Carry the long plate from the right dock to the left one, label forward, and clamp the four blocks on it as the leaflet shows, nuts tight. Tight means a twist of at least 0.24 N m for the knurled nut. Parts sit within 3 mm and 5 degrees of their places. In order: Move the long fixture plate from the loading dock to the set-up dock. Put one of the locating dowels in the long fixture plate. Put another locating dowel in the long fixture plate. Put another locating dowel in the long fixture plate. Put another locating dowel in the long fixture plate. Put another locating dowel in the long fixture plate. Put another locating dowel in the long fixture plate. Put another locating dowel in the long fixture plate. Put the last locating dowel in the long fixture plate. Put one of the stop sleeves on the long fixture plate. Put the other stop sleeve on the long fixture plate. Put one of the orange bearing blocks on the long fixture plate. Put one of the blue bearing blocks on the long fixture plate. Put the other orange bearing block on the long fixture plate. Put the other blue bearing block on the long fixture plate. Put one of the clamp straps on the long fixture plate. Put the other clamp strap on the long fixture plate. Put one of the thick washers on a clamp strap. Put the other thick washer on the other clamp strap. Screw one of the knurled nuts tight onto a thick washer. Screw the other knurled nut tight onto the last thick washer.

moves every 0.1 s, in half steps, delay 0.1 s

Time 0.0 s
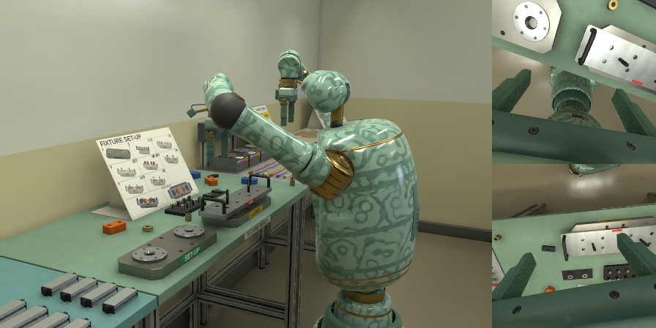C512 R543556697500600499471499404110e584537746 L485576625500600499530500595110e495531555

hold
R502496500 L502496500
R504488500e508486497 L502488500e508482499
R504478498e512472495 L504476500e514468498
R506468497500500502500e513462495 L506466497500500502500e518460500
R504460500e515456492 L504460498e518454500
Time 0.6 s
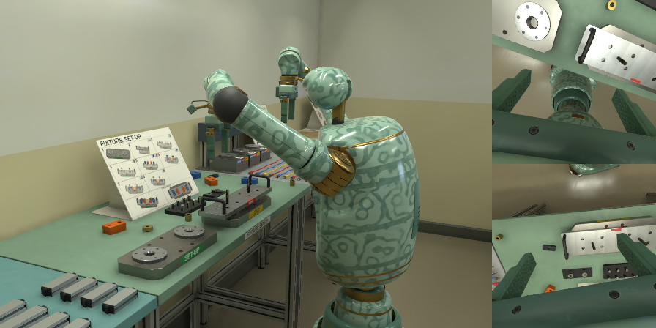C512 R544553697499600499471499404110e585533745 L485573625500600499530501595110e496527555

R502452500e519446490 L500452500e520448502
R502446500e521438486 L500446500e521446504
R502446498e523436485 L502444500e520448502
R502452498e519444488 L502452498e516454502
R500458500e517448490 L500458498e514458500
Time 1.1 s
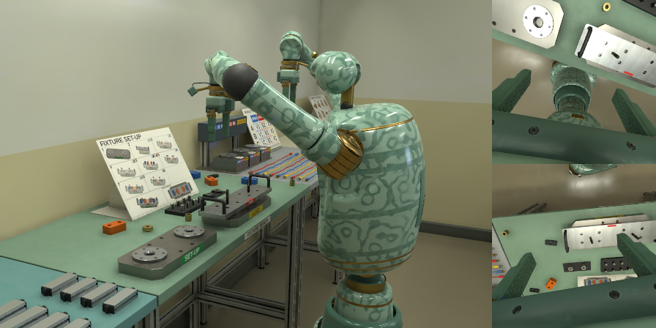C512 R544539697499600499471499404110e591518742 L486559625500600499530501595110e502513556

R500458500e519448490 L500458500e512458501
R502460500e515448490 L500460500e512458501
R502458500e515448490 L502460500e510458501
R500456500e517444488 L500458500e510458503
R500456500e521440486 L500456500e512458503
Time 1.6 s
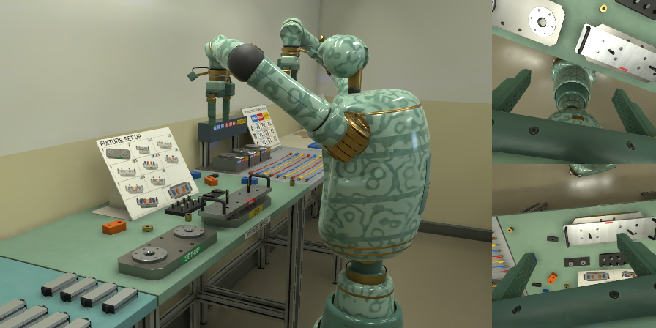C512 R544528697499600499471499404110e595504740 L486548625500600499530501595110e505501556

R500460500e521442486 L500458500e510460501
R500460498e522438484 L502458500e510460501
R502458498e524434479 L500458500e510460501
R504454500e524438481 L500458498e508460501
R506454499500500502500e521446488 L500460498e508460501
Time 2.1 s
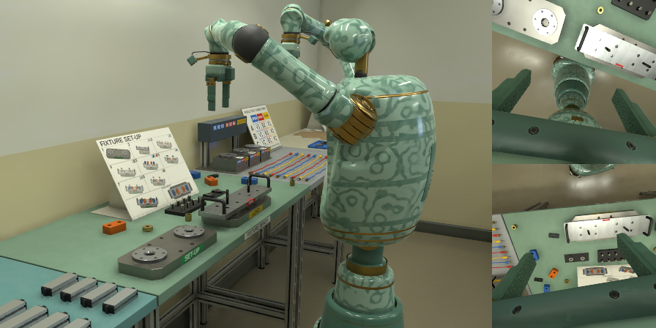C512 R544516697499600500471499404110e601487735 L485536625500600499530501595110e508490557

R510454497e515454492 L500462500e508460501
R510452497500500504500e514456497 L500460502e506462503
R510450497e514456497 L500458500e506460503
R512450497502500502500e513454495 L500456500e508458501
R512452497502500502500e512454497 L500458500e506460501
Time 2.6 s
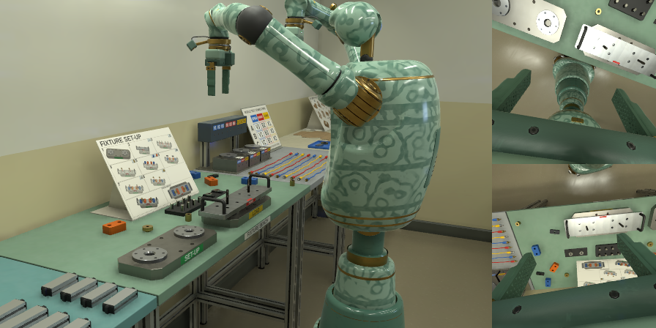C512 R546503696497600500471499404110e606473733 L485525625500600499530501595110e510479558

R510458497500500502500e510458499 L500464500e504462502
R506468497500500502500e508464501 L500472500e502466500
R504478500e504476502 L500482500e500478500
R502488500
hold
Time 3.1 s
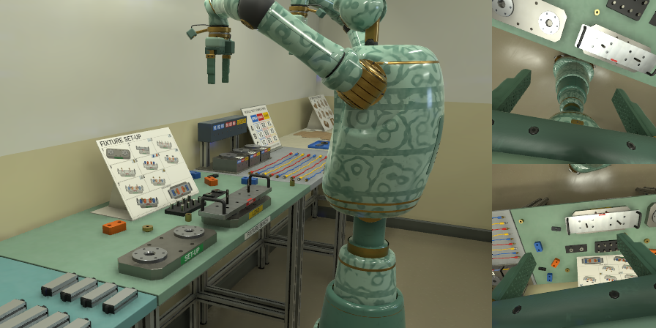C512 R548494696495600501471499404110e608463733 L485518625500600499530501595110e511469559

hold
hold
hold
R494526505500500500460e488520515 L500516502500500500460
R485556512500502500460e473546533 L498538504500502500460
R474586521500502500460e472562539 L495564507500502500460
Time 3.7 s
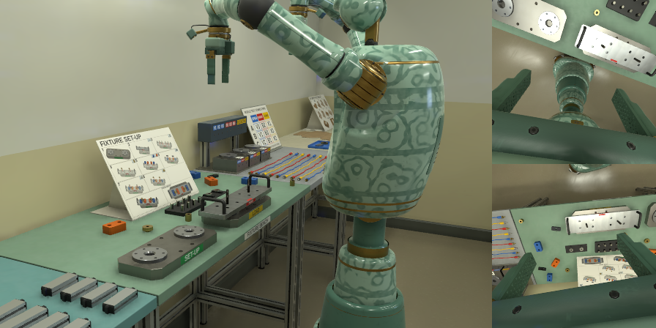C512 R548496696495600501471499404110e607465734 L485519626500600499530501595109e511470559

R469606528500504500500 L493580509500502500477
R471614527500504498500 L495590509500504500500
R471614525500504500500 L497592508500504500500
R471616525500504500460 L497594508502504500500
R469616526500506500481 L497594508502506500500
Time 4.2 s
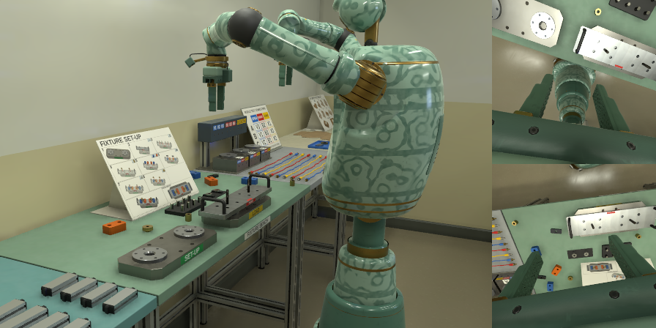C512 R540525703497600501467500405075e601480743 L484541628500600499533501595055e504482559

R469616526500506500500 L495594509500506500500
R469616528498506500500 L495594509500506502500
R469616528498506500500e477538507 L497594508500506502500
R469616528500504500500e468538501 L497594508502504500500
R467614528500504500500 L495594507502504500500
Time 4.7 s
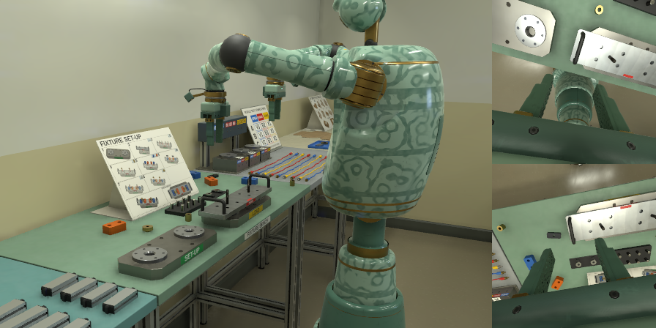C512 R531558710499600500462499407056e594493746 L483568630500600499538501593055e500497562

R467616526500506500500 L495594507500504502500
R469616526 L495588509500504502500
R471610527500504502500 L497580508502504502500
R474586523 L499562506
R481560514 L498540502
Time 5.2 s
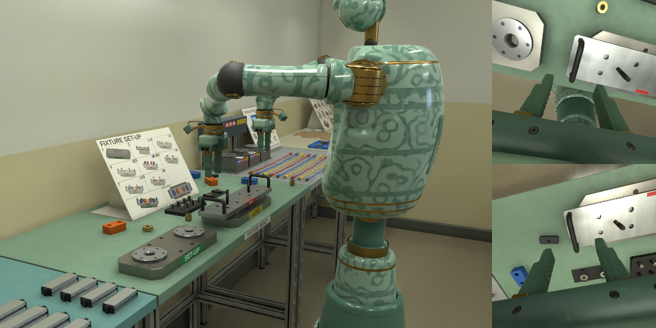C512 R523590717500600500458500409056e584506745 L482593633500600500541500591055e498513567

R491530507 L498518500500500500500
L500506500
hold
R500498500
hold
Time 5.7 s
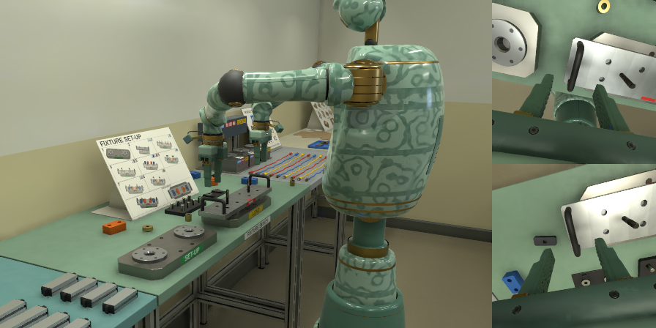C512 R521598719500600500458500409056e581511744 L481598633501600500542500591055e499517568

hold
hold
L500496500
hold
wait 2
R498526502 L504526500
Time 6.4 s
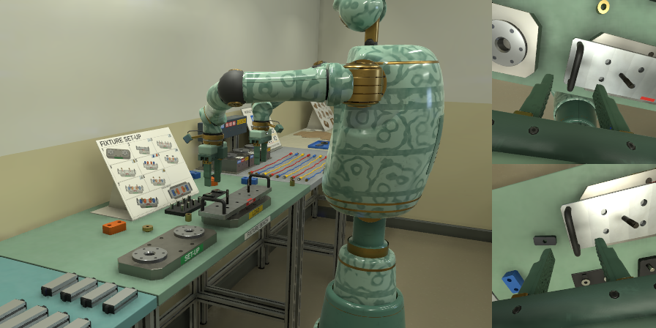C512 R521598719499600500458500409056e581511744 L481598633500600500542500591055e499517568

R495554507500502498500 L504556502500502502500
R497572506 L502574502
R498574502 L500578500
R500560500 L502562498
R500538500 L502538498
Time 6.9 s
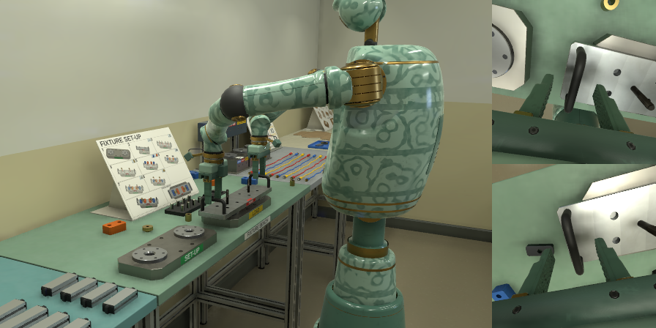C512 R520615720501600500457500410056e577518742 L482615634500600500542500591055e500527571

R502518500 L500518498
hold
hold
R500498500502500500460 L500500500500500500460
R500498500502500500460 L500500500500500500460
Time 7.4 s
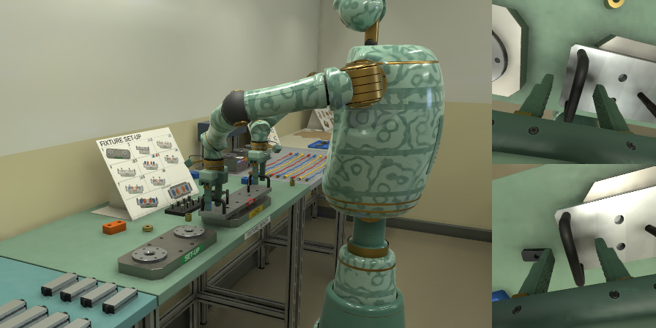C512 R520618720500600500457500410053e576521741 L482618634500600500542500591055e501531572

R500500500500500500462 L502498500500500500460
R502500500 L502498500500500500478
hold
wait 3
R502486498 L500486498
R502472500 L500472498
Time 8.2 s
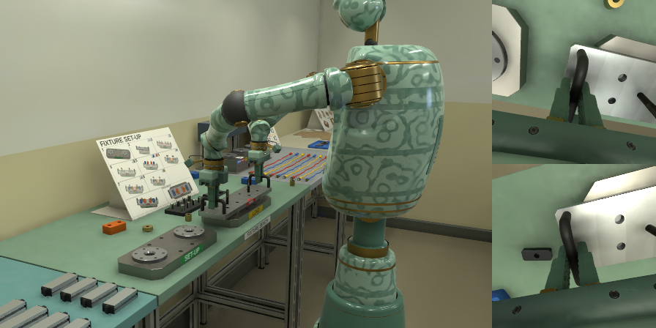C512 R520618720500600500458500409012e575521741 L482618634500600500542500591012e501531572

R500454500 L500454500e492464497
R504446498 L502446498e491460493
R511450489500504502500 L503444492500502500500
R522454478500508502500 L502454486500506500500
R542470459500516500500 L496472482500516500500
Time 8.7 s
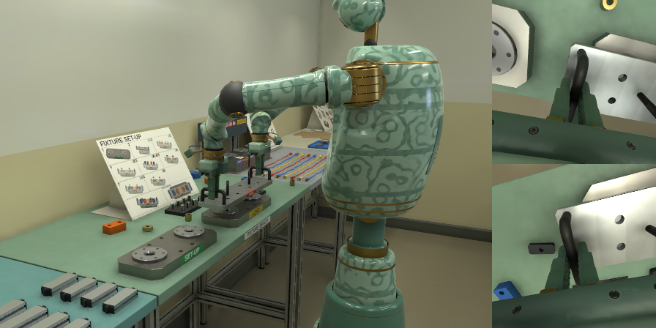C512 R521609719501600500457500410012e578516743 L482609633500600500543500590012e499524570

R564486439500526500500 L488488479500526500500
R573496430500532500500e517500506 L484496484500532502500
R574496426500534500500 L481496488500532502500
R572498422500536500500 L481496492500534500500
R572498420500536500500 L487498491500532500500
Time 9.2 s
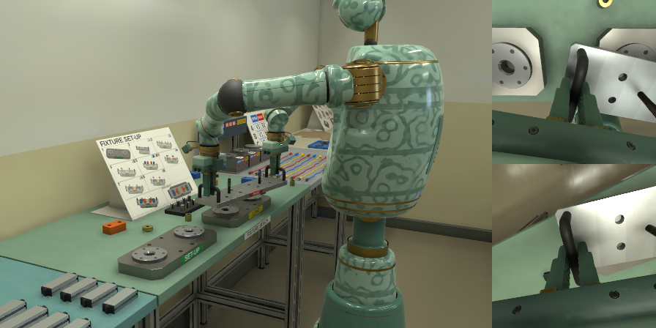C512 R536607703500600500437500423012e583515745 L478607629500600500564500577012e499523566

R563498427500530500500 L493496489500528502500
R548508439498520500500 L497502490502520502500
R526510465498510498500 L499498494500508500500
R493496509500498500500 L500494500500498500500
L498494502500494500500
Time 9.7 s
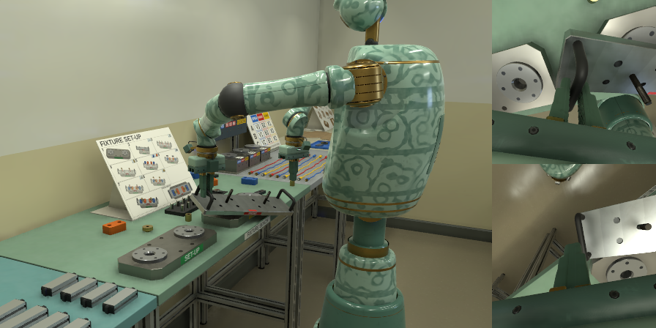C512 R550608686500600500420500439000e581520744 L476607627500600500580500560012e499525564

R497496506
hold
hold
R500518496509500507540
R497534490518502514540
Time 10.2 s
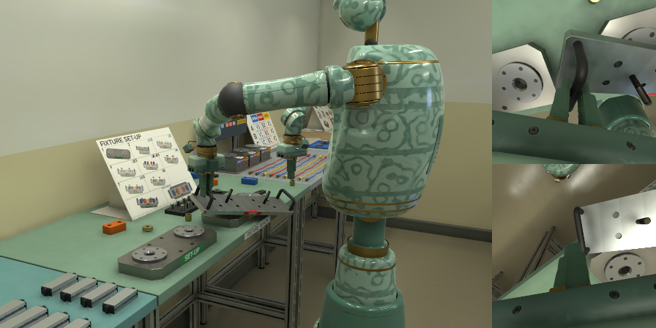C512 R548607689500600500422500438000e582519745 L476607628499600500580501560012e499525565

R497538488524504518540
R497536490524504520514e442524462
R495538490524504520500e411496441
R494542499522504520500e372456399
R489542511515502512500e400458410
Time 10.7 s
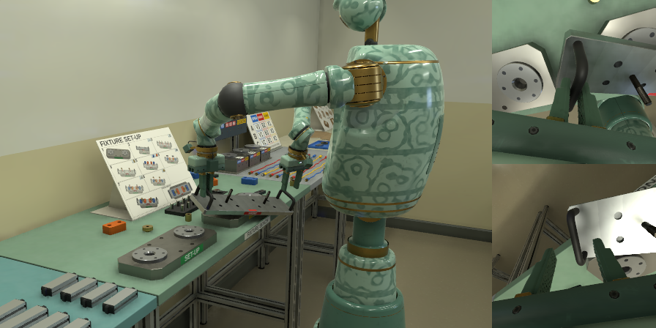C512 R547617686485597521420500440051e566524735 L476607628499600500580501561012e499525564

R488538515508502503500
R491532511502502500500
R495524509
hold
R500502500
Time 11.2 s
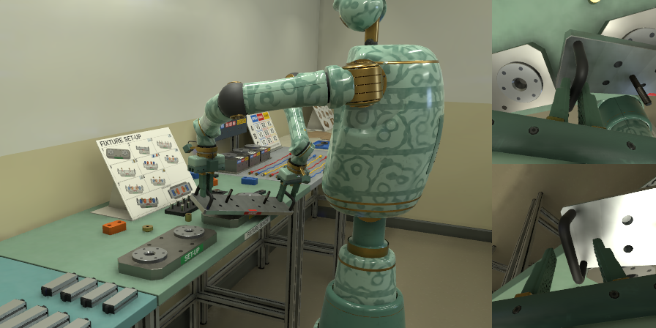C512 R545627689480594528419501441051e553522723 L476607628499600500580501561012e499525564

R502500498500500500460
R502500500500500500460
R502500500500500500461
hold
R498498498
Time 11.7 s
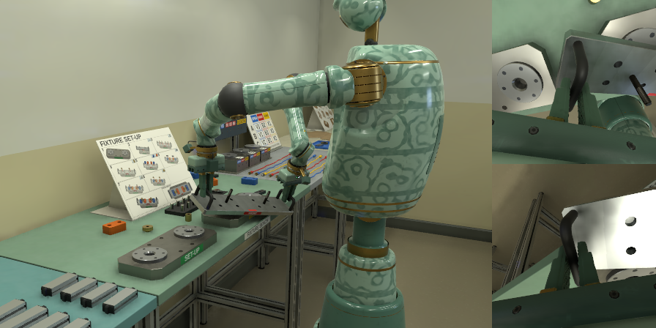C512 R545628689481594528419501441012e553522723 L476607628499600500580501561012e499525564

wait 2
R500494498498500500500 L502494500500496498500
R502488500498498500500
R504480500498498500500 L502494500498494498500
R506476499496498498500 L502492500498494496500
R506474499496498498500e516482520 L504492500498494496500
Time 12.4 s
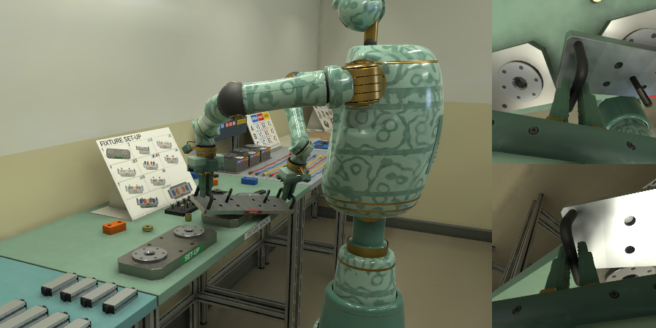C512 R545626689481595526420501439012e554521724 L476607628501600498579501562012e499525565

R508472499496500498500e521486524 L502490500496494496500
R508472497494500497500e525488525 L502490498493494495500
R510466495491500493500e529484527 L502490498493494495500
R512464495491502493500e529480527 L502490498491496493500
R511468493489502493500e529482525 L502490500489496491500
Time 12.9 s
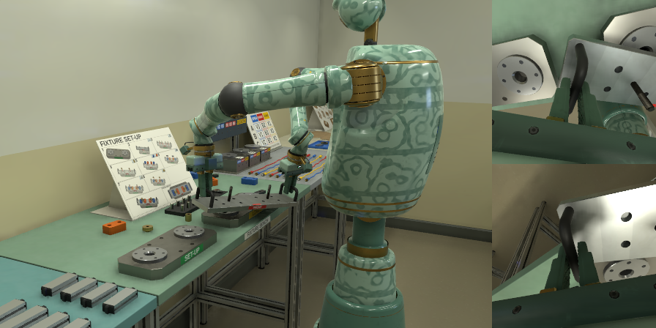C512 R547619689486597519422501437012e560516731 L476607627506599492577501564012e500525569

R511472493489502491500e531486527 L502490500489496491500
R511472493487502489500e533488525 L502492500489498491500
R511470491487502491500e530488521 L500492498489498491500
R511472491489502491500e528492519 L502490498489498491500
R511474491491502491500e524496516 L502490498489498493500
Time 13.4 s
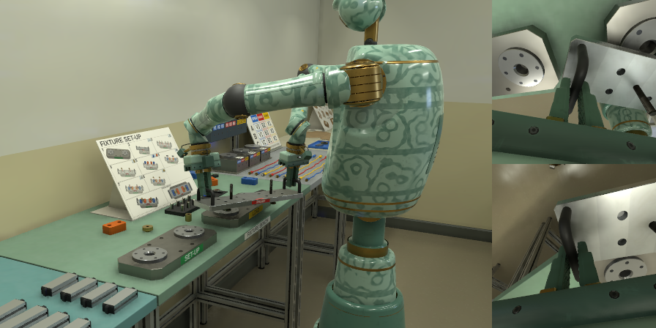C512 R549612687494600507422500438012e568513737 L476606627515597481577500563012e502526578

R509476493491502493500e526496517 L500490500489498493500
R505478493492502497500e524498514 L500492500491498495500
R506480495494500497500e519496512 L502490500496498498500
Re511498507
L500492498498496500500
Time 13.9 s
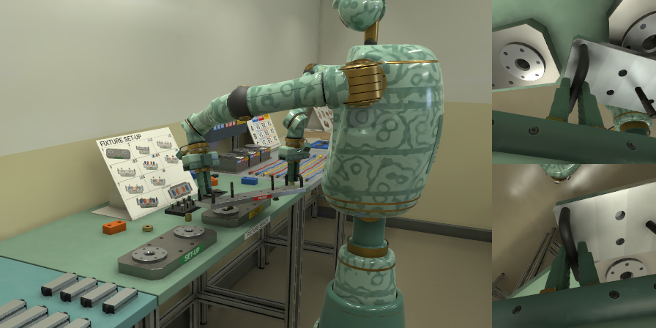C512 R550608686500600500421500439012e574513741 L477605627520594474578501563013e505528586

hold
hold
R504492500500500502500 L502494500500498502500
R502490498502500502500e506506503 L502492498502500502500
R502490498504500504500e506510503 L500492498504500504500
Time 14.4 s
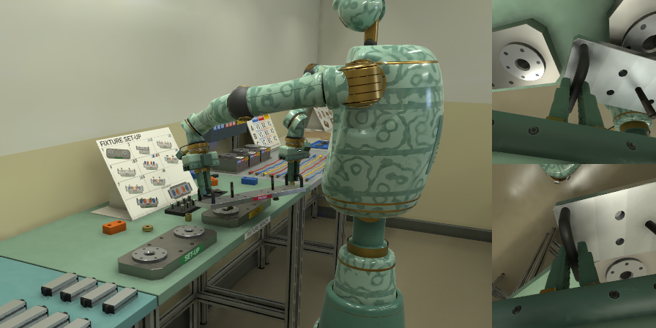C512 R550608686499600501421500439012e574513741 L476606627520595474578501562013e505528586

R502490500507500505500e502504502 L500492500507498505500
R502490502509500507500e496498498 L502492500509498507500
R502490502509500507500e491496495 L502492500509498507500
R502490500509500507500e492496497 L502492498509500507500
R502490500507500505500 L500490500507500505500
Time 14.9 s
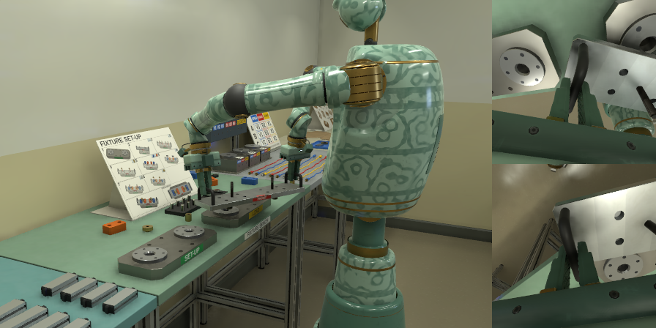C512 R550607686493599508421500439012e574514741 L476606627514597481579500561012e502526580

hold
L502492500
hold
hold
hold
B502501503
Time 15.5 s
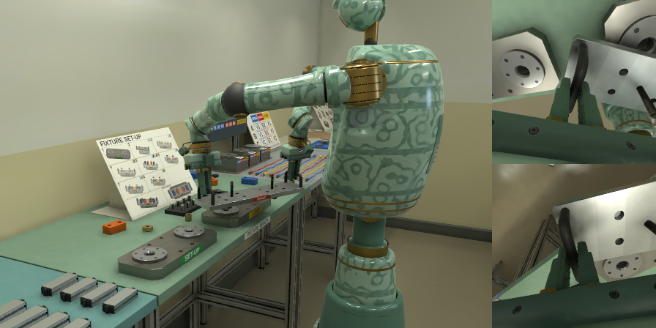C512 R550607686492599510421500439012e573515740 L476605627513598483579500561012e501525577

B505504507
L500494498 B508506511
B511508516
B513511521
B516514526
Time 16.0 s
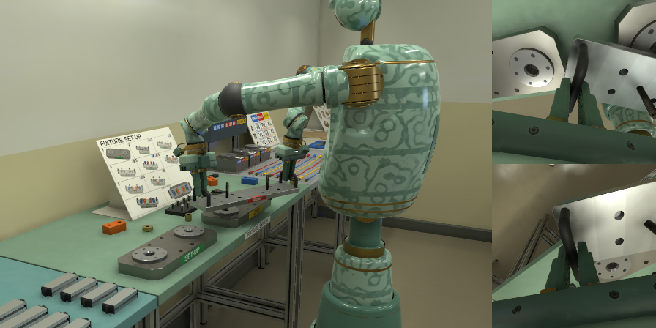C512 R543607683492599510423500436012e565515738 L472605622513598483577500564012e499526572

B519516529
B521517532
B523518535
B524520538
B525521539
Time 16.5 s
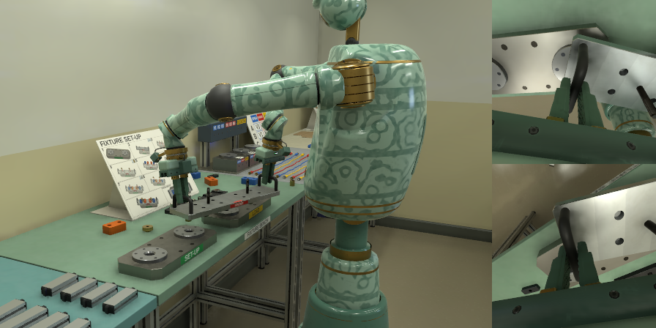C512 R523607671490599509431500428012e538515727 L459605601515598485569500572012e491526555

B526522540
B526522540
B525521540
B525521539
B524520537
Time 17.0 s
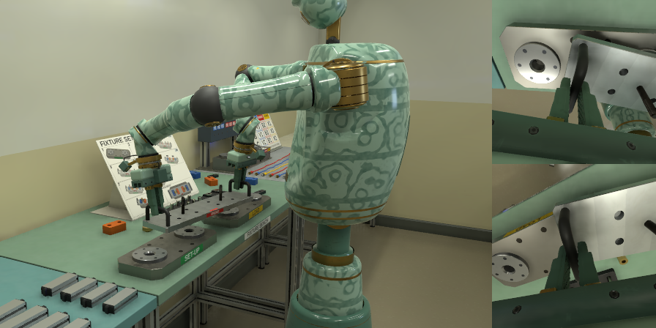C512 R498607650489599508443500418012e505515708 L446605572517598488557500582012e485526531

B523519535
B521517533
B519515529
B517513525
B514511521
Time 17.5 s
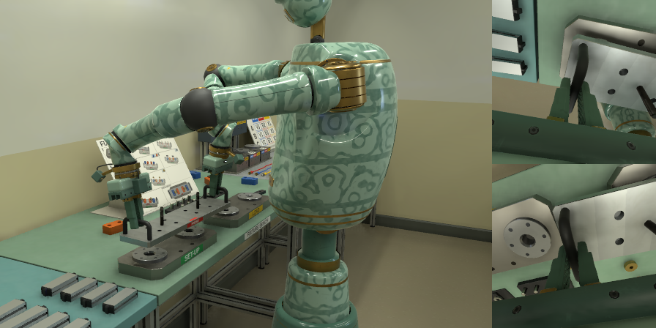C512 R480607630488599506454500411012e479515688 L438605545519598490546500589012e482526510

B511509517
B508507512
B505504507
hold
hold
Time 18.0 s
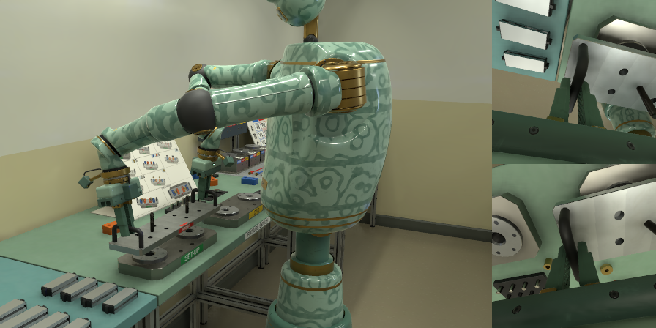C512 R473607620488599506459500409012e468515678 L436605533519598491541500591012e482526501

hold
hold
hold
R502494500 L502494500
R502498502 L502498502
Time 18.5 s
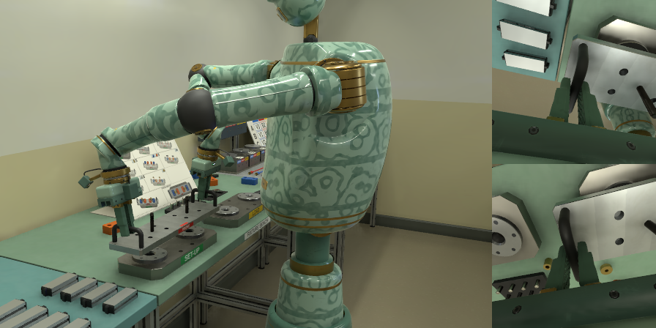C512 R473607620488599505459500409012e468515678 L436605533519598491541500591012e482526501

R504502502 L500502502
R504504500 L500504502500500500500
R504504500 L500502502
R502504500 L500502502
R502504502 L500502502
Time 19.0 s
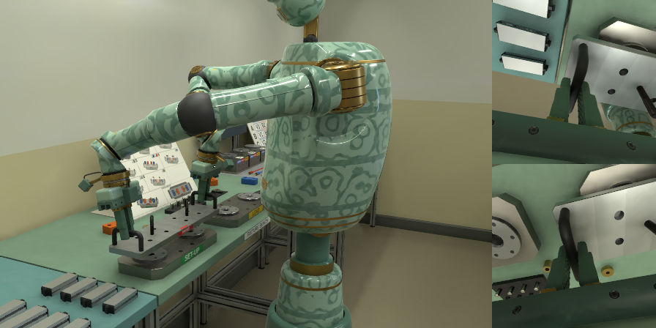C512 R473609620488599505459500409012e468516678 L436608534519598491542500591012e482527502

R504504502 L500504502
R504502500 L502504500
R502502500 L502504500
R502504500 L502502500
R504504500 L502502500
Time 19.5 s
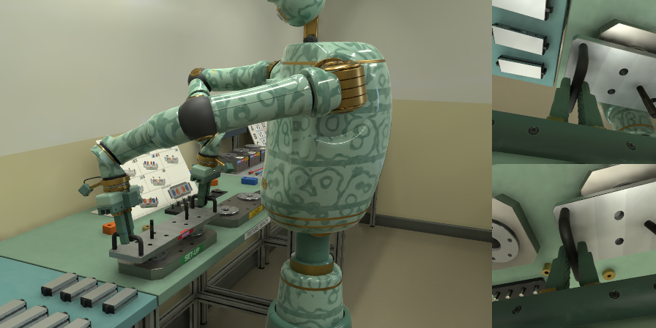C512 R473612620488599506459500409012e468518677 L436611534519598491542500591012e482529503

R504504500 L502504500
R504504500 L502504500
R504502500 L500504500
R502502500 L500502500
R502504500 L502502500
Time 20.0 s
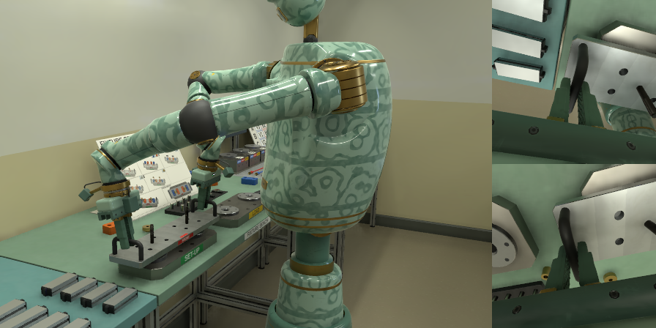C512 R473615620488599506459500409012e467520677 L435614534520598491542500591012e482532505

R504504500 L502504500
R504504500 L502504500
R502504500 L502504500
R502504500 L502508500
hold
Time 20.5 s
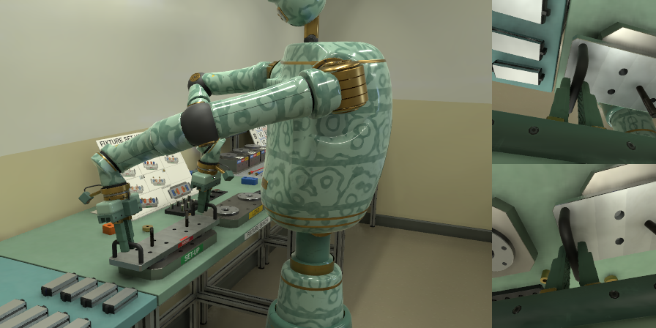C512 R473618620488599505459500409012e467522676 L435616534519598491542500591012e482533506

R500494500 L500494500
hold
R502494498
hold
hold
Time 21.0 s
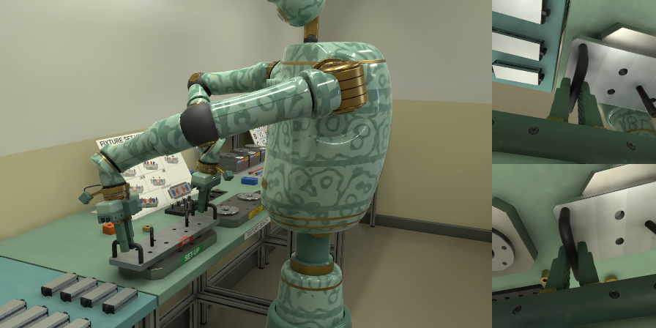C512 R473618620488599506459500409012e467522676 L435616534519598491542500591012e482533506

hold
R502500500500500500524 L502500500500500500524
hold
L504500500
hold
R500494500 L502494500
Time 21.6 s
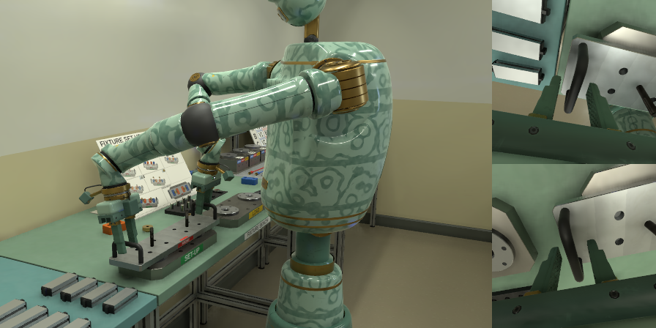C512 R473618620488599506459500409036e467522676 L436616534519598491542500591036e482533506

R502470500 L502470500
R502442502500502500500 L504446498
R499414506500508500500 L513434491500498500500
R497402512500514498500 L528438479500496500500
R490414523498518496500 L558462458500492502500
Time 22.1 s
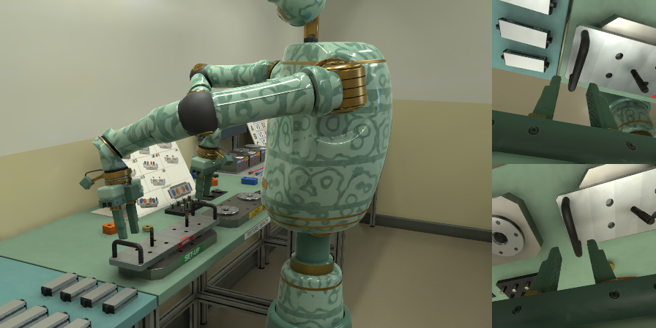C512 R472603621488599506455500411036e469514680 L437604533519598491541500591036e482526500

R482438536498520496492 L584486439502486502500
R471470549500522496500 L601496427502482504500
R462502562500526496500e552512557 L606498422502478504500
R454530575498530496500e556532554 L608498422502474504500
R451546586495536494500e558536550 L608498422502472504500
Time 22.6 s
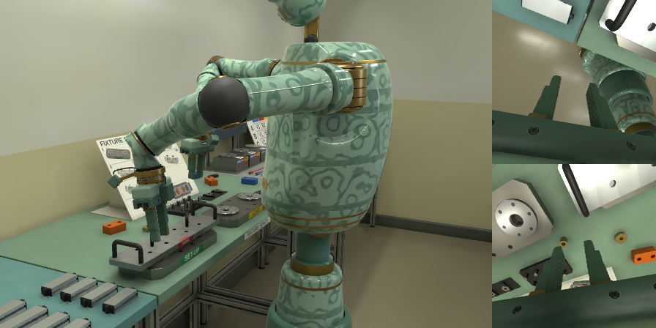C512 R465594634493600505437500422028e481508694 L461600515515599495526501597036e495518471

R447552590496540496500e550534539 L608500420503472506500
R447554590496540496500 L608500420501472506500
R447554588496538496500 L608500420501470506500
R445554588496536498500 L608500420501470506500
R447558586496530498500 L608500420499470506500
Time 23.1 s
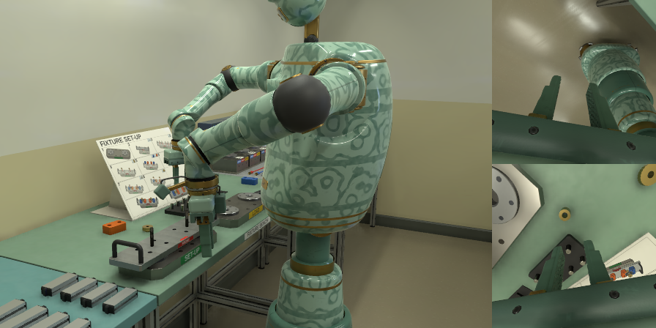C512 R450609659499600502413500450028e493516704 L490600493508600500499500600036e527516446

R454560575496524498500 L610500418498472504500
R466554554498518500500 L610500418498474504500
R479542530500510502500 L608500418498476504500
R491522513 L608498420498478504500e672498544
R498506502 L604498424498480504500e655502558
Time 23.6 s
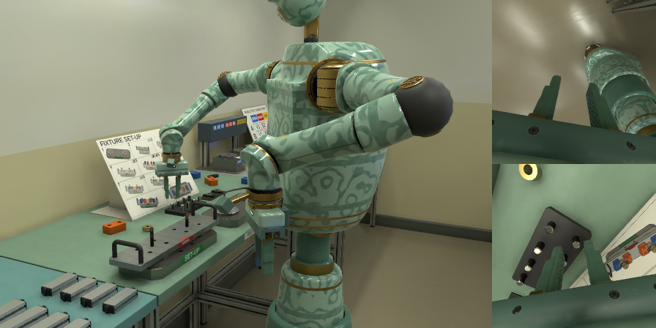C512 R441623674500600500406500466028e491521702 L518599471502600501474499597036e573516442

L584500439498486502500e617500556
L560500455498492500500e569496541
L530500477498496498500e534498520
hold
hold
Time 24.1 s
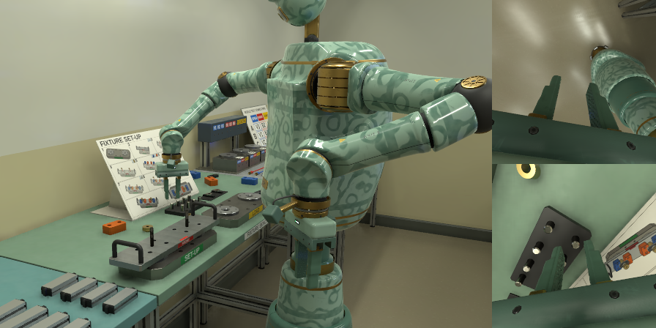C512 R441623674500600500406500466028e491521701 L534599459499600500465499594036e601516454

L502500498
R500504500
R498520502
R496534504
R496538502
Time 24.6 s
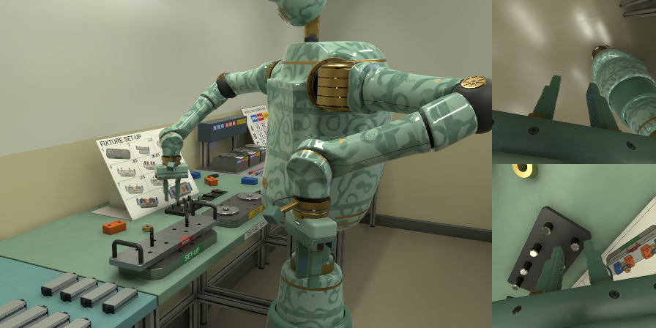C512 R441626675500600500406500466028e490522701 L534599459500600500465500594036e601516454

R498532500
R500518500
hold
hold
R502498500500500500472
hold
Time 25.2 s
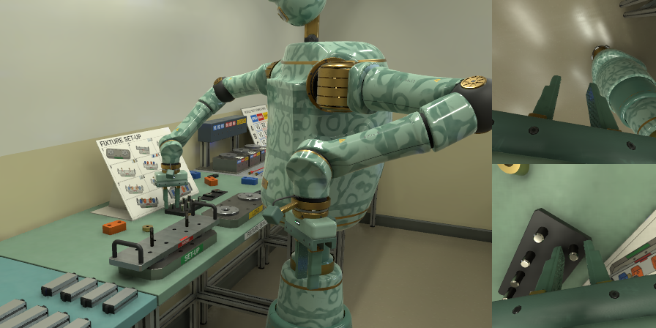C512 R440632675500600500406500465028e487526698 L534599459500600500465500594036e601516454

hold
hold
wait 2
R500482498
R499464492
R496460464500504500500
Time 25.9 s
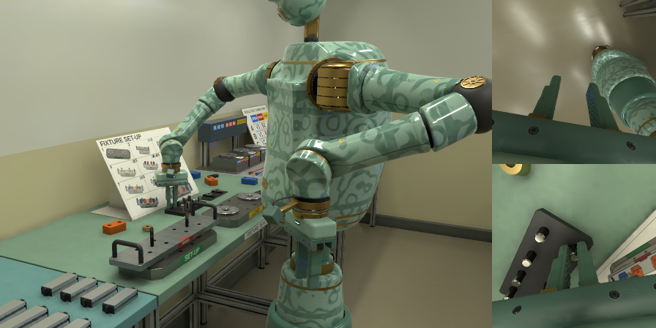C512 R441630675500600500406500465011e488525699 L534599459500600500465500594036e601516454

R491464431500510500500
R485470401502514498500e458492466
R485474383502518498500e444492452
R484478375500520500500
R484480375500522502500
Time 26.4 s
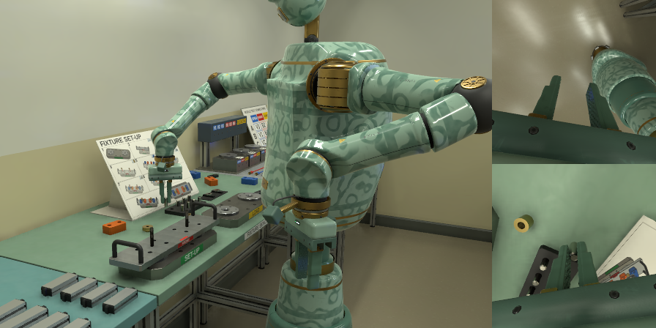C512 R438621654500600501403501475011e480522693 L534599459500600500465500594036e601516454

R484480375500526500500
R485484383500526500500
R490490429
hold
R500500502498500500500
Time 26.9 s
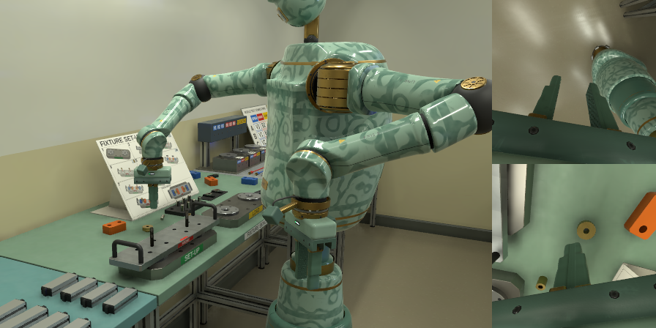C512 R433617624501600501400501495000e467524676 L534599459500600500465500594036e601516454

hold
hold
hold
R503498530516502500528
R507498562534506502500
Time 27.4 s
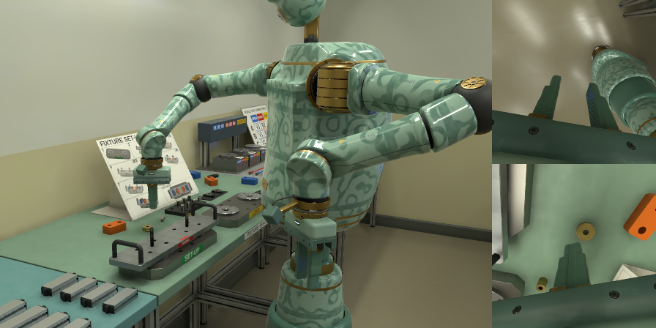C512 R433617624500600500400500495000e467524676 L534599459500600500465500594036e601516454

R508500572547508503500
R509504569552508500500
R507512562552508500500
R506522552550508501500
R504534538548508499500
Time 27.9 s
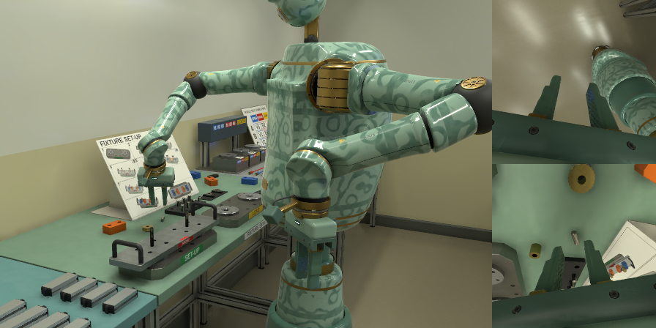C512 R436618641501592540400500502028e463521668 L534599459500600500465500594036e601516454

R503542524544508499500
R501536510530504499500e496552440
R500526502514502500500e503542472
R502514502506500501500e503522490
hold
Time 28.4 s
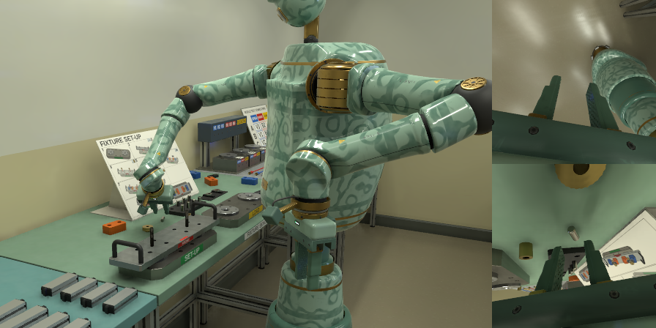C512 R436628647505575566400500508028e460532652 L534599459500600500465500594036e601517454

hold
hold
R500502502500498500500
R499506506500496498500
R499508508500492498500
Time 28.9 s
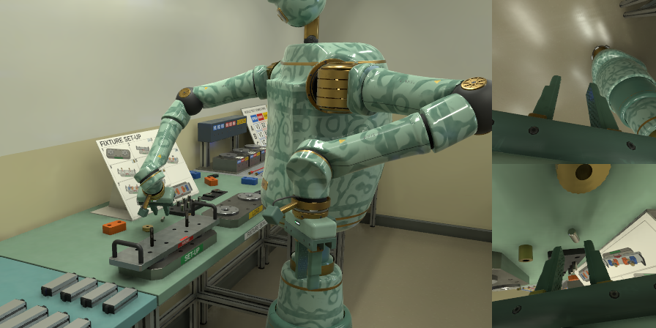C512 R436628647504574567400500507028e460533651 L534599459500600500465500594036e601517454

R499508508500490500500
R499508506500492500500
R499508506498494500500
R499506508
R501506508
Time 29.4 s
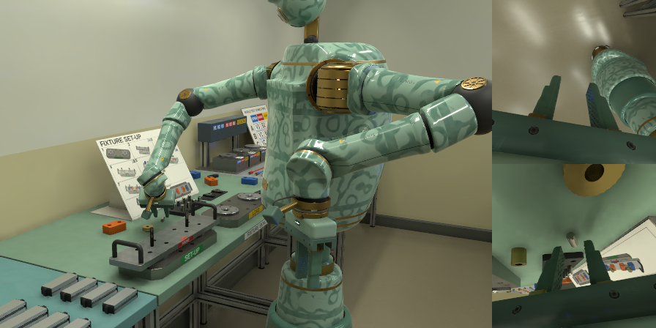C512 R436631649500574567400500500028e461534652 L534599459500600500465500594036e601517454

R501508508
R501508508
R501508506
R501508506
R501508508
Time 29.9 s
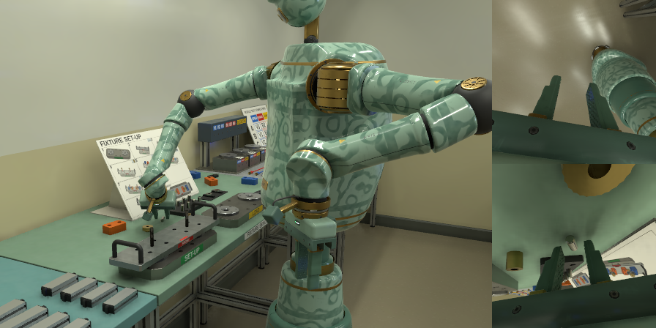C512 R436633651500575567400500499028e461535653 L534599459500600500465500594036e601517454

R501506508
R501504506
hold
hold
R500500500
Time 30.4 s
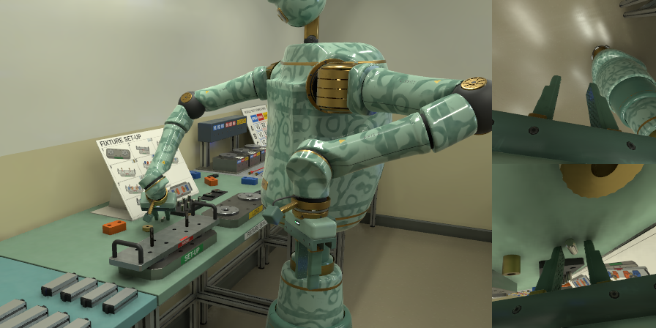C512 R436634653500575567400500499028e462536654 L534599459500600500465500594036e601517454

hold
R500500500500500500472
hold
hold
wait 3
R501490492
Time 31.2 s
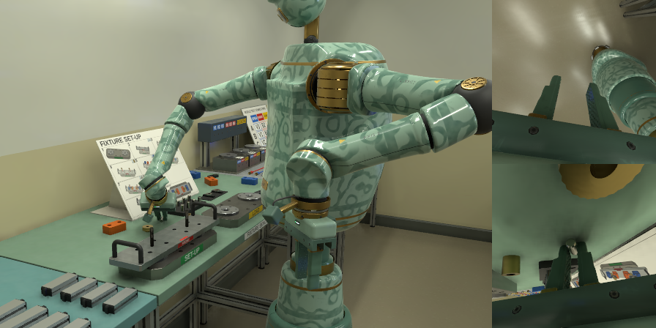C512 R436635653500575567400500499011e462537654 L534599459500600500465500594036e601517454

R502480484498500500500
R500484482484500500500
R500492484468500499500
R500498486454500499500
R500502486443500498500
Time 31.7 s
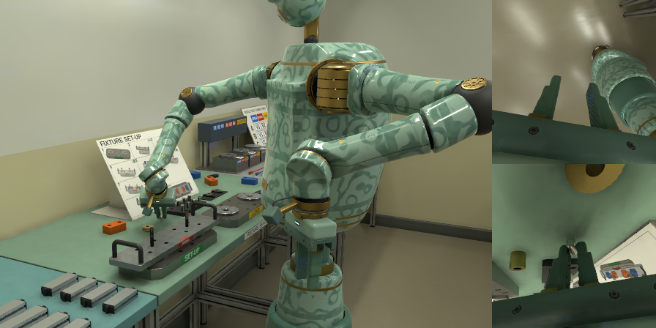C512 R436632649500582557400500499011e462533659 L534599459500600500465500594036e601517454

R500502484439500498500
R500500484440500500500
R502498484440500500500
R502498484439500498500
R502496484439500498500
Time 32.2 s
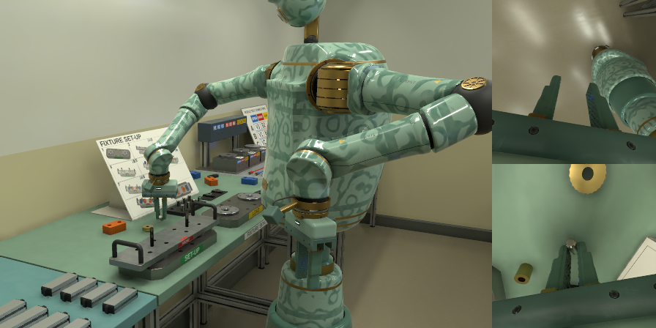C512 R436632644500600507400500499011e474531683 L534599459500600500465500594036e601517454

R502494482439500498500
R502492482439500498500
R500492482440500500500
R500490482440500500500
R502490484442500500500
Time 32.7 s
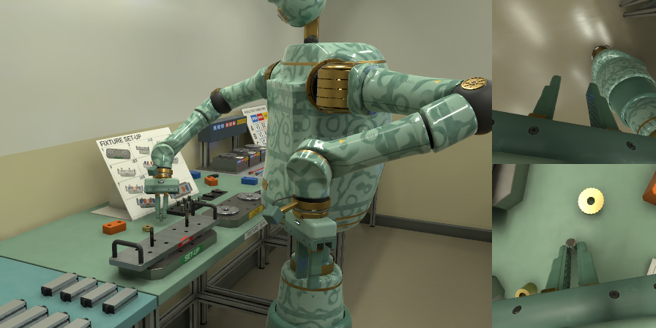C512 R437630640501589454400501499011e486537694 L534599459500600500465500594036e601517454

R502496486452502501500
R503504488468502501500
R503512492484500502500
R502518496
R500512498
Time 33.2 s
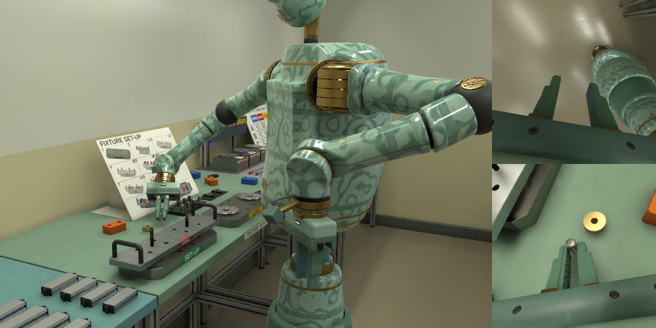C512 R438631636501567426400500499011e490546693 L534599459500600500465500594036e601517454

R502504500
hold
hold
R500500500
R500502500
R500504500
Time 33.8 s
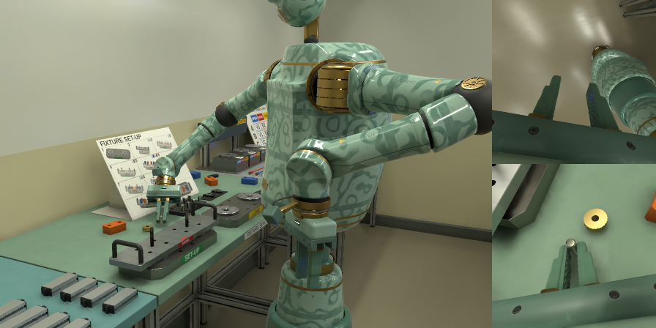C512 R438632636500567426400500499011e490547692 L534599459500600500465500594036e601517454

R500504500
R500504500
R500504500
R498504500
R498504500
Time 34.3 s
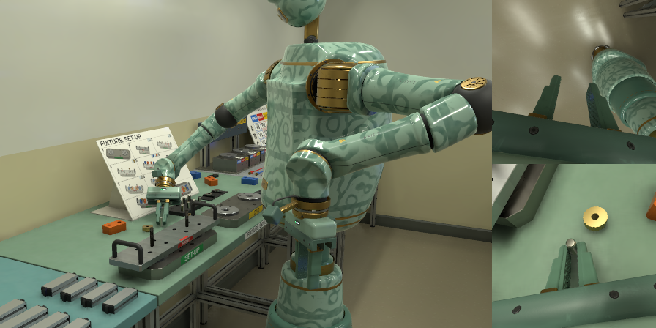C512 R438634636500567426400500499011e490548691 L534599459500600500465500594036e601517454

R500504500
R502504500
R500506500
R500500500
hold
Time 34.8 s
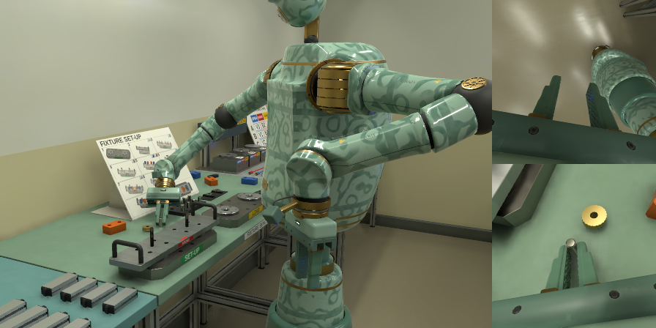C512 R437634636500567426400500499011e489549690 L534599459500600500465500594036e601517454

hold
hold
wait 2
R502500500500500500513
hold
hold
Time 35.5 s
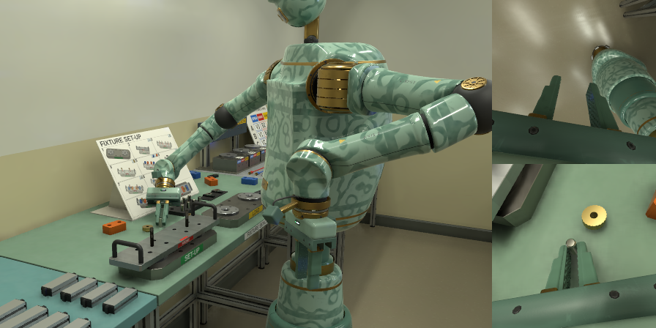C512 R437634636500567426400500499015e489549690 L534599459500600500465500594036e601517454

hold
R500496500
R500472500
R500448502502502500500
R500448502518508498500
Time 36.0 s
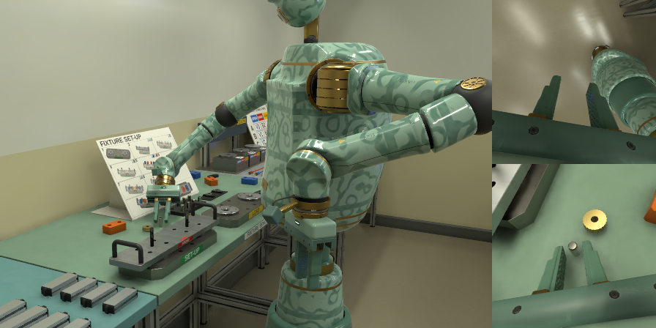C512 R437630636500567426400500500024e490547692 L534599459500600500465500594036e601517454

R502464500536516496504
R500480500548524495500
R498490502553528492500
R498492504557530490500
R499492506565534485500
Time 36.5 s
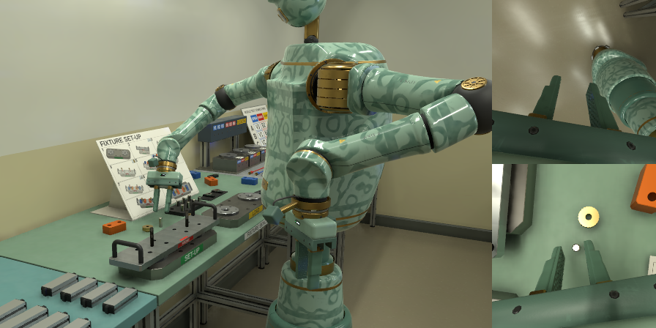C512 R437623636493590457402501518028e488533697 L534599459500600500465500594036e601517454

R499492506563534483500
R498492500551528486500
R502496498533520488500
R502498500517510492500
R502500500506502497500
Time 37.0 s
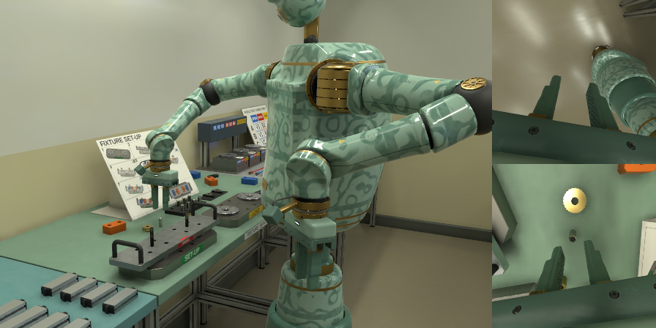C512 R437621636500600499409500542028e475528686 L534599459500600500465500594036e601517454

hold
R502500500
R502512498
R501536494
R501550494
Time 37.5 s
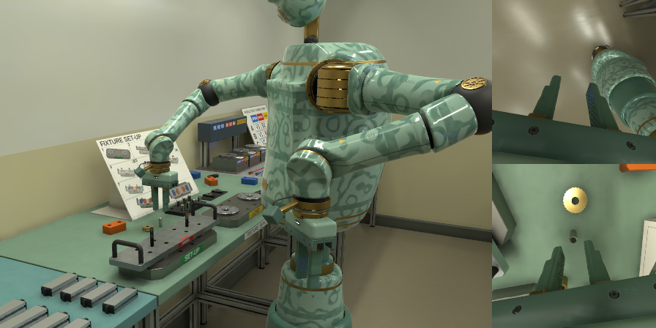C512 R437623636500600500409500542028e474528685 L534599459500600500465500594036e601517454

R500548496
R500534500
R500514500
R500502500
hold
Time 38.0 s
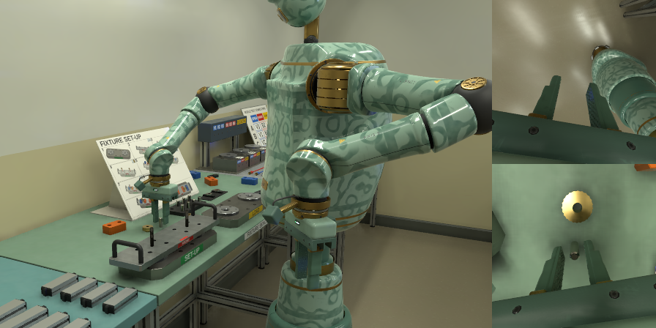C512 R437633635500600500409500542028e473534681 L534599459500600500465500594036e601517454

R500500500500500500472
hold
hold
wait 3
R500480500
R500462496
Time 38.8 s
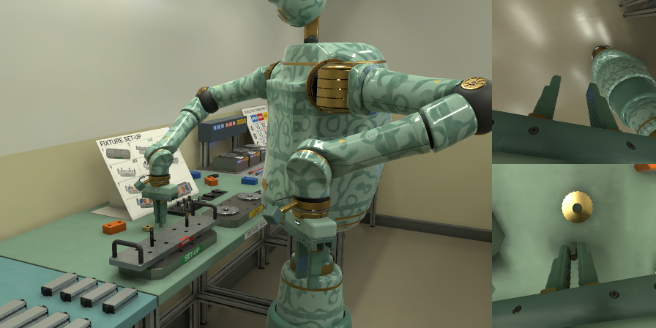C512 R437633635500600500409500542011e473534681 L534599459500600500465500594036e601517454

R492454479
R481452456
R472454425
R467460401e454486425
R468468387
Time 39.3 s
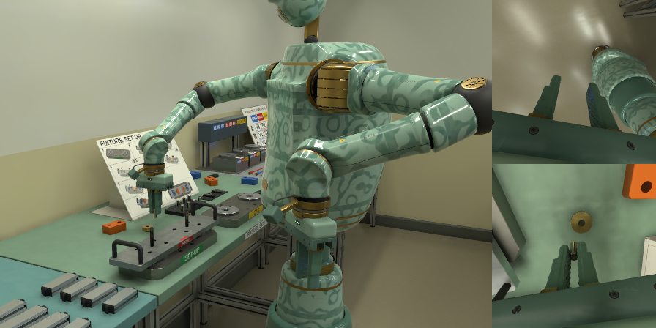C512 R433621625500600500409501542011e469529677 L534599459500600500465500594036e601517454

R475472382
R485476381500500502500
R491480380
R501484379
R511484378
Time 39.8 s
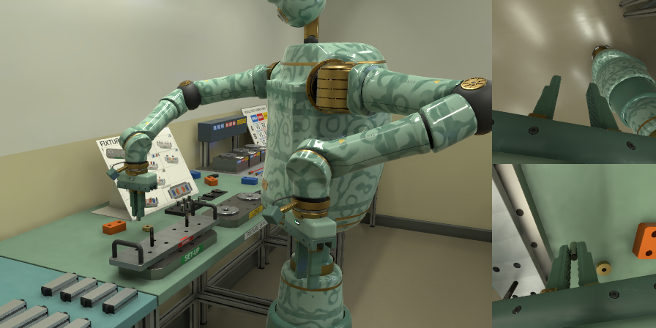C512 R427614593500600500409500542011e459528650 L534599459500600500465500594036e601517454

R519486379
R528490382
R532496390
R534502404
R525510435
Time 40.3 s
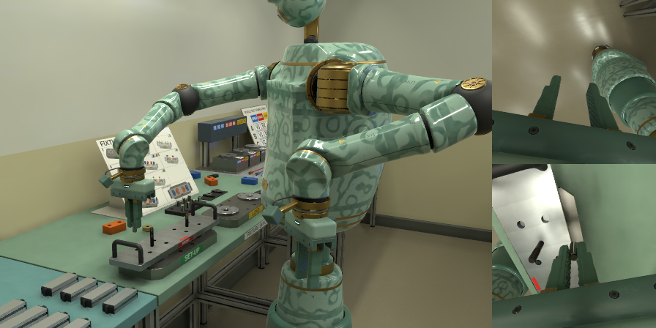C512 R433611560501600500409500542011e460530622 L534599459500600500465500594036e601517454

R514518466
R505520489
R502516498
hold
R500502502
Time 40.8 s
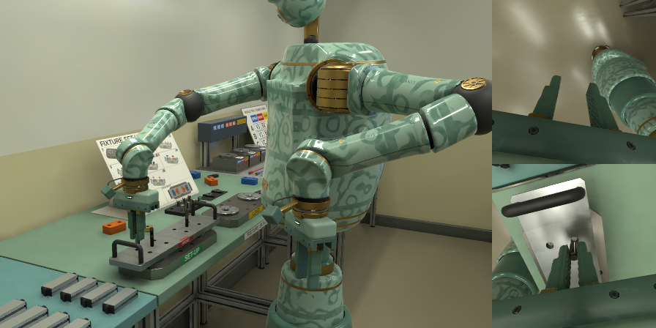C512 R436615550500600500409500542011e463534612 L534599459500600500465500594036e601517454

hold
hold
R500500500
R500504500
R500508502
R500508502
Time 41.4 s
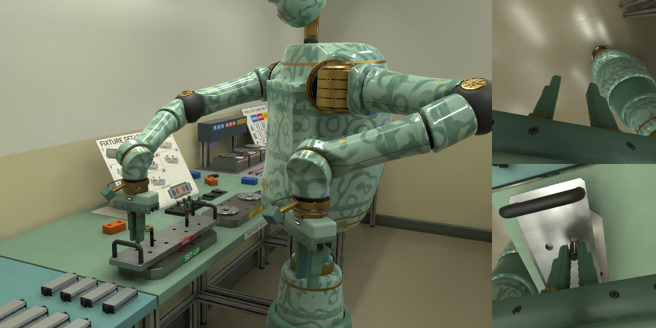C512 R436616550500600500409500542011e463534612 L534599459500600500465500594036e601517454

R500508502
R500510500
R500510500
R500510500
R500508502
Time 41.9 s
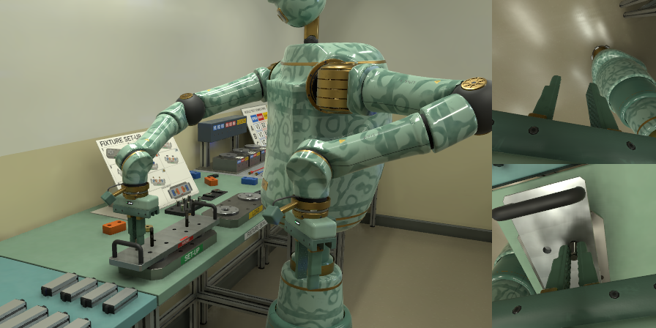C512 R436619551500600500409500542011e464536612 L534599459500600500465500594036e601517454

R500508502
R500510502
R502510500
R502508500
R500506502
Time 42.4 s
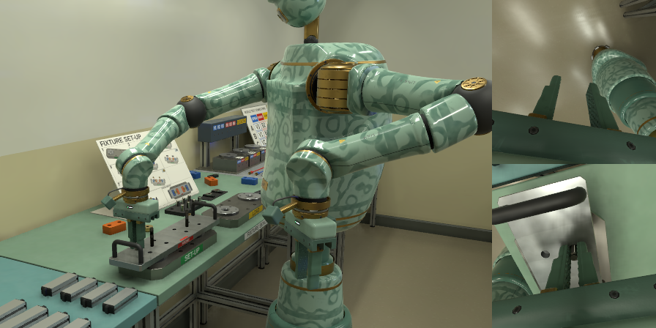C512 R436622551500600500409500542011e465538611 L534599459500600500465500594036e601517454

hold
hold
R500500500
hold
hold
hold
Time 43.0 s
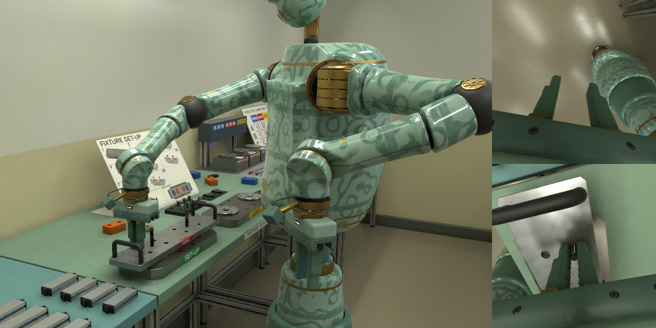C512 R436622551500600500409500542011e465538611 L534599459500600500465500594036e601517454

R500500500500500500513
hold
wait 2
R500498502
R500478502
R500452504500500500504
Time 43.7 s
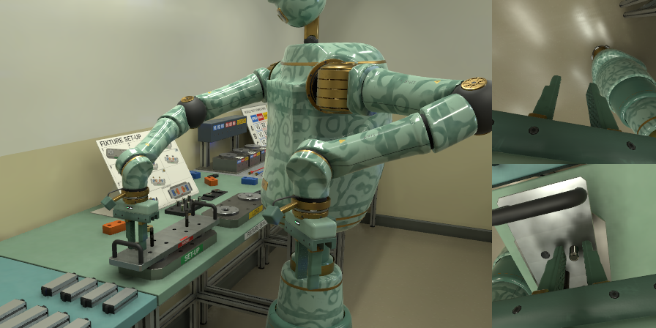C512 R436622551500600500409500542024e465538611 L534599459500600500465500594036e601517454

R494434517
R486428534
R472438557500500500500
R462454579
R458476597
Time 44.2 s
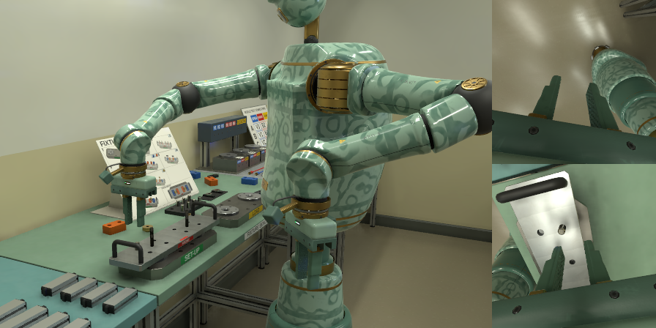C512 R433606558499600500409500542028e459527621 L534599459500600500465500594036e601517454

R458494611
R463506619
R471514622
R479518623
R489518624
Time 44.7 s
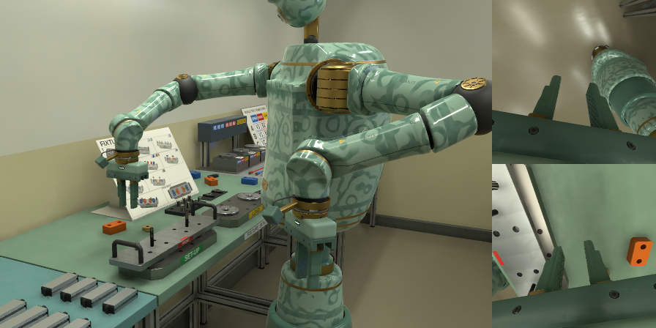C512 R422604588499600500409500542028e458523646 L534599459500600500465500594036e601517454

R499518625
R509520624
R519520623
R529518622
R541518618
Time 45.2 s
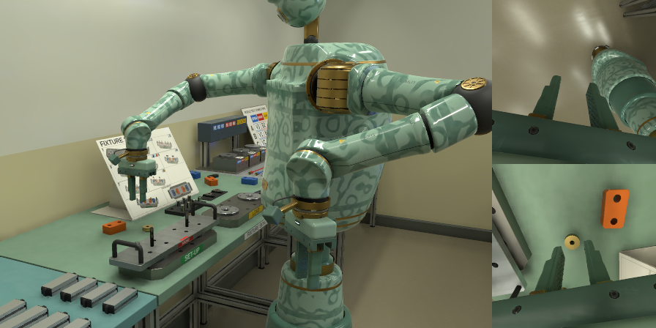C512 R423610622499600500409499541028e465523672 L534599459500600500465500594036e601517454

R548518613
R556520611
R564522606
R569526599
R570530593
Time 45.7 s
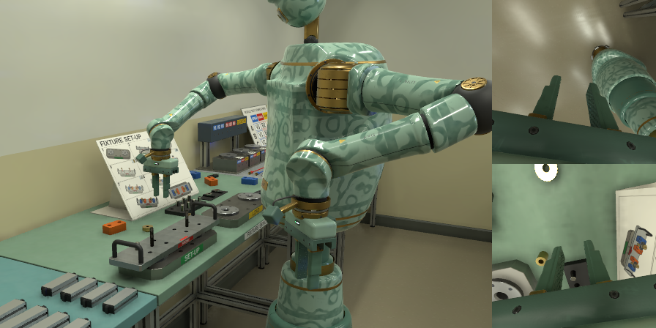C512 R437615653499600500409499541028e483522696 L534599459500600500465500594036e601517454

R558532572
R539534548
R521524524
R507508507
hold
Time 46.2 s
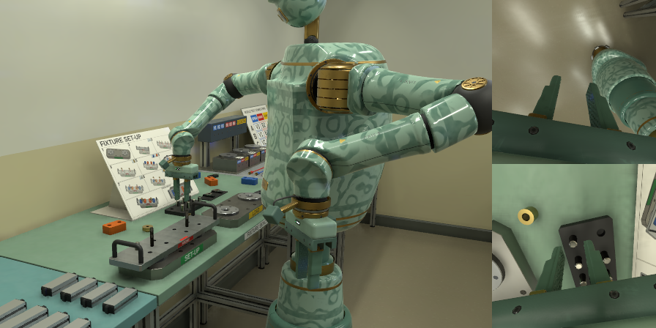C512 R451623670499600500409499541028e496523705 L534599459500600500465500594036e601517454

hold
R500516498500500498500
R500534498
R500536498
R500530500
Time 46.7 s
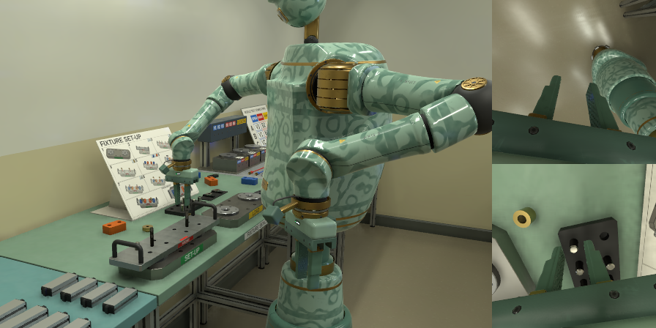C512 R451628670501600500409500541028e494524703 L534599459500600500465500594036e601517454

R500516500
R500504500
hold
R502500500498500500472
hold
hold
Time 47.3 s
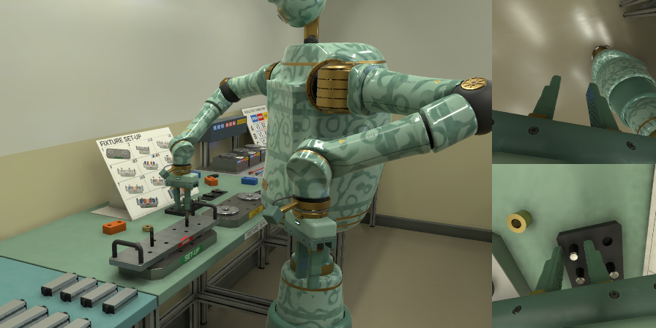C512 R451631670500600500409500541026e493526702 L534599459500600500465500594036e601517454

hold
hold
hold
R500482500
R499464492
R498454466
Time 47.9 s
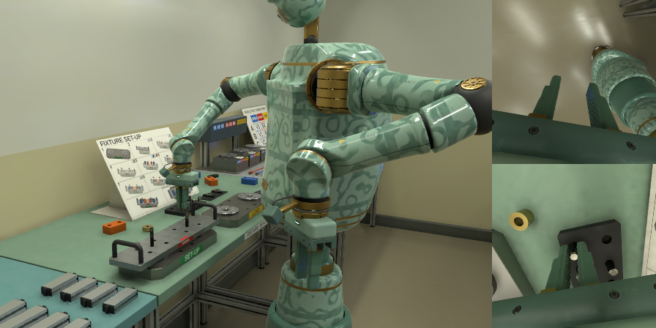C512 R451629670500600500409500542011e494526703 L534599459500600500465500594036e601517454

R499452436
R496452410502500500500
R494452392e448492463
R496454386e441492454
R496456386e440494448
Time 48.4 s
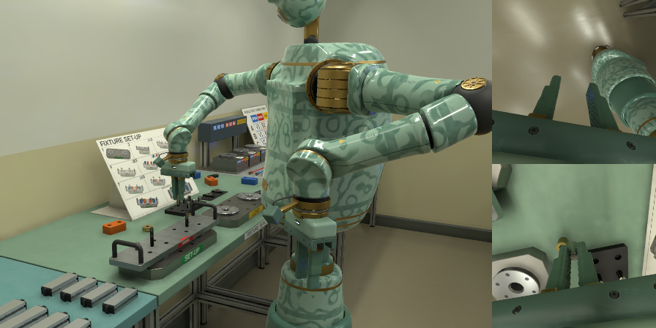C512 R450616648500600500409500542011e488523699 L534599459500600500465500594036e601517454

R496460384500500500500e437496438
R496460384
R496460384
R496460384
R496462384
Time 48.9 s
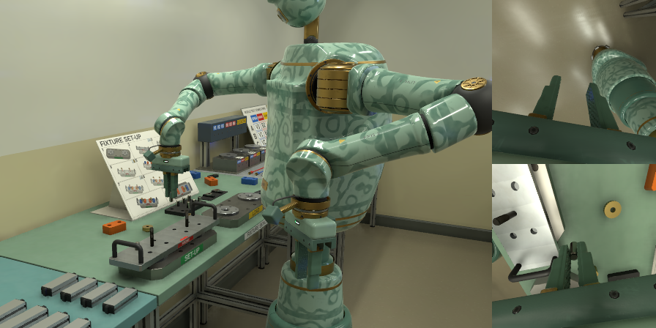C512 R448605615501600500409500542011e470522681 L534599459500600500465500594036e601517454

R495464382500500502500
R495468382
R495472380
R495478380
R495484382
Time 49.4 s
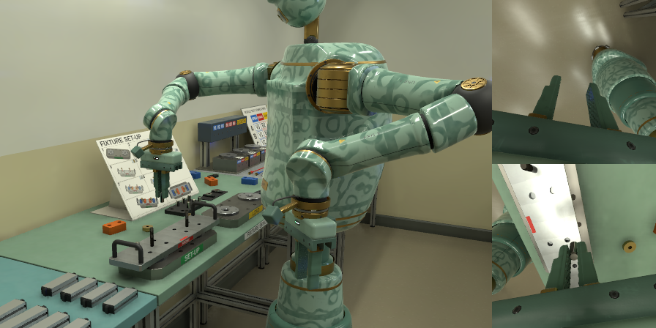C512 R447596582500600501409500542011e458520654 L534599459500600500465500594036e601517454

R496498386
R497512394
R496528408
R496540424
R496558446
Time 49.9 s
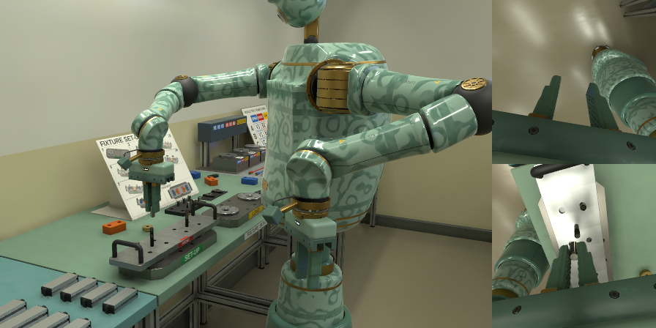C512 R446599554501600501409500542011e458523624 L534599459500600500465500594036e601517454

R496568464
R496562482
R497550494
R498534500
R498522502
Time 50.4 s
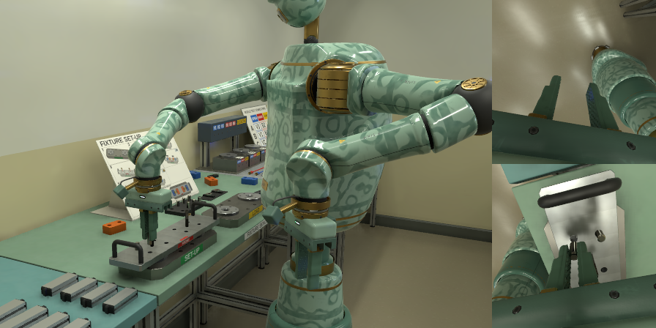C512 R445614546500600501409500542011e463534612 L534599459500600500465500594036e601517454

R498510502
hold
hold
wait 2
R502502500
R502506500
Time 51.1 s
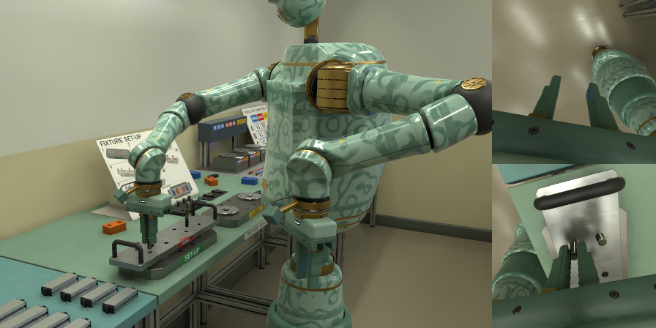C512 R445616546500600500409500542011e464535612 L534599459500600500465500594036e601517454

R502508500
R502508500
R500510500
R500510502
R500510502
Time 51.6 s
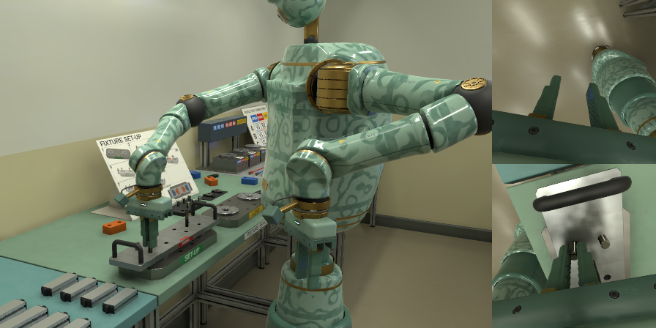C512 R445619546500600500409500542011e465537611 L534599459500600500465500594036e601517454

R500510500
R500508500
R500508500
R500506500
hold
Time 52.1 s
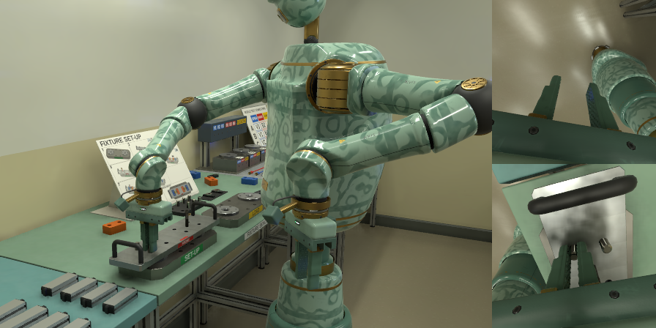C512 R445621546500600500409500542011e466539610 L534599459500600500465500594036e601517454

R500502500
hold
hold
R500500500
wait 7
R500500500500500500513
hold
hold
hold
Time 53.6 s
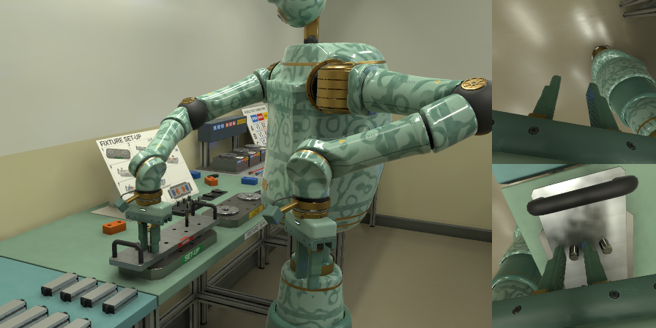C512 R445622546500600501409500542024e466539610 L534599459500600500465500594036e601517454

R502492502
R500466502
R499438506500500500504
R498414516
R493404531
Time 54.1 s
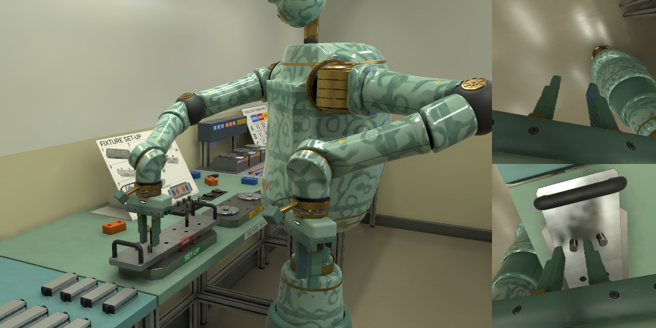C512 R445614547500600500409500542028e463534612 L534599459500600500465500594036e601517454

R487414550
R483432568
R479456587
R477478603500500498500
R478498617
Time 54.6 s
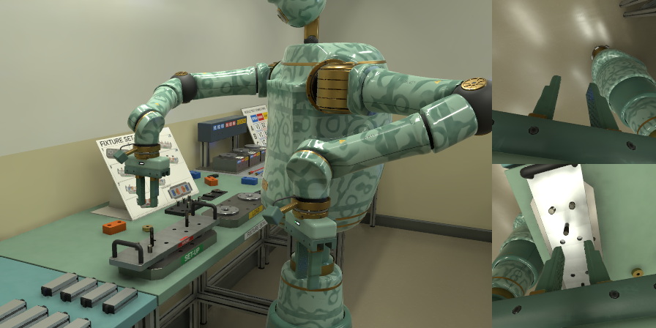C512 R441594562499600500409499542028e457520630 L534599459500600500465500594036e601517454

R480514627
R482524629
R486528628
R490530628
R494530627
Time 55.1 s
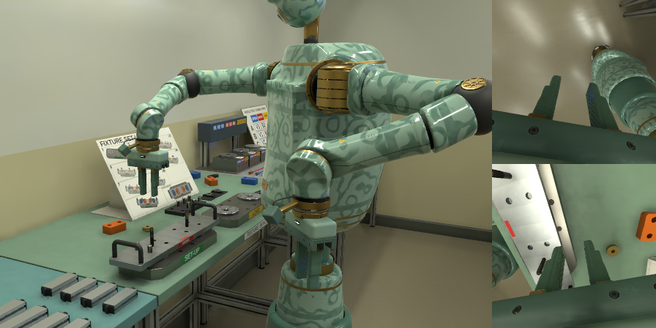C512 R436598595500600500409500542028e460519660 L534599459500600500465500594036e601517454

R497528625500500498500
R502528627
R506530626
R510530626
R512528625
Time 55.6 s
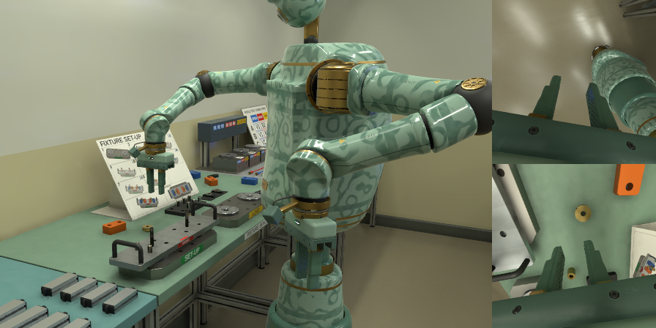C512 R436606630500600499409501541028e473521685 L534599459500600500465500594036e601517454

R515528623
R519530623
R521532622500500500500
R525536618
R524540610
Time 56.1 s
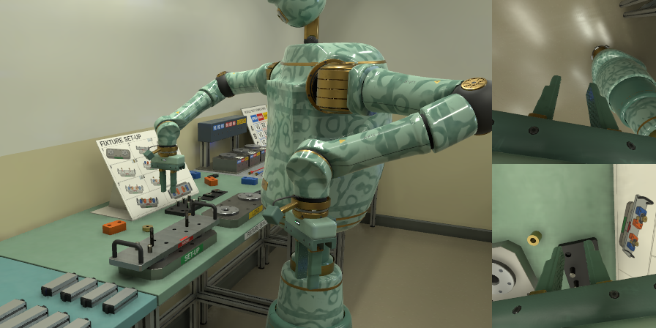C512 R441615665500600500409501541028e490521701 L534599459500600500465500594036e601517454

R519540582
R514534551500500500500
R507518523
hold
R500500500
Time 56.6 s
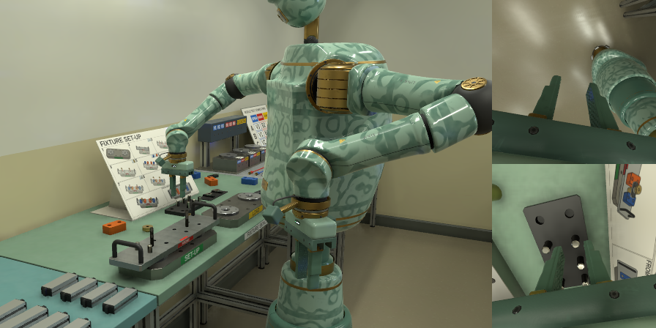C512 R445624684501600500409501541028e498523706 L534599459500600500465500594036e601517454

hold
R500504500
R498518500
R498530500
R498534500
R500528500
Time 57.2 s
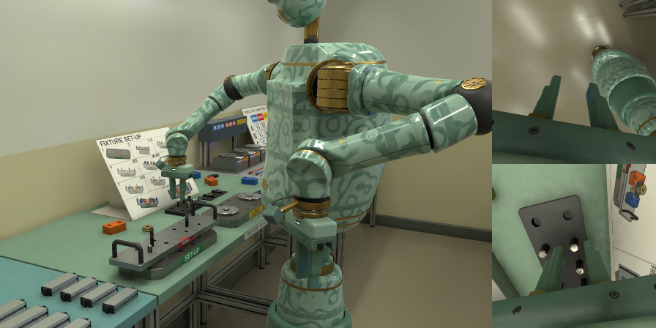C512 R445627684500600500409501541028e496525704 L534599459500600500465500594036e601517454

R500516500
hold
hold
R502498500500500502472
hold
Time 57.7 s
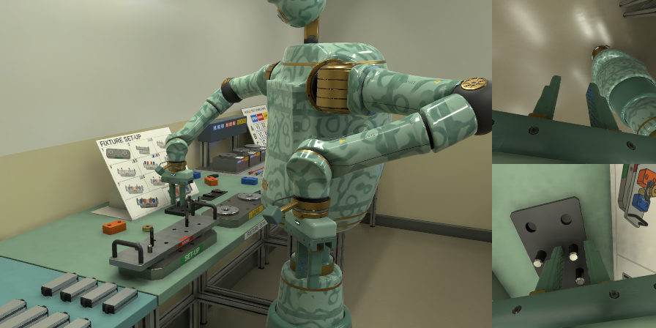C512 R445631684500600500409500541028e494527703 L534599459500600500465500594036e601517454

R500500500
hold
hold
hold
R502480500
R502458496
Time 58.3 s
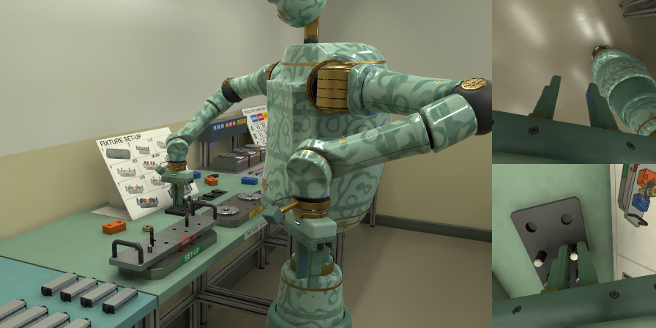C512 R445631684500600500409500541011e495527703 L534599459500600500465500594036e601517454

R506440485
R513434468
R520438444
R526446421502500498500
R525458399e477490488
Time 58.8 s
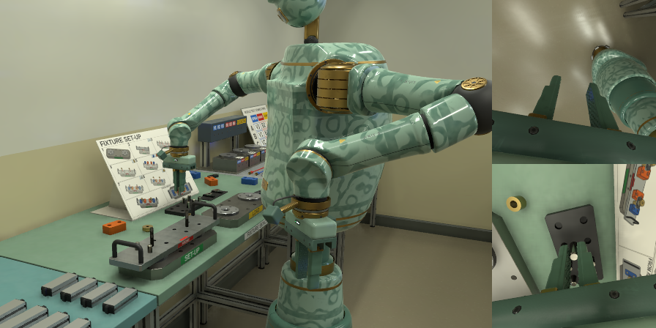C512 R448615675499600500409499541011e500521707 L534599459500600500465500594036e601517454

R522470383e457498476
R515478376e440504462
R509484374e428506449
R498490373500500500500
R492496370
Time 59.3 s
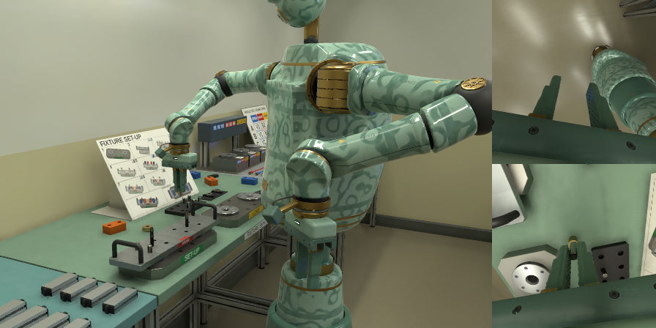C512 R452608642500600501409500542011e487521699 L534599459500600500465500594036e601517454

R490498370
R488500373
R486502373
R486502371
R486504371
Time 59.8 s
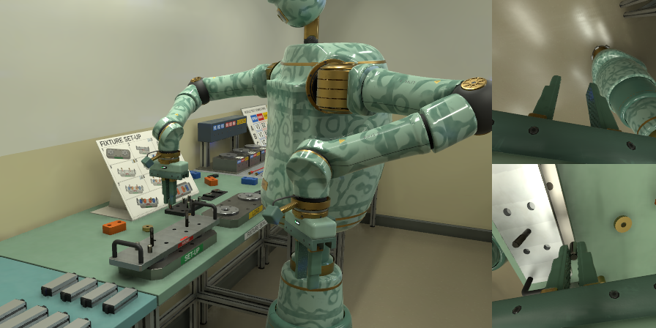C512 R448609606501600501409500542011e467526674 L534599459500600500465500594036e601517454

R484506373
R484508375
R487512383
R490520411
R492524443
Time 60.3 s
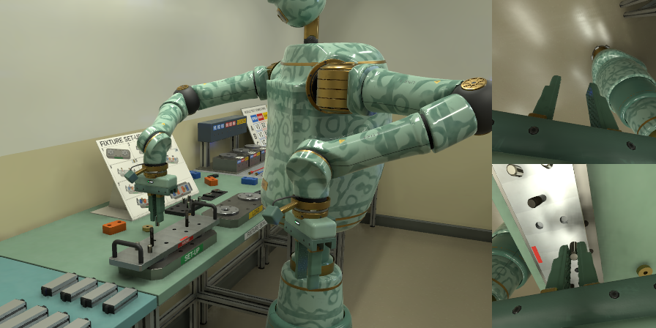C512 R445611572501600501409501542011e459531642 L534599459500600500465500594036e601517454

R495522474
R497518494
R498510502
hold
hold
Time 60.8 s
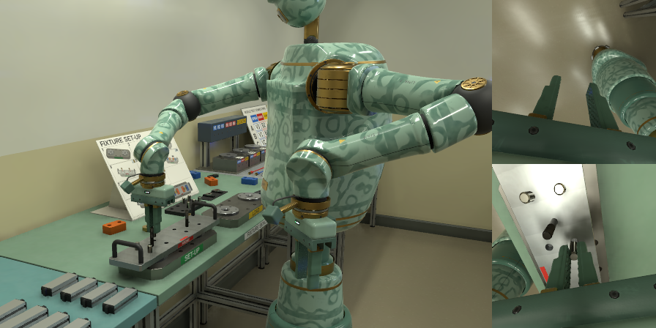C512 R444616567500600500409500542011e460535633 L534599459500600500465500594036e601517454

hold
R500502502
R500506502
R500510502
R500510500
R500510500
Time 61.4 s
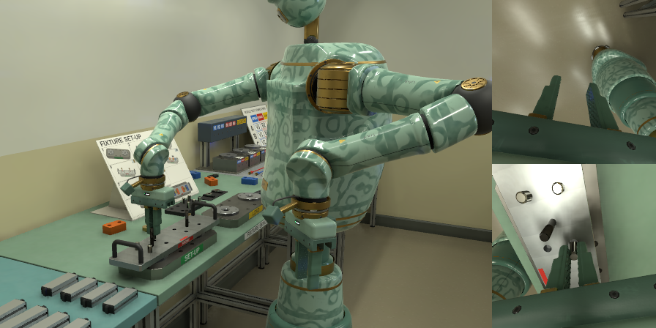C512 R444618567500600500409500542011e460536633 L534599459500600500465500594036e601517454

R500510500
R500510500
R500508502
R500510502
R500510500
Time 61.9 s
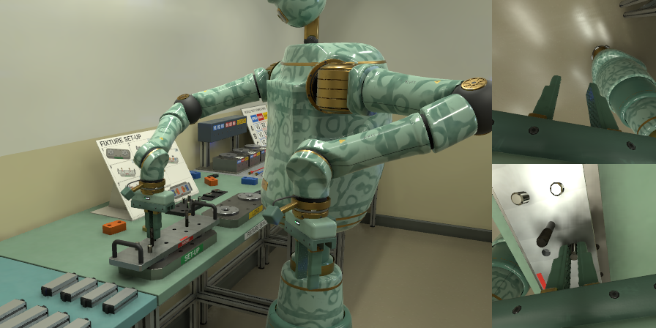C512 R444621567500600500409500542011e460538633 L534599459500600500465500594036e601517454

R500508500
hold
hold
R500500500
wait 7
R500500500500500500513
hold
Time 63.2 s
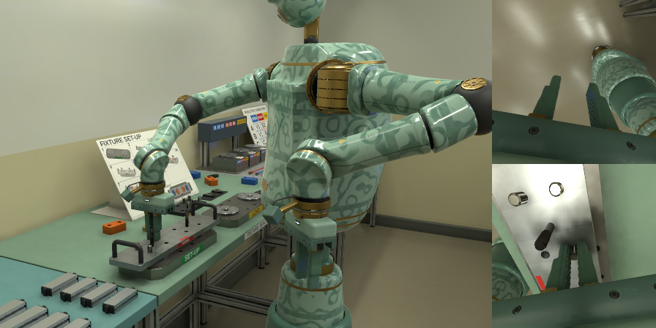C512 R444622567500600500409500542011e461539632 L534599459500600500465500594036e601517454

hold
hold
R500492502
R500470504
R501450512500500502504
R504444536
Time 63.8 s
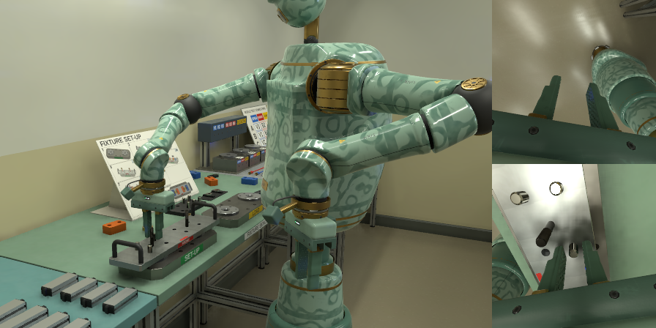C512 R444619568500600500409500542024e460537633 L534599459500600500465500594036e601517454

R509450561
R510464591
R512478613
R514492627
R514502631
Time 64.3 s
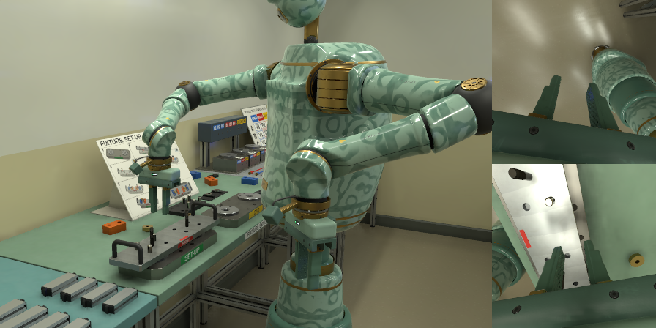C512 R446607587499600500409499542028e460528654 L534599459500600500465500594036e601517454

R514510631
R514514633
R514516631
R514518631
R512520629
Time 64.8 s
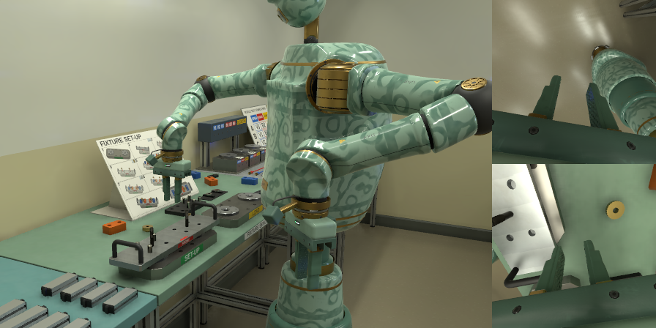C512 R450610622499600500409499541028e473525685 L534599459500600500465500594036e601517454

R514522629500500498500
R512522627
R512524627
R514528625
R513530617
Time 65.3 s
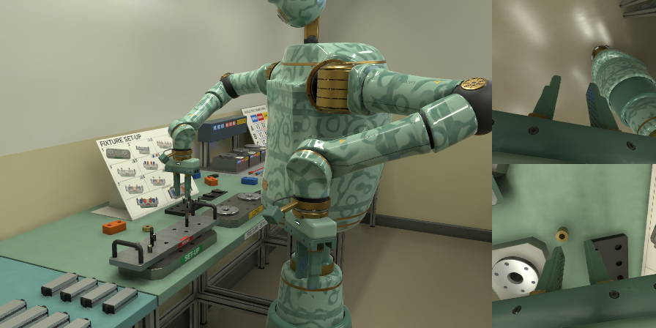C512 R453616658500600500409500541028e495522704 L534599459500600500465500594036e601517454

R508530590
R504528560
R503516528
R501504508
hold
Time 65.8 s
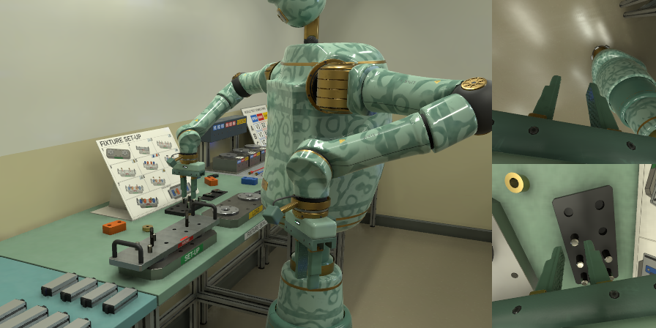C512 R456623680500600500409500541028e504522709 L534599459500600500465500594036e601517454

hold
R498516498
R498534496
R498538498
R500532500
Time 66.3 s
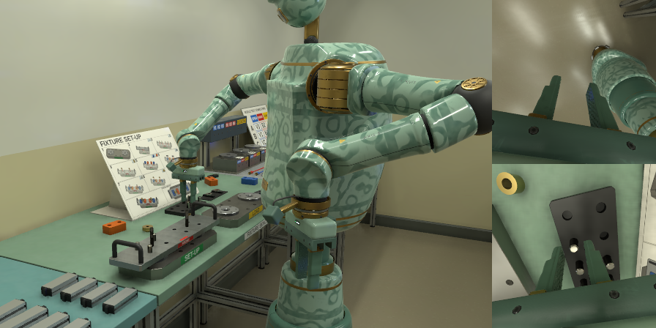C512 R455628679500600501409500541028e501523708 L534599459500600500465500594036e601517454

R500518500498500500500
hold
hold
R502498500500500500472
hold
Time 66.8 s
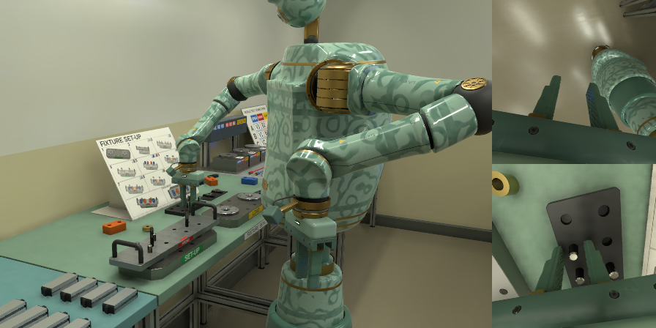C512 R455631679500600500409500541028e499525706 L534599459500600500465500594036e601517454

R500500500
hold
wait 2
R500480500
R500456496
R500436486
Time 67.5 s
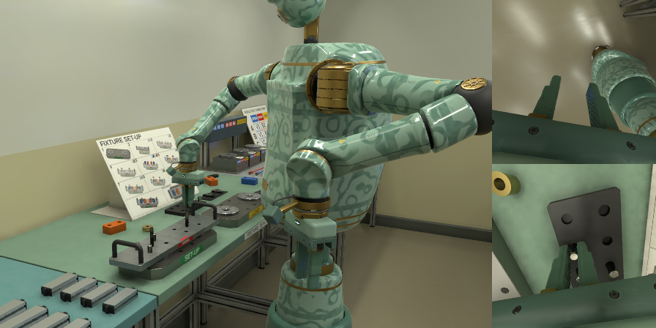C512 R455630679500600500409500541011e500525707 L534599459500600500465500594036e601517454

R501424472
R501426450
R500436426e483488494
R500448403e458490480
R498458386502500500500e438498468
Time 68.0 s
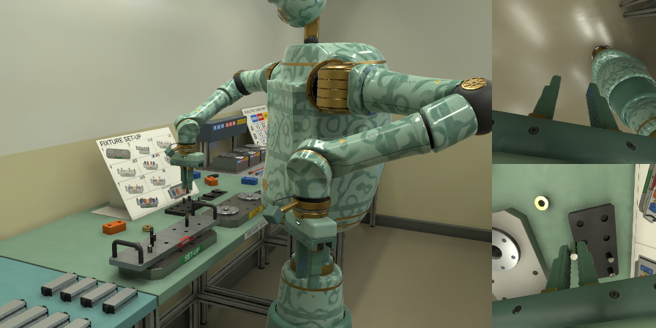C512 R455611668499600500409500542011e503520709 L534599459500600500465500594036e601517454

R499470375e425506456
R498480369e415512441
R498488367e412514427
R498494369e412514413
R498498369
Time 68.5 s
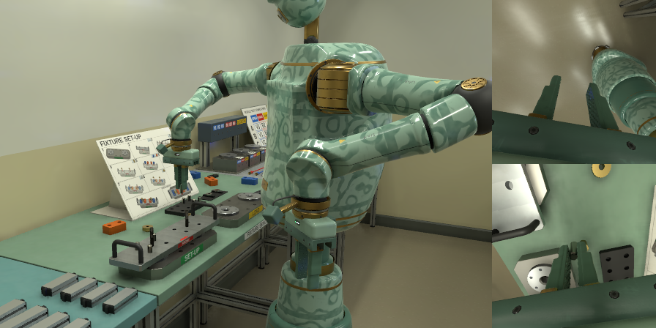C512 R454604634500600501409500542011e482521695 L534599459500600500465500594036e601517454

R498500367
R498502367
R498506369500502500500
R498510369
R498512367
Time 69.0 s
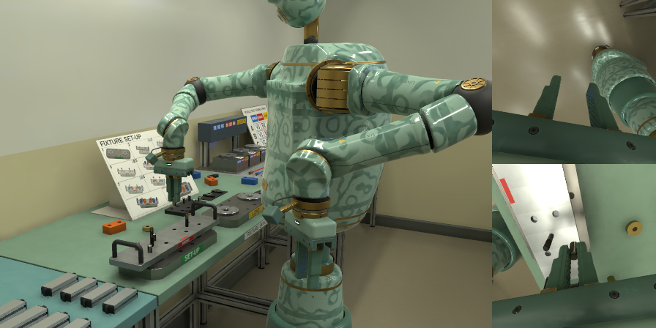C512 R453604598501600501409500542011e463526665 L534599459500600500465500594036e601517454

R498520371
R497526384
R497534416
R497536450
R498532480
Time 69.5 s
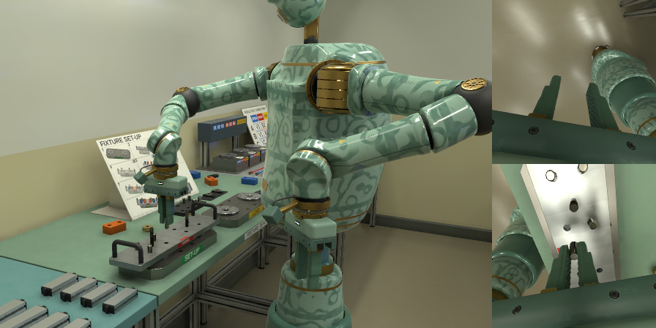C512 R453611565501600501409500543011e459533634 L534599459500600500465500594036e601517454

R498522496
hold
R498502502
hold
R500500502
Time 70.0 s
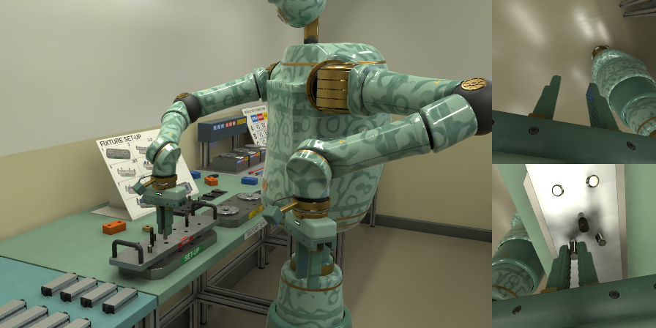C512 R453616563500600500409500542011e460537631 L534599459500600500465500594036e601517454

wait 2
R502502500
R502506502
R502508502
R502510502498500502500
R502510500
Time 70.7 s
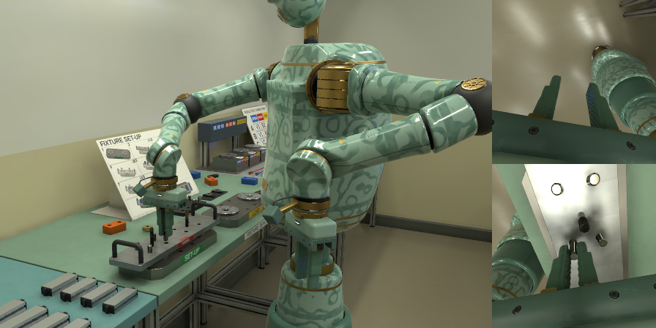C512 R453617563500600500409500542011e460537631 L534599459500600500465500594036e601517454

R502510500500500500500
R502510500
R500510500
R500510500
R500510500
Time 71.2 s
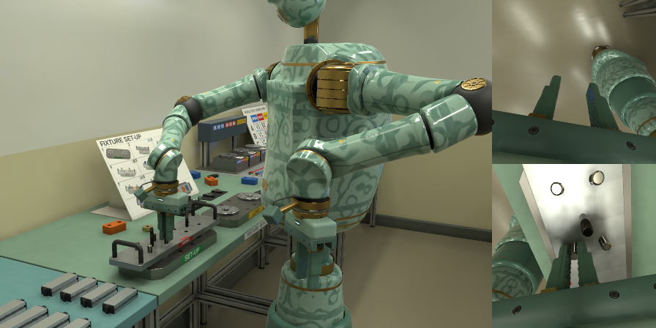C512 R453620563500600500409500542011e461539631 L534599459500600500465500594036e601517454

R500508500
hold
hold
R500500500
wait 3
R500500500500500500513
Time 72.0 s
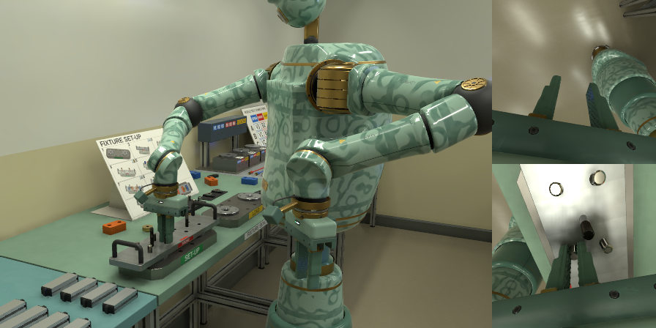C512 R453621563500600500409500542011e461540630 L534599459500600500465500594036e601517454

hold
hold
hold
R500488502
R500462504
R501436510500500500504
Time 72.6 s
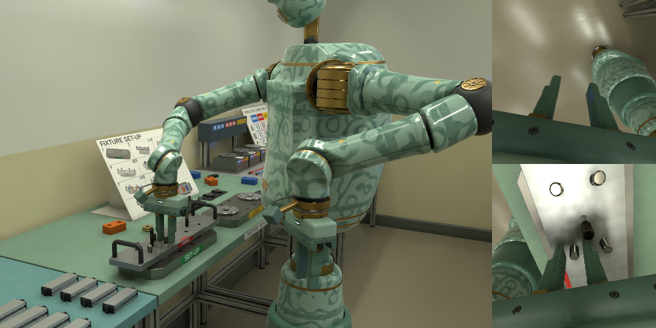C512 R453621563500600500409500542024e461540630 L534599459500600500465500594036e601517454

R501422524
R499424542
R499436563
R499450585
R497466603
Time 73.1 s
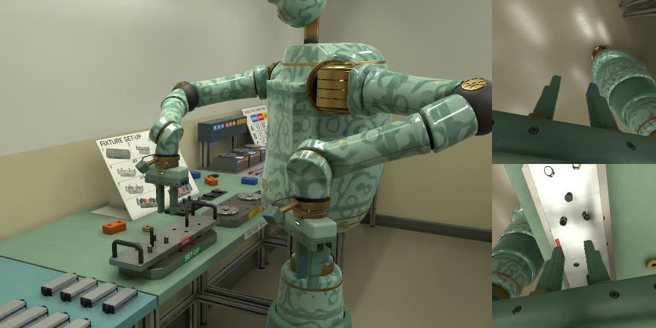C512 R453602572499600500409499542028e458528642 L534599459500600500465500594036e601517454

R497482617
R496496627
R496508631
R496516631
R496522631
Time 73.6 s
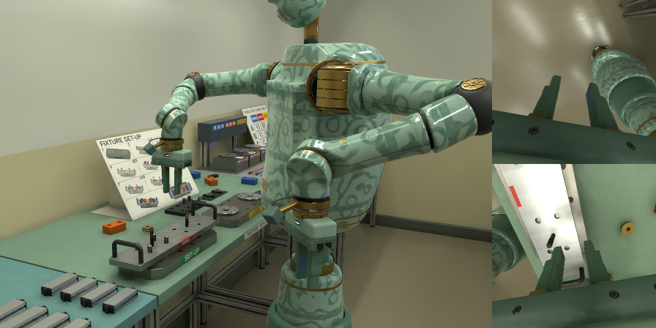C512 R452598603499600499409499542028e465522672 L534599459500600500465500594036e601517454

R496526629500500498500
R496528629
R496530627
R496532627
R495532625
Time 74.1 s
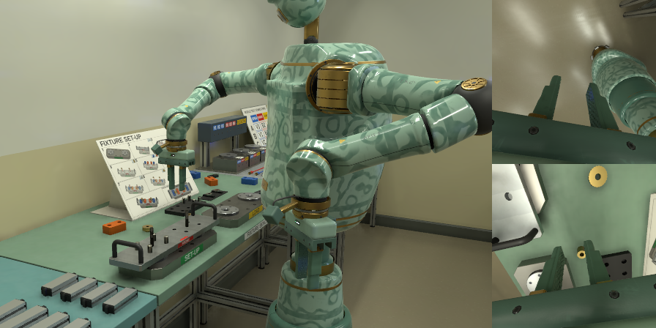C512 R451605639500600499409500542028e484521697 L534599459500600500465500594036e601517454

R495534625
R495536625500498500500
R495538623
R495540621500500500500
R496538609
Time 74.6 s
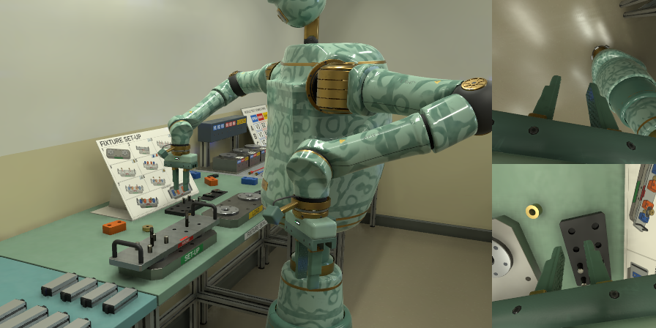C512 R449615674500600499409500541028e501521708 L534599459500600500465500594036e601517454

R497536583
R497530551
R498514522
hold
hold
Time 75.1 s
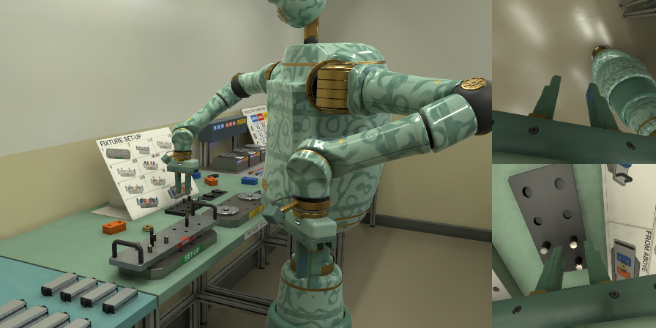C512 R449623693500600499409500541028e503522708 L534599459500600500465500594036e601517454

hold
R502518500
R502534498
R502536498
R500530500502500500500
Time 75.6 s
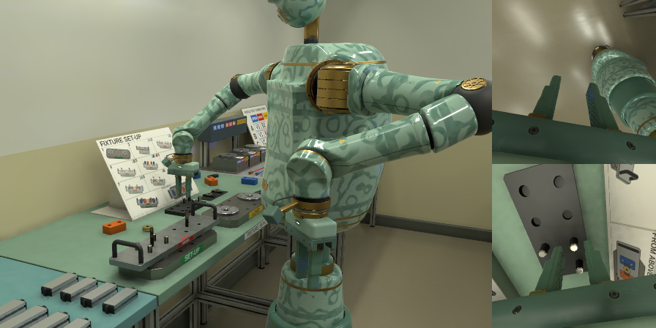C512 R449627693500600500409500541028e502524708 L534599459500600500465500594036e601517454

R500518500
Re494498497
hold
R500498500500500500472
hold
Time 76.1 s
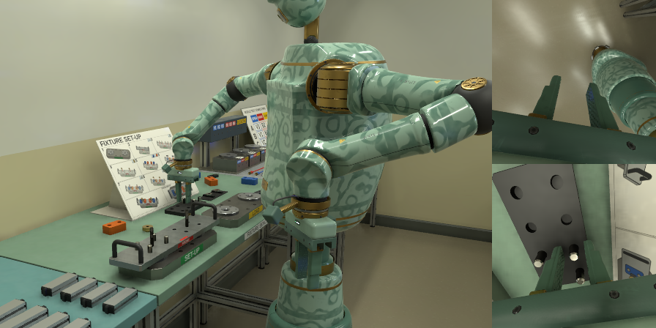C512 R449631693500600501409500541028e499525706 L534599459500600500465500594036e601517454

hold
hold
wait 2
R500482500
R501462494
R500448478
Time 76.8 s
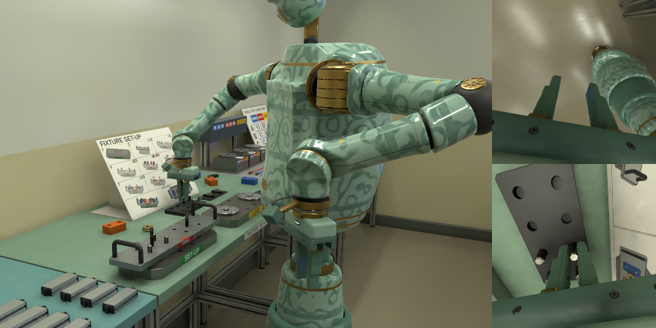C512 R449629693500600501409500541011e500525707 L534599459500600500465500594036e601517454

R497444454
R496450424
R495458398
R493466382
R493474376e444504468
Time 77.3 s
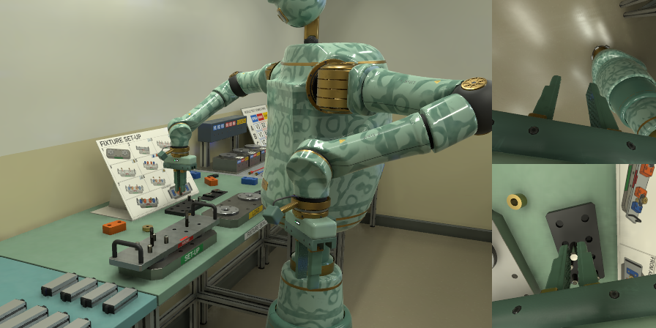C512 R448616674500600501409500542011e500521707 L534599459500600500465500594036e601517454

R493482376e435504459
R493486376e432506451
R492488374e429510441
R494490374500502502500e430512433
R498490373
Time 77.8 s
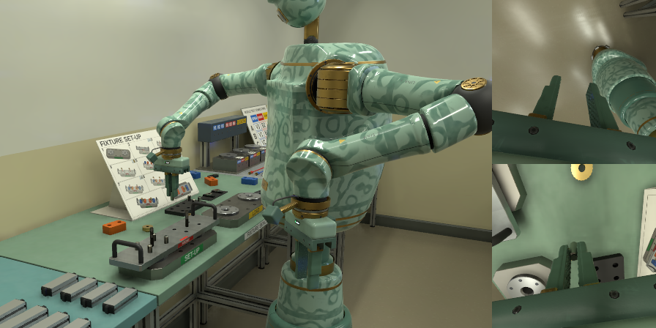C512 R446612639500600500409500542011e483523695 L534599459500600500465500594036e601517454

R505492375
R515496376
R523498379
R532500384
R537506397
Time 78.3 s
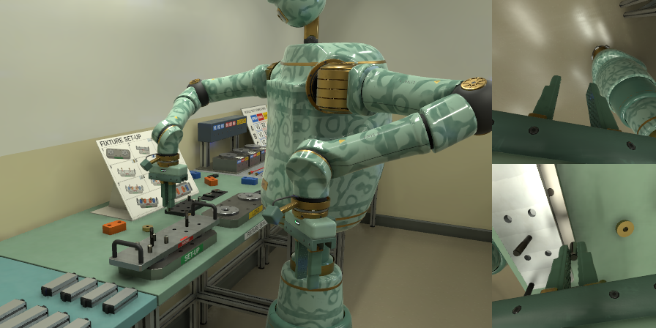C512 R449610604500600500409500542011e466528672 L534599459500600500465500594036e601517454

R532514428
R520518460
R510520483
R504518496
hold
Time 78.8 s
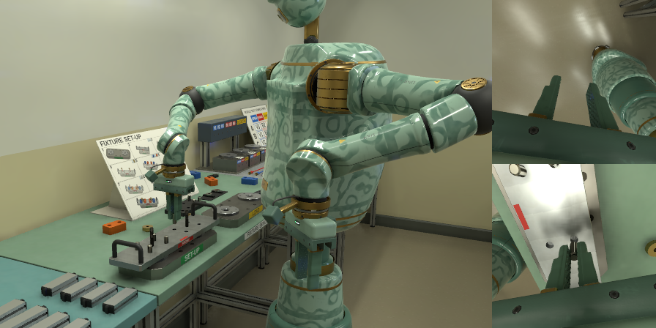C512 R455615590500600500409500542011e462533658 L534599459500600500465500594036e601517454

R500502502
hold
hold
hold
R500504500
R500508500502500500500
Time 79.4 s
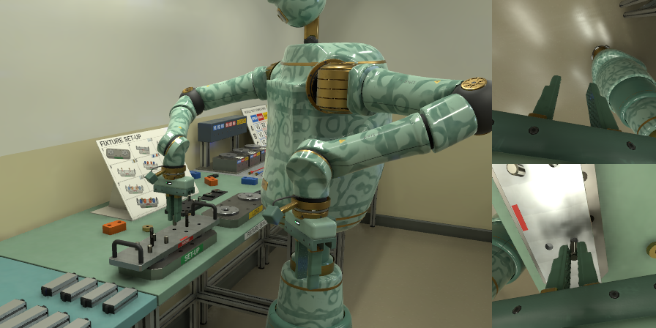C512 R455616590500600500409500542011e462534658 L534599459500600500465500594036e601517454

R500508500504500500500
R500508502
R500508500
R500508500
R500508500
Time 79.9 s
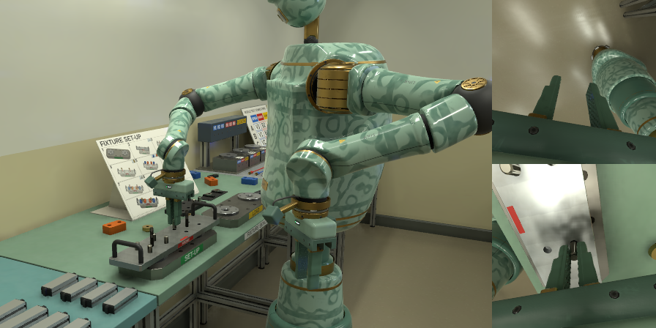C512 R455618590500600502409500542011e462535656 L534599459500600500465500594036e601517454

R500510500
R500510500
R500508500
R500508500
R500508500
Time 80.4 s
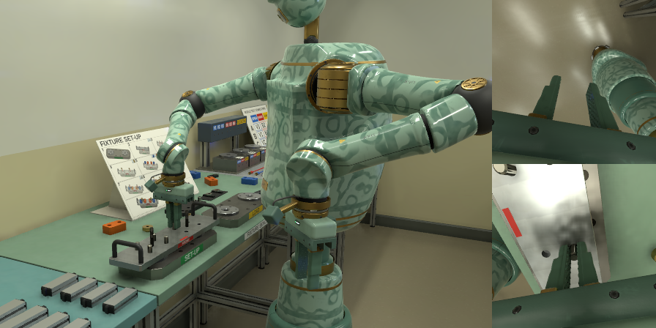C512 R455621590500600502409500542011e462536656 L534599459500600500465500594036e601517454

hold
R500502500
hold
hold
R500500500
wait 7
R500500500500500500513
hold
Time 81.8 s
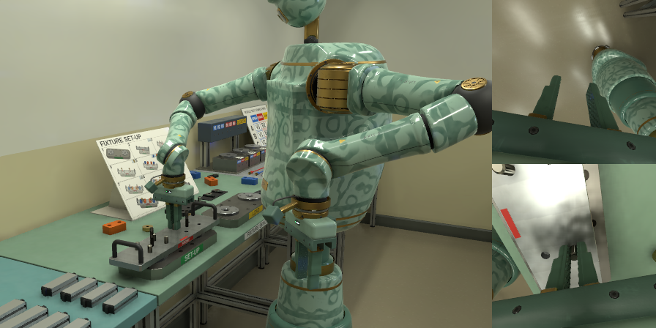C512 R455622590500600502409500542015e462537655 L534599459500600500465500594036e601517454

hold
hold
R500492502
R500470502
R500446504500500500504
R498428514
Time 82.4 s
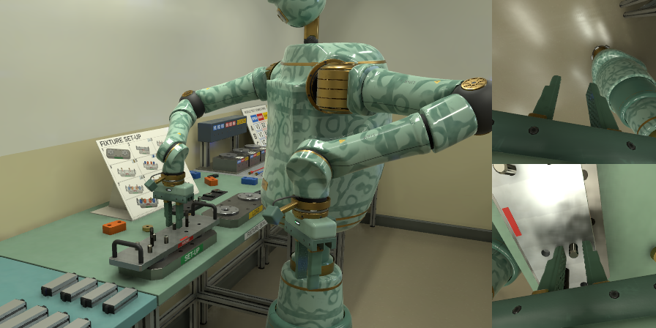C512 R455619590500600502409500542024e462535656 L534599459500600500465500594036e601517454

R493422527
R488432541
R484446556500500498500
R480460573
R479476589
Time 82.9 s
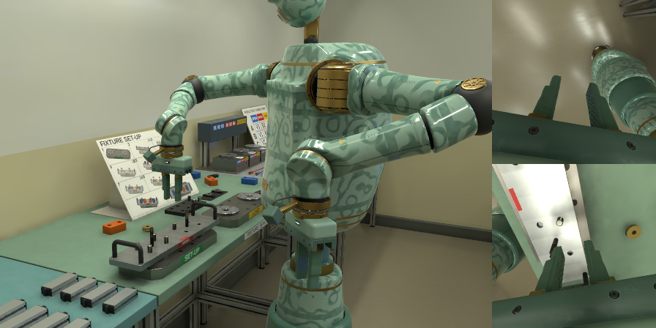C512 R452601599500600501409500542028e463523667 L534599459500600500465500594036e601517454

R483492602
R486506610
R488518614
R495526617500500500500
R501530617
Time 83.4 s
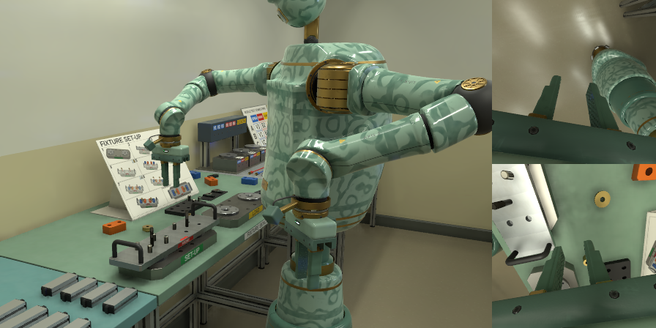C512 R447599627501600501409500542028e476519689 L534599459500600500465500594036e601517454

R506534616500500500500
R512536615
R516538613500500500500
R522540610498500500500
R530540609
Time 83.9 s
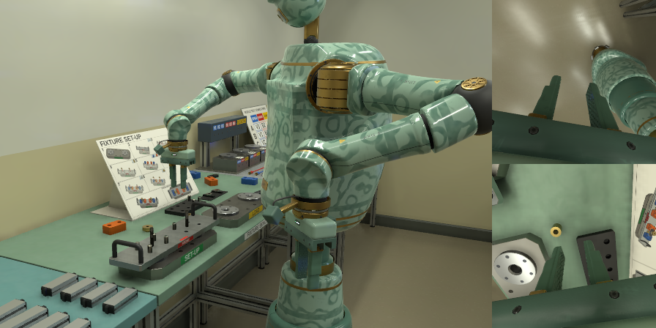C512 R450609660500600501409500542028e495520705 L534599459500600500465500594036e601517454

R534542607500500500500
R534544595
R528542571
R519534546
R508518521
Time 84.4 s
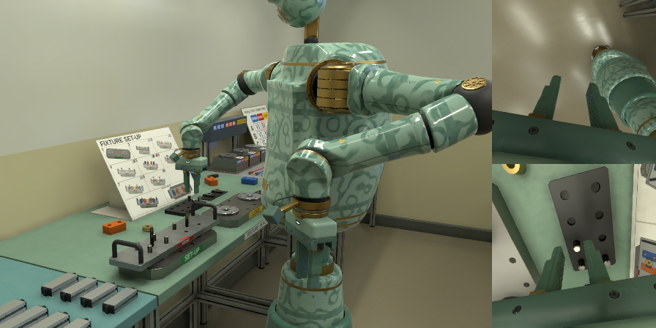C512 R458621686500600500409500542028e509520711 L534599459500600500465500594036e601517454

hold
hold
hold
hold
R500518498
R500534498
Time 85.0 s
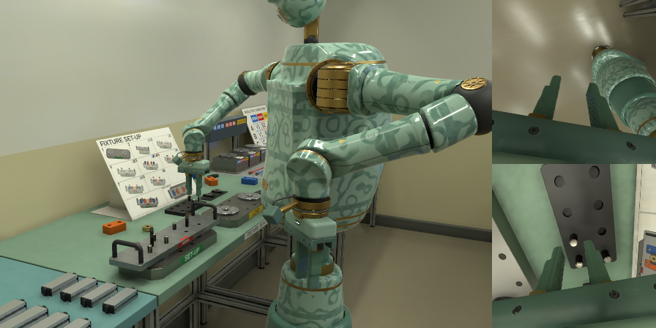C512 R459623689500600500409500542028e509520711 L534599459500600500465500594036e601517454

R500538498
R500532500
R500518500
hold
hold
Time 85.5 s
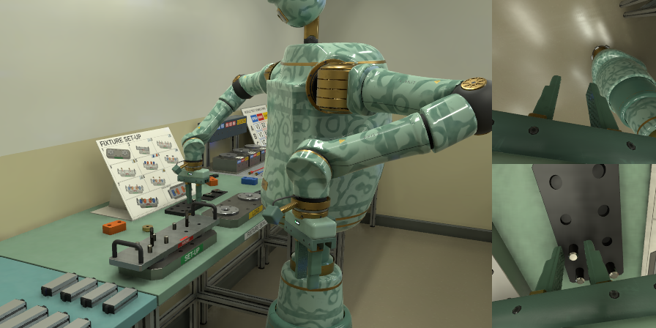C512 R459631688501600500409500542028e504524709 L534599459500600500465500594036e601517454

R502500500500500500472
hold
hold
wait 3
R500480498
R499460494
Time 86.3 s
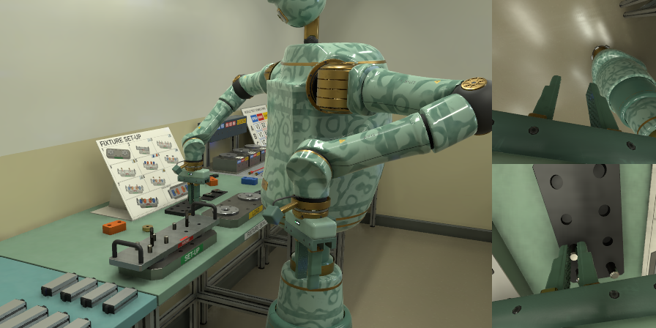C512 R459631688500600500409500542011e505524709 L534599459500600500465500594036e601517454

R503444470
R504436441
R507436415500500500500
R507438393
R507442383500500500500e456494483
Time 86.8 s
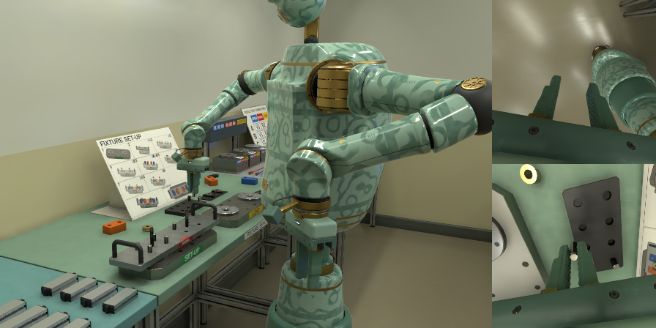C512 R460617677500600500409500542011e508520711 L534599459500600500465500594036e601517454

R507448381e443494476
R507450381
R507454379
R507454377
R507458377500500500500
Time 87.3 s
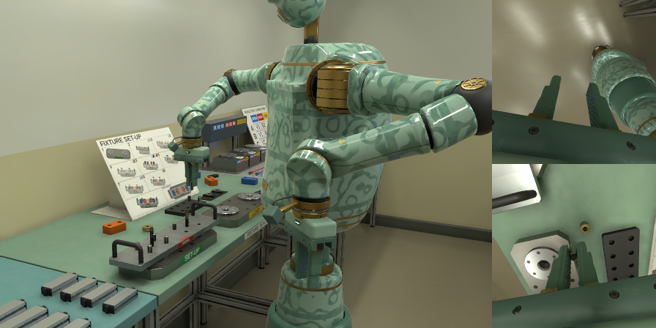C512 R461602644500600500409500542011e492519703 L534599459500600500465500594036e601517454

R507464377
R507472377
R507484379
R508498385
R505516399498500502500
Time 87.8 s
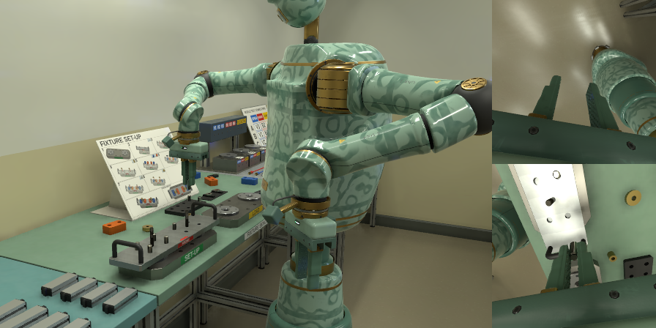C512 R463594609500600500409500542011e469521679 L534599459500600500465500594036e601517454

R503532417
R503552437
R501568454
R499572472
R499564488
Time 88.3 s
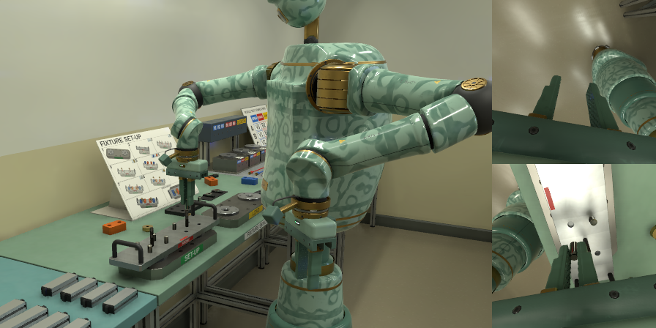C512 R464605588500600500409500542011e461530658 L534599459500600500465500594036e601517454

R500546500
R500526504
R498512502
hold
hold
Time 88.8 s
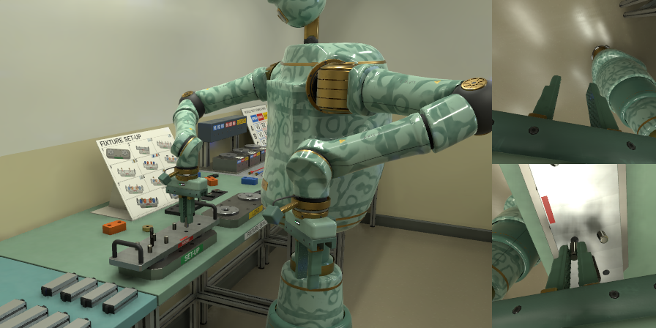C512 R464615586499600500409500542011e462537655 L534599459500600500465500594036e601517454

R500498502
hold
R500502500
R498508500
R498510500502500498500
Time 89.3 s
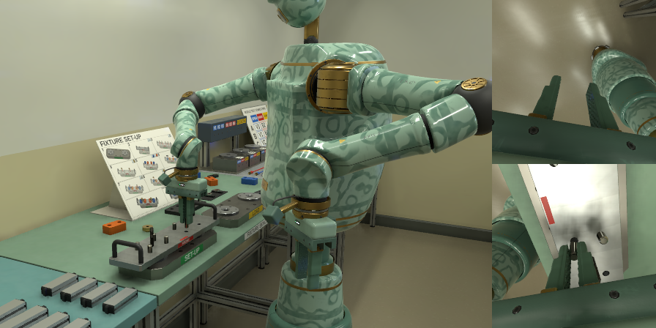C512 R464616586499600500409500542011e462537655 L534599459500600500465500594036e601517454

R500508500
R500508500500500500500
R500508500
R500508500
R500510500
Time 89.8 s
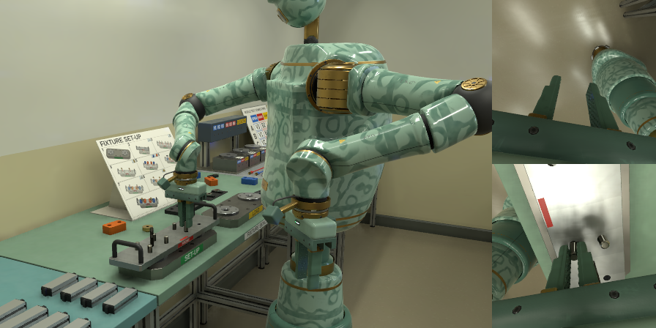C512 R464619586500600500409500542011e462538654 L534599459500600500465500594036e601517454

R500510500
R500510500
R500508500
R500508500
hold
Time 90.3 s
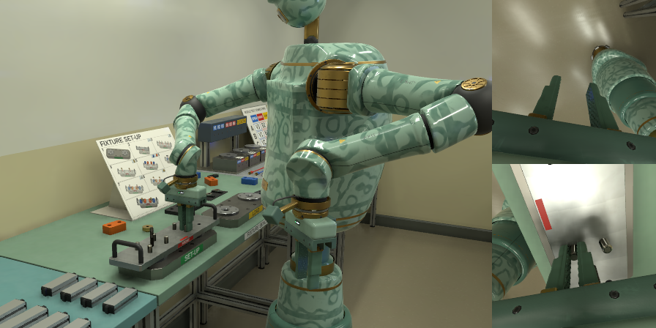C512 R464621586500600500409500542011e463540654 L534599459500600500465500594036e601517454

hold
R500500500500500500513
hold
hold
hold
R502496500
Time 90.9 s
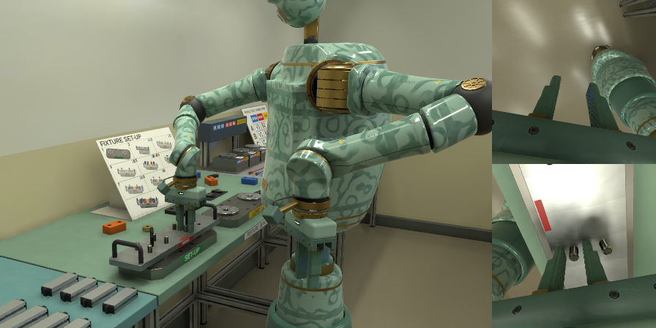C512 R464622586500600500409500542024e463540654 L534599459500600500465500594036e601517454

R500470502
R496440504500500500504
R484424516
R471424533
R464440556
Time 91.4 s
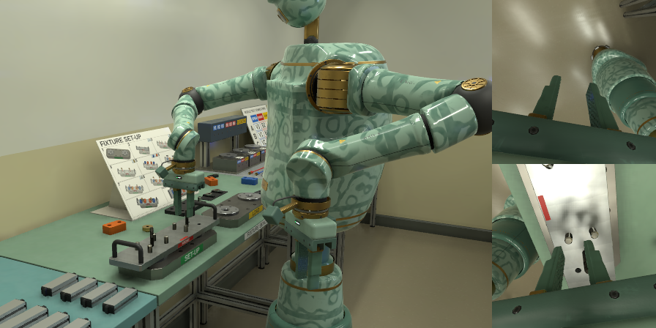C512 R461609588500600500409500542028e462534657 L534599459500600500465500594036e601517454

R462462579
R469482600
R478498615
R489510624
R498516629
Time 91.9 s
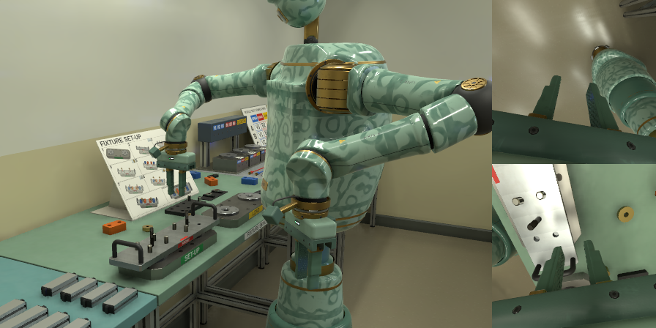C512 R453602614500600500409500542028e469524678 L534599459500600500465500594036e601517454

R500518631
R500518631500500500500
R502518631
R502518631
R500518631
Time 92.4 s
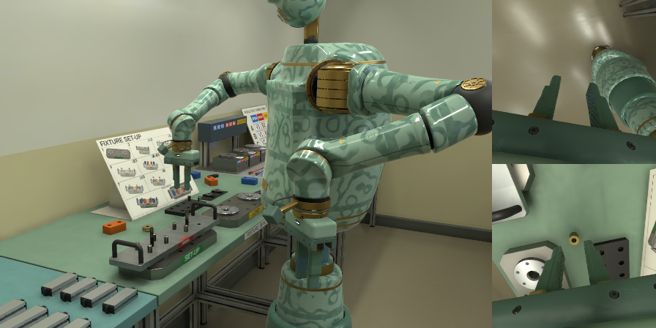C512 R453607650500600500409500542028e491521702 L534599459500600500465500594036e601517454

R500518629500500498500
R500520629
R498524629
R499532625
R498540613
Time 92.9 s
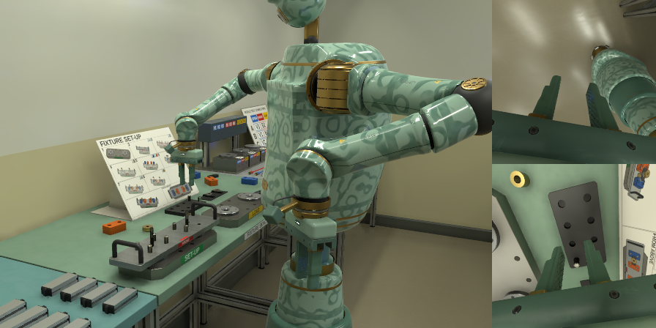C512 R453613686500600500409501542028e508519711 L534599459500600500465500594036e601517454

R499546583
R499546548500500502500
R500528520
R500508504
hold
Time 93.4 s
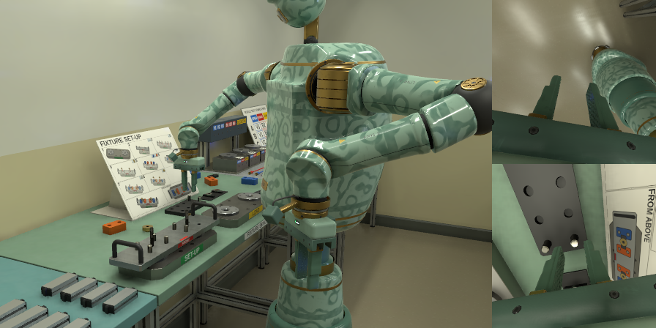C512 R454623703500600500409500542028e509521711 L534599459500600500465500594036e601517454

hold
hold
hold
R498518500e483502494
R498536500500500498500
R498538500
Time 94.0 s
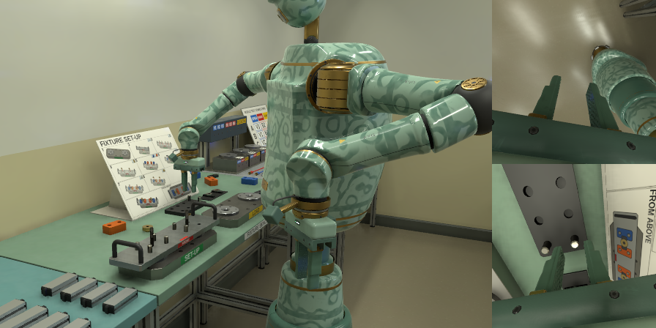C512 R454625702500600500409500542028e507521710 L534599459500600500465500594036e601517454

R500532500
R500516500
R502504502
hold
R500500500500500500472
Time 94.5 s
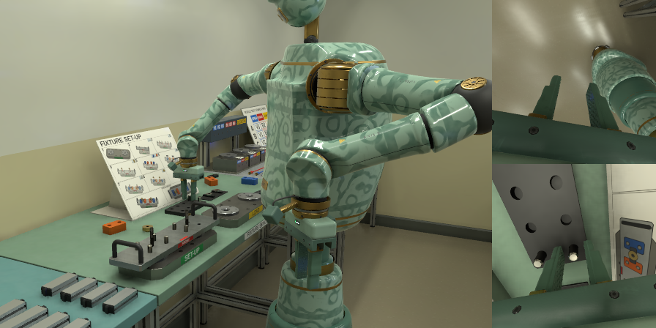C512 R453631703500600500409500542028e503524708 L534599459500600500465500594036e601517454

hold
hold
hold
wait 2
R500480500
R502458496
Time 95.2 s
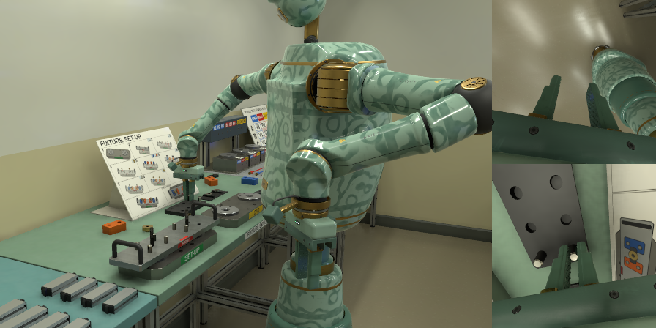C512 R453631703500600500409500542011e503524708 L534599459500600500465500594036e601517454

R502442482
R500436462
R501440434500500500500
R500446405
R500458387
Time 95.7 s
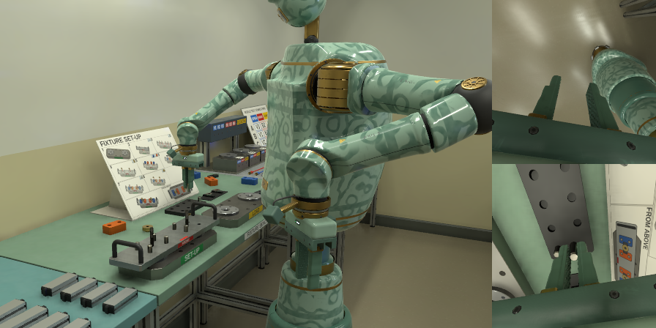C512 R453617694500600500409500542011e509519711 L534599459500600500465500594036e601517454

R499468377500500500500
R498476373
R500482371500500500500e430504465
R500486371
R498488371
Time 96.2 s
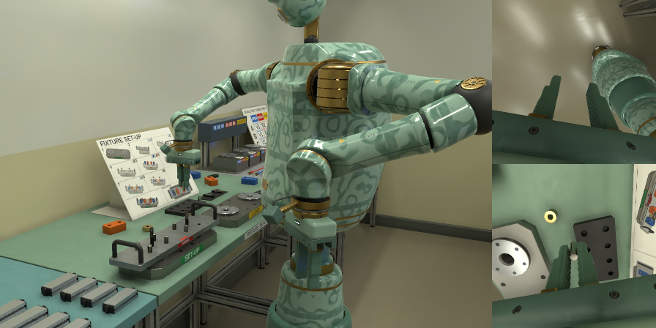C512 R453609660500600500409500542011e498520706 L534599459500600500465500594036e601517454

R500494371500500500500
R502496373
R511500378
R520504387
R534510404
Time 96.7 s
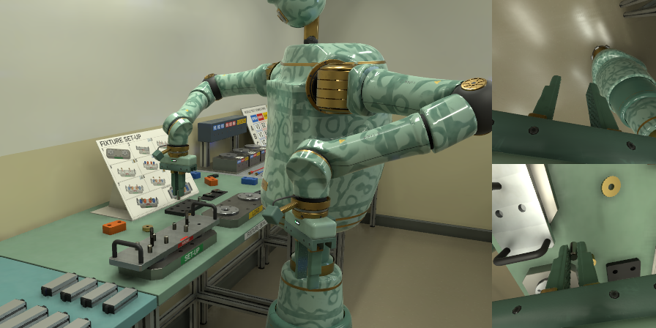C512 R453607625500600501409500542011e476524688 L534599459500600500465500594036e601517454

R544518425
R537526452
R525532475
R513528491
R504520500
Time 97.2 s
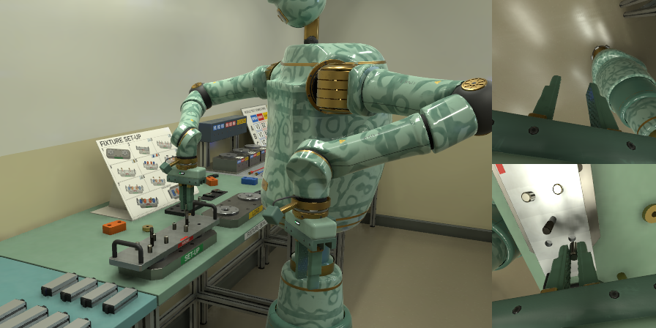C512 R462613607500600500409500542011e468531674 L534599459500600500465500594036e601517454

hold
hold
R500500500
R500500500
hold
R500504502
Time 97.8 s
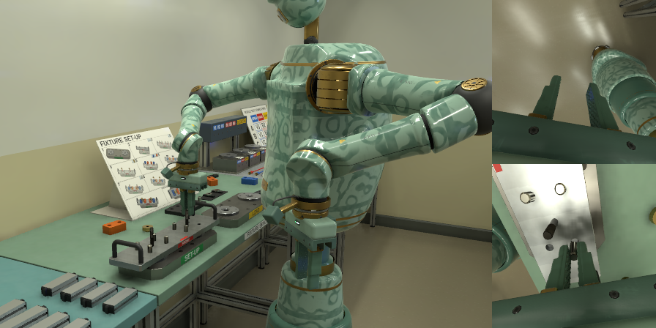C512 R463616607500600500409500542011e468533674 L534599459500600500465500594036e601517454

R498508502
R498510502
R500510500
R500510500
R500510500
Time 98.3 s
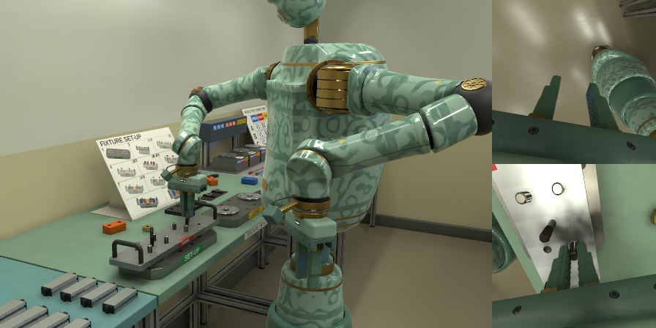C512 R463618607500600500409500542011e468534674 L534599459500600500465500594036e601517454

R500510500
R500512500500500502500
R500512500
R500510500
R500506500
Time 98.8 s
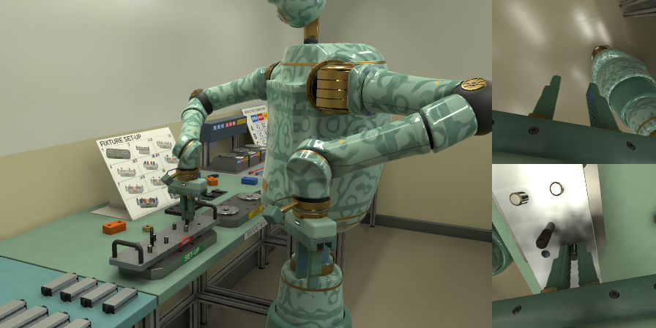C512 R463621607499600500409499542011e469536673 L534599459500600500465500594036e601517454

hold
hold
R500500500
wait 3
R500500500500500500513
hold
hold
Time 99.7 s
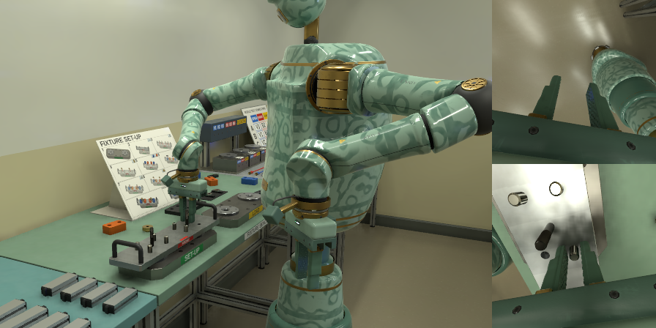C512 R463622607499600500409499542024e469536673 L534599459500600500465500594036e601517454

hold
R500488502
R500462502
R501442512500500500504
R501436530
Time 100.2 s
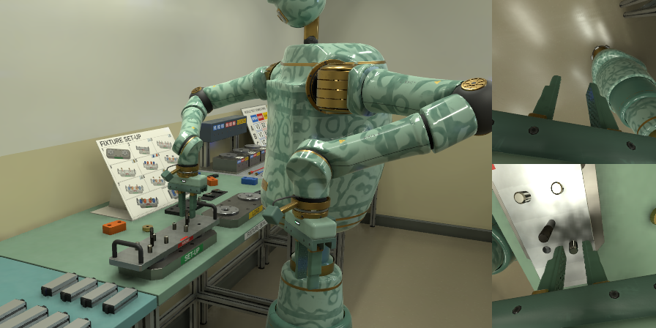C512 R462616608499600500409499542024e468534674 L534599459500600500465500594036e601517454

R502442552
R500456578
R503472600
R503488616502500498500
R501500625
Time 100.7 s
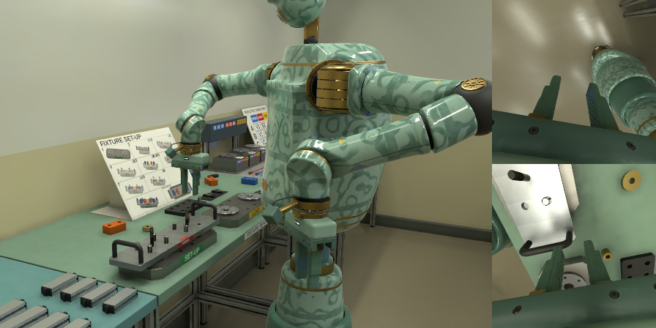C512 R463604628499600500409499542028e478524691 L534599459500600500465500594036e601517454

R502510629500500498500
R502518629
R502522629
R502526627
R499530625500500498500
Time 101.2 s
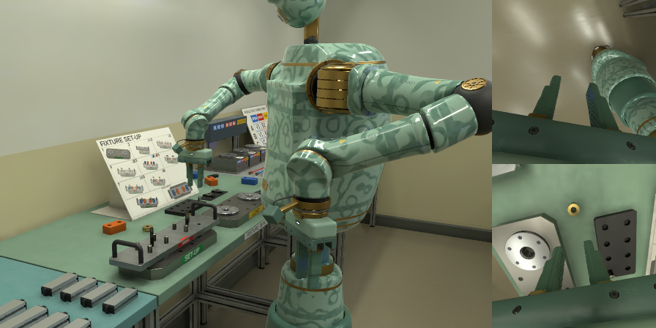C512 R463608663500600500409500542028e504519709 L534599459500600500465500594036e601517454

R499534623
R501540619
R501544604
R500546572
R500538540
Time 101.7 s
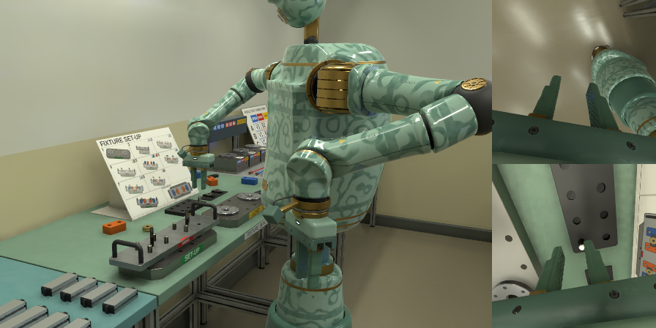C512 R464619694501600500409501542028e516518713 L534599459500600500465500594036e601517454

R500520516
hold
hold
hold
hold
R500518500
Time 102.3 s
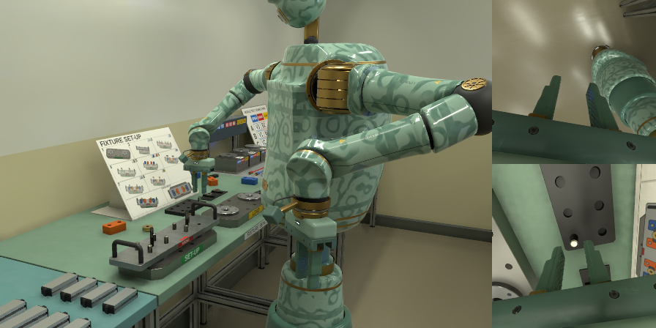C512 R464623698501600500409500542028e515519713 L534599459500600500465500594036e601517454

R500534500
R500538498498500502500
R500532498
R500518500
hold
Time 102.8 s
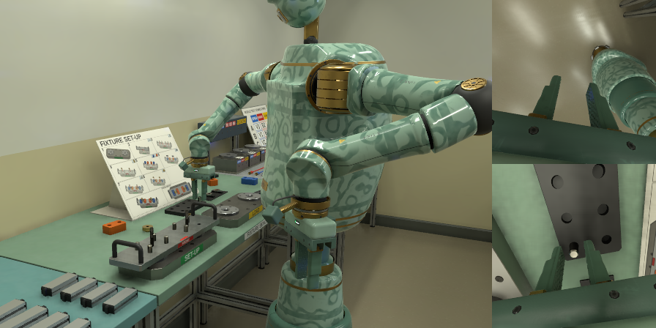C512 R464631698500600500409500542028e510521711 L534599459500600500465500594036e601517454

hold
R500498500500500500472
hold
hold
hold
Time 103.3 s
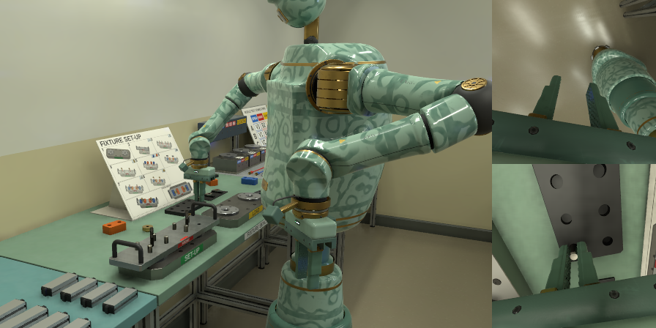C512 R464631698500600500409500542011e510522711 L534599459500600500465500594036e601517454

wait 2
R500480500
R502458496
R504438479
R505428457
R506432427
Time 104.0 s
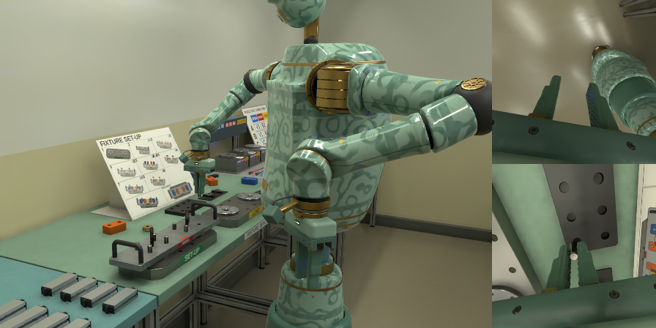C512 R464621695499600500409500542011e515519713 L534599459500600500465500594036e601517454

R509444398
R511460380502500500500
R511470374
R512474372e429512475
R512476372e416508465
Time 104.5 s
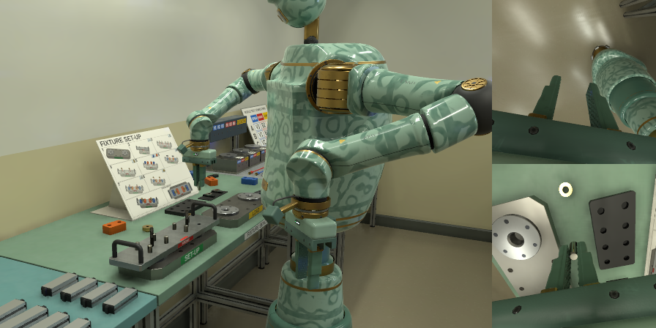C512 R466609665499600500409499542011e512519712 L534599459500600500465500594036e601517454

R511474374
R514476372
R512476372500500500500
R513480374
R511490378e407516403
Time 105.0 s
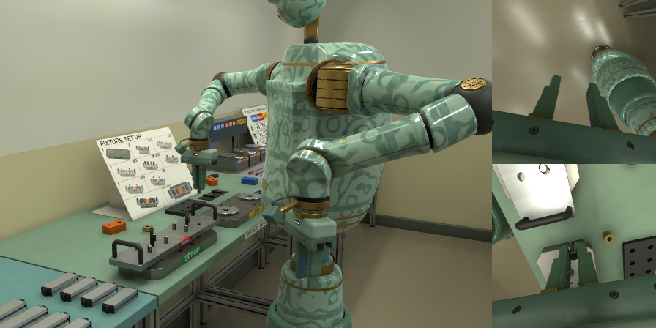C512 R469602629500600501409499542011e486522698 L534599459500600500465500594036e601517454

R510504386
R508528409
R507550433
R502554464
R500548486
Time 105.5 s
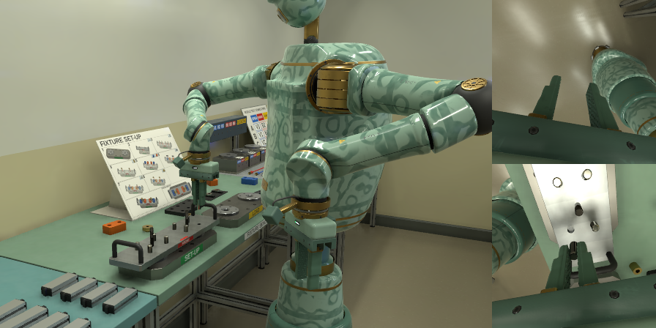C512 R472609604500600501409500542011e467530673 L534599459500600500465500594036e601517454

R500536498
R498524502
hold
R500502502
hold
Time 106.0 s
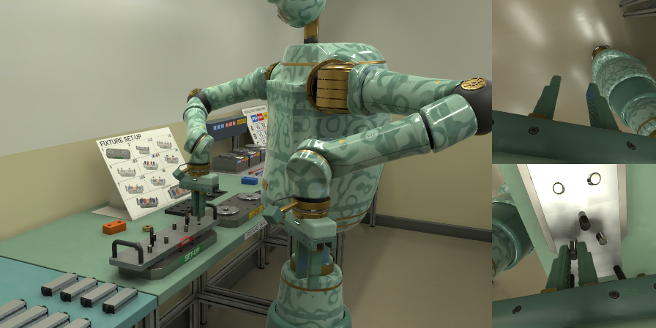C512 R472616603500600500409500542011e467535671 L534599459500600500465500594036e601517454

hold
R500502500
R500506500
R500510500
R500510500
R500510500
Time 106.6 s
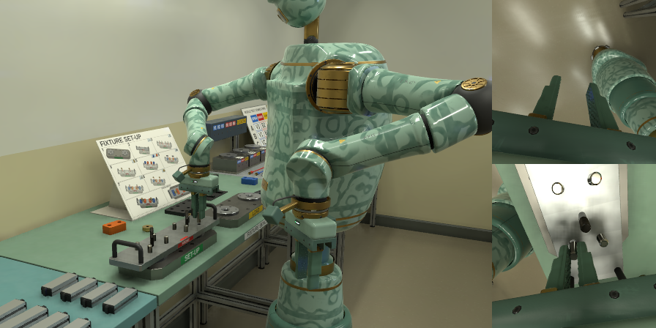C512 R472618603500600500409500542011e467536671 L534599459500600500465500594036e601517454

R500510500
R502510500
R500510500
R500512500
R500510500
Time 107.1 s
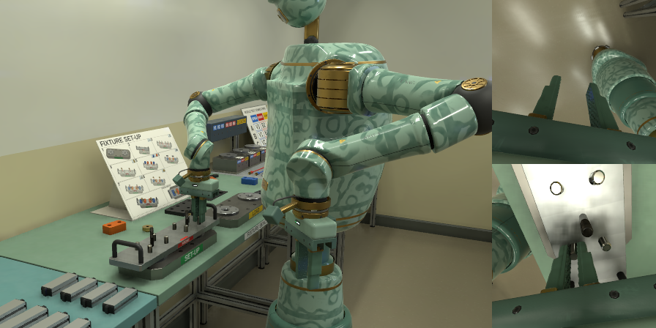C512 R472620603500600500409500542011e468538670 L534599459500600500465500594036e601517454

R500508500
hold
hold
R500500500
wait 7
R500500500500500500513
hold
hold
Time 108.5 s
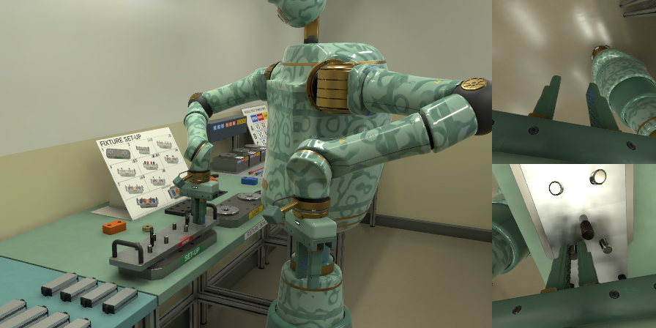C512 R472622603500600500409500542012e468538670 L534599459500600500465500594036e601517454

hold
R502494500
R502472502
R501450506500500500518
R506440519
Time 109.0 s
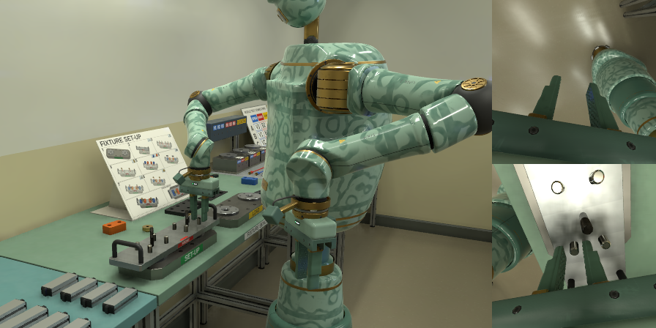C512 R472617603500600500409500542024e468537670 L534599459500600500465500594036e601517454

R512442537
R516456559
R516472577
R510488591
R498502597
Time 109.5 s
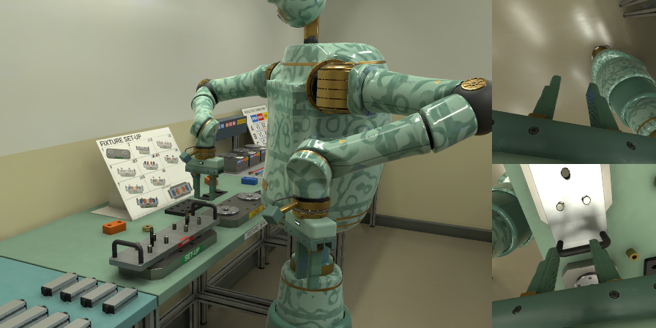C512 R475606618500600500409500542042e474528684 L534599459500600500465500594036e601517454

R484512594
R472518592
R457526587500500500500
R446534580
R443544567
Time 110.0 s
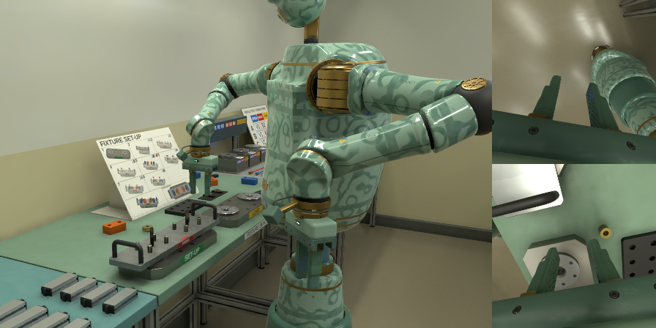C512 R468611643500600500409500542042e492523702 L534599459500600500465500594036e601517454

R449552550500500500500
R465552530
R483544514
R494524505
R498506500
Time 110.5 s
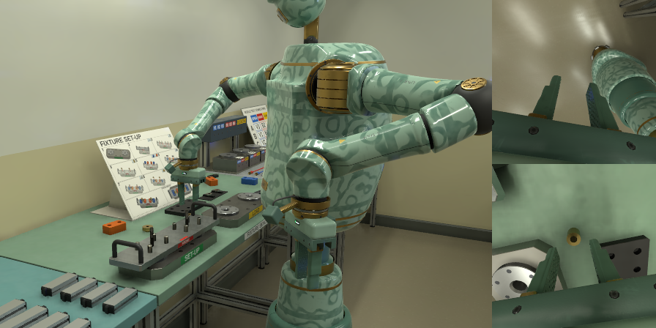C512 R458623653500600500409500542042e492526702 L534599459500600500465500594036e601517454

hold
hold
R502524498e487506489
R502548496
R500548498
R500538500
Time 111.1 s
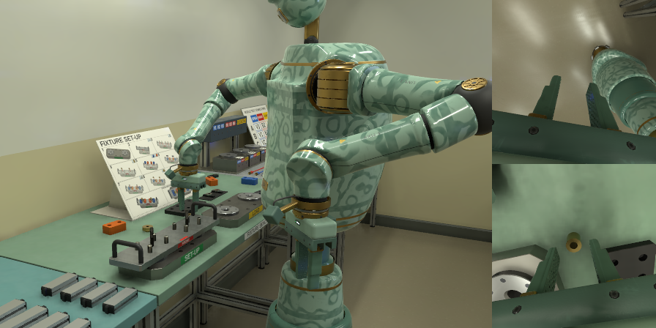C512 R458629653500600500409500542042e490528700 L534599459500600500465500594036e601517454

R500520500
R500506500
hold
R502498500500500500460
R500498500500500500460
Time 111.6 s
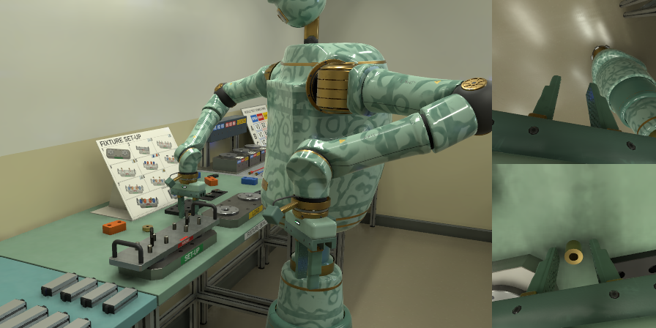C512 R458634653500600500409500542042e488531698 L534599459500600500465500594036e601517454

R500500500500500500478
hold
hold
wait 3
R495480487
R485460469
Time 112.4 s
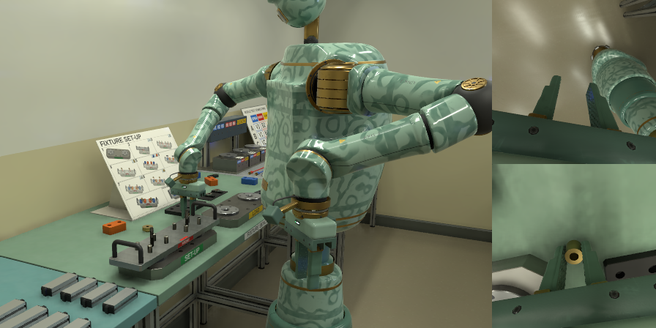C512 R458634653500600500409500542021e488531698 L534599459500600500465500594036e601517454

R469452441
R459450414
R455450398502500500500
R458452392
R466454387
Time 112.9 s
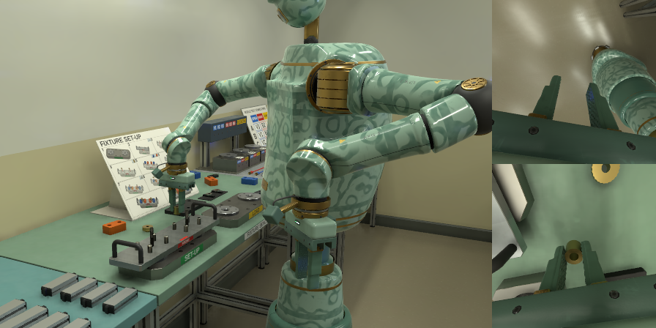C512 R449622634500600500409500542021e478529689 L534599459500600500465500594036e601517454

R472458386e443490416
R477458384
R483460383
R491462382
R497460382
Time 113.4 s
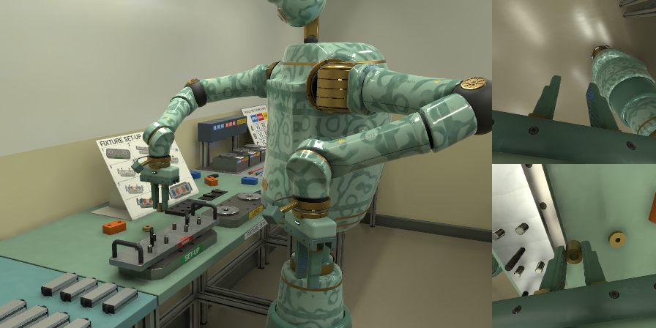C512 R442611603500600501409500542021e463527666 L534599459500600500465500594036e601517454

R505462381
R511464380
R516470386
R519478397
R516494426
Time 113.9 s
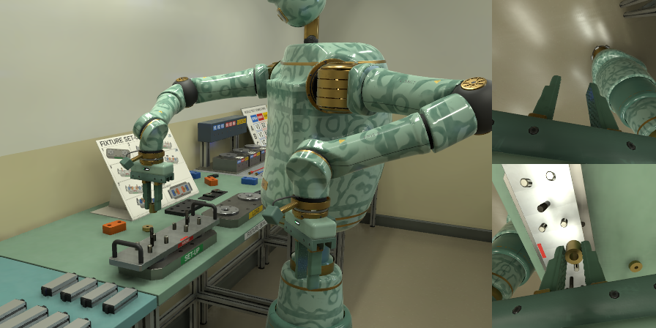C512 R443601570501600500409500542021e457525638 L534599459500600500465500594036e601517454

R511508457
R506516481
R502516496
hold
R500502502
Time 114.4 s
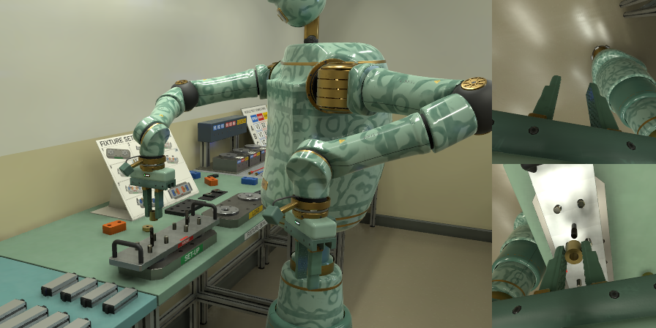C512 R446603558500600500409500542021e458527627 L534599459500600500465500594036e601517454

hold
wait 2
R498502498
R496506496
R497508494
R497508494
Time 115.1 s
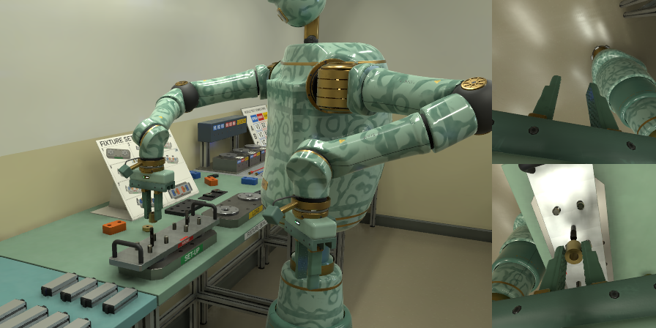C512 R445604558500600500409500542021e459528626 L534599459500600500465500594036e601517454

R498508496
R498510498
R498510498
R500508498
R500508500
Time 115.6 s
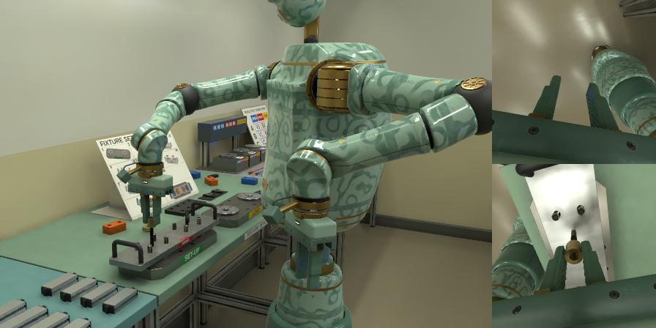C512 R445607557500600500409500542021e459530624 L534599459500600500465500594036e601517454

R500510500
R500510500
R502510500
R502510500
R500510500
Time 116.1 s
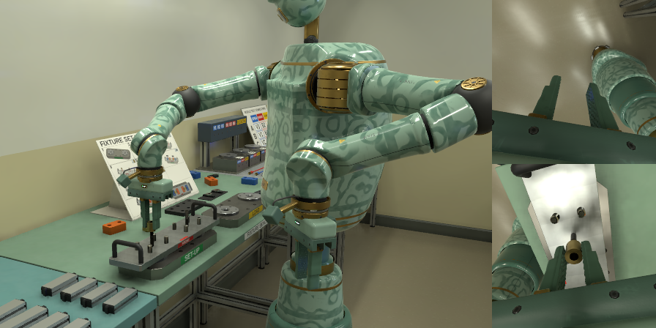C512 R445610557500600500409500542021e460531624 L534599459500600500465500594036e601517454

R500510502
R500510502
R500508500
R502508500
R500510500
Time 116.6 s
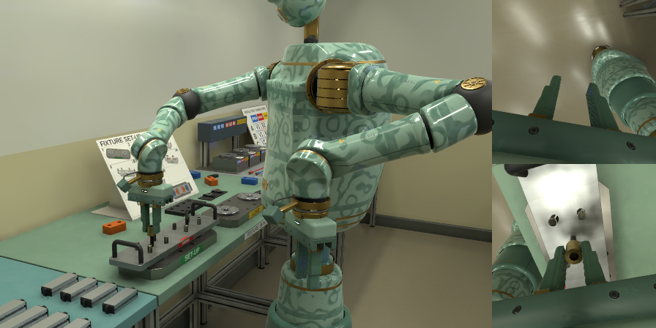C512 R444613557500600500409500542021e460533623 L534599459500600500465500594036e601517454

R500510500
R500510500
R500510502
R500510502
R500510500
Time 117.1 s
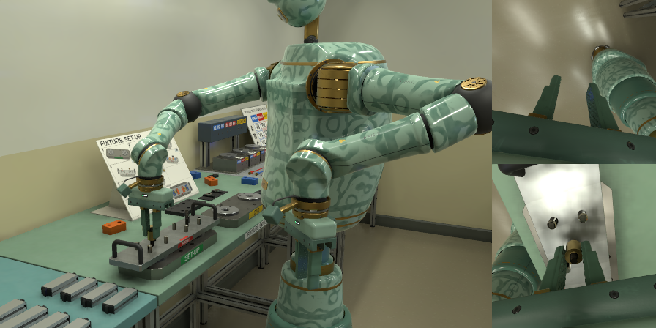C512 R445616557500600500409500542021e461535623 L534599459500600500465500594036e601517454

R500510500
R500510500
R500510500
R500510500
R500510500
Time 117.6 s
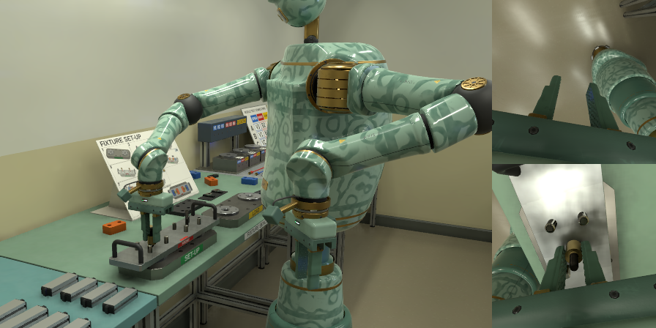C512 R444619557500600500409500542021e462537622 L534599459500600500465500594036e601517454

R500508500
R500504500
hold
hold
R500502500500500500513
hold
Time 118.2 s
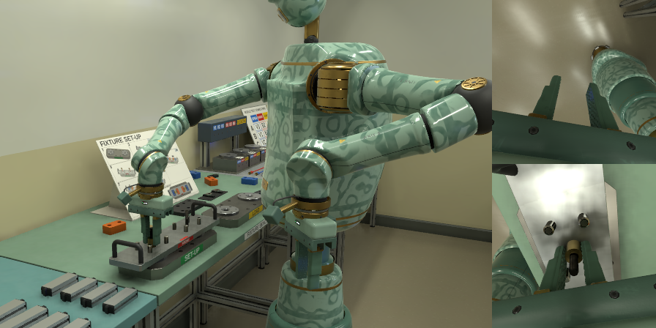C512 R444620557500600500409500542021e462538622 L534599459500600500465500594036e601517454

hold
hold
R502490502
R502472502
R500450500
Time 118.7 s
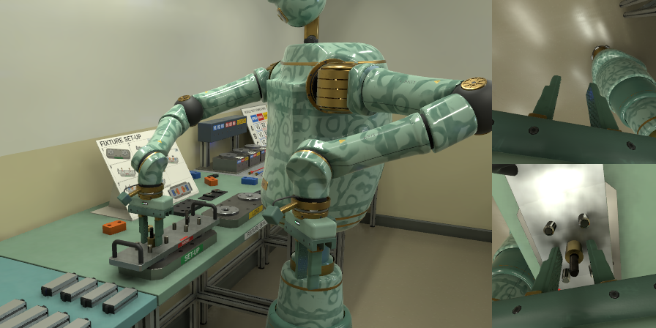C512 R445620557500600500409500542034e462538622 L534599459500600500465500594036e601517454

R500432500
R500432502502500500500
R502446502
R502466500
R500484500
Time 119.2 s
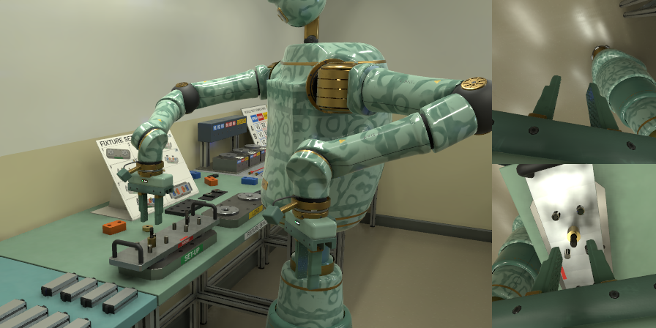C512 R445605557500600501409499542034e459528624 L534599459500600500465500594036e601517454

hold
hold
hold
B499499496
B497497485
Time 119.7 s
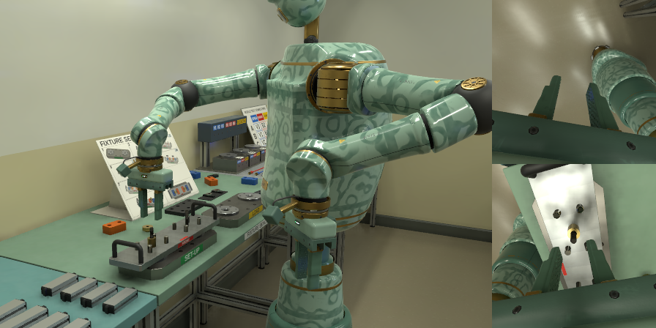C512 R444603557500600501409500542034e459527625 L534599459500600500465500594036e601517454

B495495470
B492492456
B489490445
B487489436
B486488431
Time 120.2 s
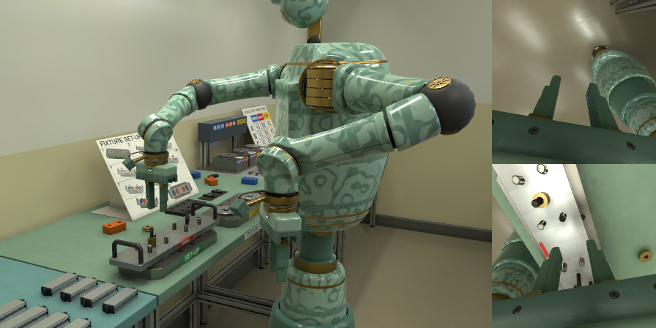C512 R446603579500600501417500555034e468527640 L519599468500600500480500598036e587517453

B486488431
B487489436
B489490444
B492492454
B494494468
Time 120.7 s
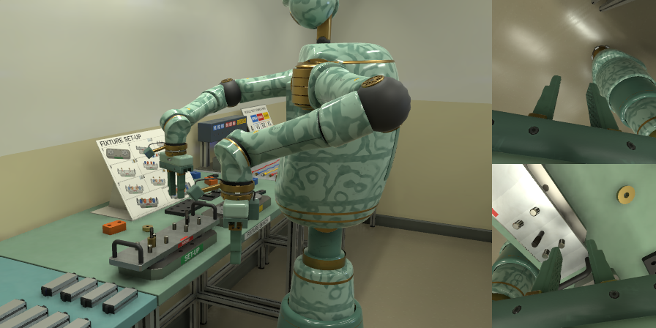C512 R455603611500600500432500573034e492527667 L500599487500600500504500600036e562517456

B497497484
hold
hold
hold
hold
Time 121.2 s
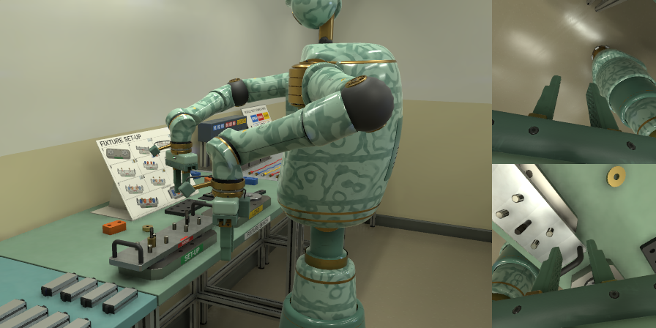C512 R457603616500600501435500576034e499527672 L497599490500600500508500600036e555517457

R517494524500500500508
R532488551
R549492579500498500500
R561500598
R568504607500498500500
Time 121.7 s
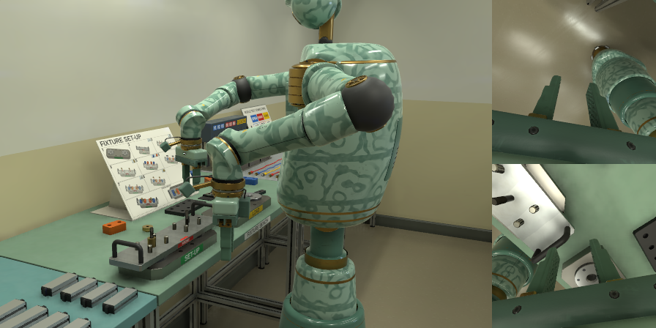C512 R465601629500600501435499576042e502525684 L497599490500600500508500600036e555517457

R568506609500498498500
R568508607500496498500
R570512607500496498500
R570512607500496498500
R568512607
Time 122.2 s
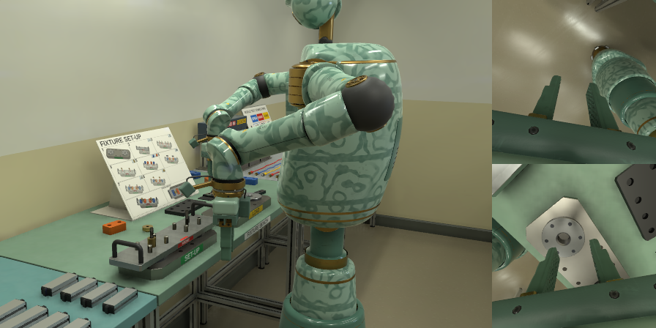C512 R483604659500600500433500574042e522522710 L497599490500600500508500600036e556517457

R568512607500496500500
R568512607500496500500
R568512605500496498500
R566512606500496498500
R566514606500496498500
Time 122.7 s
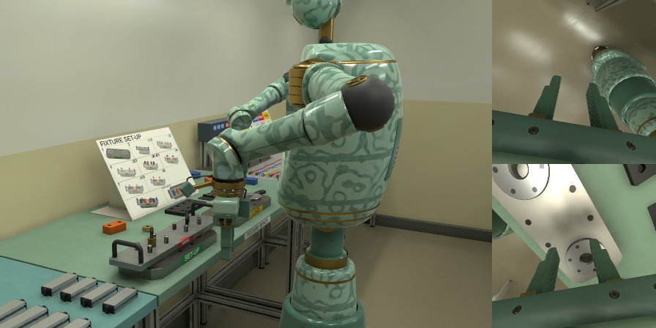C512 R502607688500600500430500571042e551520726 L497599490500600500508500600036e556517457

R566514606500496500500
R565514604500496500500
R565514604
R566516606502496500500
R566516606500496500500
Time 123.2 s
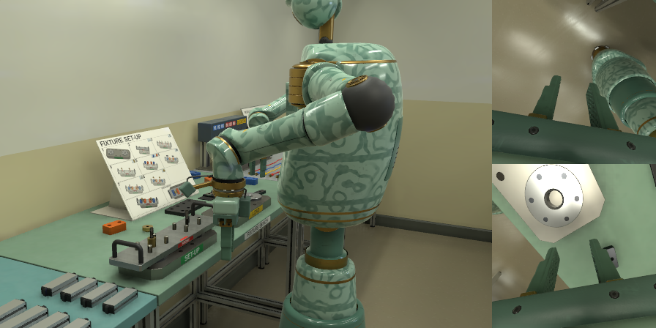C512 R520611717500600499427500569042e579518729 L497599490500600500508500600036e556517457

R566514606500496500500
R566516606500496500500
R564516604
R564518604500496500500
R564518606
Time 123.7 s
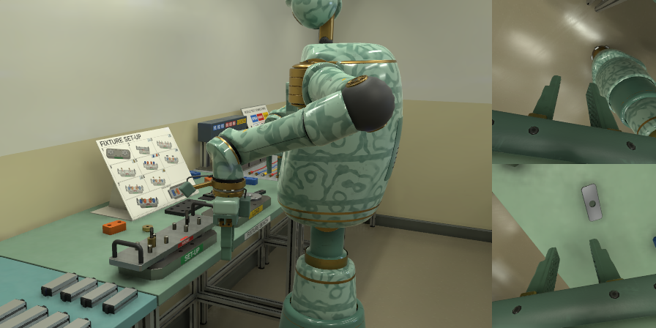C512 R539615746500600499425500566042e593516727 L497599490500600500508500600036e555517457

R564520606
R563522602500498500500
R561524596500496500500
R547524577
R530522553
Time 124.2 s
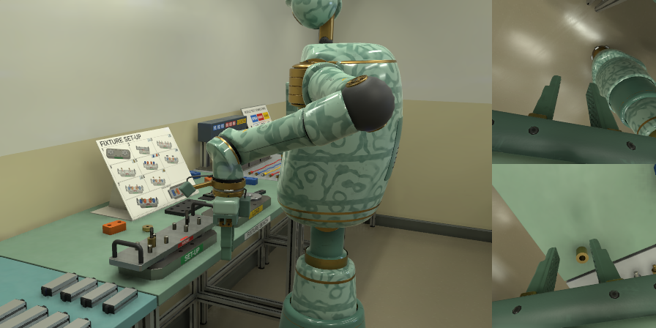C512 R557621774500600499423501564042e588518728 L497599490500600500508500600036e555517457

R515514527
hold
hold
hold
R504524504502500502500
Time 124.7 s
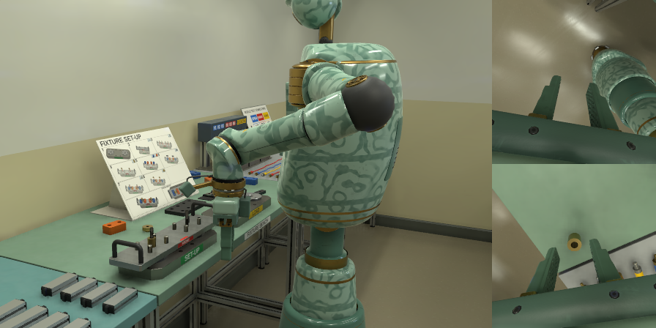C512 R559623779500600500423500564042e582522729 L497599490500600500508500600036e555517457

R507546507
R505550506
R502540502
R500522500
R500506500
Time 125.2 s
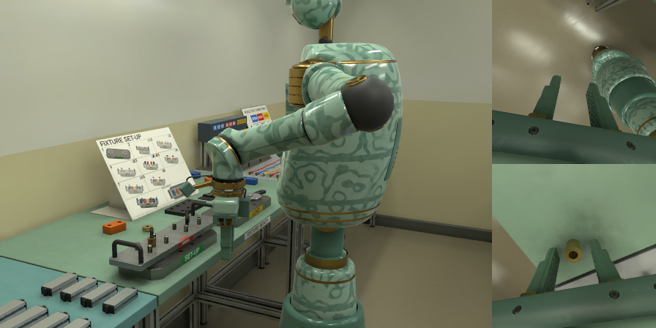C512 R561634780500600500423500564042e575529728 L497599490500600500508500600036e555517457

hold
R500500500500500500460
R500500500500500500460
R500500500500500500466
hold
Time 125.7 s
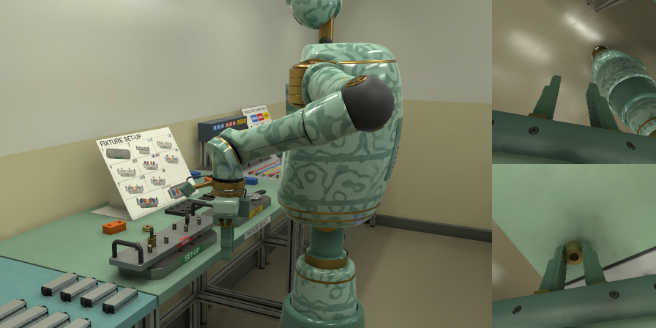C512 R560634780500600500423499564021e575531728 L497599490500600500508500600036e555517457

hold
hold
hold
R502498500
hold
R502496500
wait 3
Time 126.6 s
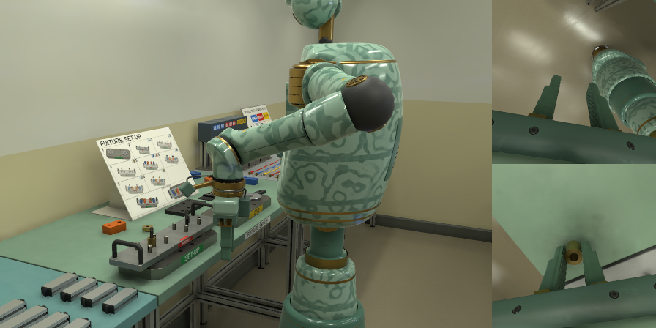C512 R561634780500600500423499564021e575530728 L497599490500600500508500600036e555517457

R492486483
R482470462
R466464429500498498500
R451464403
R442466392500496500500
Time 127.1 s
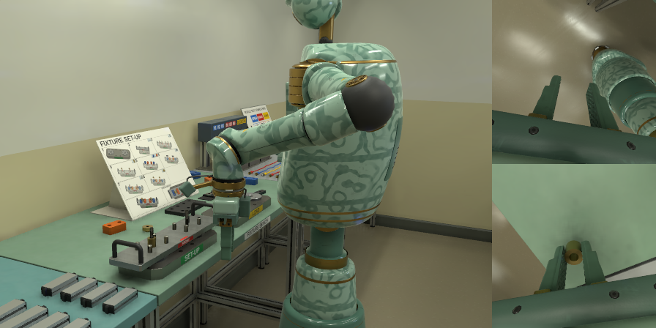C512 R555628769500600501423500563021e583522729 L497599490500600500508500600036e555517457

R442470390500496500500
R442474388500496500500
R442474388498496500500
R444476387498496500500
R444478387500494498500
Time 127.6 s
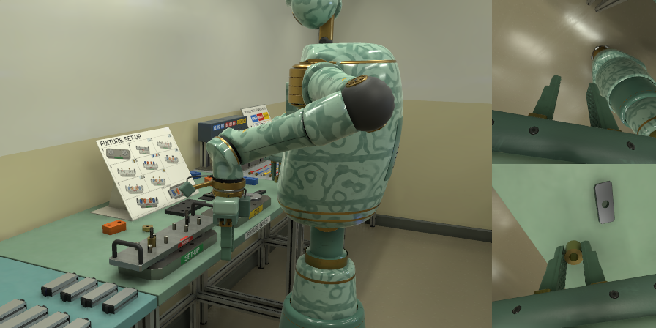C512 R538620739499600501420499560021e592517728 L497599490500600500508500600036e555517457

R442478388500494498500
R442478388498496500500
R442478388498494500500
R442478388500494500500
R442478388500494500500e412512501
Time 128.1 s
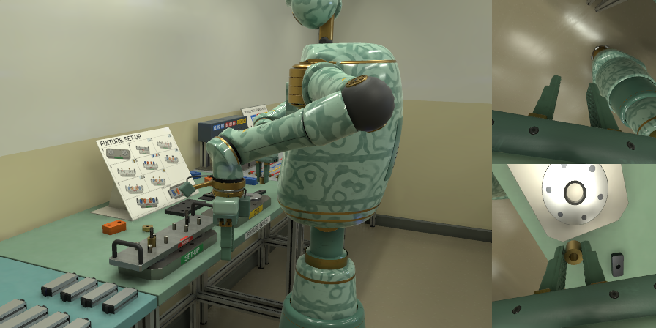C512 R522615707500600500417500556021e581520729 L497599490500600500508500600036e555517457

R442478388500494500500e401514495
R442478390500494500500e392512486
R444480389500494500500e387512476
R442480390500494500500e383514464
R442480388498494500500e386514454
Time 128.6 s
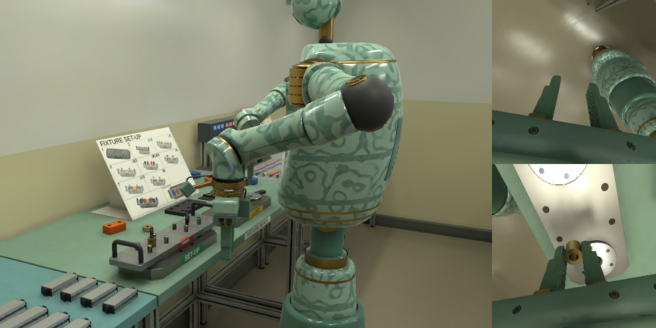C512 R505609677500600501414500551021e553523726 L497599490500600500508500600036e555517457

R440480388498494500500e387510442
R442480388500494500500
R442480388
R442482388498496502500
R442482388498494502500
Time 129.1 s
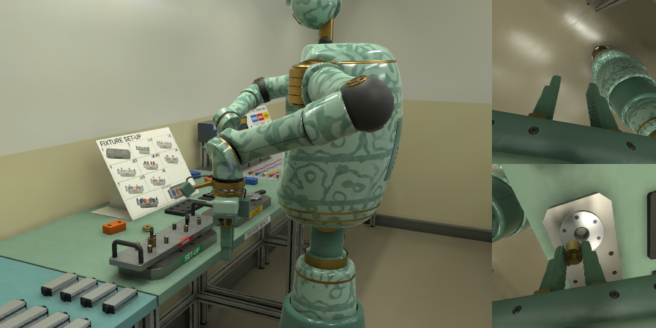C512 R489604645501600501412500548021e522526709 L497599490500600500508500600036e555517457

R442482388498494500500
R442484388500496500500
R440484388500496502500
R442488390498496502500
R444492395498496502500
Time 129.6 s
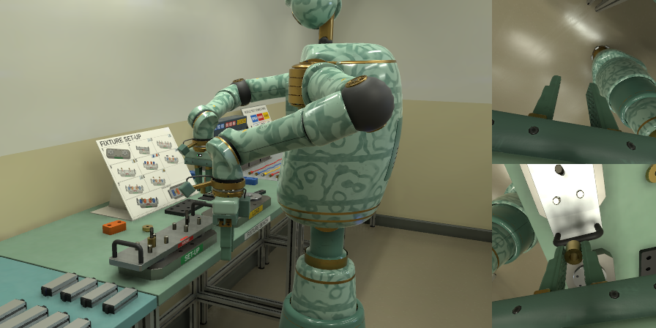C512 R472600614501600501410500544021e502527681 L497599490500600500508500600036e555517457

R457502420
R471510451
R486516479
R496516496
R498510502
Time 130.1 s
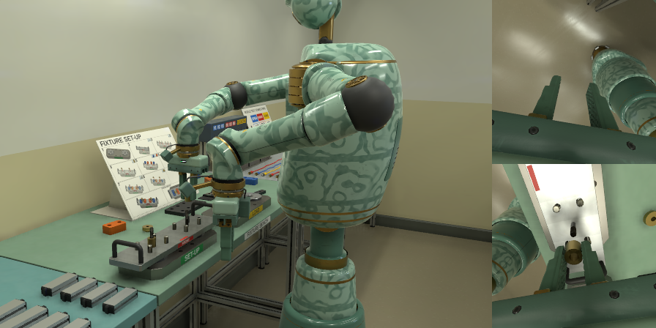C512 R464602598500600500409500542021e497529661 L497599490500600500508500600036e555517457

hold
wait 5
R500500502
hold
hold
hold
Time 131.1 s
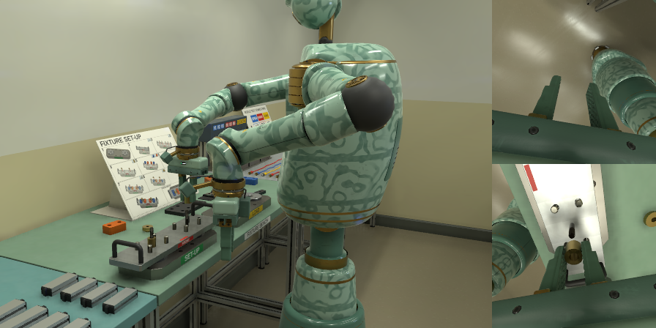C512 R464603599500600500409500542021e497529661 L497599490500600500508500600036e555517457

R500500498
R500504496
R499506494
R497508494
R497508494
R499506494
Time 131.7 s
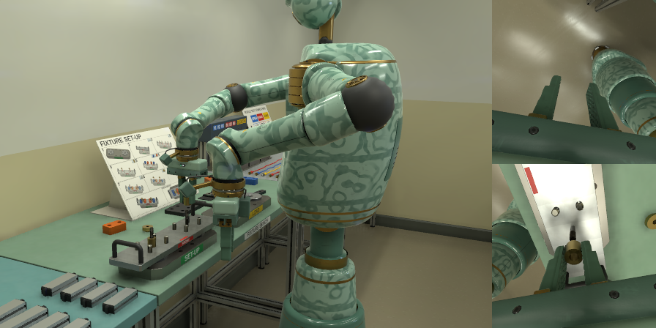C512 R463604598500600500409500542021e497530659 L497599490500600500508500600036e555517457

R499506494
R500508496
R500510498
R500510500
R500510500
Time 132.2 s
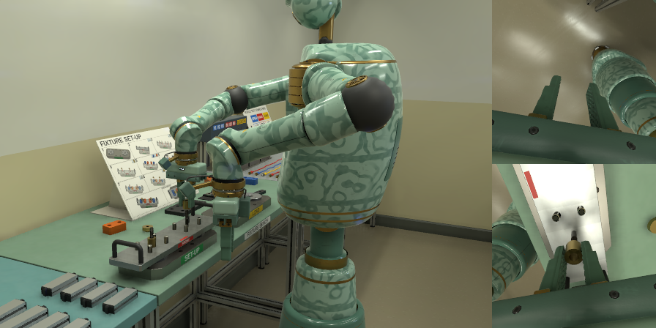C512 R463607596500600500409500542021e497532657 L497599490500600500508500600036e555517457

R500510500
R500510500
R500512500
R500510500
R500508500
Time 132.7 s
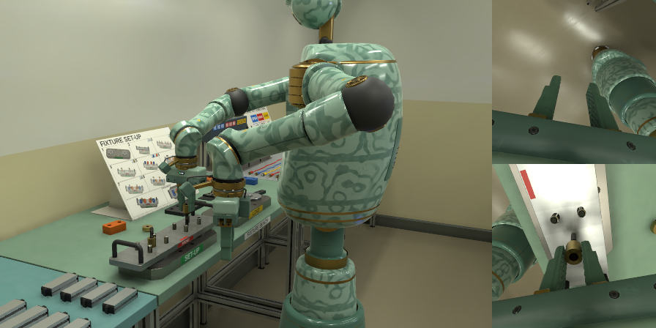C512 R463610596500600500409500542021e497534657 L497599490500600500508500600036e555517457

R500508498
R500510498
R500510498
R500510498
R500510498
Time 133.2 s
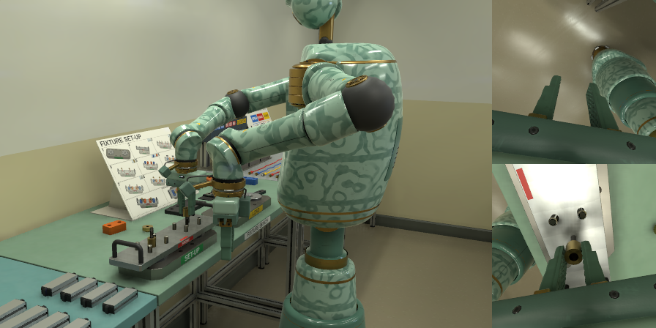C512 R463613597500600500409500542021e498535656 L497599490500600500508500600036e555517457

R500510498
R500510498
R498510498
R498508498
R500508498
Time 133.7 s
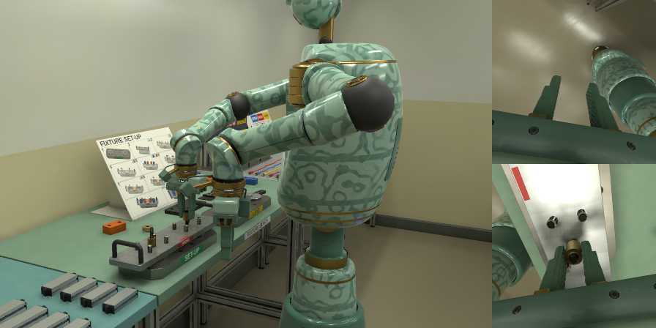C512 R463616597500600500409500542021e498537655 L497599490500600500508500600036e555517457

R500510498
R498512498
R498510498
R500510496
R500510496
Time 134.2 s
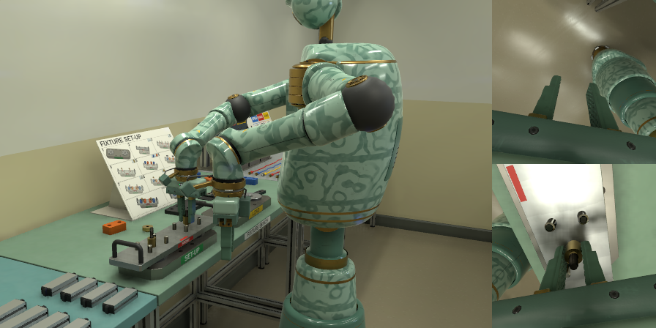C512 R463618597500600500409500542021e499539655 L497599490500600500508500600036e555517457

R498510498
R498508498
hold
hold
hold
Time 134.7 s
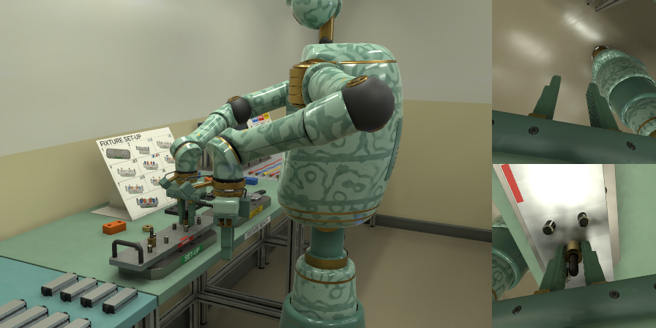C512 R463621597500600500409500542021e499540654 L497599490500600500508500600036e555517457

R500500500
hold
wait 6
R500500500500500500513
hold
hold
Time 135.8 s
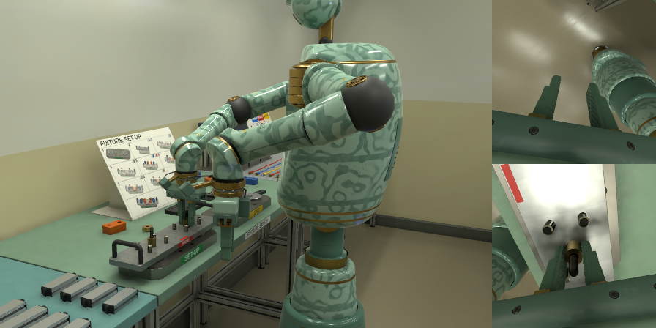C512 R463621597500600500409500542033e499540654 L497599490500600500508500600036e555517457

hold
R502494500
R502478500
R500458500
R500438500
R500428500
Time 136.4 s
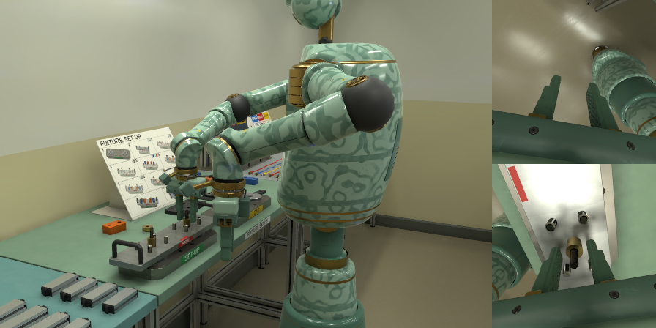C512 R463616597500600500409500542034e498537656 L497599490500600500508500600036e555517457

R500438500
R502456500
R502478502
hold
hold
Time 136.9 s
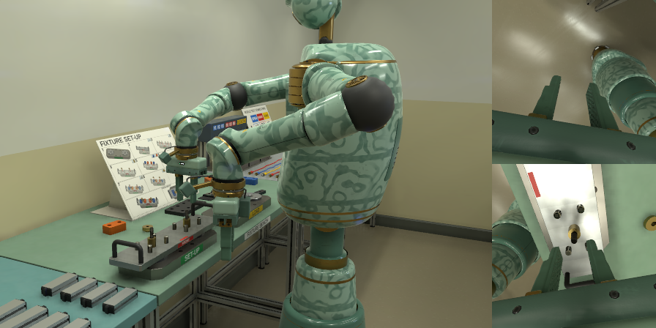C512 R463602596500600500409500542034e496529658 L497599490500600500508500600036e555517457

hold
hold
R500500498
hold
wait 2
B502502504
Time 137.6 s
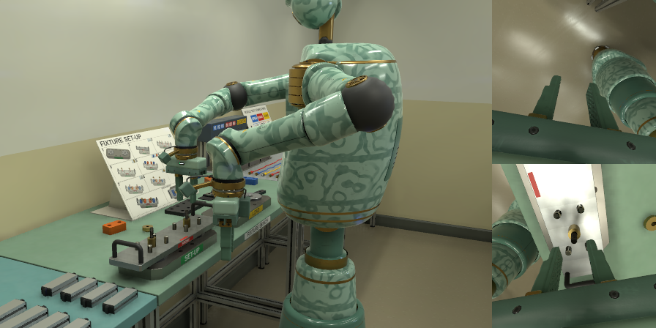C512 R463603596500600500409500542034e496529658 L497599490500600500508500600036e555517457

B506506512
B512511523
R498500496 B518516535
B523520544
B526523549
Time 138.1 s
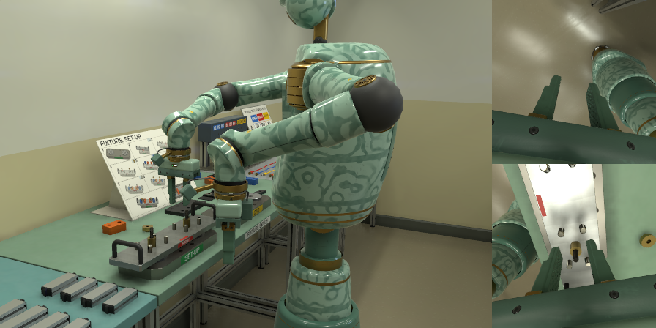C512 R457602586500600500407500536034e486529650 L498599483500600500501500600036e559517454

B527525553
B527525553
B525523550
B523521545
B519517537
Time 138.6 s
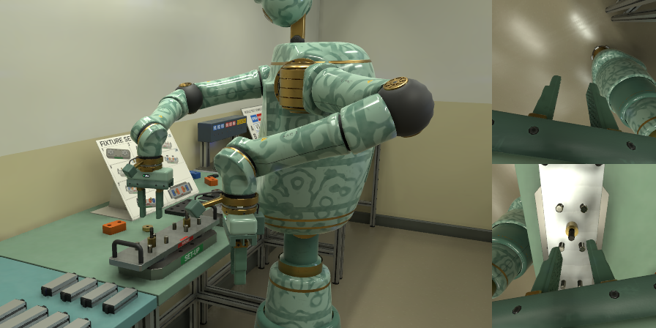C512 R443603555500600500402500518034e460529623 L504599461500600500482500598036e569517445

B514512526
B508507514
hold
hold
hold
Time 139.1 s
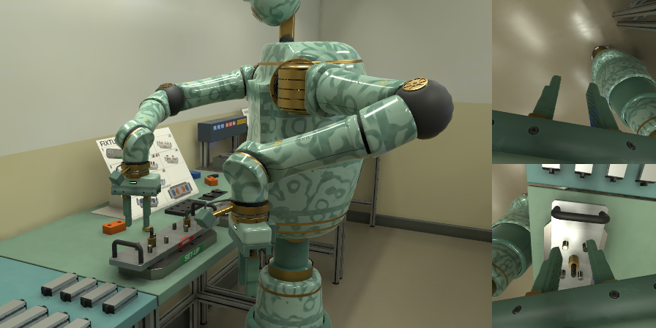C512 R439603541500600500400500509034e450529610 L507599452500600500474500597036e573517442

hold
hold
R490492523500496500540
R479488551500490500540
R464498580500480500539
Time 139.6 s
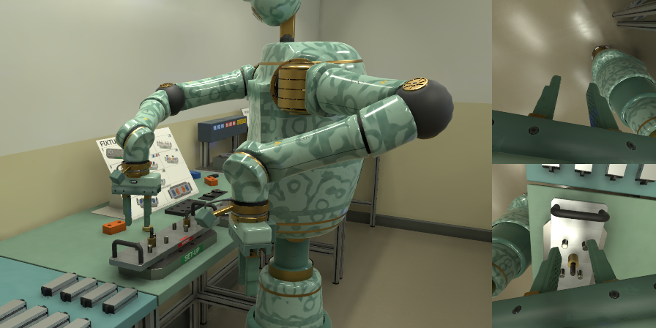C512 R438602543500600500400500508051e449528612 L507599452500600500474500597036e573517441

R455510601500472498500
R449516608500464498500
R450520610500458500500
R452524610500454500500
R450526610502452498500
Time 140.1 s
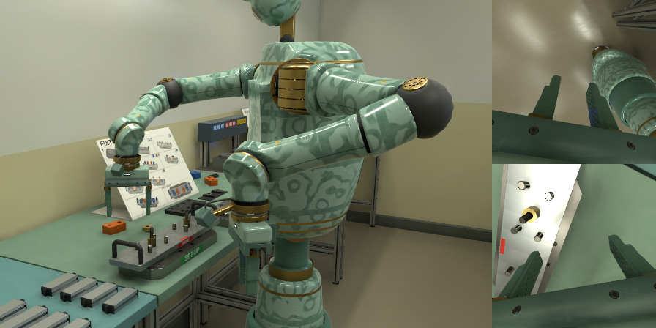C512 R426605569500600500402499479090e447525635 L507599453500600500474500597036e573517442

R450526610502452498500
R450526610500452500500
R451528608500454500500
R451532608500458500500
R451534604500462500500
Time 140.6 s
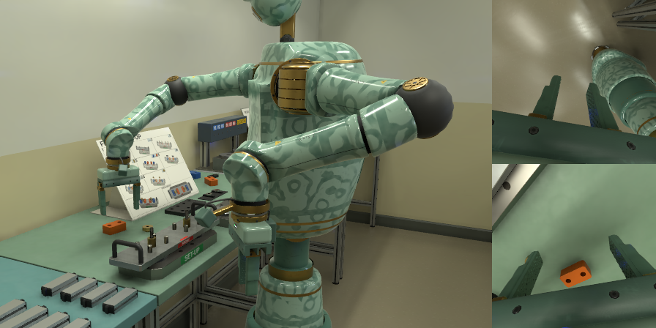C512 R413612600500600500421500438090e450525653 L507599453500600500474500597036e573517442

R454538597500468498500
R466536576500478500500
R477532549500486502500
R490518523
hold
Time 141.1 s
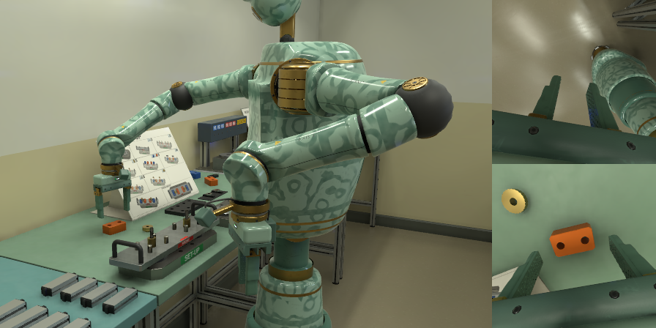C512 R402622623500600500440500420090e453530659 L507599453500600500474500597036e573517442

R500498500
hold
R500500500
hold
R500514500
R500540500
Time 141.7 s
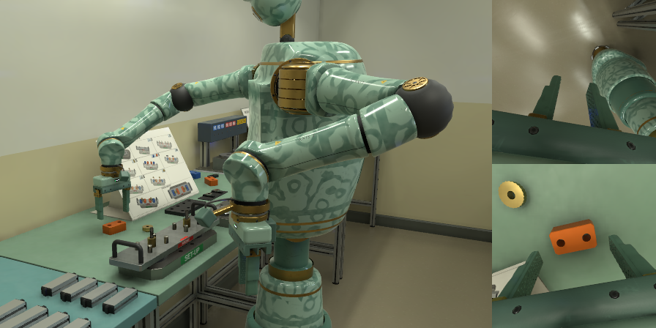C512 R402623623500600500440500420090e453530659 L507599453500600500474500597036e573517442

R500554500
R500552500500500500500
R502536502
R502514500
hold
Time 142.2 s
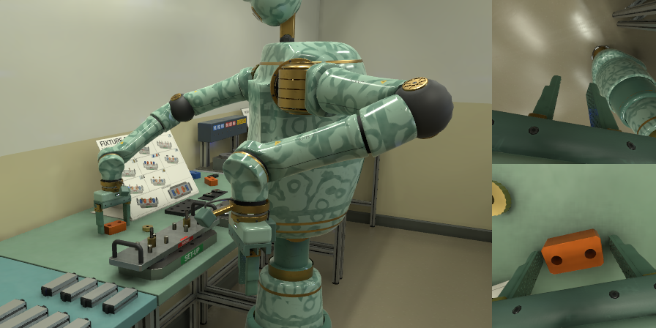C512 R402635624500600500440500420090e454539654 L507599453500600500474500597036e573517442

hold
R500500500500500500460
R500500500500500500460
R502500500500500500460
R502500502500500500490
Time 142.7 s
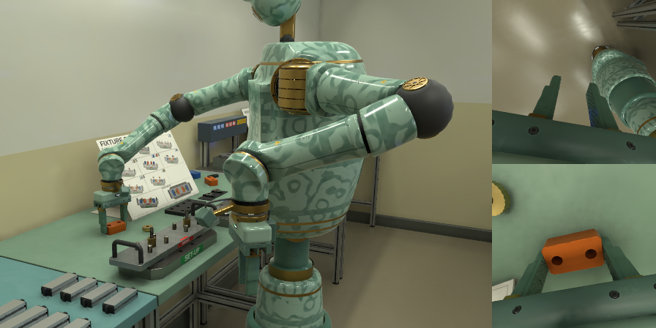C512 R402635623500600500440500420068e454539654 L507599453500600500474500597036e573517442

R500500502500500500490
R500500500500500500490
R500500500
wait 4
R511478489502506500500
R525458473502514500500
R545446449500532500500
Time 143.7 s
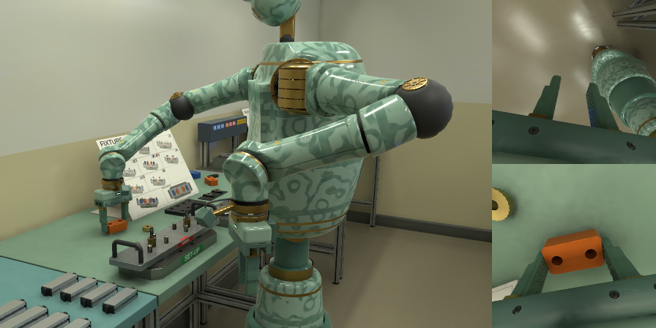C512 R403632622500600501438500422068e454537655 L507599453500600500474500597036e573517442

R566444424500550500500
R577446413500564500500e497478506
R579450409500572500500
R577454409500576500500
R577458411500576500500
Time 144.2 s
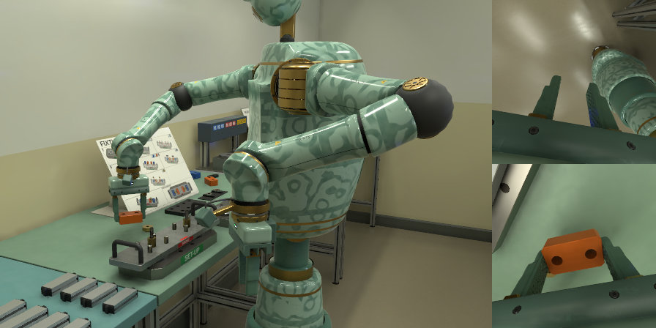C512 R422618600500600500406500466068e453530658 L507599453500600500474500597036e573517442

R579460409500576500500
R578462407500574500500
R579468409500564500500
R575476415500552500500
R556492438500534500500
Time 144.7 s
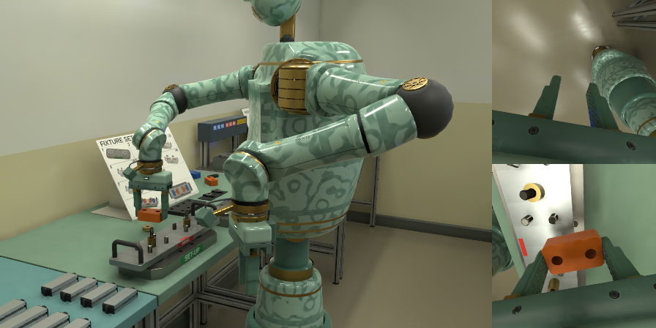C512 R443608575500600501405500531068e449531646 L507599453500600500474500597036e573517442

R534508460500518500500
R514516482
R504514496
R500508502
hold
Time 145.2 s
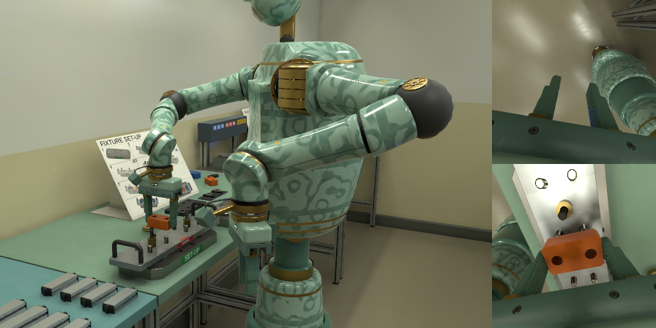C512 R449611567501600501409500542068e449535637 L507599453500600500474500597036e573517442

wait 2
R500500498
R500504496
R499508494
R499508494498500502500
R499506494
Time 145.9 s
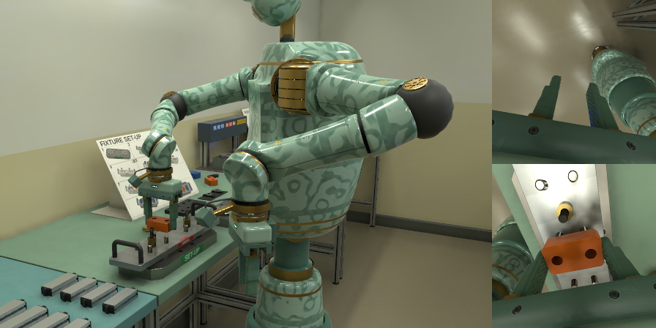C512 R449612567501600501409500542068e449536636 L507599453500600500474500597036e573517442

R499506494
R499508494
R502508496
R500508498
R500508500
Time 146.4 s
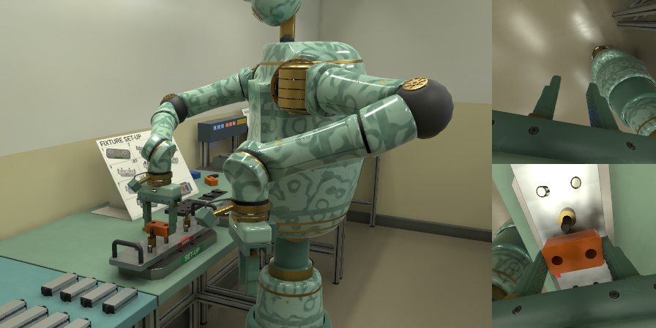C512 R449615565500600500409500542068e450538635 L507599453500600500474500597036e573517442

R500510502
R500510500
R500508500
R502508500
R500510500
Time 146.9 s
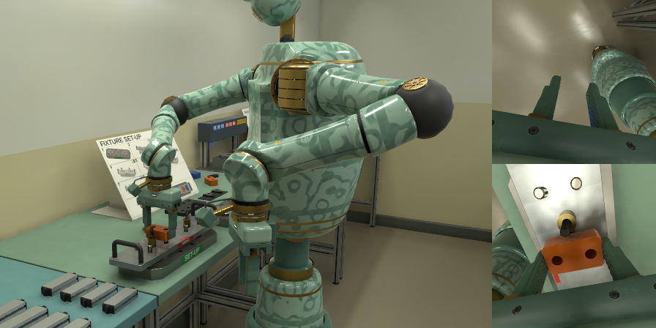C512 R449618565500600500409500542068e450540634 L507599453500600500474500597036e573517442

R500510500
R500508500
R500508500
R500506500
hold
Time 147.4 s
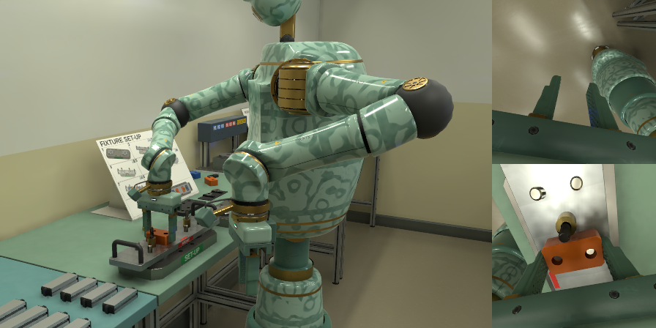C512 R449621565500600500409500542068e451541634 L507599453500600500474500597036e573517442

hold
R500498500500500500500
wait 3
R500500500500500500516
hold
hold
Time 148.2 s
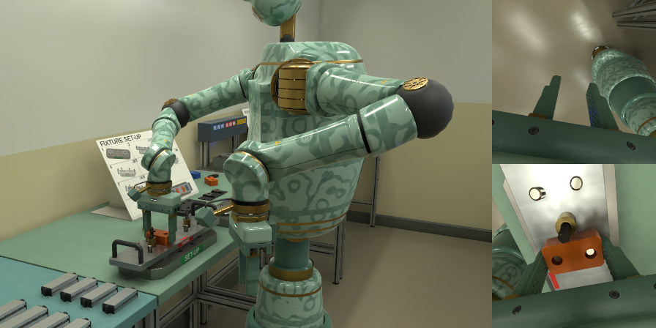C512 R449621565500600500409500542079e451541634 L507599453500600500474500597036e573517442

hold
R500498500
R502486500
R502468500
R500448502
R500432502
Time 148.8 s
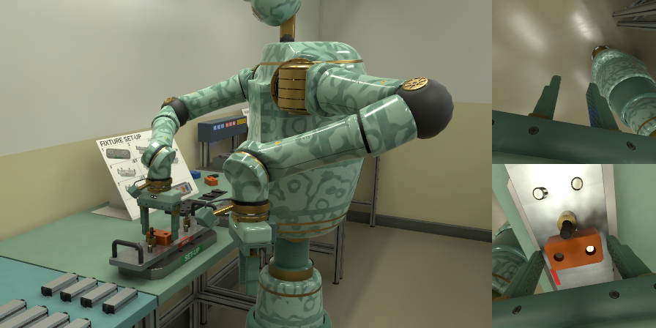C512 R449617565500600500409500542084e450540634 L507599453500600500474500597036e573517442

R502436502
R502450500
R500472500
R500490500
hold
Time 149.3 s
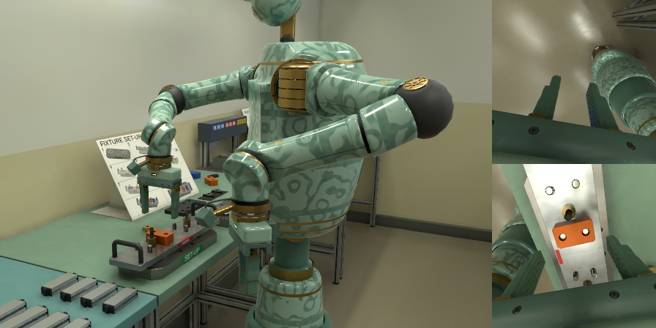C512 R449603565500600500409500542084e448531636 L507599453500600500474500597036e573517442

hold
B499499498
B497493493
B493484484
B489475474
B486467466
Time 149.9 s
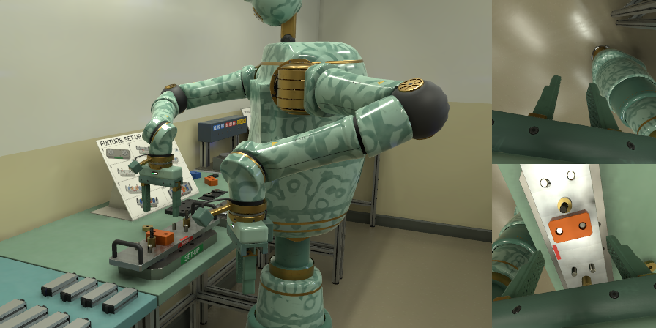C512 R450603570500600500410500544084e451531641 L505599456500600500476500597036e571517444

B483462461
B482460459
B482460458
B483462460
B485466465
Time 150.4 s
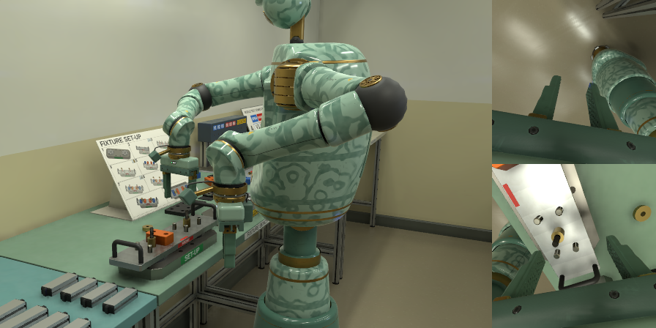C512 R459603604500600500418500557084e470531674 L497599484500600500491500600036e560517461

B488472472
B491481480
B496490490
hold
hold
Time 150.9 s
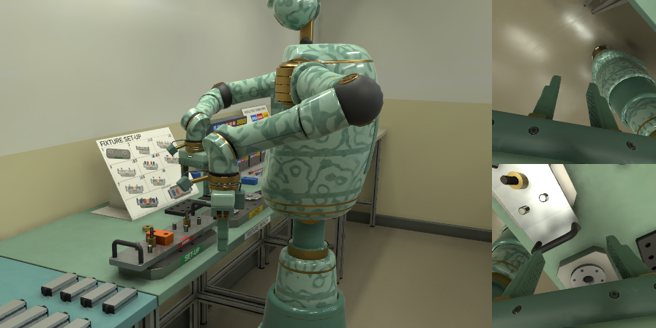C512 R467603625500600499424500564084e484531693 L494598501500600500500500600036e555517473

hold
hold
hold
hold
R507494527500500500506
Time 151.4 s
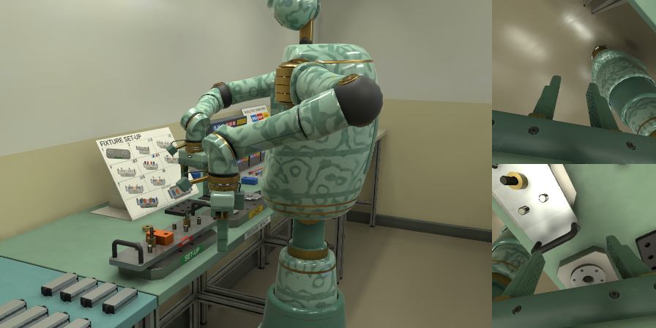C512 R467603625500600500423500564084e484531693 L494599501500600500500500600036e555517473

R517488561500498500500
R526492592500496500500
R534500613500496500500
R535506623500494498500
R536508625500494498500
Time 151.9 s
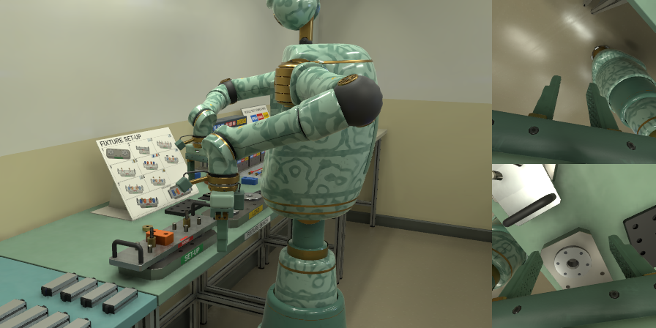C512 R472602643499600500422500563090e492528711 L494599501500600500500500600036e555517473

R536510625502494500500
R535512623502492500500
R535514623500492498500
R535514623500492498500
R535514623502492500500
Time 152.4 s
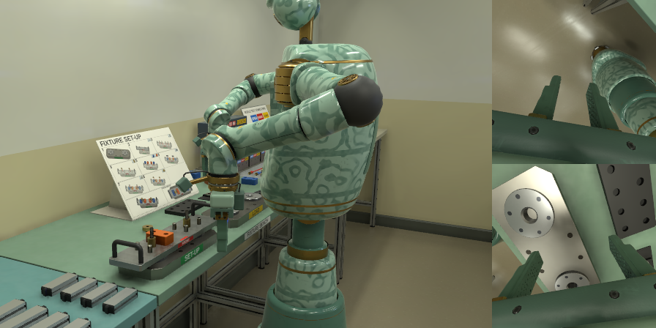C512 R482605677500600499418500557090e517523735 L494599501500600500500500600036e555517473

R535514623502492500500
R535514623500492498500
R535514621500492498500
R535516621500492500500
R533516621500492500500
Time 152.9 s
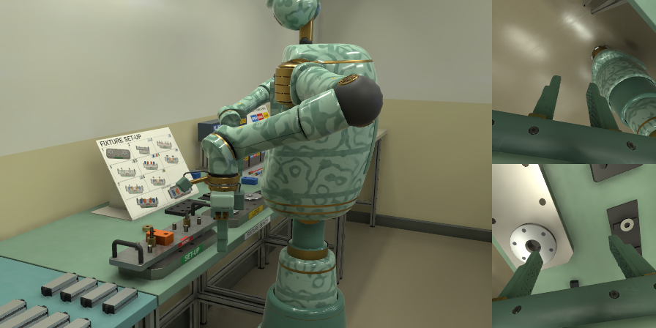C512 R491609711500600499413501550090e546520746 L494599501500600500500500600036e555517473

R533516621502490500500
R533516621502490500500
R533518623500492500500
R533518623500494500500
R533520621500494500500
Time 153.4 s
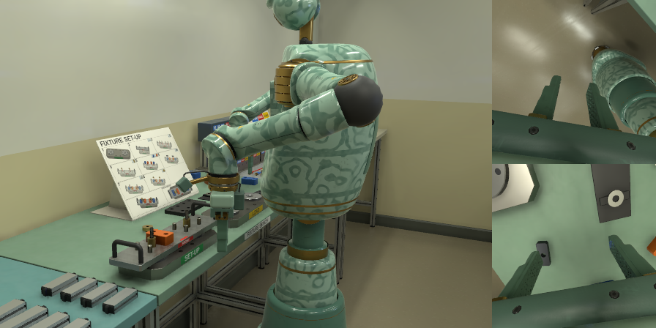C512 R501613745500600499410500543090e561518746 L494599501500600500500500600036e555517473

R533520619500494500500
R533522619500494500500
R530526613502494502500
R524528590502496502500
R515524561e458516499
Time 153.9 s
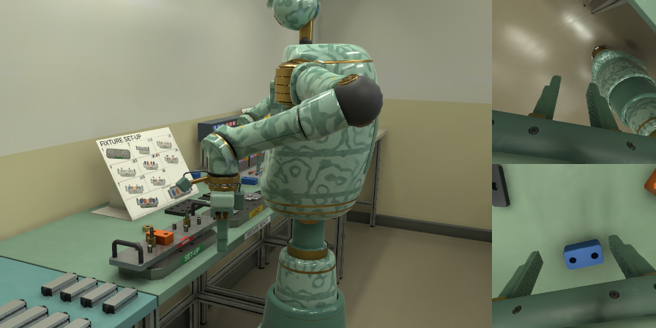C512 R511620778500600499407500538090e558520746 L494599501500600500500500600036e555517473

R505514530
R499502508502498500500
hold
hold
R500528498
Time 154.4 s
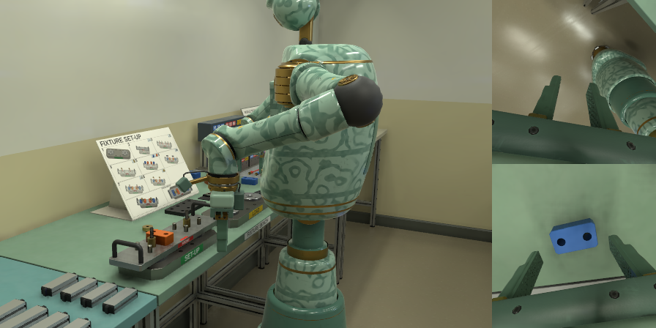C512 R513623787500600500407500536090e552522746 L494599501500600500500500600036e555517473

R498554496
R498556496
R500544498
R502524500
hold
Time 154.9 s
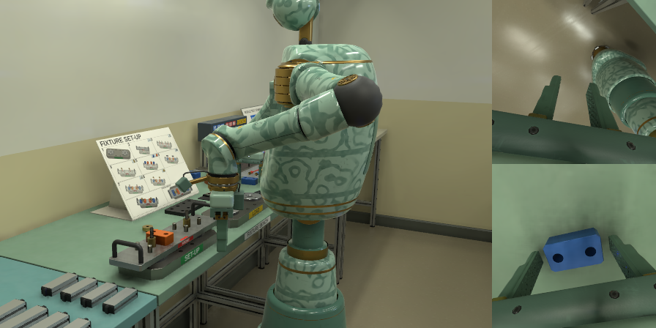C512 R513634786500600500407500536090e546529744 L494599501500600500500500600036e555517473

hold
R500500500500500500460
R500500500500500500460
R500498500500500500460
R500498500500500500490
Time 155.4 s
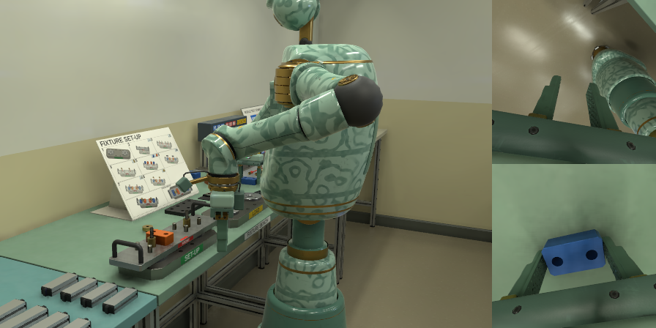C512 R513635786500600500407500536067e545530744 L494599501500600500500500600036e555517473

R500498500500500500490
R500498498500500500490
hold
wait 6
R502498502
hold
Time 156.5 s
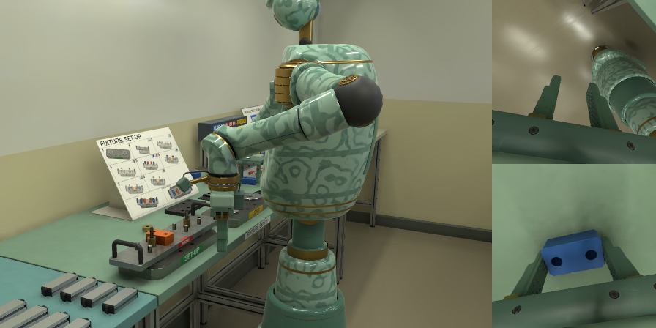C512 R513635786500600500407500536068e545530744 L494599501500600500500500600036e555517473

hold
R500498500
hold
R500494496
R496480480
R492466461
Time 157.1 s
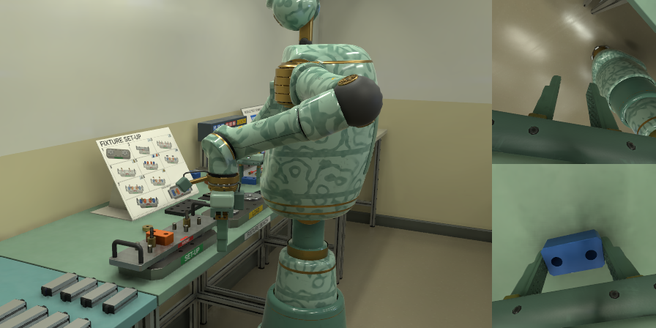C512 R513634786500600500407500536068e546530744 L494599501500600500500500600036e555517473

R484458425
R477458396500502500500
R471460382
R471464378
R471466378
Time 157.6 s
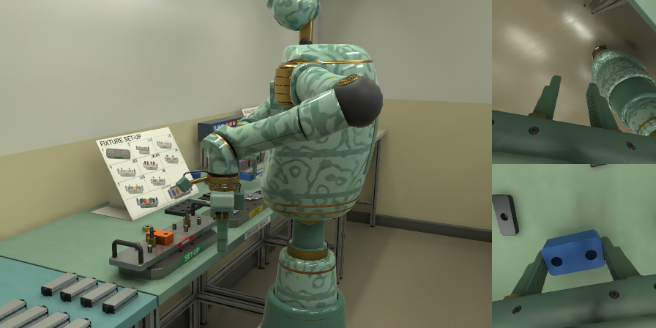C512 R507624761499600501407499537068e558520746 L494599501500600500500500600036e555517473

R471468378500502498500
R471468376
R471468376
R471470378e452498499
R471472378500502500500
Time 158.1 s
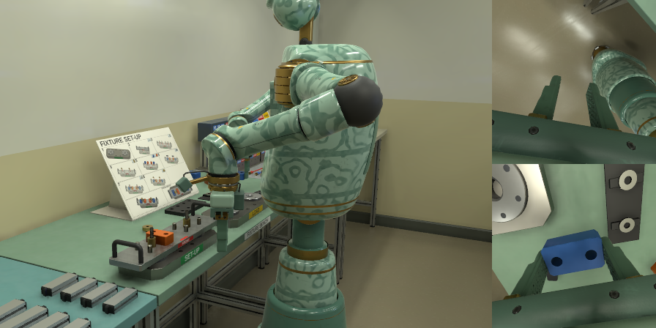C512 R498615727500600500408500538068e556519746 L494599501500600500500500600036e555517473

R471470378
R471470378
R471472378
R471472378498502500500
R471474378e393502457
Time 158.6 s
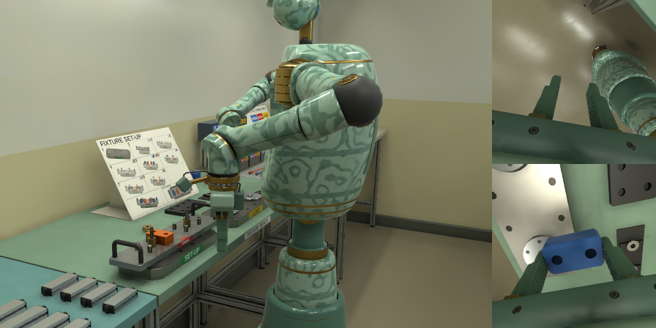C512 R489608694500600500408500539068e535520743 L494599501500600500500500600036e555517473

R471474378500502500500
R471474376
R471476376
R469480377
R469482377
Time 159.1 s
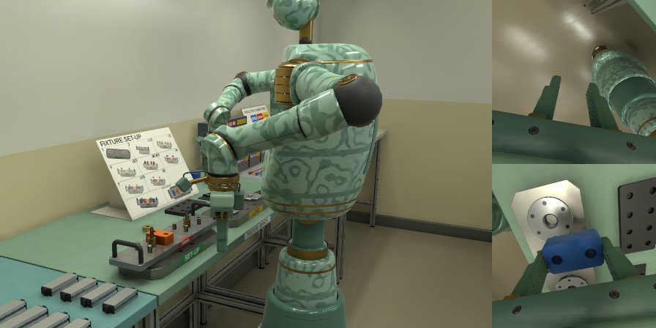C512 R481601659501600500409500541068e505522727 L494599501500600500500500600036e555517473

R469486377498502502500
R471490376
R469496377
R469504381
R474518394
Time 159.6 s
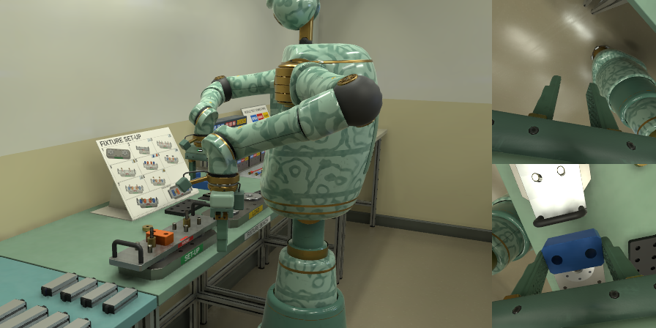C512 R472599625500600500409500542068e485525698 L494599501500600500500500600036e555517473

R476532412
R484542443
R491544473
R495534492
R496522502500502500500
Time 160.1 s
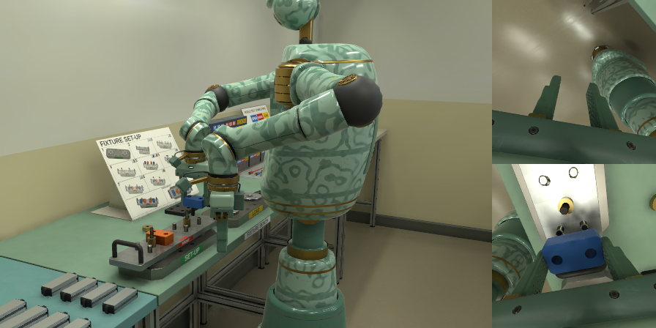C512 R468609608500600500409500542068e481532677 L494599501500600500500500600036e555517473

R498512502
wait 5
R500498502
hold
hold
hold
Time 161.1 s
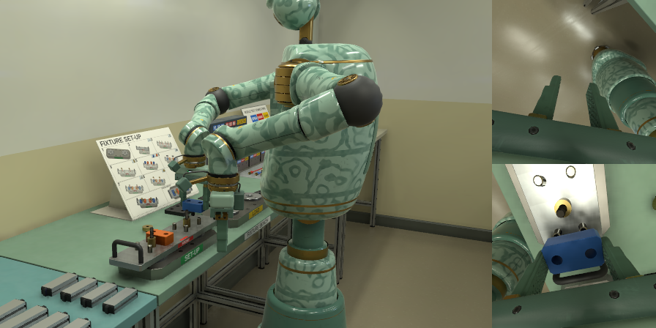C512 R468611608500600500409500542068e481534676 L494599501500600500500500600036e555517473

R500500498
R500504496
R499506494500498500500
R499508492
R499508492
R499506492
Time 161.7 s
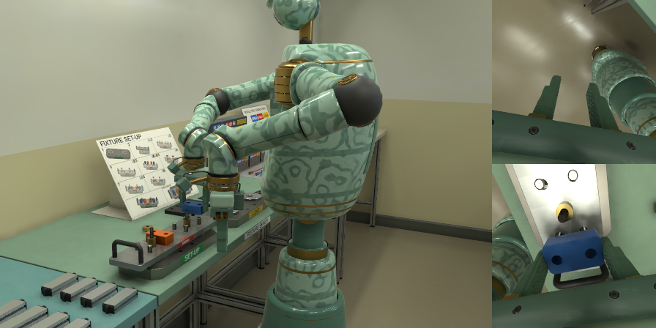C512 R467612607500600500409500542068e481535675 L494599501500600500500500600036e555517473

R499506494500498502500
R500508496
R500508496
R500508498
R500510500
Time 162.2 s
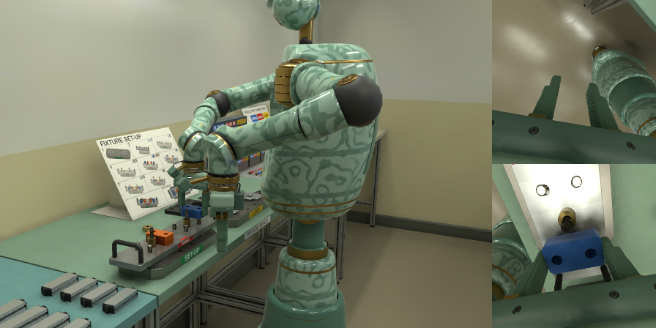C512 R467615605500600500409499541068e482537673 L494599501500600500500500600036e555517473

R502510500
R502510500
R500510500
R500508500
R500508500
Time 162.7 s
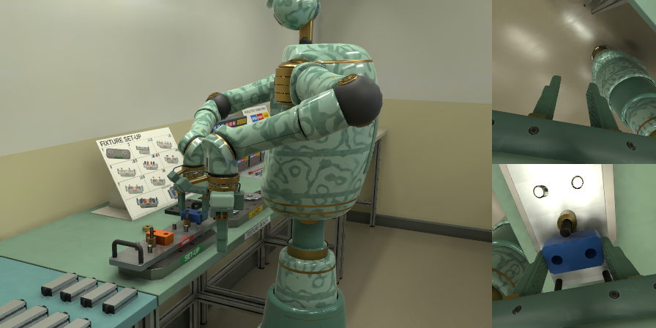C512 R467618605500600500409499541068e482539672 L494599501500600500500500600036e555517473

R500510500
R502510500
R502506500
hold
hold
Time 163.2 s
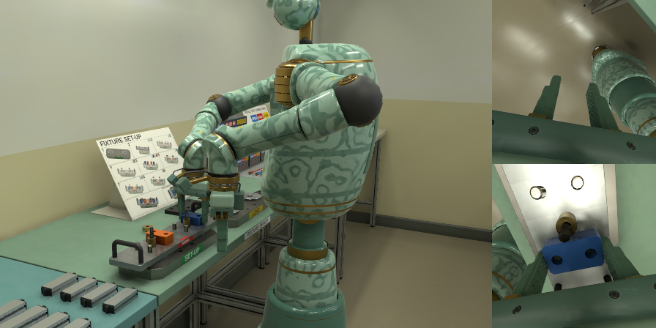C512 R467620605499600500409500541068e483540672 L494599501500600500500500600036e555517473

R500498500500500500500
hold
hold
hold
R500500500500500500516
hold
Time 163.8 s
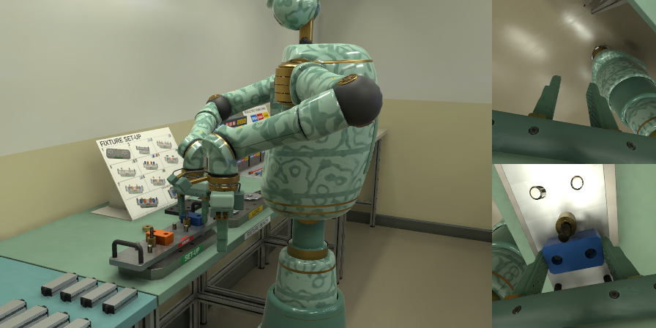C512 R467620605500600500409500541068e483540672 L494599501500600500500500600036e555517473

hold
hold
R502492500
R502478502
R502460502
R502440502
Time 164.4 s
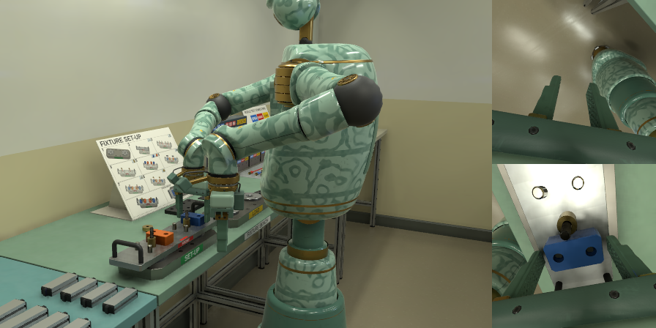C512 R467618605500600500409500541084e482539672 L494599501500600500500500600036e555517473

R500434502
R500444502
R502460500
R500480500
hold
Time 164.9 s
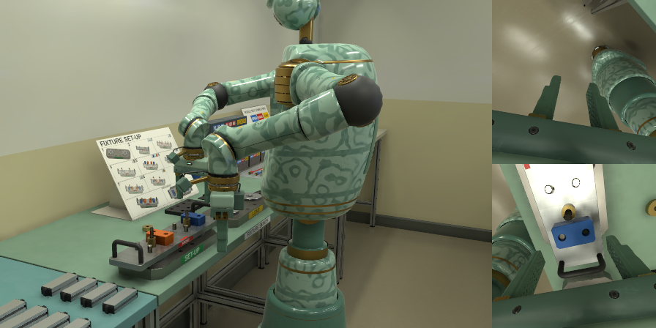C512 R467604605499600500409500541084e480530675 L494599501500600500500500600036e555517473

hold
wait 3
R502500498
hold
hold
hold
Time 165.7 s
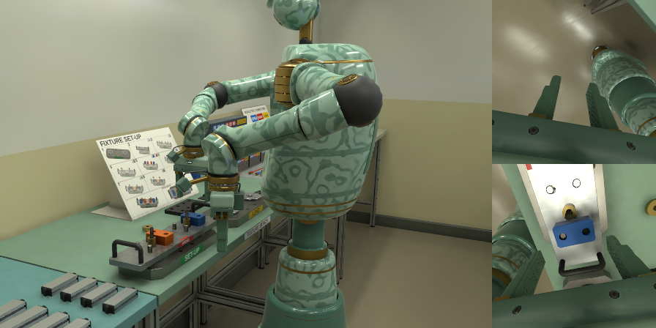C512 R467603605500600500409500541084e480529674 L494599501500600500500500600036e555517473

B498497507
B494492522
R502498502 B491486538
B488481551
B485478561
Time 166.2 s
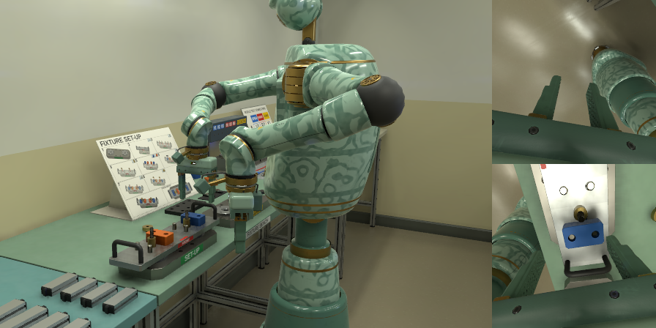C512 R471603601500600500406500533084e479529672 L507599500500600500492500600036e566517476

B484476565
B484476564
B486479557
B489483545
B492489530
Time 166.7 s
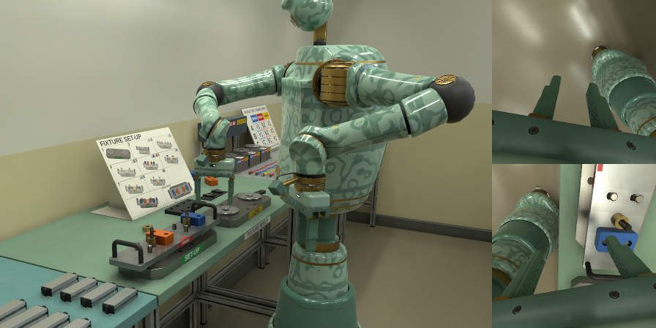C512 R485603594500600500401500511084e475529664 L542599503500600500469500595036e605517494

B496495513
hold
hold
hold
hold
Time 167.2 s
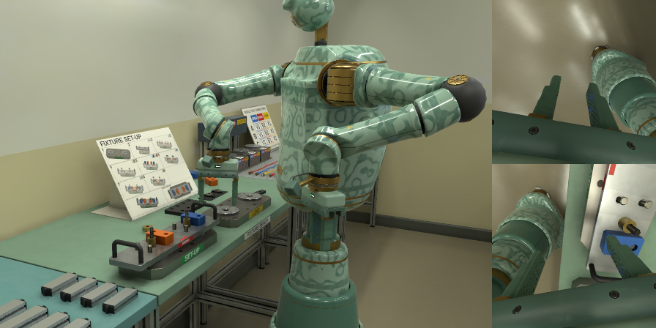C512 R486603593500600500400500507084e475529662 L547599504500600500466500594036e614517499

hold
hold
R497494530500502500506
R495488565500506500500
R491492600500510500500
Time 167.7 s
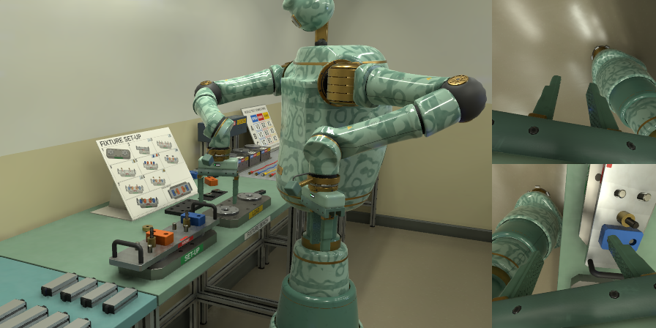C512 R486602597500600500400500509090e474529665 L547599504500600500466500594036e614517499

R489500622500512500500
R488504632500516500500
R488506634502518498500
R488510634502520498500
R488510632502522500500
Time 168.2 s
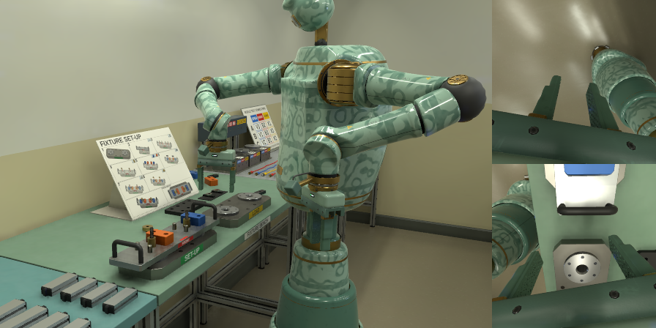C512 R483603631500600499403500522090e472526696 L547599505500600500466500594036e614517499

R488512632502524500500
R488512634502524500500
R488512634500524500500
R488512632500526500500
R488514630502526500500
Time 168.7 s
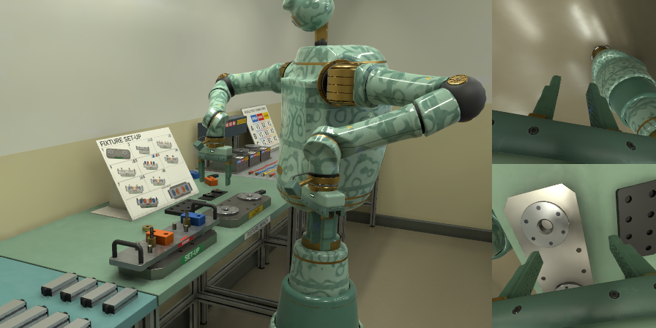C512 R479606667499600499410500544090e488524731 L547599505500600500466500594036e614517499

R490514630502526498500
R490514630500526498500
R488514630500526500500
R488514630502526500500
R488514630502524500500
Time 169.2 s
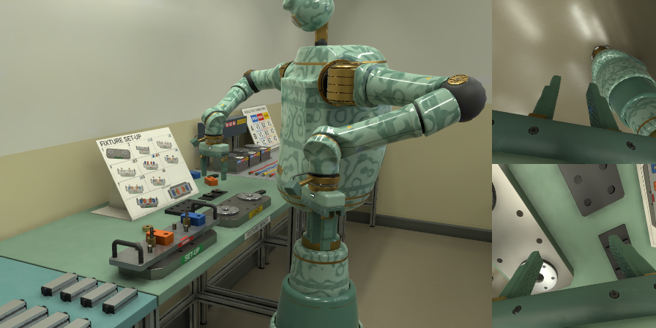C512 R476610703500600499424501565090e514520753 L547599505500600500466500594036e614517499

R486516628500524500500
R486516628500524500500
R488516630500524500500
R488516630500522500500
R486518628502520500500
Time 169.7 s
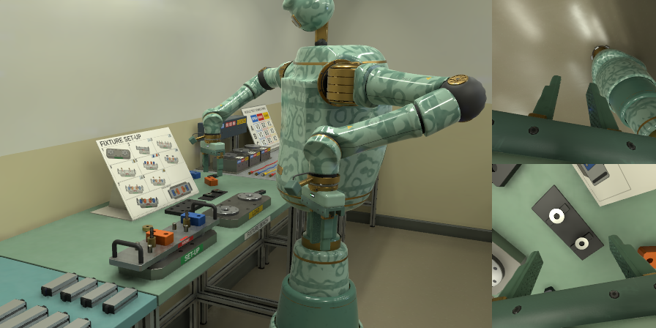C512 R473614740500600499440501580090e529517759 L547599505500600500466500594036e614517499

R485520626502518502500
R485522626500516502500
R487524620500514500500
R490526596500510500500
R491524565502506502500e462518486
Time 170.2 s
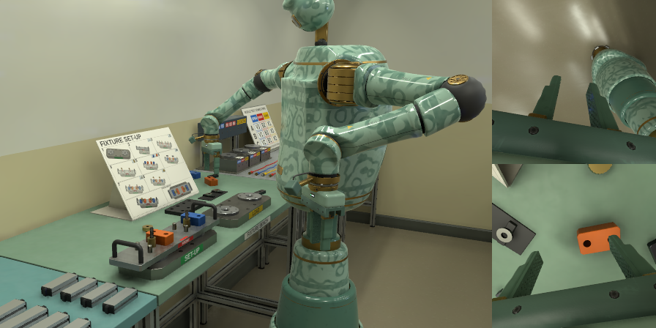C512 R470620774500600499454501589090e526520758 L547599505500600500466500594036e614517499

R495514533e475508491
R497504508
hold
hold
hold
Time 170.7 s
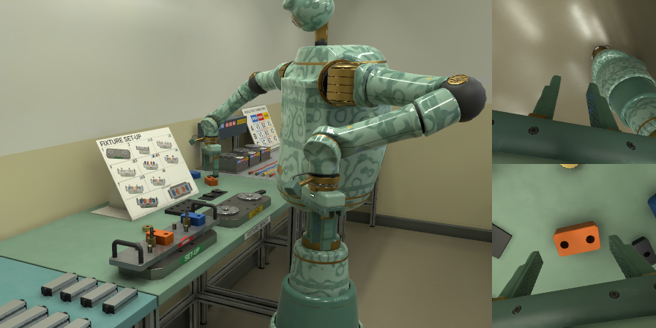C512 R469623780500600500455500589090e520522755 L547599505500600500466500594036e614517499

hold
R500526504500500498500
R501550508
R501554506
R500544504
R500524500
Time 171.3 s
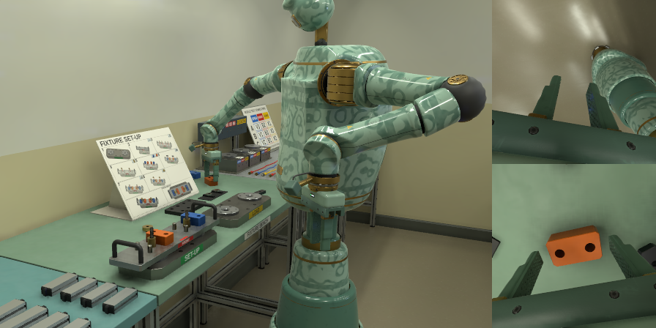C512 R470631781501600500455500589090e515528752 L547599505500600500466500594036e614517499

hold
hold
R500500500500500500460
R500500502498500500460
R500500500498500500460
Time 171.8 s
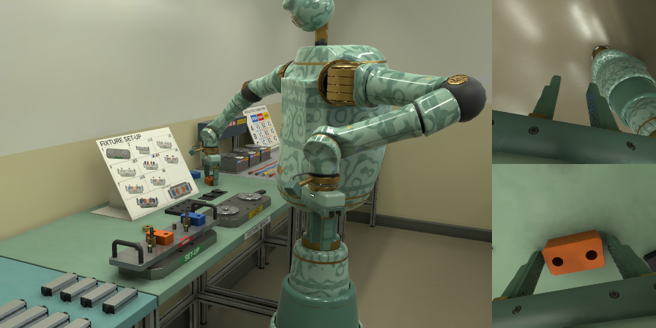C512 R470634781501600500455500589070e513530751 L547599505500600500466500594036e614517499

R502500500500500500490
R502500498500500500490
R500500500500502500490
hold
hold
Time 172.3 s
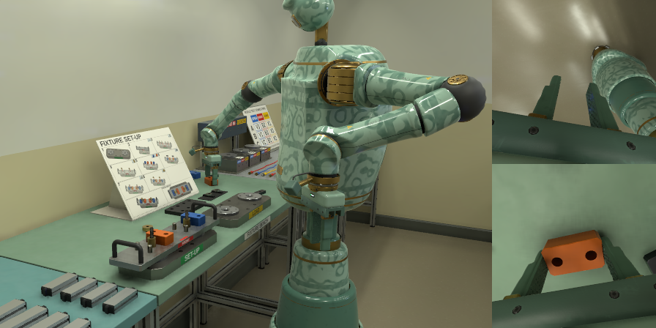C512 R470634781500600500455500590068e513530751 L547599505500600500466500594036e614517499

hold
hold
R504482479500502500500
R509464457500508500500
R516456424500516500500
R521456393500526498500
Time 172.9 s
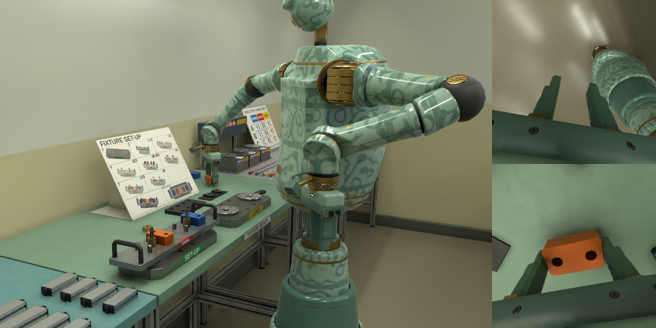C512 R471630775500600500460500592068e517525754 L547599505500600500466500594036e614517499

R517458377500532498500
R515460376500536500500
R511464374500540500500
R506466373500544498500
R504466373500546498500
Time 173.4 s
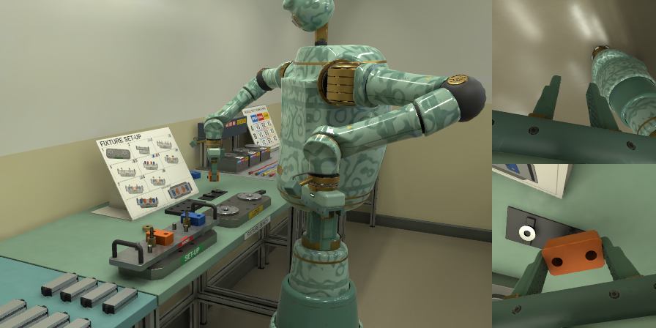C512 R474620741500600500492500600068e528518758 L547599505500600500466500594036e614517499

R500466373500548500500
R496466374500552500500
R494468372498554500500e437504475
R492468372498554500500
R488468375500554500500
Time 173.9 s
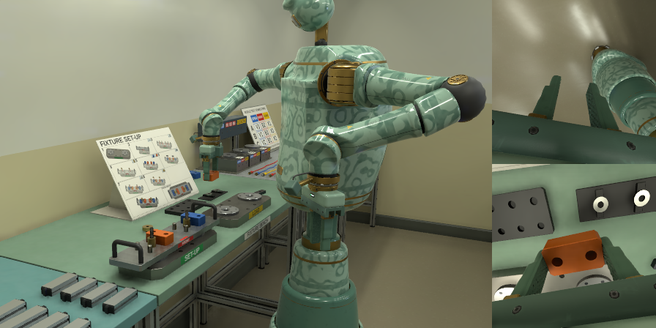C512 R473611706500600500539500592068e517519754 L547599505500600500466500594036e614517499

R488470375500556500500
R486470375500556500500
R484470375500556500500e413508423
R486472375500556500500
R486472373498556500500
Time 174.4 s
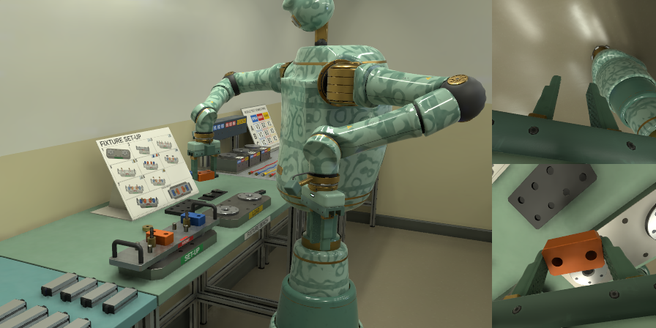C512 R469603671500600500580500560068e494522738 L547599505500600500466500594036e614517499

R486474373498556500500
R486476373498554502500
R486478373500550502500
R486480371500548502500
R486482371498548500500
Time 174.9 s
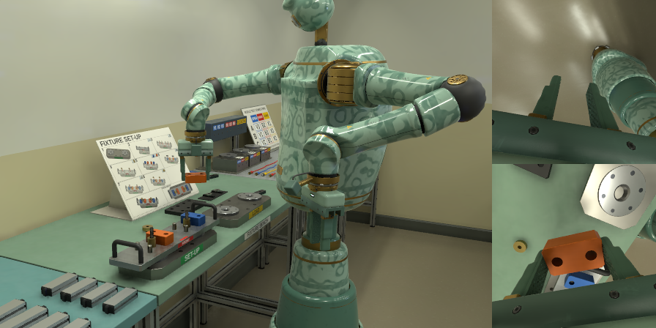C512 R465597636500600500599500513068e476527710 L547599505500600500466500594036e614517499

R486488371498546500500
R484496373498542502500
R484506375498538502500
R485516381498534502500
R489530399498526502500
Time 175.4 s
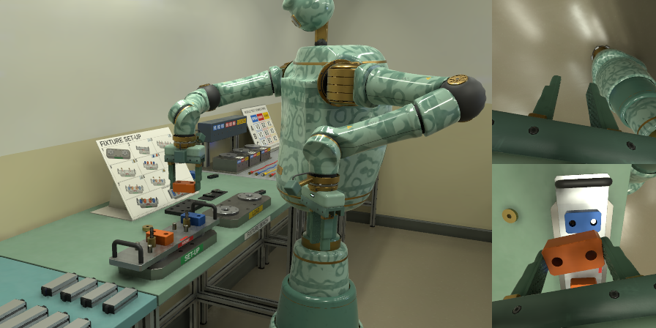C512 R461596600501600500596499472068e473532675 L547599505500600500466500594036e614517499

R490542423498520502500
R491550453498514502500
R494548479498508502500
R495536494
R496524502
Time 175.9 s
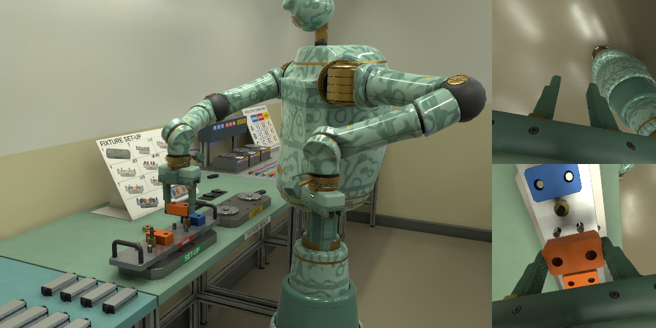C512 R460608585501600500591499458068e480538653 L547599504500600500466500594036e614517499

hold
R498502502
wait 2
R502500502
R500502504
R501506506
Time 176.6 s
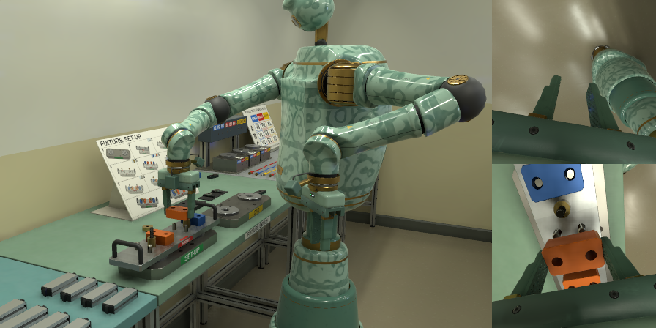C512 R459610585500600500591500458068e481540653 L547599505500600500466500594036e614517499

R501508508
R501506508
R501506506
R501508506500502502500
R501508508
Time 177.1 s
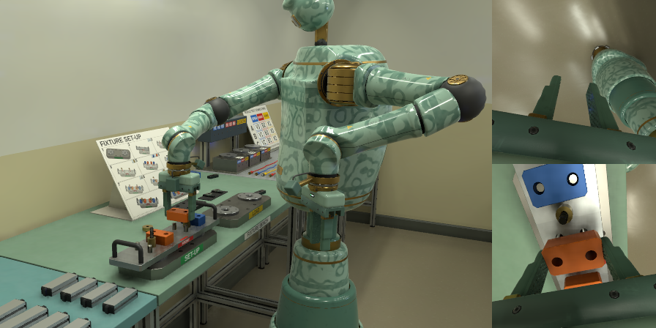C512 R459612587500600500591500459068e481541654 L547599505500600500466500594036e614517499

R501506508
R501508506
R502508504
R502508502
R500508502
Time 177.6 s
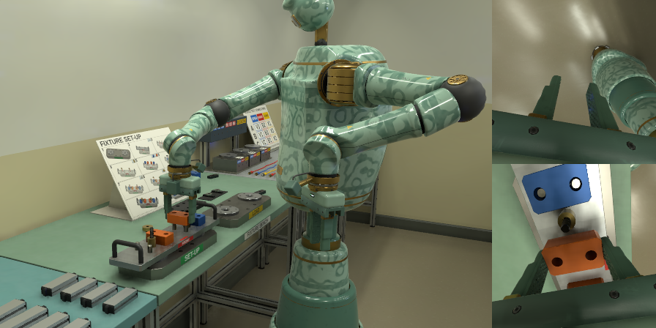C512 R459615588499600500591500458068e481543656 L547599505500600500466500594036e614517499

R500510500
R500510500
R500508500
R500508500
R500510502
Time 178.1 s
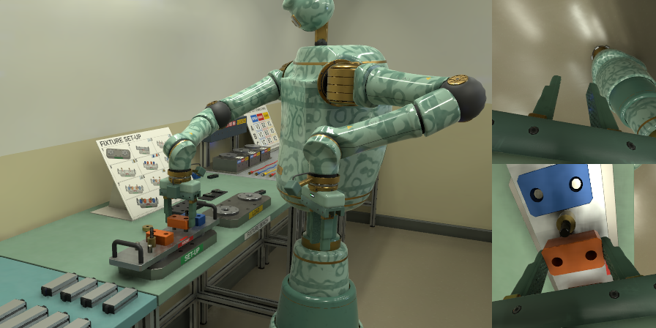C512 R459618588499600500591500458068e482544655 L547599505500600500466500594036e614517499

R500510502
R500508500
R500508500
hold
hold
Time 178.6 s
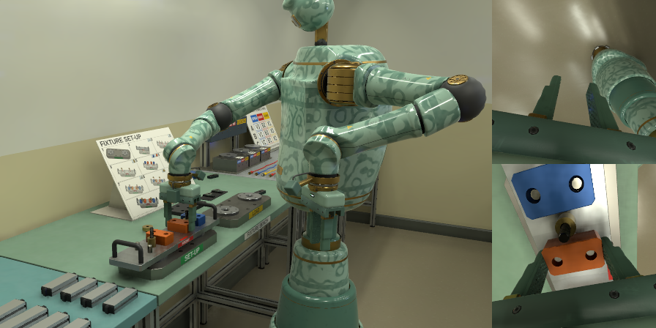C512 R459621589500600500591500458068e483546654 L547599505500600500466500594036e614517499

R500500500500500500516
hold
hold
hold
R502496502
R502480502
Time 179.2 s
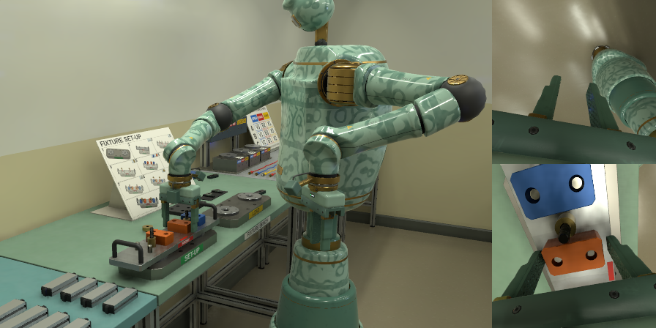C512 R459621588499600500591500458084e484546654 L547599505500600500466500594036e614517499

R500460500
R500440500
R500428502
R502436502
R502452502
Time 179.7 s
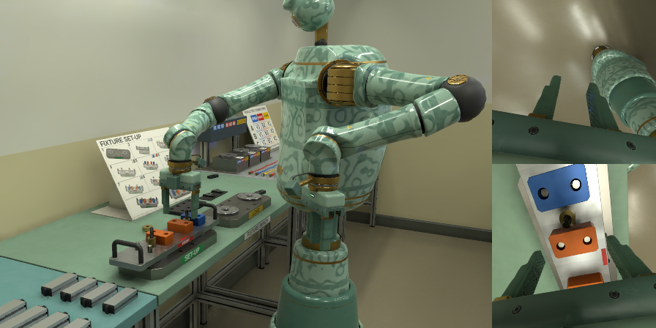C512 R459609588499600500591501458084e479540657 L547599505500600500466500594036e614517499

R500474500
hold
hold
hold
B499498501
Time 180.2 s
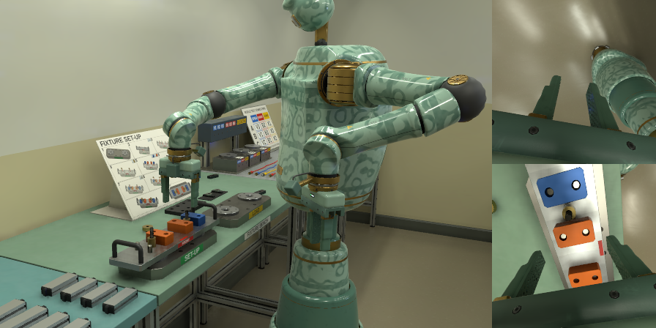C512 R459603588499600500591500458084e478536658 L547599505500600500466500594036e614517499

B496494504
R502498502 B491487509
B487480513
B484475516
B480469520
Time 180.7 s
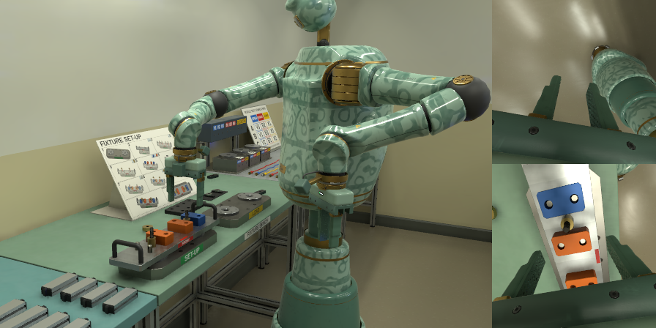C512 R464603592500600500592500461084e480536662 L554599511500600500463500593036e619517506

B477464523
B475461525
B474459527
B473457528
B472457528
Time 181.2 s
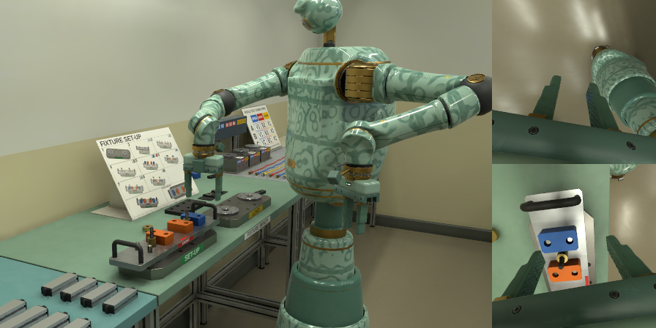C512 R476603606499600500595500469084e485536675 L574599534500600500454500589036e638517533

B473458527
B475460525
B477463523
B479467521
B482473518
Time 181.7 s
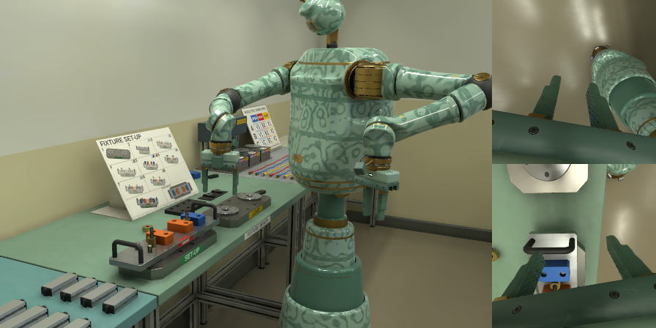C512 R487603621499600500598500479084e490536692 L591599559500600500446500584036e656517565

B486479514
B490485509
B495492505
hold
hold
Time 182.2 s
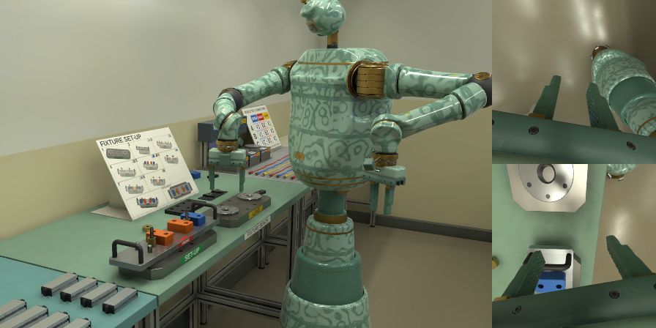C512 R492602628499600499598500483084e492536699 L598599569500600500443500582036e664517581

hold
hold
hold
hold
R500500500
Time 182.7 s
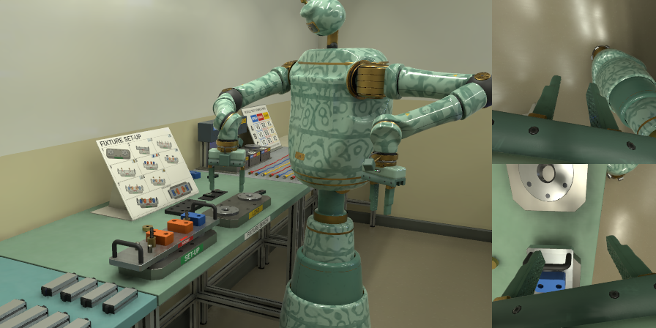C512 R491603628500600500598500482084e492536699 L598599569500600500443500582036e664517581

hold
hold
R495494529500494500506
R490488559500488500500
R482492590500478500500
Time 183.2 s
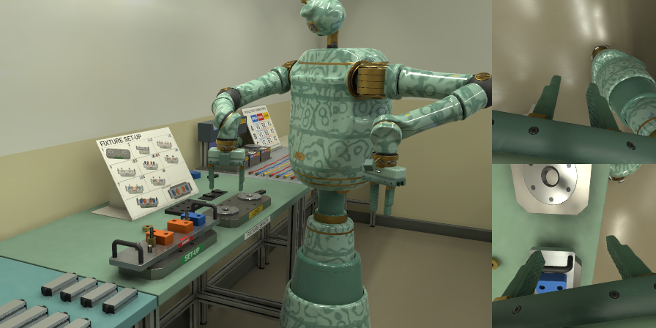C512 R491602631499600500599501486084e490536702 L598599569500600500443500582036e664517581

R478498613500470500500
R477504625502462500500
R478506627502456498500
R477508625502452498500
R479510625502450500500
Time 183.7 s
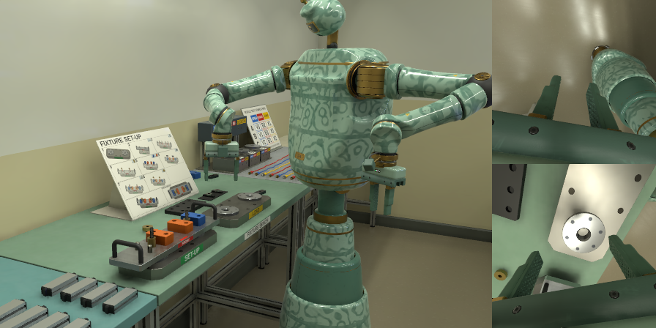C512 R485602662499600499598501519090e479534731 L598599569500600500443500582036e664517581

R480510627502446500500
R478512627502444498500
R477512625502442498500
R477512625502440500500
R479512623502438500500
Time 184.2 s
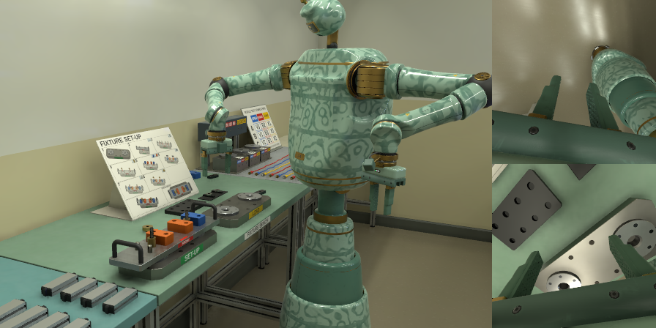C512 R479605696500600499575501566090e480528763 L598599569500600500443500582036e664517581

R479512623502438498500
R479512623502438500500e548470591
R479512621500438500500
R477514621500438500500
R477514621502436500500
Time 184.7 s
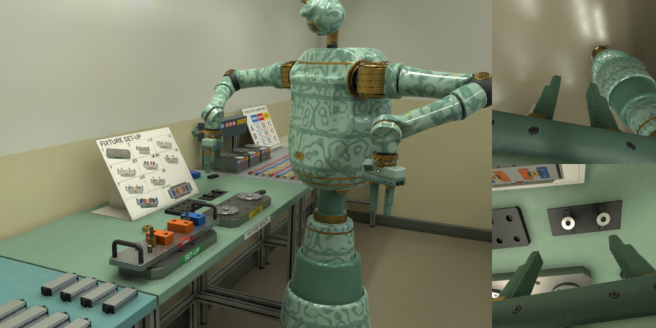C512 R473609730500600499526501597090e492521790 L598599569500600500443500582036e664517581

R475514619502438500500
R471514620500440500500
R469516620500442500500
R466516618500442500500
R464516617500446500500
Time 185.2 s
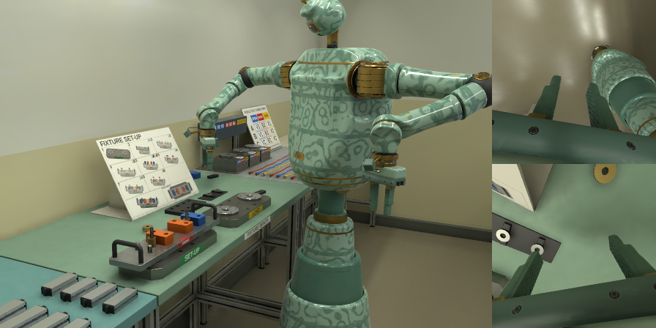C512 R466613764500600499469501595090e508518805 L598599569500600500443500582036e664517581

R460516615500448500500
R456518613500452500500
R452520614500456502500
R450520610500460502500
R451522602500466502500
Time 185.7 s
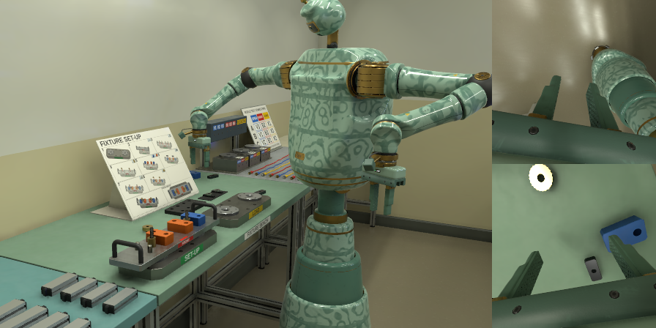C512 R454618796500600499430501572090e511519807 L598599569500600500443500582036e664517581

R458524579500476502500e460520468
R469522552500484502500
R482512524
R497504506502498500500
hold
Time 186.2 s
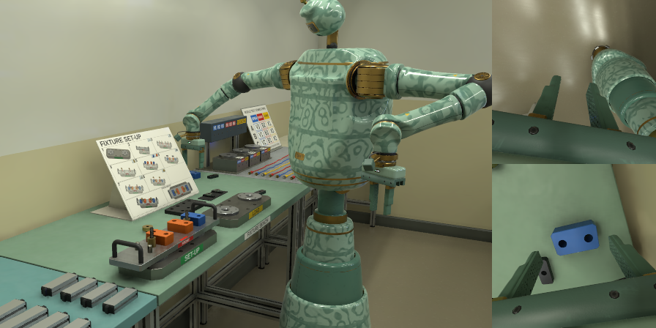C512 R446623812500600499420500559090e503524801 L598599569500600500443500582036e664517581

R500500498
R500506498
R500528500
R498548502
R498552502
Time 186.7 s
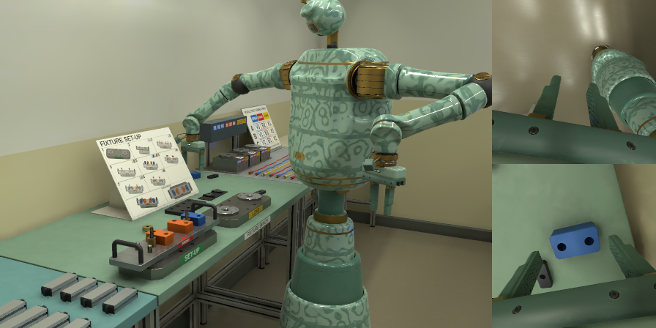C512 R446627812500600500420500559090e501525799 L598599569500600500443500582036e664517581

R500544500
R500524500
R500506500
hold
R500498500500500500460
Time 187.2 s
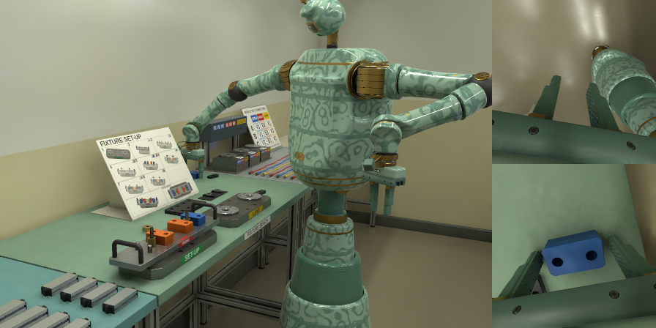C512 R446635812500600500420500559090e498533794 L598599569500600500443500582036e664517581

R500500500500500500460
R500500500500500500460
R500500500500500500490
R500500500500500500490
R500500500500500500490
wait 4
R502478498
R507458487
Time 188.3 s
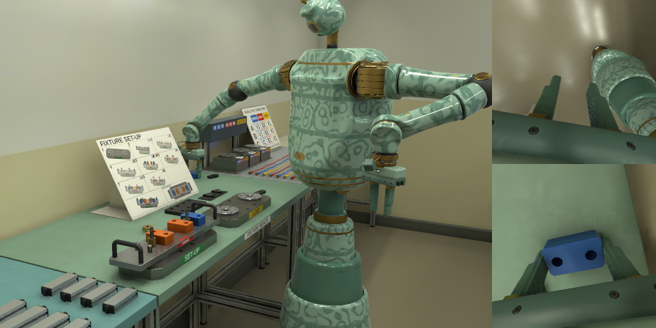C512 R446634812500600500419500559068e498533794 L598599569500600500443500582036e664517581

R522452457
R538456427
R546460406502500498500
R551462394
R552464390500500500500
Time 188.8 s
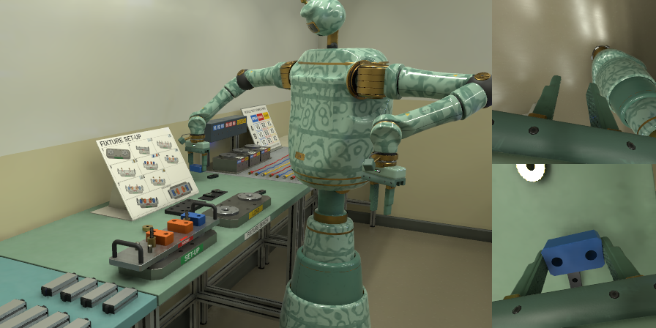C512 R454623794500600501420499559068e507521804 L598599569500600500443500582036e664517581

R552468390
R552470388
R552470388
R554470388
R554472388e465498476
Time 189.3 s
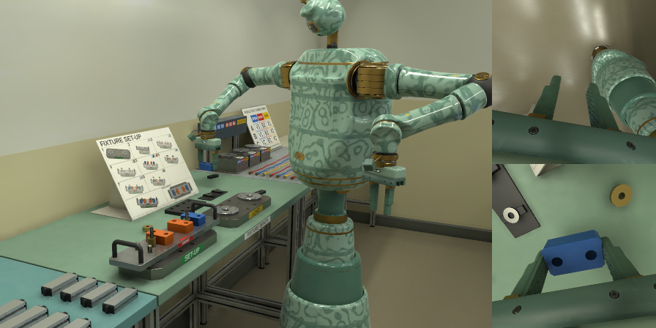C512 R468614764499600500420499559068e510518807 L598599569500600500443500582036e664517581

R554474390
R552472390
R552474390
R552474388500498500500
R552474388e431500417
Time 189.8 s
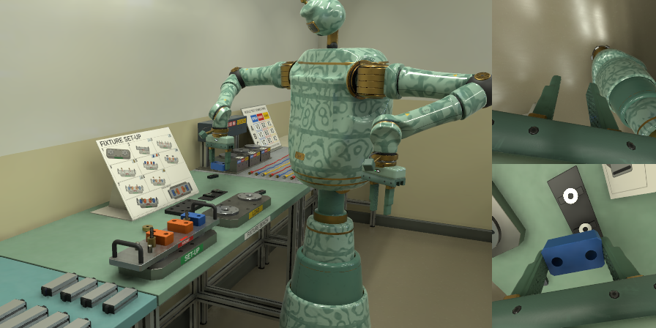C512 R482607733500600500420500559068e499519797 L598599569500600500443500582036e664517581

R552474390500500500500e433504405
R552476390e438506396
R552478388
R550482390
R549486394
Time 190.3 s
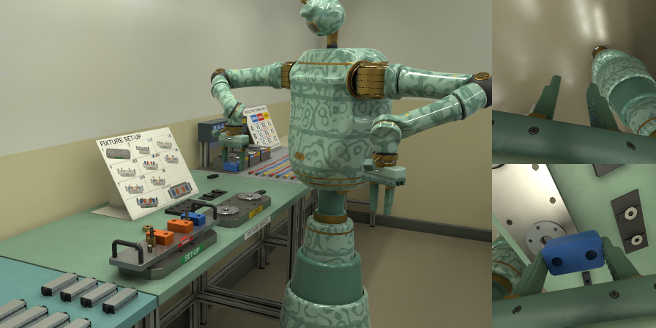C512 R496601701500600500419500559068e481520771 L598599569500600500443500582036e664517581

R539494415
R528504441
R515506472
hold
hold
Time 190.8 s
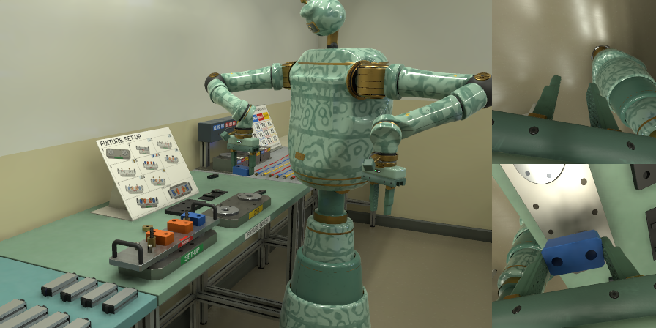C512 R504601684500600500419500559068e476524748 L598599569500600500443500582036e664517581

hold
R500498500
B501502499
B503506496
B506512491
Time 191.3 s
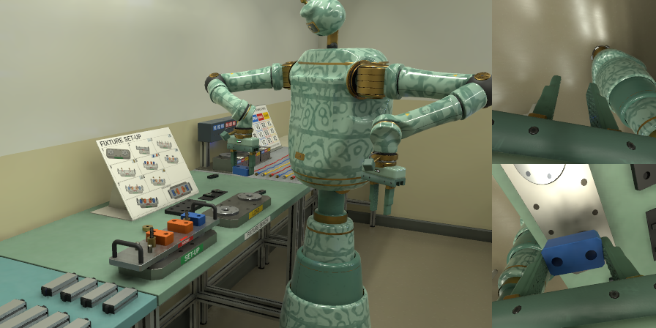C512 R504601684501600500420501559068e476524748 L597599568500600500443500582036e664517580

B510519487
B513526483
B516532478
B519538474
B522543471
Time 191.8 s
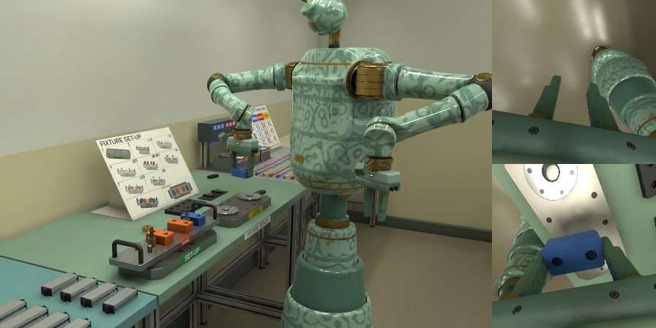C512 R503601674500600500424501564068e479524741 L589599553500600500448500586036e657517563

B525548467
B527552464
B529555462
B531558461
B532561459
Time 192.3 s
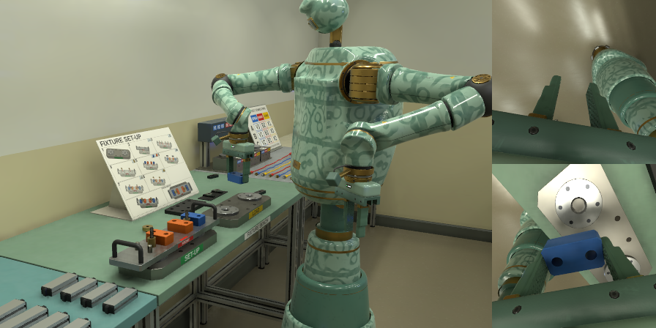C512 R500601654500600500433501574068e484524724 L568599522500600500460500592036e637517525

B533562457
B533563457
B533563457
B533562458
B532560459
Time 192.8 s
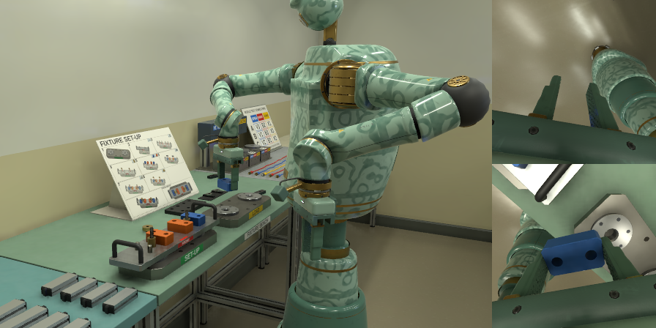C512 R491601630500600500446500584068e487524702 L537599489500600500476500597036e606517481

B531558460
B529556462
B527552465
B525548467
B523543470
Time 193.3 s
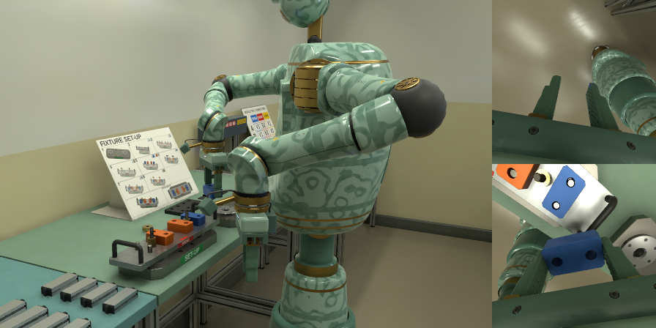C512 R480601610500600500458500591068e487524682 L506599464500600500490500599036e572517445

B520538474
B516532478
B513526483
B510520487
B506514491
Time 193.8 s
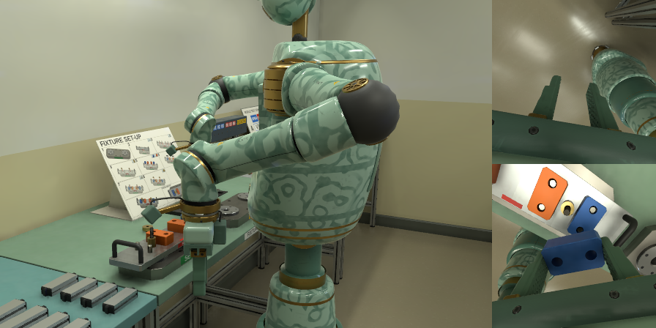C512 R472601599500600500466500594068e485524669 L485599451500600500499500600036e548517426

hold
hold
hold
hold
hold
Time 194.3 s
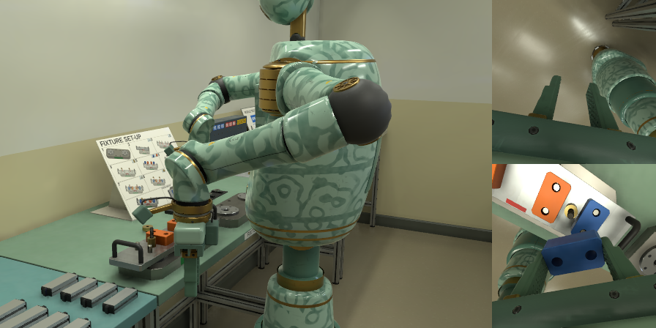C512 R472601599500600499468501595068e485524667 L483599450500600500500500600036e544517422

hold
hold
hold
hold
hold
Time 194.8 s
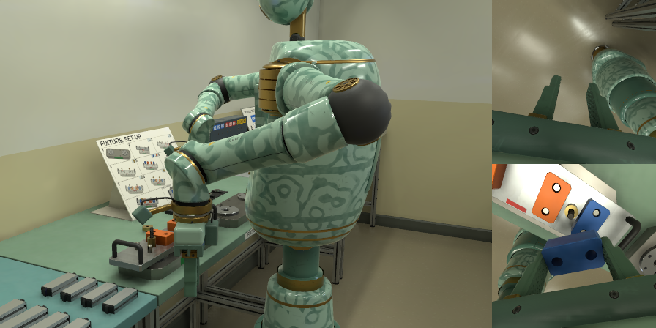C512 R472601598500600500467501595068e485524667 L483599450500600500500500600036e544517422

R487478493500498500500
R470458485500492500500
R442450466500482500500
R418452445500472500500
R414456427500466500500
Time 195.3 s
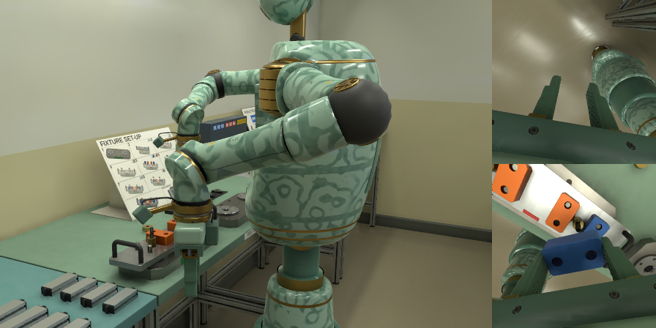C512 R462592593501600500458501591068e481519663 L483599450500600500500500600036e544517422

R421460418500462500500
R438468412500460502500
R454478408500460502500
R468494409498464502500
R479510414498468502500
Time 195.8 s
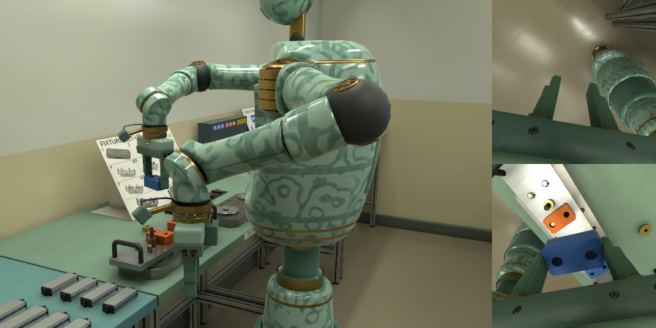C512 R444584570501600500429500570068e469512638 L483599450500600500500500600036e544517422

R488532425500470500500
R495554436500470500500
R499576452498472502500
R501588470498476502500
R502580484498484502500
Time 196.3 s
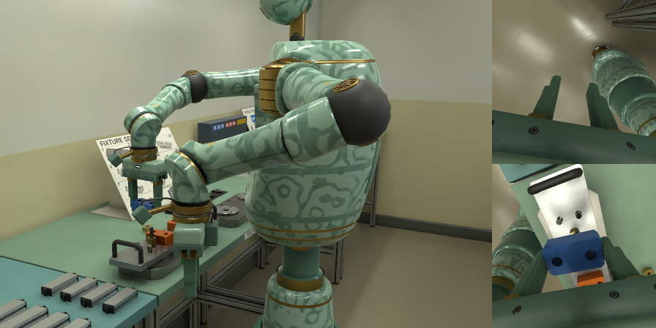C512 R442598552501600500412500548068e467519618 L483599450500600500500500600036e544517422

R501562494498490502500
R502540500
R502524502
R502510502500500500500
hold
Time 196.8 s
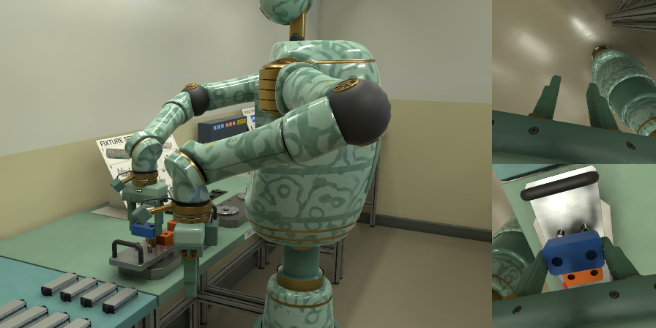C512 R442611551500600500409500542068e468529613 L483599450500600500500500600036e544517422

hold
R500502500
R498504496
R497506494
R497508494
R497508494502500500500
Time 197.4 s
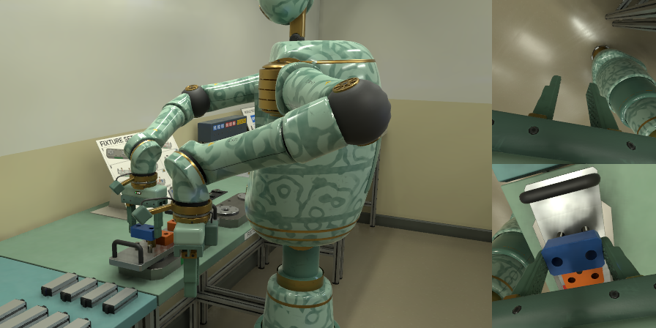C512 R442612550500600500409500542068e468530612 L483599450500600500500500600036e544517422

R497506494
R499506494
R500508496
R498510498
R498508500
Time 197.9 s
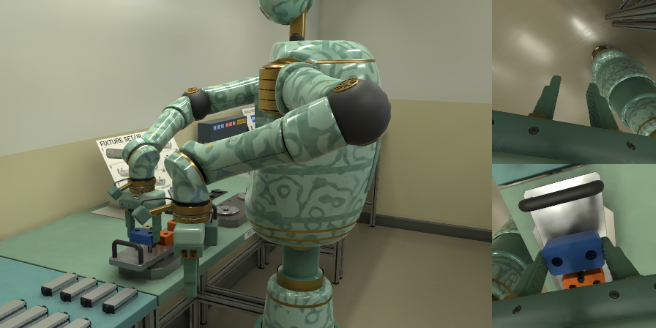C512 R441615548500600501409500542068e469532609 L483599450500600500500500600036e544517422

R500508500
R502510500
R502510500
R500510500
R500510500
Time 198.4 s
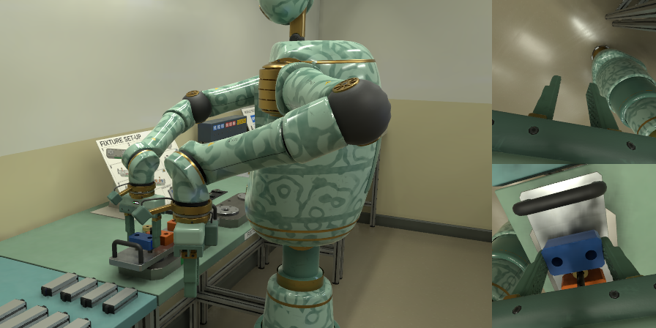C512 R441618548500600501409500542068e470534608 L483599450500600500500500600036e544517422

R502508500
R500508500
R500510500
R500508502
hold
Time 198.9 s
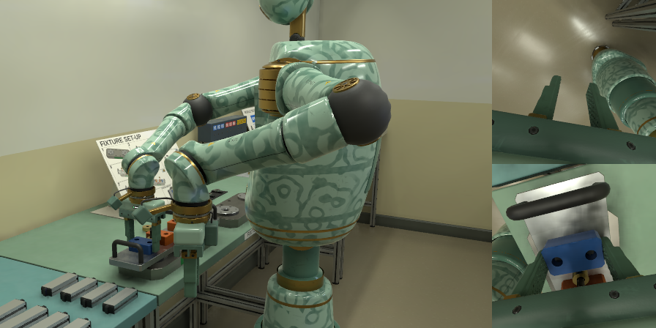C512 R441621548500600501409500542068e470536607 L483599450500600500500500600036e544517422

hold
hold
R500498500500500500500
hold
hold
hold
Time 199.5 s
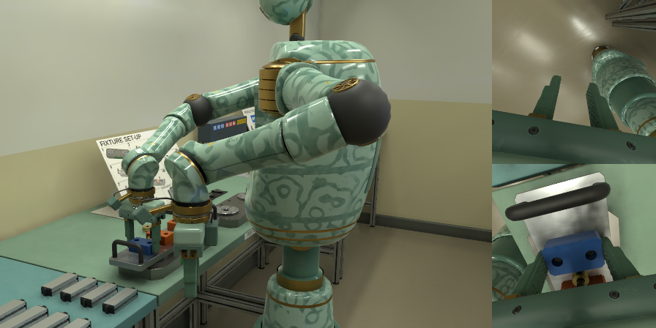C512 R441621548500600500409500542068e470536607 L483599450500600500500500600036e544517422

R500500500500500500516
hold
hold
hold
R502488502
R502462502
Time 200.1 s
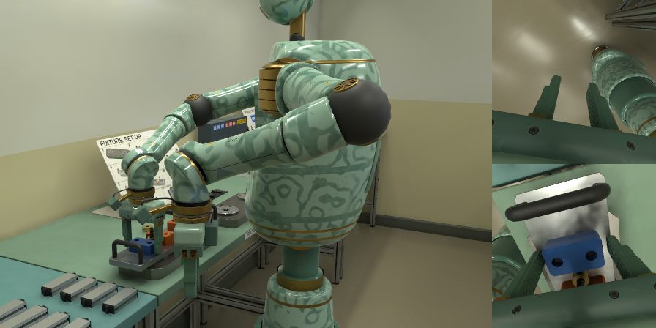C512 R440621548500600500409500542084e470536607 L483599450500600500500500600036e544517422

R505434508
R508408517
R514400535502502500460
R527416559
R535446583500502498500
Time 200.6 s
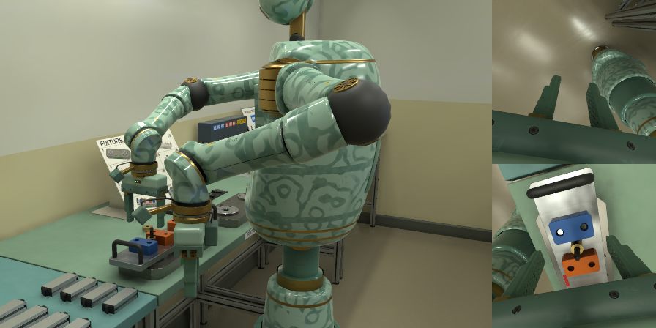C512 R442602552500600500410500543076e467523616 L483599450500600500500500600036e544517422

R541478604500504498500
R547502616
R551514617502504498500
R551516617
R549518619500504498500
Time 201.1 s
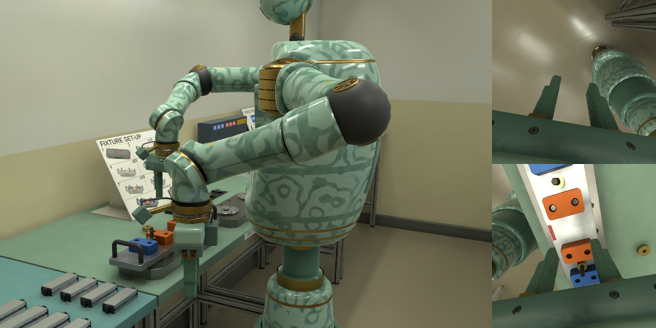C512 R453596579500600500411500545044e471516645 L483599450500600500500500600036e544517422

R549518619500504500500
R551518617502504500500
R551518617502504498500
R551520617500504498500
R551520615500504498500
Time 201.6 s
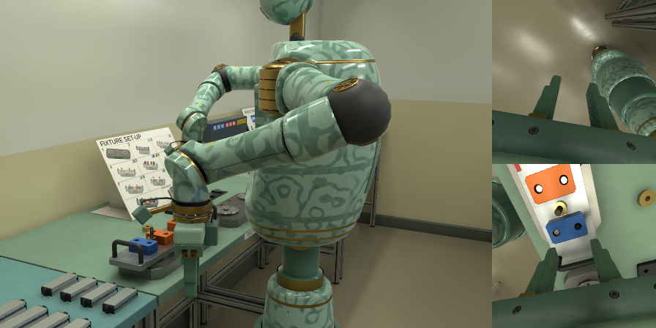C512 R467601611500600500412500548044e490515673 L483599450500600500500500600036e544517422

R549518615502504498500
R549518615502504500500
R549518615500504500500e631514554
R549518615500506498500e635520542
R549520617502506498500e626512527
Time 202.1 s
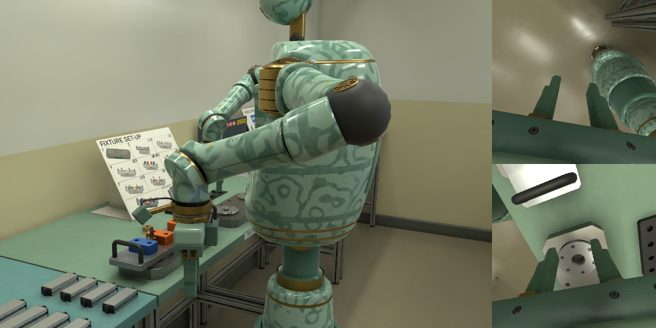C512 R480606643499600499414500551044e521516692 L483599450500600500500500600036e544517422

R549518617502504500500
R549518615500504500500
R547518616500504500500
R547518616502504500500
R547518616502504500500
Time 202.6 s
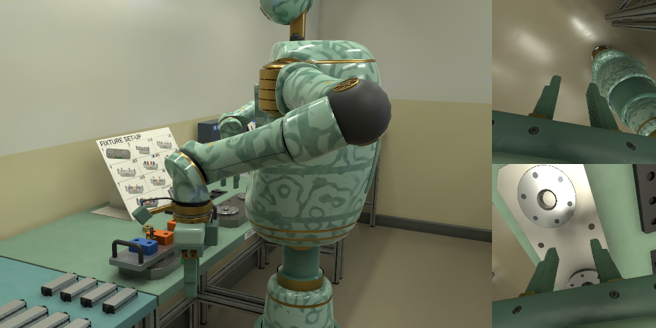C512 R494611675500600499417500555044e552517695 L483599450500600500500500600036e544517422

R546518614500504500500
R546518614500504500500
R547518616500504500500
R547518616500504500500
R547518616
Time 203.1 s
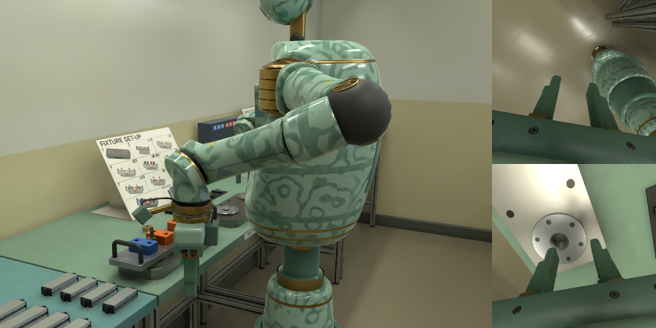C512 R507616707500600499419500558044e563516693 L483599450500600500500500600036e544517422

R546520614502502500500
R546524610500502500500
R539528598500502500500
R526534572
R513532543
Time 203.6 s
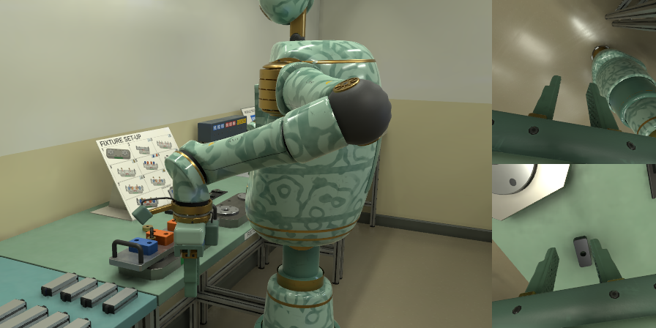C512 R520622737500600499420501560044e553519695 L483599450500600500500500600036e544517422

R504518518502500500500
hold
hold
hold
hold
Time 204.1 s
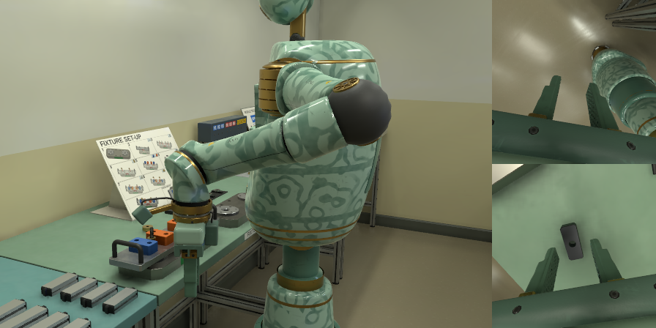C512 R522626743500600500420500560044e546522695 L483599450500600500500500600036e544517422

hold
R502500498
hold
hold
hold
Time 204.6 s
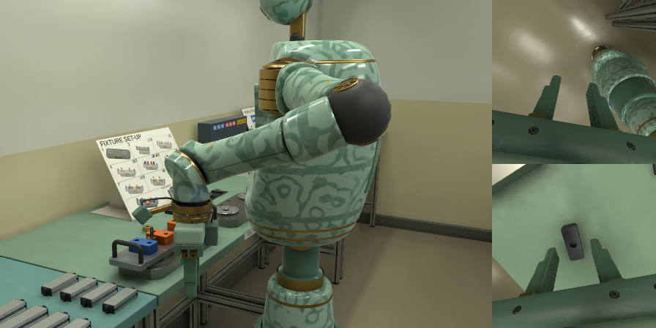C512 R522627743500600500420500560044e546522695 L483599450500600500500500600036e544517422

R502516502
R506532503
R504534502
R502528502500500502500
R502520502e495522494
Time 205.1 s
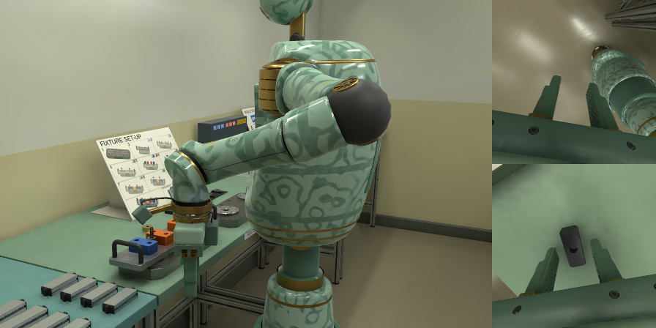C512 R523633743500600500420500560044e542526694 L483599450500600500500500600036e544517422

R500512500500500500500e500516496
hold
hold
hold
R502500500500500500460
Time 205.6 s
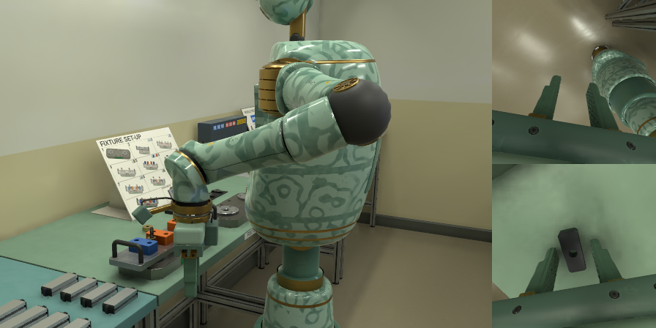C512 R523635743500600500420500560044e541530694 L483599450500600500500500600036e544517422

R502500500500500500460
R500500500500500500473
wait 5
R500498500
hold
hold
R497478490
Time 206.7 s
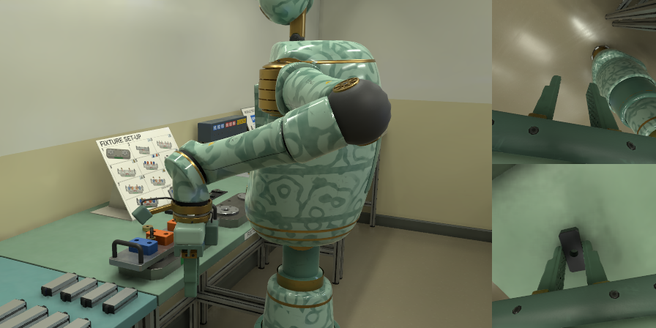C512 R523635743500600500420500560024e541530694 L483599450500600500500500600036e544517422

R491456473
R480448444500498498500
R469448415
R459452400500498500500
R454458392500496500500
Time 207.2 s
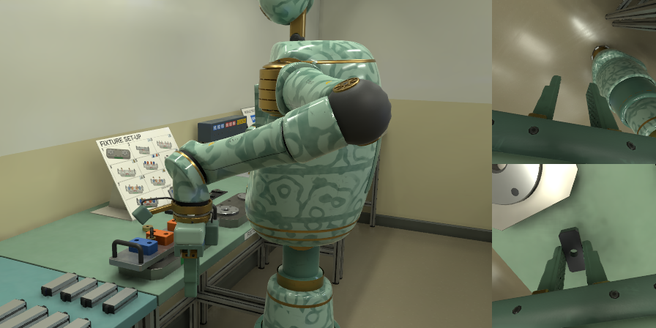C512 R517624729500600500420500560024e554519695 L483599450500600500500500600036e544517422

R454464388500496500500
R456468386500496500500
R455472384
R453474384498496498500
R453476384498494498500
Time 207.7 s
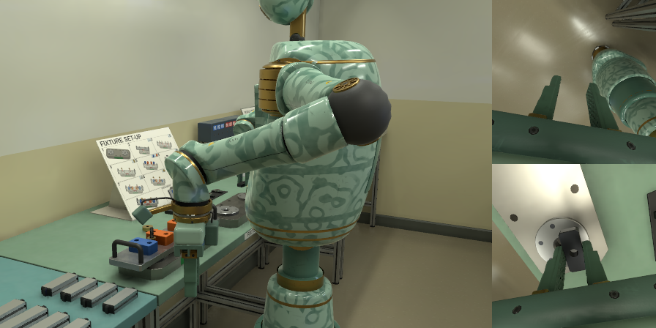C512 R504615698500600501418499557024e561515694 L483599450500600500500500600036e544517422

R455478384
R455478384500496500500
R453478384500494500500
R451480385500494500500
R454480386500496500500
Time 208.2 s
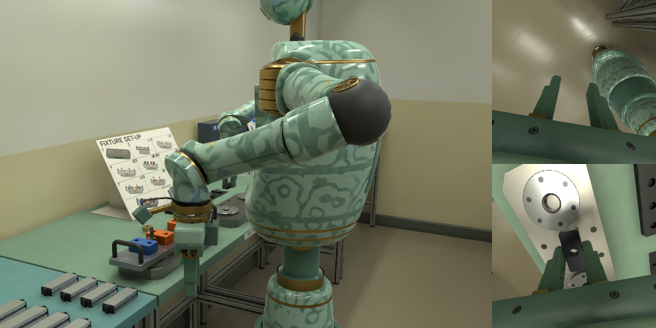C512 R491609666500600501415500553024e549518695 L483599450500600500500500600036e544517422

R454480386500496502500e402524488
R454482386498494500500e389516480
R454482386498494500500
R454482386500496500500
R451482385500496500500
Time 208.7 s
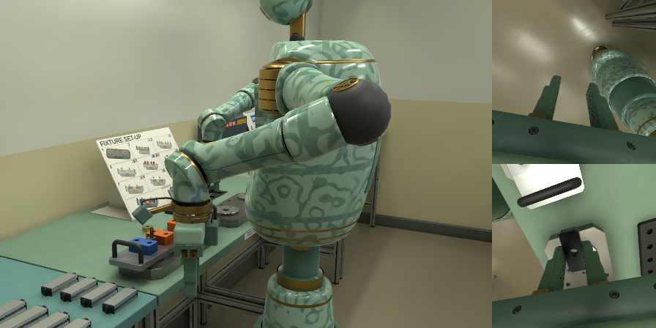C512 R478604635500600500413500549024e521524691 L483599450500600500500500600036e544517422

R451484385500494500500
R453484384
R453484384498496502500
R453486384498496502500
R453488384498496500500
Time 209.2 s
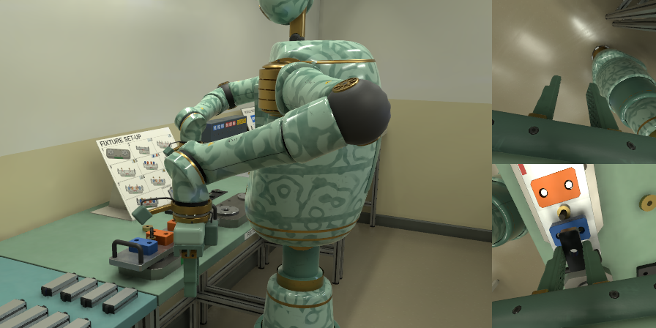C512 R464600603500600500411500545024e491529672 L483599450500600500500500600036e544517422

R451490385500496500500
R451492385500496502500
R454498388498496502500
R457504398
R468514425
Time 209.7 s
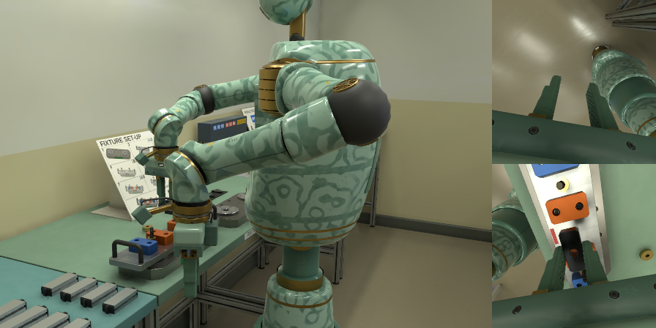C512 R451599571501600501410501543024e472531642 L483599450500600500500500600036e544517422

R479522456
R490522483
R496518498
R498510502
hold
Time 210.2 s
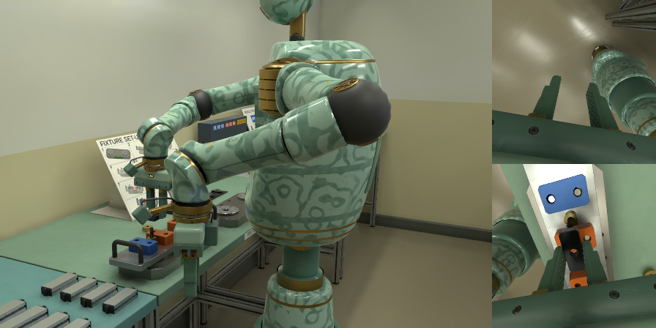C512 R447604562500600500409500542024e470534630 L483599450500600500500500600036e544517422

hold
hold
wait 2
R500500498
R499502494
R497502492
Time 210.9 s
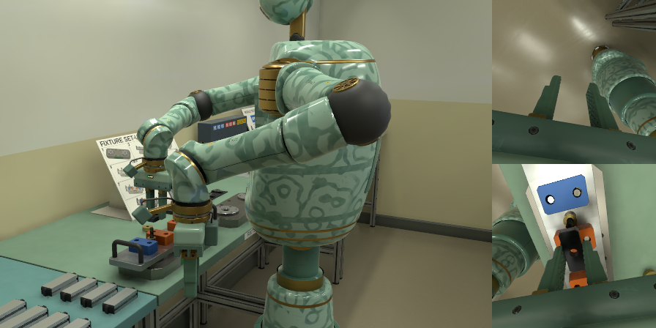C512 R447604562500600500409500542024e470534630 L483599450500600500500500600036e544517422

R497502492500498500500
R497504492
R497504492
R497502490
R497502490
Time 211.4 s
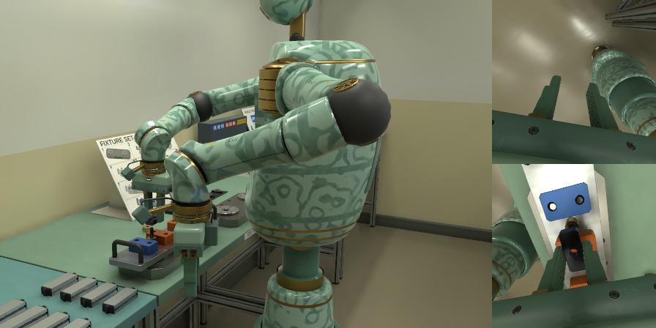C512 R446606560500600500409500542024e470535627 L483599450500600500500500600036e544517422

R495504492
R497504492
R497502492
R497504492
R497506494
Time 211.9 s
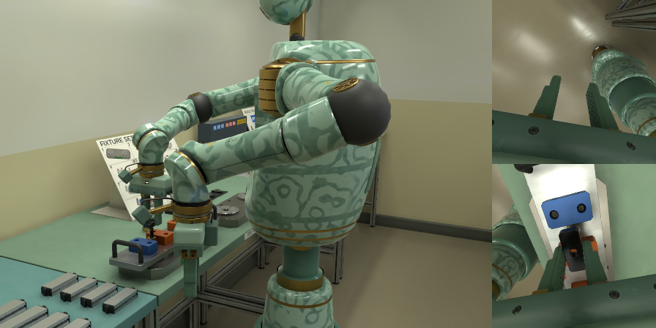C512 R445607557500600500409500542024e470536624 L483599450500600500500500600036e544517422

R498506496
R500508498
R502510500
R502510500
R500508500
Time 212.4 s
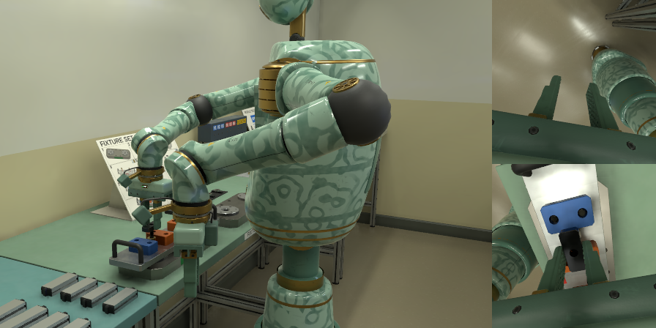C512 R445610557500600500409500542024e470537623 L483599450500600500500500600036e544517422

R500508500
R500508500
R500508500
R500510500
R500510500
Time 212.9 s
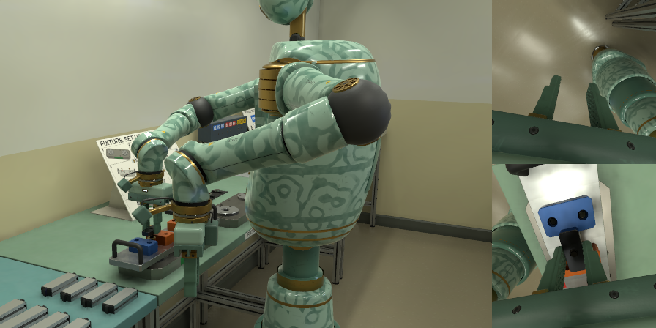C512 R445612557500600500409500542024e471539622 L483599450500600500500500600036e544517422

R502508500
R502508500
R500510500
R500506500
R500502500
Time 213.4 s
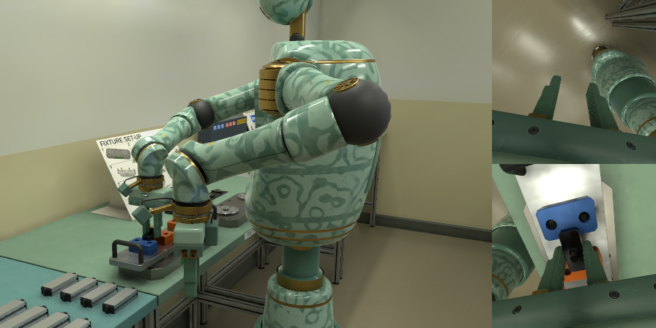C512 R445615557500600500409500542024e471540621 L483599450500600500500500600036e544517422

hold
hold
R500498500
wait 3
R500500500500500500512
hold
hold
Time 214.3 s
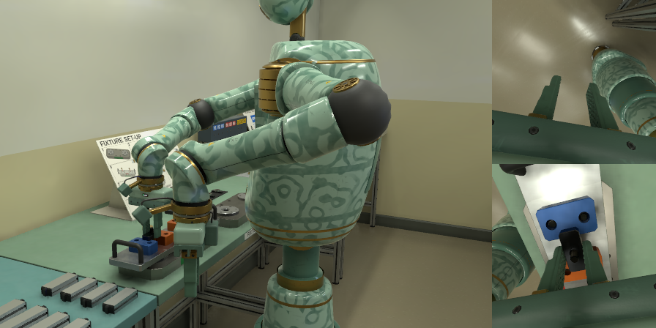C512 R445615557500600500409500542025e471540621 L483599450500600500500500600036e544517422

hold
R500490500
R500468500
R500450502
R502444502
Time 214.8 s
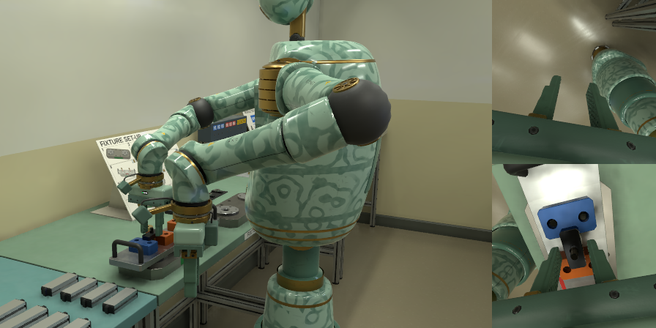C512 R444612556500600500409500542036e471539622 L483599450500600500500500600036e544517422

R502454500
R502476500
hold
hold
hold
B499498502
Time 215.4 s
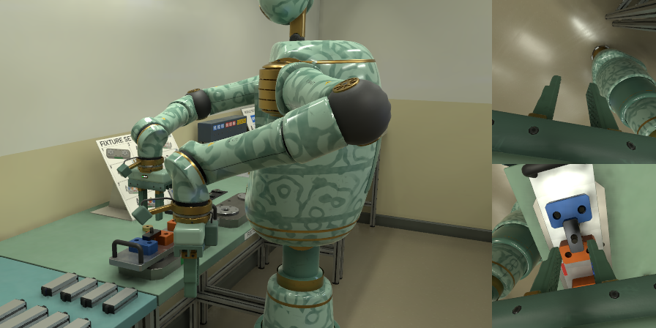C512 R445603557500600500409500542036e469533623 L483599450500600500500500600036e544517422

B498492505
B496486509
B494480514
B492474519
B491468522
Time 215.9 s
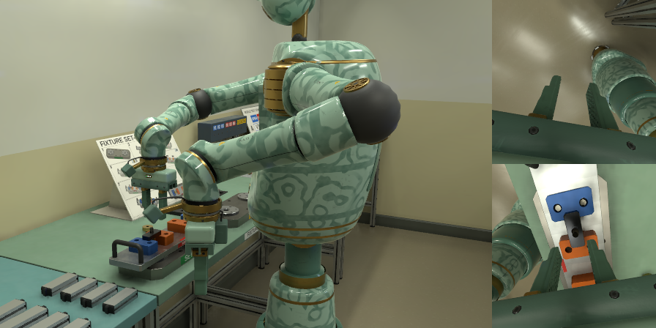C512 R447603559500600500408500539036e470533627 L488599454500600500497500600036e550517428

B490463525
B488459529
B487455531
B487451533
B487449535
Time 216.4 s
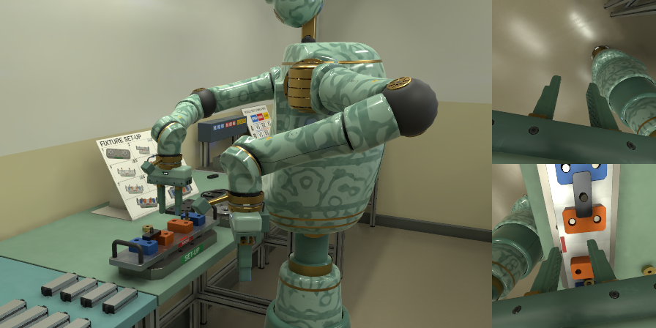C512 R456603569500600500405500530036e472533639 L508599468500600500487500599036e572517449

B486448536
B485448536
B486448536
B486448536
B486450534
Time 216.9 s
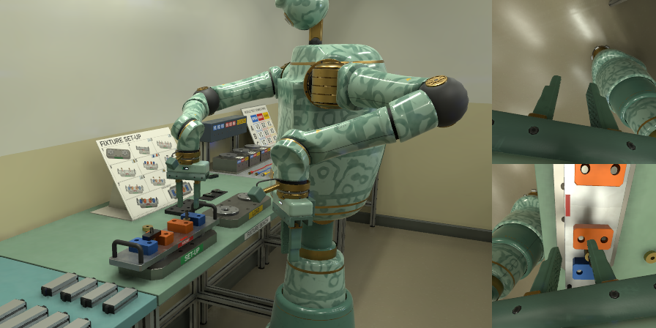C512 R467603584500600500401500516036e473533655 L532599492500600500473500596036e597517481

B487453532
B488457530
B489461527
B490465524
B492470521
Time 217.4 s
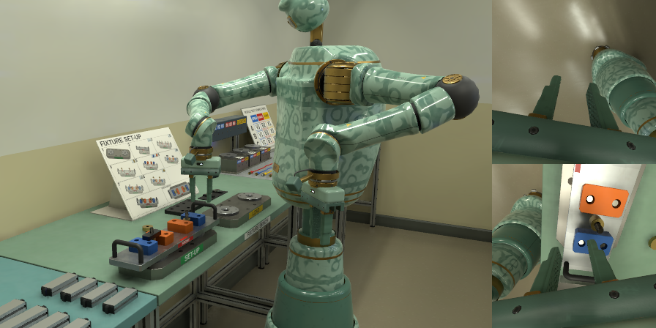C512 R474603599500600500400500504036e472533670 L550599514500600500462500593036e616517512

B494476516
B495483512
B496489508
hold
hold
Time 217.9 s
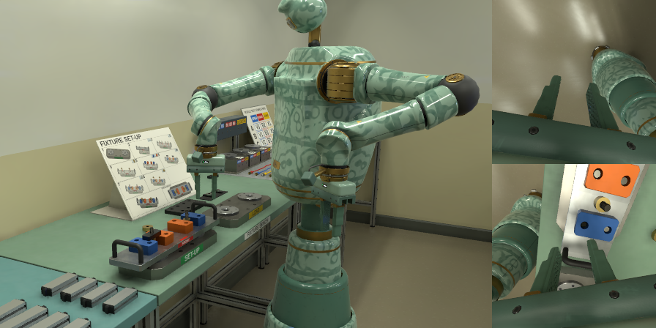C512 R477603606500600500400500499036e470533677 L557599526500600500457500590036e624517527

hold
hold
hold
R499494530500502500508
R498490561
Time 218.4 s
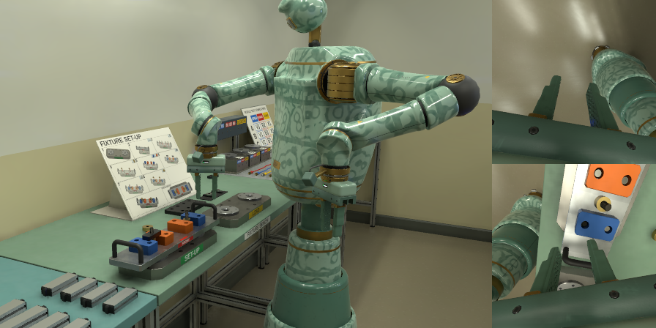C512 R477603606500600500400500499036e470533677 L557599526500600500457500590036e624517527

R496494593500504500500
R495500617500508500500
R496504627500510500500
R496508629502512498500
R498510629502512498500
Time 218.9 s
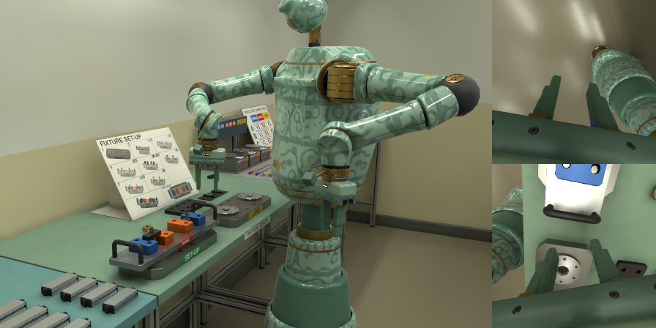C512 R476602631499600499400499504044e465531702 L557599526500600500457500590036e624517527

R498512627502512500500
R498512629502514500500
R496512629500514498500
R496514627500514498500
R498514627502514500500
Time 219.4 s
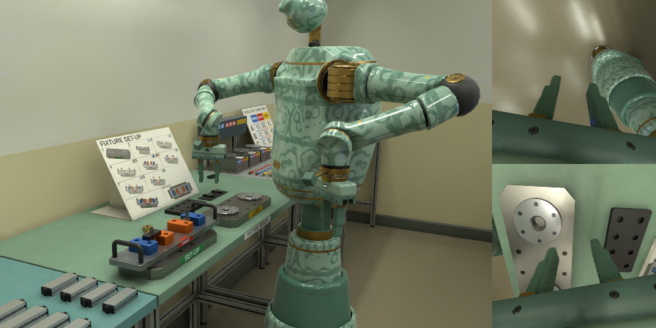C512 R475605666500600499401500517044e472530736 L557599526500600500457500590036e624517527

R498514627502516500500
R497514625502516498500
R495514623500516500500
R495514625500516500500
R495514625502516500500
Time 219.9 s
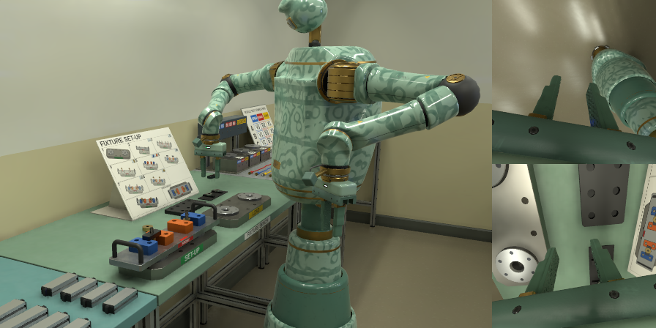C512 R474609701500600499405500531044e493524765 L557599526500600500457500590036e624517527

R495514623502516500500
R495514623500516500500
R495514623500516500500
R495516625500516500500
R493516623500514500500
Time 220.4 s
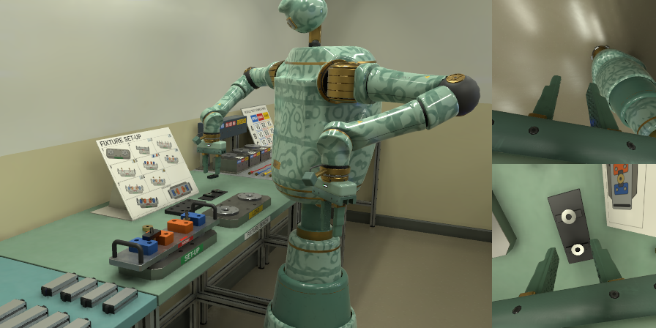C512 R473613736500600500411500545044e516517778 L557599526500600500457500590036e624517527

R495516623500514500500
R495516623500514500500
R495516623500514500500
R493518623500512500500
R495520623500512500500
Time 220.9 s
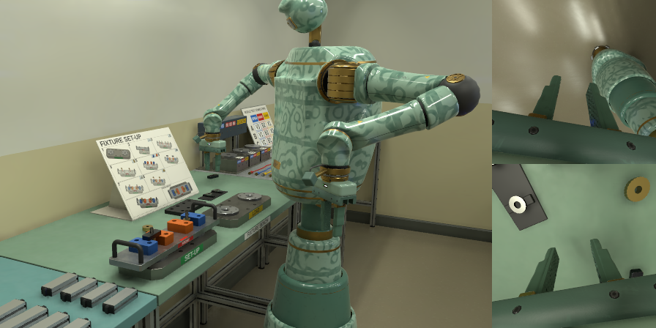C512 R471618770500600499418501557044e524513780 L557599526500600500457500590036e624517527

R495520621500512500500
R495522619500510500500
R494526613500508500500
R494526589
R495524561502502502500
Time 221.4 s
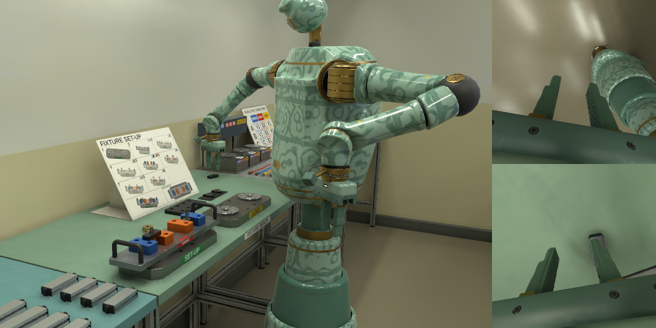C512 R471623804501600499424501565044e516519778 L557599526500600500457500590036e624517527

R497514530502502502500
hold
hold
hold
R500520500
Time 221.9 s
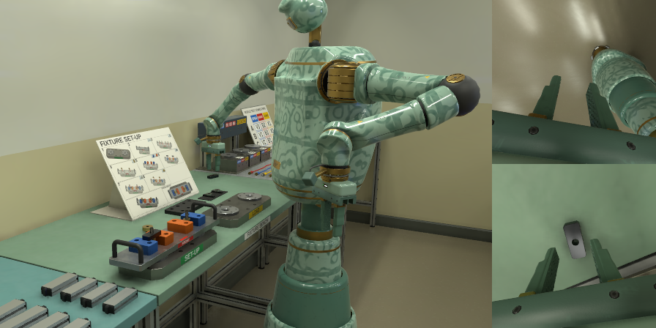C512 R470626812500600500425500566044e511524775 L557599526500600500457500590036e624517527

R500536502
R500536502
R500528502
R500520502
R500512500
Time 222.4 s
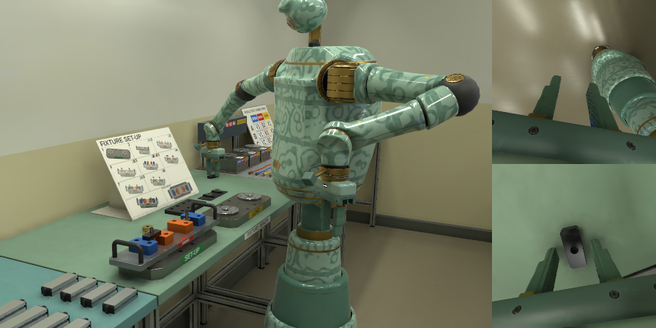C512 R470634813500600500424500566044e507531772 L557599526500600500457500590036e624517527

R500506498
hold
hold
R500500500500502500460
R500500500500502500460
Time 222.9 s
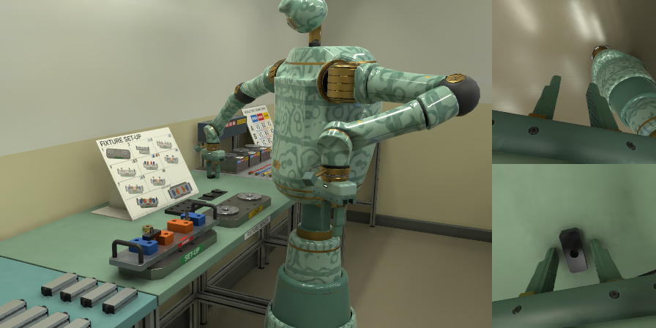C512 R470635813500600500425500566044e506533771 L557599526500600500457500590036e624517527

R502500500500500500460
hold
hold
R500500500500500498476
hold
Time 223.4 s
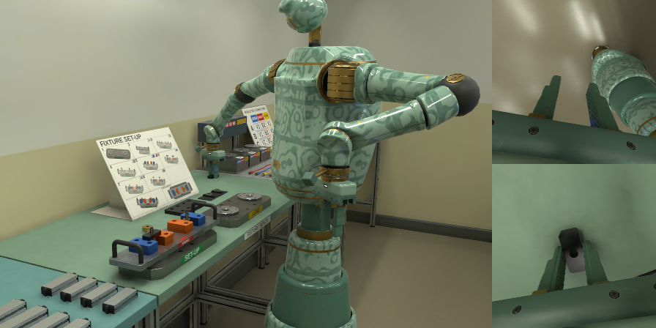C512 R470635813500600500425500566024e506533771 L557599526500600500457500590036e624517527

hold
R500484482
R501470456
R503464419500498500500
R502464389500496500500
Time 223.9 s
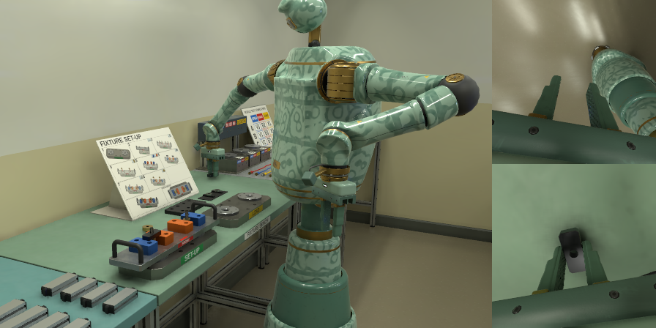C512 R470632806500600500425500566024e509527774 L557599526500600500457500590036e624517527

R499466375500496500500
R498470371500496500500
R498474371500496500500
R500474371500496498500
R500476371500494498500
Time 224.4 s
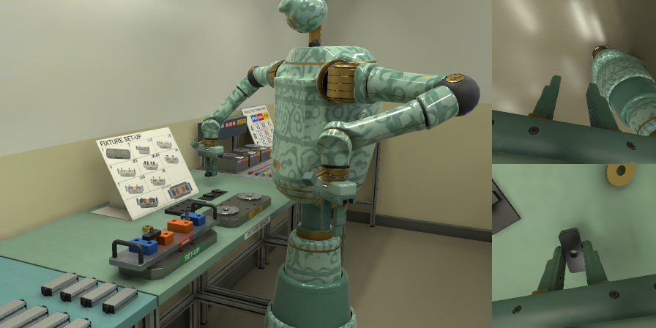C512 R469624771500600501422499563024e519516779 L557599526500600500457500590036e624517527

R498478371500494500500
R498478371500494500500
R500478371500494500500
R500478371500494500500
R498478371500494500500e434522467
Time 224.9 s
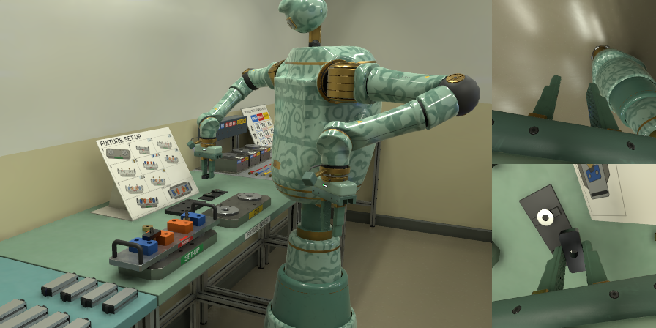C512 R469618736500600501419499558024e513519776 L557599526500600500457500590036e624517527

R498478371500494498500
R496478372500494500500
R500480371500494500500
R498480371498494500500
R498480371498492500500
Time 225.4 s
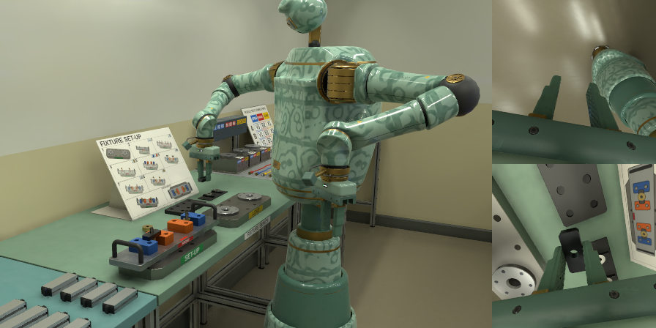C512 R468612700500600501416499554024e492526763 L557599526500600500457500590036e624517527

R498480369498492500500
R498480369500494500500e428510393
R498480371500494500500
R498480371500494500500
R500480371498494500500
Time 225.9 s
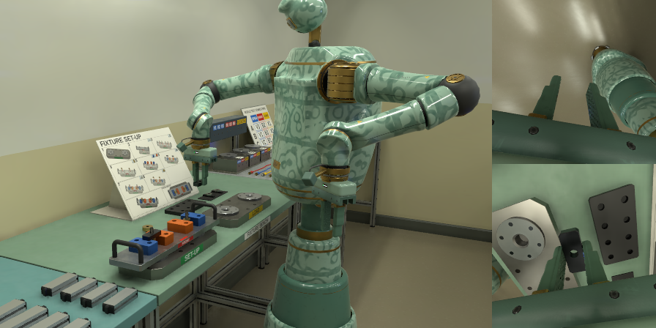C512 R467607664500600501412500548024e472531736 L557599526500600500457500590036e624517527

R500482371498494502500
R498482369
R498482369498496500500
R498484371498494500500
R498488371
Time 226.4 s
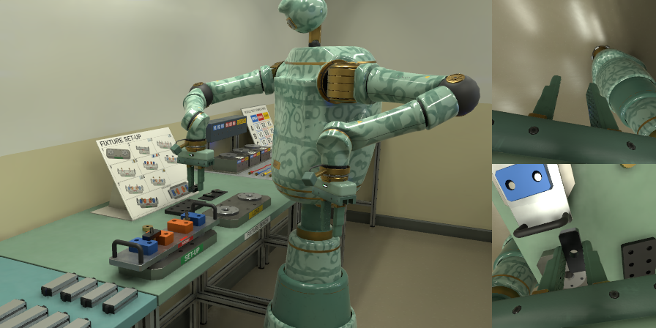C512 R467603628501600501410500544024e465532702 L557599526500600500457500590036e624517527

R497492378498498502500
R498500408498498502500
R498510440
R497516472
R495516494
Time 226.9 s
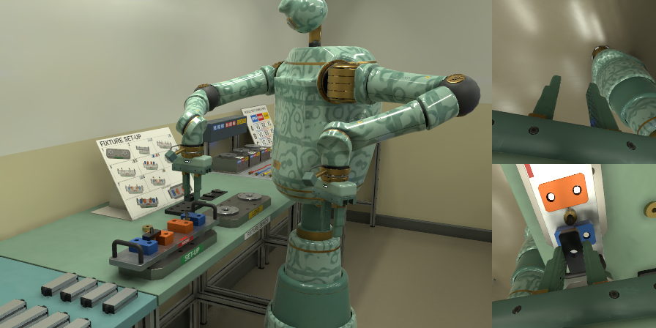C512 R467603602500600501410500543024e471532674 L557599526500600500457500590036e624517527

R496510502
R498504502
hold
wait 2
R500498502
R500500500
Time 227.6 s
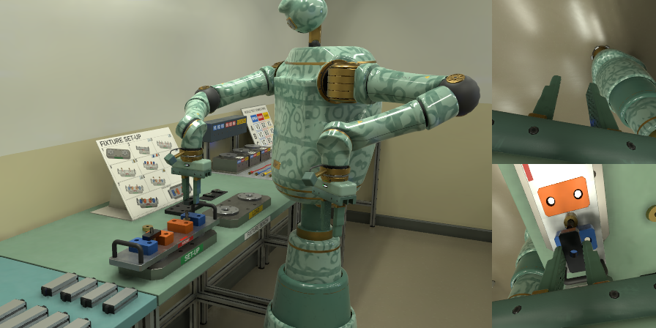C512 R466605602499600500410499543024e472533673 L557599526500600500457500590036e624517527

R498502496
R497502492
R495502490
R497504490500498500500
R497504492
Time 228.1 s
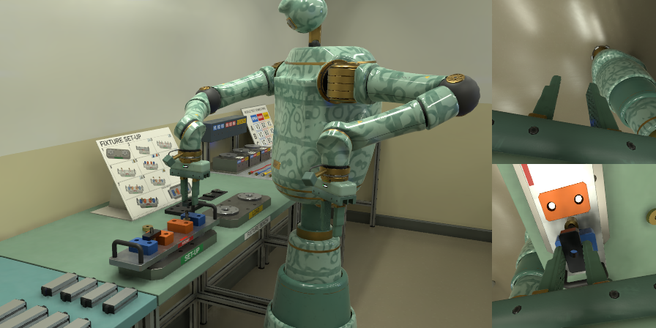C512 R465606600500600500409499542024e473534671 L557599526500600500457500590036e624517527

R497504492
R495502490500500498500
R495502490
R497504492
R497506494
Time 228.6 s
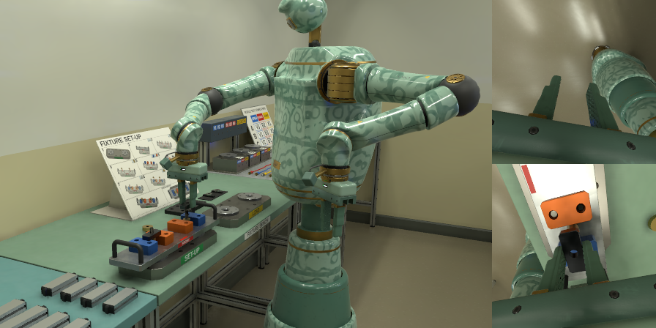C512 R464607598501600500409500542024e475534667 L557599526500600500457500590036e624517527

R498506496
R500508496
R500510498
R500508500
R500508500
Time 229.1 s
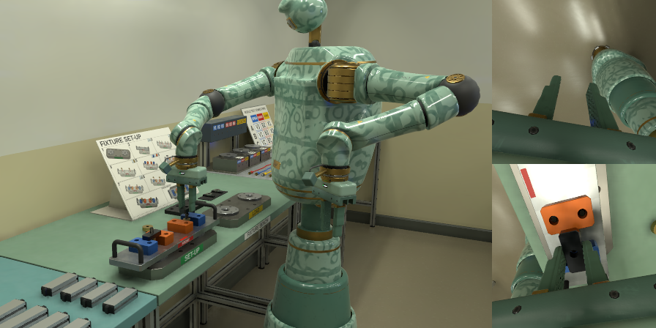C512 R463610597500600500409500542024e477536666 L557599526500600500457500590036e624517527

R500510502
R500510502
R500510500
R500508500
R500508500
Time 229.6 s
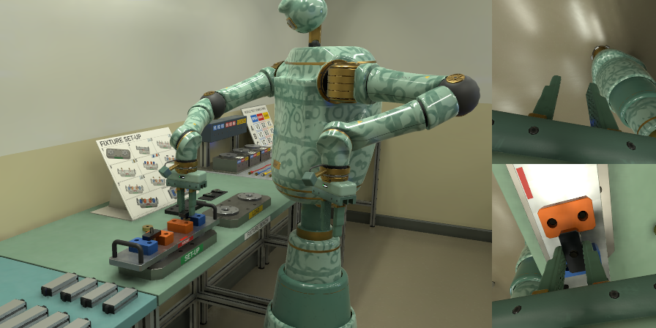C512 R463613597501600500409500542024e478537665 L557599526500600500457500590036e624517527

R500510502
R500510502
R500510500
R502508500
hold
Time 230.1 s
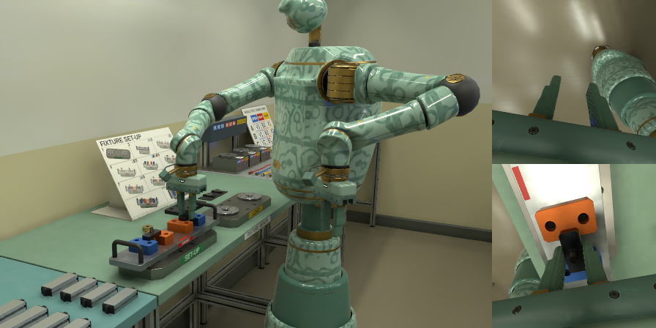C512 R463616597500600500409500542024e479539664 L557599526500600500457500590036e624517527

hold
R500498500500500500500
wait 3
R500500500500500500512
hold
hold
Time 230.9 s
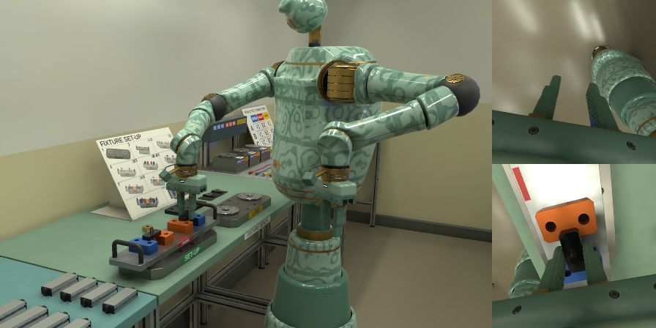C512 R463616597500600500409500542032e479539664 L557599526500600500457500590036e624517527

hold
R500496502500500500508
R502474504500502500500
R503446506500506500500
R502418516502512500500
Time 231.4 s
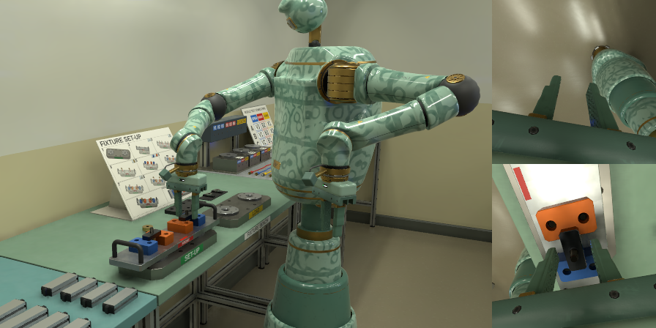C512 R463613597500600500409500542044e478538665 L557599526500600500457500590036e624517527

R503400528502518500500
R506414552500522500500
R508446576500522500500
R511484599500526498500
R513512619502532498500
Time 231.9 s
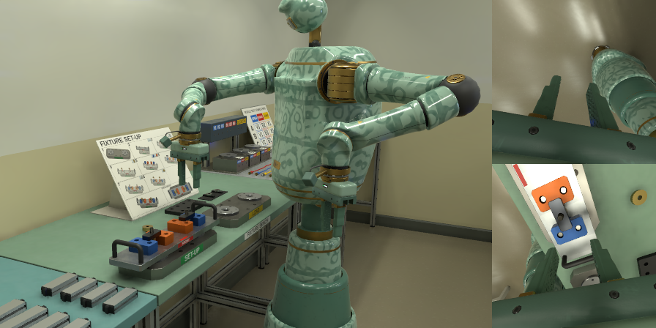C512 R464593608499600500418500557044e468526680 L557599526500600500457500590036e624517527

R514526629502538498500e487528624
R514528631502540500500
R514530631502542500500
R514530631502544498500
R514530631502544498500
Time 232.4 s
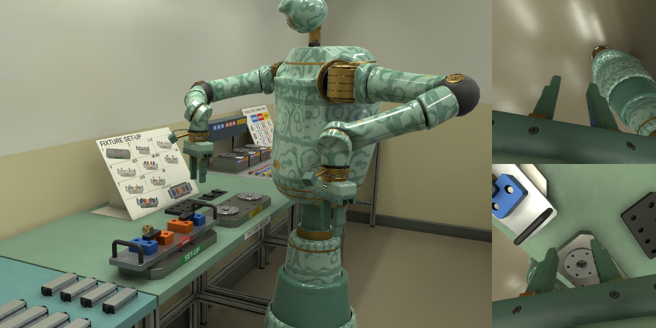C512 R468598641499600500442500581044e466531713 L557599526500600500457500590036e624517527

R514530631502546500500
R514530631500546500500
R514528631500544500500
R514528629502544500500
R514528627502544498500
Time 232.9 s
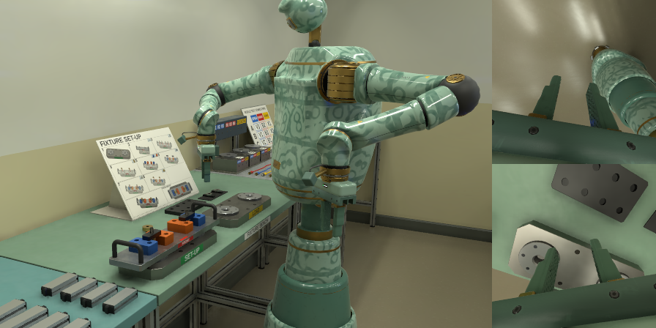C512 R472606677500600499481501598044e480534747 L557599526500600500457500590036e624517527

R514528627502542498500
R514528629502538500500
R514528629500536500500
R514526627500534500500
R512528625500532500500
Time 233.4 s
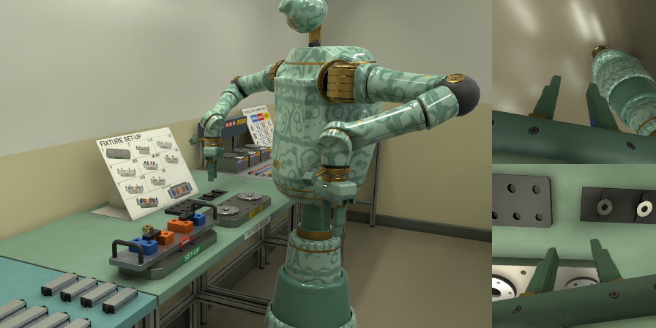C512 R476614713500600500519500598044e503526771 L557599526500600500457500590036e624517527

R511532623500528500500
R511538601502520500500
R508544570502514500500
R502538536
R501524512
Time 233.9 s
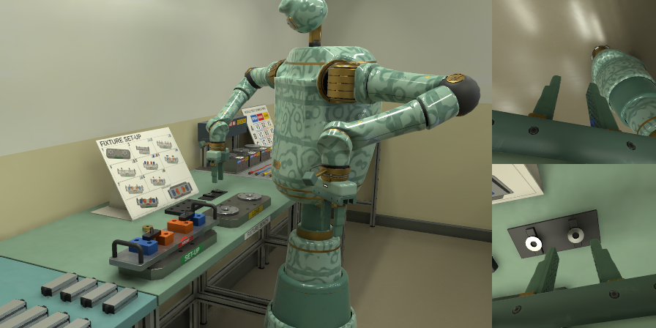C512 R479624742501600500541499591044e516518778 L557599526500600500457500590036e624517527

R502512500
hold
hold
R495514494498500502500
R491530491
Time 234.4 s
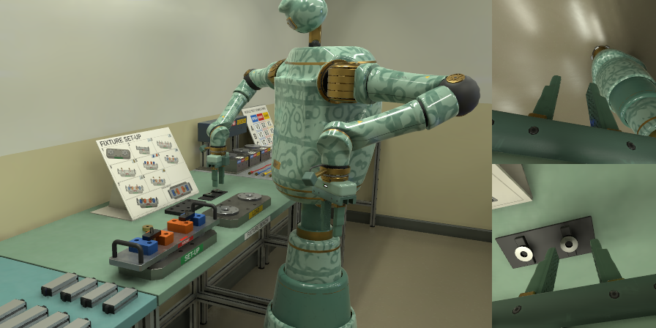C512 R479627743501600501542499591044e515520777 L557599526500600500457500590036e624517527

R495528492
R500518496
hold
hold
hold
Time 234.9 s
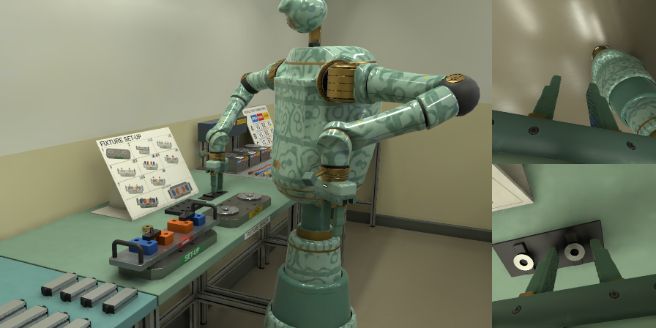C512 R478633742500600500542500591044e512523776 L557599526500600500457500590036e624517527

R500500500500500500460
R500500500500500500460
R500500500500500500475
hold
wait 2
R499472494500498500500
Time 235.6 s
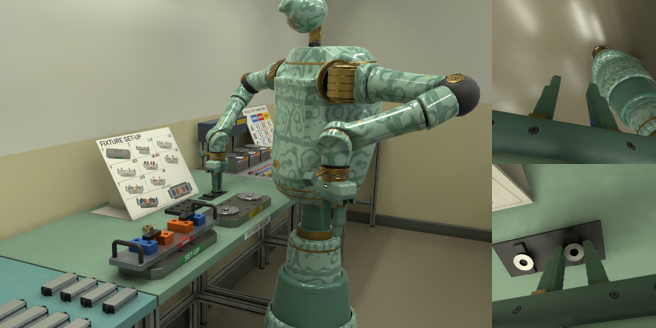C512 R478633742500600500542500591025e512523776 L557599526500600500457500590036e624517527

R496444482500494500500
R494434458500486500500
R489434433500480500500
R482440407500472500500
R476448388500466500500
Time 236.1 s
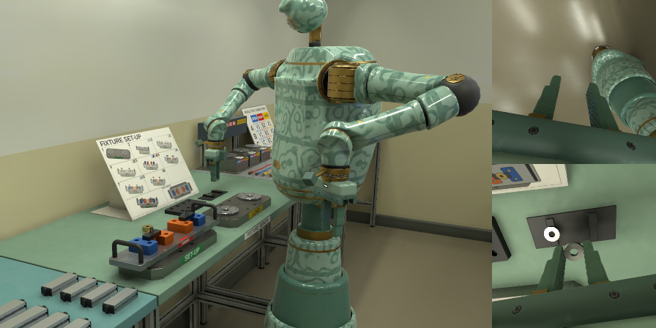C512 R476618730499600500531500595025e513520777 L557599526500600500457500590036e624517527

R475458376500462500500e425536456
R474464374500458500500
R474470374502456500500
R478476372500454498500
R478480370500452500500
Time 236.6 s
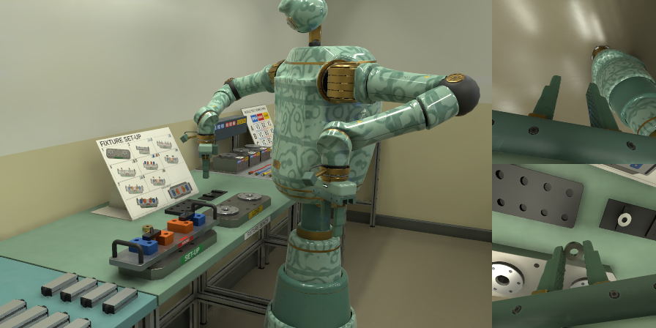C512 R469608696500600500493500600025e494529764 L557599526500600500457500590036e624517527

R480482369500452500500
R484484371500452500500
R488484371498452500500
R490486370498452500500
R492488368498452500500
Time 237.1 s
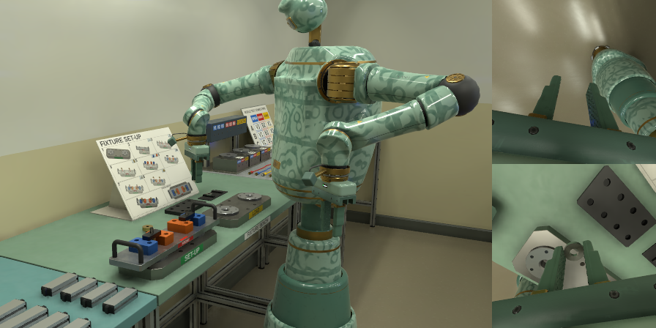C512 R464604660500600501449500586025e472534734 L557599526500600500457500590036e624517527

R494490368498454500500
R498490369498458500500
R502490369498462500500
R504492369498464502500
R504496371498468502500
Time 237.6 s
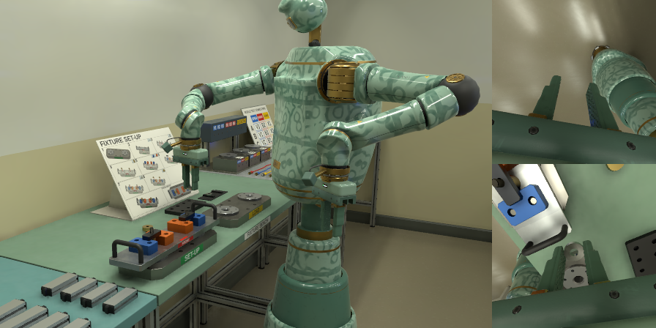C512 R463601624501600501419500558025e466533699 L557599526500600500457500590036e624517527

R507502379498474500500
R506510411498482500500
R504516447
R502520478498498500500
R499520494
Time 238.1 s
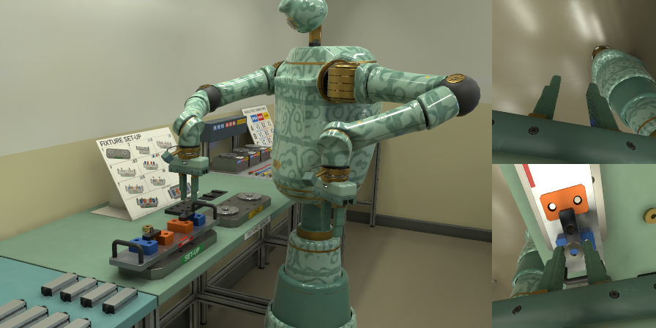C512 R465603600500600501410500543025e473532670 L557599526500600500457500590036e624517527

R498512500
hold
hold
hold
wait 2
R500502498
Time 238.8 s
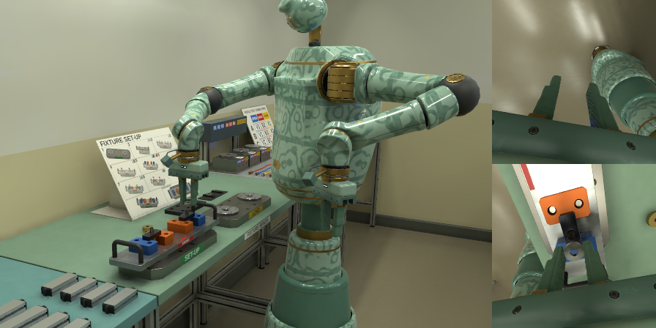C512 R464606599500600500410500543025e474534669 L557599526500600500457500590036e624517527

R497504494
R497506492
R497506494
R499506494
R499506494
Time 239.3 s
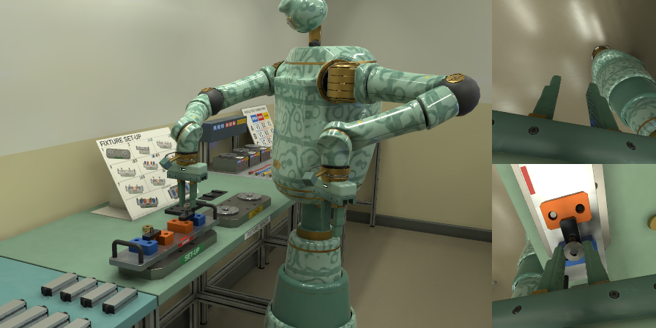C512 R464607598500600500410500543025e475534667 L557599526500600500457500590036e624517527

R497506494
R498508496
R500510498
R500510500
R500508500
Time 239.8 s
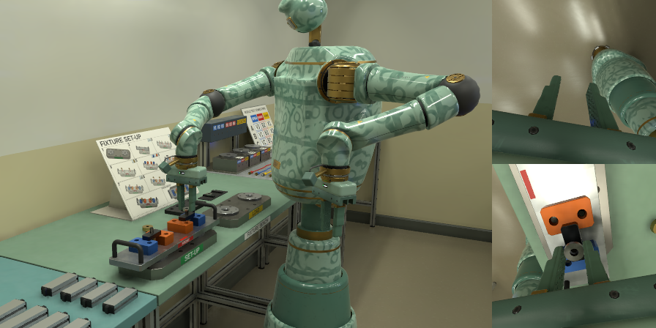C512 R463610597500600500410500543025e477536665 L557599526500600500457500590036e624517527

R500508500
R500510500
R500510500
R500508500
R500508502
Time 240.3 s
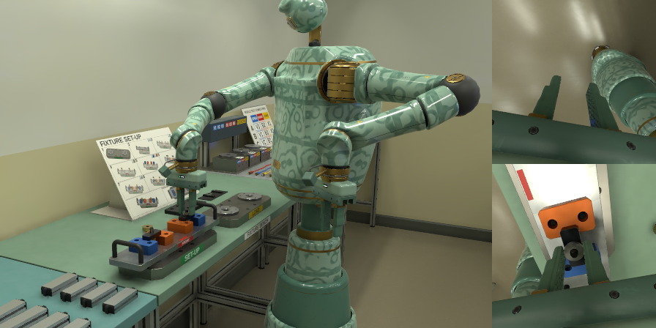C512 R463613597500600500410500543025e478537665 L557599526500600500457500590036e624517527

hold
hold
R500500500
hold
hold
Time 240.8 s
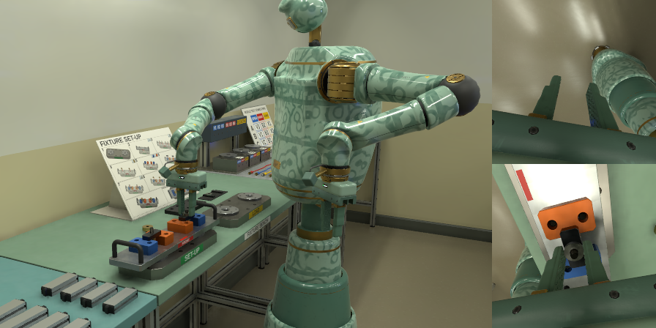C512 R463613596500600500410500543025e478538665 L557599526500600500457500590036e624517527

hold
R500500502500500500513
hold
hold
R500498500
R500490500
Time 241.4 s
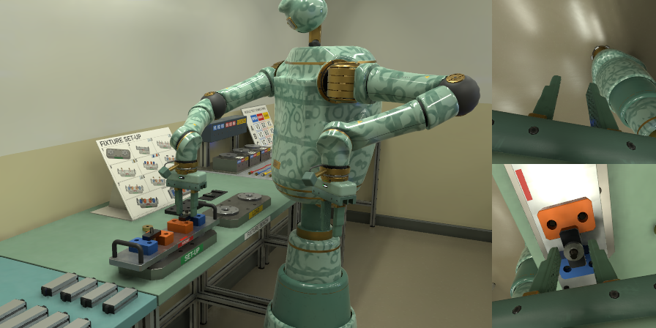C512 R463613597500600500410500543038e478538665 L557599526500600500457500590036e624517527

R502474500
R500460502
R500454502
R502462502
R502480502
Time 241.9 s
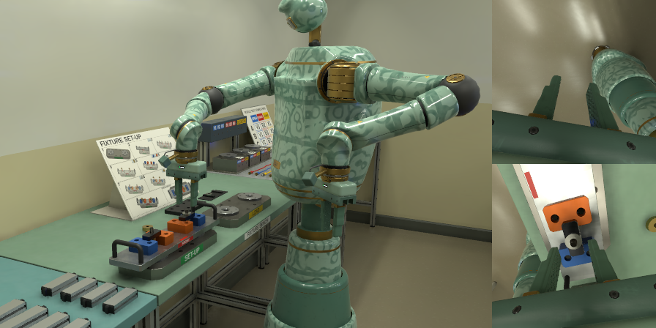C512 R463604597500600500410500543038e476533666 L557599526500600500457500590036e624517527

R500494500500500500500
hold
hold
B500501500
B502506498
B504514494
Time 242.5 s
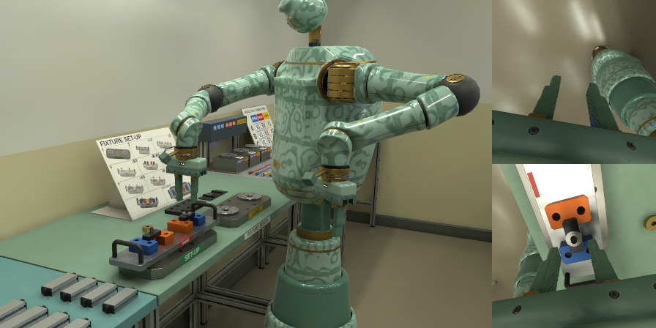C512 R463603597500600500410500543038e475532666 L557599526500600500457500590036e624517527

B505522491
B507529489
B509535487
R500500500 B511541484
B513545482
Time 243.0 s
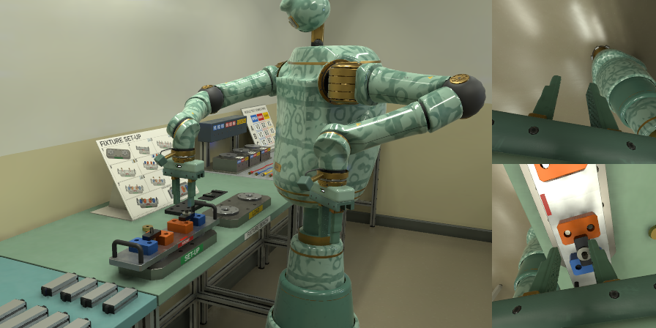C512 R462603587500600500411500546038e476532656 L553599513500600500460500592036e620517511

B513548482
B513550481
B514551481
B513549481
B512547482
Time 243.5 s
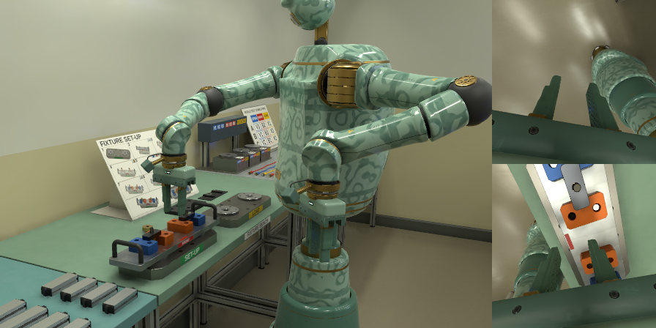C512 R458603567500600500415500552038e476532635 L543599487500600500467500594036e610517481

B512543483
B511538485
B508532488
B506525491
B505518493
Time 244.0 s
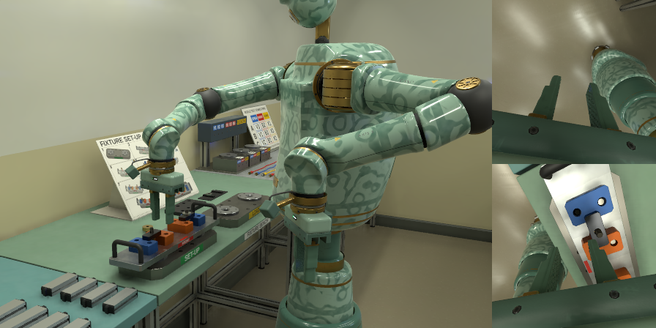C512 R453603550500600500418500557038e476532617 L533599465500600500472500596036e600517455

B503510496
hold
hold
hold
hold
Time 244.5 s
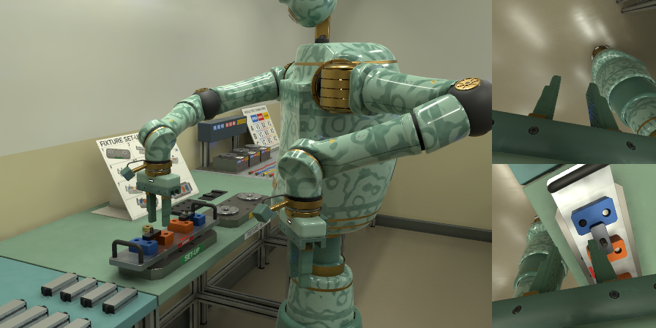C512 R451603547500600500419500558038e475532613 L531599461500600500474500596036e597517450

hold
hold
hold
R503486526500502500506
R506476554500506500500
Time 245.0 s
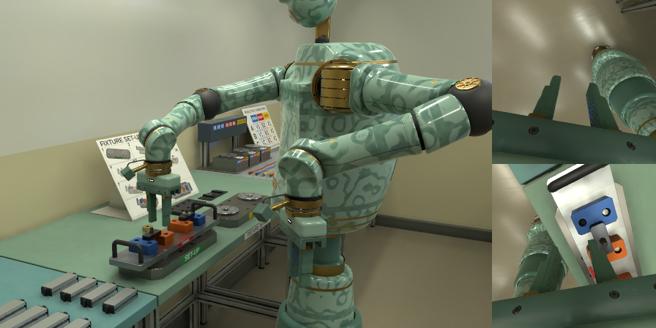C512 R451603547500600500419500558038e475532614 L531599461500600500474500596036e597517450

R509480587500512500500
R512490615500518500500
R514498629500522500500
R514502631500524498500
R514506629500526498500
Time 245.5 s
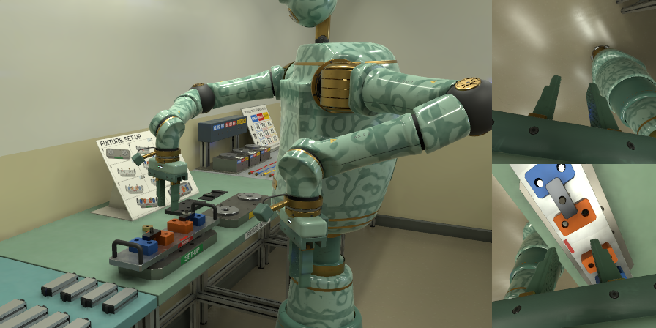C512 R454599572499600500427500568044e471529641 L531599461500600500474500596036e597517450

R514510629502528498500
R514512631502532498500
R514512631502532500500
R516514629502532500500
R516514629500534500500
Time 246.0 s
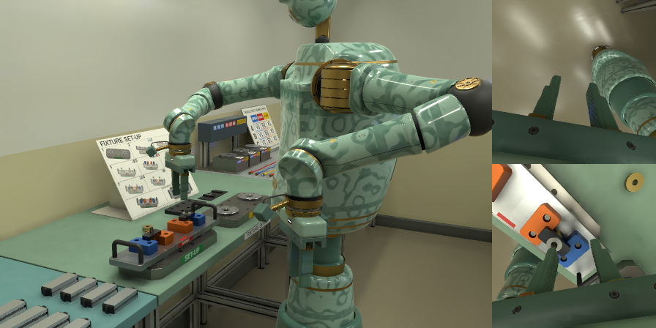C512 R458602607500600500448500585044e480529674 L531599461500600500474500596036e597517450

R514514629500536498500
R514516627500536498500
R514516625502536500500
R514516627502534500500
R514516627500534500500
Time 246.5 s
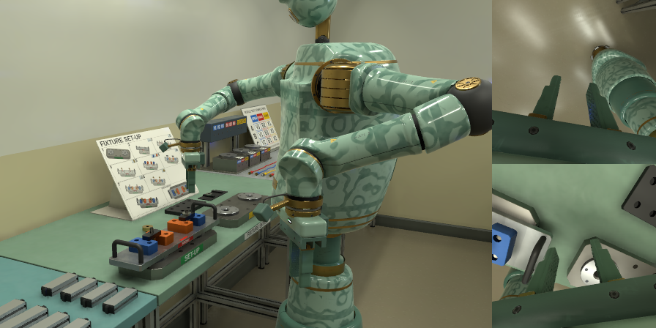C512 R462606642500600500479500598044e500528699 L531599461500600500474500596036e597517450

R514516625500534500500
R514518625500534500500
R514520625500532500500
R512520625500530500500
R512520625500528500500
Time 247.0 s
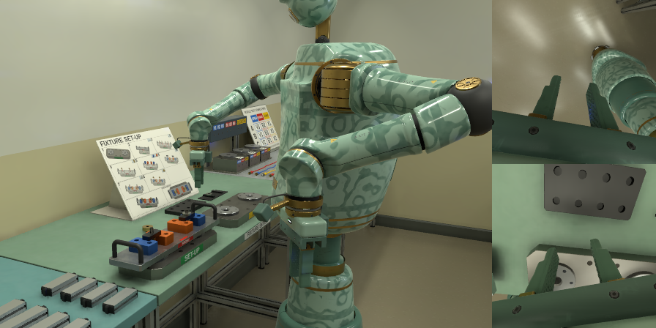C512 R466611677500600499511501599044e521523711 L531599461500600500474500596036e597517450

R512522625502526500500
R513526623502526500500
R513530621500522500500
R512534615500518500500
R508538590500514500500
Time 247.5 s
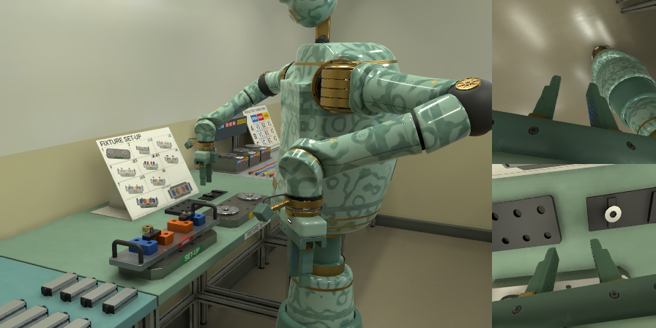C512 R469618712500600500535500594044e528521714 L531599461500600500474500596036e597517450

R504538556500508500500
R501530526502504502500
R501520508
hold
R500502498
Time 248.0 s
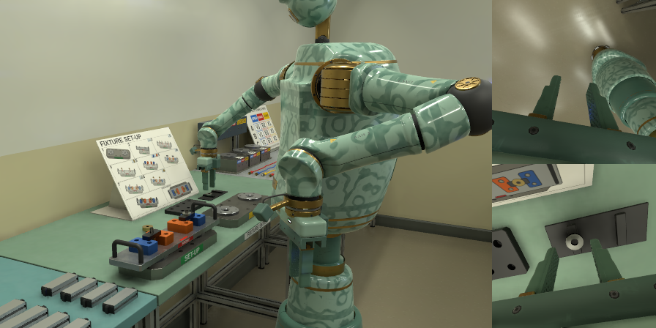C512 R471627726500600500542500591044e525525713 L531599461500600500474500596036e597517450

hold
hold
hold
R500518500
R500534502500500498500
R500530502
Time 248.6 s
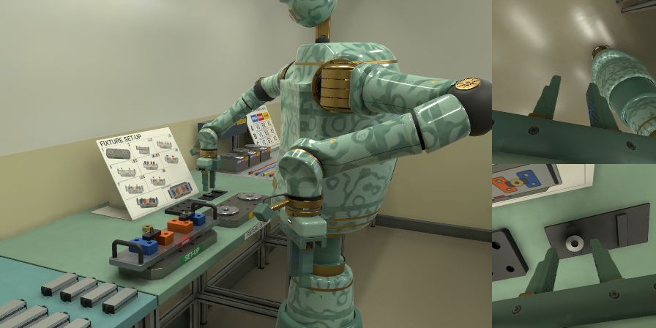C512 R471629726500600500542500591044e524526712 L531599461500600500474500596036e597517450

R498516500
R500506500
R502502500
hold
R500498500500500500460
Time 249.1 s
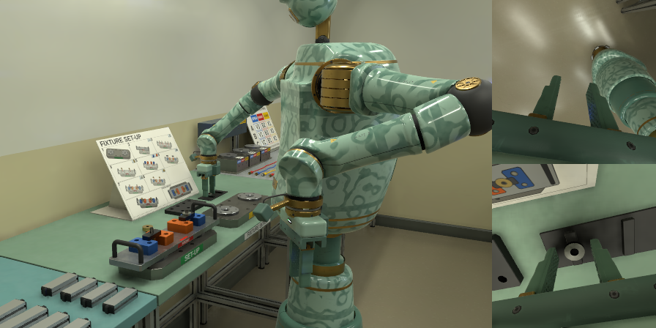C512 R471633726501600500542500591044e522529711 L531599461500600500474500596036e597517450

R500498500500500500460
R500500500500500500473
R500500500
hold
hold
R499472494500498500500
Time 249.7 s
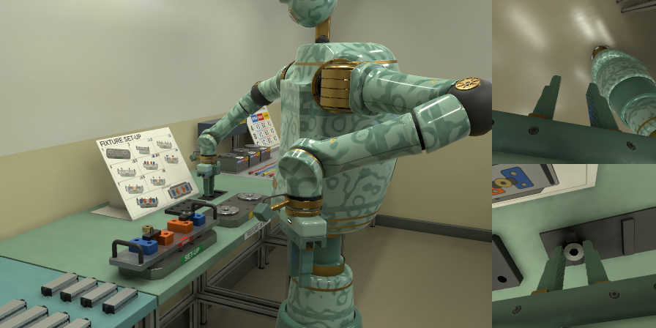C512 R471633726501600500542500591025e522529711 L531599461500600500474500596036e597517450

R498444486500494500500
R499430468500490500500
R496430444498484500500
R491436418498480500500
R487442399500476500500
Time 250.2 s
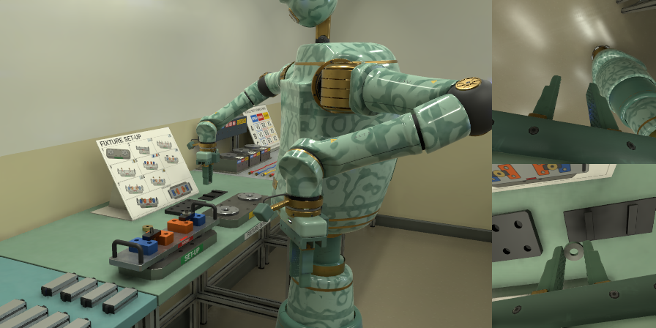C512 R470618717500600500533500594025e528522714 L531599461500600500474500596036e597517450

R484452387500472500500
R483460379500468498500
R483470375500464498500
R483474375500464500500e450510483
R482478373500462500500
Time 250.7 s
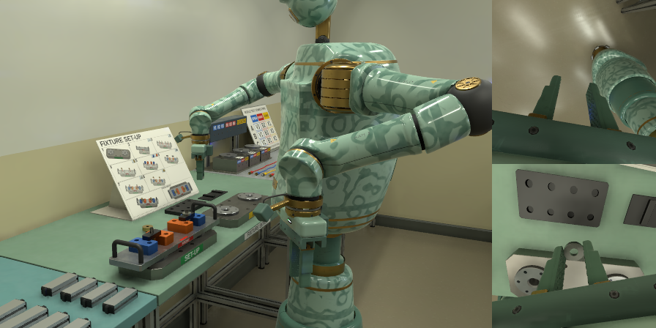C512 R465607684500600500504500600025e526521713 L531599461500600500474500596036e597517450

R482482373500460500500
R484488373498460500500
R482488373498460500500
R483488375500460500500
R482490373500460500500
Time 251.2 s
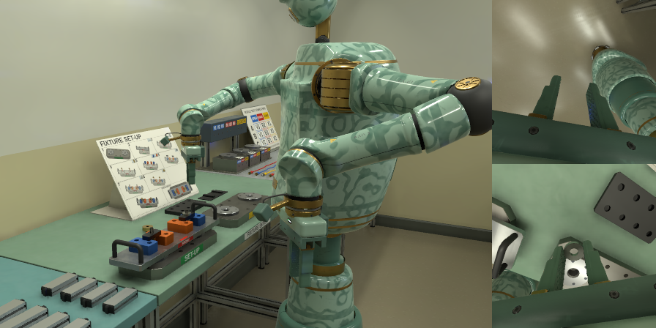C512 R460603649500600500467500594025e507526704 L531599461500600500474500596036e597517450

R482490373500460500500e415508423
R482492373500460500500
R482492373498462500500
R482494373498462500500
R482494373498464502500
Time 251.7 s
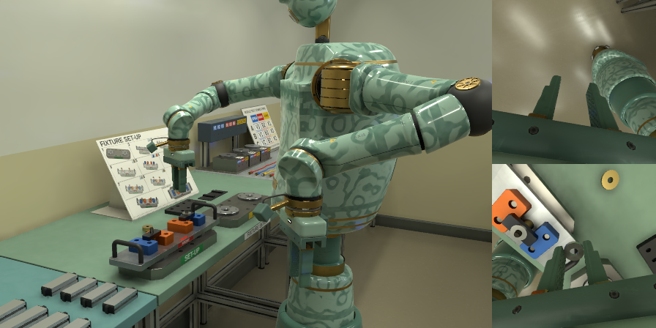C512 R454600614500600500434500575025e484529682 L531599461500600500474500596036e597517450

R482494373498466502500
R482496373498468500500
R480496373498470500500
R480500373498474502500
R483504379498478502500
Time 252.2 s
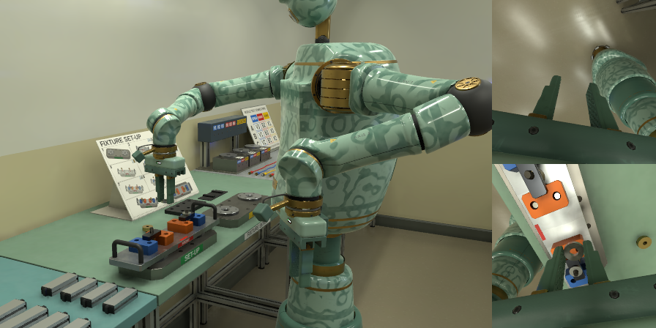C512 R449600579500600500414500552025e472529650 L531599461500600500474500596036e597517450

R488512405498486500500
R489518437498492500500
R495520468
R497518492
R498512502
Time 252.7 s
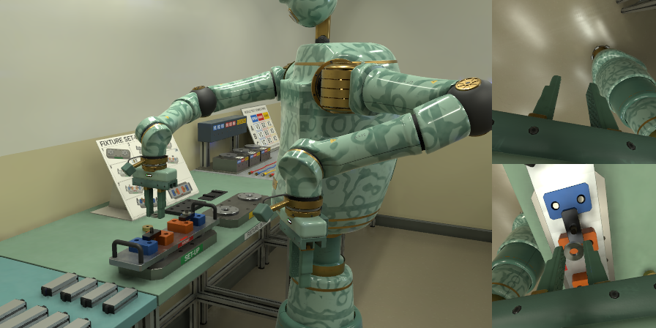C512 R447603560500600500410500543025e472531626 L531599461500600500474500596036e597517450

hold
hold
hold
R500500500
R498504496
R495506494
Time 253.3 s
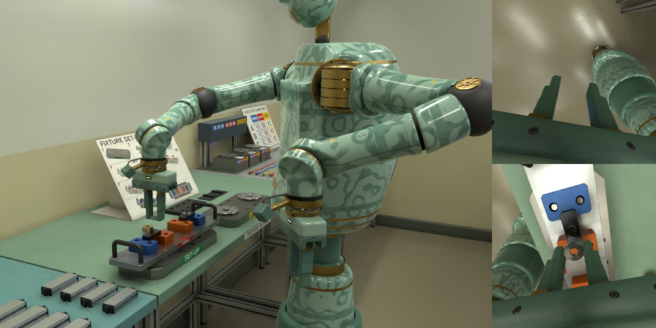C512 R446605560500600499410500543025e472532626 L531599461500600500474500596036e597517450

R495506494
R497506494500500502500
R495506494
R495506492
R497506492502500500500
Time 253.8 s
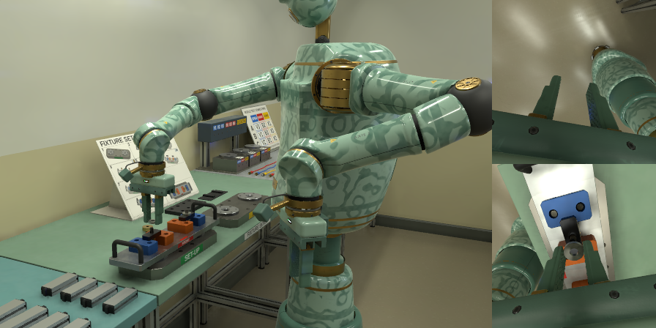C512 R445607558499600500410500543025e473533623 L531599461500600500474500596036e597517450

R497506494
R498508496
R498508498
R498510498
R500510500
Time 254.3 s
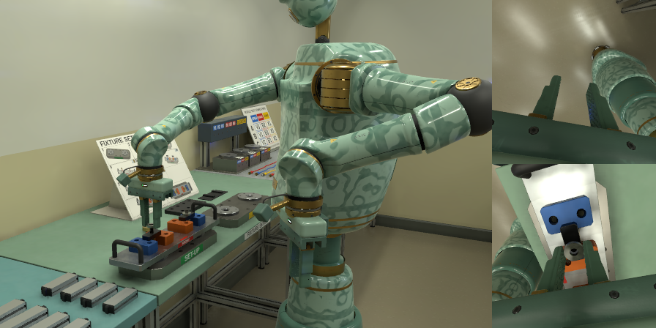C512 R444609557500600501410499543025e474534620 L531599461500600500474500596036e597517450

R502510500
R502512500
R500514500
R500510500
R498510498
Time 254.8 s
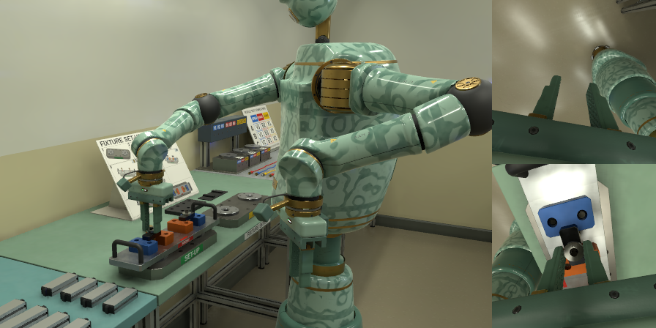C512 R445612557500600501410499543025e475536619 L531599461500600500474500596036e597517450

R498508498
hold
hold
R498500500
hold
hold
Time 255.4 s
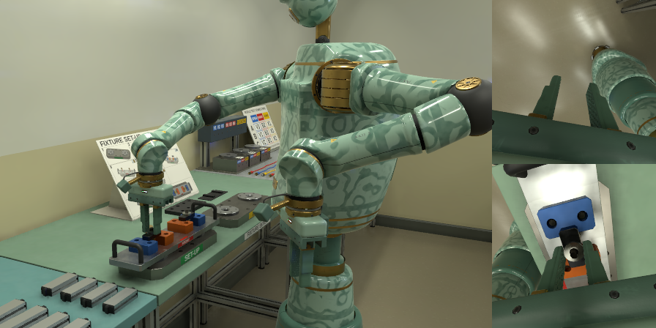C512 R444613557500600501410500543025e475537619 L531599461500600500474500596036e597517450

hold
R500500500
hold
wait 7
R500500500500500500513
hold
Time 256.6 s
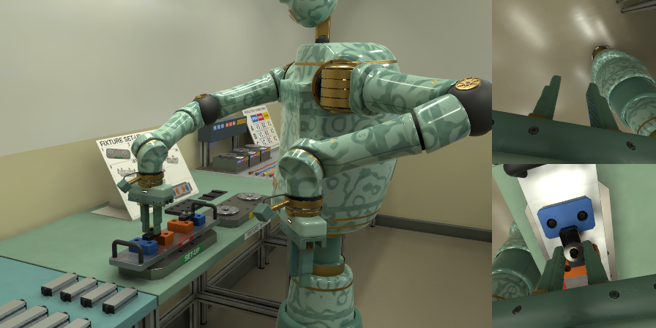C512 R444613557500600501410499543025e475537619 L531599461500600500474500596036e597517450

hold
hold
R500486502500498500516
R500458502500494500500
R497436510500488500500
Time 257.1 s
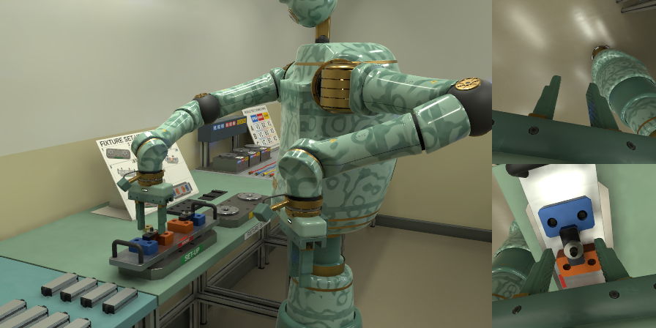C512 R444611557500600501409499542054e475536619 L531599461500600500474500596036e597517450

R495430527500482500500
R489450549500476498500
R482488574500468498500
R474520597500460498500
R472534614500452498500
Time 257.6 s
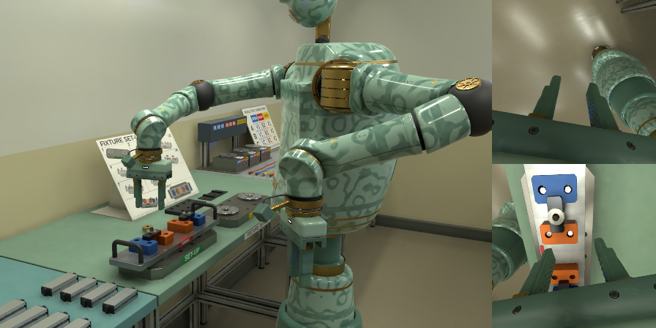C512 R441600570499600500402499519054e471527632 L531599461500600500474500596036e597517450

R471538622500448498500
R471538624500446498500
R469538622500444500500
R469538622500446500500
R472540618500452498500
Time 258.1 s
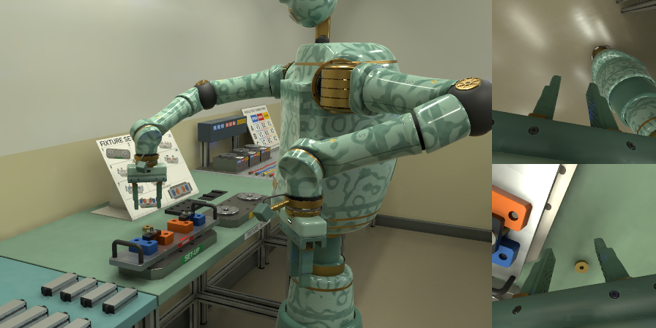C512 R433611603499600500405499469054e472528656 L531599461500600500474500596036e597517450

R475544603500462500500
R480552579500472500500
R489558543500480500500
R496546517500488500500
R498522504
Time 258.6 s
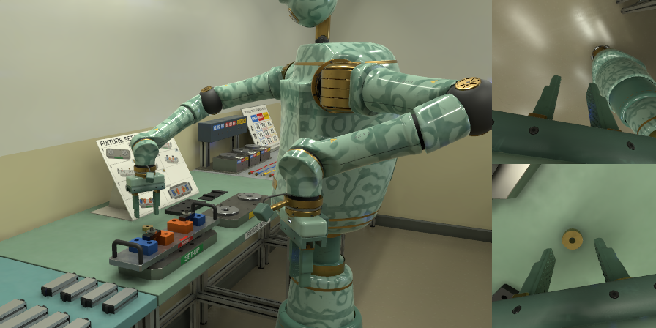C512 R428625624500600499418500443054e477533665 L531599461500600500474500596036e597517450

hold
hold
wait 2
R502518502
R502538504502500502500
R502542504
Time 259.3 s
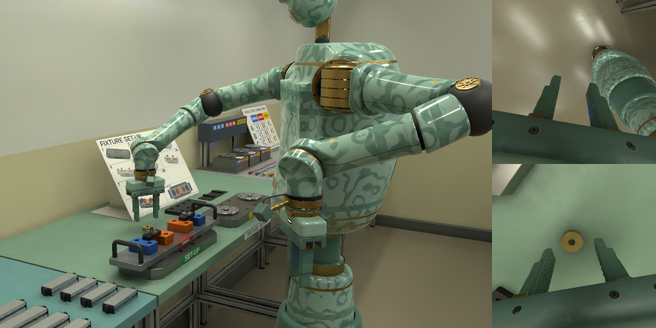C512 R428627625500600499418500442054e477536664 L531599461500600500474500596036e597517450

R500532500
R502522500
R500512500500500500500
hold
hold
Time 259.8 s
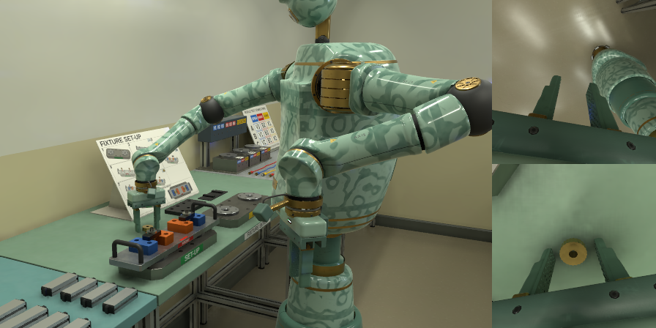C512 R428636625500600501418500442054e478541661 L531599461500600500474500596036e597517450

hold
R500500500500500500460
R502500500500500500460
R502500500500500500460
R500500502500500500490
R500500502500500500490
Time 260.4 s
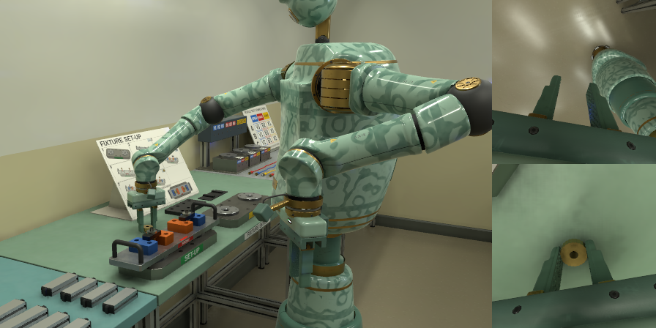C512 R428636625500600501418500442031e478541661 L531599461500600500474500596036e597517450

R500500500500500500490
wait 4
R503478488500496500500
R507454467500492500500
R513438436500480500500
R520434407500466500500
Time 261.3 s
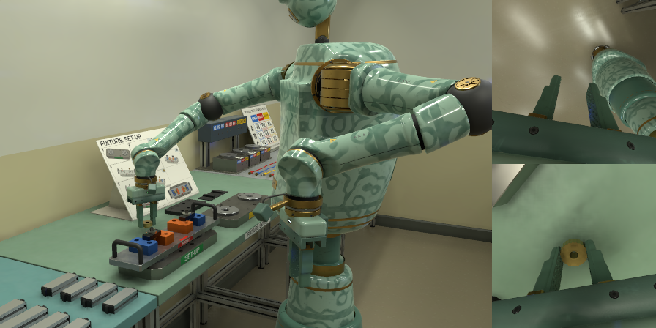C512 R429629620500600500421500438031e477538661 L531599461500600500474500596036e597517450

R521436393500458500500
R522440389500452498500e479474438
R522442387500448498500e482476429
R522442387500446500500
R522444385500448500500
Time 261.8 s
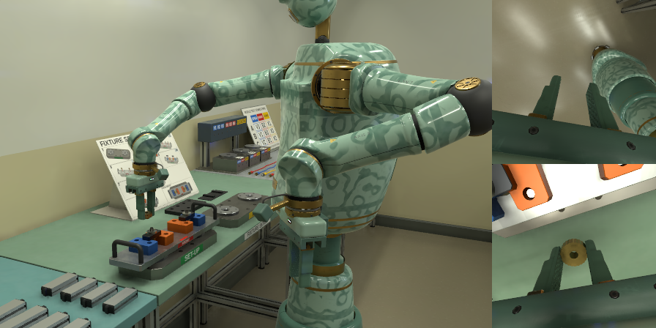C512 R434613590500600500455500411031e471529648 L531599461500600500474500596036e597517450

R524448385500452498500
R522456389500460500500
R519466399498470500500
R514486428498482500500
R506504459500492500500
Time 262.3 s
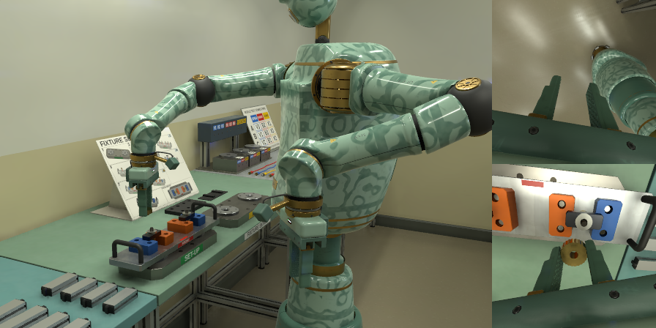C512 R440601560500600500491500400031e471523623 L531599461500600500474500596036e597517450

R502514484
R502516498
R500510502
hold
hold
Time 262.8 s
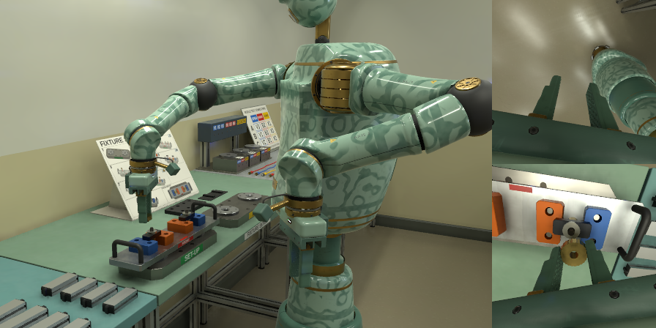C512 R440604557500600500493500400031e473525617 L531599461500600500474500596036e597517450

hold
R502500500
R506502499
R508504501
R508506501
R508506501
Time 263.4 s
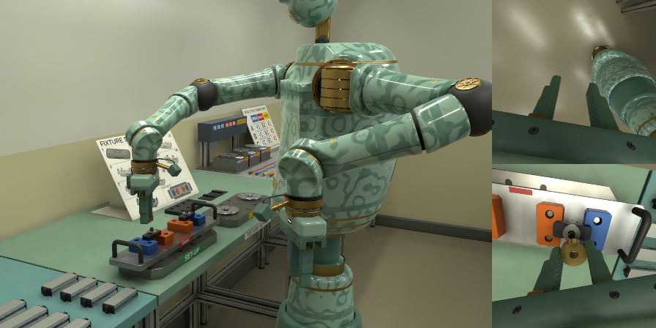C512 R441605557500600500493500400031e473525617 L531599461500600500474500596036e597517450

R508506501500498502500
R508504501
R508504499
R508506499
R506508499
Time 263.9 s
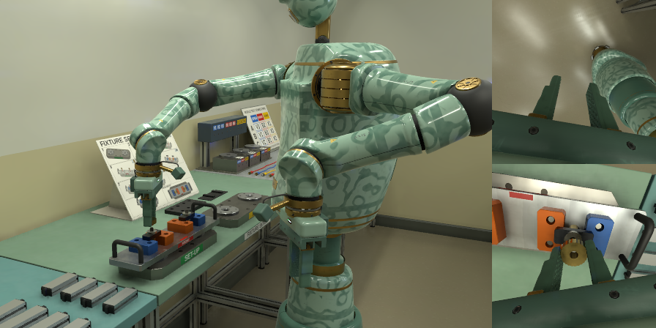C512 R444607557499600500494500400031e473526618 L531599461500600500474500596036e597517450

R504508502
R502508502
R500508502
R500508500
R500506498
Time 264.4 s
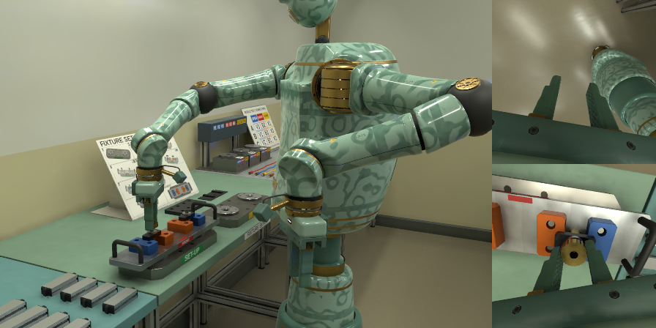C512 R444609557500600500494500400031e473527618 L531599461500600500474500596036e597517450

R500498500500500500500
hold
hold
hold
hold
hold
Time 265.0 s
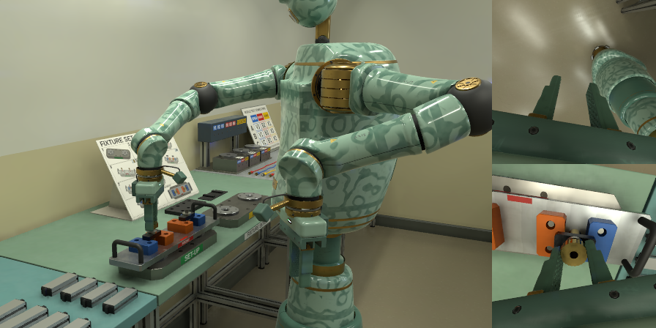C512 R444609557500600500494500400031e473528618 L531599461500600500474500596036e597517450

R500500498498544500500
R500500498498588502500
R500500498500604502500
R500500498498604502500
R500500498498604502500
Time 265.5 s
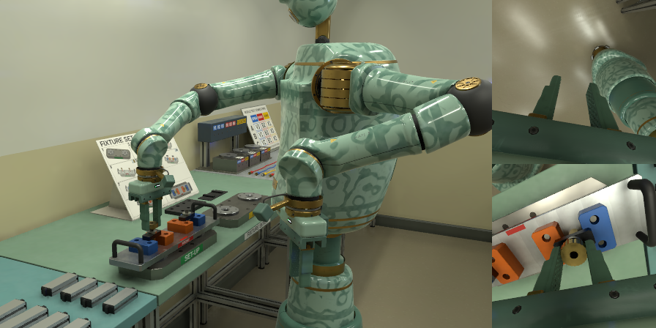C512 R444609557500600500437500423031e473529618 L531599461500600500474500596036e597517450

R500500498498604502500
R500500498498604502500
R500500498498604502500
R500500496498604502500e502518502
R500500496498604502500
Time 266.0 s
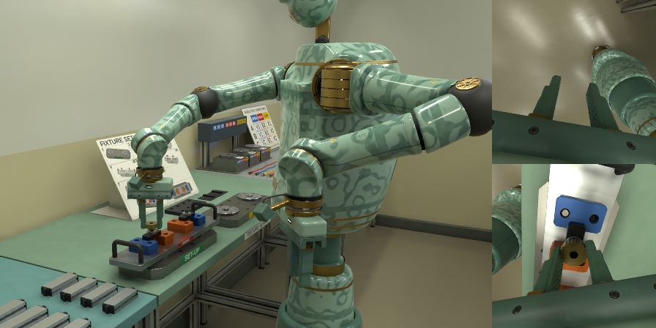C512 R445610557500600500401500510031e474531619 L531599461500600500474500596036e597517450

R498500496498604502500
R498500496500604502500
R498500496500604502500
R498498496500604504500
R498498496500604504500e506520503
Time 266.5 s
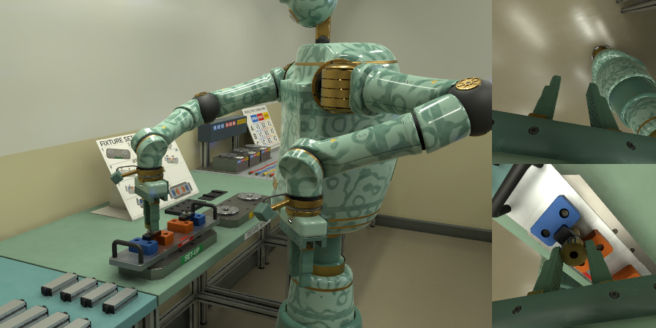C512 R445610557501600500454500589031e474535620 L531599461500600500474500596036e597517450

R498498496498602502500
R498498496498604502500
R498498496500604502500
R498498496498604502500
R498498496498604502500
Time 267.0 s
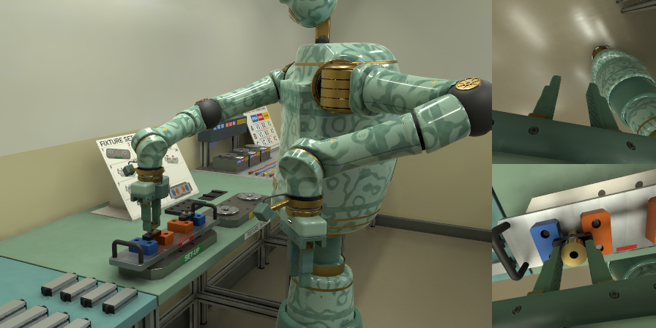C512 R445610557500600500549500587031e476540620 L531599461500600500474500596036e597517450

R498498498500604502500e504506498
R498498498500604502500e500498498
R498498498498604502500
R498498498498602502500e498500500
R498498498500604502500
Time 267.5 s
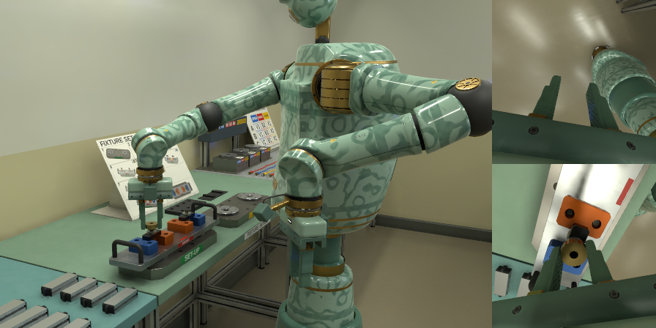C512 R445610557500600500600500507031e477542621 L531599461500600500474500596036e597517450

R498498498500598502500
R498498498498560502500
R498498498498520502500
hold
hold
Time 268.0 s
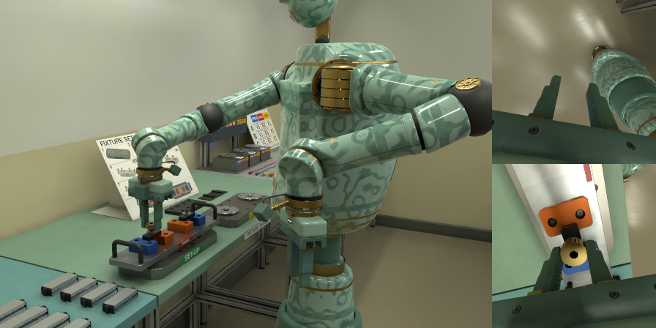C512 R445610557500600500588500452031e477544621 L531599461500600500474500596036e597517450

R498498498500498502513
hold
R500500498
hold
R502500500500476500500
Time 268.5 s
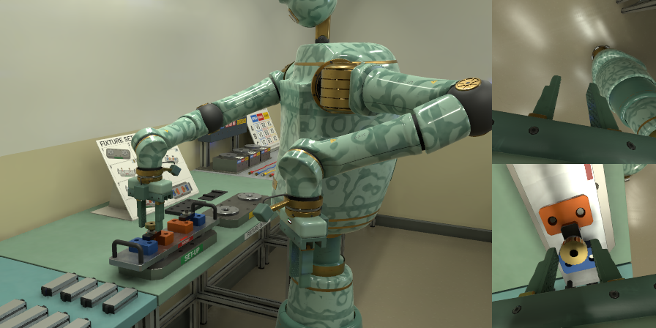C512 R444610556499600500588501453044e477543620 L531599461500600500474500596036e597517450

R500498500500434500500
R500498500500404500500
R500500502500396498500
R500500502500396498500
R500498502500396500500
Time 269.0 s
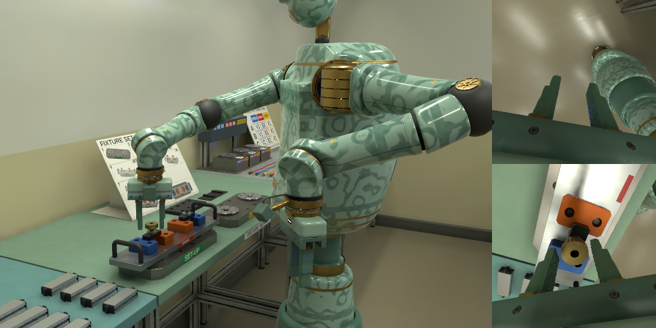C512 R444610556500600500597500523044e476540620 L531599461500600500474500596036e597517450

R500498502500396500500
R502500502502396500500
R502500500502394500500
R500498500500394500500
R500498500500396500500
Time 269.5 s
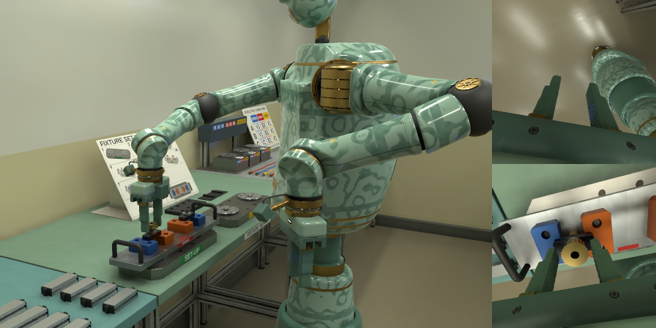C512 R444610557499600500533500595044e475536620 L531599461500600500474500596036e597517450

R500500500500396498500
R500500500500394498500
R500498500500394500500
R502498502500396500500
R500498502500396500500
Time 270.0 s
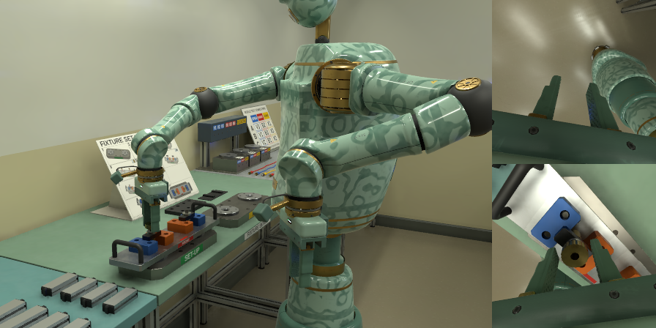C512 R444610556499600500438500578044e474532619 L531599461500600500474500596036e597517450

R500500502500396498500
R500500500502396498500
R500498500500394500500
R500498500500394500500
R500500502500396498500
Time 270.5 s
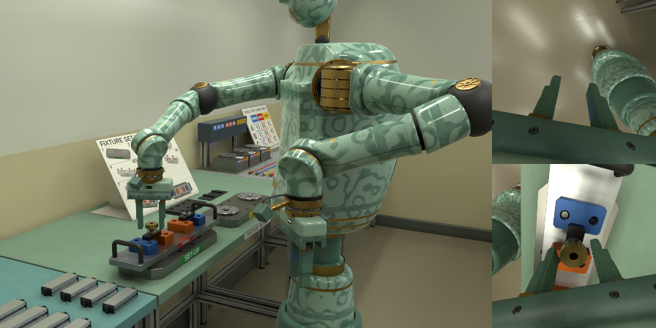C512 R444610556499600500401499490044e473528618 L531599461500600500474500596036e597517450

R500500500500396498500
R500500500500396500500
R502500500500396500500
R502498500502394498500
R500498502502394500500
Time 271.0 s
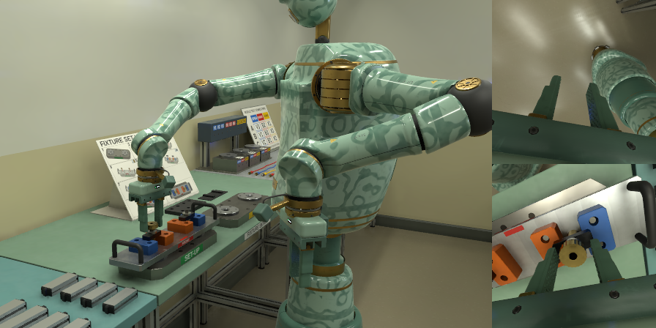C512 R444610556500600500454499411044e473526617 L531599461500600500474500596036e597517450

R500498500500396500500
R500500502500396498500
R502500502500420498500
R500500500500462500500
R500500500500490500500
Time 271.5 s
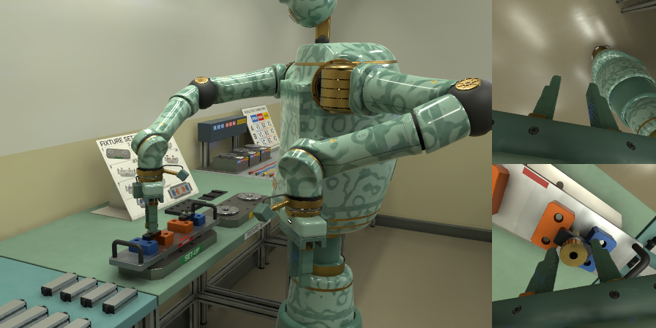C512 R444610557500600499537500407044e473524616 L531599461500600500474500596036e597517450

hold
R500498502500500500460
R500498502500500500460
R500498500500502500467
hold
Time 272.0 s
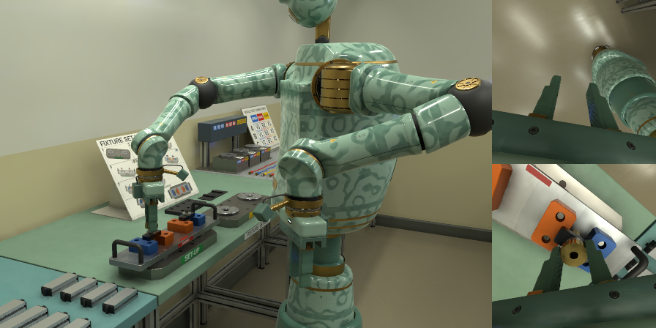C512 R444610557500600500539500408031e473524616 L531599461500600500474500596036e597517450

R500500500500524500500e500508502
R500500500500568500500
R500500500500600502500
R500500500500608502500
R500500500500608502500
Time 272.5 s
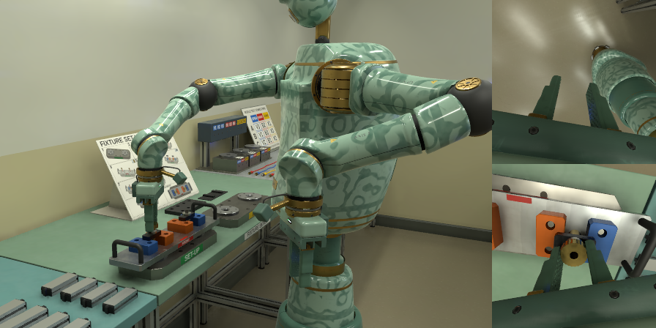C512 R444610557500600500485500401031e473525617 L531599461500600500474500596036e597517450

R500500498500608502500
R500500498500608502500
R500498498500608502500
R500498498498608502500
R500498498498610502500
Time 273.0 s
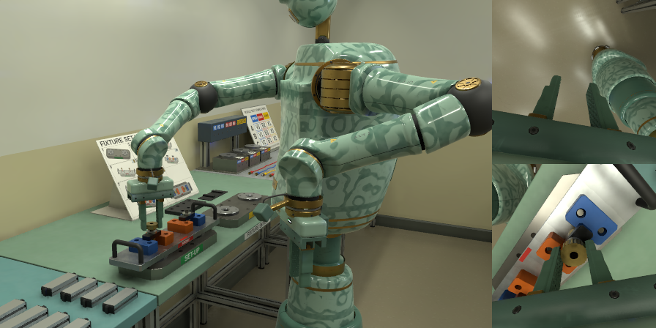C512 R444610557500600500407500462031e473527617 L531599461500600500474500596036e597517450

R500498498498610502500e501516506
R500498498498608502500
R500498498500608502500
R500498498500608502500
R498498498500608502500
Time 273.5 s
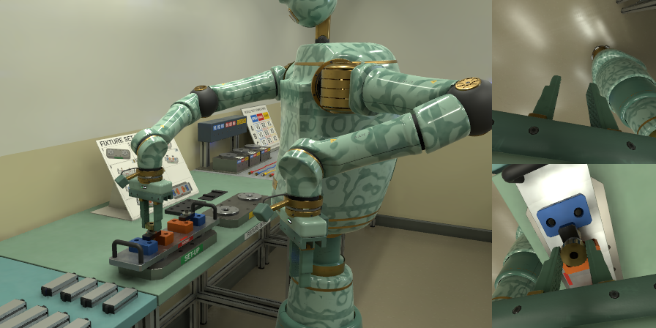C512 R445610557500600500420500560031e473530619 L531599461500600500474500596036e597517450

R498498498500608502500
R498498498500608504500
R498498498500610504500
R498498498500610502500
R498498498500608502500
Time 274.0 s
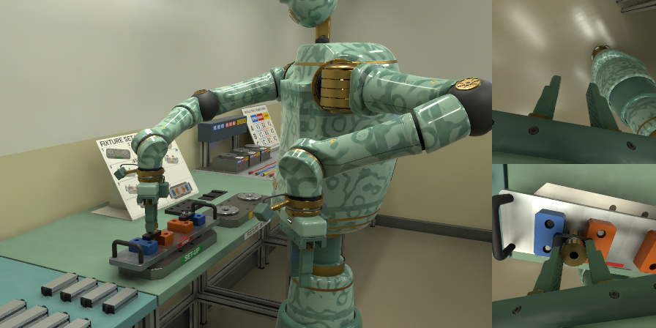C512 R445610557500600500512500599031e474533620 L531599461500600500474500596036e597517450

R498498498500608502500
R498498498500608502500e506520501
R498498498500608502500
R498498498498608502500
R498498498498608502500
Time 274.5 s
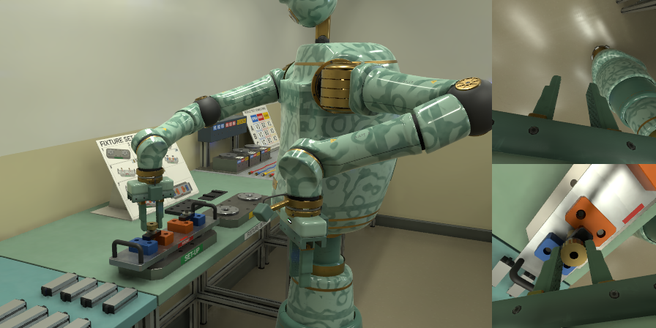C512 R445610557500600500591500541031e475538620 L531599461500600500474500596036e597517450

R498498498500610502500
R498498498500610502500
R498498498498608502500
R498498498498584502500
R498498498498540502500
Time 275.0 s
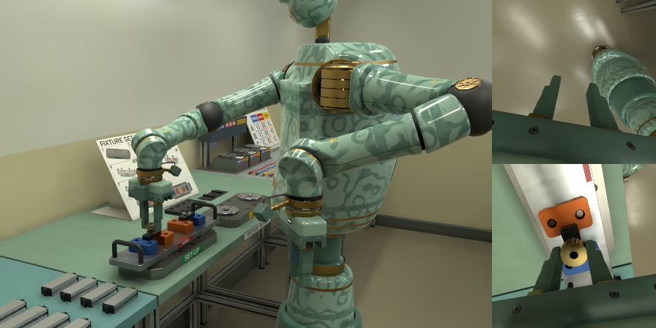C512 R445610557500600500583500445031e477542620 L531599461500600500474500596036e597517450

hold
hold
R498498498500500502513
hold
R500498498
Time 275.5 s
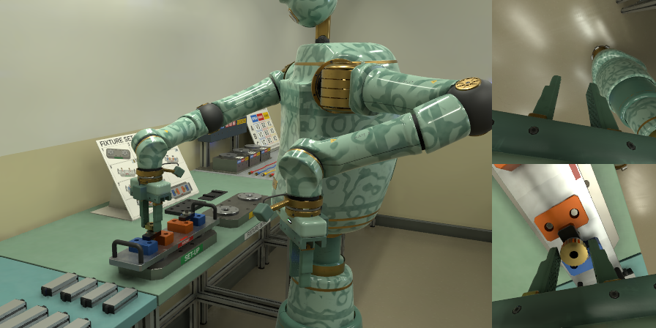C512 R444610557500600500577500436044e477543620 L531599461500600500474500596036e597517450

hold
R500500500500490500500
R500500500500452500500
R500498500500412500500
R500498502500396500500
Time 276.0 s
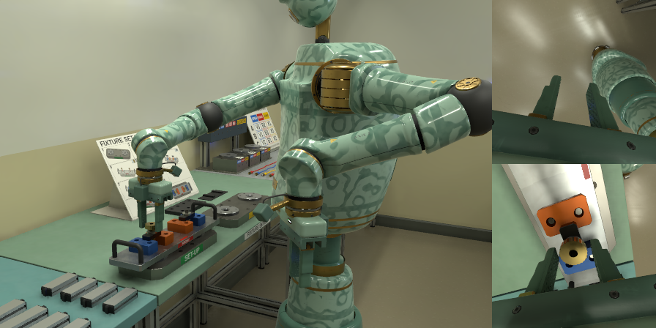C512 R444610556499600500590501457044e477542620 L531599461500600500474500596036e597517450

R502500502500392498500
R502500502502392498500
R500498500502392500500
R500498500500392500500
R500500500500390498500
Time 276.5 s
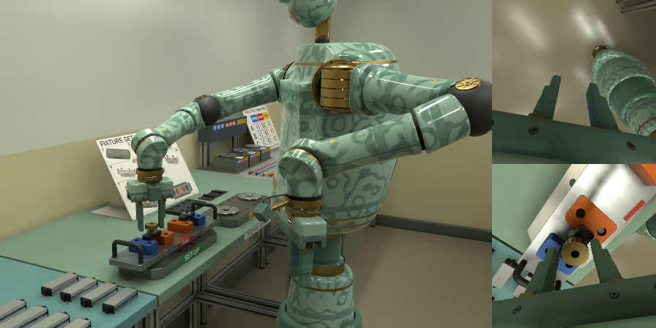C512 R444610556499600500583500555044e475537620 L531599461500600500474500596036e597517450

R500500502500390500500
R502498502500392500500
R500498500500392500500
R500500500500392498500e500494496
R500500500502392498500
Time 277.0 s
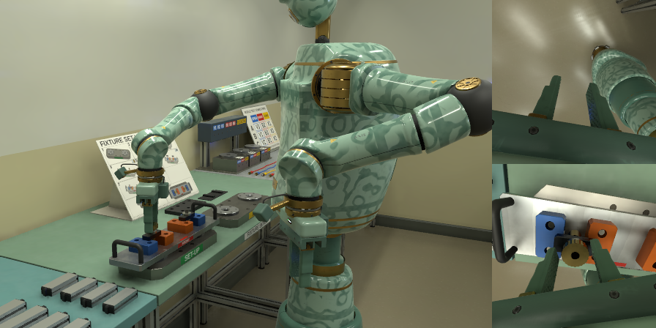C512 R444610557499600500494500600044e474533619 L531599461500600500474500596036e597517450

R502500500500392500500
R500498502500392500500
R500498502500392500500
R500498500500390498500
R502500502500392498500
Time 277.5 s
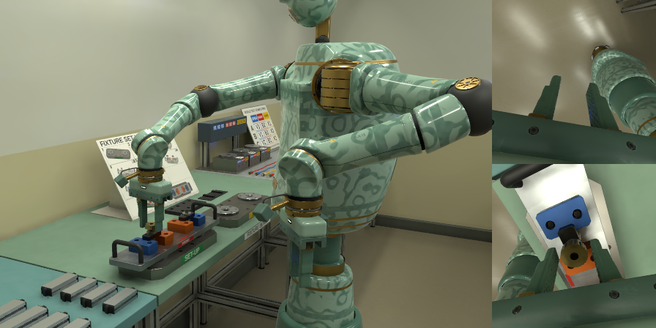C512 R444610557499600500411499546044e474530619 L531599461500600500474500596036e597517450

R500500500500392500500
R500500502500392500500
R500498500500392498500
R500498500502392498500
R500498500502390500500
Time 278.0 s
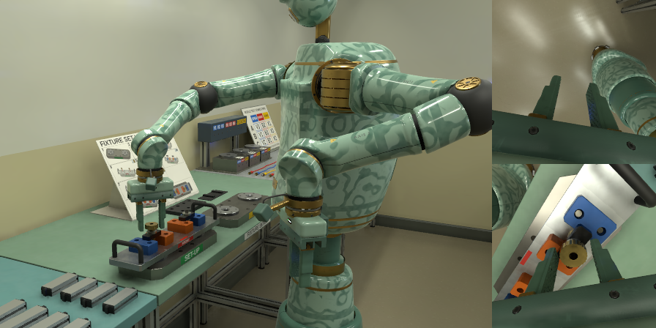C512 R444610557500600500415500448044e473527618 L531599461500600500474500596036e597517450

R500500500500390500500
R502500502500392498500
R500500502500392498500
R500498500500392498500
R500498500500400500500
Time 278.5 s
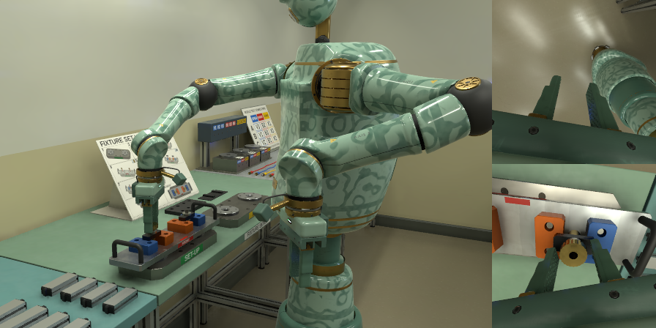C512 R444610557500600500502500400044e473525617 L531599461500600500474500596036e597517450

R500500500500438500500
R500500502500478500500
hold
R500498500500500500460
R502500500502500500460
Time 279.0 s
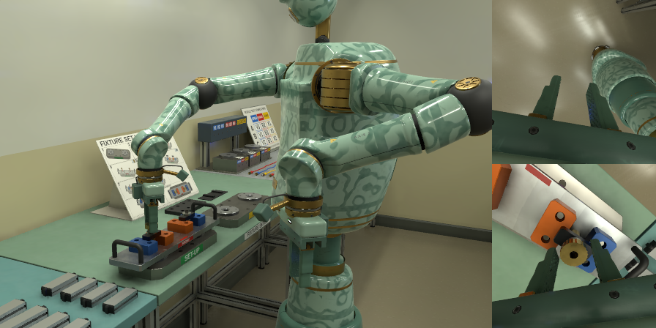C512 R444610557499600499539500408043e473524616 L531599461500600500474500596036e597517450

R502500500500500500467
hold
R502500500500508500500
R502500500500546500500
R502500500500588500500e500512504
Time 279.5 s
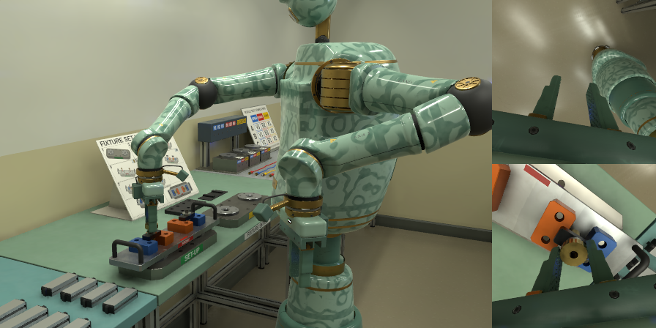C512 R444610557499600500533500406033e473524616 L531599461500600500474500596036e597517450

R502500500500606500500
R502500500500610500500
R502500498500610502500
R502500498500610502500
R502500498498608502500
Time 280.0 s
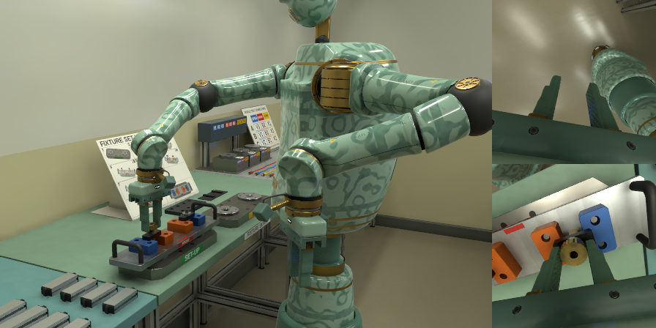C512 R444610557499600500439500421033e473526617 L531599461500600500474500596036e597517450

R502500498498608500500
R500500498498610500500
R500500496498610502500
R500500496500610502500
R500498496500610502500
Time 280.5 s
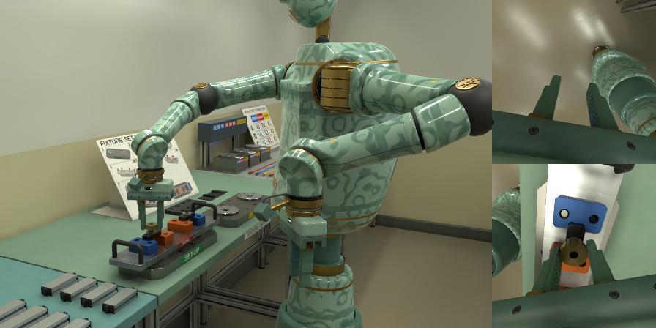C512 R445610557500600500401500512033e473528618 L531599461500600500474500596036e597517450

R500498498498608502500e501516508
R500498498498608502500
R500498500498610502500
R502500500500610500500
R502500500500608500500
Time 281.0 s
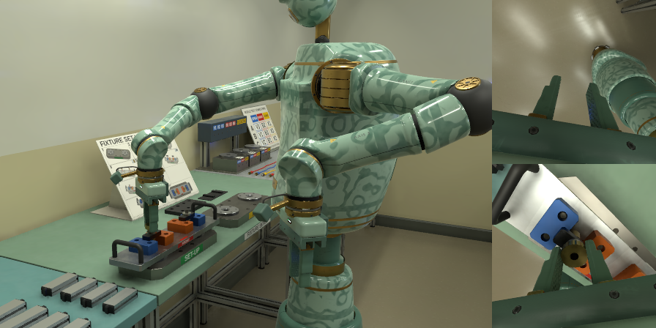C512 R444610557499600500460500592031e474532619 L531599461500600500474500596036e597517450

R502500498500608502500
R502500498500608502500
R502498498498608502500
R502498496498608500500
R502498496498608500500
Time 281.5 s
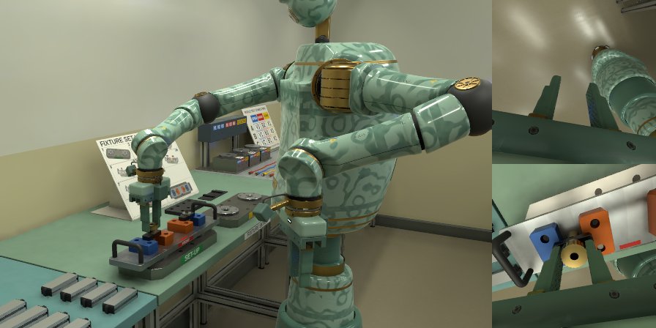C512 R444610557500600500558500581031e475535620 L531599461500600500474500596036e597517450

R500498496498610502500
R500498496498610502500
R499498494498608502500e508524501
R499498494498608502500
R497498494498608502500
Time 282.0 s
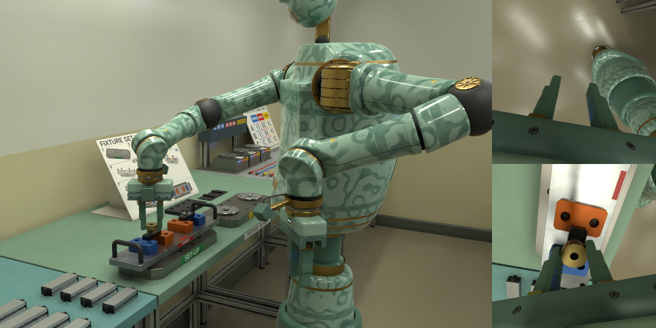C512 R445611557500600501600500491031e476540620 L531599461500600500474500596036e597517450

R497498494498600502500
R497498494498562502500
R495498494498522502500
hold
hold
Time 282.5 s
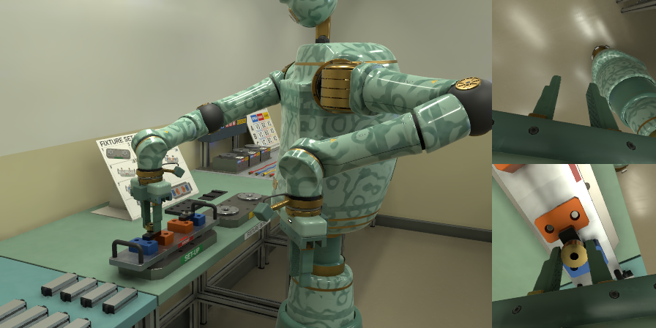C512 R445611557501600501577500437031e477543620 L531599461500600500474500596036e597517450

R500500498500500500500
hold
hold
hold
R500500500500500500500
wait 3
R500500500500500500513
hold
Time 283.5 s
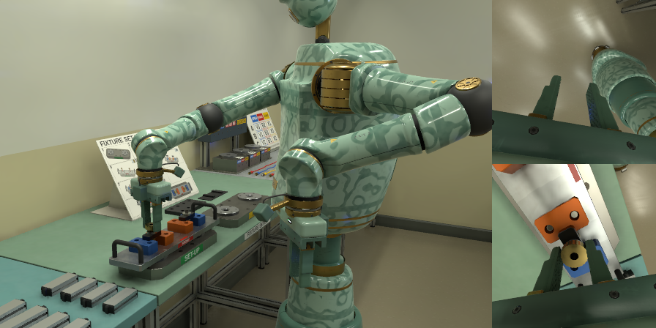C512 R445611557501600501577500436031e477543620 L531599461500600500474500596036e597517450

hold
hold
R500498500498486502500
R498498498498446502500
R498498496500408500500
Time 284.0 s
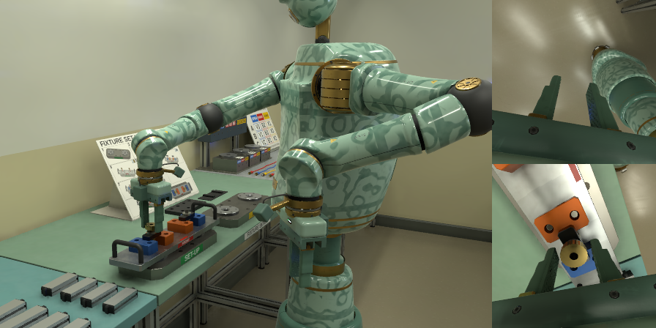C512 R445611557500600500579500439044e477543621 L531599461500600500474500596036e597517450

R498498496500394500500
R500498500500392500500
R500498502500392500500
R500500502500392500500
R502500500500392498500
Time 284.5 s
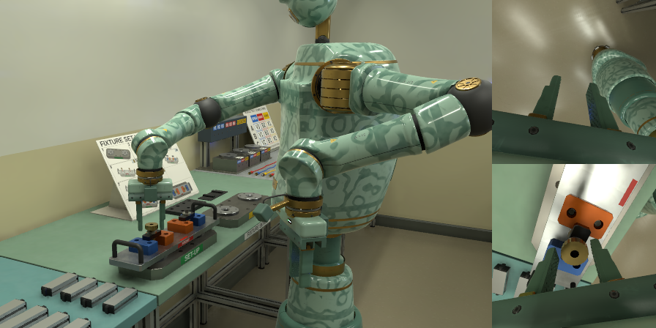C512 R444610557499600500595501530044e475538620 L531599461500600500474500596036e597517450

R502500500502392498500
R500498500500392500500
R500498502500392500500
R500498502500392500500
R502500500500390500500
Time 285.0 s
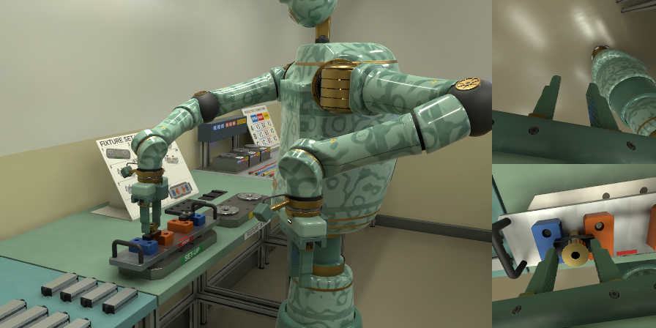C512 R444610557500600500524500597044e474534620 L531599461500600500474500596036e597517450

R500500500500390500500
R500500500502392498500
R500498500502392498500
R500498500500392500500
R500500502500392500500
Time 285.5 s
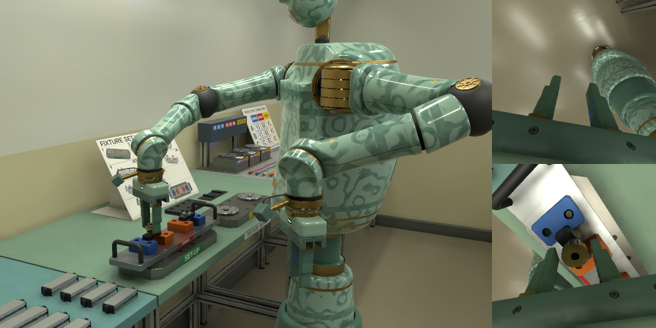C512 R444611556500600500428500570044e474530618 L531599461500600500474500596036e597517450

R500500502500392498500
R500498502500392498500
R500498500500392500500
R500500500500392500500e500498498
R502500500500392498500
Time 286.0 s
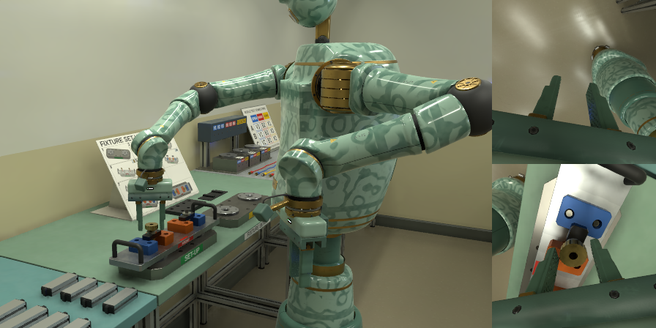C512 R444610557499600500403499474044e473527617 L531599461500600500474500596036e597517450

R500500502502392498500
R500498500500390500500
R500498500500392498500
R500500502502392498500
R502500500500392500500
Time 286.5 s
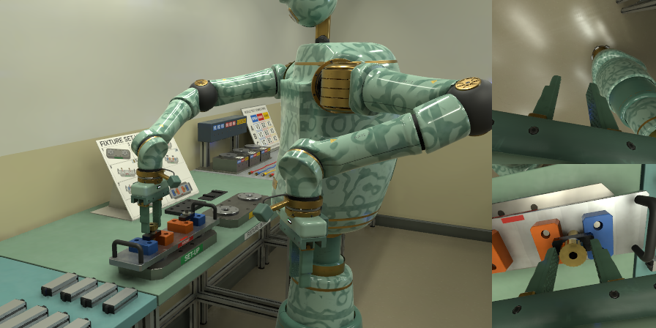C512 R444611557500600500473500404044e473526617 L531599461500600500474500596036e597517450

R500498500500402500500
R500498502500442500500
R500500500500480500500
hold
R502500500500502500460
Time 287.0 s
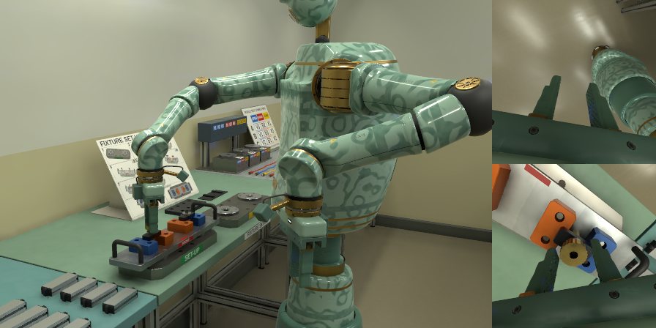C512 R444610557499600500539500408044e473524616 L531599461500600500474500596036e597517450

R502498502500502500460
R500498502500500500464
hold
R502498500500510500500
R500498500500550500500
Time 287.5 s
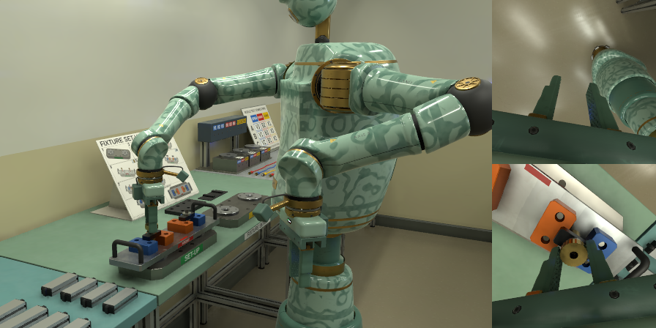C512 R444611557499600500539500408033e473524616 L531599461500600500474500596036e597517450

R500498500500590500500
R502498500500606500500
R502498500500608502500
R502498500500610502500
R502498498498610500500e498514504
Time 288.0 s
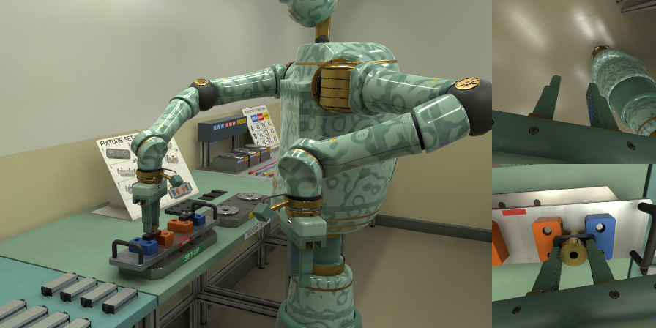C512 R444611557499600500464500407033e473525616 L531599461500600500474500596036e597517450

R500498498498608500500
R500498498498608502500
R500498498498608502500
R500498498498608502500
R500498498500608502500
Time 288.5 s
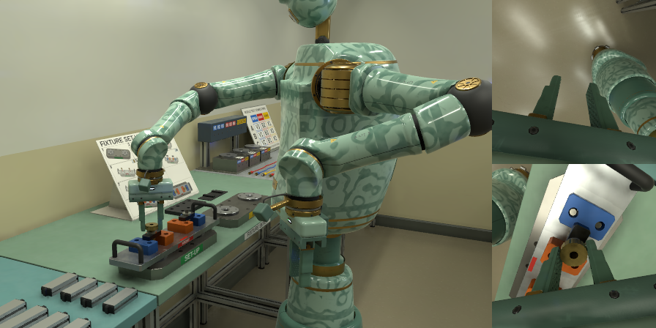C512 R444611557500600500401500484033e473528618 L531599461500600500474500596036e597517450

R500498496500608502500
R498498496498610502500
R498498498498610502500
R500498500500608502500e503516506
R502498500500608502500
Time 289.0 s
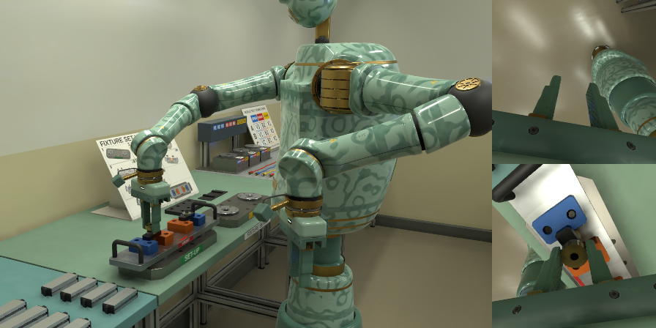C512 R444611557500600500436500577031e474531619 L531599461500600500474500596036e597517450

R502498500500608502500
R502498498500608502500
R502498498500608502500
R502498498500608500500
R502498498498608500500
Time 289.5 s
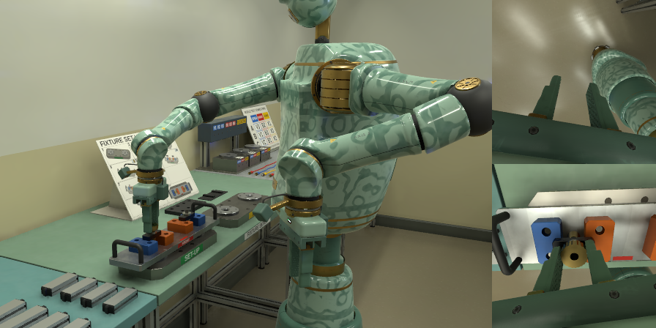C512 R444611557500600500533500594031e474535620 L531599461500600500474500596036e597517450

R502498496498610502500
R502498496498610502500
R500498496498608500500
R499498494498608500500
R499498494498608502500
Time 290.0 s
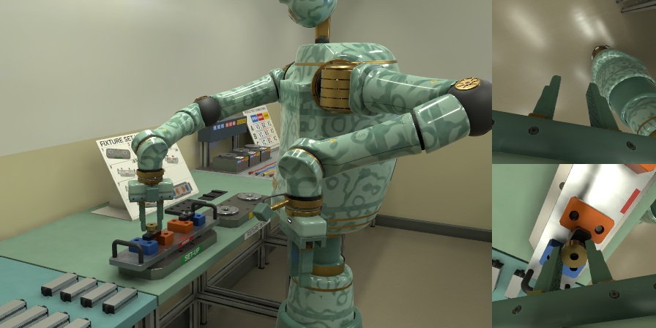C512 R445611557500600501598500519031e475539620 L531599461500600500474500596036e597517450

R497498494498608502500
R497498494498598502500
R497498494498558502500
hold
R495498494498502502500
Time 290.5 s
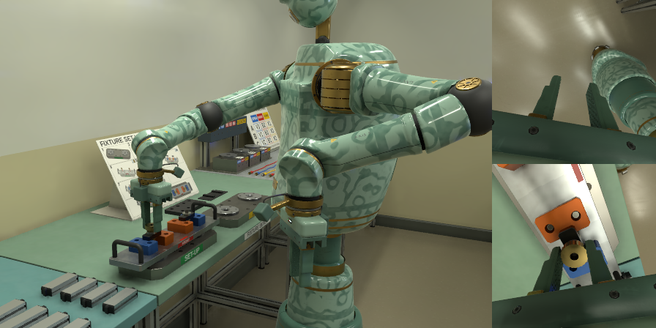C512 R445611557501600501578500437031e477542620 L531599461500600500474500596036e597517450

hold
R500500500500500500500
hold
hold
hold
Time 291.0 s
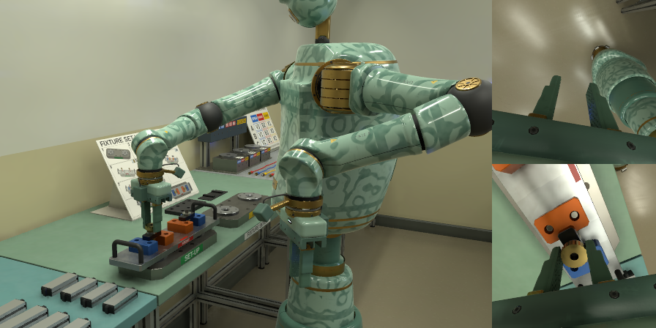C512 R445611557501600501577500436031e477542621 L531599461500600500474500596036e597517450

R500500500500500500500
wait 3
R500500500500500500513
hold
R500500500500498500500
R500498500498464502500
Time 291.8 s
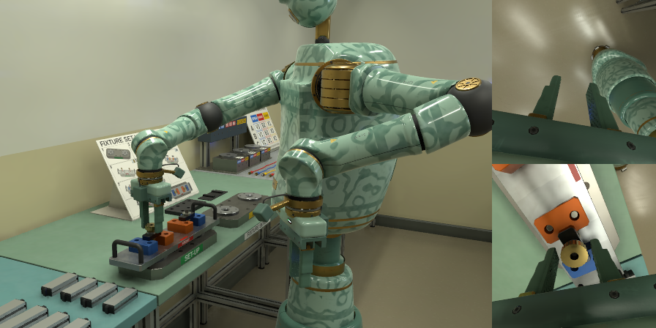C512 R445611557501600501577500436044e477542620 L531599461500600500474500596036e597517450

R498498496498420502500
R498498496500396500500
R498498498500392500500
R500498500500392500500
R500498502502390500500
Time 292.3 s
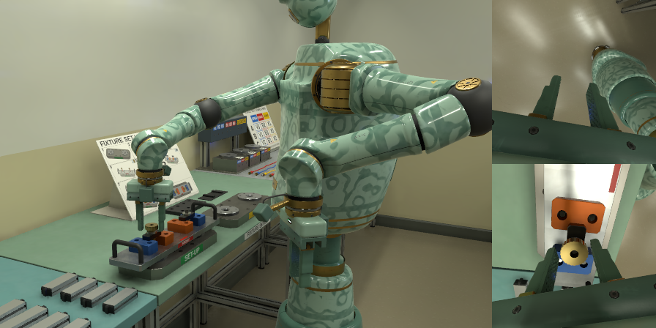C512 R444611556499600500600501501044e476539620 L531599461500600500474500596036e597517450

R502500502502390500500
R500500500500392498500
R502500500500392498500
R500498500500392500500
R500498502500390500500
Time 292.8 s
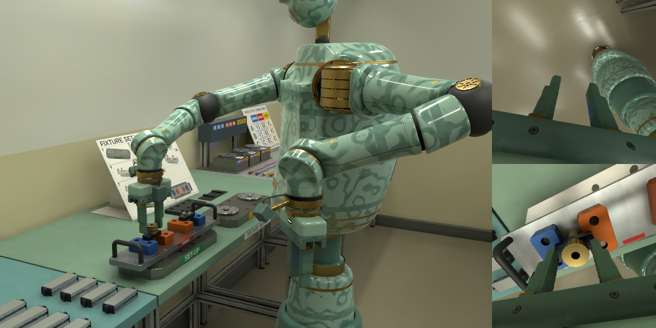C512 R444611557500600500550500587044e474535619 L531599461500600500474500596036e597517450

R500498502500390500500
R500500500500392500500
R502500500502392500500
R500498500502392500500
R500498502500392498500
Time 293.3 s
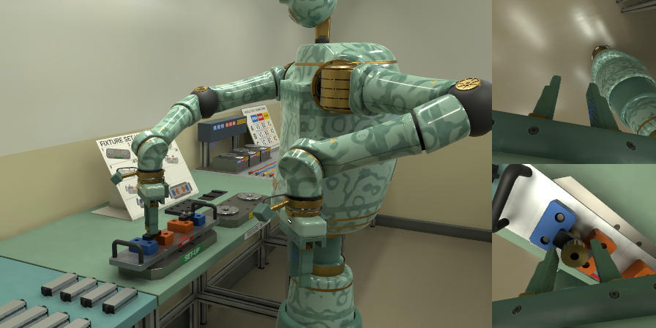C512 R444611557499600500451500587044e474531618 L531599461500600500474500596036e597517450

R500500502500390498500
R500500502500390498500
R500498500500392498500
R500498500500392500500
R500500500500390500500
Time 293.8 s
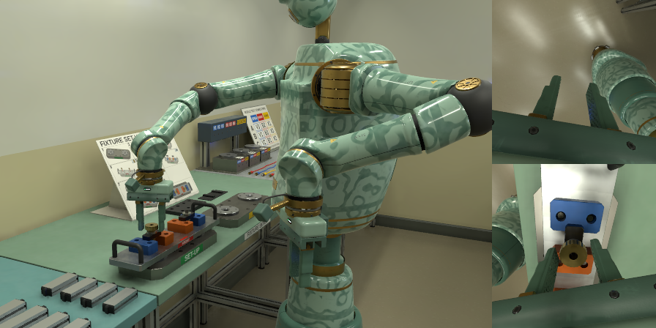C512 R444611557500600500400500501044e473528617 L531599461500600500474500596036e597517450

R502500500500390500500
R502498502502392498500
R500498502502392498500
R500500500500392498500
R500500500500392500500
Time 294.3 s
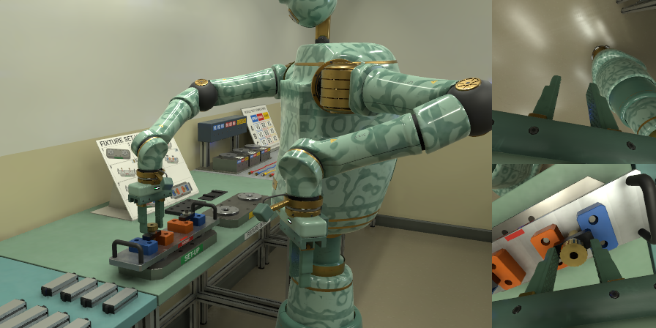C512 R444611557500600500448500415044e473525616 L531599461500600500474500596036e597517450

R500498500500390500500
R500500500500392498500
R502500502500424498500
R500498502500468500500
hold
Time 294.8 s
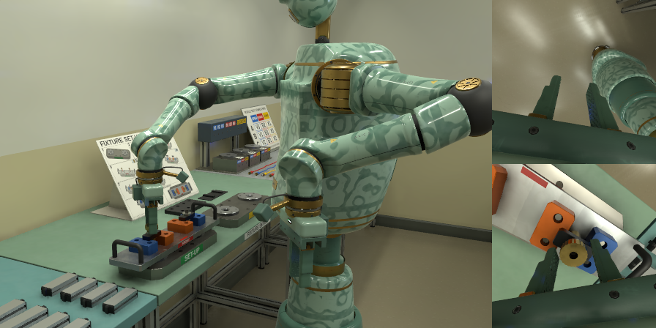C512 R444611557500600499538500408044e473524616 L531599461500600500474500596036e597517450

R500500500500500500460
R502500500500502500460
R500500500502502500490
R500500500502500500490
R500500500500502500490
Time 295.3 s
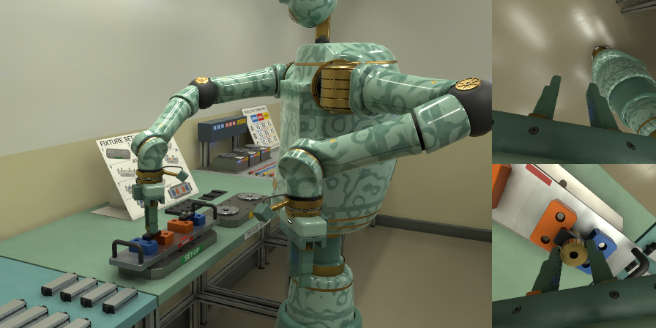C512 R444611557500600500541500409033e473524616 L531599461500600500474500596036e597517450

R500500500500534500500e501510506
R500500500500576502500
R500500500500602502500
R500500500500608502500
R500500500500608502500
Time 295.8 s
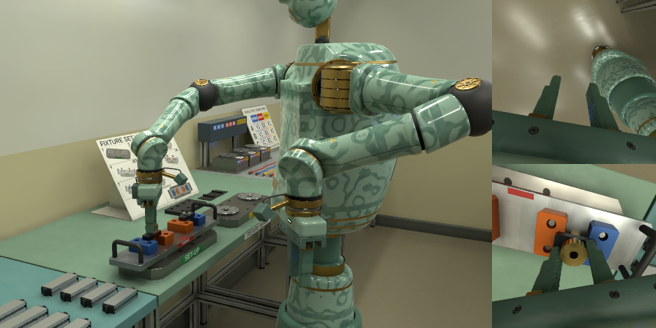C512 R444611557500600500493500400033e473526616 L531599461500600500474500596036e597517450

R500500500498608502500
R500500498498608502500
R500500498498608502500
R500500498498610502500
R500500498498610502500
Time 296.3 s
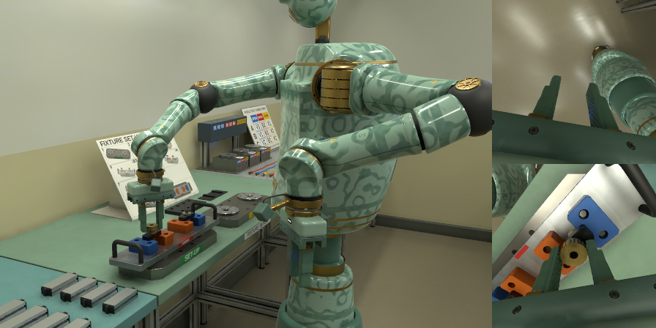C512 R444611557500600500411500454033e473527617 L531599461500600500474500596036e597517450

R500500498498608502500
R500498498498608502500
R500498498498608502500
R498498498500608502500
R498498498500608502500
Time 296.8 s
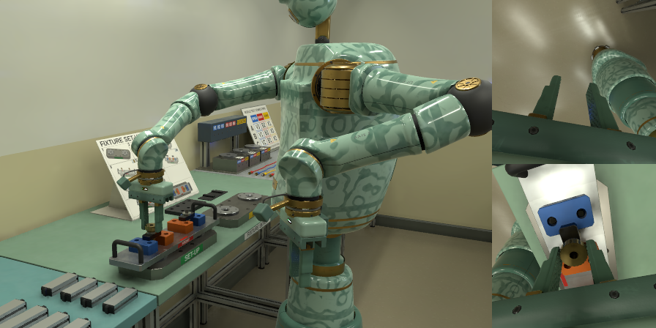C512 R445611557500600500415500553033e473529618 L531599461500600500474500596036e597517450

R498498498498608502500
R498498498498610502500
R500500500500610502500
R502500500500608500490e504520504
R502500498500608500490
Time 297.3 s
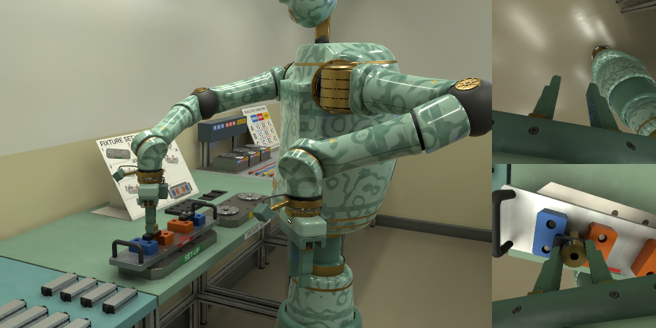C512 R444611557499600500503500600031e474532619 L531599461500600500474500596036e597517450

R502500498500608500490
R502500498498608502500
R500500500500460500500
R500498500502414498490
R498498500502458500490
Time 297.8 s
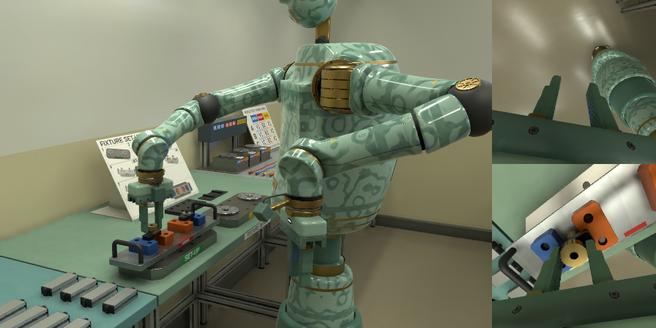C512 R445611557499600500560500580031e474535620 L531599461500600500474500596036e597517450

R498498500500494500490
R498498500500498500490
R498498500500504500500
R498498500500512500500
R498498500500514500500
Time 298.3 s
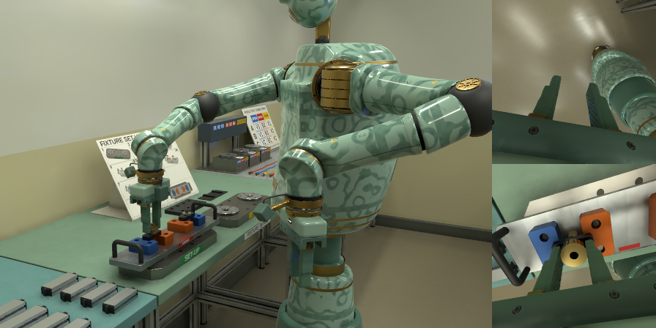C512 R445611557500600500546500589031e474534619 L531599461500600500474500596036e597517450

R498498500500510500500
hold
hold
R500498500500502500515
hold
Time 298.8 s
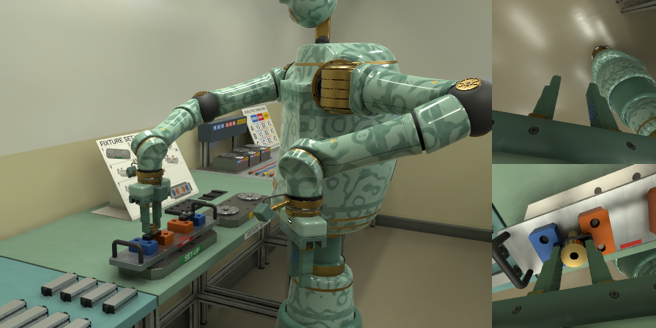C512 R444611557500600500551500586031e474535619 L531599461500600500474500596036e597517450

hold
R500500500
R500490500
R502474502
R502462502
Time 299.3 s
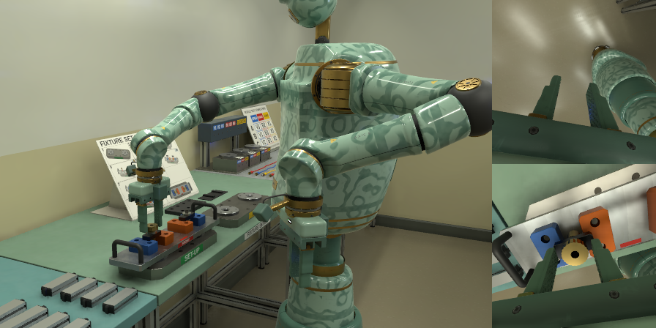C512 R444609557500600500552500586046e474534619 L531599461500600500474500596036e597517450

R500460502
R500470500
R500486500
hold
hold
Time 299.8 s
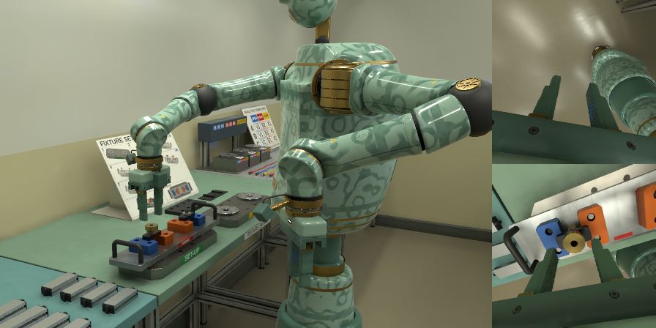C512 R444602557500600500552500586046e473529621 L531599461500600500474500596036e597517450

B499498501
B497493504
R502498502 B495486507
B492479511
B488473515
B486467519
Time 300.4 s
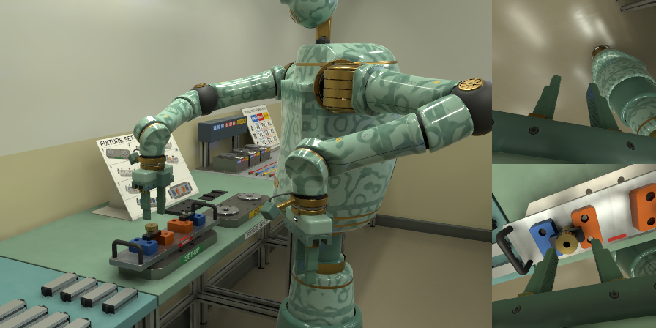C512 R446602560500600500550500587046e473529625 L535599466500600500472500596036e602517457

B485461522
B483457524
B482454525
B481453526
B481452526
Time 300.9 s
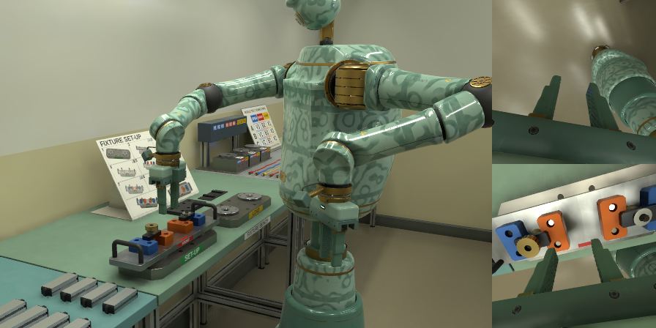C512 R455602573500600500542500591046e476529640 L551599487500600500464500593036e618517483

B481453526
B482455525
B483457523
B485461521
B487467518
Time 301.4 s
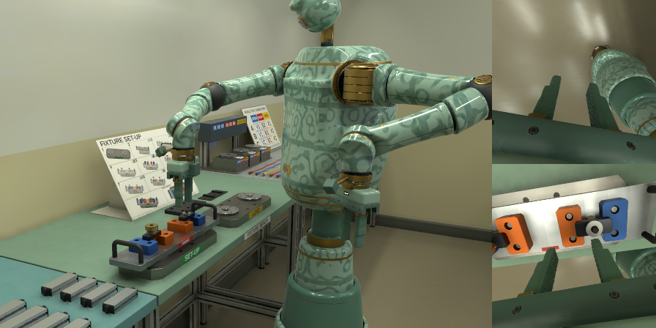C512 R463602589500600500533500594046e477529658 L567599512500600500455500589036e634517515

B489474515
B491480511
B494487507
hold
hold
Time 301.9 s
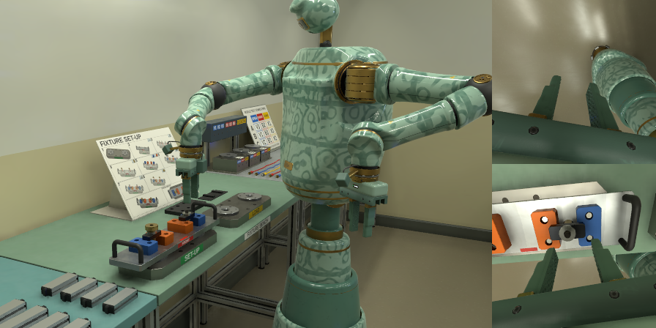C512 R466602598500600500529500596046e478529667 L575599527500600500450500587036e641517532

hold
hold
hold
hold
hold
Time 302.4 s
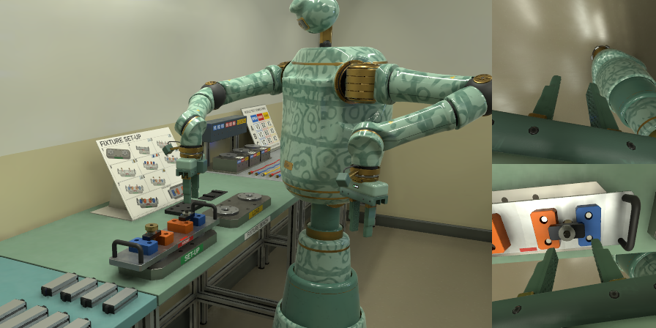C512 R466602598500600500528500596046e478529667 L575599527500600500450500587036e641517533

hold
hold
hold
R501494530500498500508
R501490564500496500500
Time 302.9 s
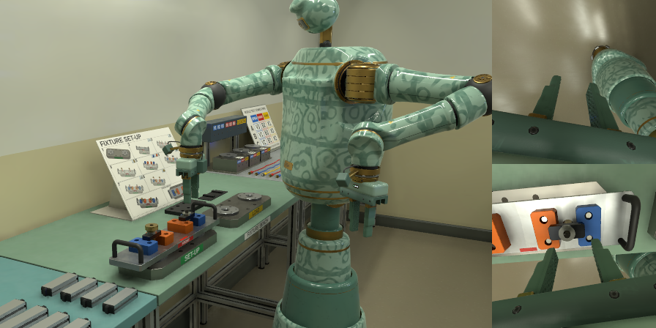C512 R466602598500600500528500596046e478529667 L575599527500600500450500587036e641517533

R499492599500494500500
R501500621500490500500
R502506631500486498500
R502508633502486498500
R502510633502486498500
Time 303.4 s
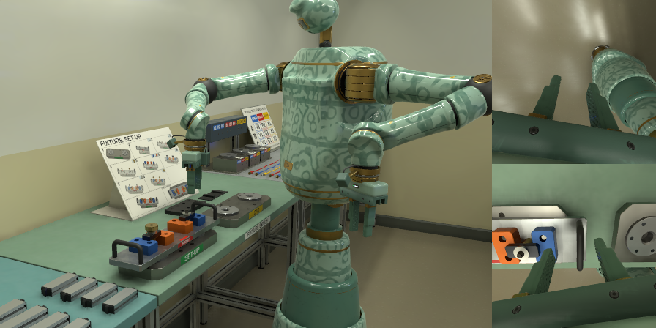C512 R467602624499600499521501598054e469527694 L575599527500600500450500587036e641517533

R502512635502484498500
R502512635502482500500
R502512633502480500500
R502514631502480498500
R502514631502480498500
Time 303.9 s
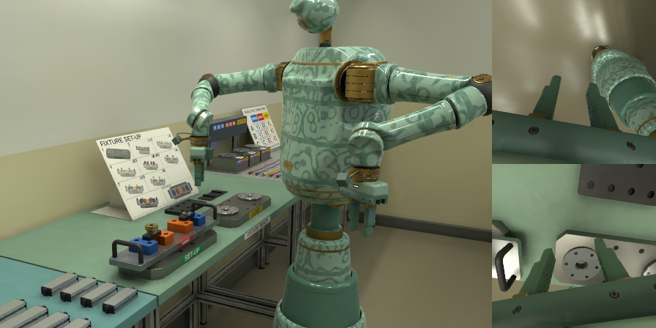C512 R467605660499600500505500600054e472524728 L575599527500600500450500587036e641517533

R502514633500480500500
R502514631500480500500
R504516628502480498500
R504516628502480498500
R502516629500480500500
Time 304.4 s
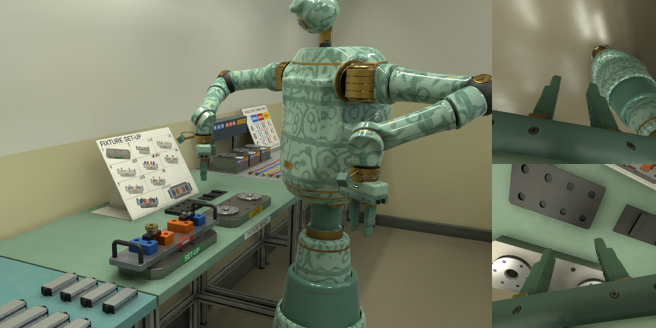C512 R468609696500600500485500599054e490521757 L575599527500600500450500587036e641517533

R502516629500480500500
R502516627500480500500
R502516627500480500500
R502516627500480500500
R500516627500480500500
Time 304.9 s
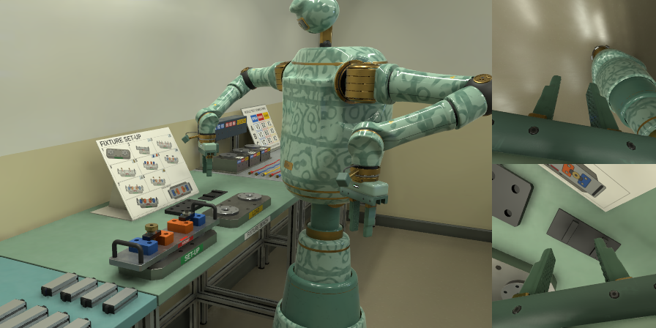C512 R469613731500600499467501594054e512518773 L575599527500600500450500587036e641517533

R497516625502482500500
R495516621502484500500e529500509
R488516610500486500500e514504502
R476516597500486500500
R456516573500488500500
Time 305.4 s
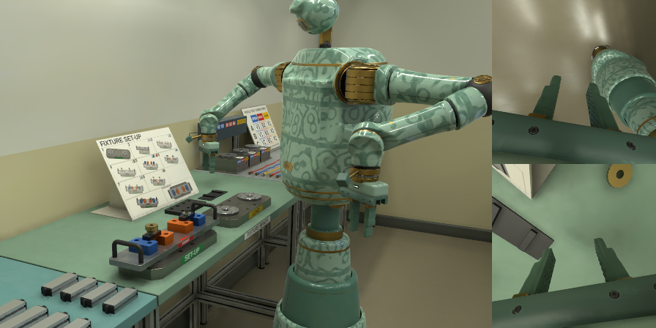C512 R468618765500600500452501588054e522517777 L575599527500600500450500587036e641517533

R439516547500492500500
R424516520500492502500
R419518499502492502500
R430522485502494500500
R444522480500496500500
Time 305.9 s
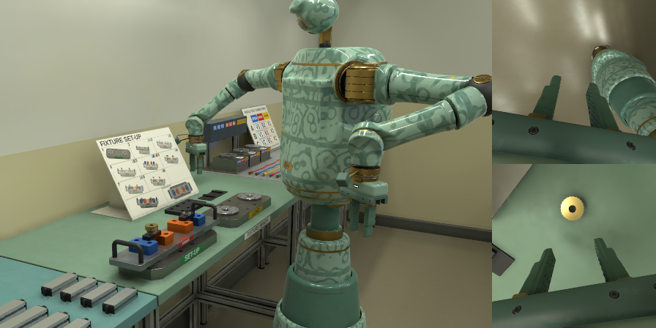C512 R451622777500600500444500583054e506521770 L575599527500600500450500587036e641517533

R468514485
hold
hold
hold
R497518494
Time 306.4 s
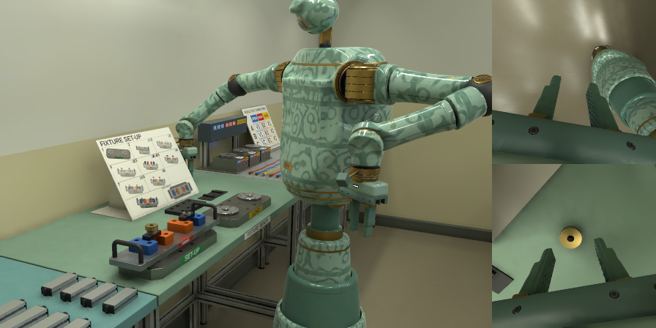C512 R443625774500600499443501582054e499525764 L575599527500600500450500587036e641517533

R497536490502500500500
R499540490
R500534496
R500524500
R500514500500500502500
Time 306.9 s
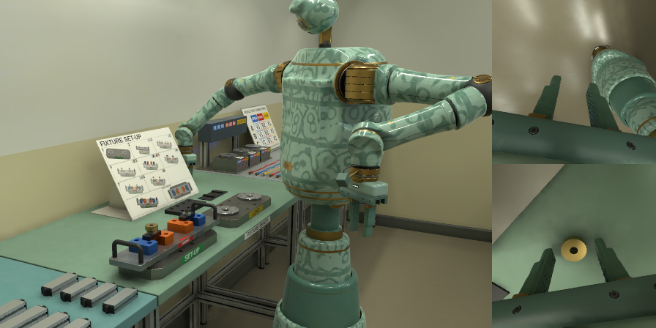C512 R443633772500600500443500582054e495530760 L574599527500600500450500587036e641517533

R500506500
hold
hold
R500498500500500500460
R500498500500500500460
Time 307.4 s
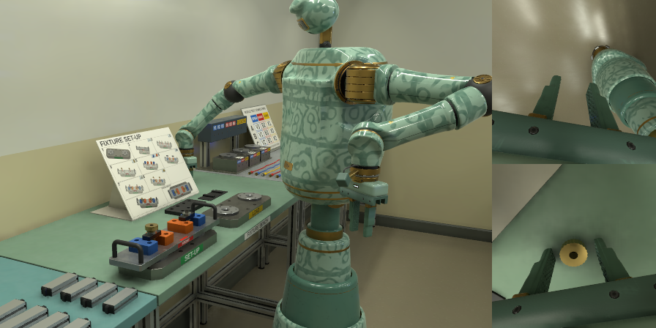C512 R443635773500600500443499582054e495531760 L575599527500600500450500587036e641517533

R500500500500500500460
R500500500500500500490
R500500500500500500490
R500500500500500500490
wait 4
R504480504
R513460509
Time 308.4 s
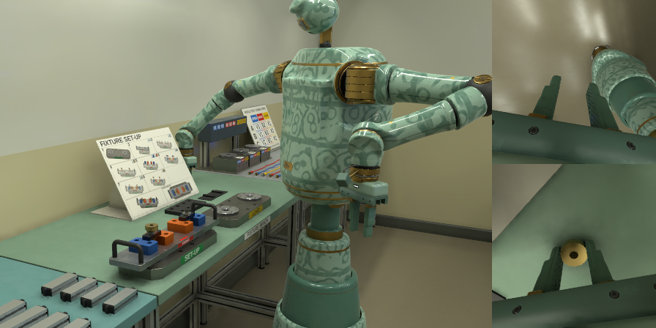C512 R443635772500600500443499582031e495531760 L575599527500600500450500587036e641517533

R538456520
R566462531
R577468524
R577474506
R570478480
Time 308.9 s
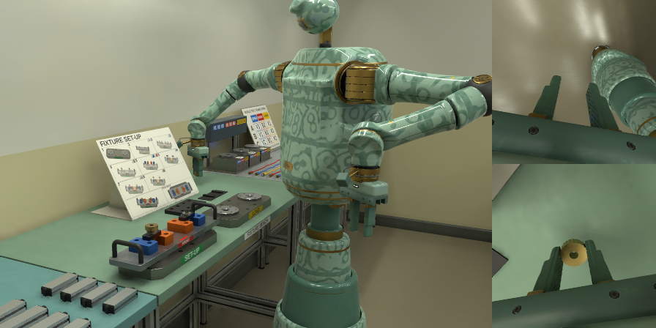C512 R457625778499600501443499582031e509521771 L575599527500600500450500587036e641517533

R560480455
R547480437500500498500
R536478422
R530476402
R530474388500500500500
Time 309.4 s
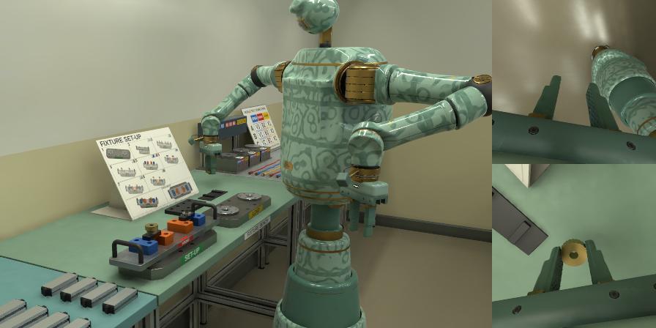C512 R470619762500600500443499582031e522516777 L575599527500600500450500587036e641517533

R527474380
R525474379
R523474379500500498500
R523476381
R525476381e436518471
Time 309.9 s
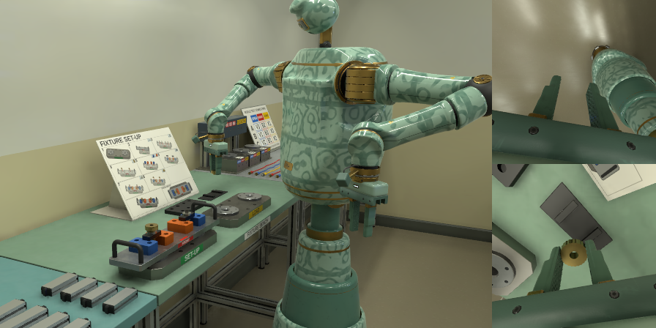C512 R477612729500600500443499582031e518517776 L575599527500600500450500587036e641517533

R525476381500498500500e423514458
R523476381
R523478381500500500500
R525478379
R525478379
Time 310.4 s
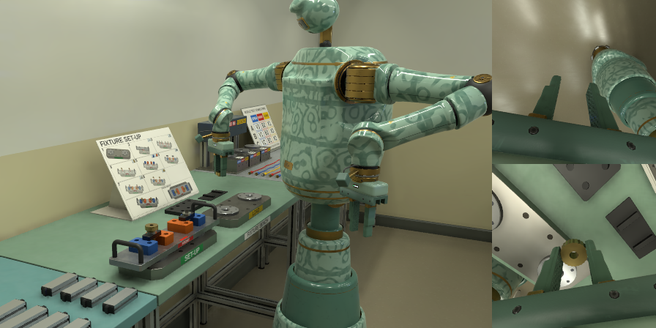C512 R484606695500600501442499582031e496521763 L575599527500600500450500587036e641517533

R523480379e416516392
R523480379e425512383
R523484381e439514378
R524488387
R518496408
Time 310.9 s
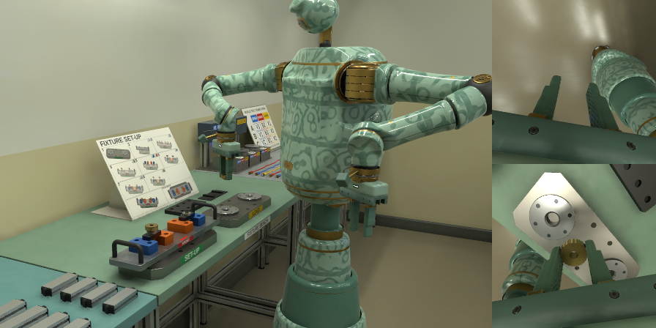C512 R490601662500600501443500582031e474526733 L574599526500600500450500587036e641517533

R513504436
R507504469
R501502494
hold
hold
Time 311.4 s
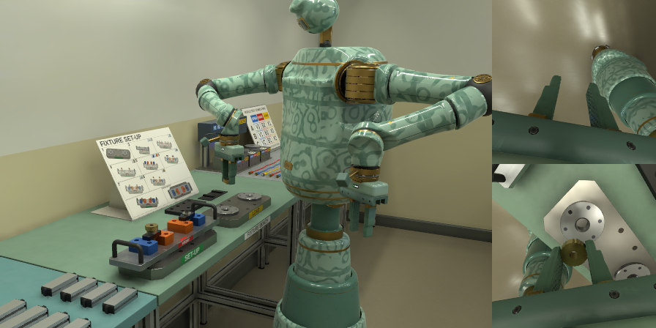C512 R492602650501600500443500582031e470529717 L575599527500600500450500587036e641517533

hold
hold
B502502498
B508507491
B516514483
R497500494 B521519478
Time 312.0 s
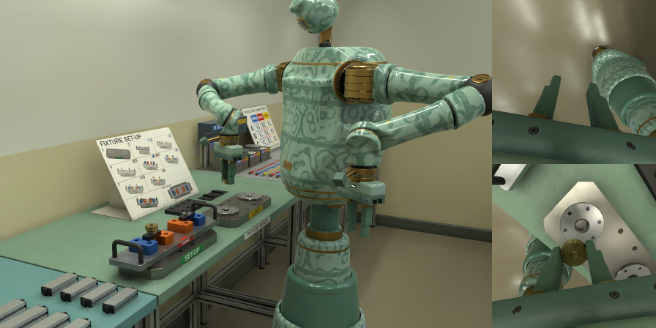C512 R491601649500600500444500583031e470529716 L571598524500600500452500588036e639517530

B521519477
B518516480
R503498506 B511510488
hold
hold
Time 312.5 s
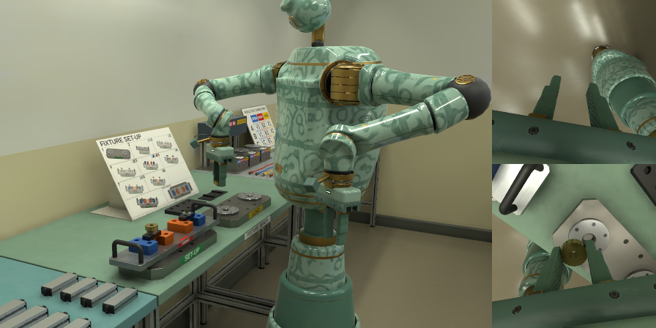C512 R485602643501600500449500586031e469529712 L557599514500600500458500591036e624517515

hold
hold
hold
hold
hold
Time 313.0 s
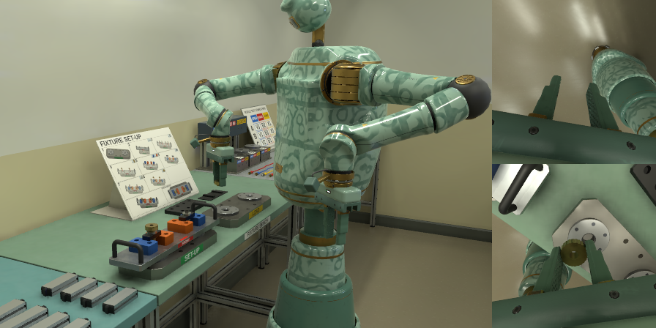C512 R485602644501600500449500586031e469529712 L557599514500600500458500591036e624517514

R495482488500488500500
R487470475500474500500
R480474460500452500500
R475484450500434500500
R473490451500426500500
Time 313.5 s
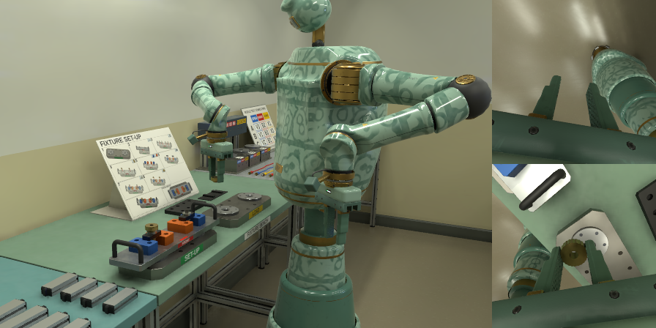C512 R482597637500600500428500569031e467525708 L557599514500600500458500591036e624517515

R475494456500424500500
R477496458500424500500
R480496460500424500500
R480496462500424500500
R480498464500424498500
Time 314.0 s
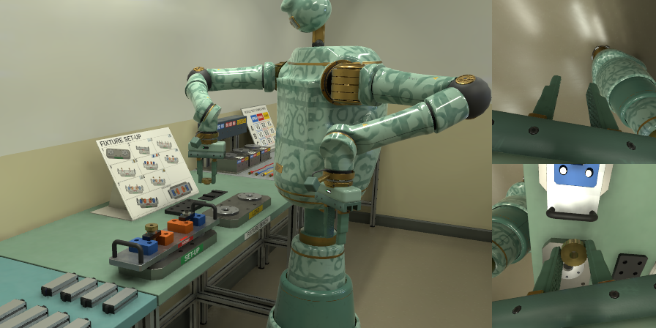C512 R475596625500600501400500504031e465518694 L557599514500600500458500591036e624517515

R480500464500424498500
R480500464500424500500
R482498464498424500500
R482498464498424498500
R480500464500422500500
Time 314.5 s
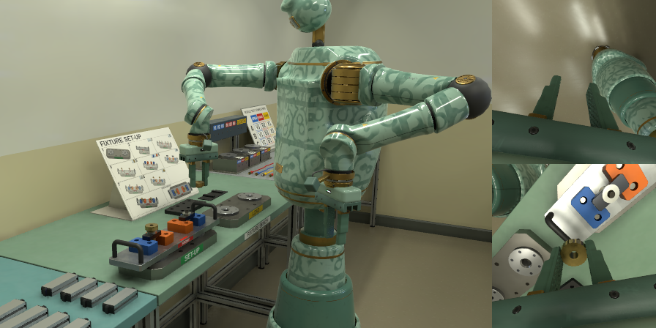C512 R470596615500600500423500437031e465514683 L557599514500600500458500591036e624517515

R480502462500422500500
R479502458500424500500
R477504456500424500500
R475508452500424500500
R475514450500428498500
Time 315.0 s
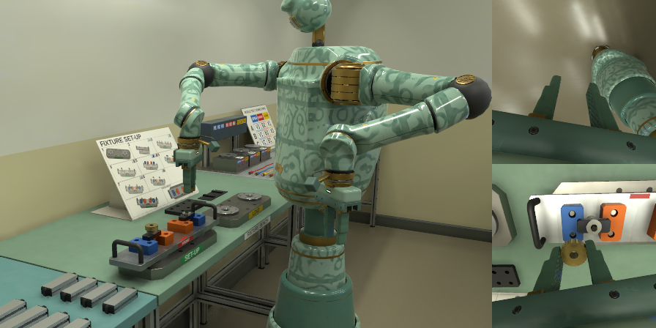C512 R464597604500600500485500401031e467512671 L557599514500600500458500591036e624517515

R480520460500446500500
R485524473498468500500
R493522487498486500500
R498518496
hold
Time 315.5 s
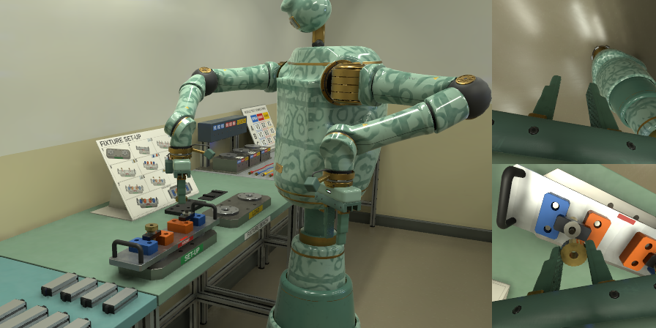C512 R459603596500600500520500402031e471518661 L557599514500600500458500591036e624517515

hold
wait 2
R500500502
R504502502
R508506501
R508506501
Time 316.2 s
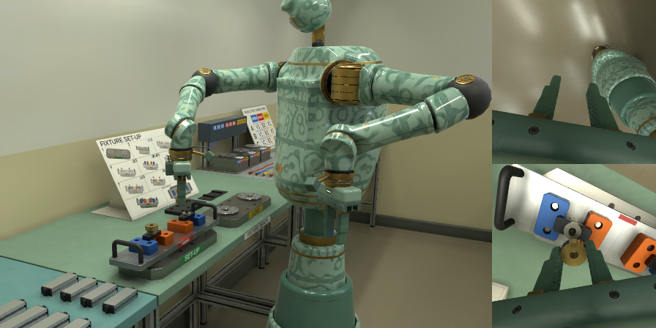C512 R460604596500600500520500402031e471519661 L557599514500600500458500591036e624517515

R508506501
R510506503
R510506503502498500500
R508506501
R506508501500500500500
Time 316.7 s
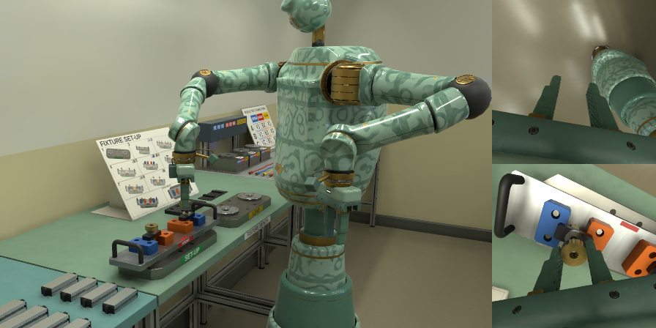C512 R462606596500600500520500402031e471519661 L557599514500600500458500591036e624517515

R504510502
R502510502
R502508502
R502508500
R500506500
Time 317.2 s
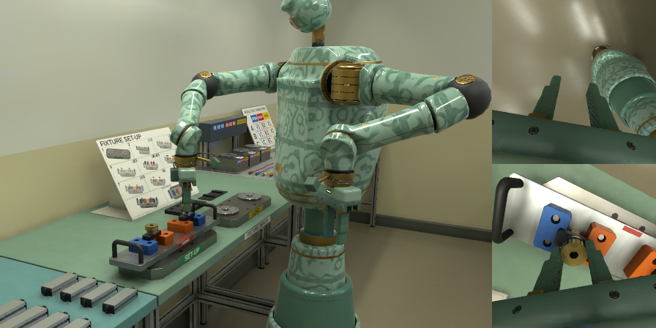C512 R463609596500600500520500402031e471521661 L557599514500600500458500591036e624517515

R500498500
hold
hold
hold
hold
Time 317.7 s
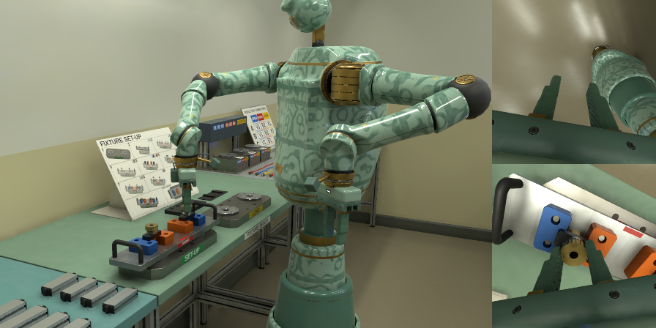C512 R463609596500600500520500402031e471521661 L557599514500600500458500591036e624517515

hold
R500500498500544502500
R500500498500586502500
R500500498500600502500
R500500498500602502500
R500500498500604502500
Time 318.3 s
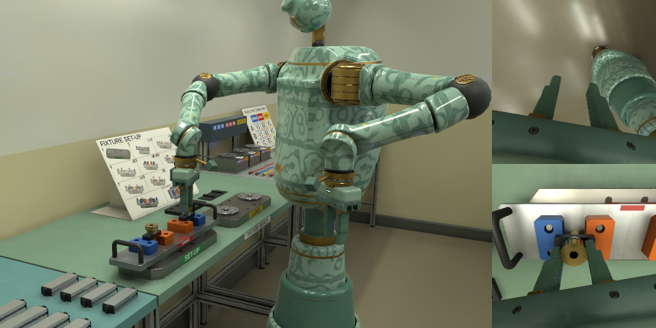C512 R463609596500600500470500405031e471523661 L557599514500600500458500591036e624517515

R500500498500604502500
R500500498498602502500
R498500496498602502500
R498500496500604502500
R498500496498604504500
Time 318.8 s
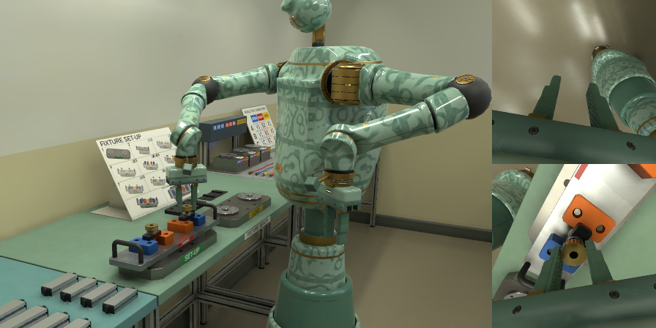C512 R463609597501600501404501471031e471525662 L557599514500600500458500591036e624517515

R498500496498602504500
R498500496498602504500
R498500496498604504500e501520508
R498500496500604502500
R498500496500602502500
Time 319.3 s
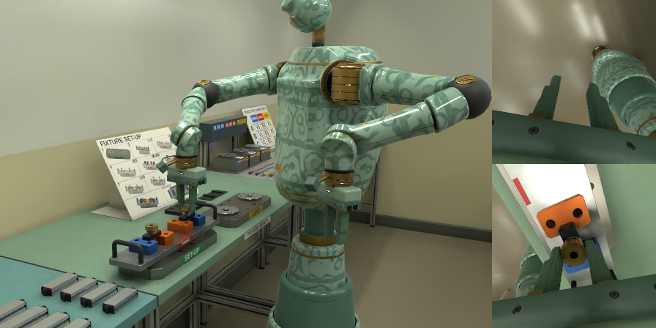C512 R463610597500600500422500563031e471529664 L557599514500600500458500591036e624517515

R498500496498602504500
R496498496498604504500
R496498496500604502500
R498498496500602502500
R498498496500602504500
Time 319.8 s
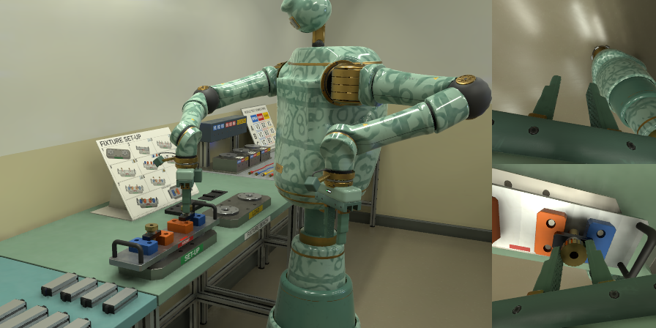C512 R463610597501600500508500600031e472533665 L557599514500600500458500591036e624517515

R498498496500604504500
R498498496498604502500
R498498496498602502500
R498498496498602502500
R498498496498604502500
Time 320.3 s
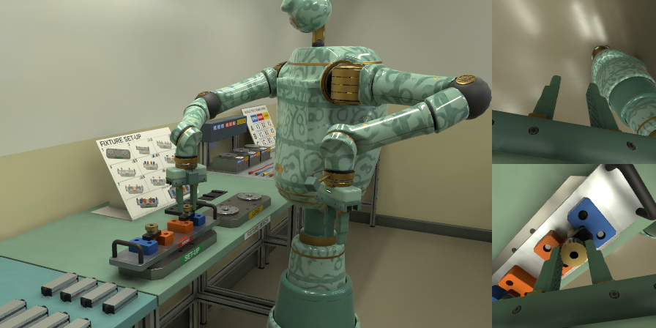C512 R463610597500600501587499550031e473538666 L557599514500600500458500591036e624517515

R498498496498596502500
R498498496498560502500
hold
R498498496498504502500
hold
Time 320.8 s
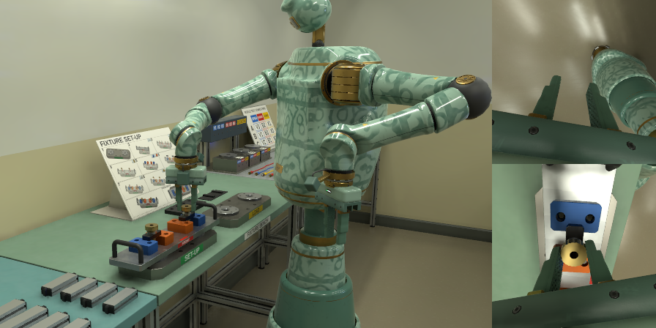C512 R463610597501600501599499487031e474542667 L557599514500600500458500591036e624517515

hold
R500500500500500500500
hold
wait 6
R500498500500500500513
R500500500
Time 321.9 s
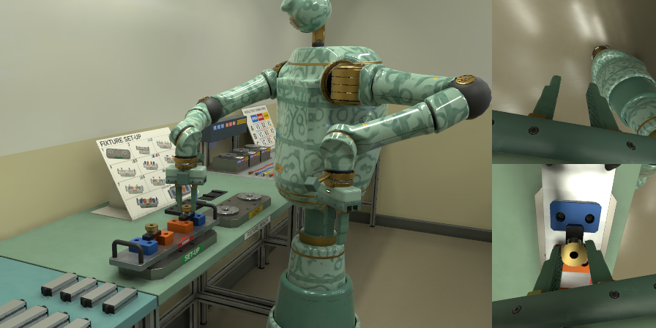C512 R463610597501600501599499486031e474542667 L557599514500600500458500591036e624517515

hold
hold
hold
R500498500498472502500
R498498498498430502500
R498498498500404500500
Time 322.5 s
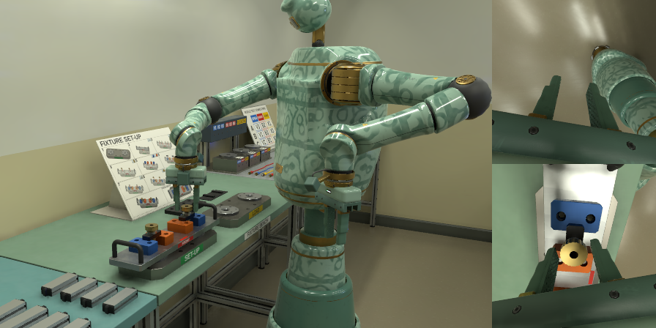C512 R463610597500600500600500495044e474542667 L557599514500600500458500591036e624517515

R500500500502396498500
R500500502502396498500
R500498500500396500500
R500498500500394500500
R500498500500394498500
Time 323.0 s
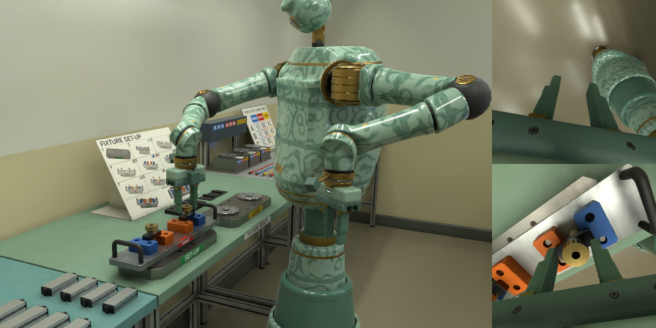C512 R463610596500600500562500579044e472536666 L557599514500600500458500591036e624517515

R500500500500396498500
R500500500500396498500
R502500500502396498500
R500498500500396500500
R500498502500396500500
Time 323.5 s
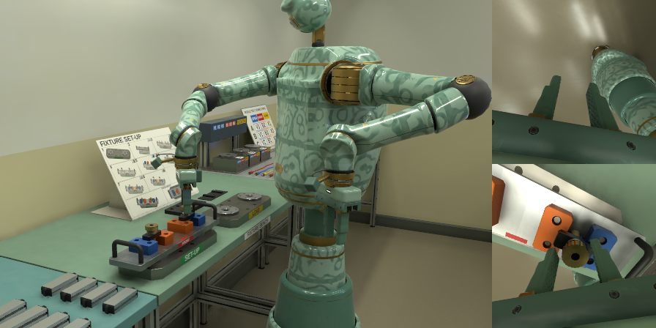C512 R463610596500600501467499594044e472531664 L557599514500600500458500591036e624517515

R500498502500396498500
R502500500500396498500
R500500500500396498500
R500500500502396498500
R500498500500396498500
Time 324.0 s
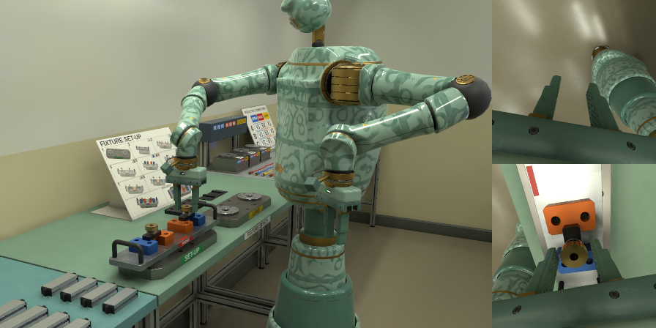C512 R463610596500600500403500524044e471526663 L557599514500600500458500591036e624517515

R500498502500396498500
R500500502500396500500
R502500500500396500500
R502498500500396498500
R500498502502396498500
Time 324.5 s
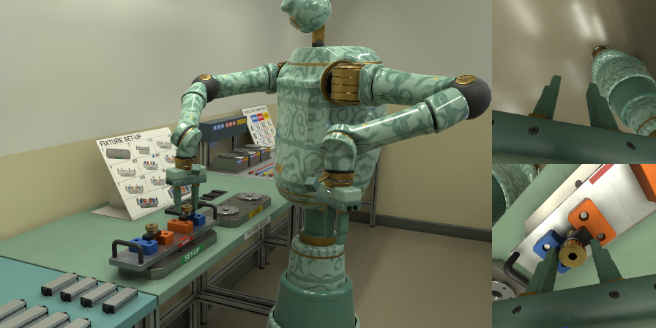C512 R463610596499600500427500432044e471523661 L557599514500600500458500591036e624517515

R500500502502396498500
R500500502500396498500
R500498500500396498500
R500498502500396500500
R500500502502396498500
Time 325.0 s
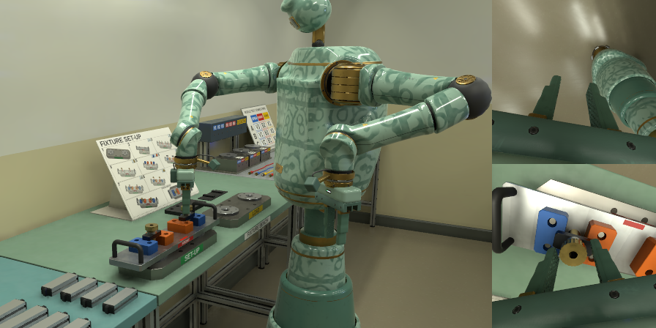C512 R463610596500600500518500402044e472520660 L557599514500600500458500591036e624517515

R500500500502424498500
R500500500500466500500
hold
R500498502500500500460
R500498500500500500460
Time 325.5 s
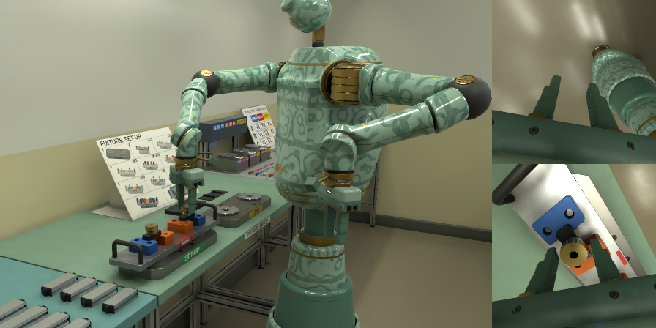C512 R463610596500600500567500425044e472519659 L557599514500600500458500591036e624517515

R500498500500500500468
hold
R500500500500502500500
R500500500500530500500
R500500500500574502500e499510506
R500500500500600502500
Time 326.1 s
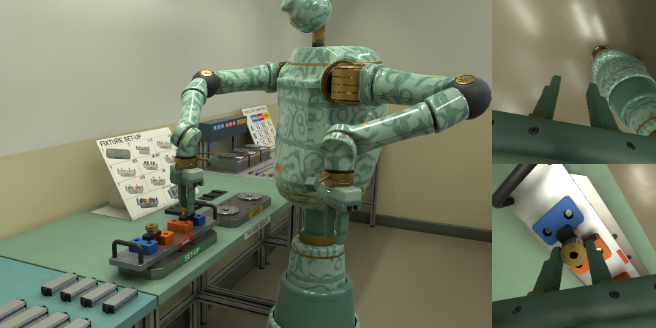C512 R463610596500600500559500420031e472520659 L557599514500600500458500591036e624517515

R500500500500606502500
R500500498500608502500
R500500498500610502500
R500500498500608504500
R500498498500608504500
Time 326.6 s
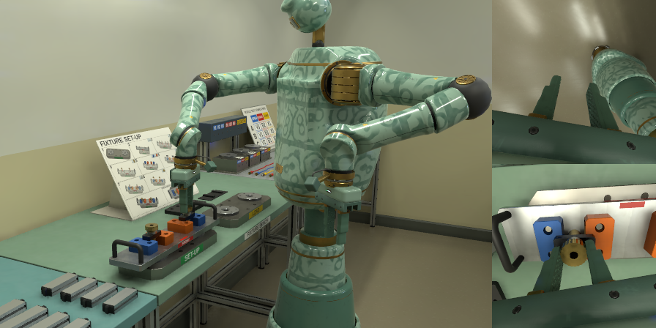C512 R463610597501600500464501407031e471522661 L557599514500600500458500591036e624517515

R500498498498608502500
R500498496498608502500
R500498496498608502500
R498498496498608504500
R498498496498610504500
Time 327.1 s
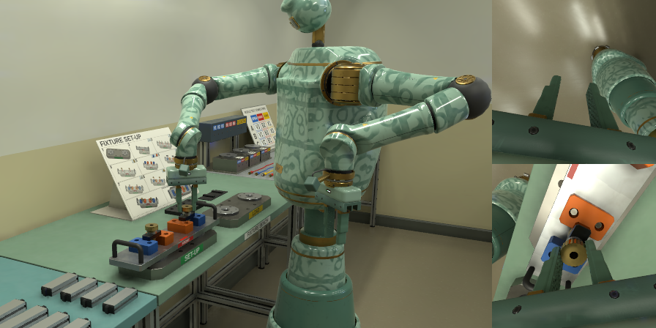C512 R463610597501600501402501482031e471525662 L557599514500600500458500591036e624517515

R498498496498610504500
R498498496498608504500e501520506
R498498496498608504500
R498498496498608504500
R496498496500608502500
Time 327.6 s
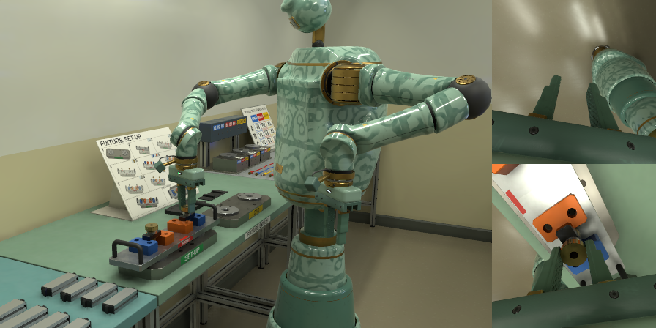C512 R463610597500600500435500576031e471529664 L557599514500600500458500591036e624517515

R496498496500608502500
R496498496500608504500
R496498496500608504500
R496498498500610504500
R496498498498610504500
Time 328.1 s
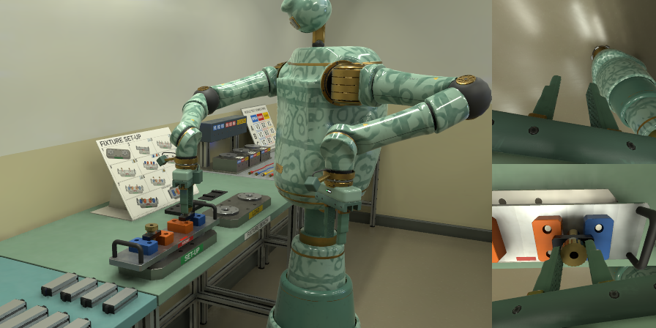C512 R463610597501600501531499595031e472534665 L557599514500600500458500591036e624517515

R498498498498608502500
R498498498498608502500
R498498498500608502500
R498498498500608502500
R498498498498608502500
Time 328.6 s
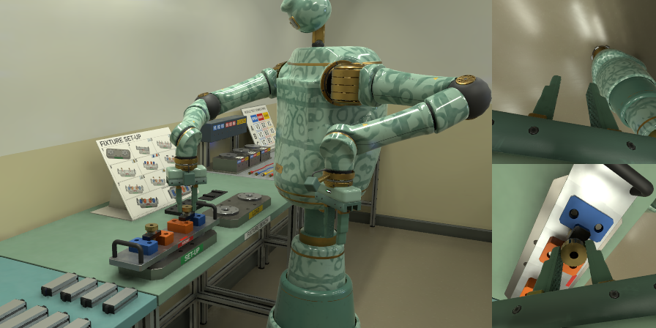C512 R463610597500600501598499521031e473539666 L557599514500600500458500591036e624517515

R498498498498580502500
R498498498498536502500
hold
R498498498500500502500
hold
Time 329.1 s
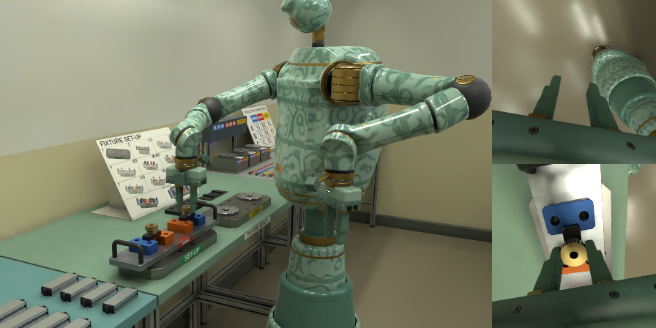C512 R463610597501600500594500465031e474543667 L557599514500600500458500591036e624517515

R500500500500500500500
hold
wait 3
R500500500500500500513
hold
hold
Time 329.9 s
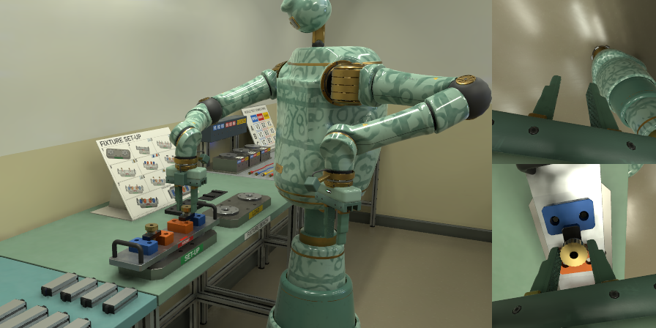C512 R463610597501600500593500464044e474543667 L557599514500600500458500591036e624517515

hold
R500498500500478502500
R500498498500434502500
R500498498500402500500
R498498500500392498500
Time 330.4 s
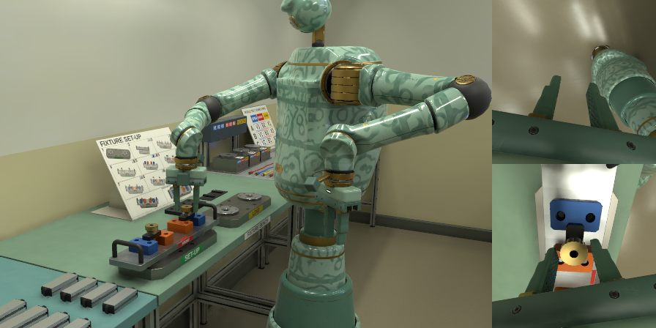C512 R463610596499600501600501496044e474541667 L557599514500600500458500591036e624517515

R498498502500392498500
R500500502500392498500
R500500500500390498500
R500498500500390500500
R502498500502392500500
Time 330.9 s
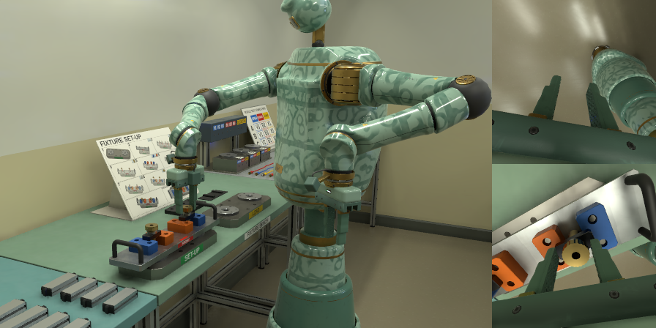C512 R463610596500600500554500584044e472535666 L557599514500600500458500591036e624517515

R502498500502392500500
R500500500500392498500
R500500500500392498500
R500500500500392498500
R500498500500392498500
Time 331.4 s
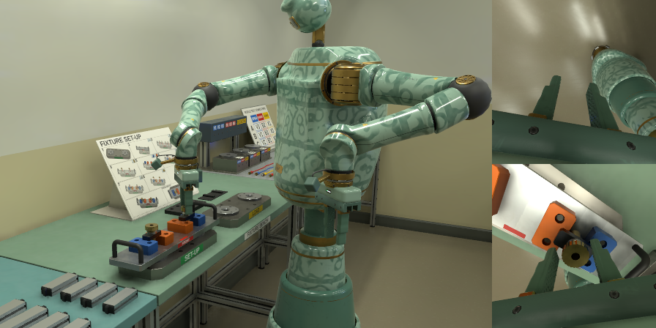C512 R463610596500600500455500589044e472530664 L557599514500600500458500591036e624517515

R500498502500392498500
R500498502500392500500
R500500500500390500500
R502500500502390498500
R500498500502392498500
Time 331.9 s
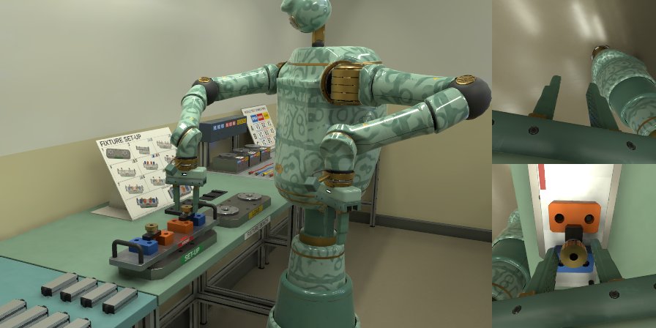C512 R463610596499600500400499507044e471526662 L557599514500600500458500591036e624517515

R500500502500392498500
R500500502500392498500
R500498502500392498500
R502498500500392498500
R502500500502392498500
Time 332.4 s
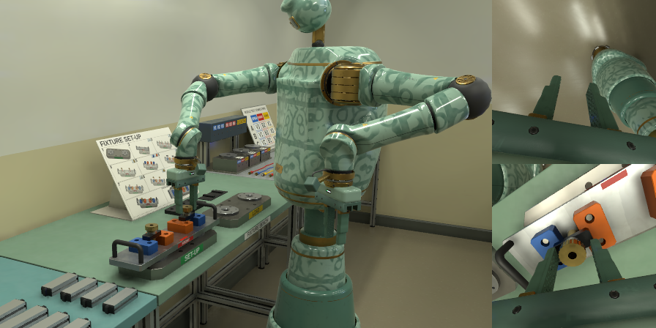C512 R463610596500600500443500418044e471522661 L557599514500600500458500591036e624517515

R500500500502392498500
R500498500500392498500
R500498502500392498500
R500500502500390498500
R500500502500412500500
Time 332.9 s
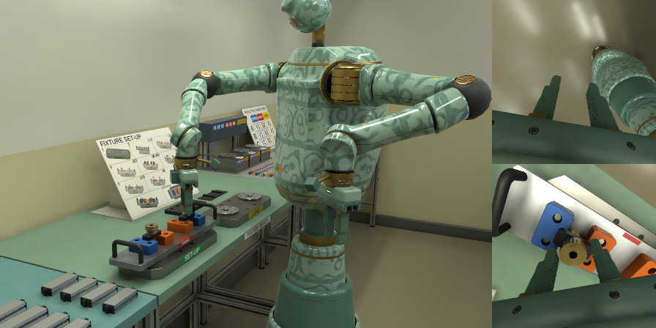C512 R463610596500600500541500409044e472520659 L557599514500600500458500591036e624517515

R500500502500456500500
hold
hold
R500498500500500500460
R500498500500500500460
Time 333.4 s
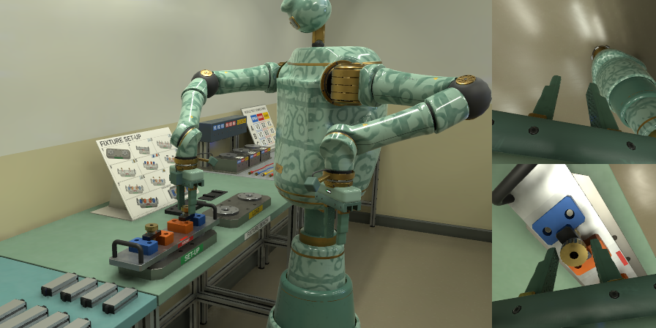C512 R463610596500600500567500425044e472519659 L557599514500600500458500591036e624517515

R500498500500500500460
hold
R500498500500522500500
R500498500500564502500
R500498500500596502500
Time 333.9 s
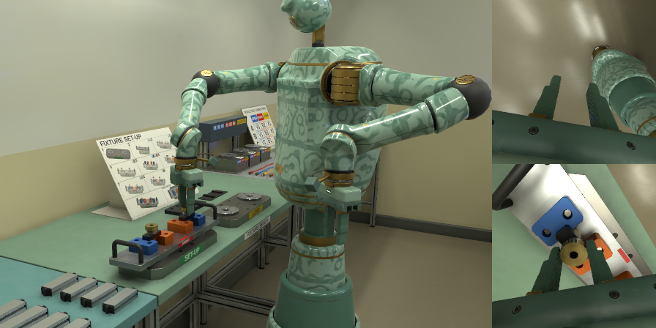C512 R463610596500600500556500417033e472520659 L557599514500600500458500591036e624517515

R500498500500608502500e499514506
R500498500500610502500
R500498498500608502500
R500498498500608502500
R500498498498608502500
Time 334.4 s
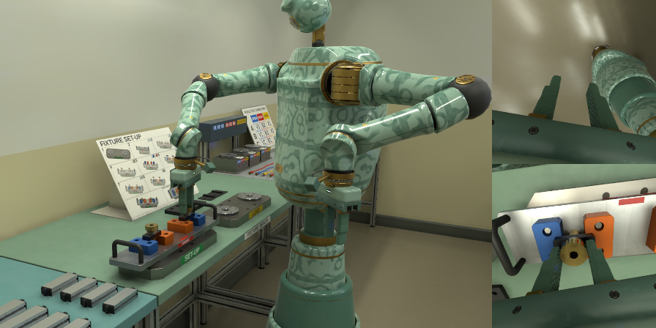C512 R463610597500600501459501409033e472522661 L557599514500600500458500591036e624517515

R500498496498608502500
R500498496498608502500
R500498496498608502500
R500498496498608502500
R498498496498610504500
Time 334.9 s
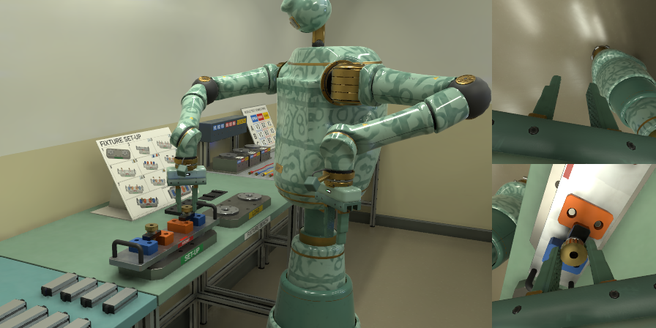C512 R463610597501600501401501488033e471525662 L557599514500600500458500591036e624517515

R498498496498610504500
R498498496498608502500
R498498498500608502500
R500500500500608502500
R500500500500608502500
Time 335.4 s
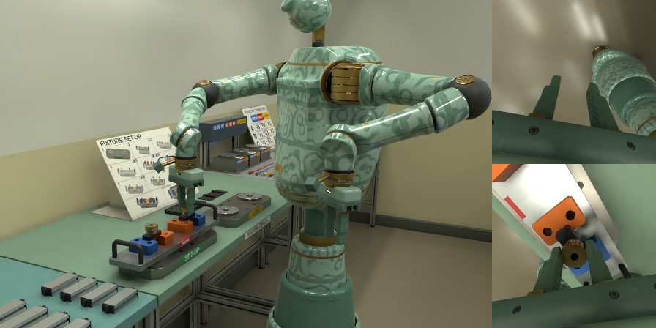C512 R463610596500600500439500580031e471528663 L557599514500600500458500591036e624517515

R500500500500608502500
R500500498500608502500
R502500498500608502500
R502500498500608502500
R502498496500608502500
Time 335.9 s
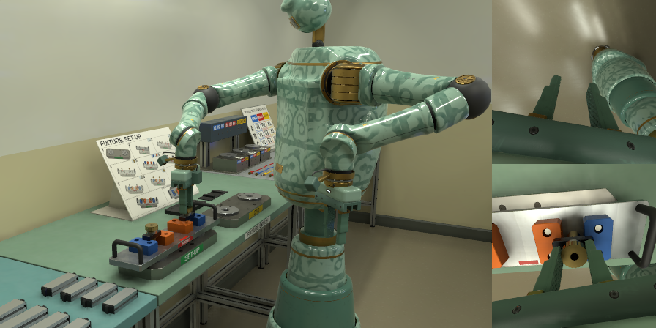C512 R463610597500600501537499593031e472532665 L557599514500600500458500591036e624517515

R502498496498608502500
R500498496498610502500e507528505
R499498494498610502500
R499498494498608502500
R499498494498608502500
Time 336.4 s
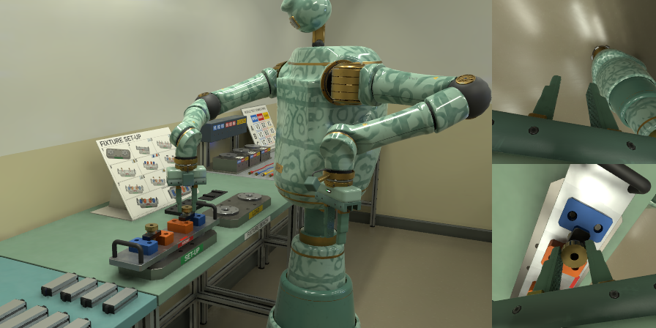C512 R463610597500600501599499515031e473538666 L557599514500600500458500591036e624517515

R497498492498588502500
R497498492498544502500
hold
hold
R500500498500500500500
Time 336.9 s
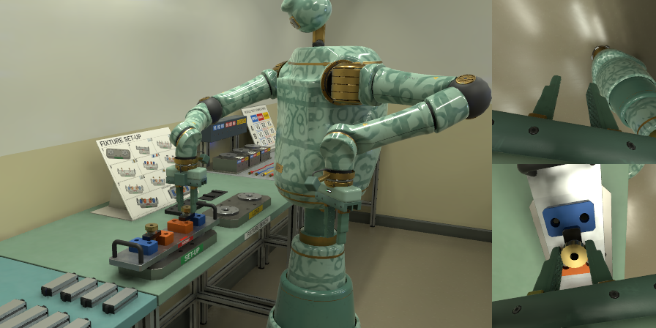C512 R463611597501600501594499465031e474542667 L557599514500600500458500591036e624517515

hold
hold
hold
R500500500500500500500
hold
hold
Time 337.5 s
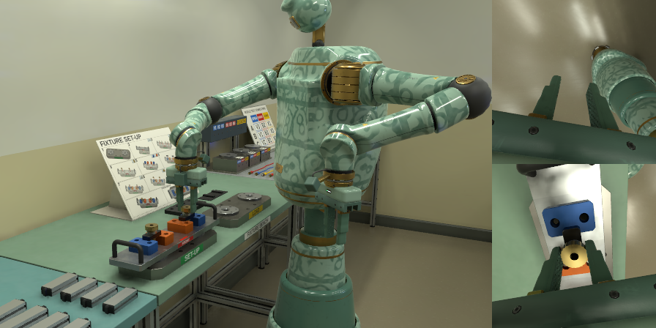C512 R464611597501600501593499464031e474542667 L557599514500600500458500591036e624517515

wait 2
R500500500500498500513
hold
R500500500500500500500
hold
R500498498498474502500
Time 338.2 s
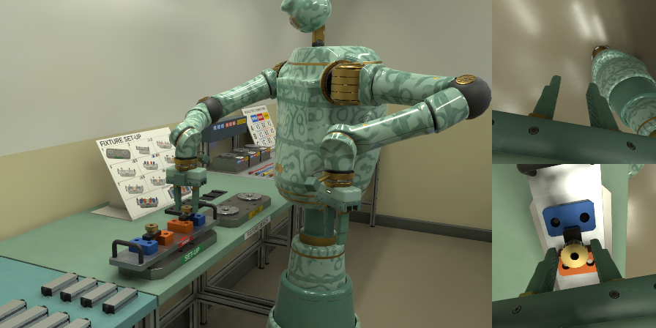C512 R463611597501600501593499464044e474542667 L557599514500600500458500591036e624517515

R498498496498428502500
R498498496500400500500
R500500498500392498500
R500500500500390498500
R500500502500392500500
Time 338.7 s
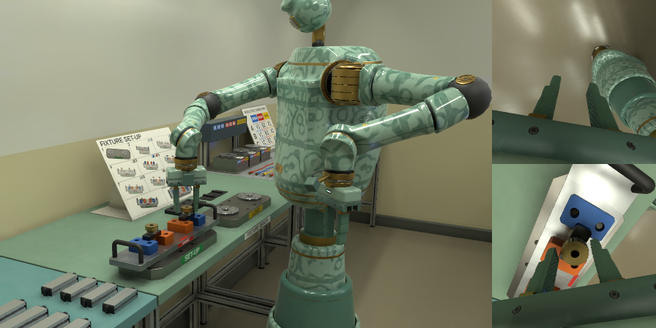C512 R463611596500600500592500539044e473538666 L557599514500600500458500591036e624517515

R500498500500392500500
R500498500502392498500
R500500500502392498500
R500498500500392498500
R500498502500392498500
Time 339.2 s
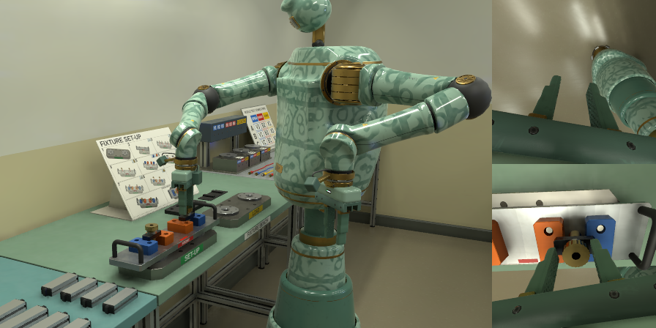C512 R463611596500600501514499599044e472532664 L557599514500600500458500591036e624517515

R500498502500392498500
R502500500500392498500
R500500500500390500500
R500500500500390500500
R500498500500392498500
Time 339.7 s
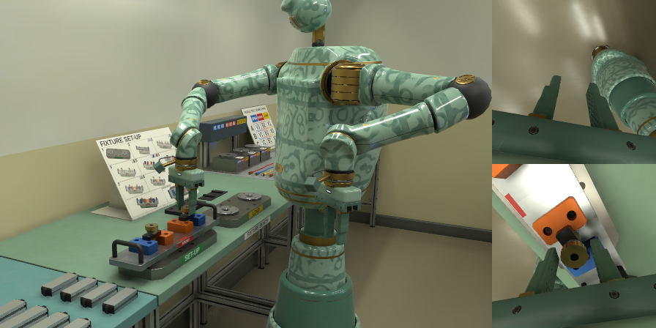C512 R463611596499600500421499562044e471528663 L557599514500600500458500591036e624517515

R502498500500392498500
R502500502502392498500
R500498502502392498500
R500500500500392498500
R500500500500392498500
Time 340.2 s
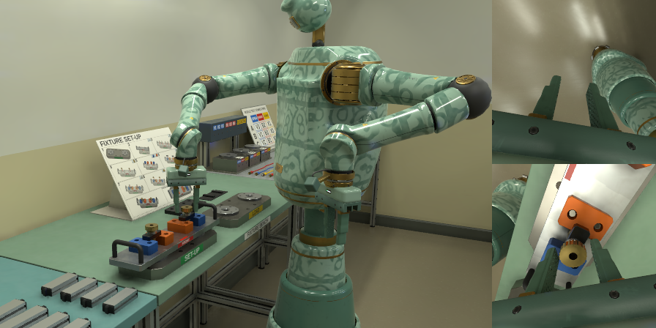C512 R463610596500600500407500464044e472524661 L557599514500600500458500591036e624517515

R500498502500392498500
R500498500500392498500
R502500502502390498500
R502500500500390498500
R500500502500392498500
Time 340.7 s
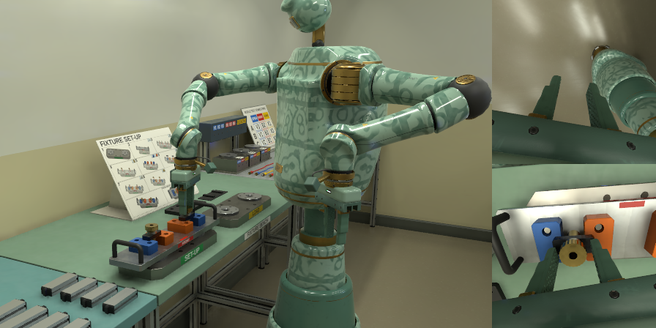C512 R463610596500600500483500401044e472521660 L557599514500600500458500591036e624517515

R500498502500392500500
R500498500500392498500
R500500502502416498500
R500500502502460500500
hold
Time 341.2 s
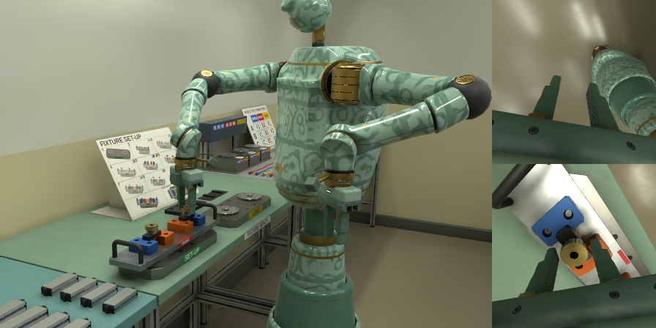C512 R463611596500600500566500425044e472520659 L557599514500600500458500591036e624517515

hold
R500498500500500500460
R500498500500500500460
R500500500500502500467
hold
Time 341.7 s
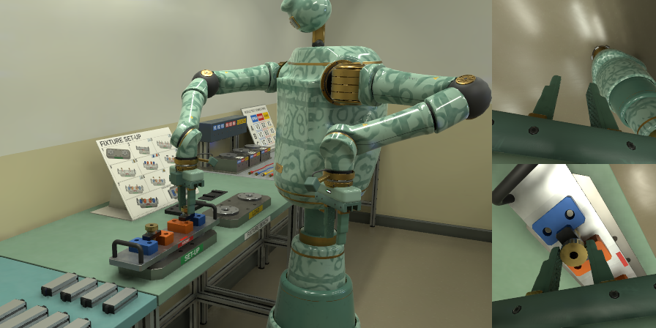C512 R463610596500600501567501426033e472519659 L557599514500600500458500591036e624517515

R500500500498524500500
R500500500498568502500
R500500500500598502500
R500500500500608502500
R500500500500608502500e499514506
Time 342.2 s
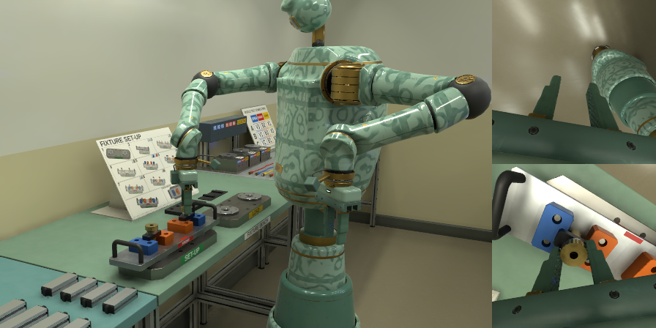C512 R463611596500600500518500402033e472520659 L557599514500600500458500591036e624517515

R500500498500608502500
R500500498498610502500
R500498498498610502500
R500500498498608502500
R500500496498608502500
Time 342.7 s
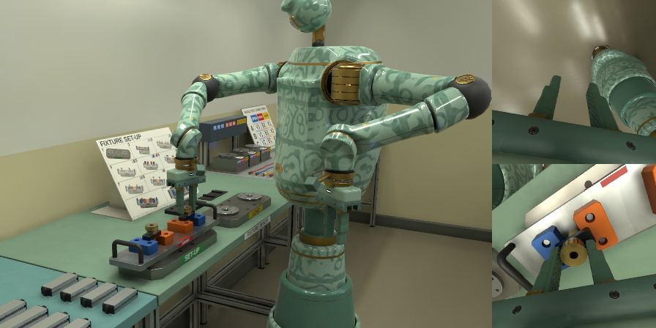C512 R463611597500600501424501434033e472523661 L557599514500600500458500591036e624517515

R500498496498608502500
R498498496498608502500
R498498496498608502500
R498498496498608502500
R498498498500610502500
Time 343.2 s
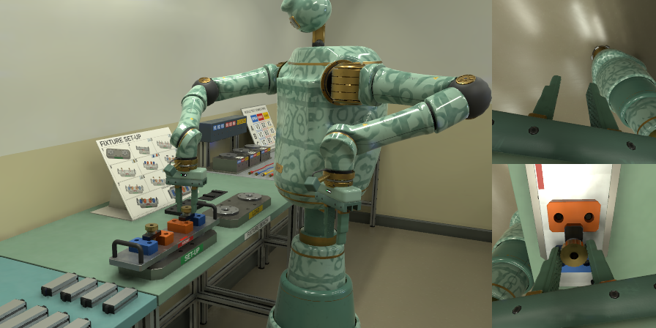C512 R463611597500600500405500531033e471526662 L557599514500600500458500591036e624517515

R498498498500610504500
R500500500500608504500
R500500500498608502500
R500500500500608502500
R500498498500608502500e503522506
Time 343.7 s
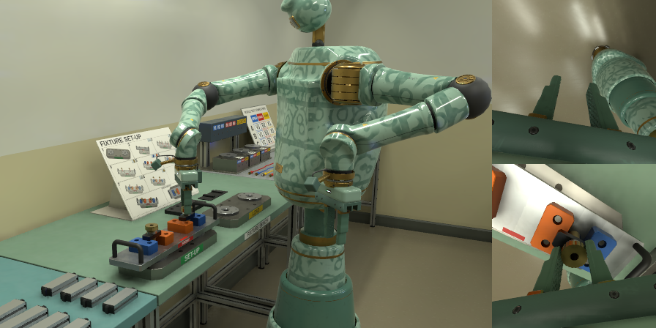C512 R463611596500600500478500598031e471529664 L557599514500600500458500591036e624517515

R500498498500610502500
R500498498500608502500
R500498496500608502500
R500498496498608502500
R500498496498608502500
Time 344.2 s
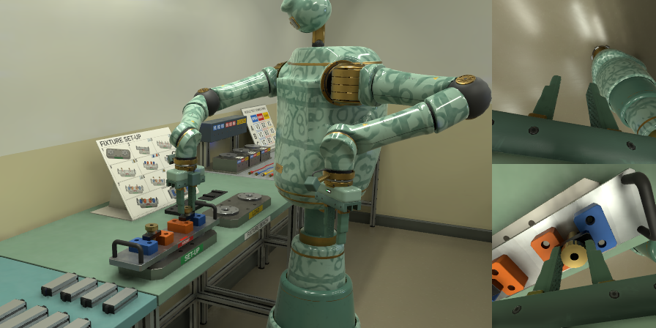C512 R463611597500600501573499569031e472535665 L557599514500600500458500591036e624517515

R500498496498608502500
R499498494498608502500
R499498494498610504500
R497498494498584502500
R497498494498540502500
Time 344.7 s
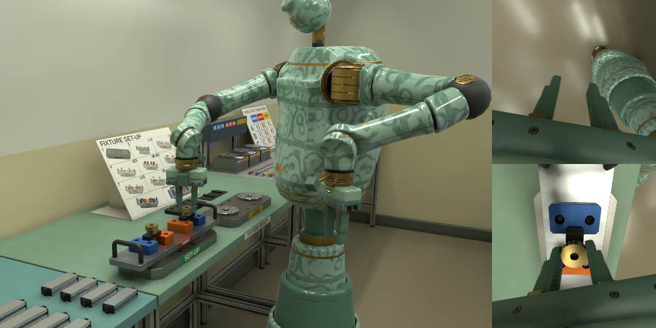C512 R463611597500600501597500474031e474540667 L557599514500600500458500591036e624517515

hold
hold
R500500498500500500500
hold
hold
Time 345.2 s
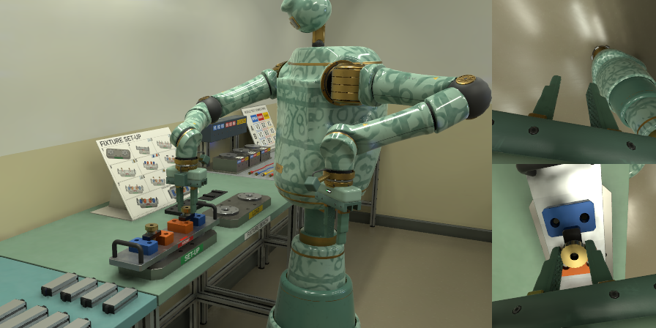C512 R463611597501600501593500464031e474542667 L557599514500600500458500591036e624517515

hold
R500500500500500500500
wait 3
R500500500500498500513
hold
hold
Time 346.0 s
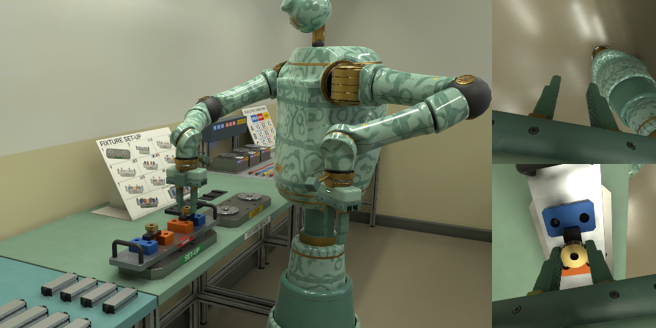C512 R463611597501600501593500464043e474542667 L557599514500600500458500591036e624517515

R500498498498468500500
R498498496498424500500
R498498496500398500500
R500498498500392500500
R500500500500392498500
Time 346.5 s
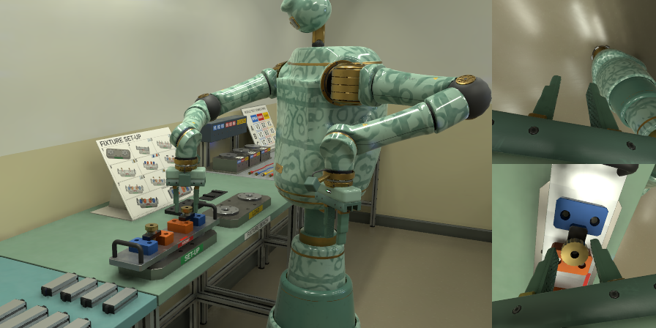C512 R463611596500600500599500511044e473539666 L557599514500600500458500591036e624517515

R500500502500392498500
R500498500500390500500
R500498500500390500500
R500500500502392500500
R500500500502392498500
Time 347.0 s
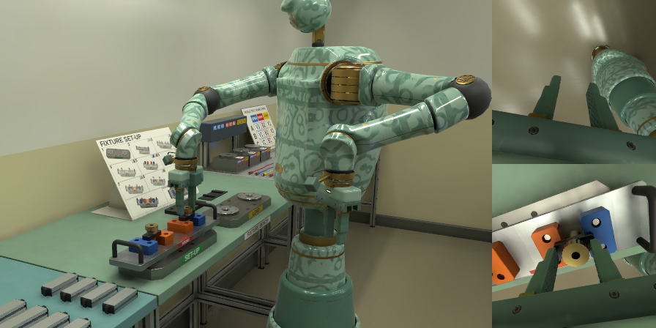C512 R463611596500600500540500591044e472533665 L557599514500600500458500591036e624517515

R500498500500392498500
R500498502500392498500
R500498502500390498500
R500500500500390498500
R502500500500392500500
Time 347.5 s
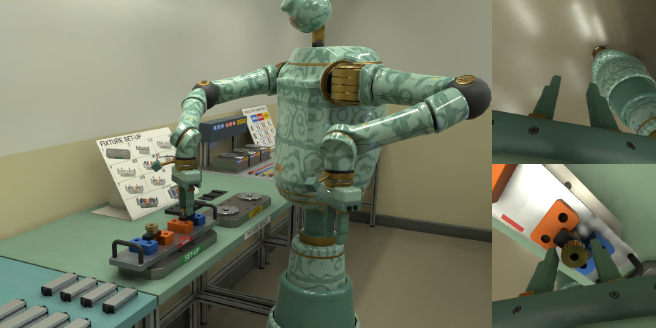C512 R463611596500600500442500581044e471528663 L557599514500600500458500591036e624517515

R500498500500392500500
R500498502500392498500
R500500500500390498500
R502500500502390498500
R502498500502392498500
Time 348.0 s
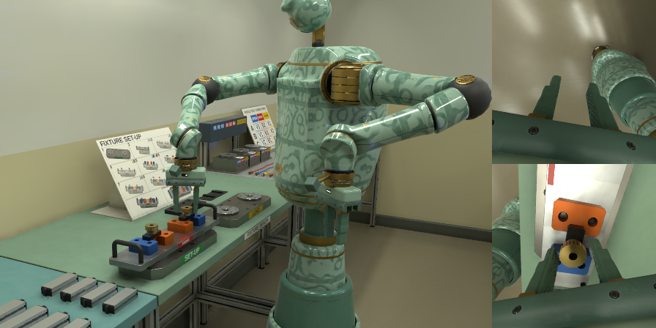C512 R463611596500600500400500491044e471525662 L557599514500600500458500591036e624517515

R500498502500392498500
R500500502500392498500
R500500502500392498500
R500500500500390498500
R500498500500390498500
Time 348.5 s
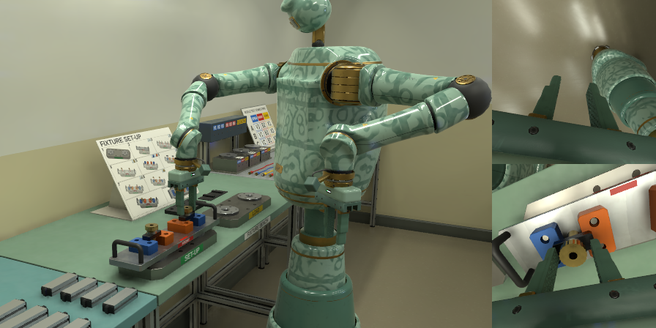C512 R463611596500600500457500410044e472522660 L557599514500600500458500591036e624517515

R500498502500392500500
R502500502500392500500
R500500502502392498500
R500500500502420498500
R500498500500464500500
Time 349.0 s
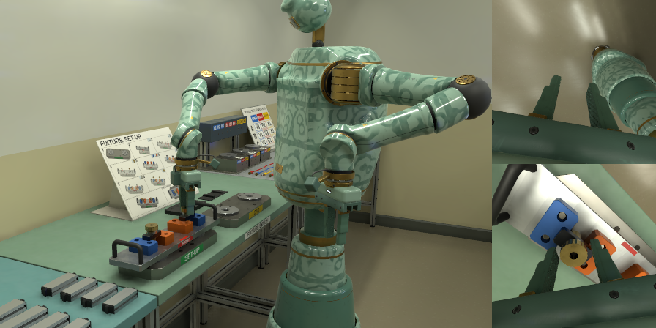C512 R463611596500600500556500417044e472520659 L557599514500600500458500591036e624517515

hold
R500498500500500500460
R500500500500500500460
R500500500500500500467
hold
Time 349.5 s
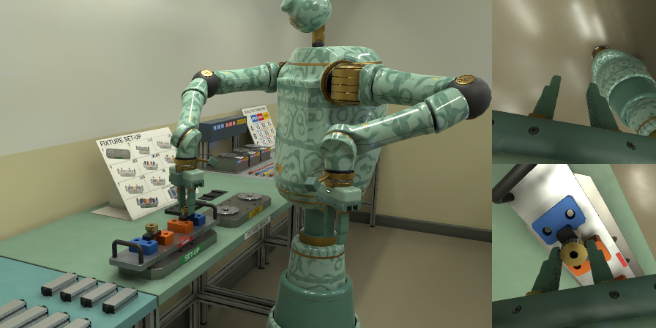C512 R463611596500600500568500427033e472519659 L557599514500600500458500591036e624517515

R500500500500502500500
R500500500500530500500
R500500500500574502500
R500500500500600502500
R500500500500606502500
R500500500500608502500e499514506
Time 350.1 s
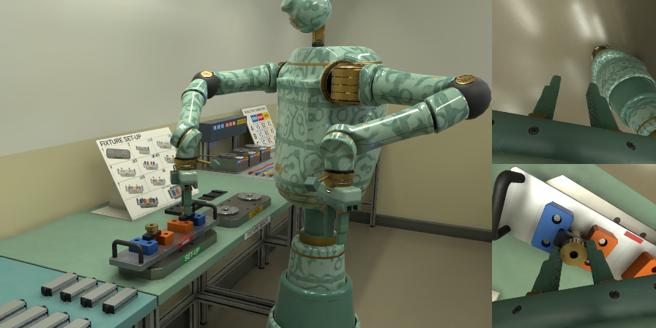C512 R463611596500600500518500402033e472520659 L557599514500600500458500591036e624517515

R500500498500610502500
R500500498500610502500
R500500498498608502500
R500500496498608502500
R500500496498608502500
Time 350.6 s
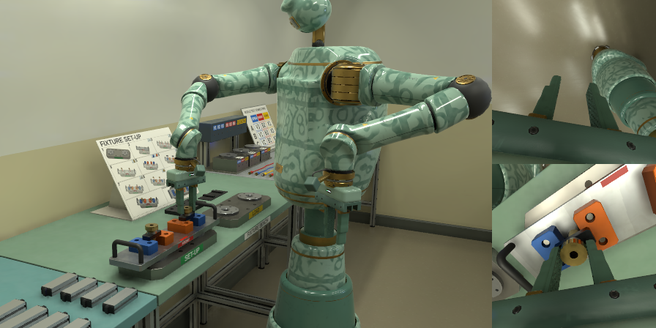C512 R463611597500600501425501434033e472523661 L557599514500600500458500591036e624517515

R500500496498608502500
R500500496498608502500
R498500496498608504500
R498500496498610504500
R498500496498610502500
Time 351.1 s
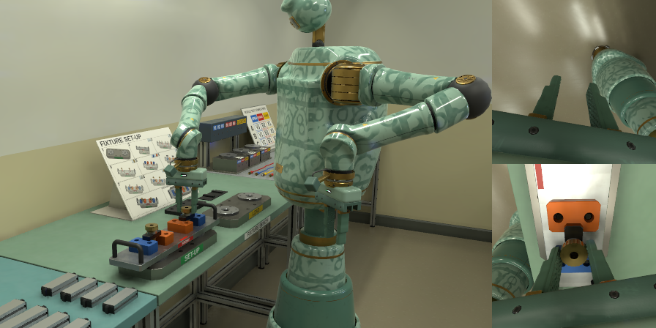C512 R463611597500600501405500531033e471526662 L557599514500600500458500591036e624517515

R498500496498608502500
R498500500500608502500
R502500500500608500500
R502500500498608502500
R502500500498608502500
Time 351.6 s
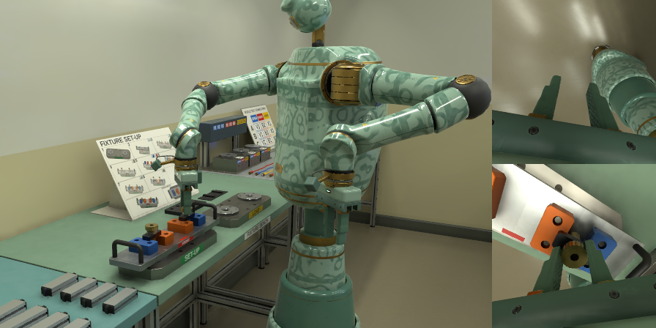C512 R463611596500600501478499598031e472529663 L557599514500600500458500591036e624517515

R502500498500590500500
R502498498500562500500
R500500500500492500500
hold
hold
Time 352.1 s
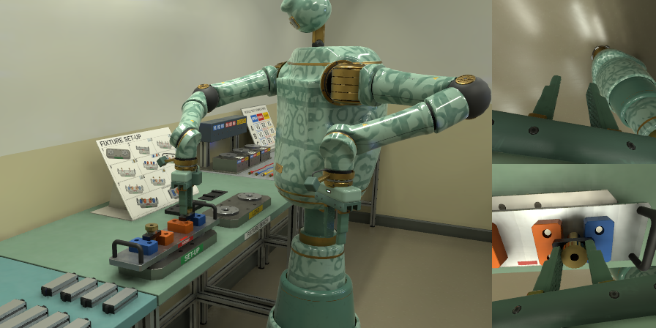C512 R463611597500600500522500598031e472532664 L557599514500600500458500591036e624517515

hold
hold
R500500500500506500500
R500500500500514500500
R500500500500514500500
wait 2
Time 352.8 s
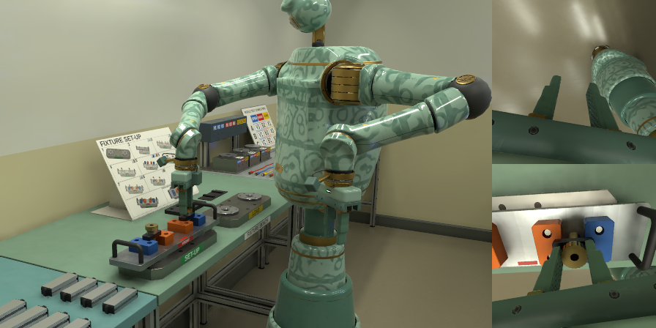C512 R463611597500600500526500596031e472532664 L557599514500600500458500591036e624517515

R502500500500504500515
hold
R500498500
R500498500
R500494500
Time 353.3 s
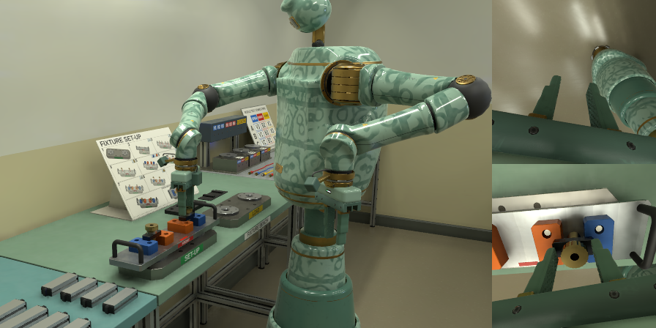C512 R463611597500600500528500596046e472532664 L557599514500600500458500591036e624517515

R500470500
R500440502
R503424506
R505422513
R507430525
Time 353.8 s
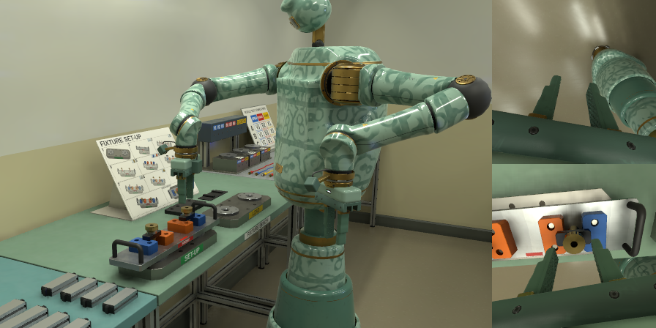C512 R463600597500600500528500596046e470525667 L557599514500600500458500591036e624517515

R508440537
R510452551
R513462563
R515474565
R514482559
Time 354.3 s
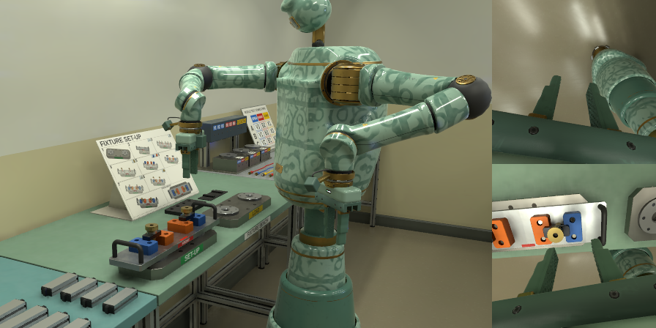C512 R465585608499600500528500596046e466514679 L557599514500600500458500591036e624517515

R508492537
hold
hold
hold
hold
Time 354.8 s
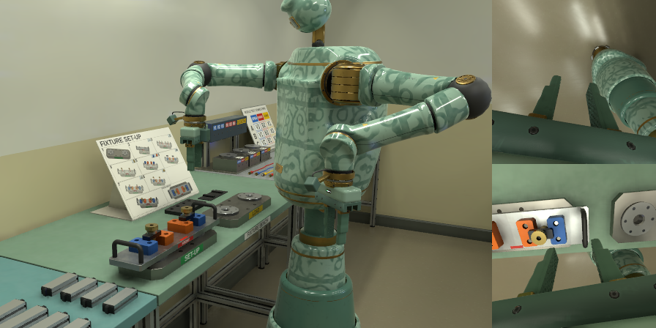C512 R467582616500600500528500596046e465512687 L557599514500600500458500591036e624517515

hold
hold
hold
hold
hold
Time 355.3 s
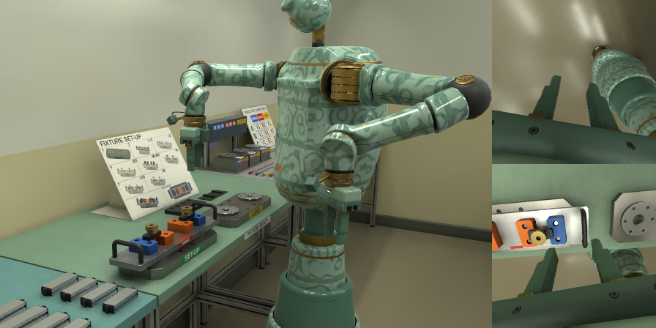C512 R467582616500600500528500596046e465512687 L557599514500600500458500591036e624517515

hold
hold
hold
hold
hold
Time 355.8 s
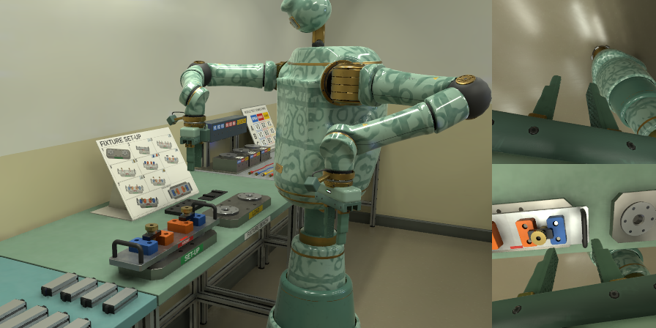C512 R467582616500600500528500596046e465512687 L557599514500600500458500591036e624517515

done
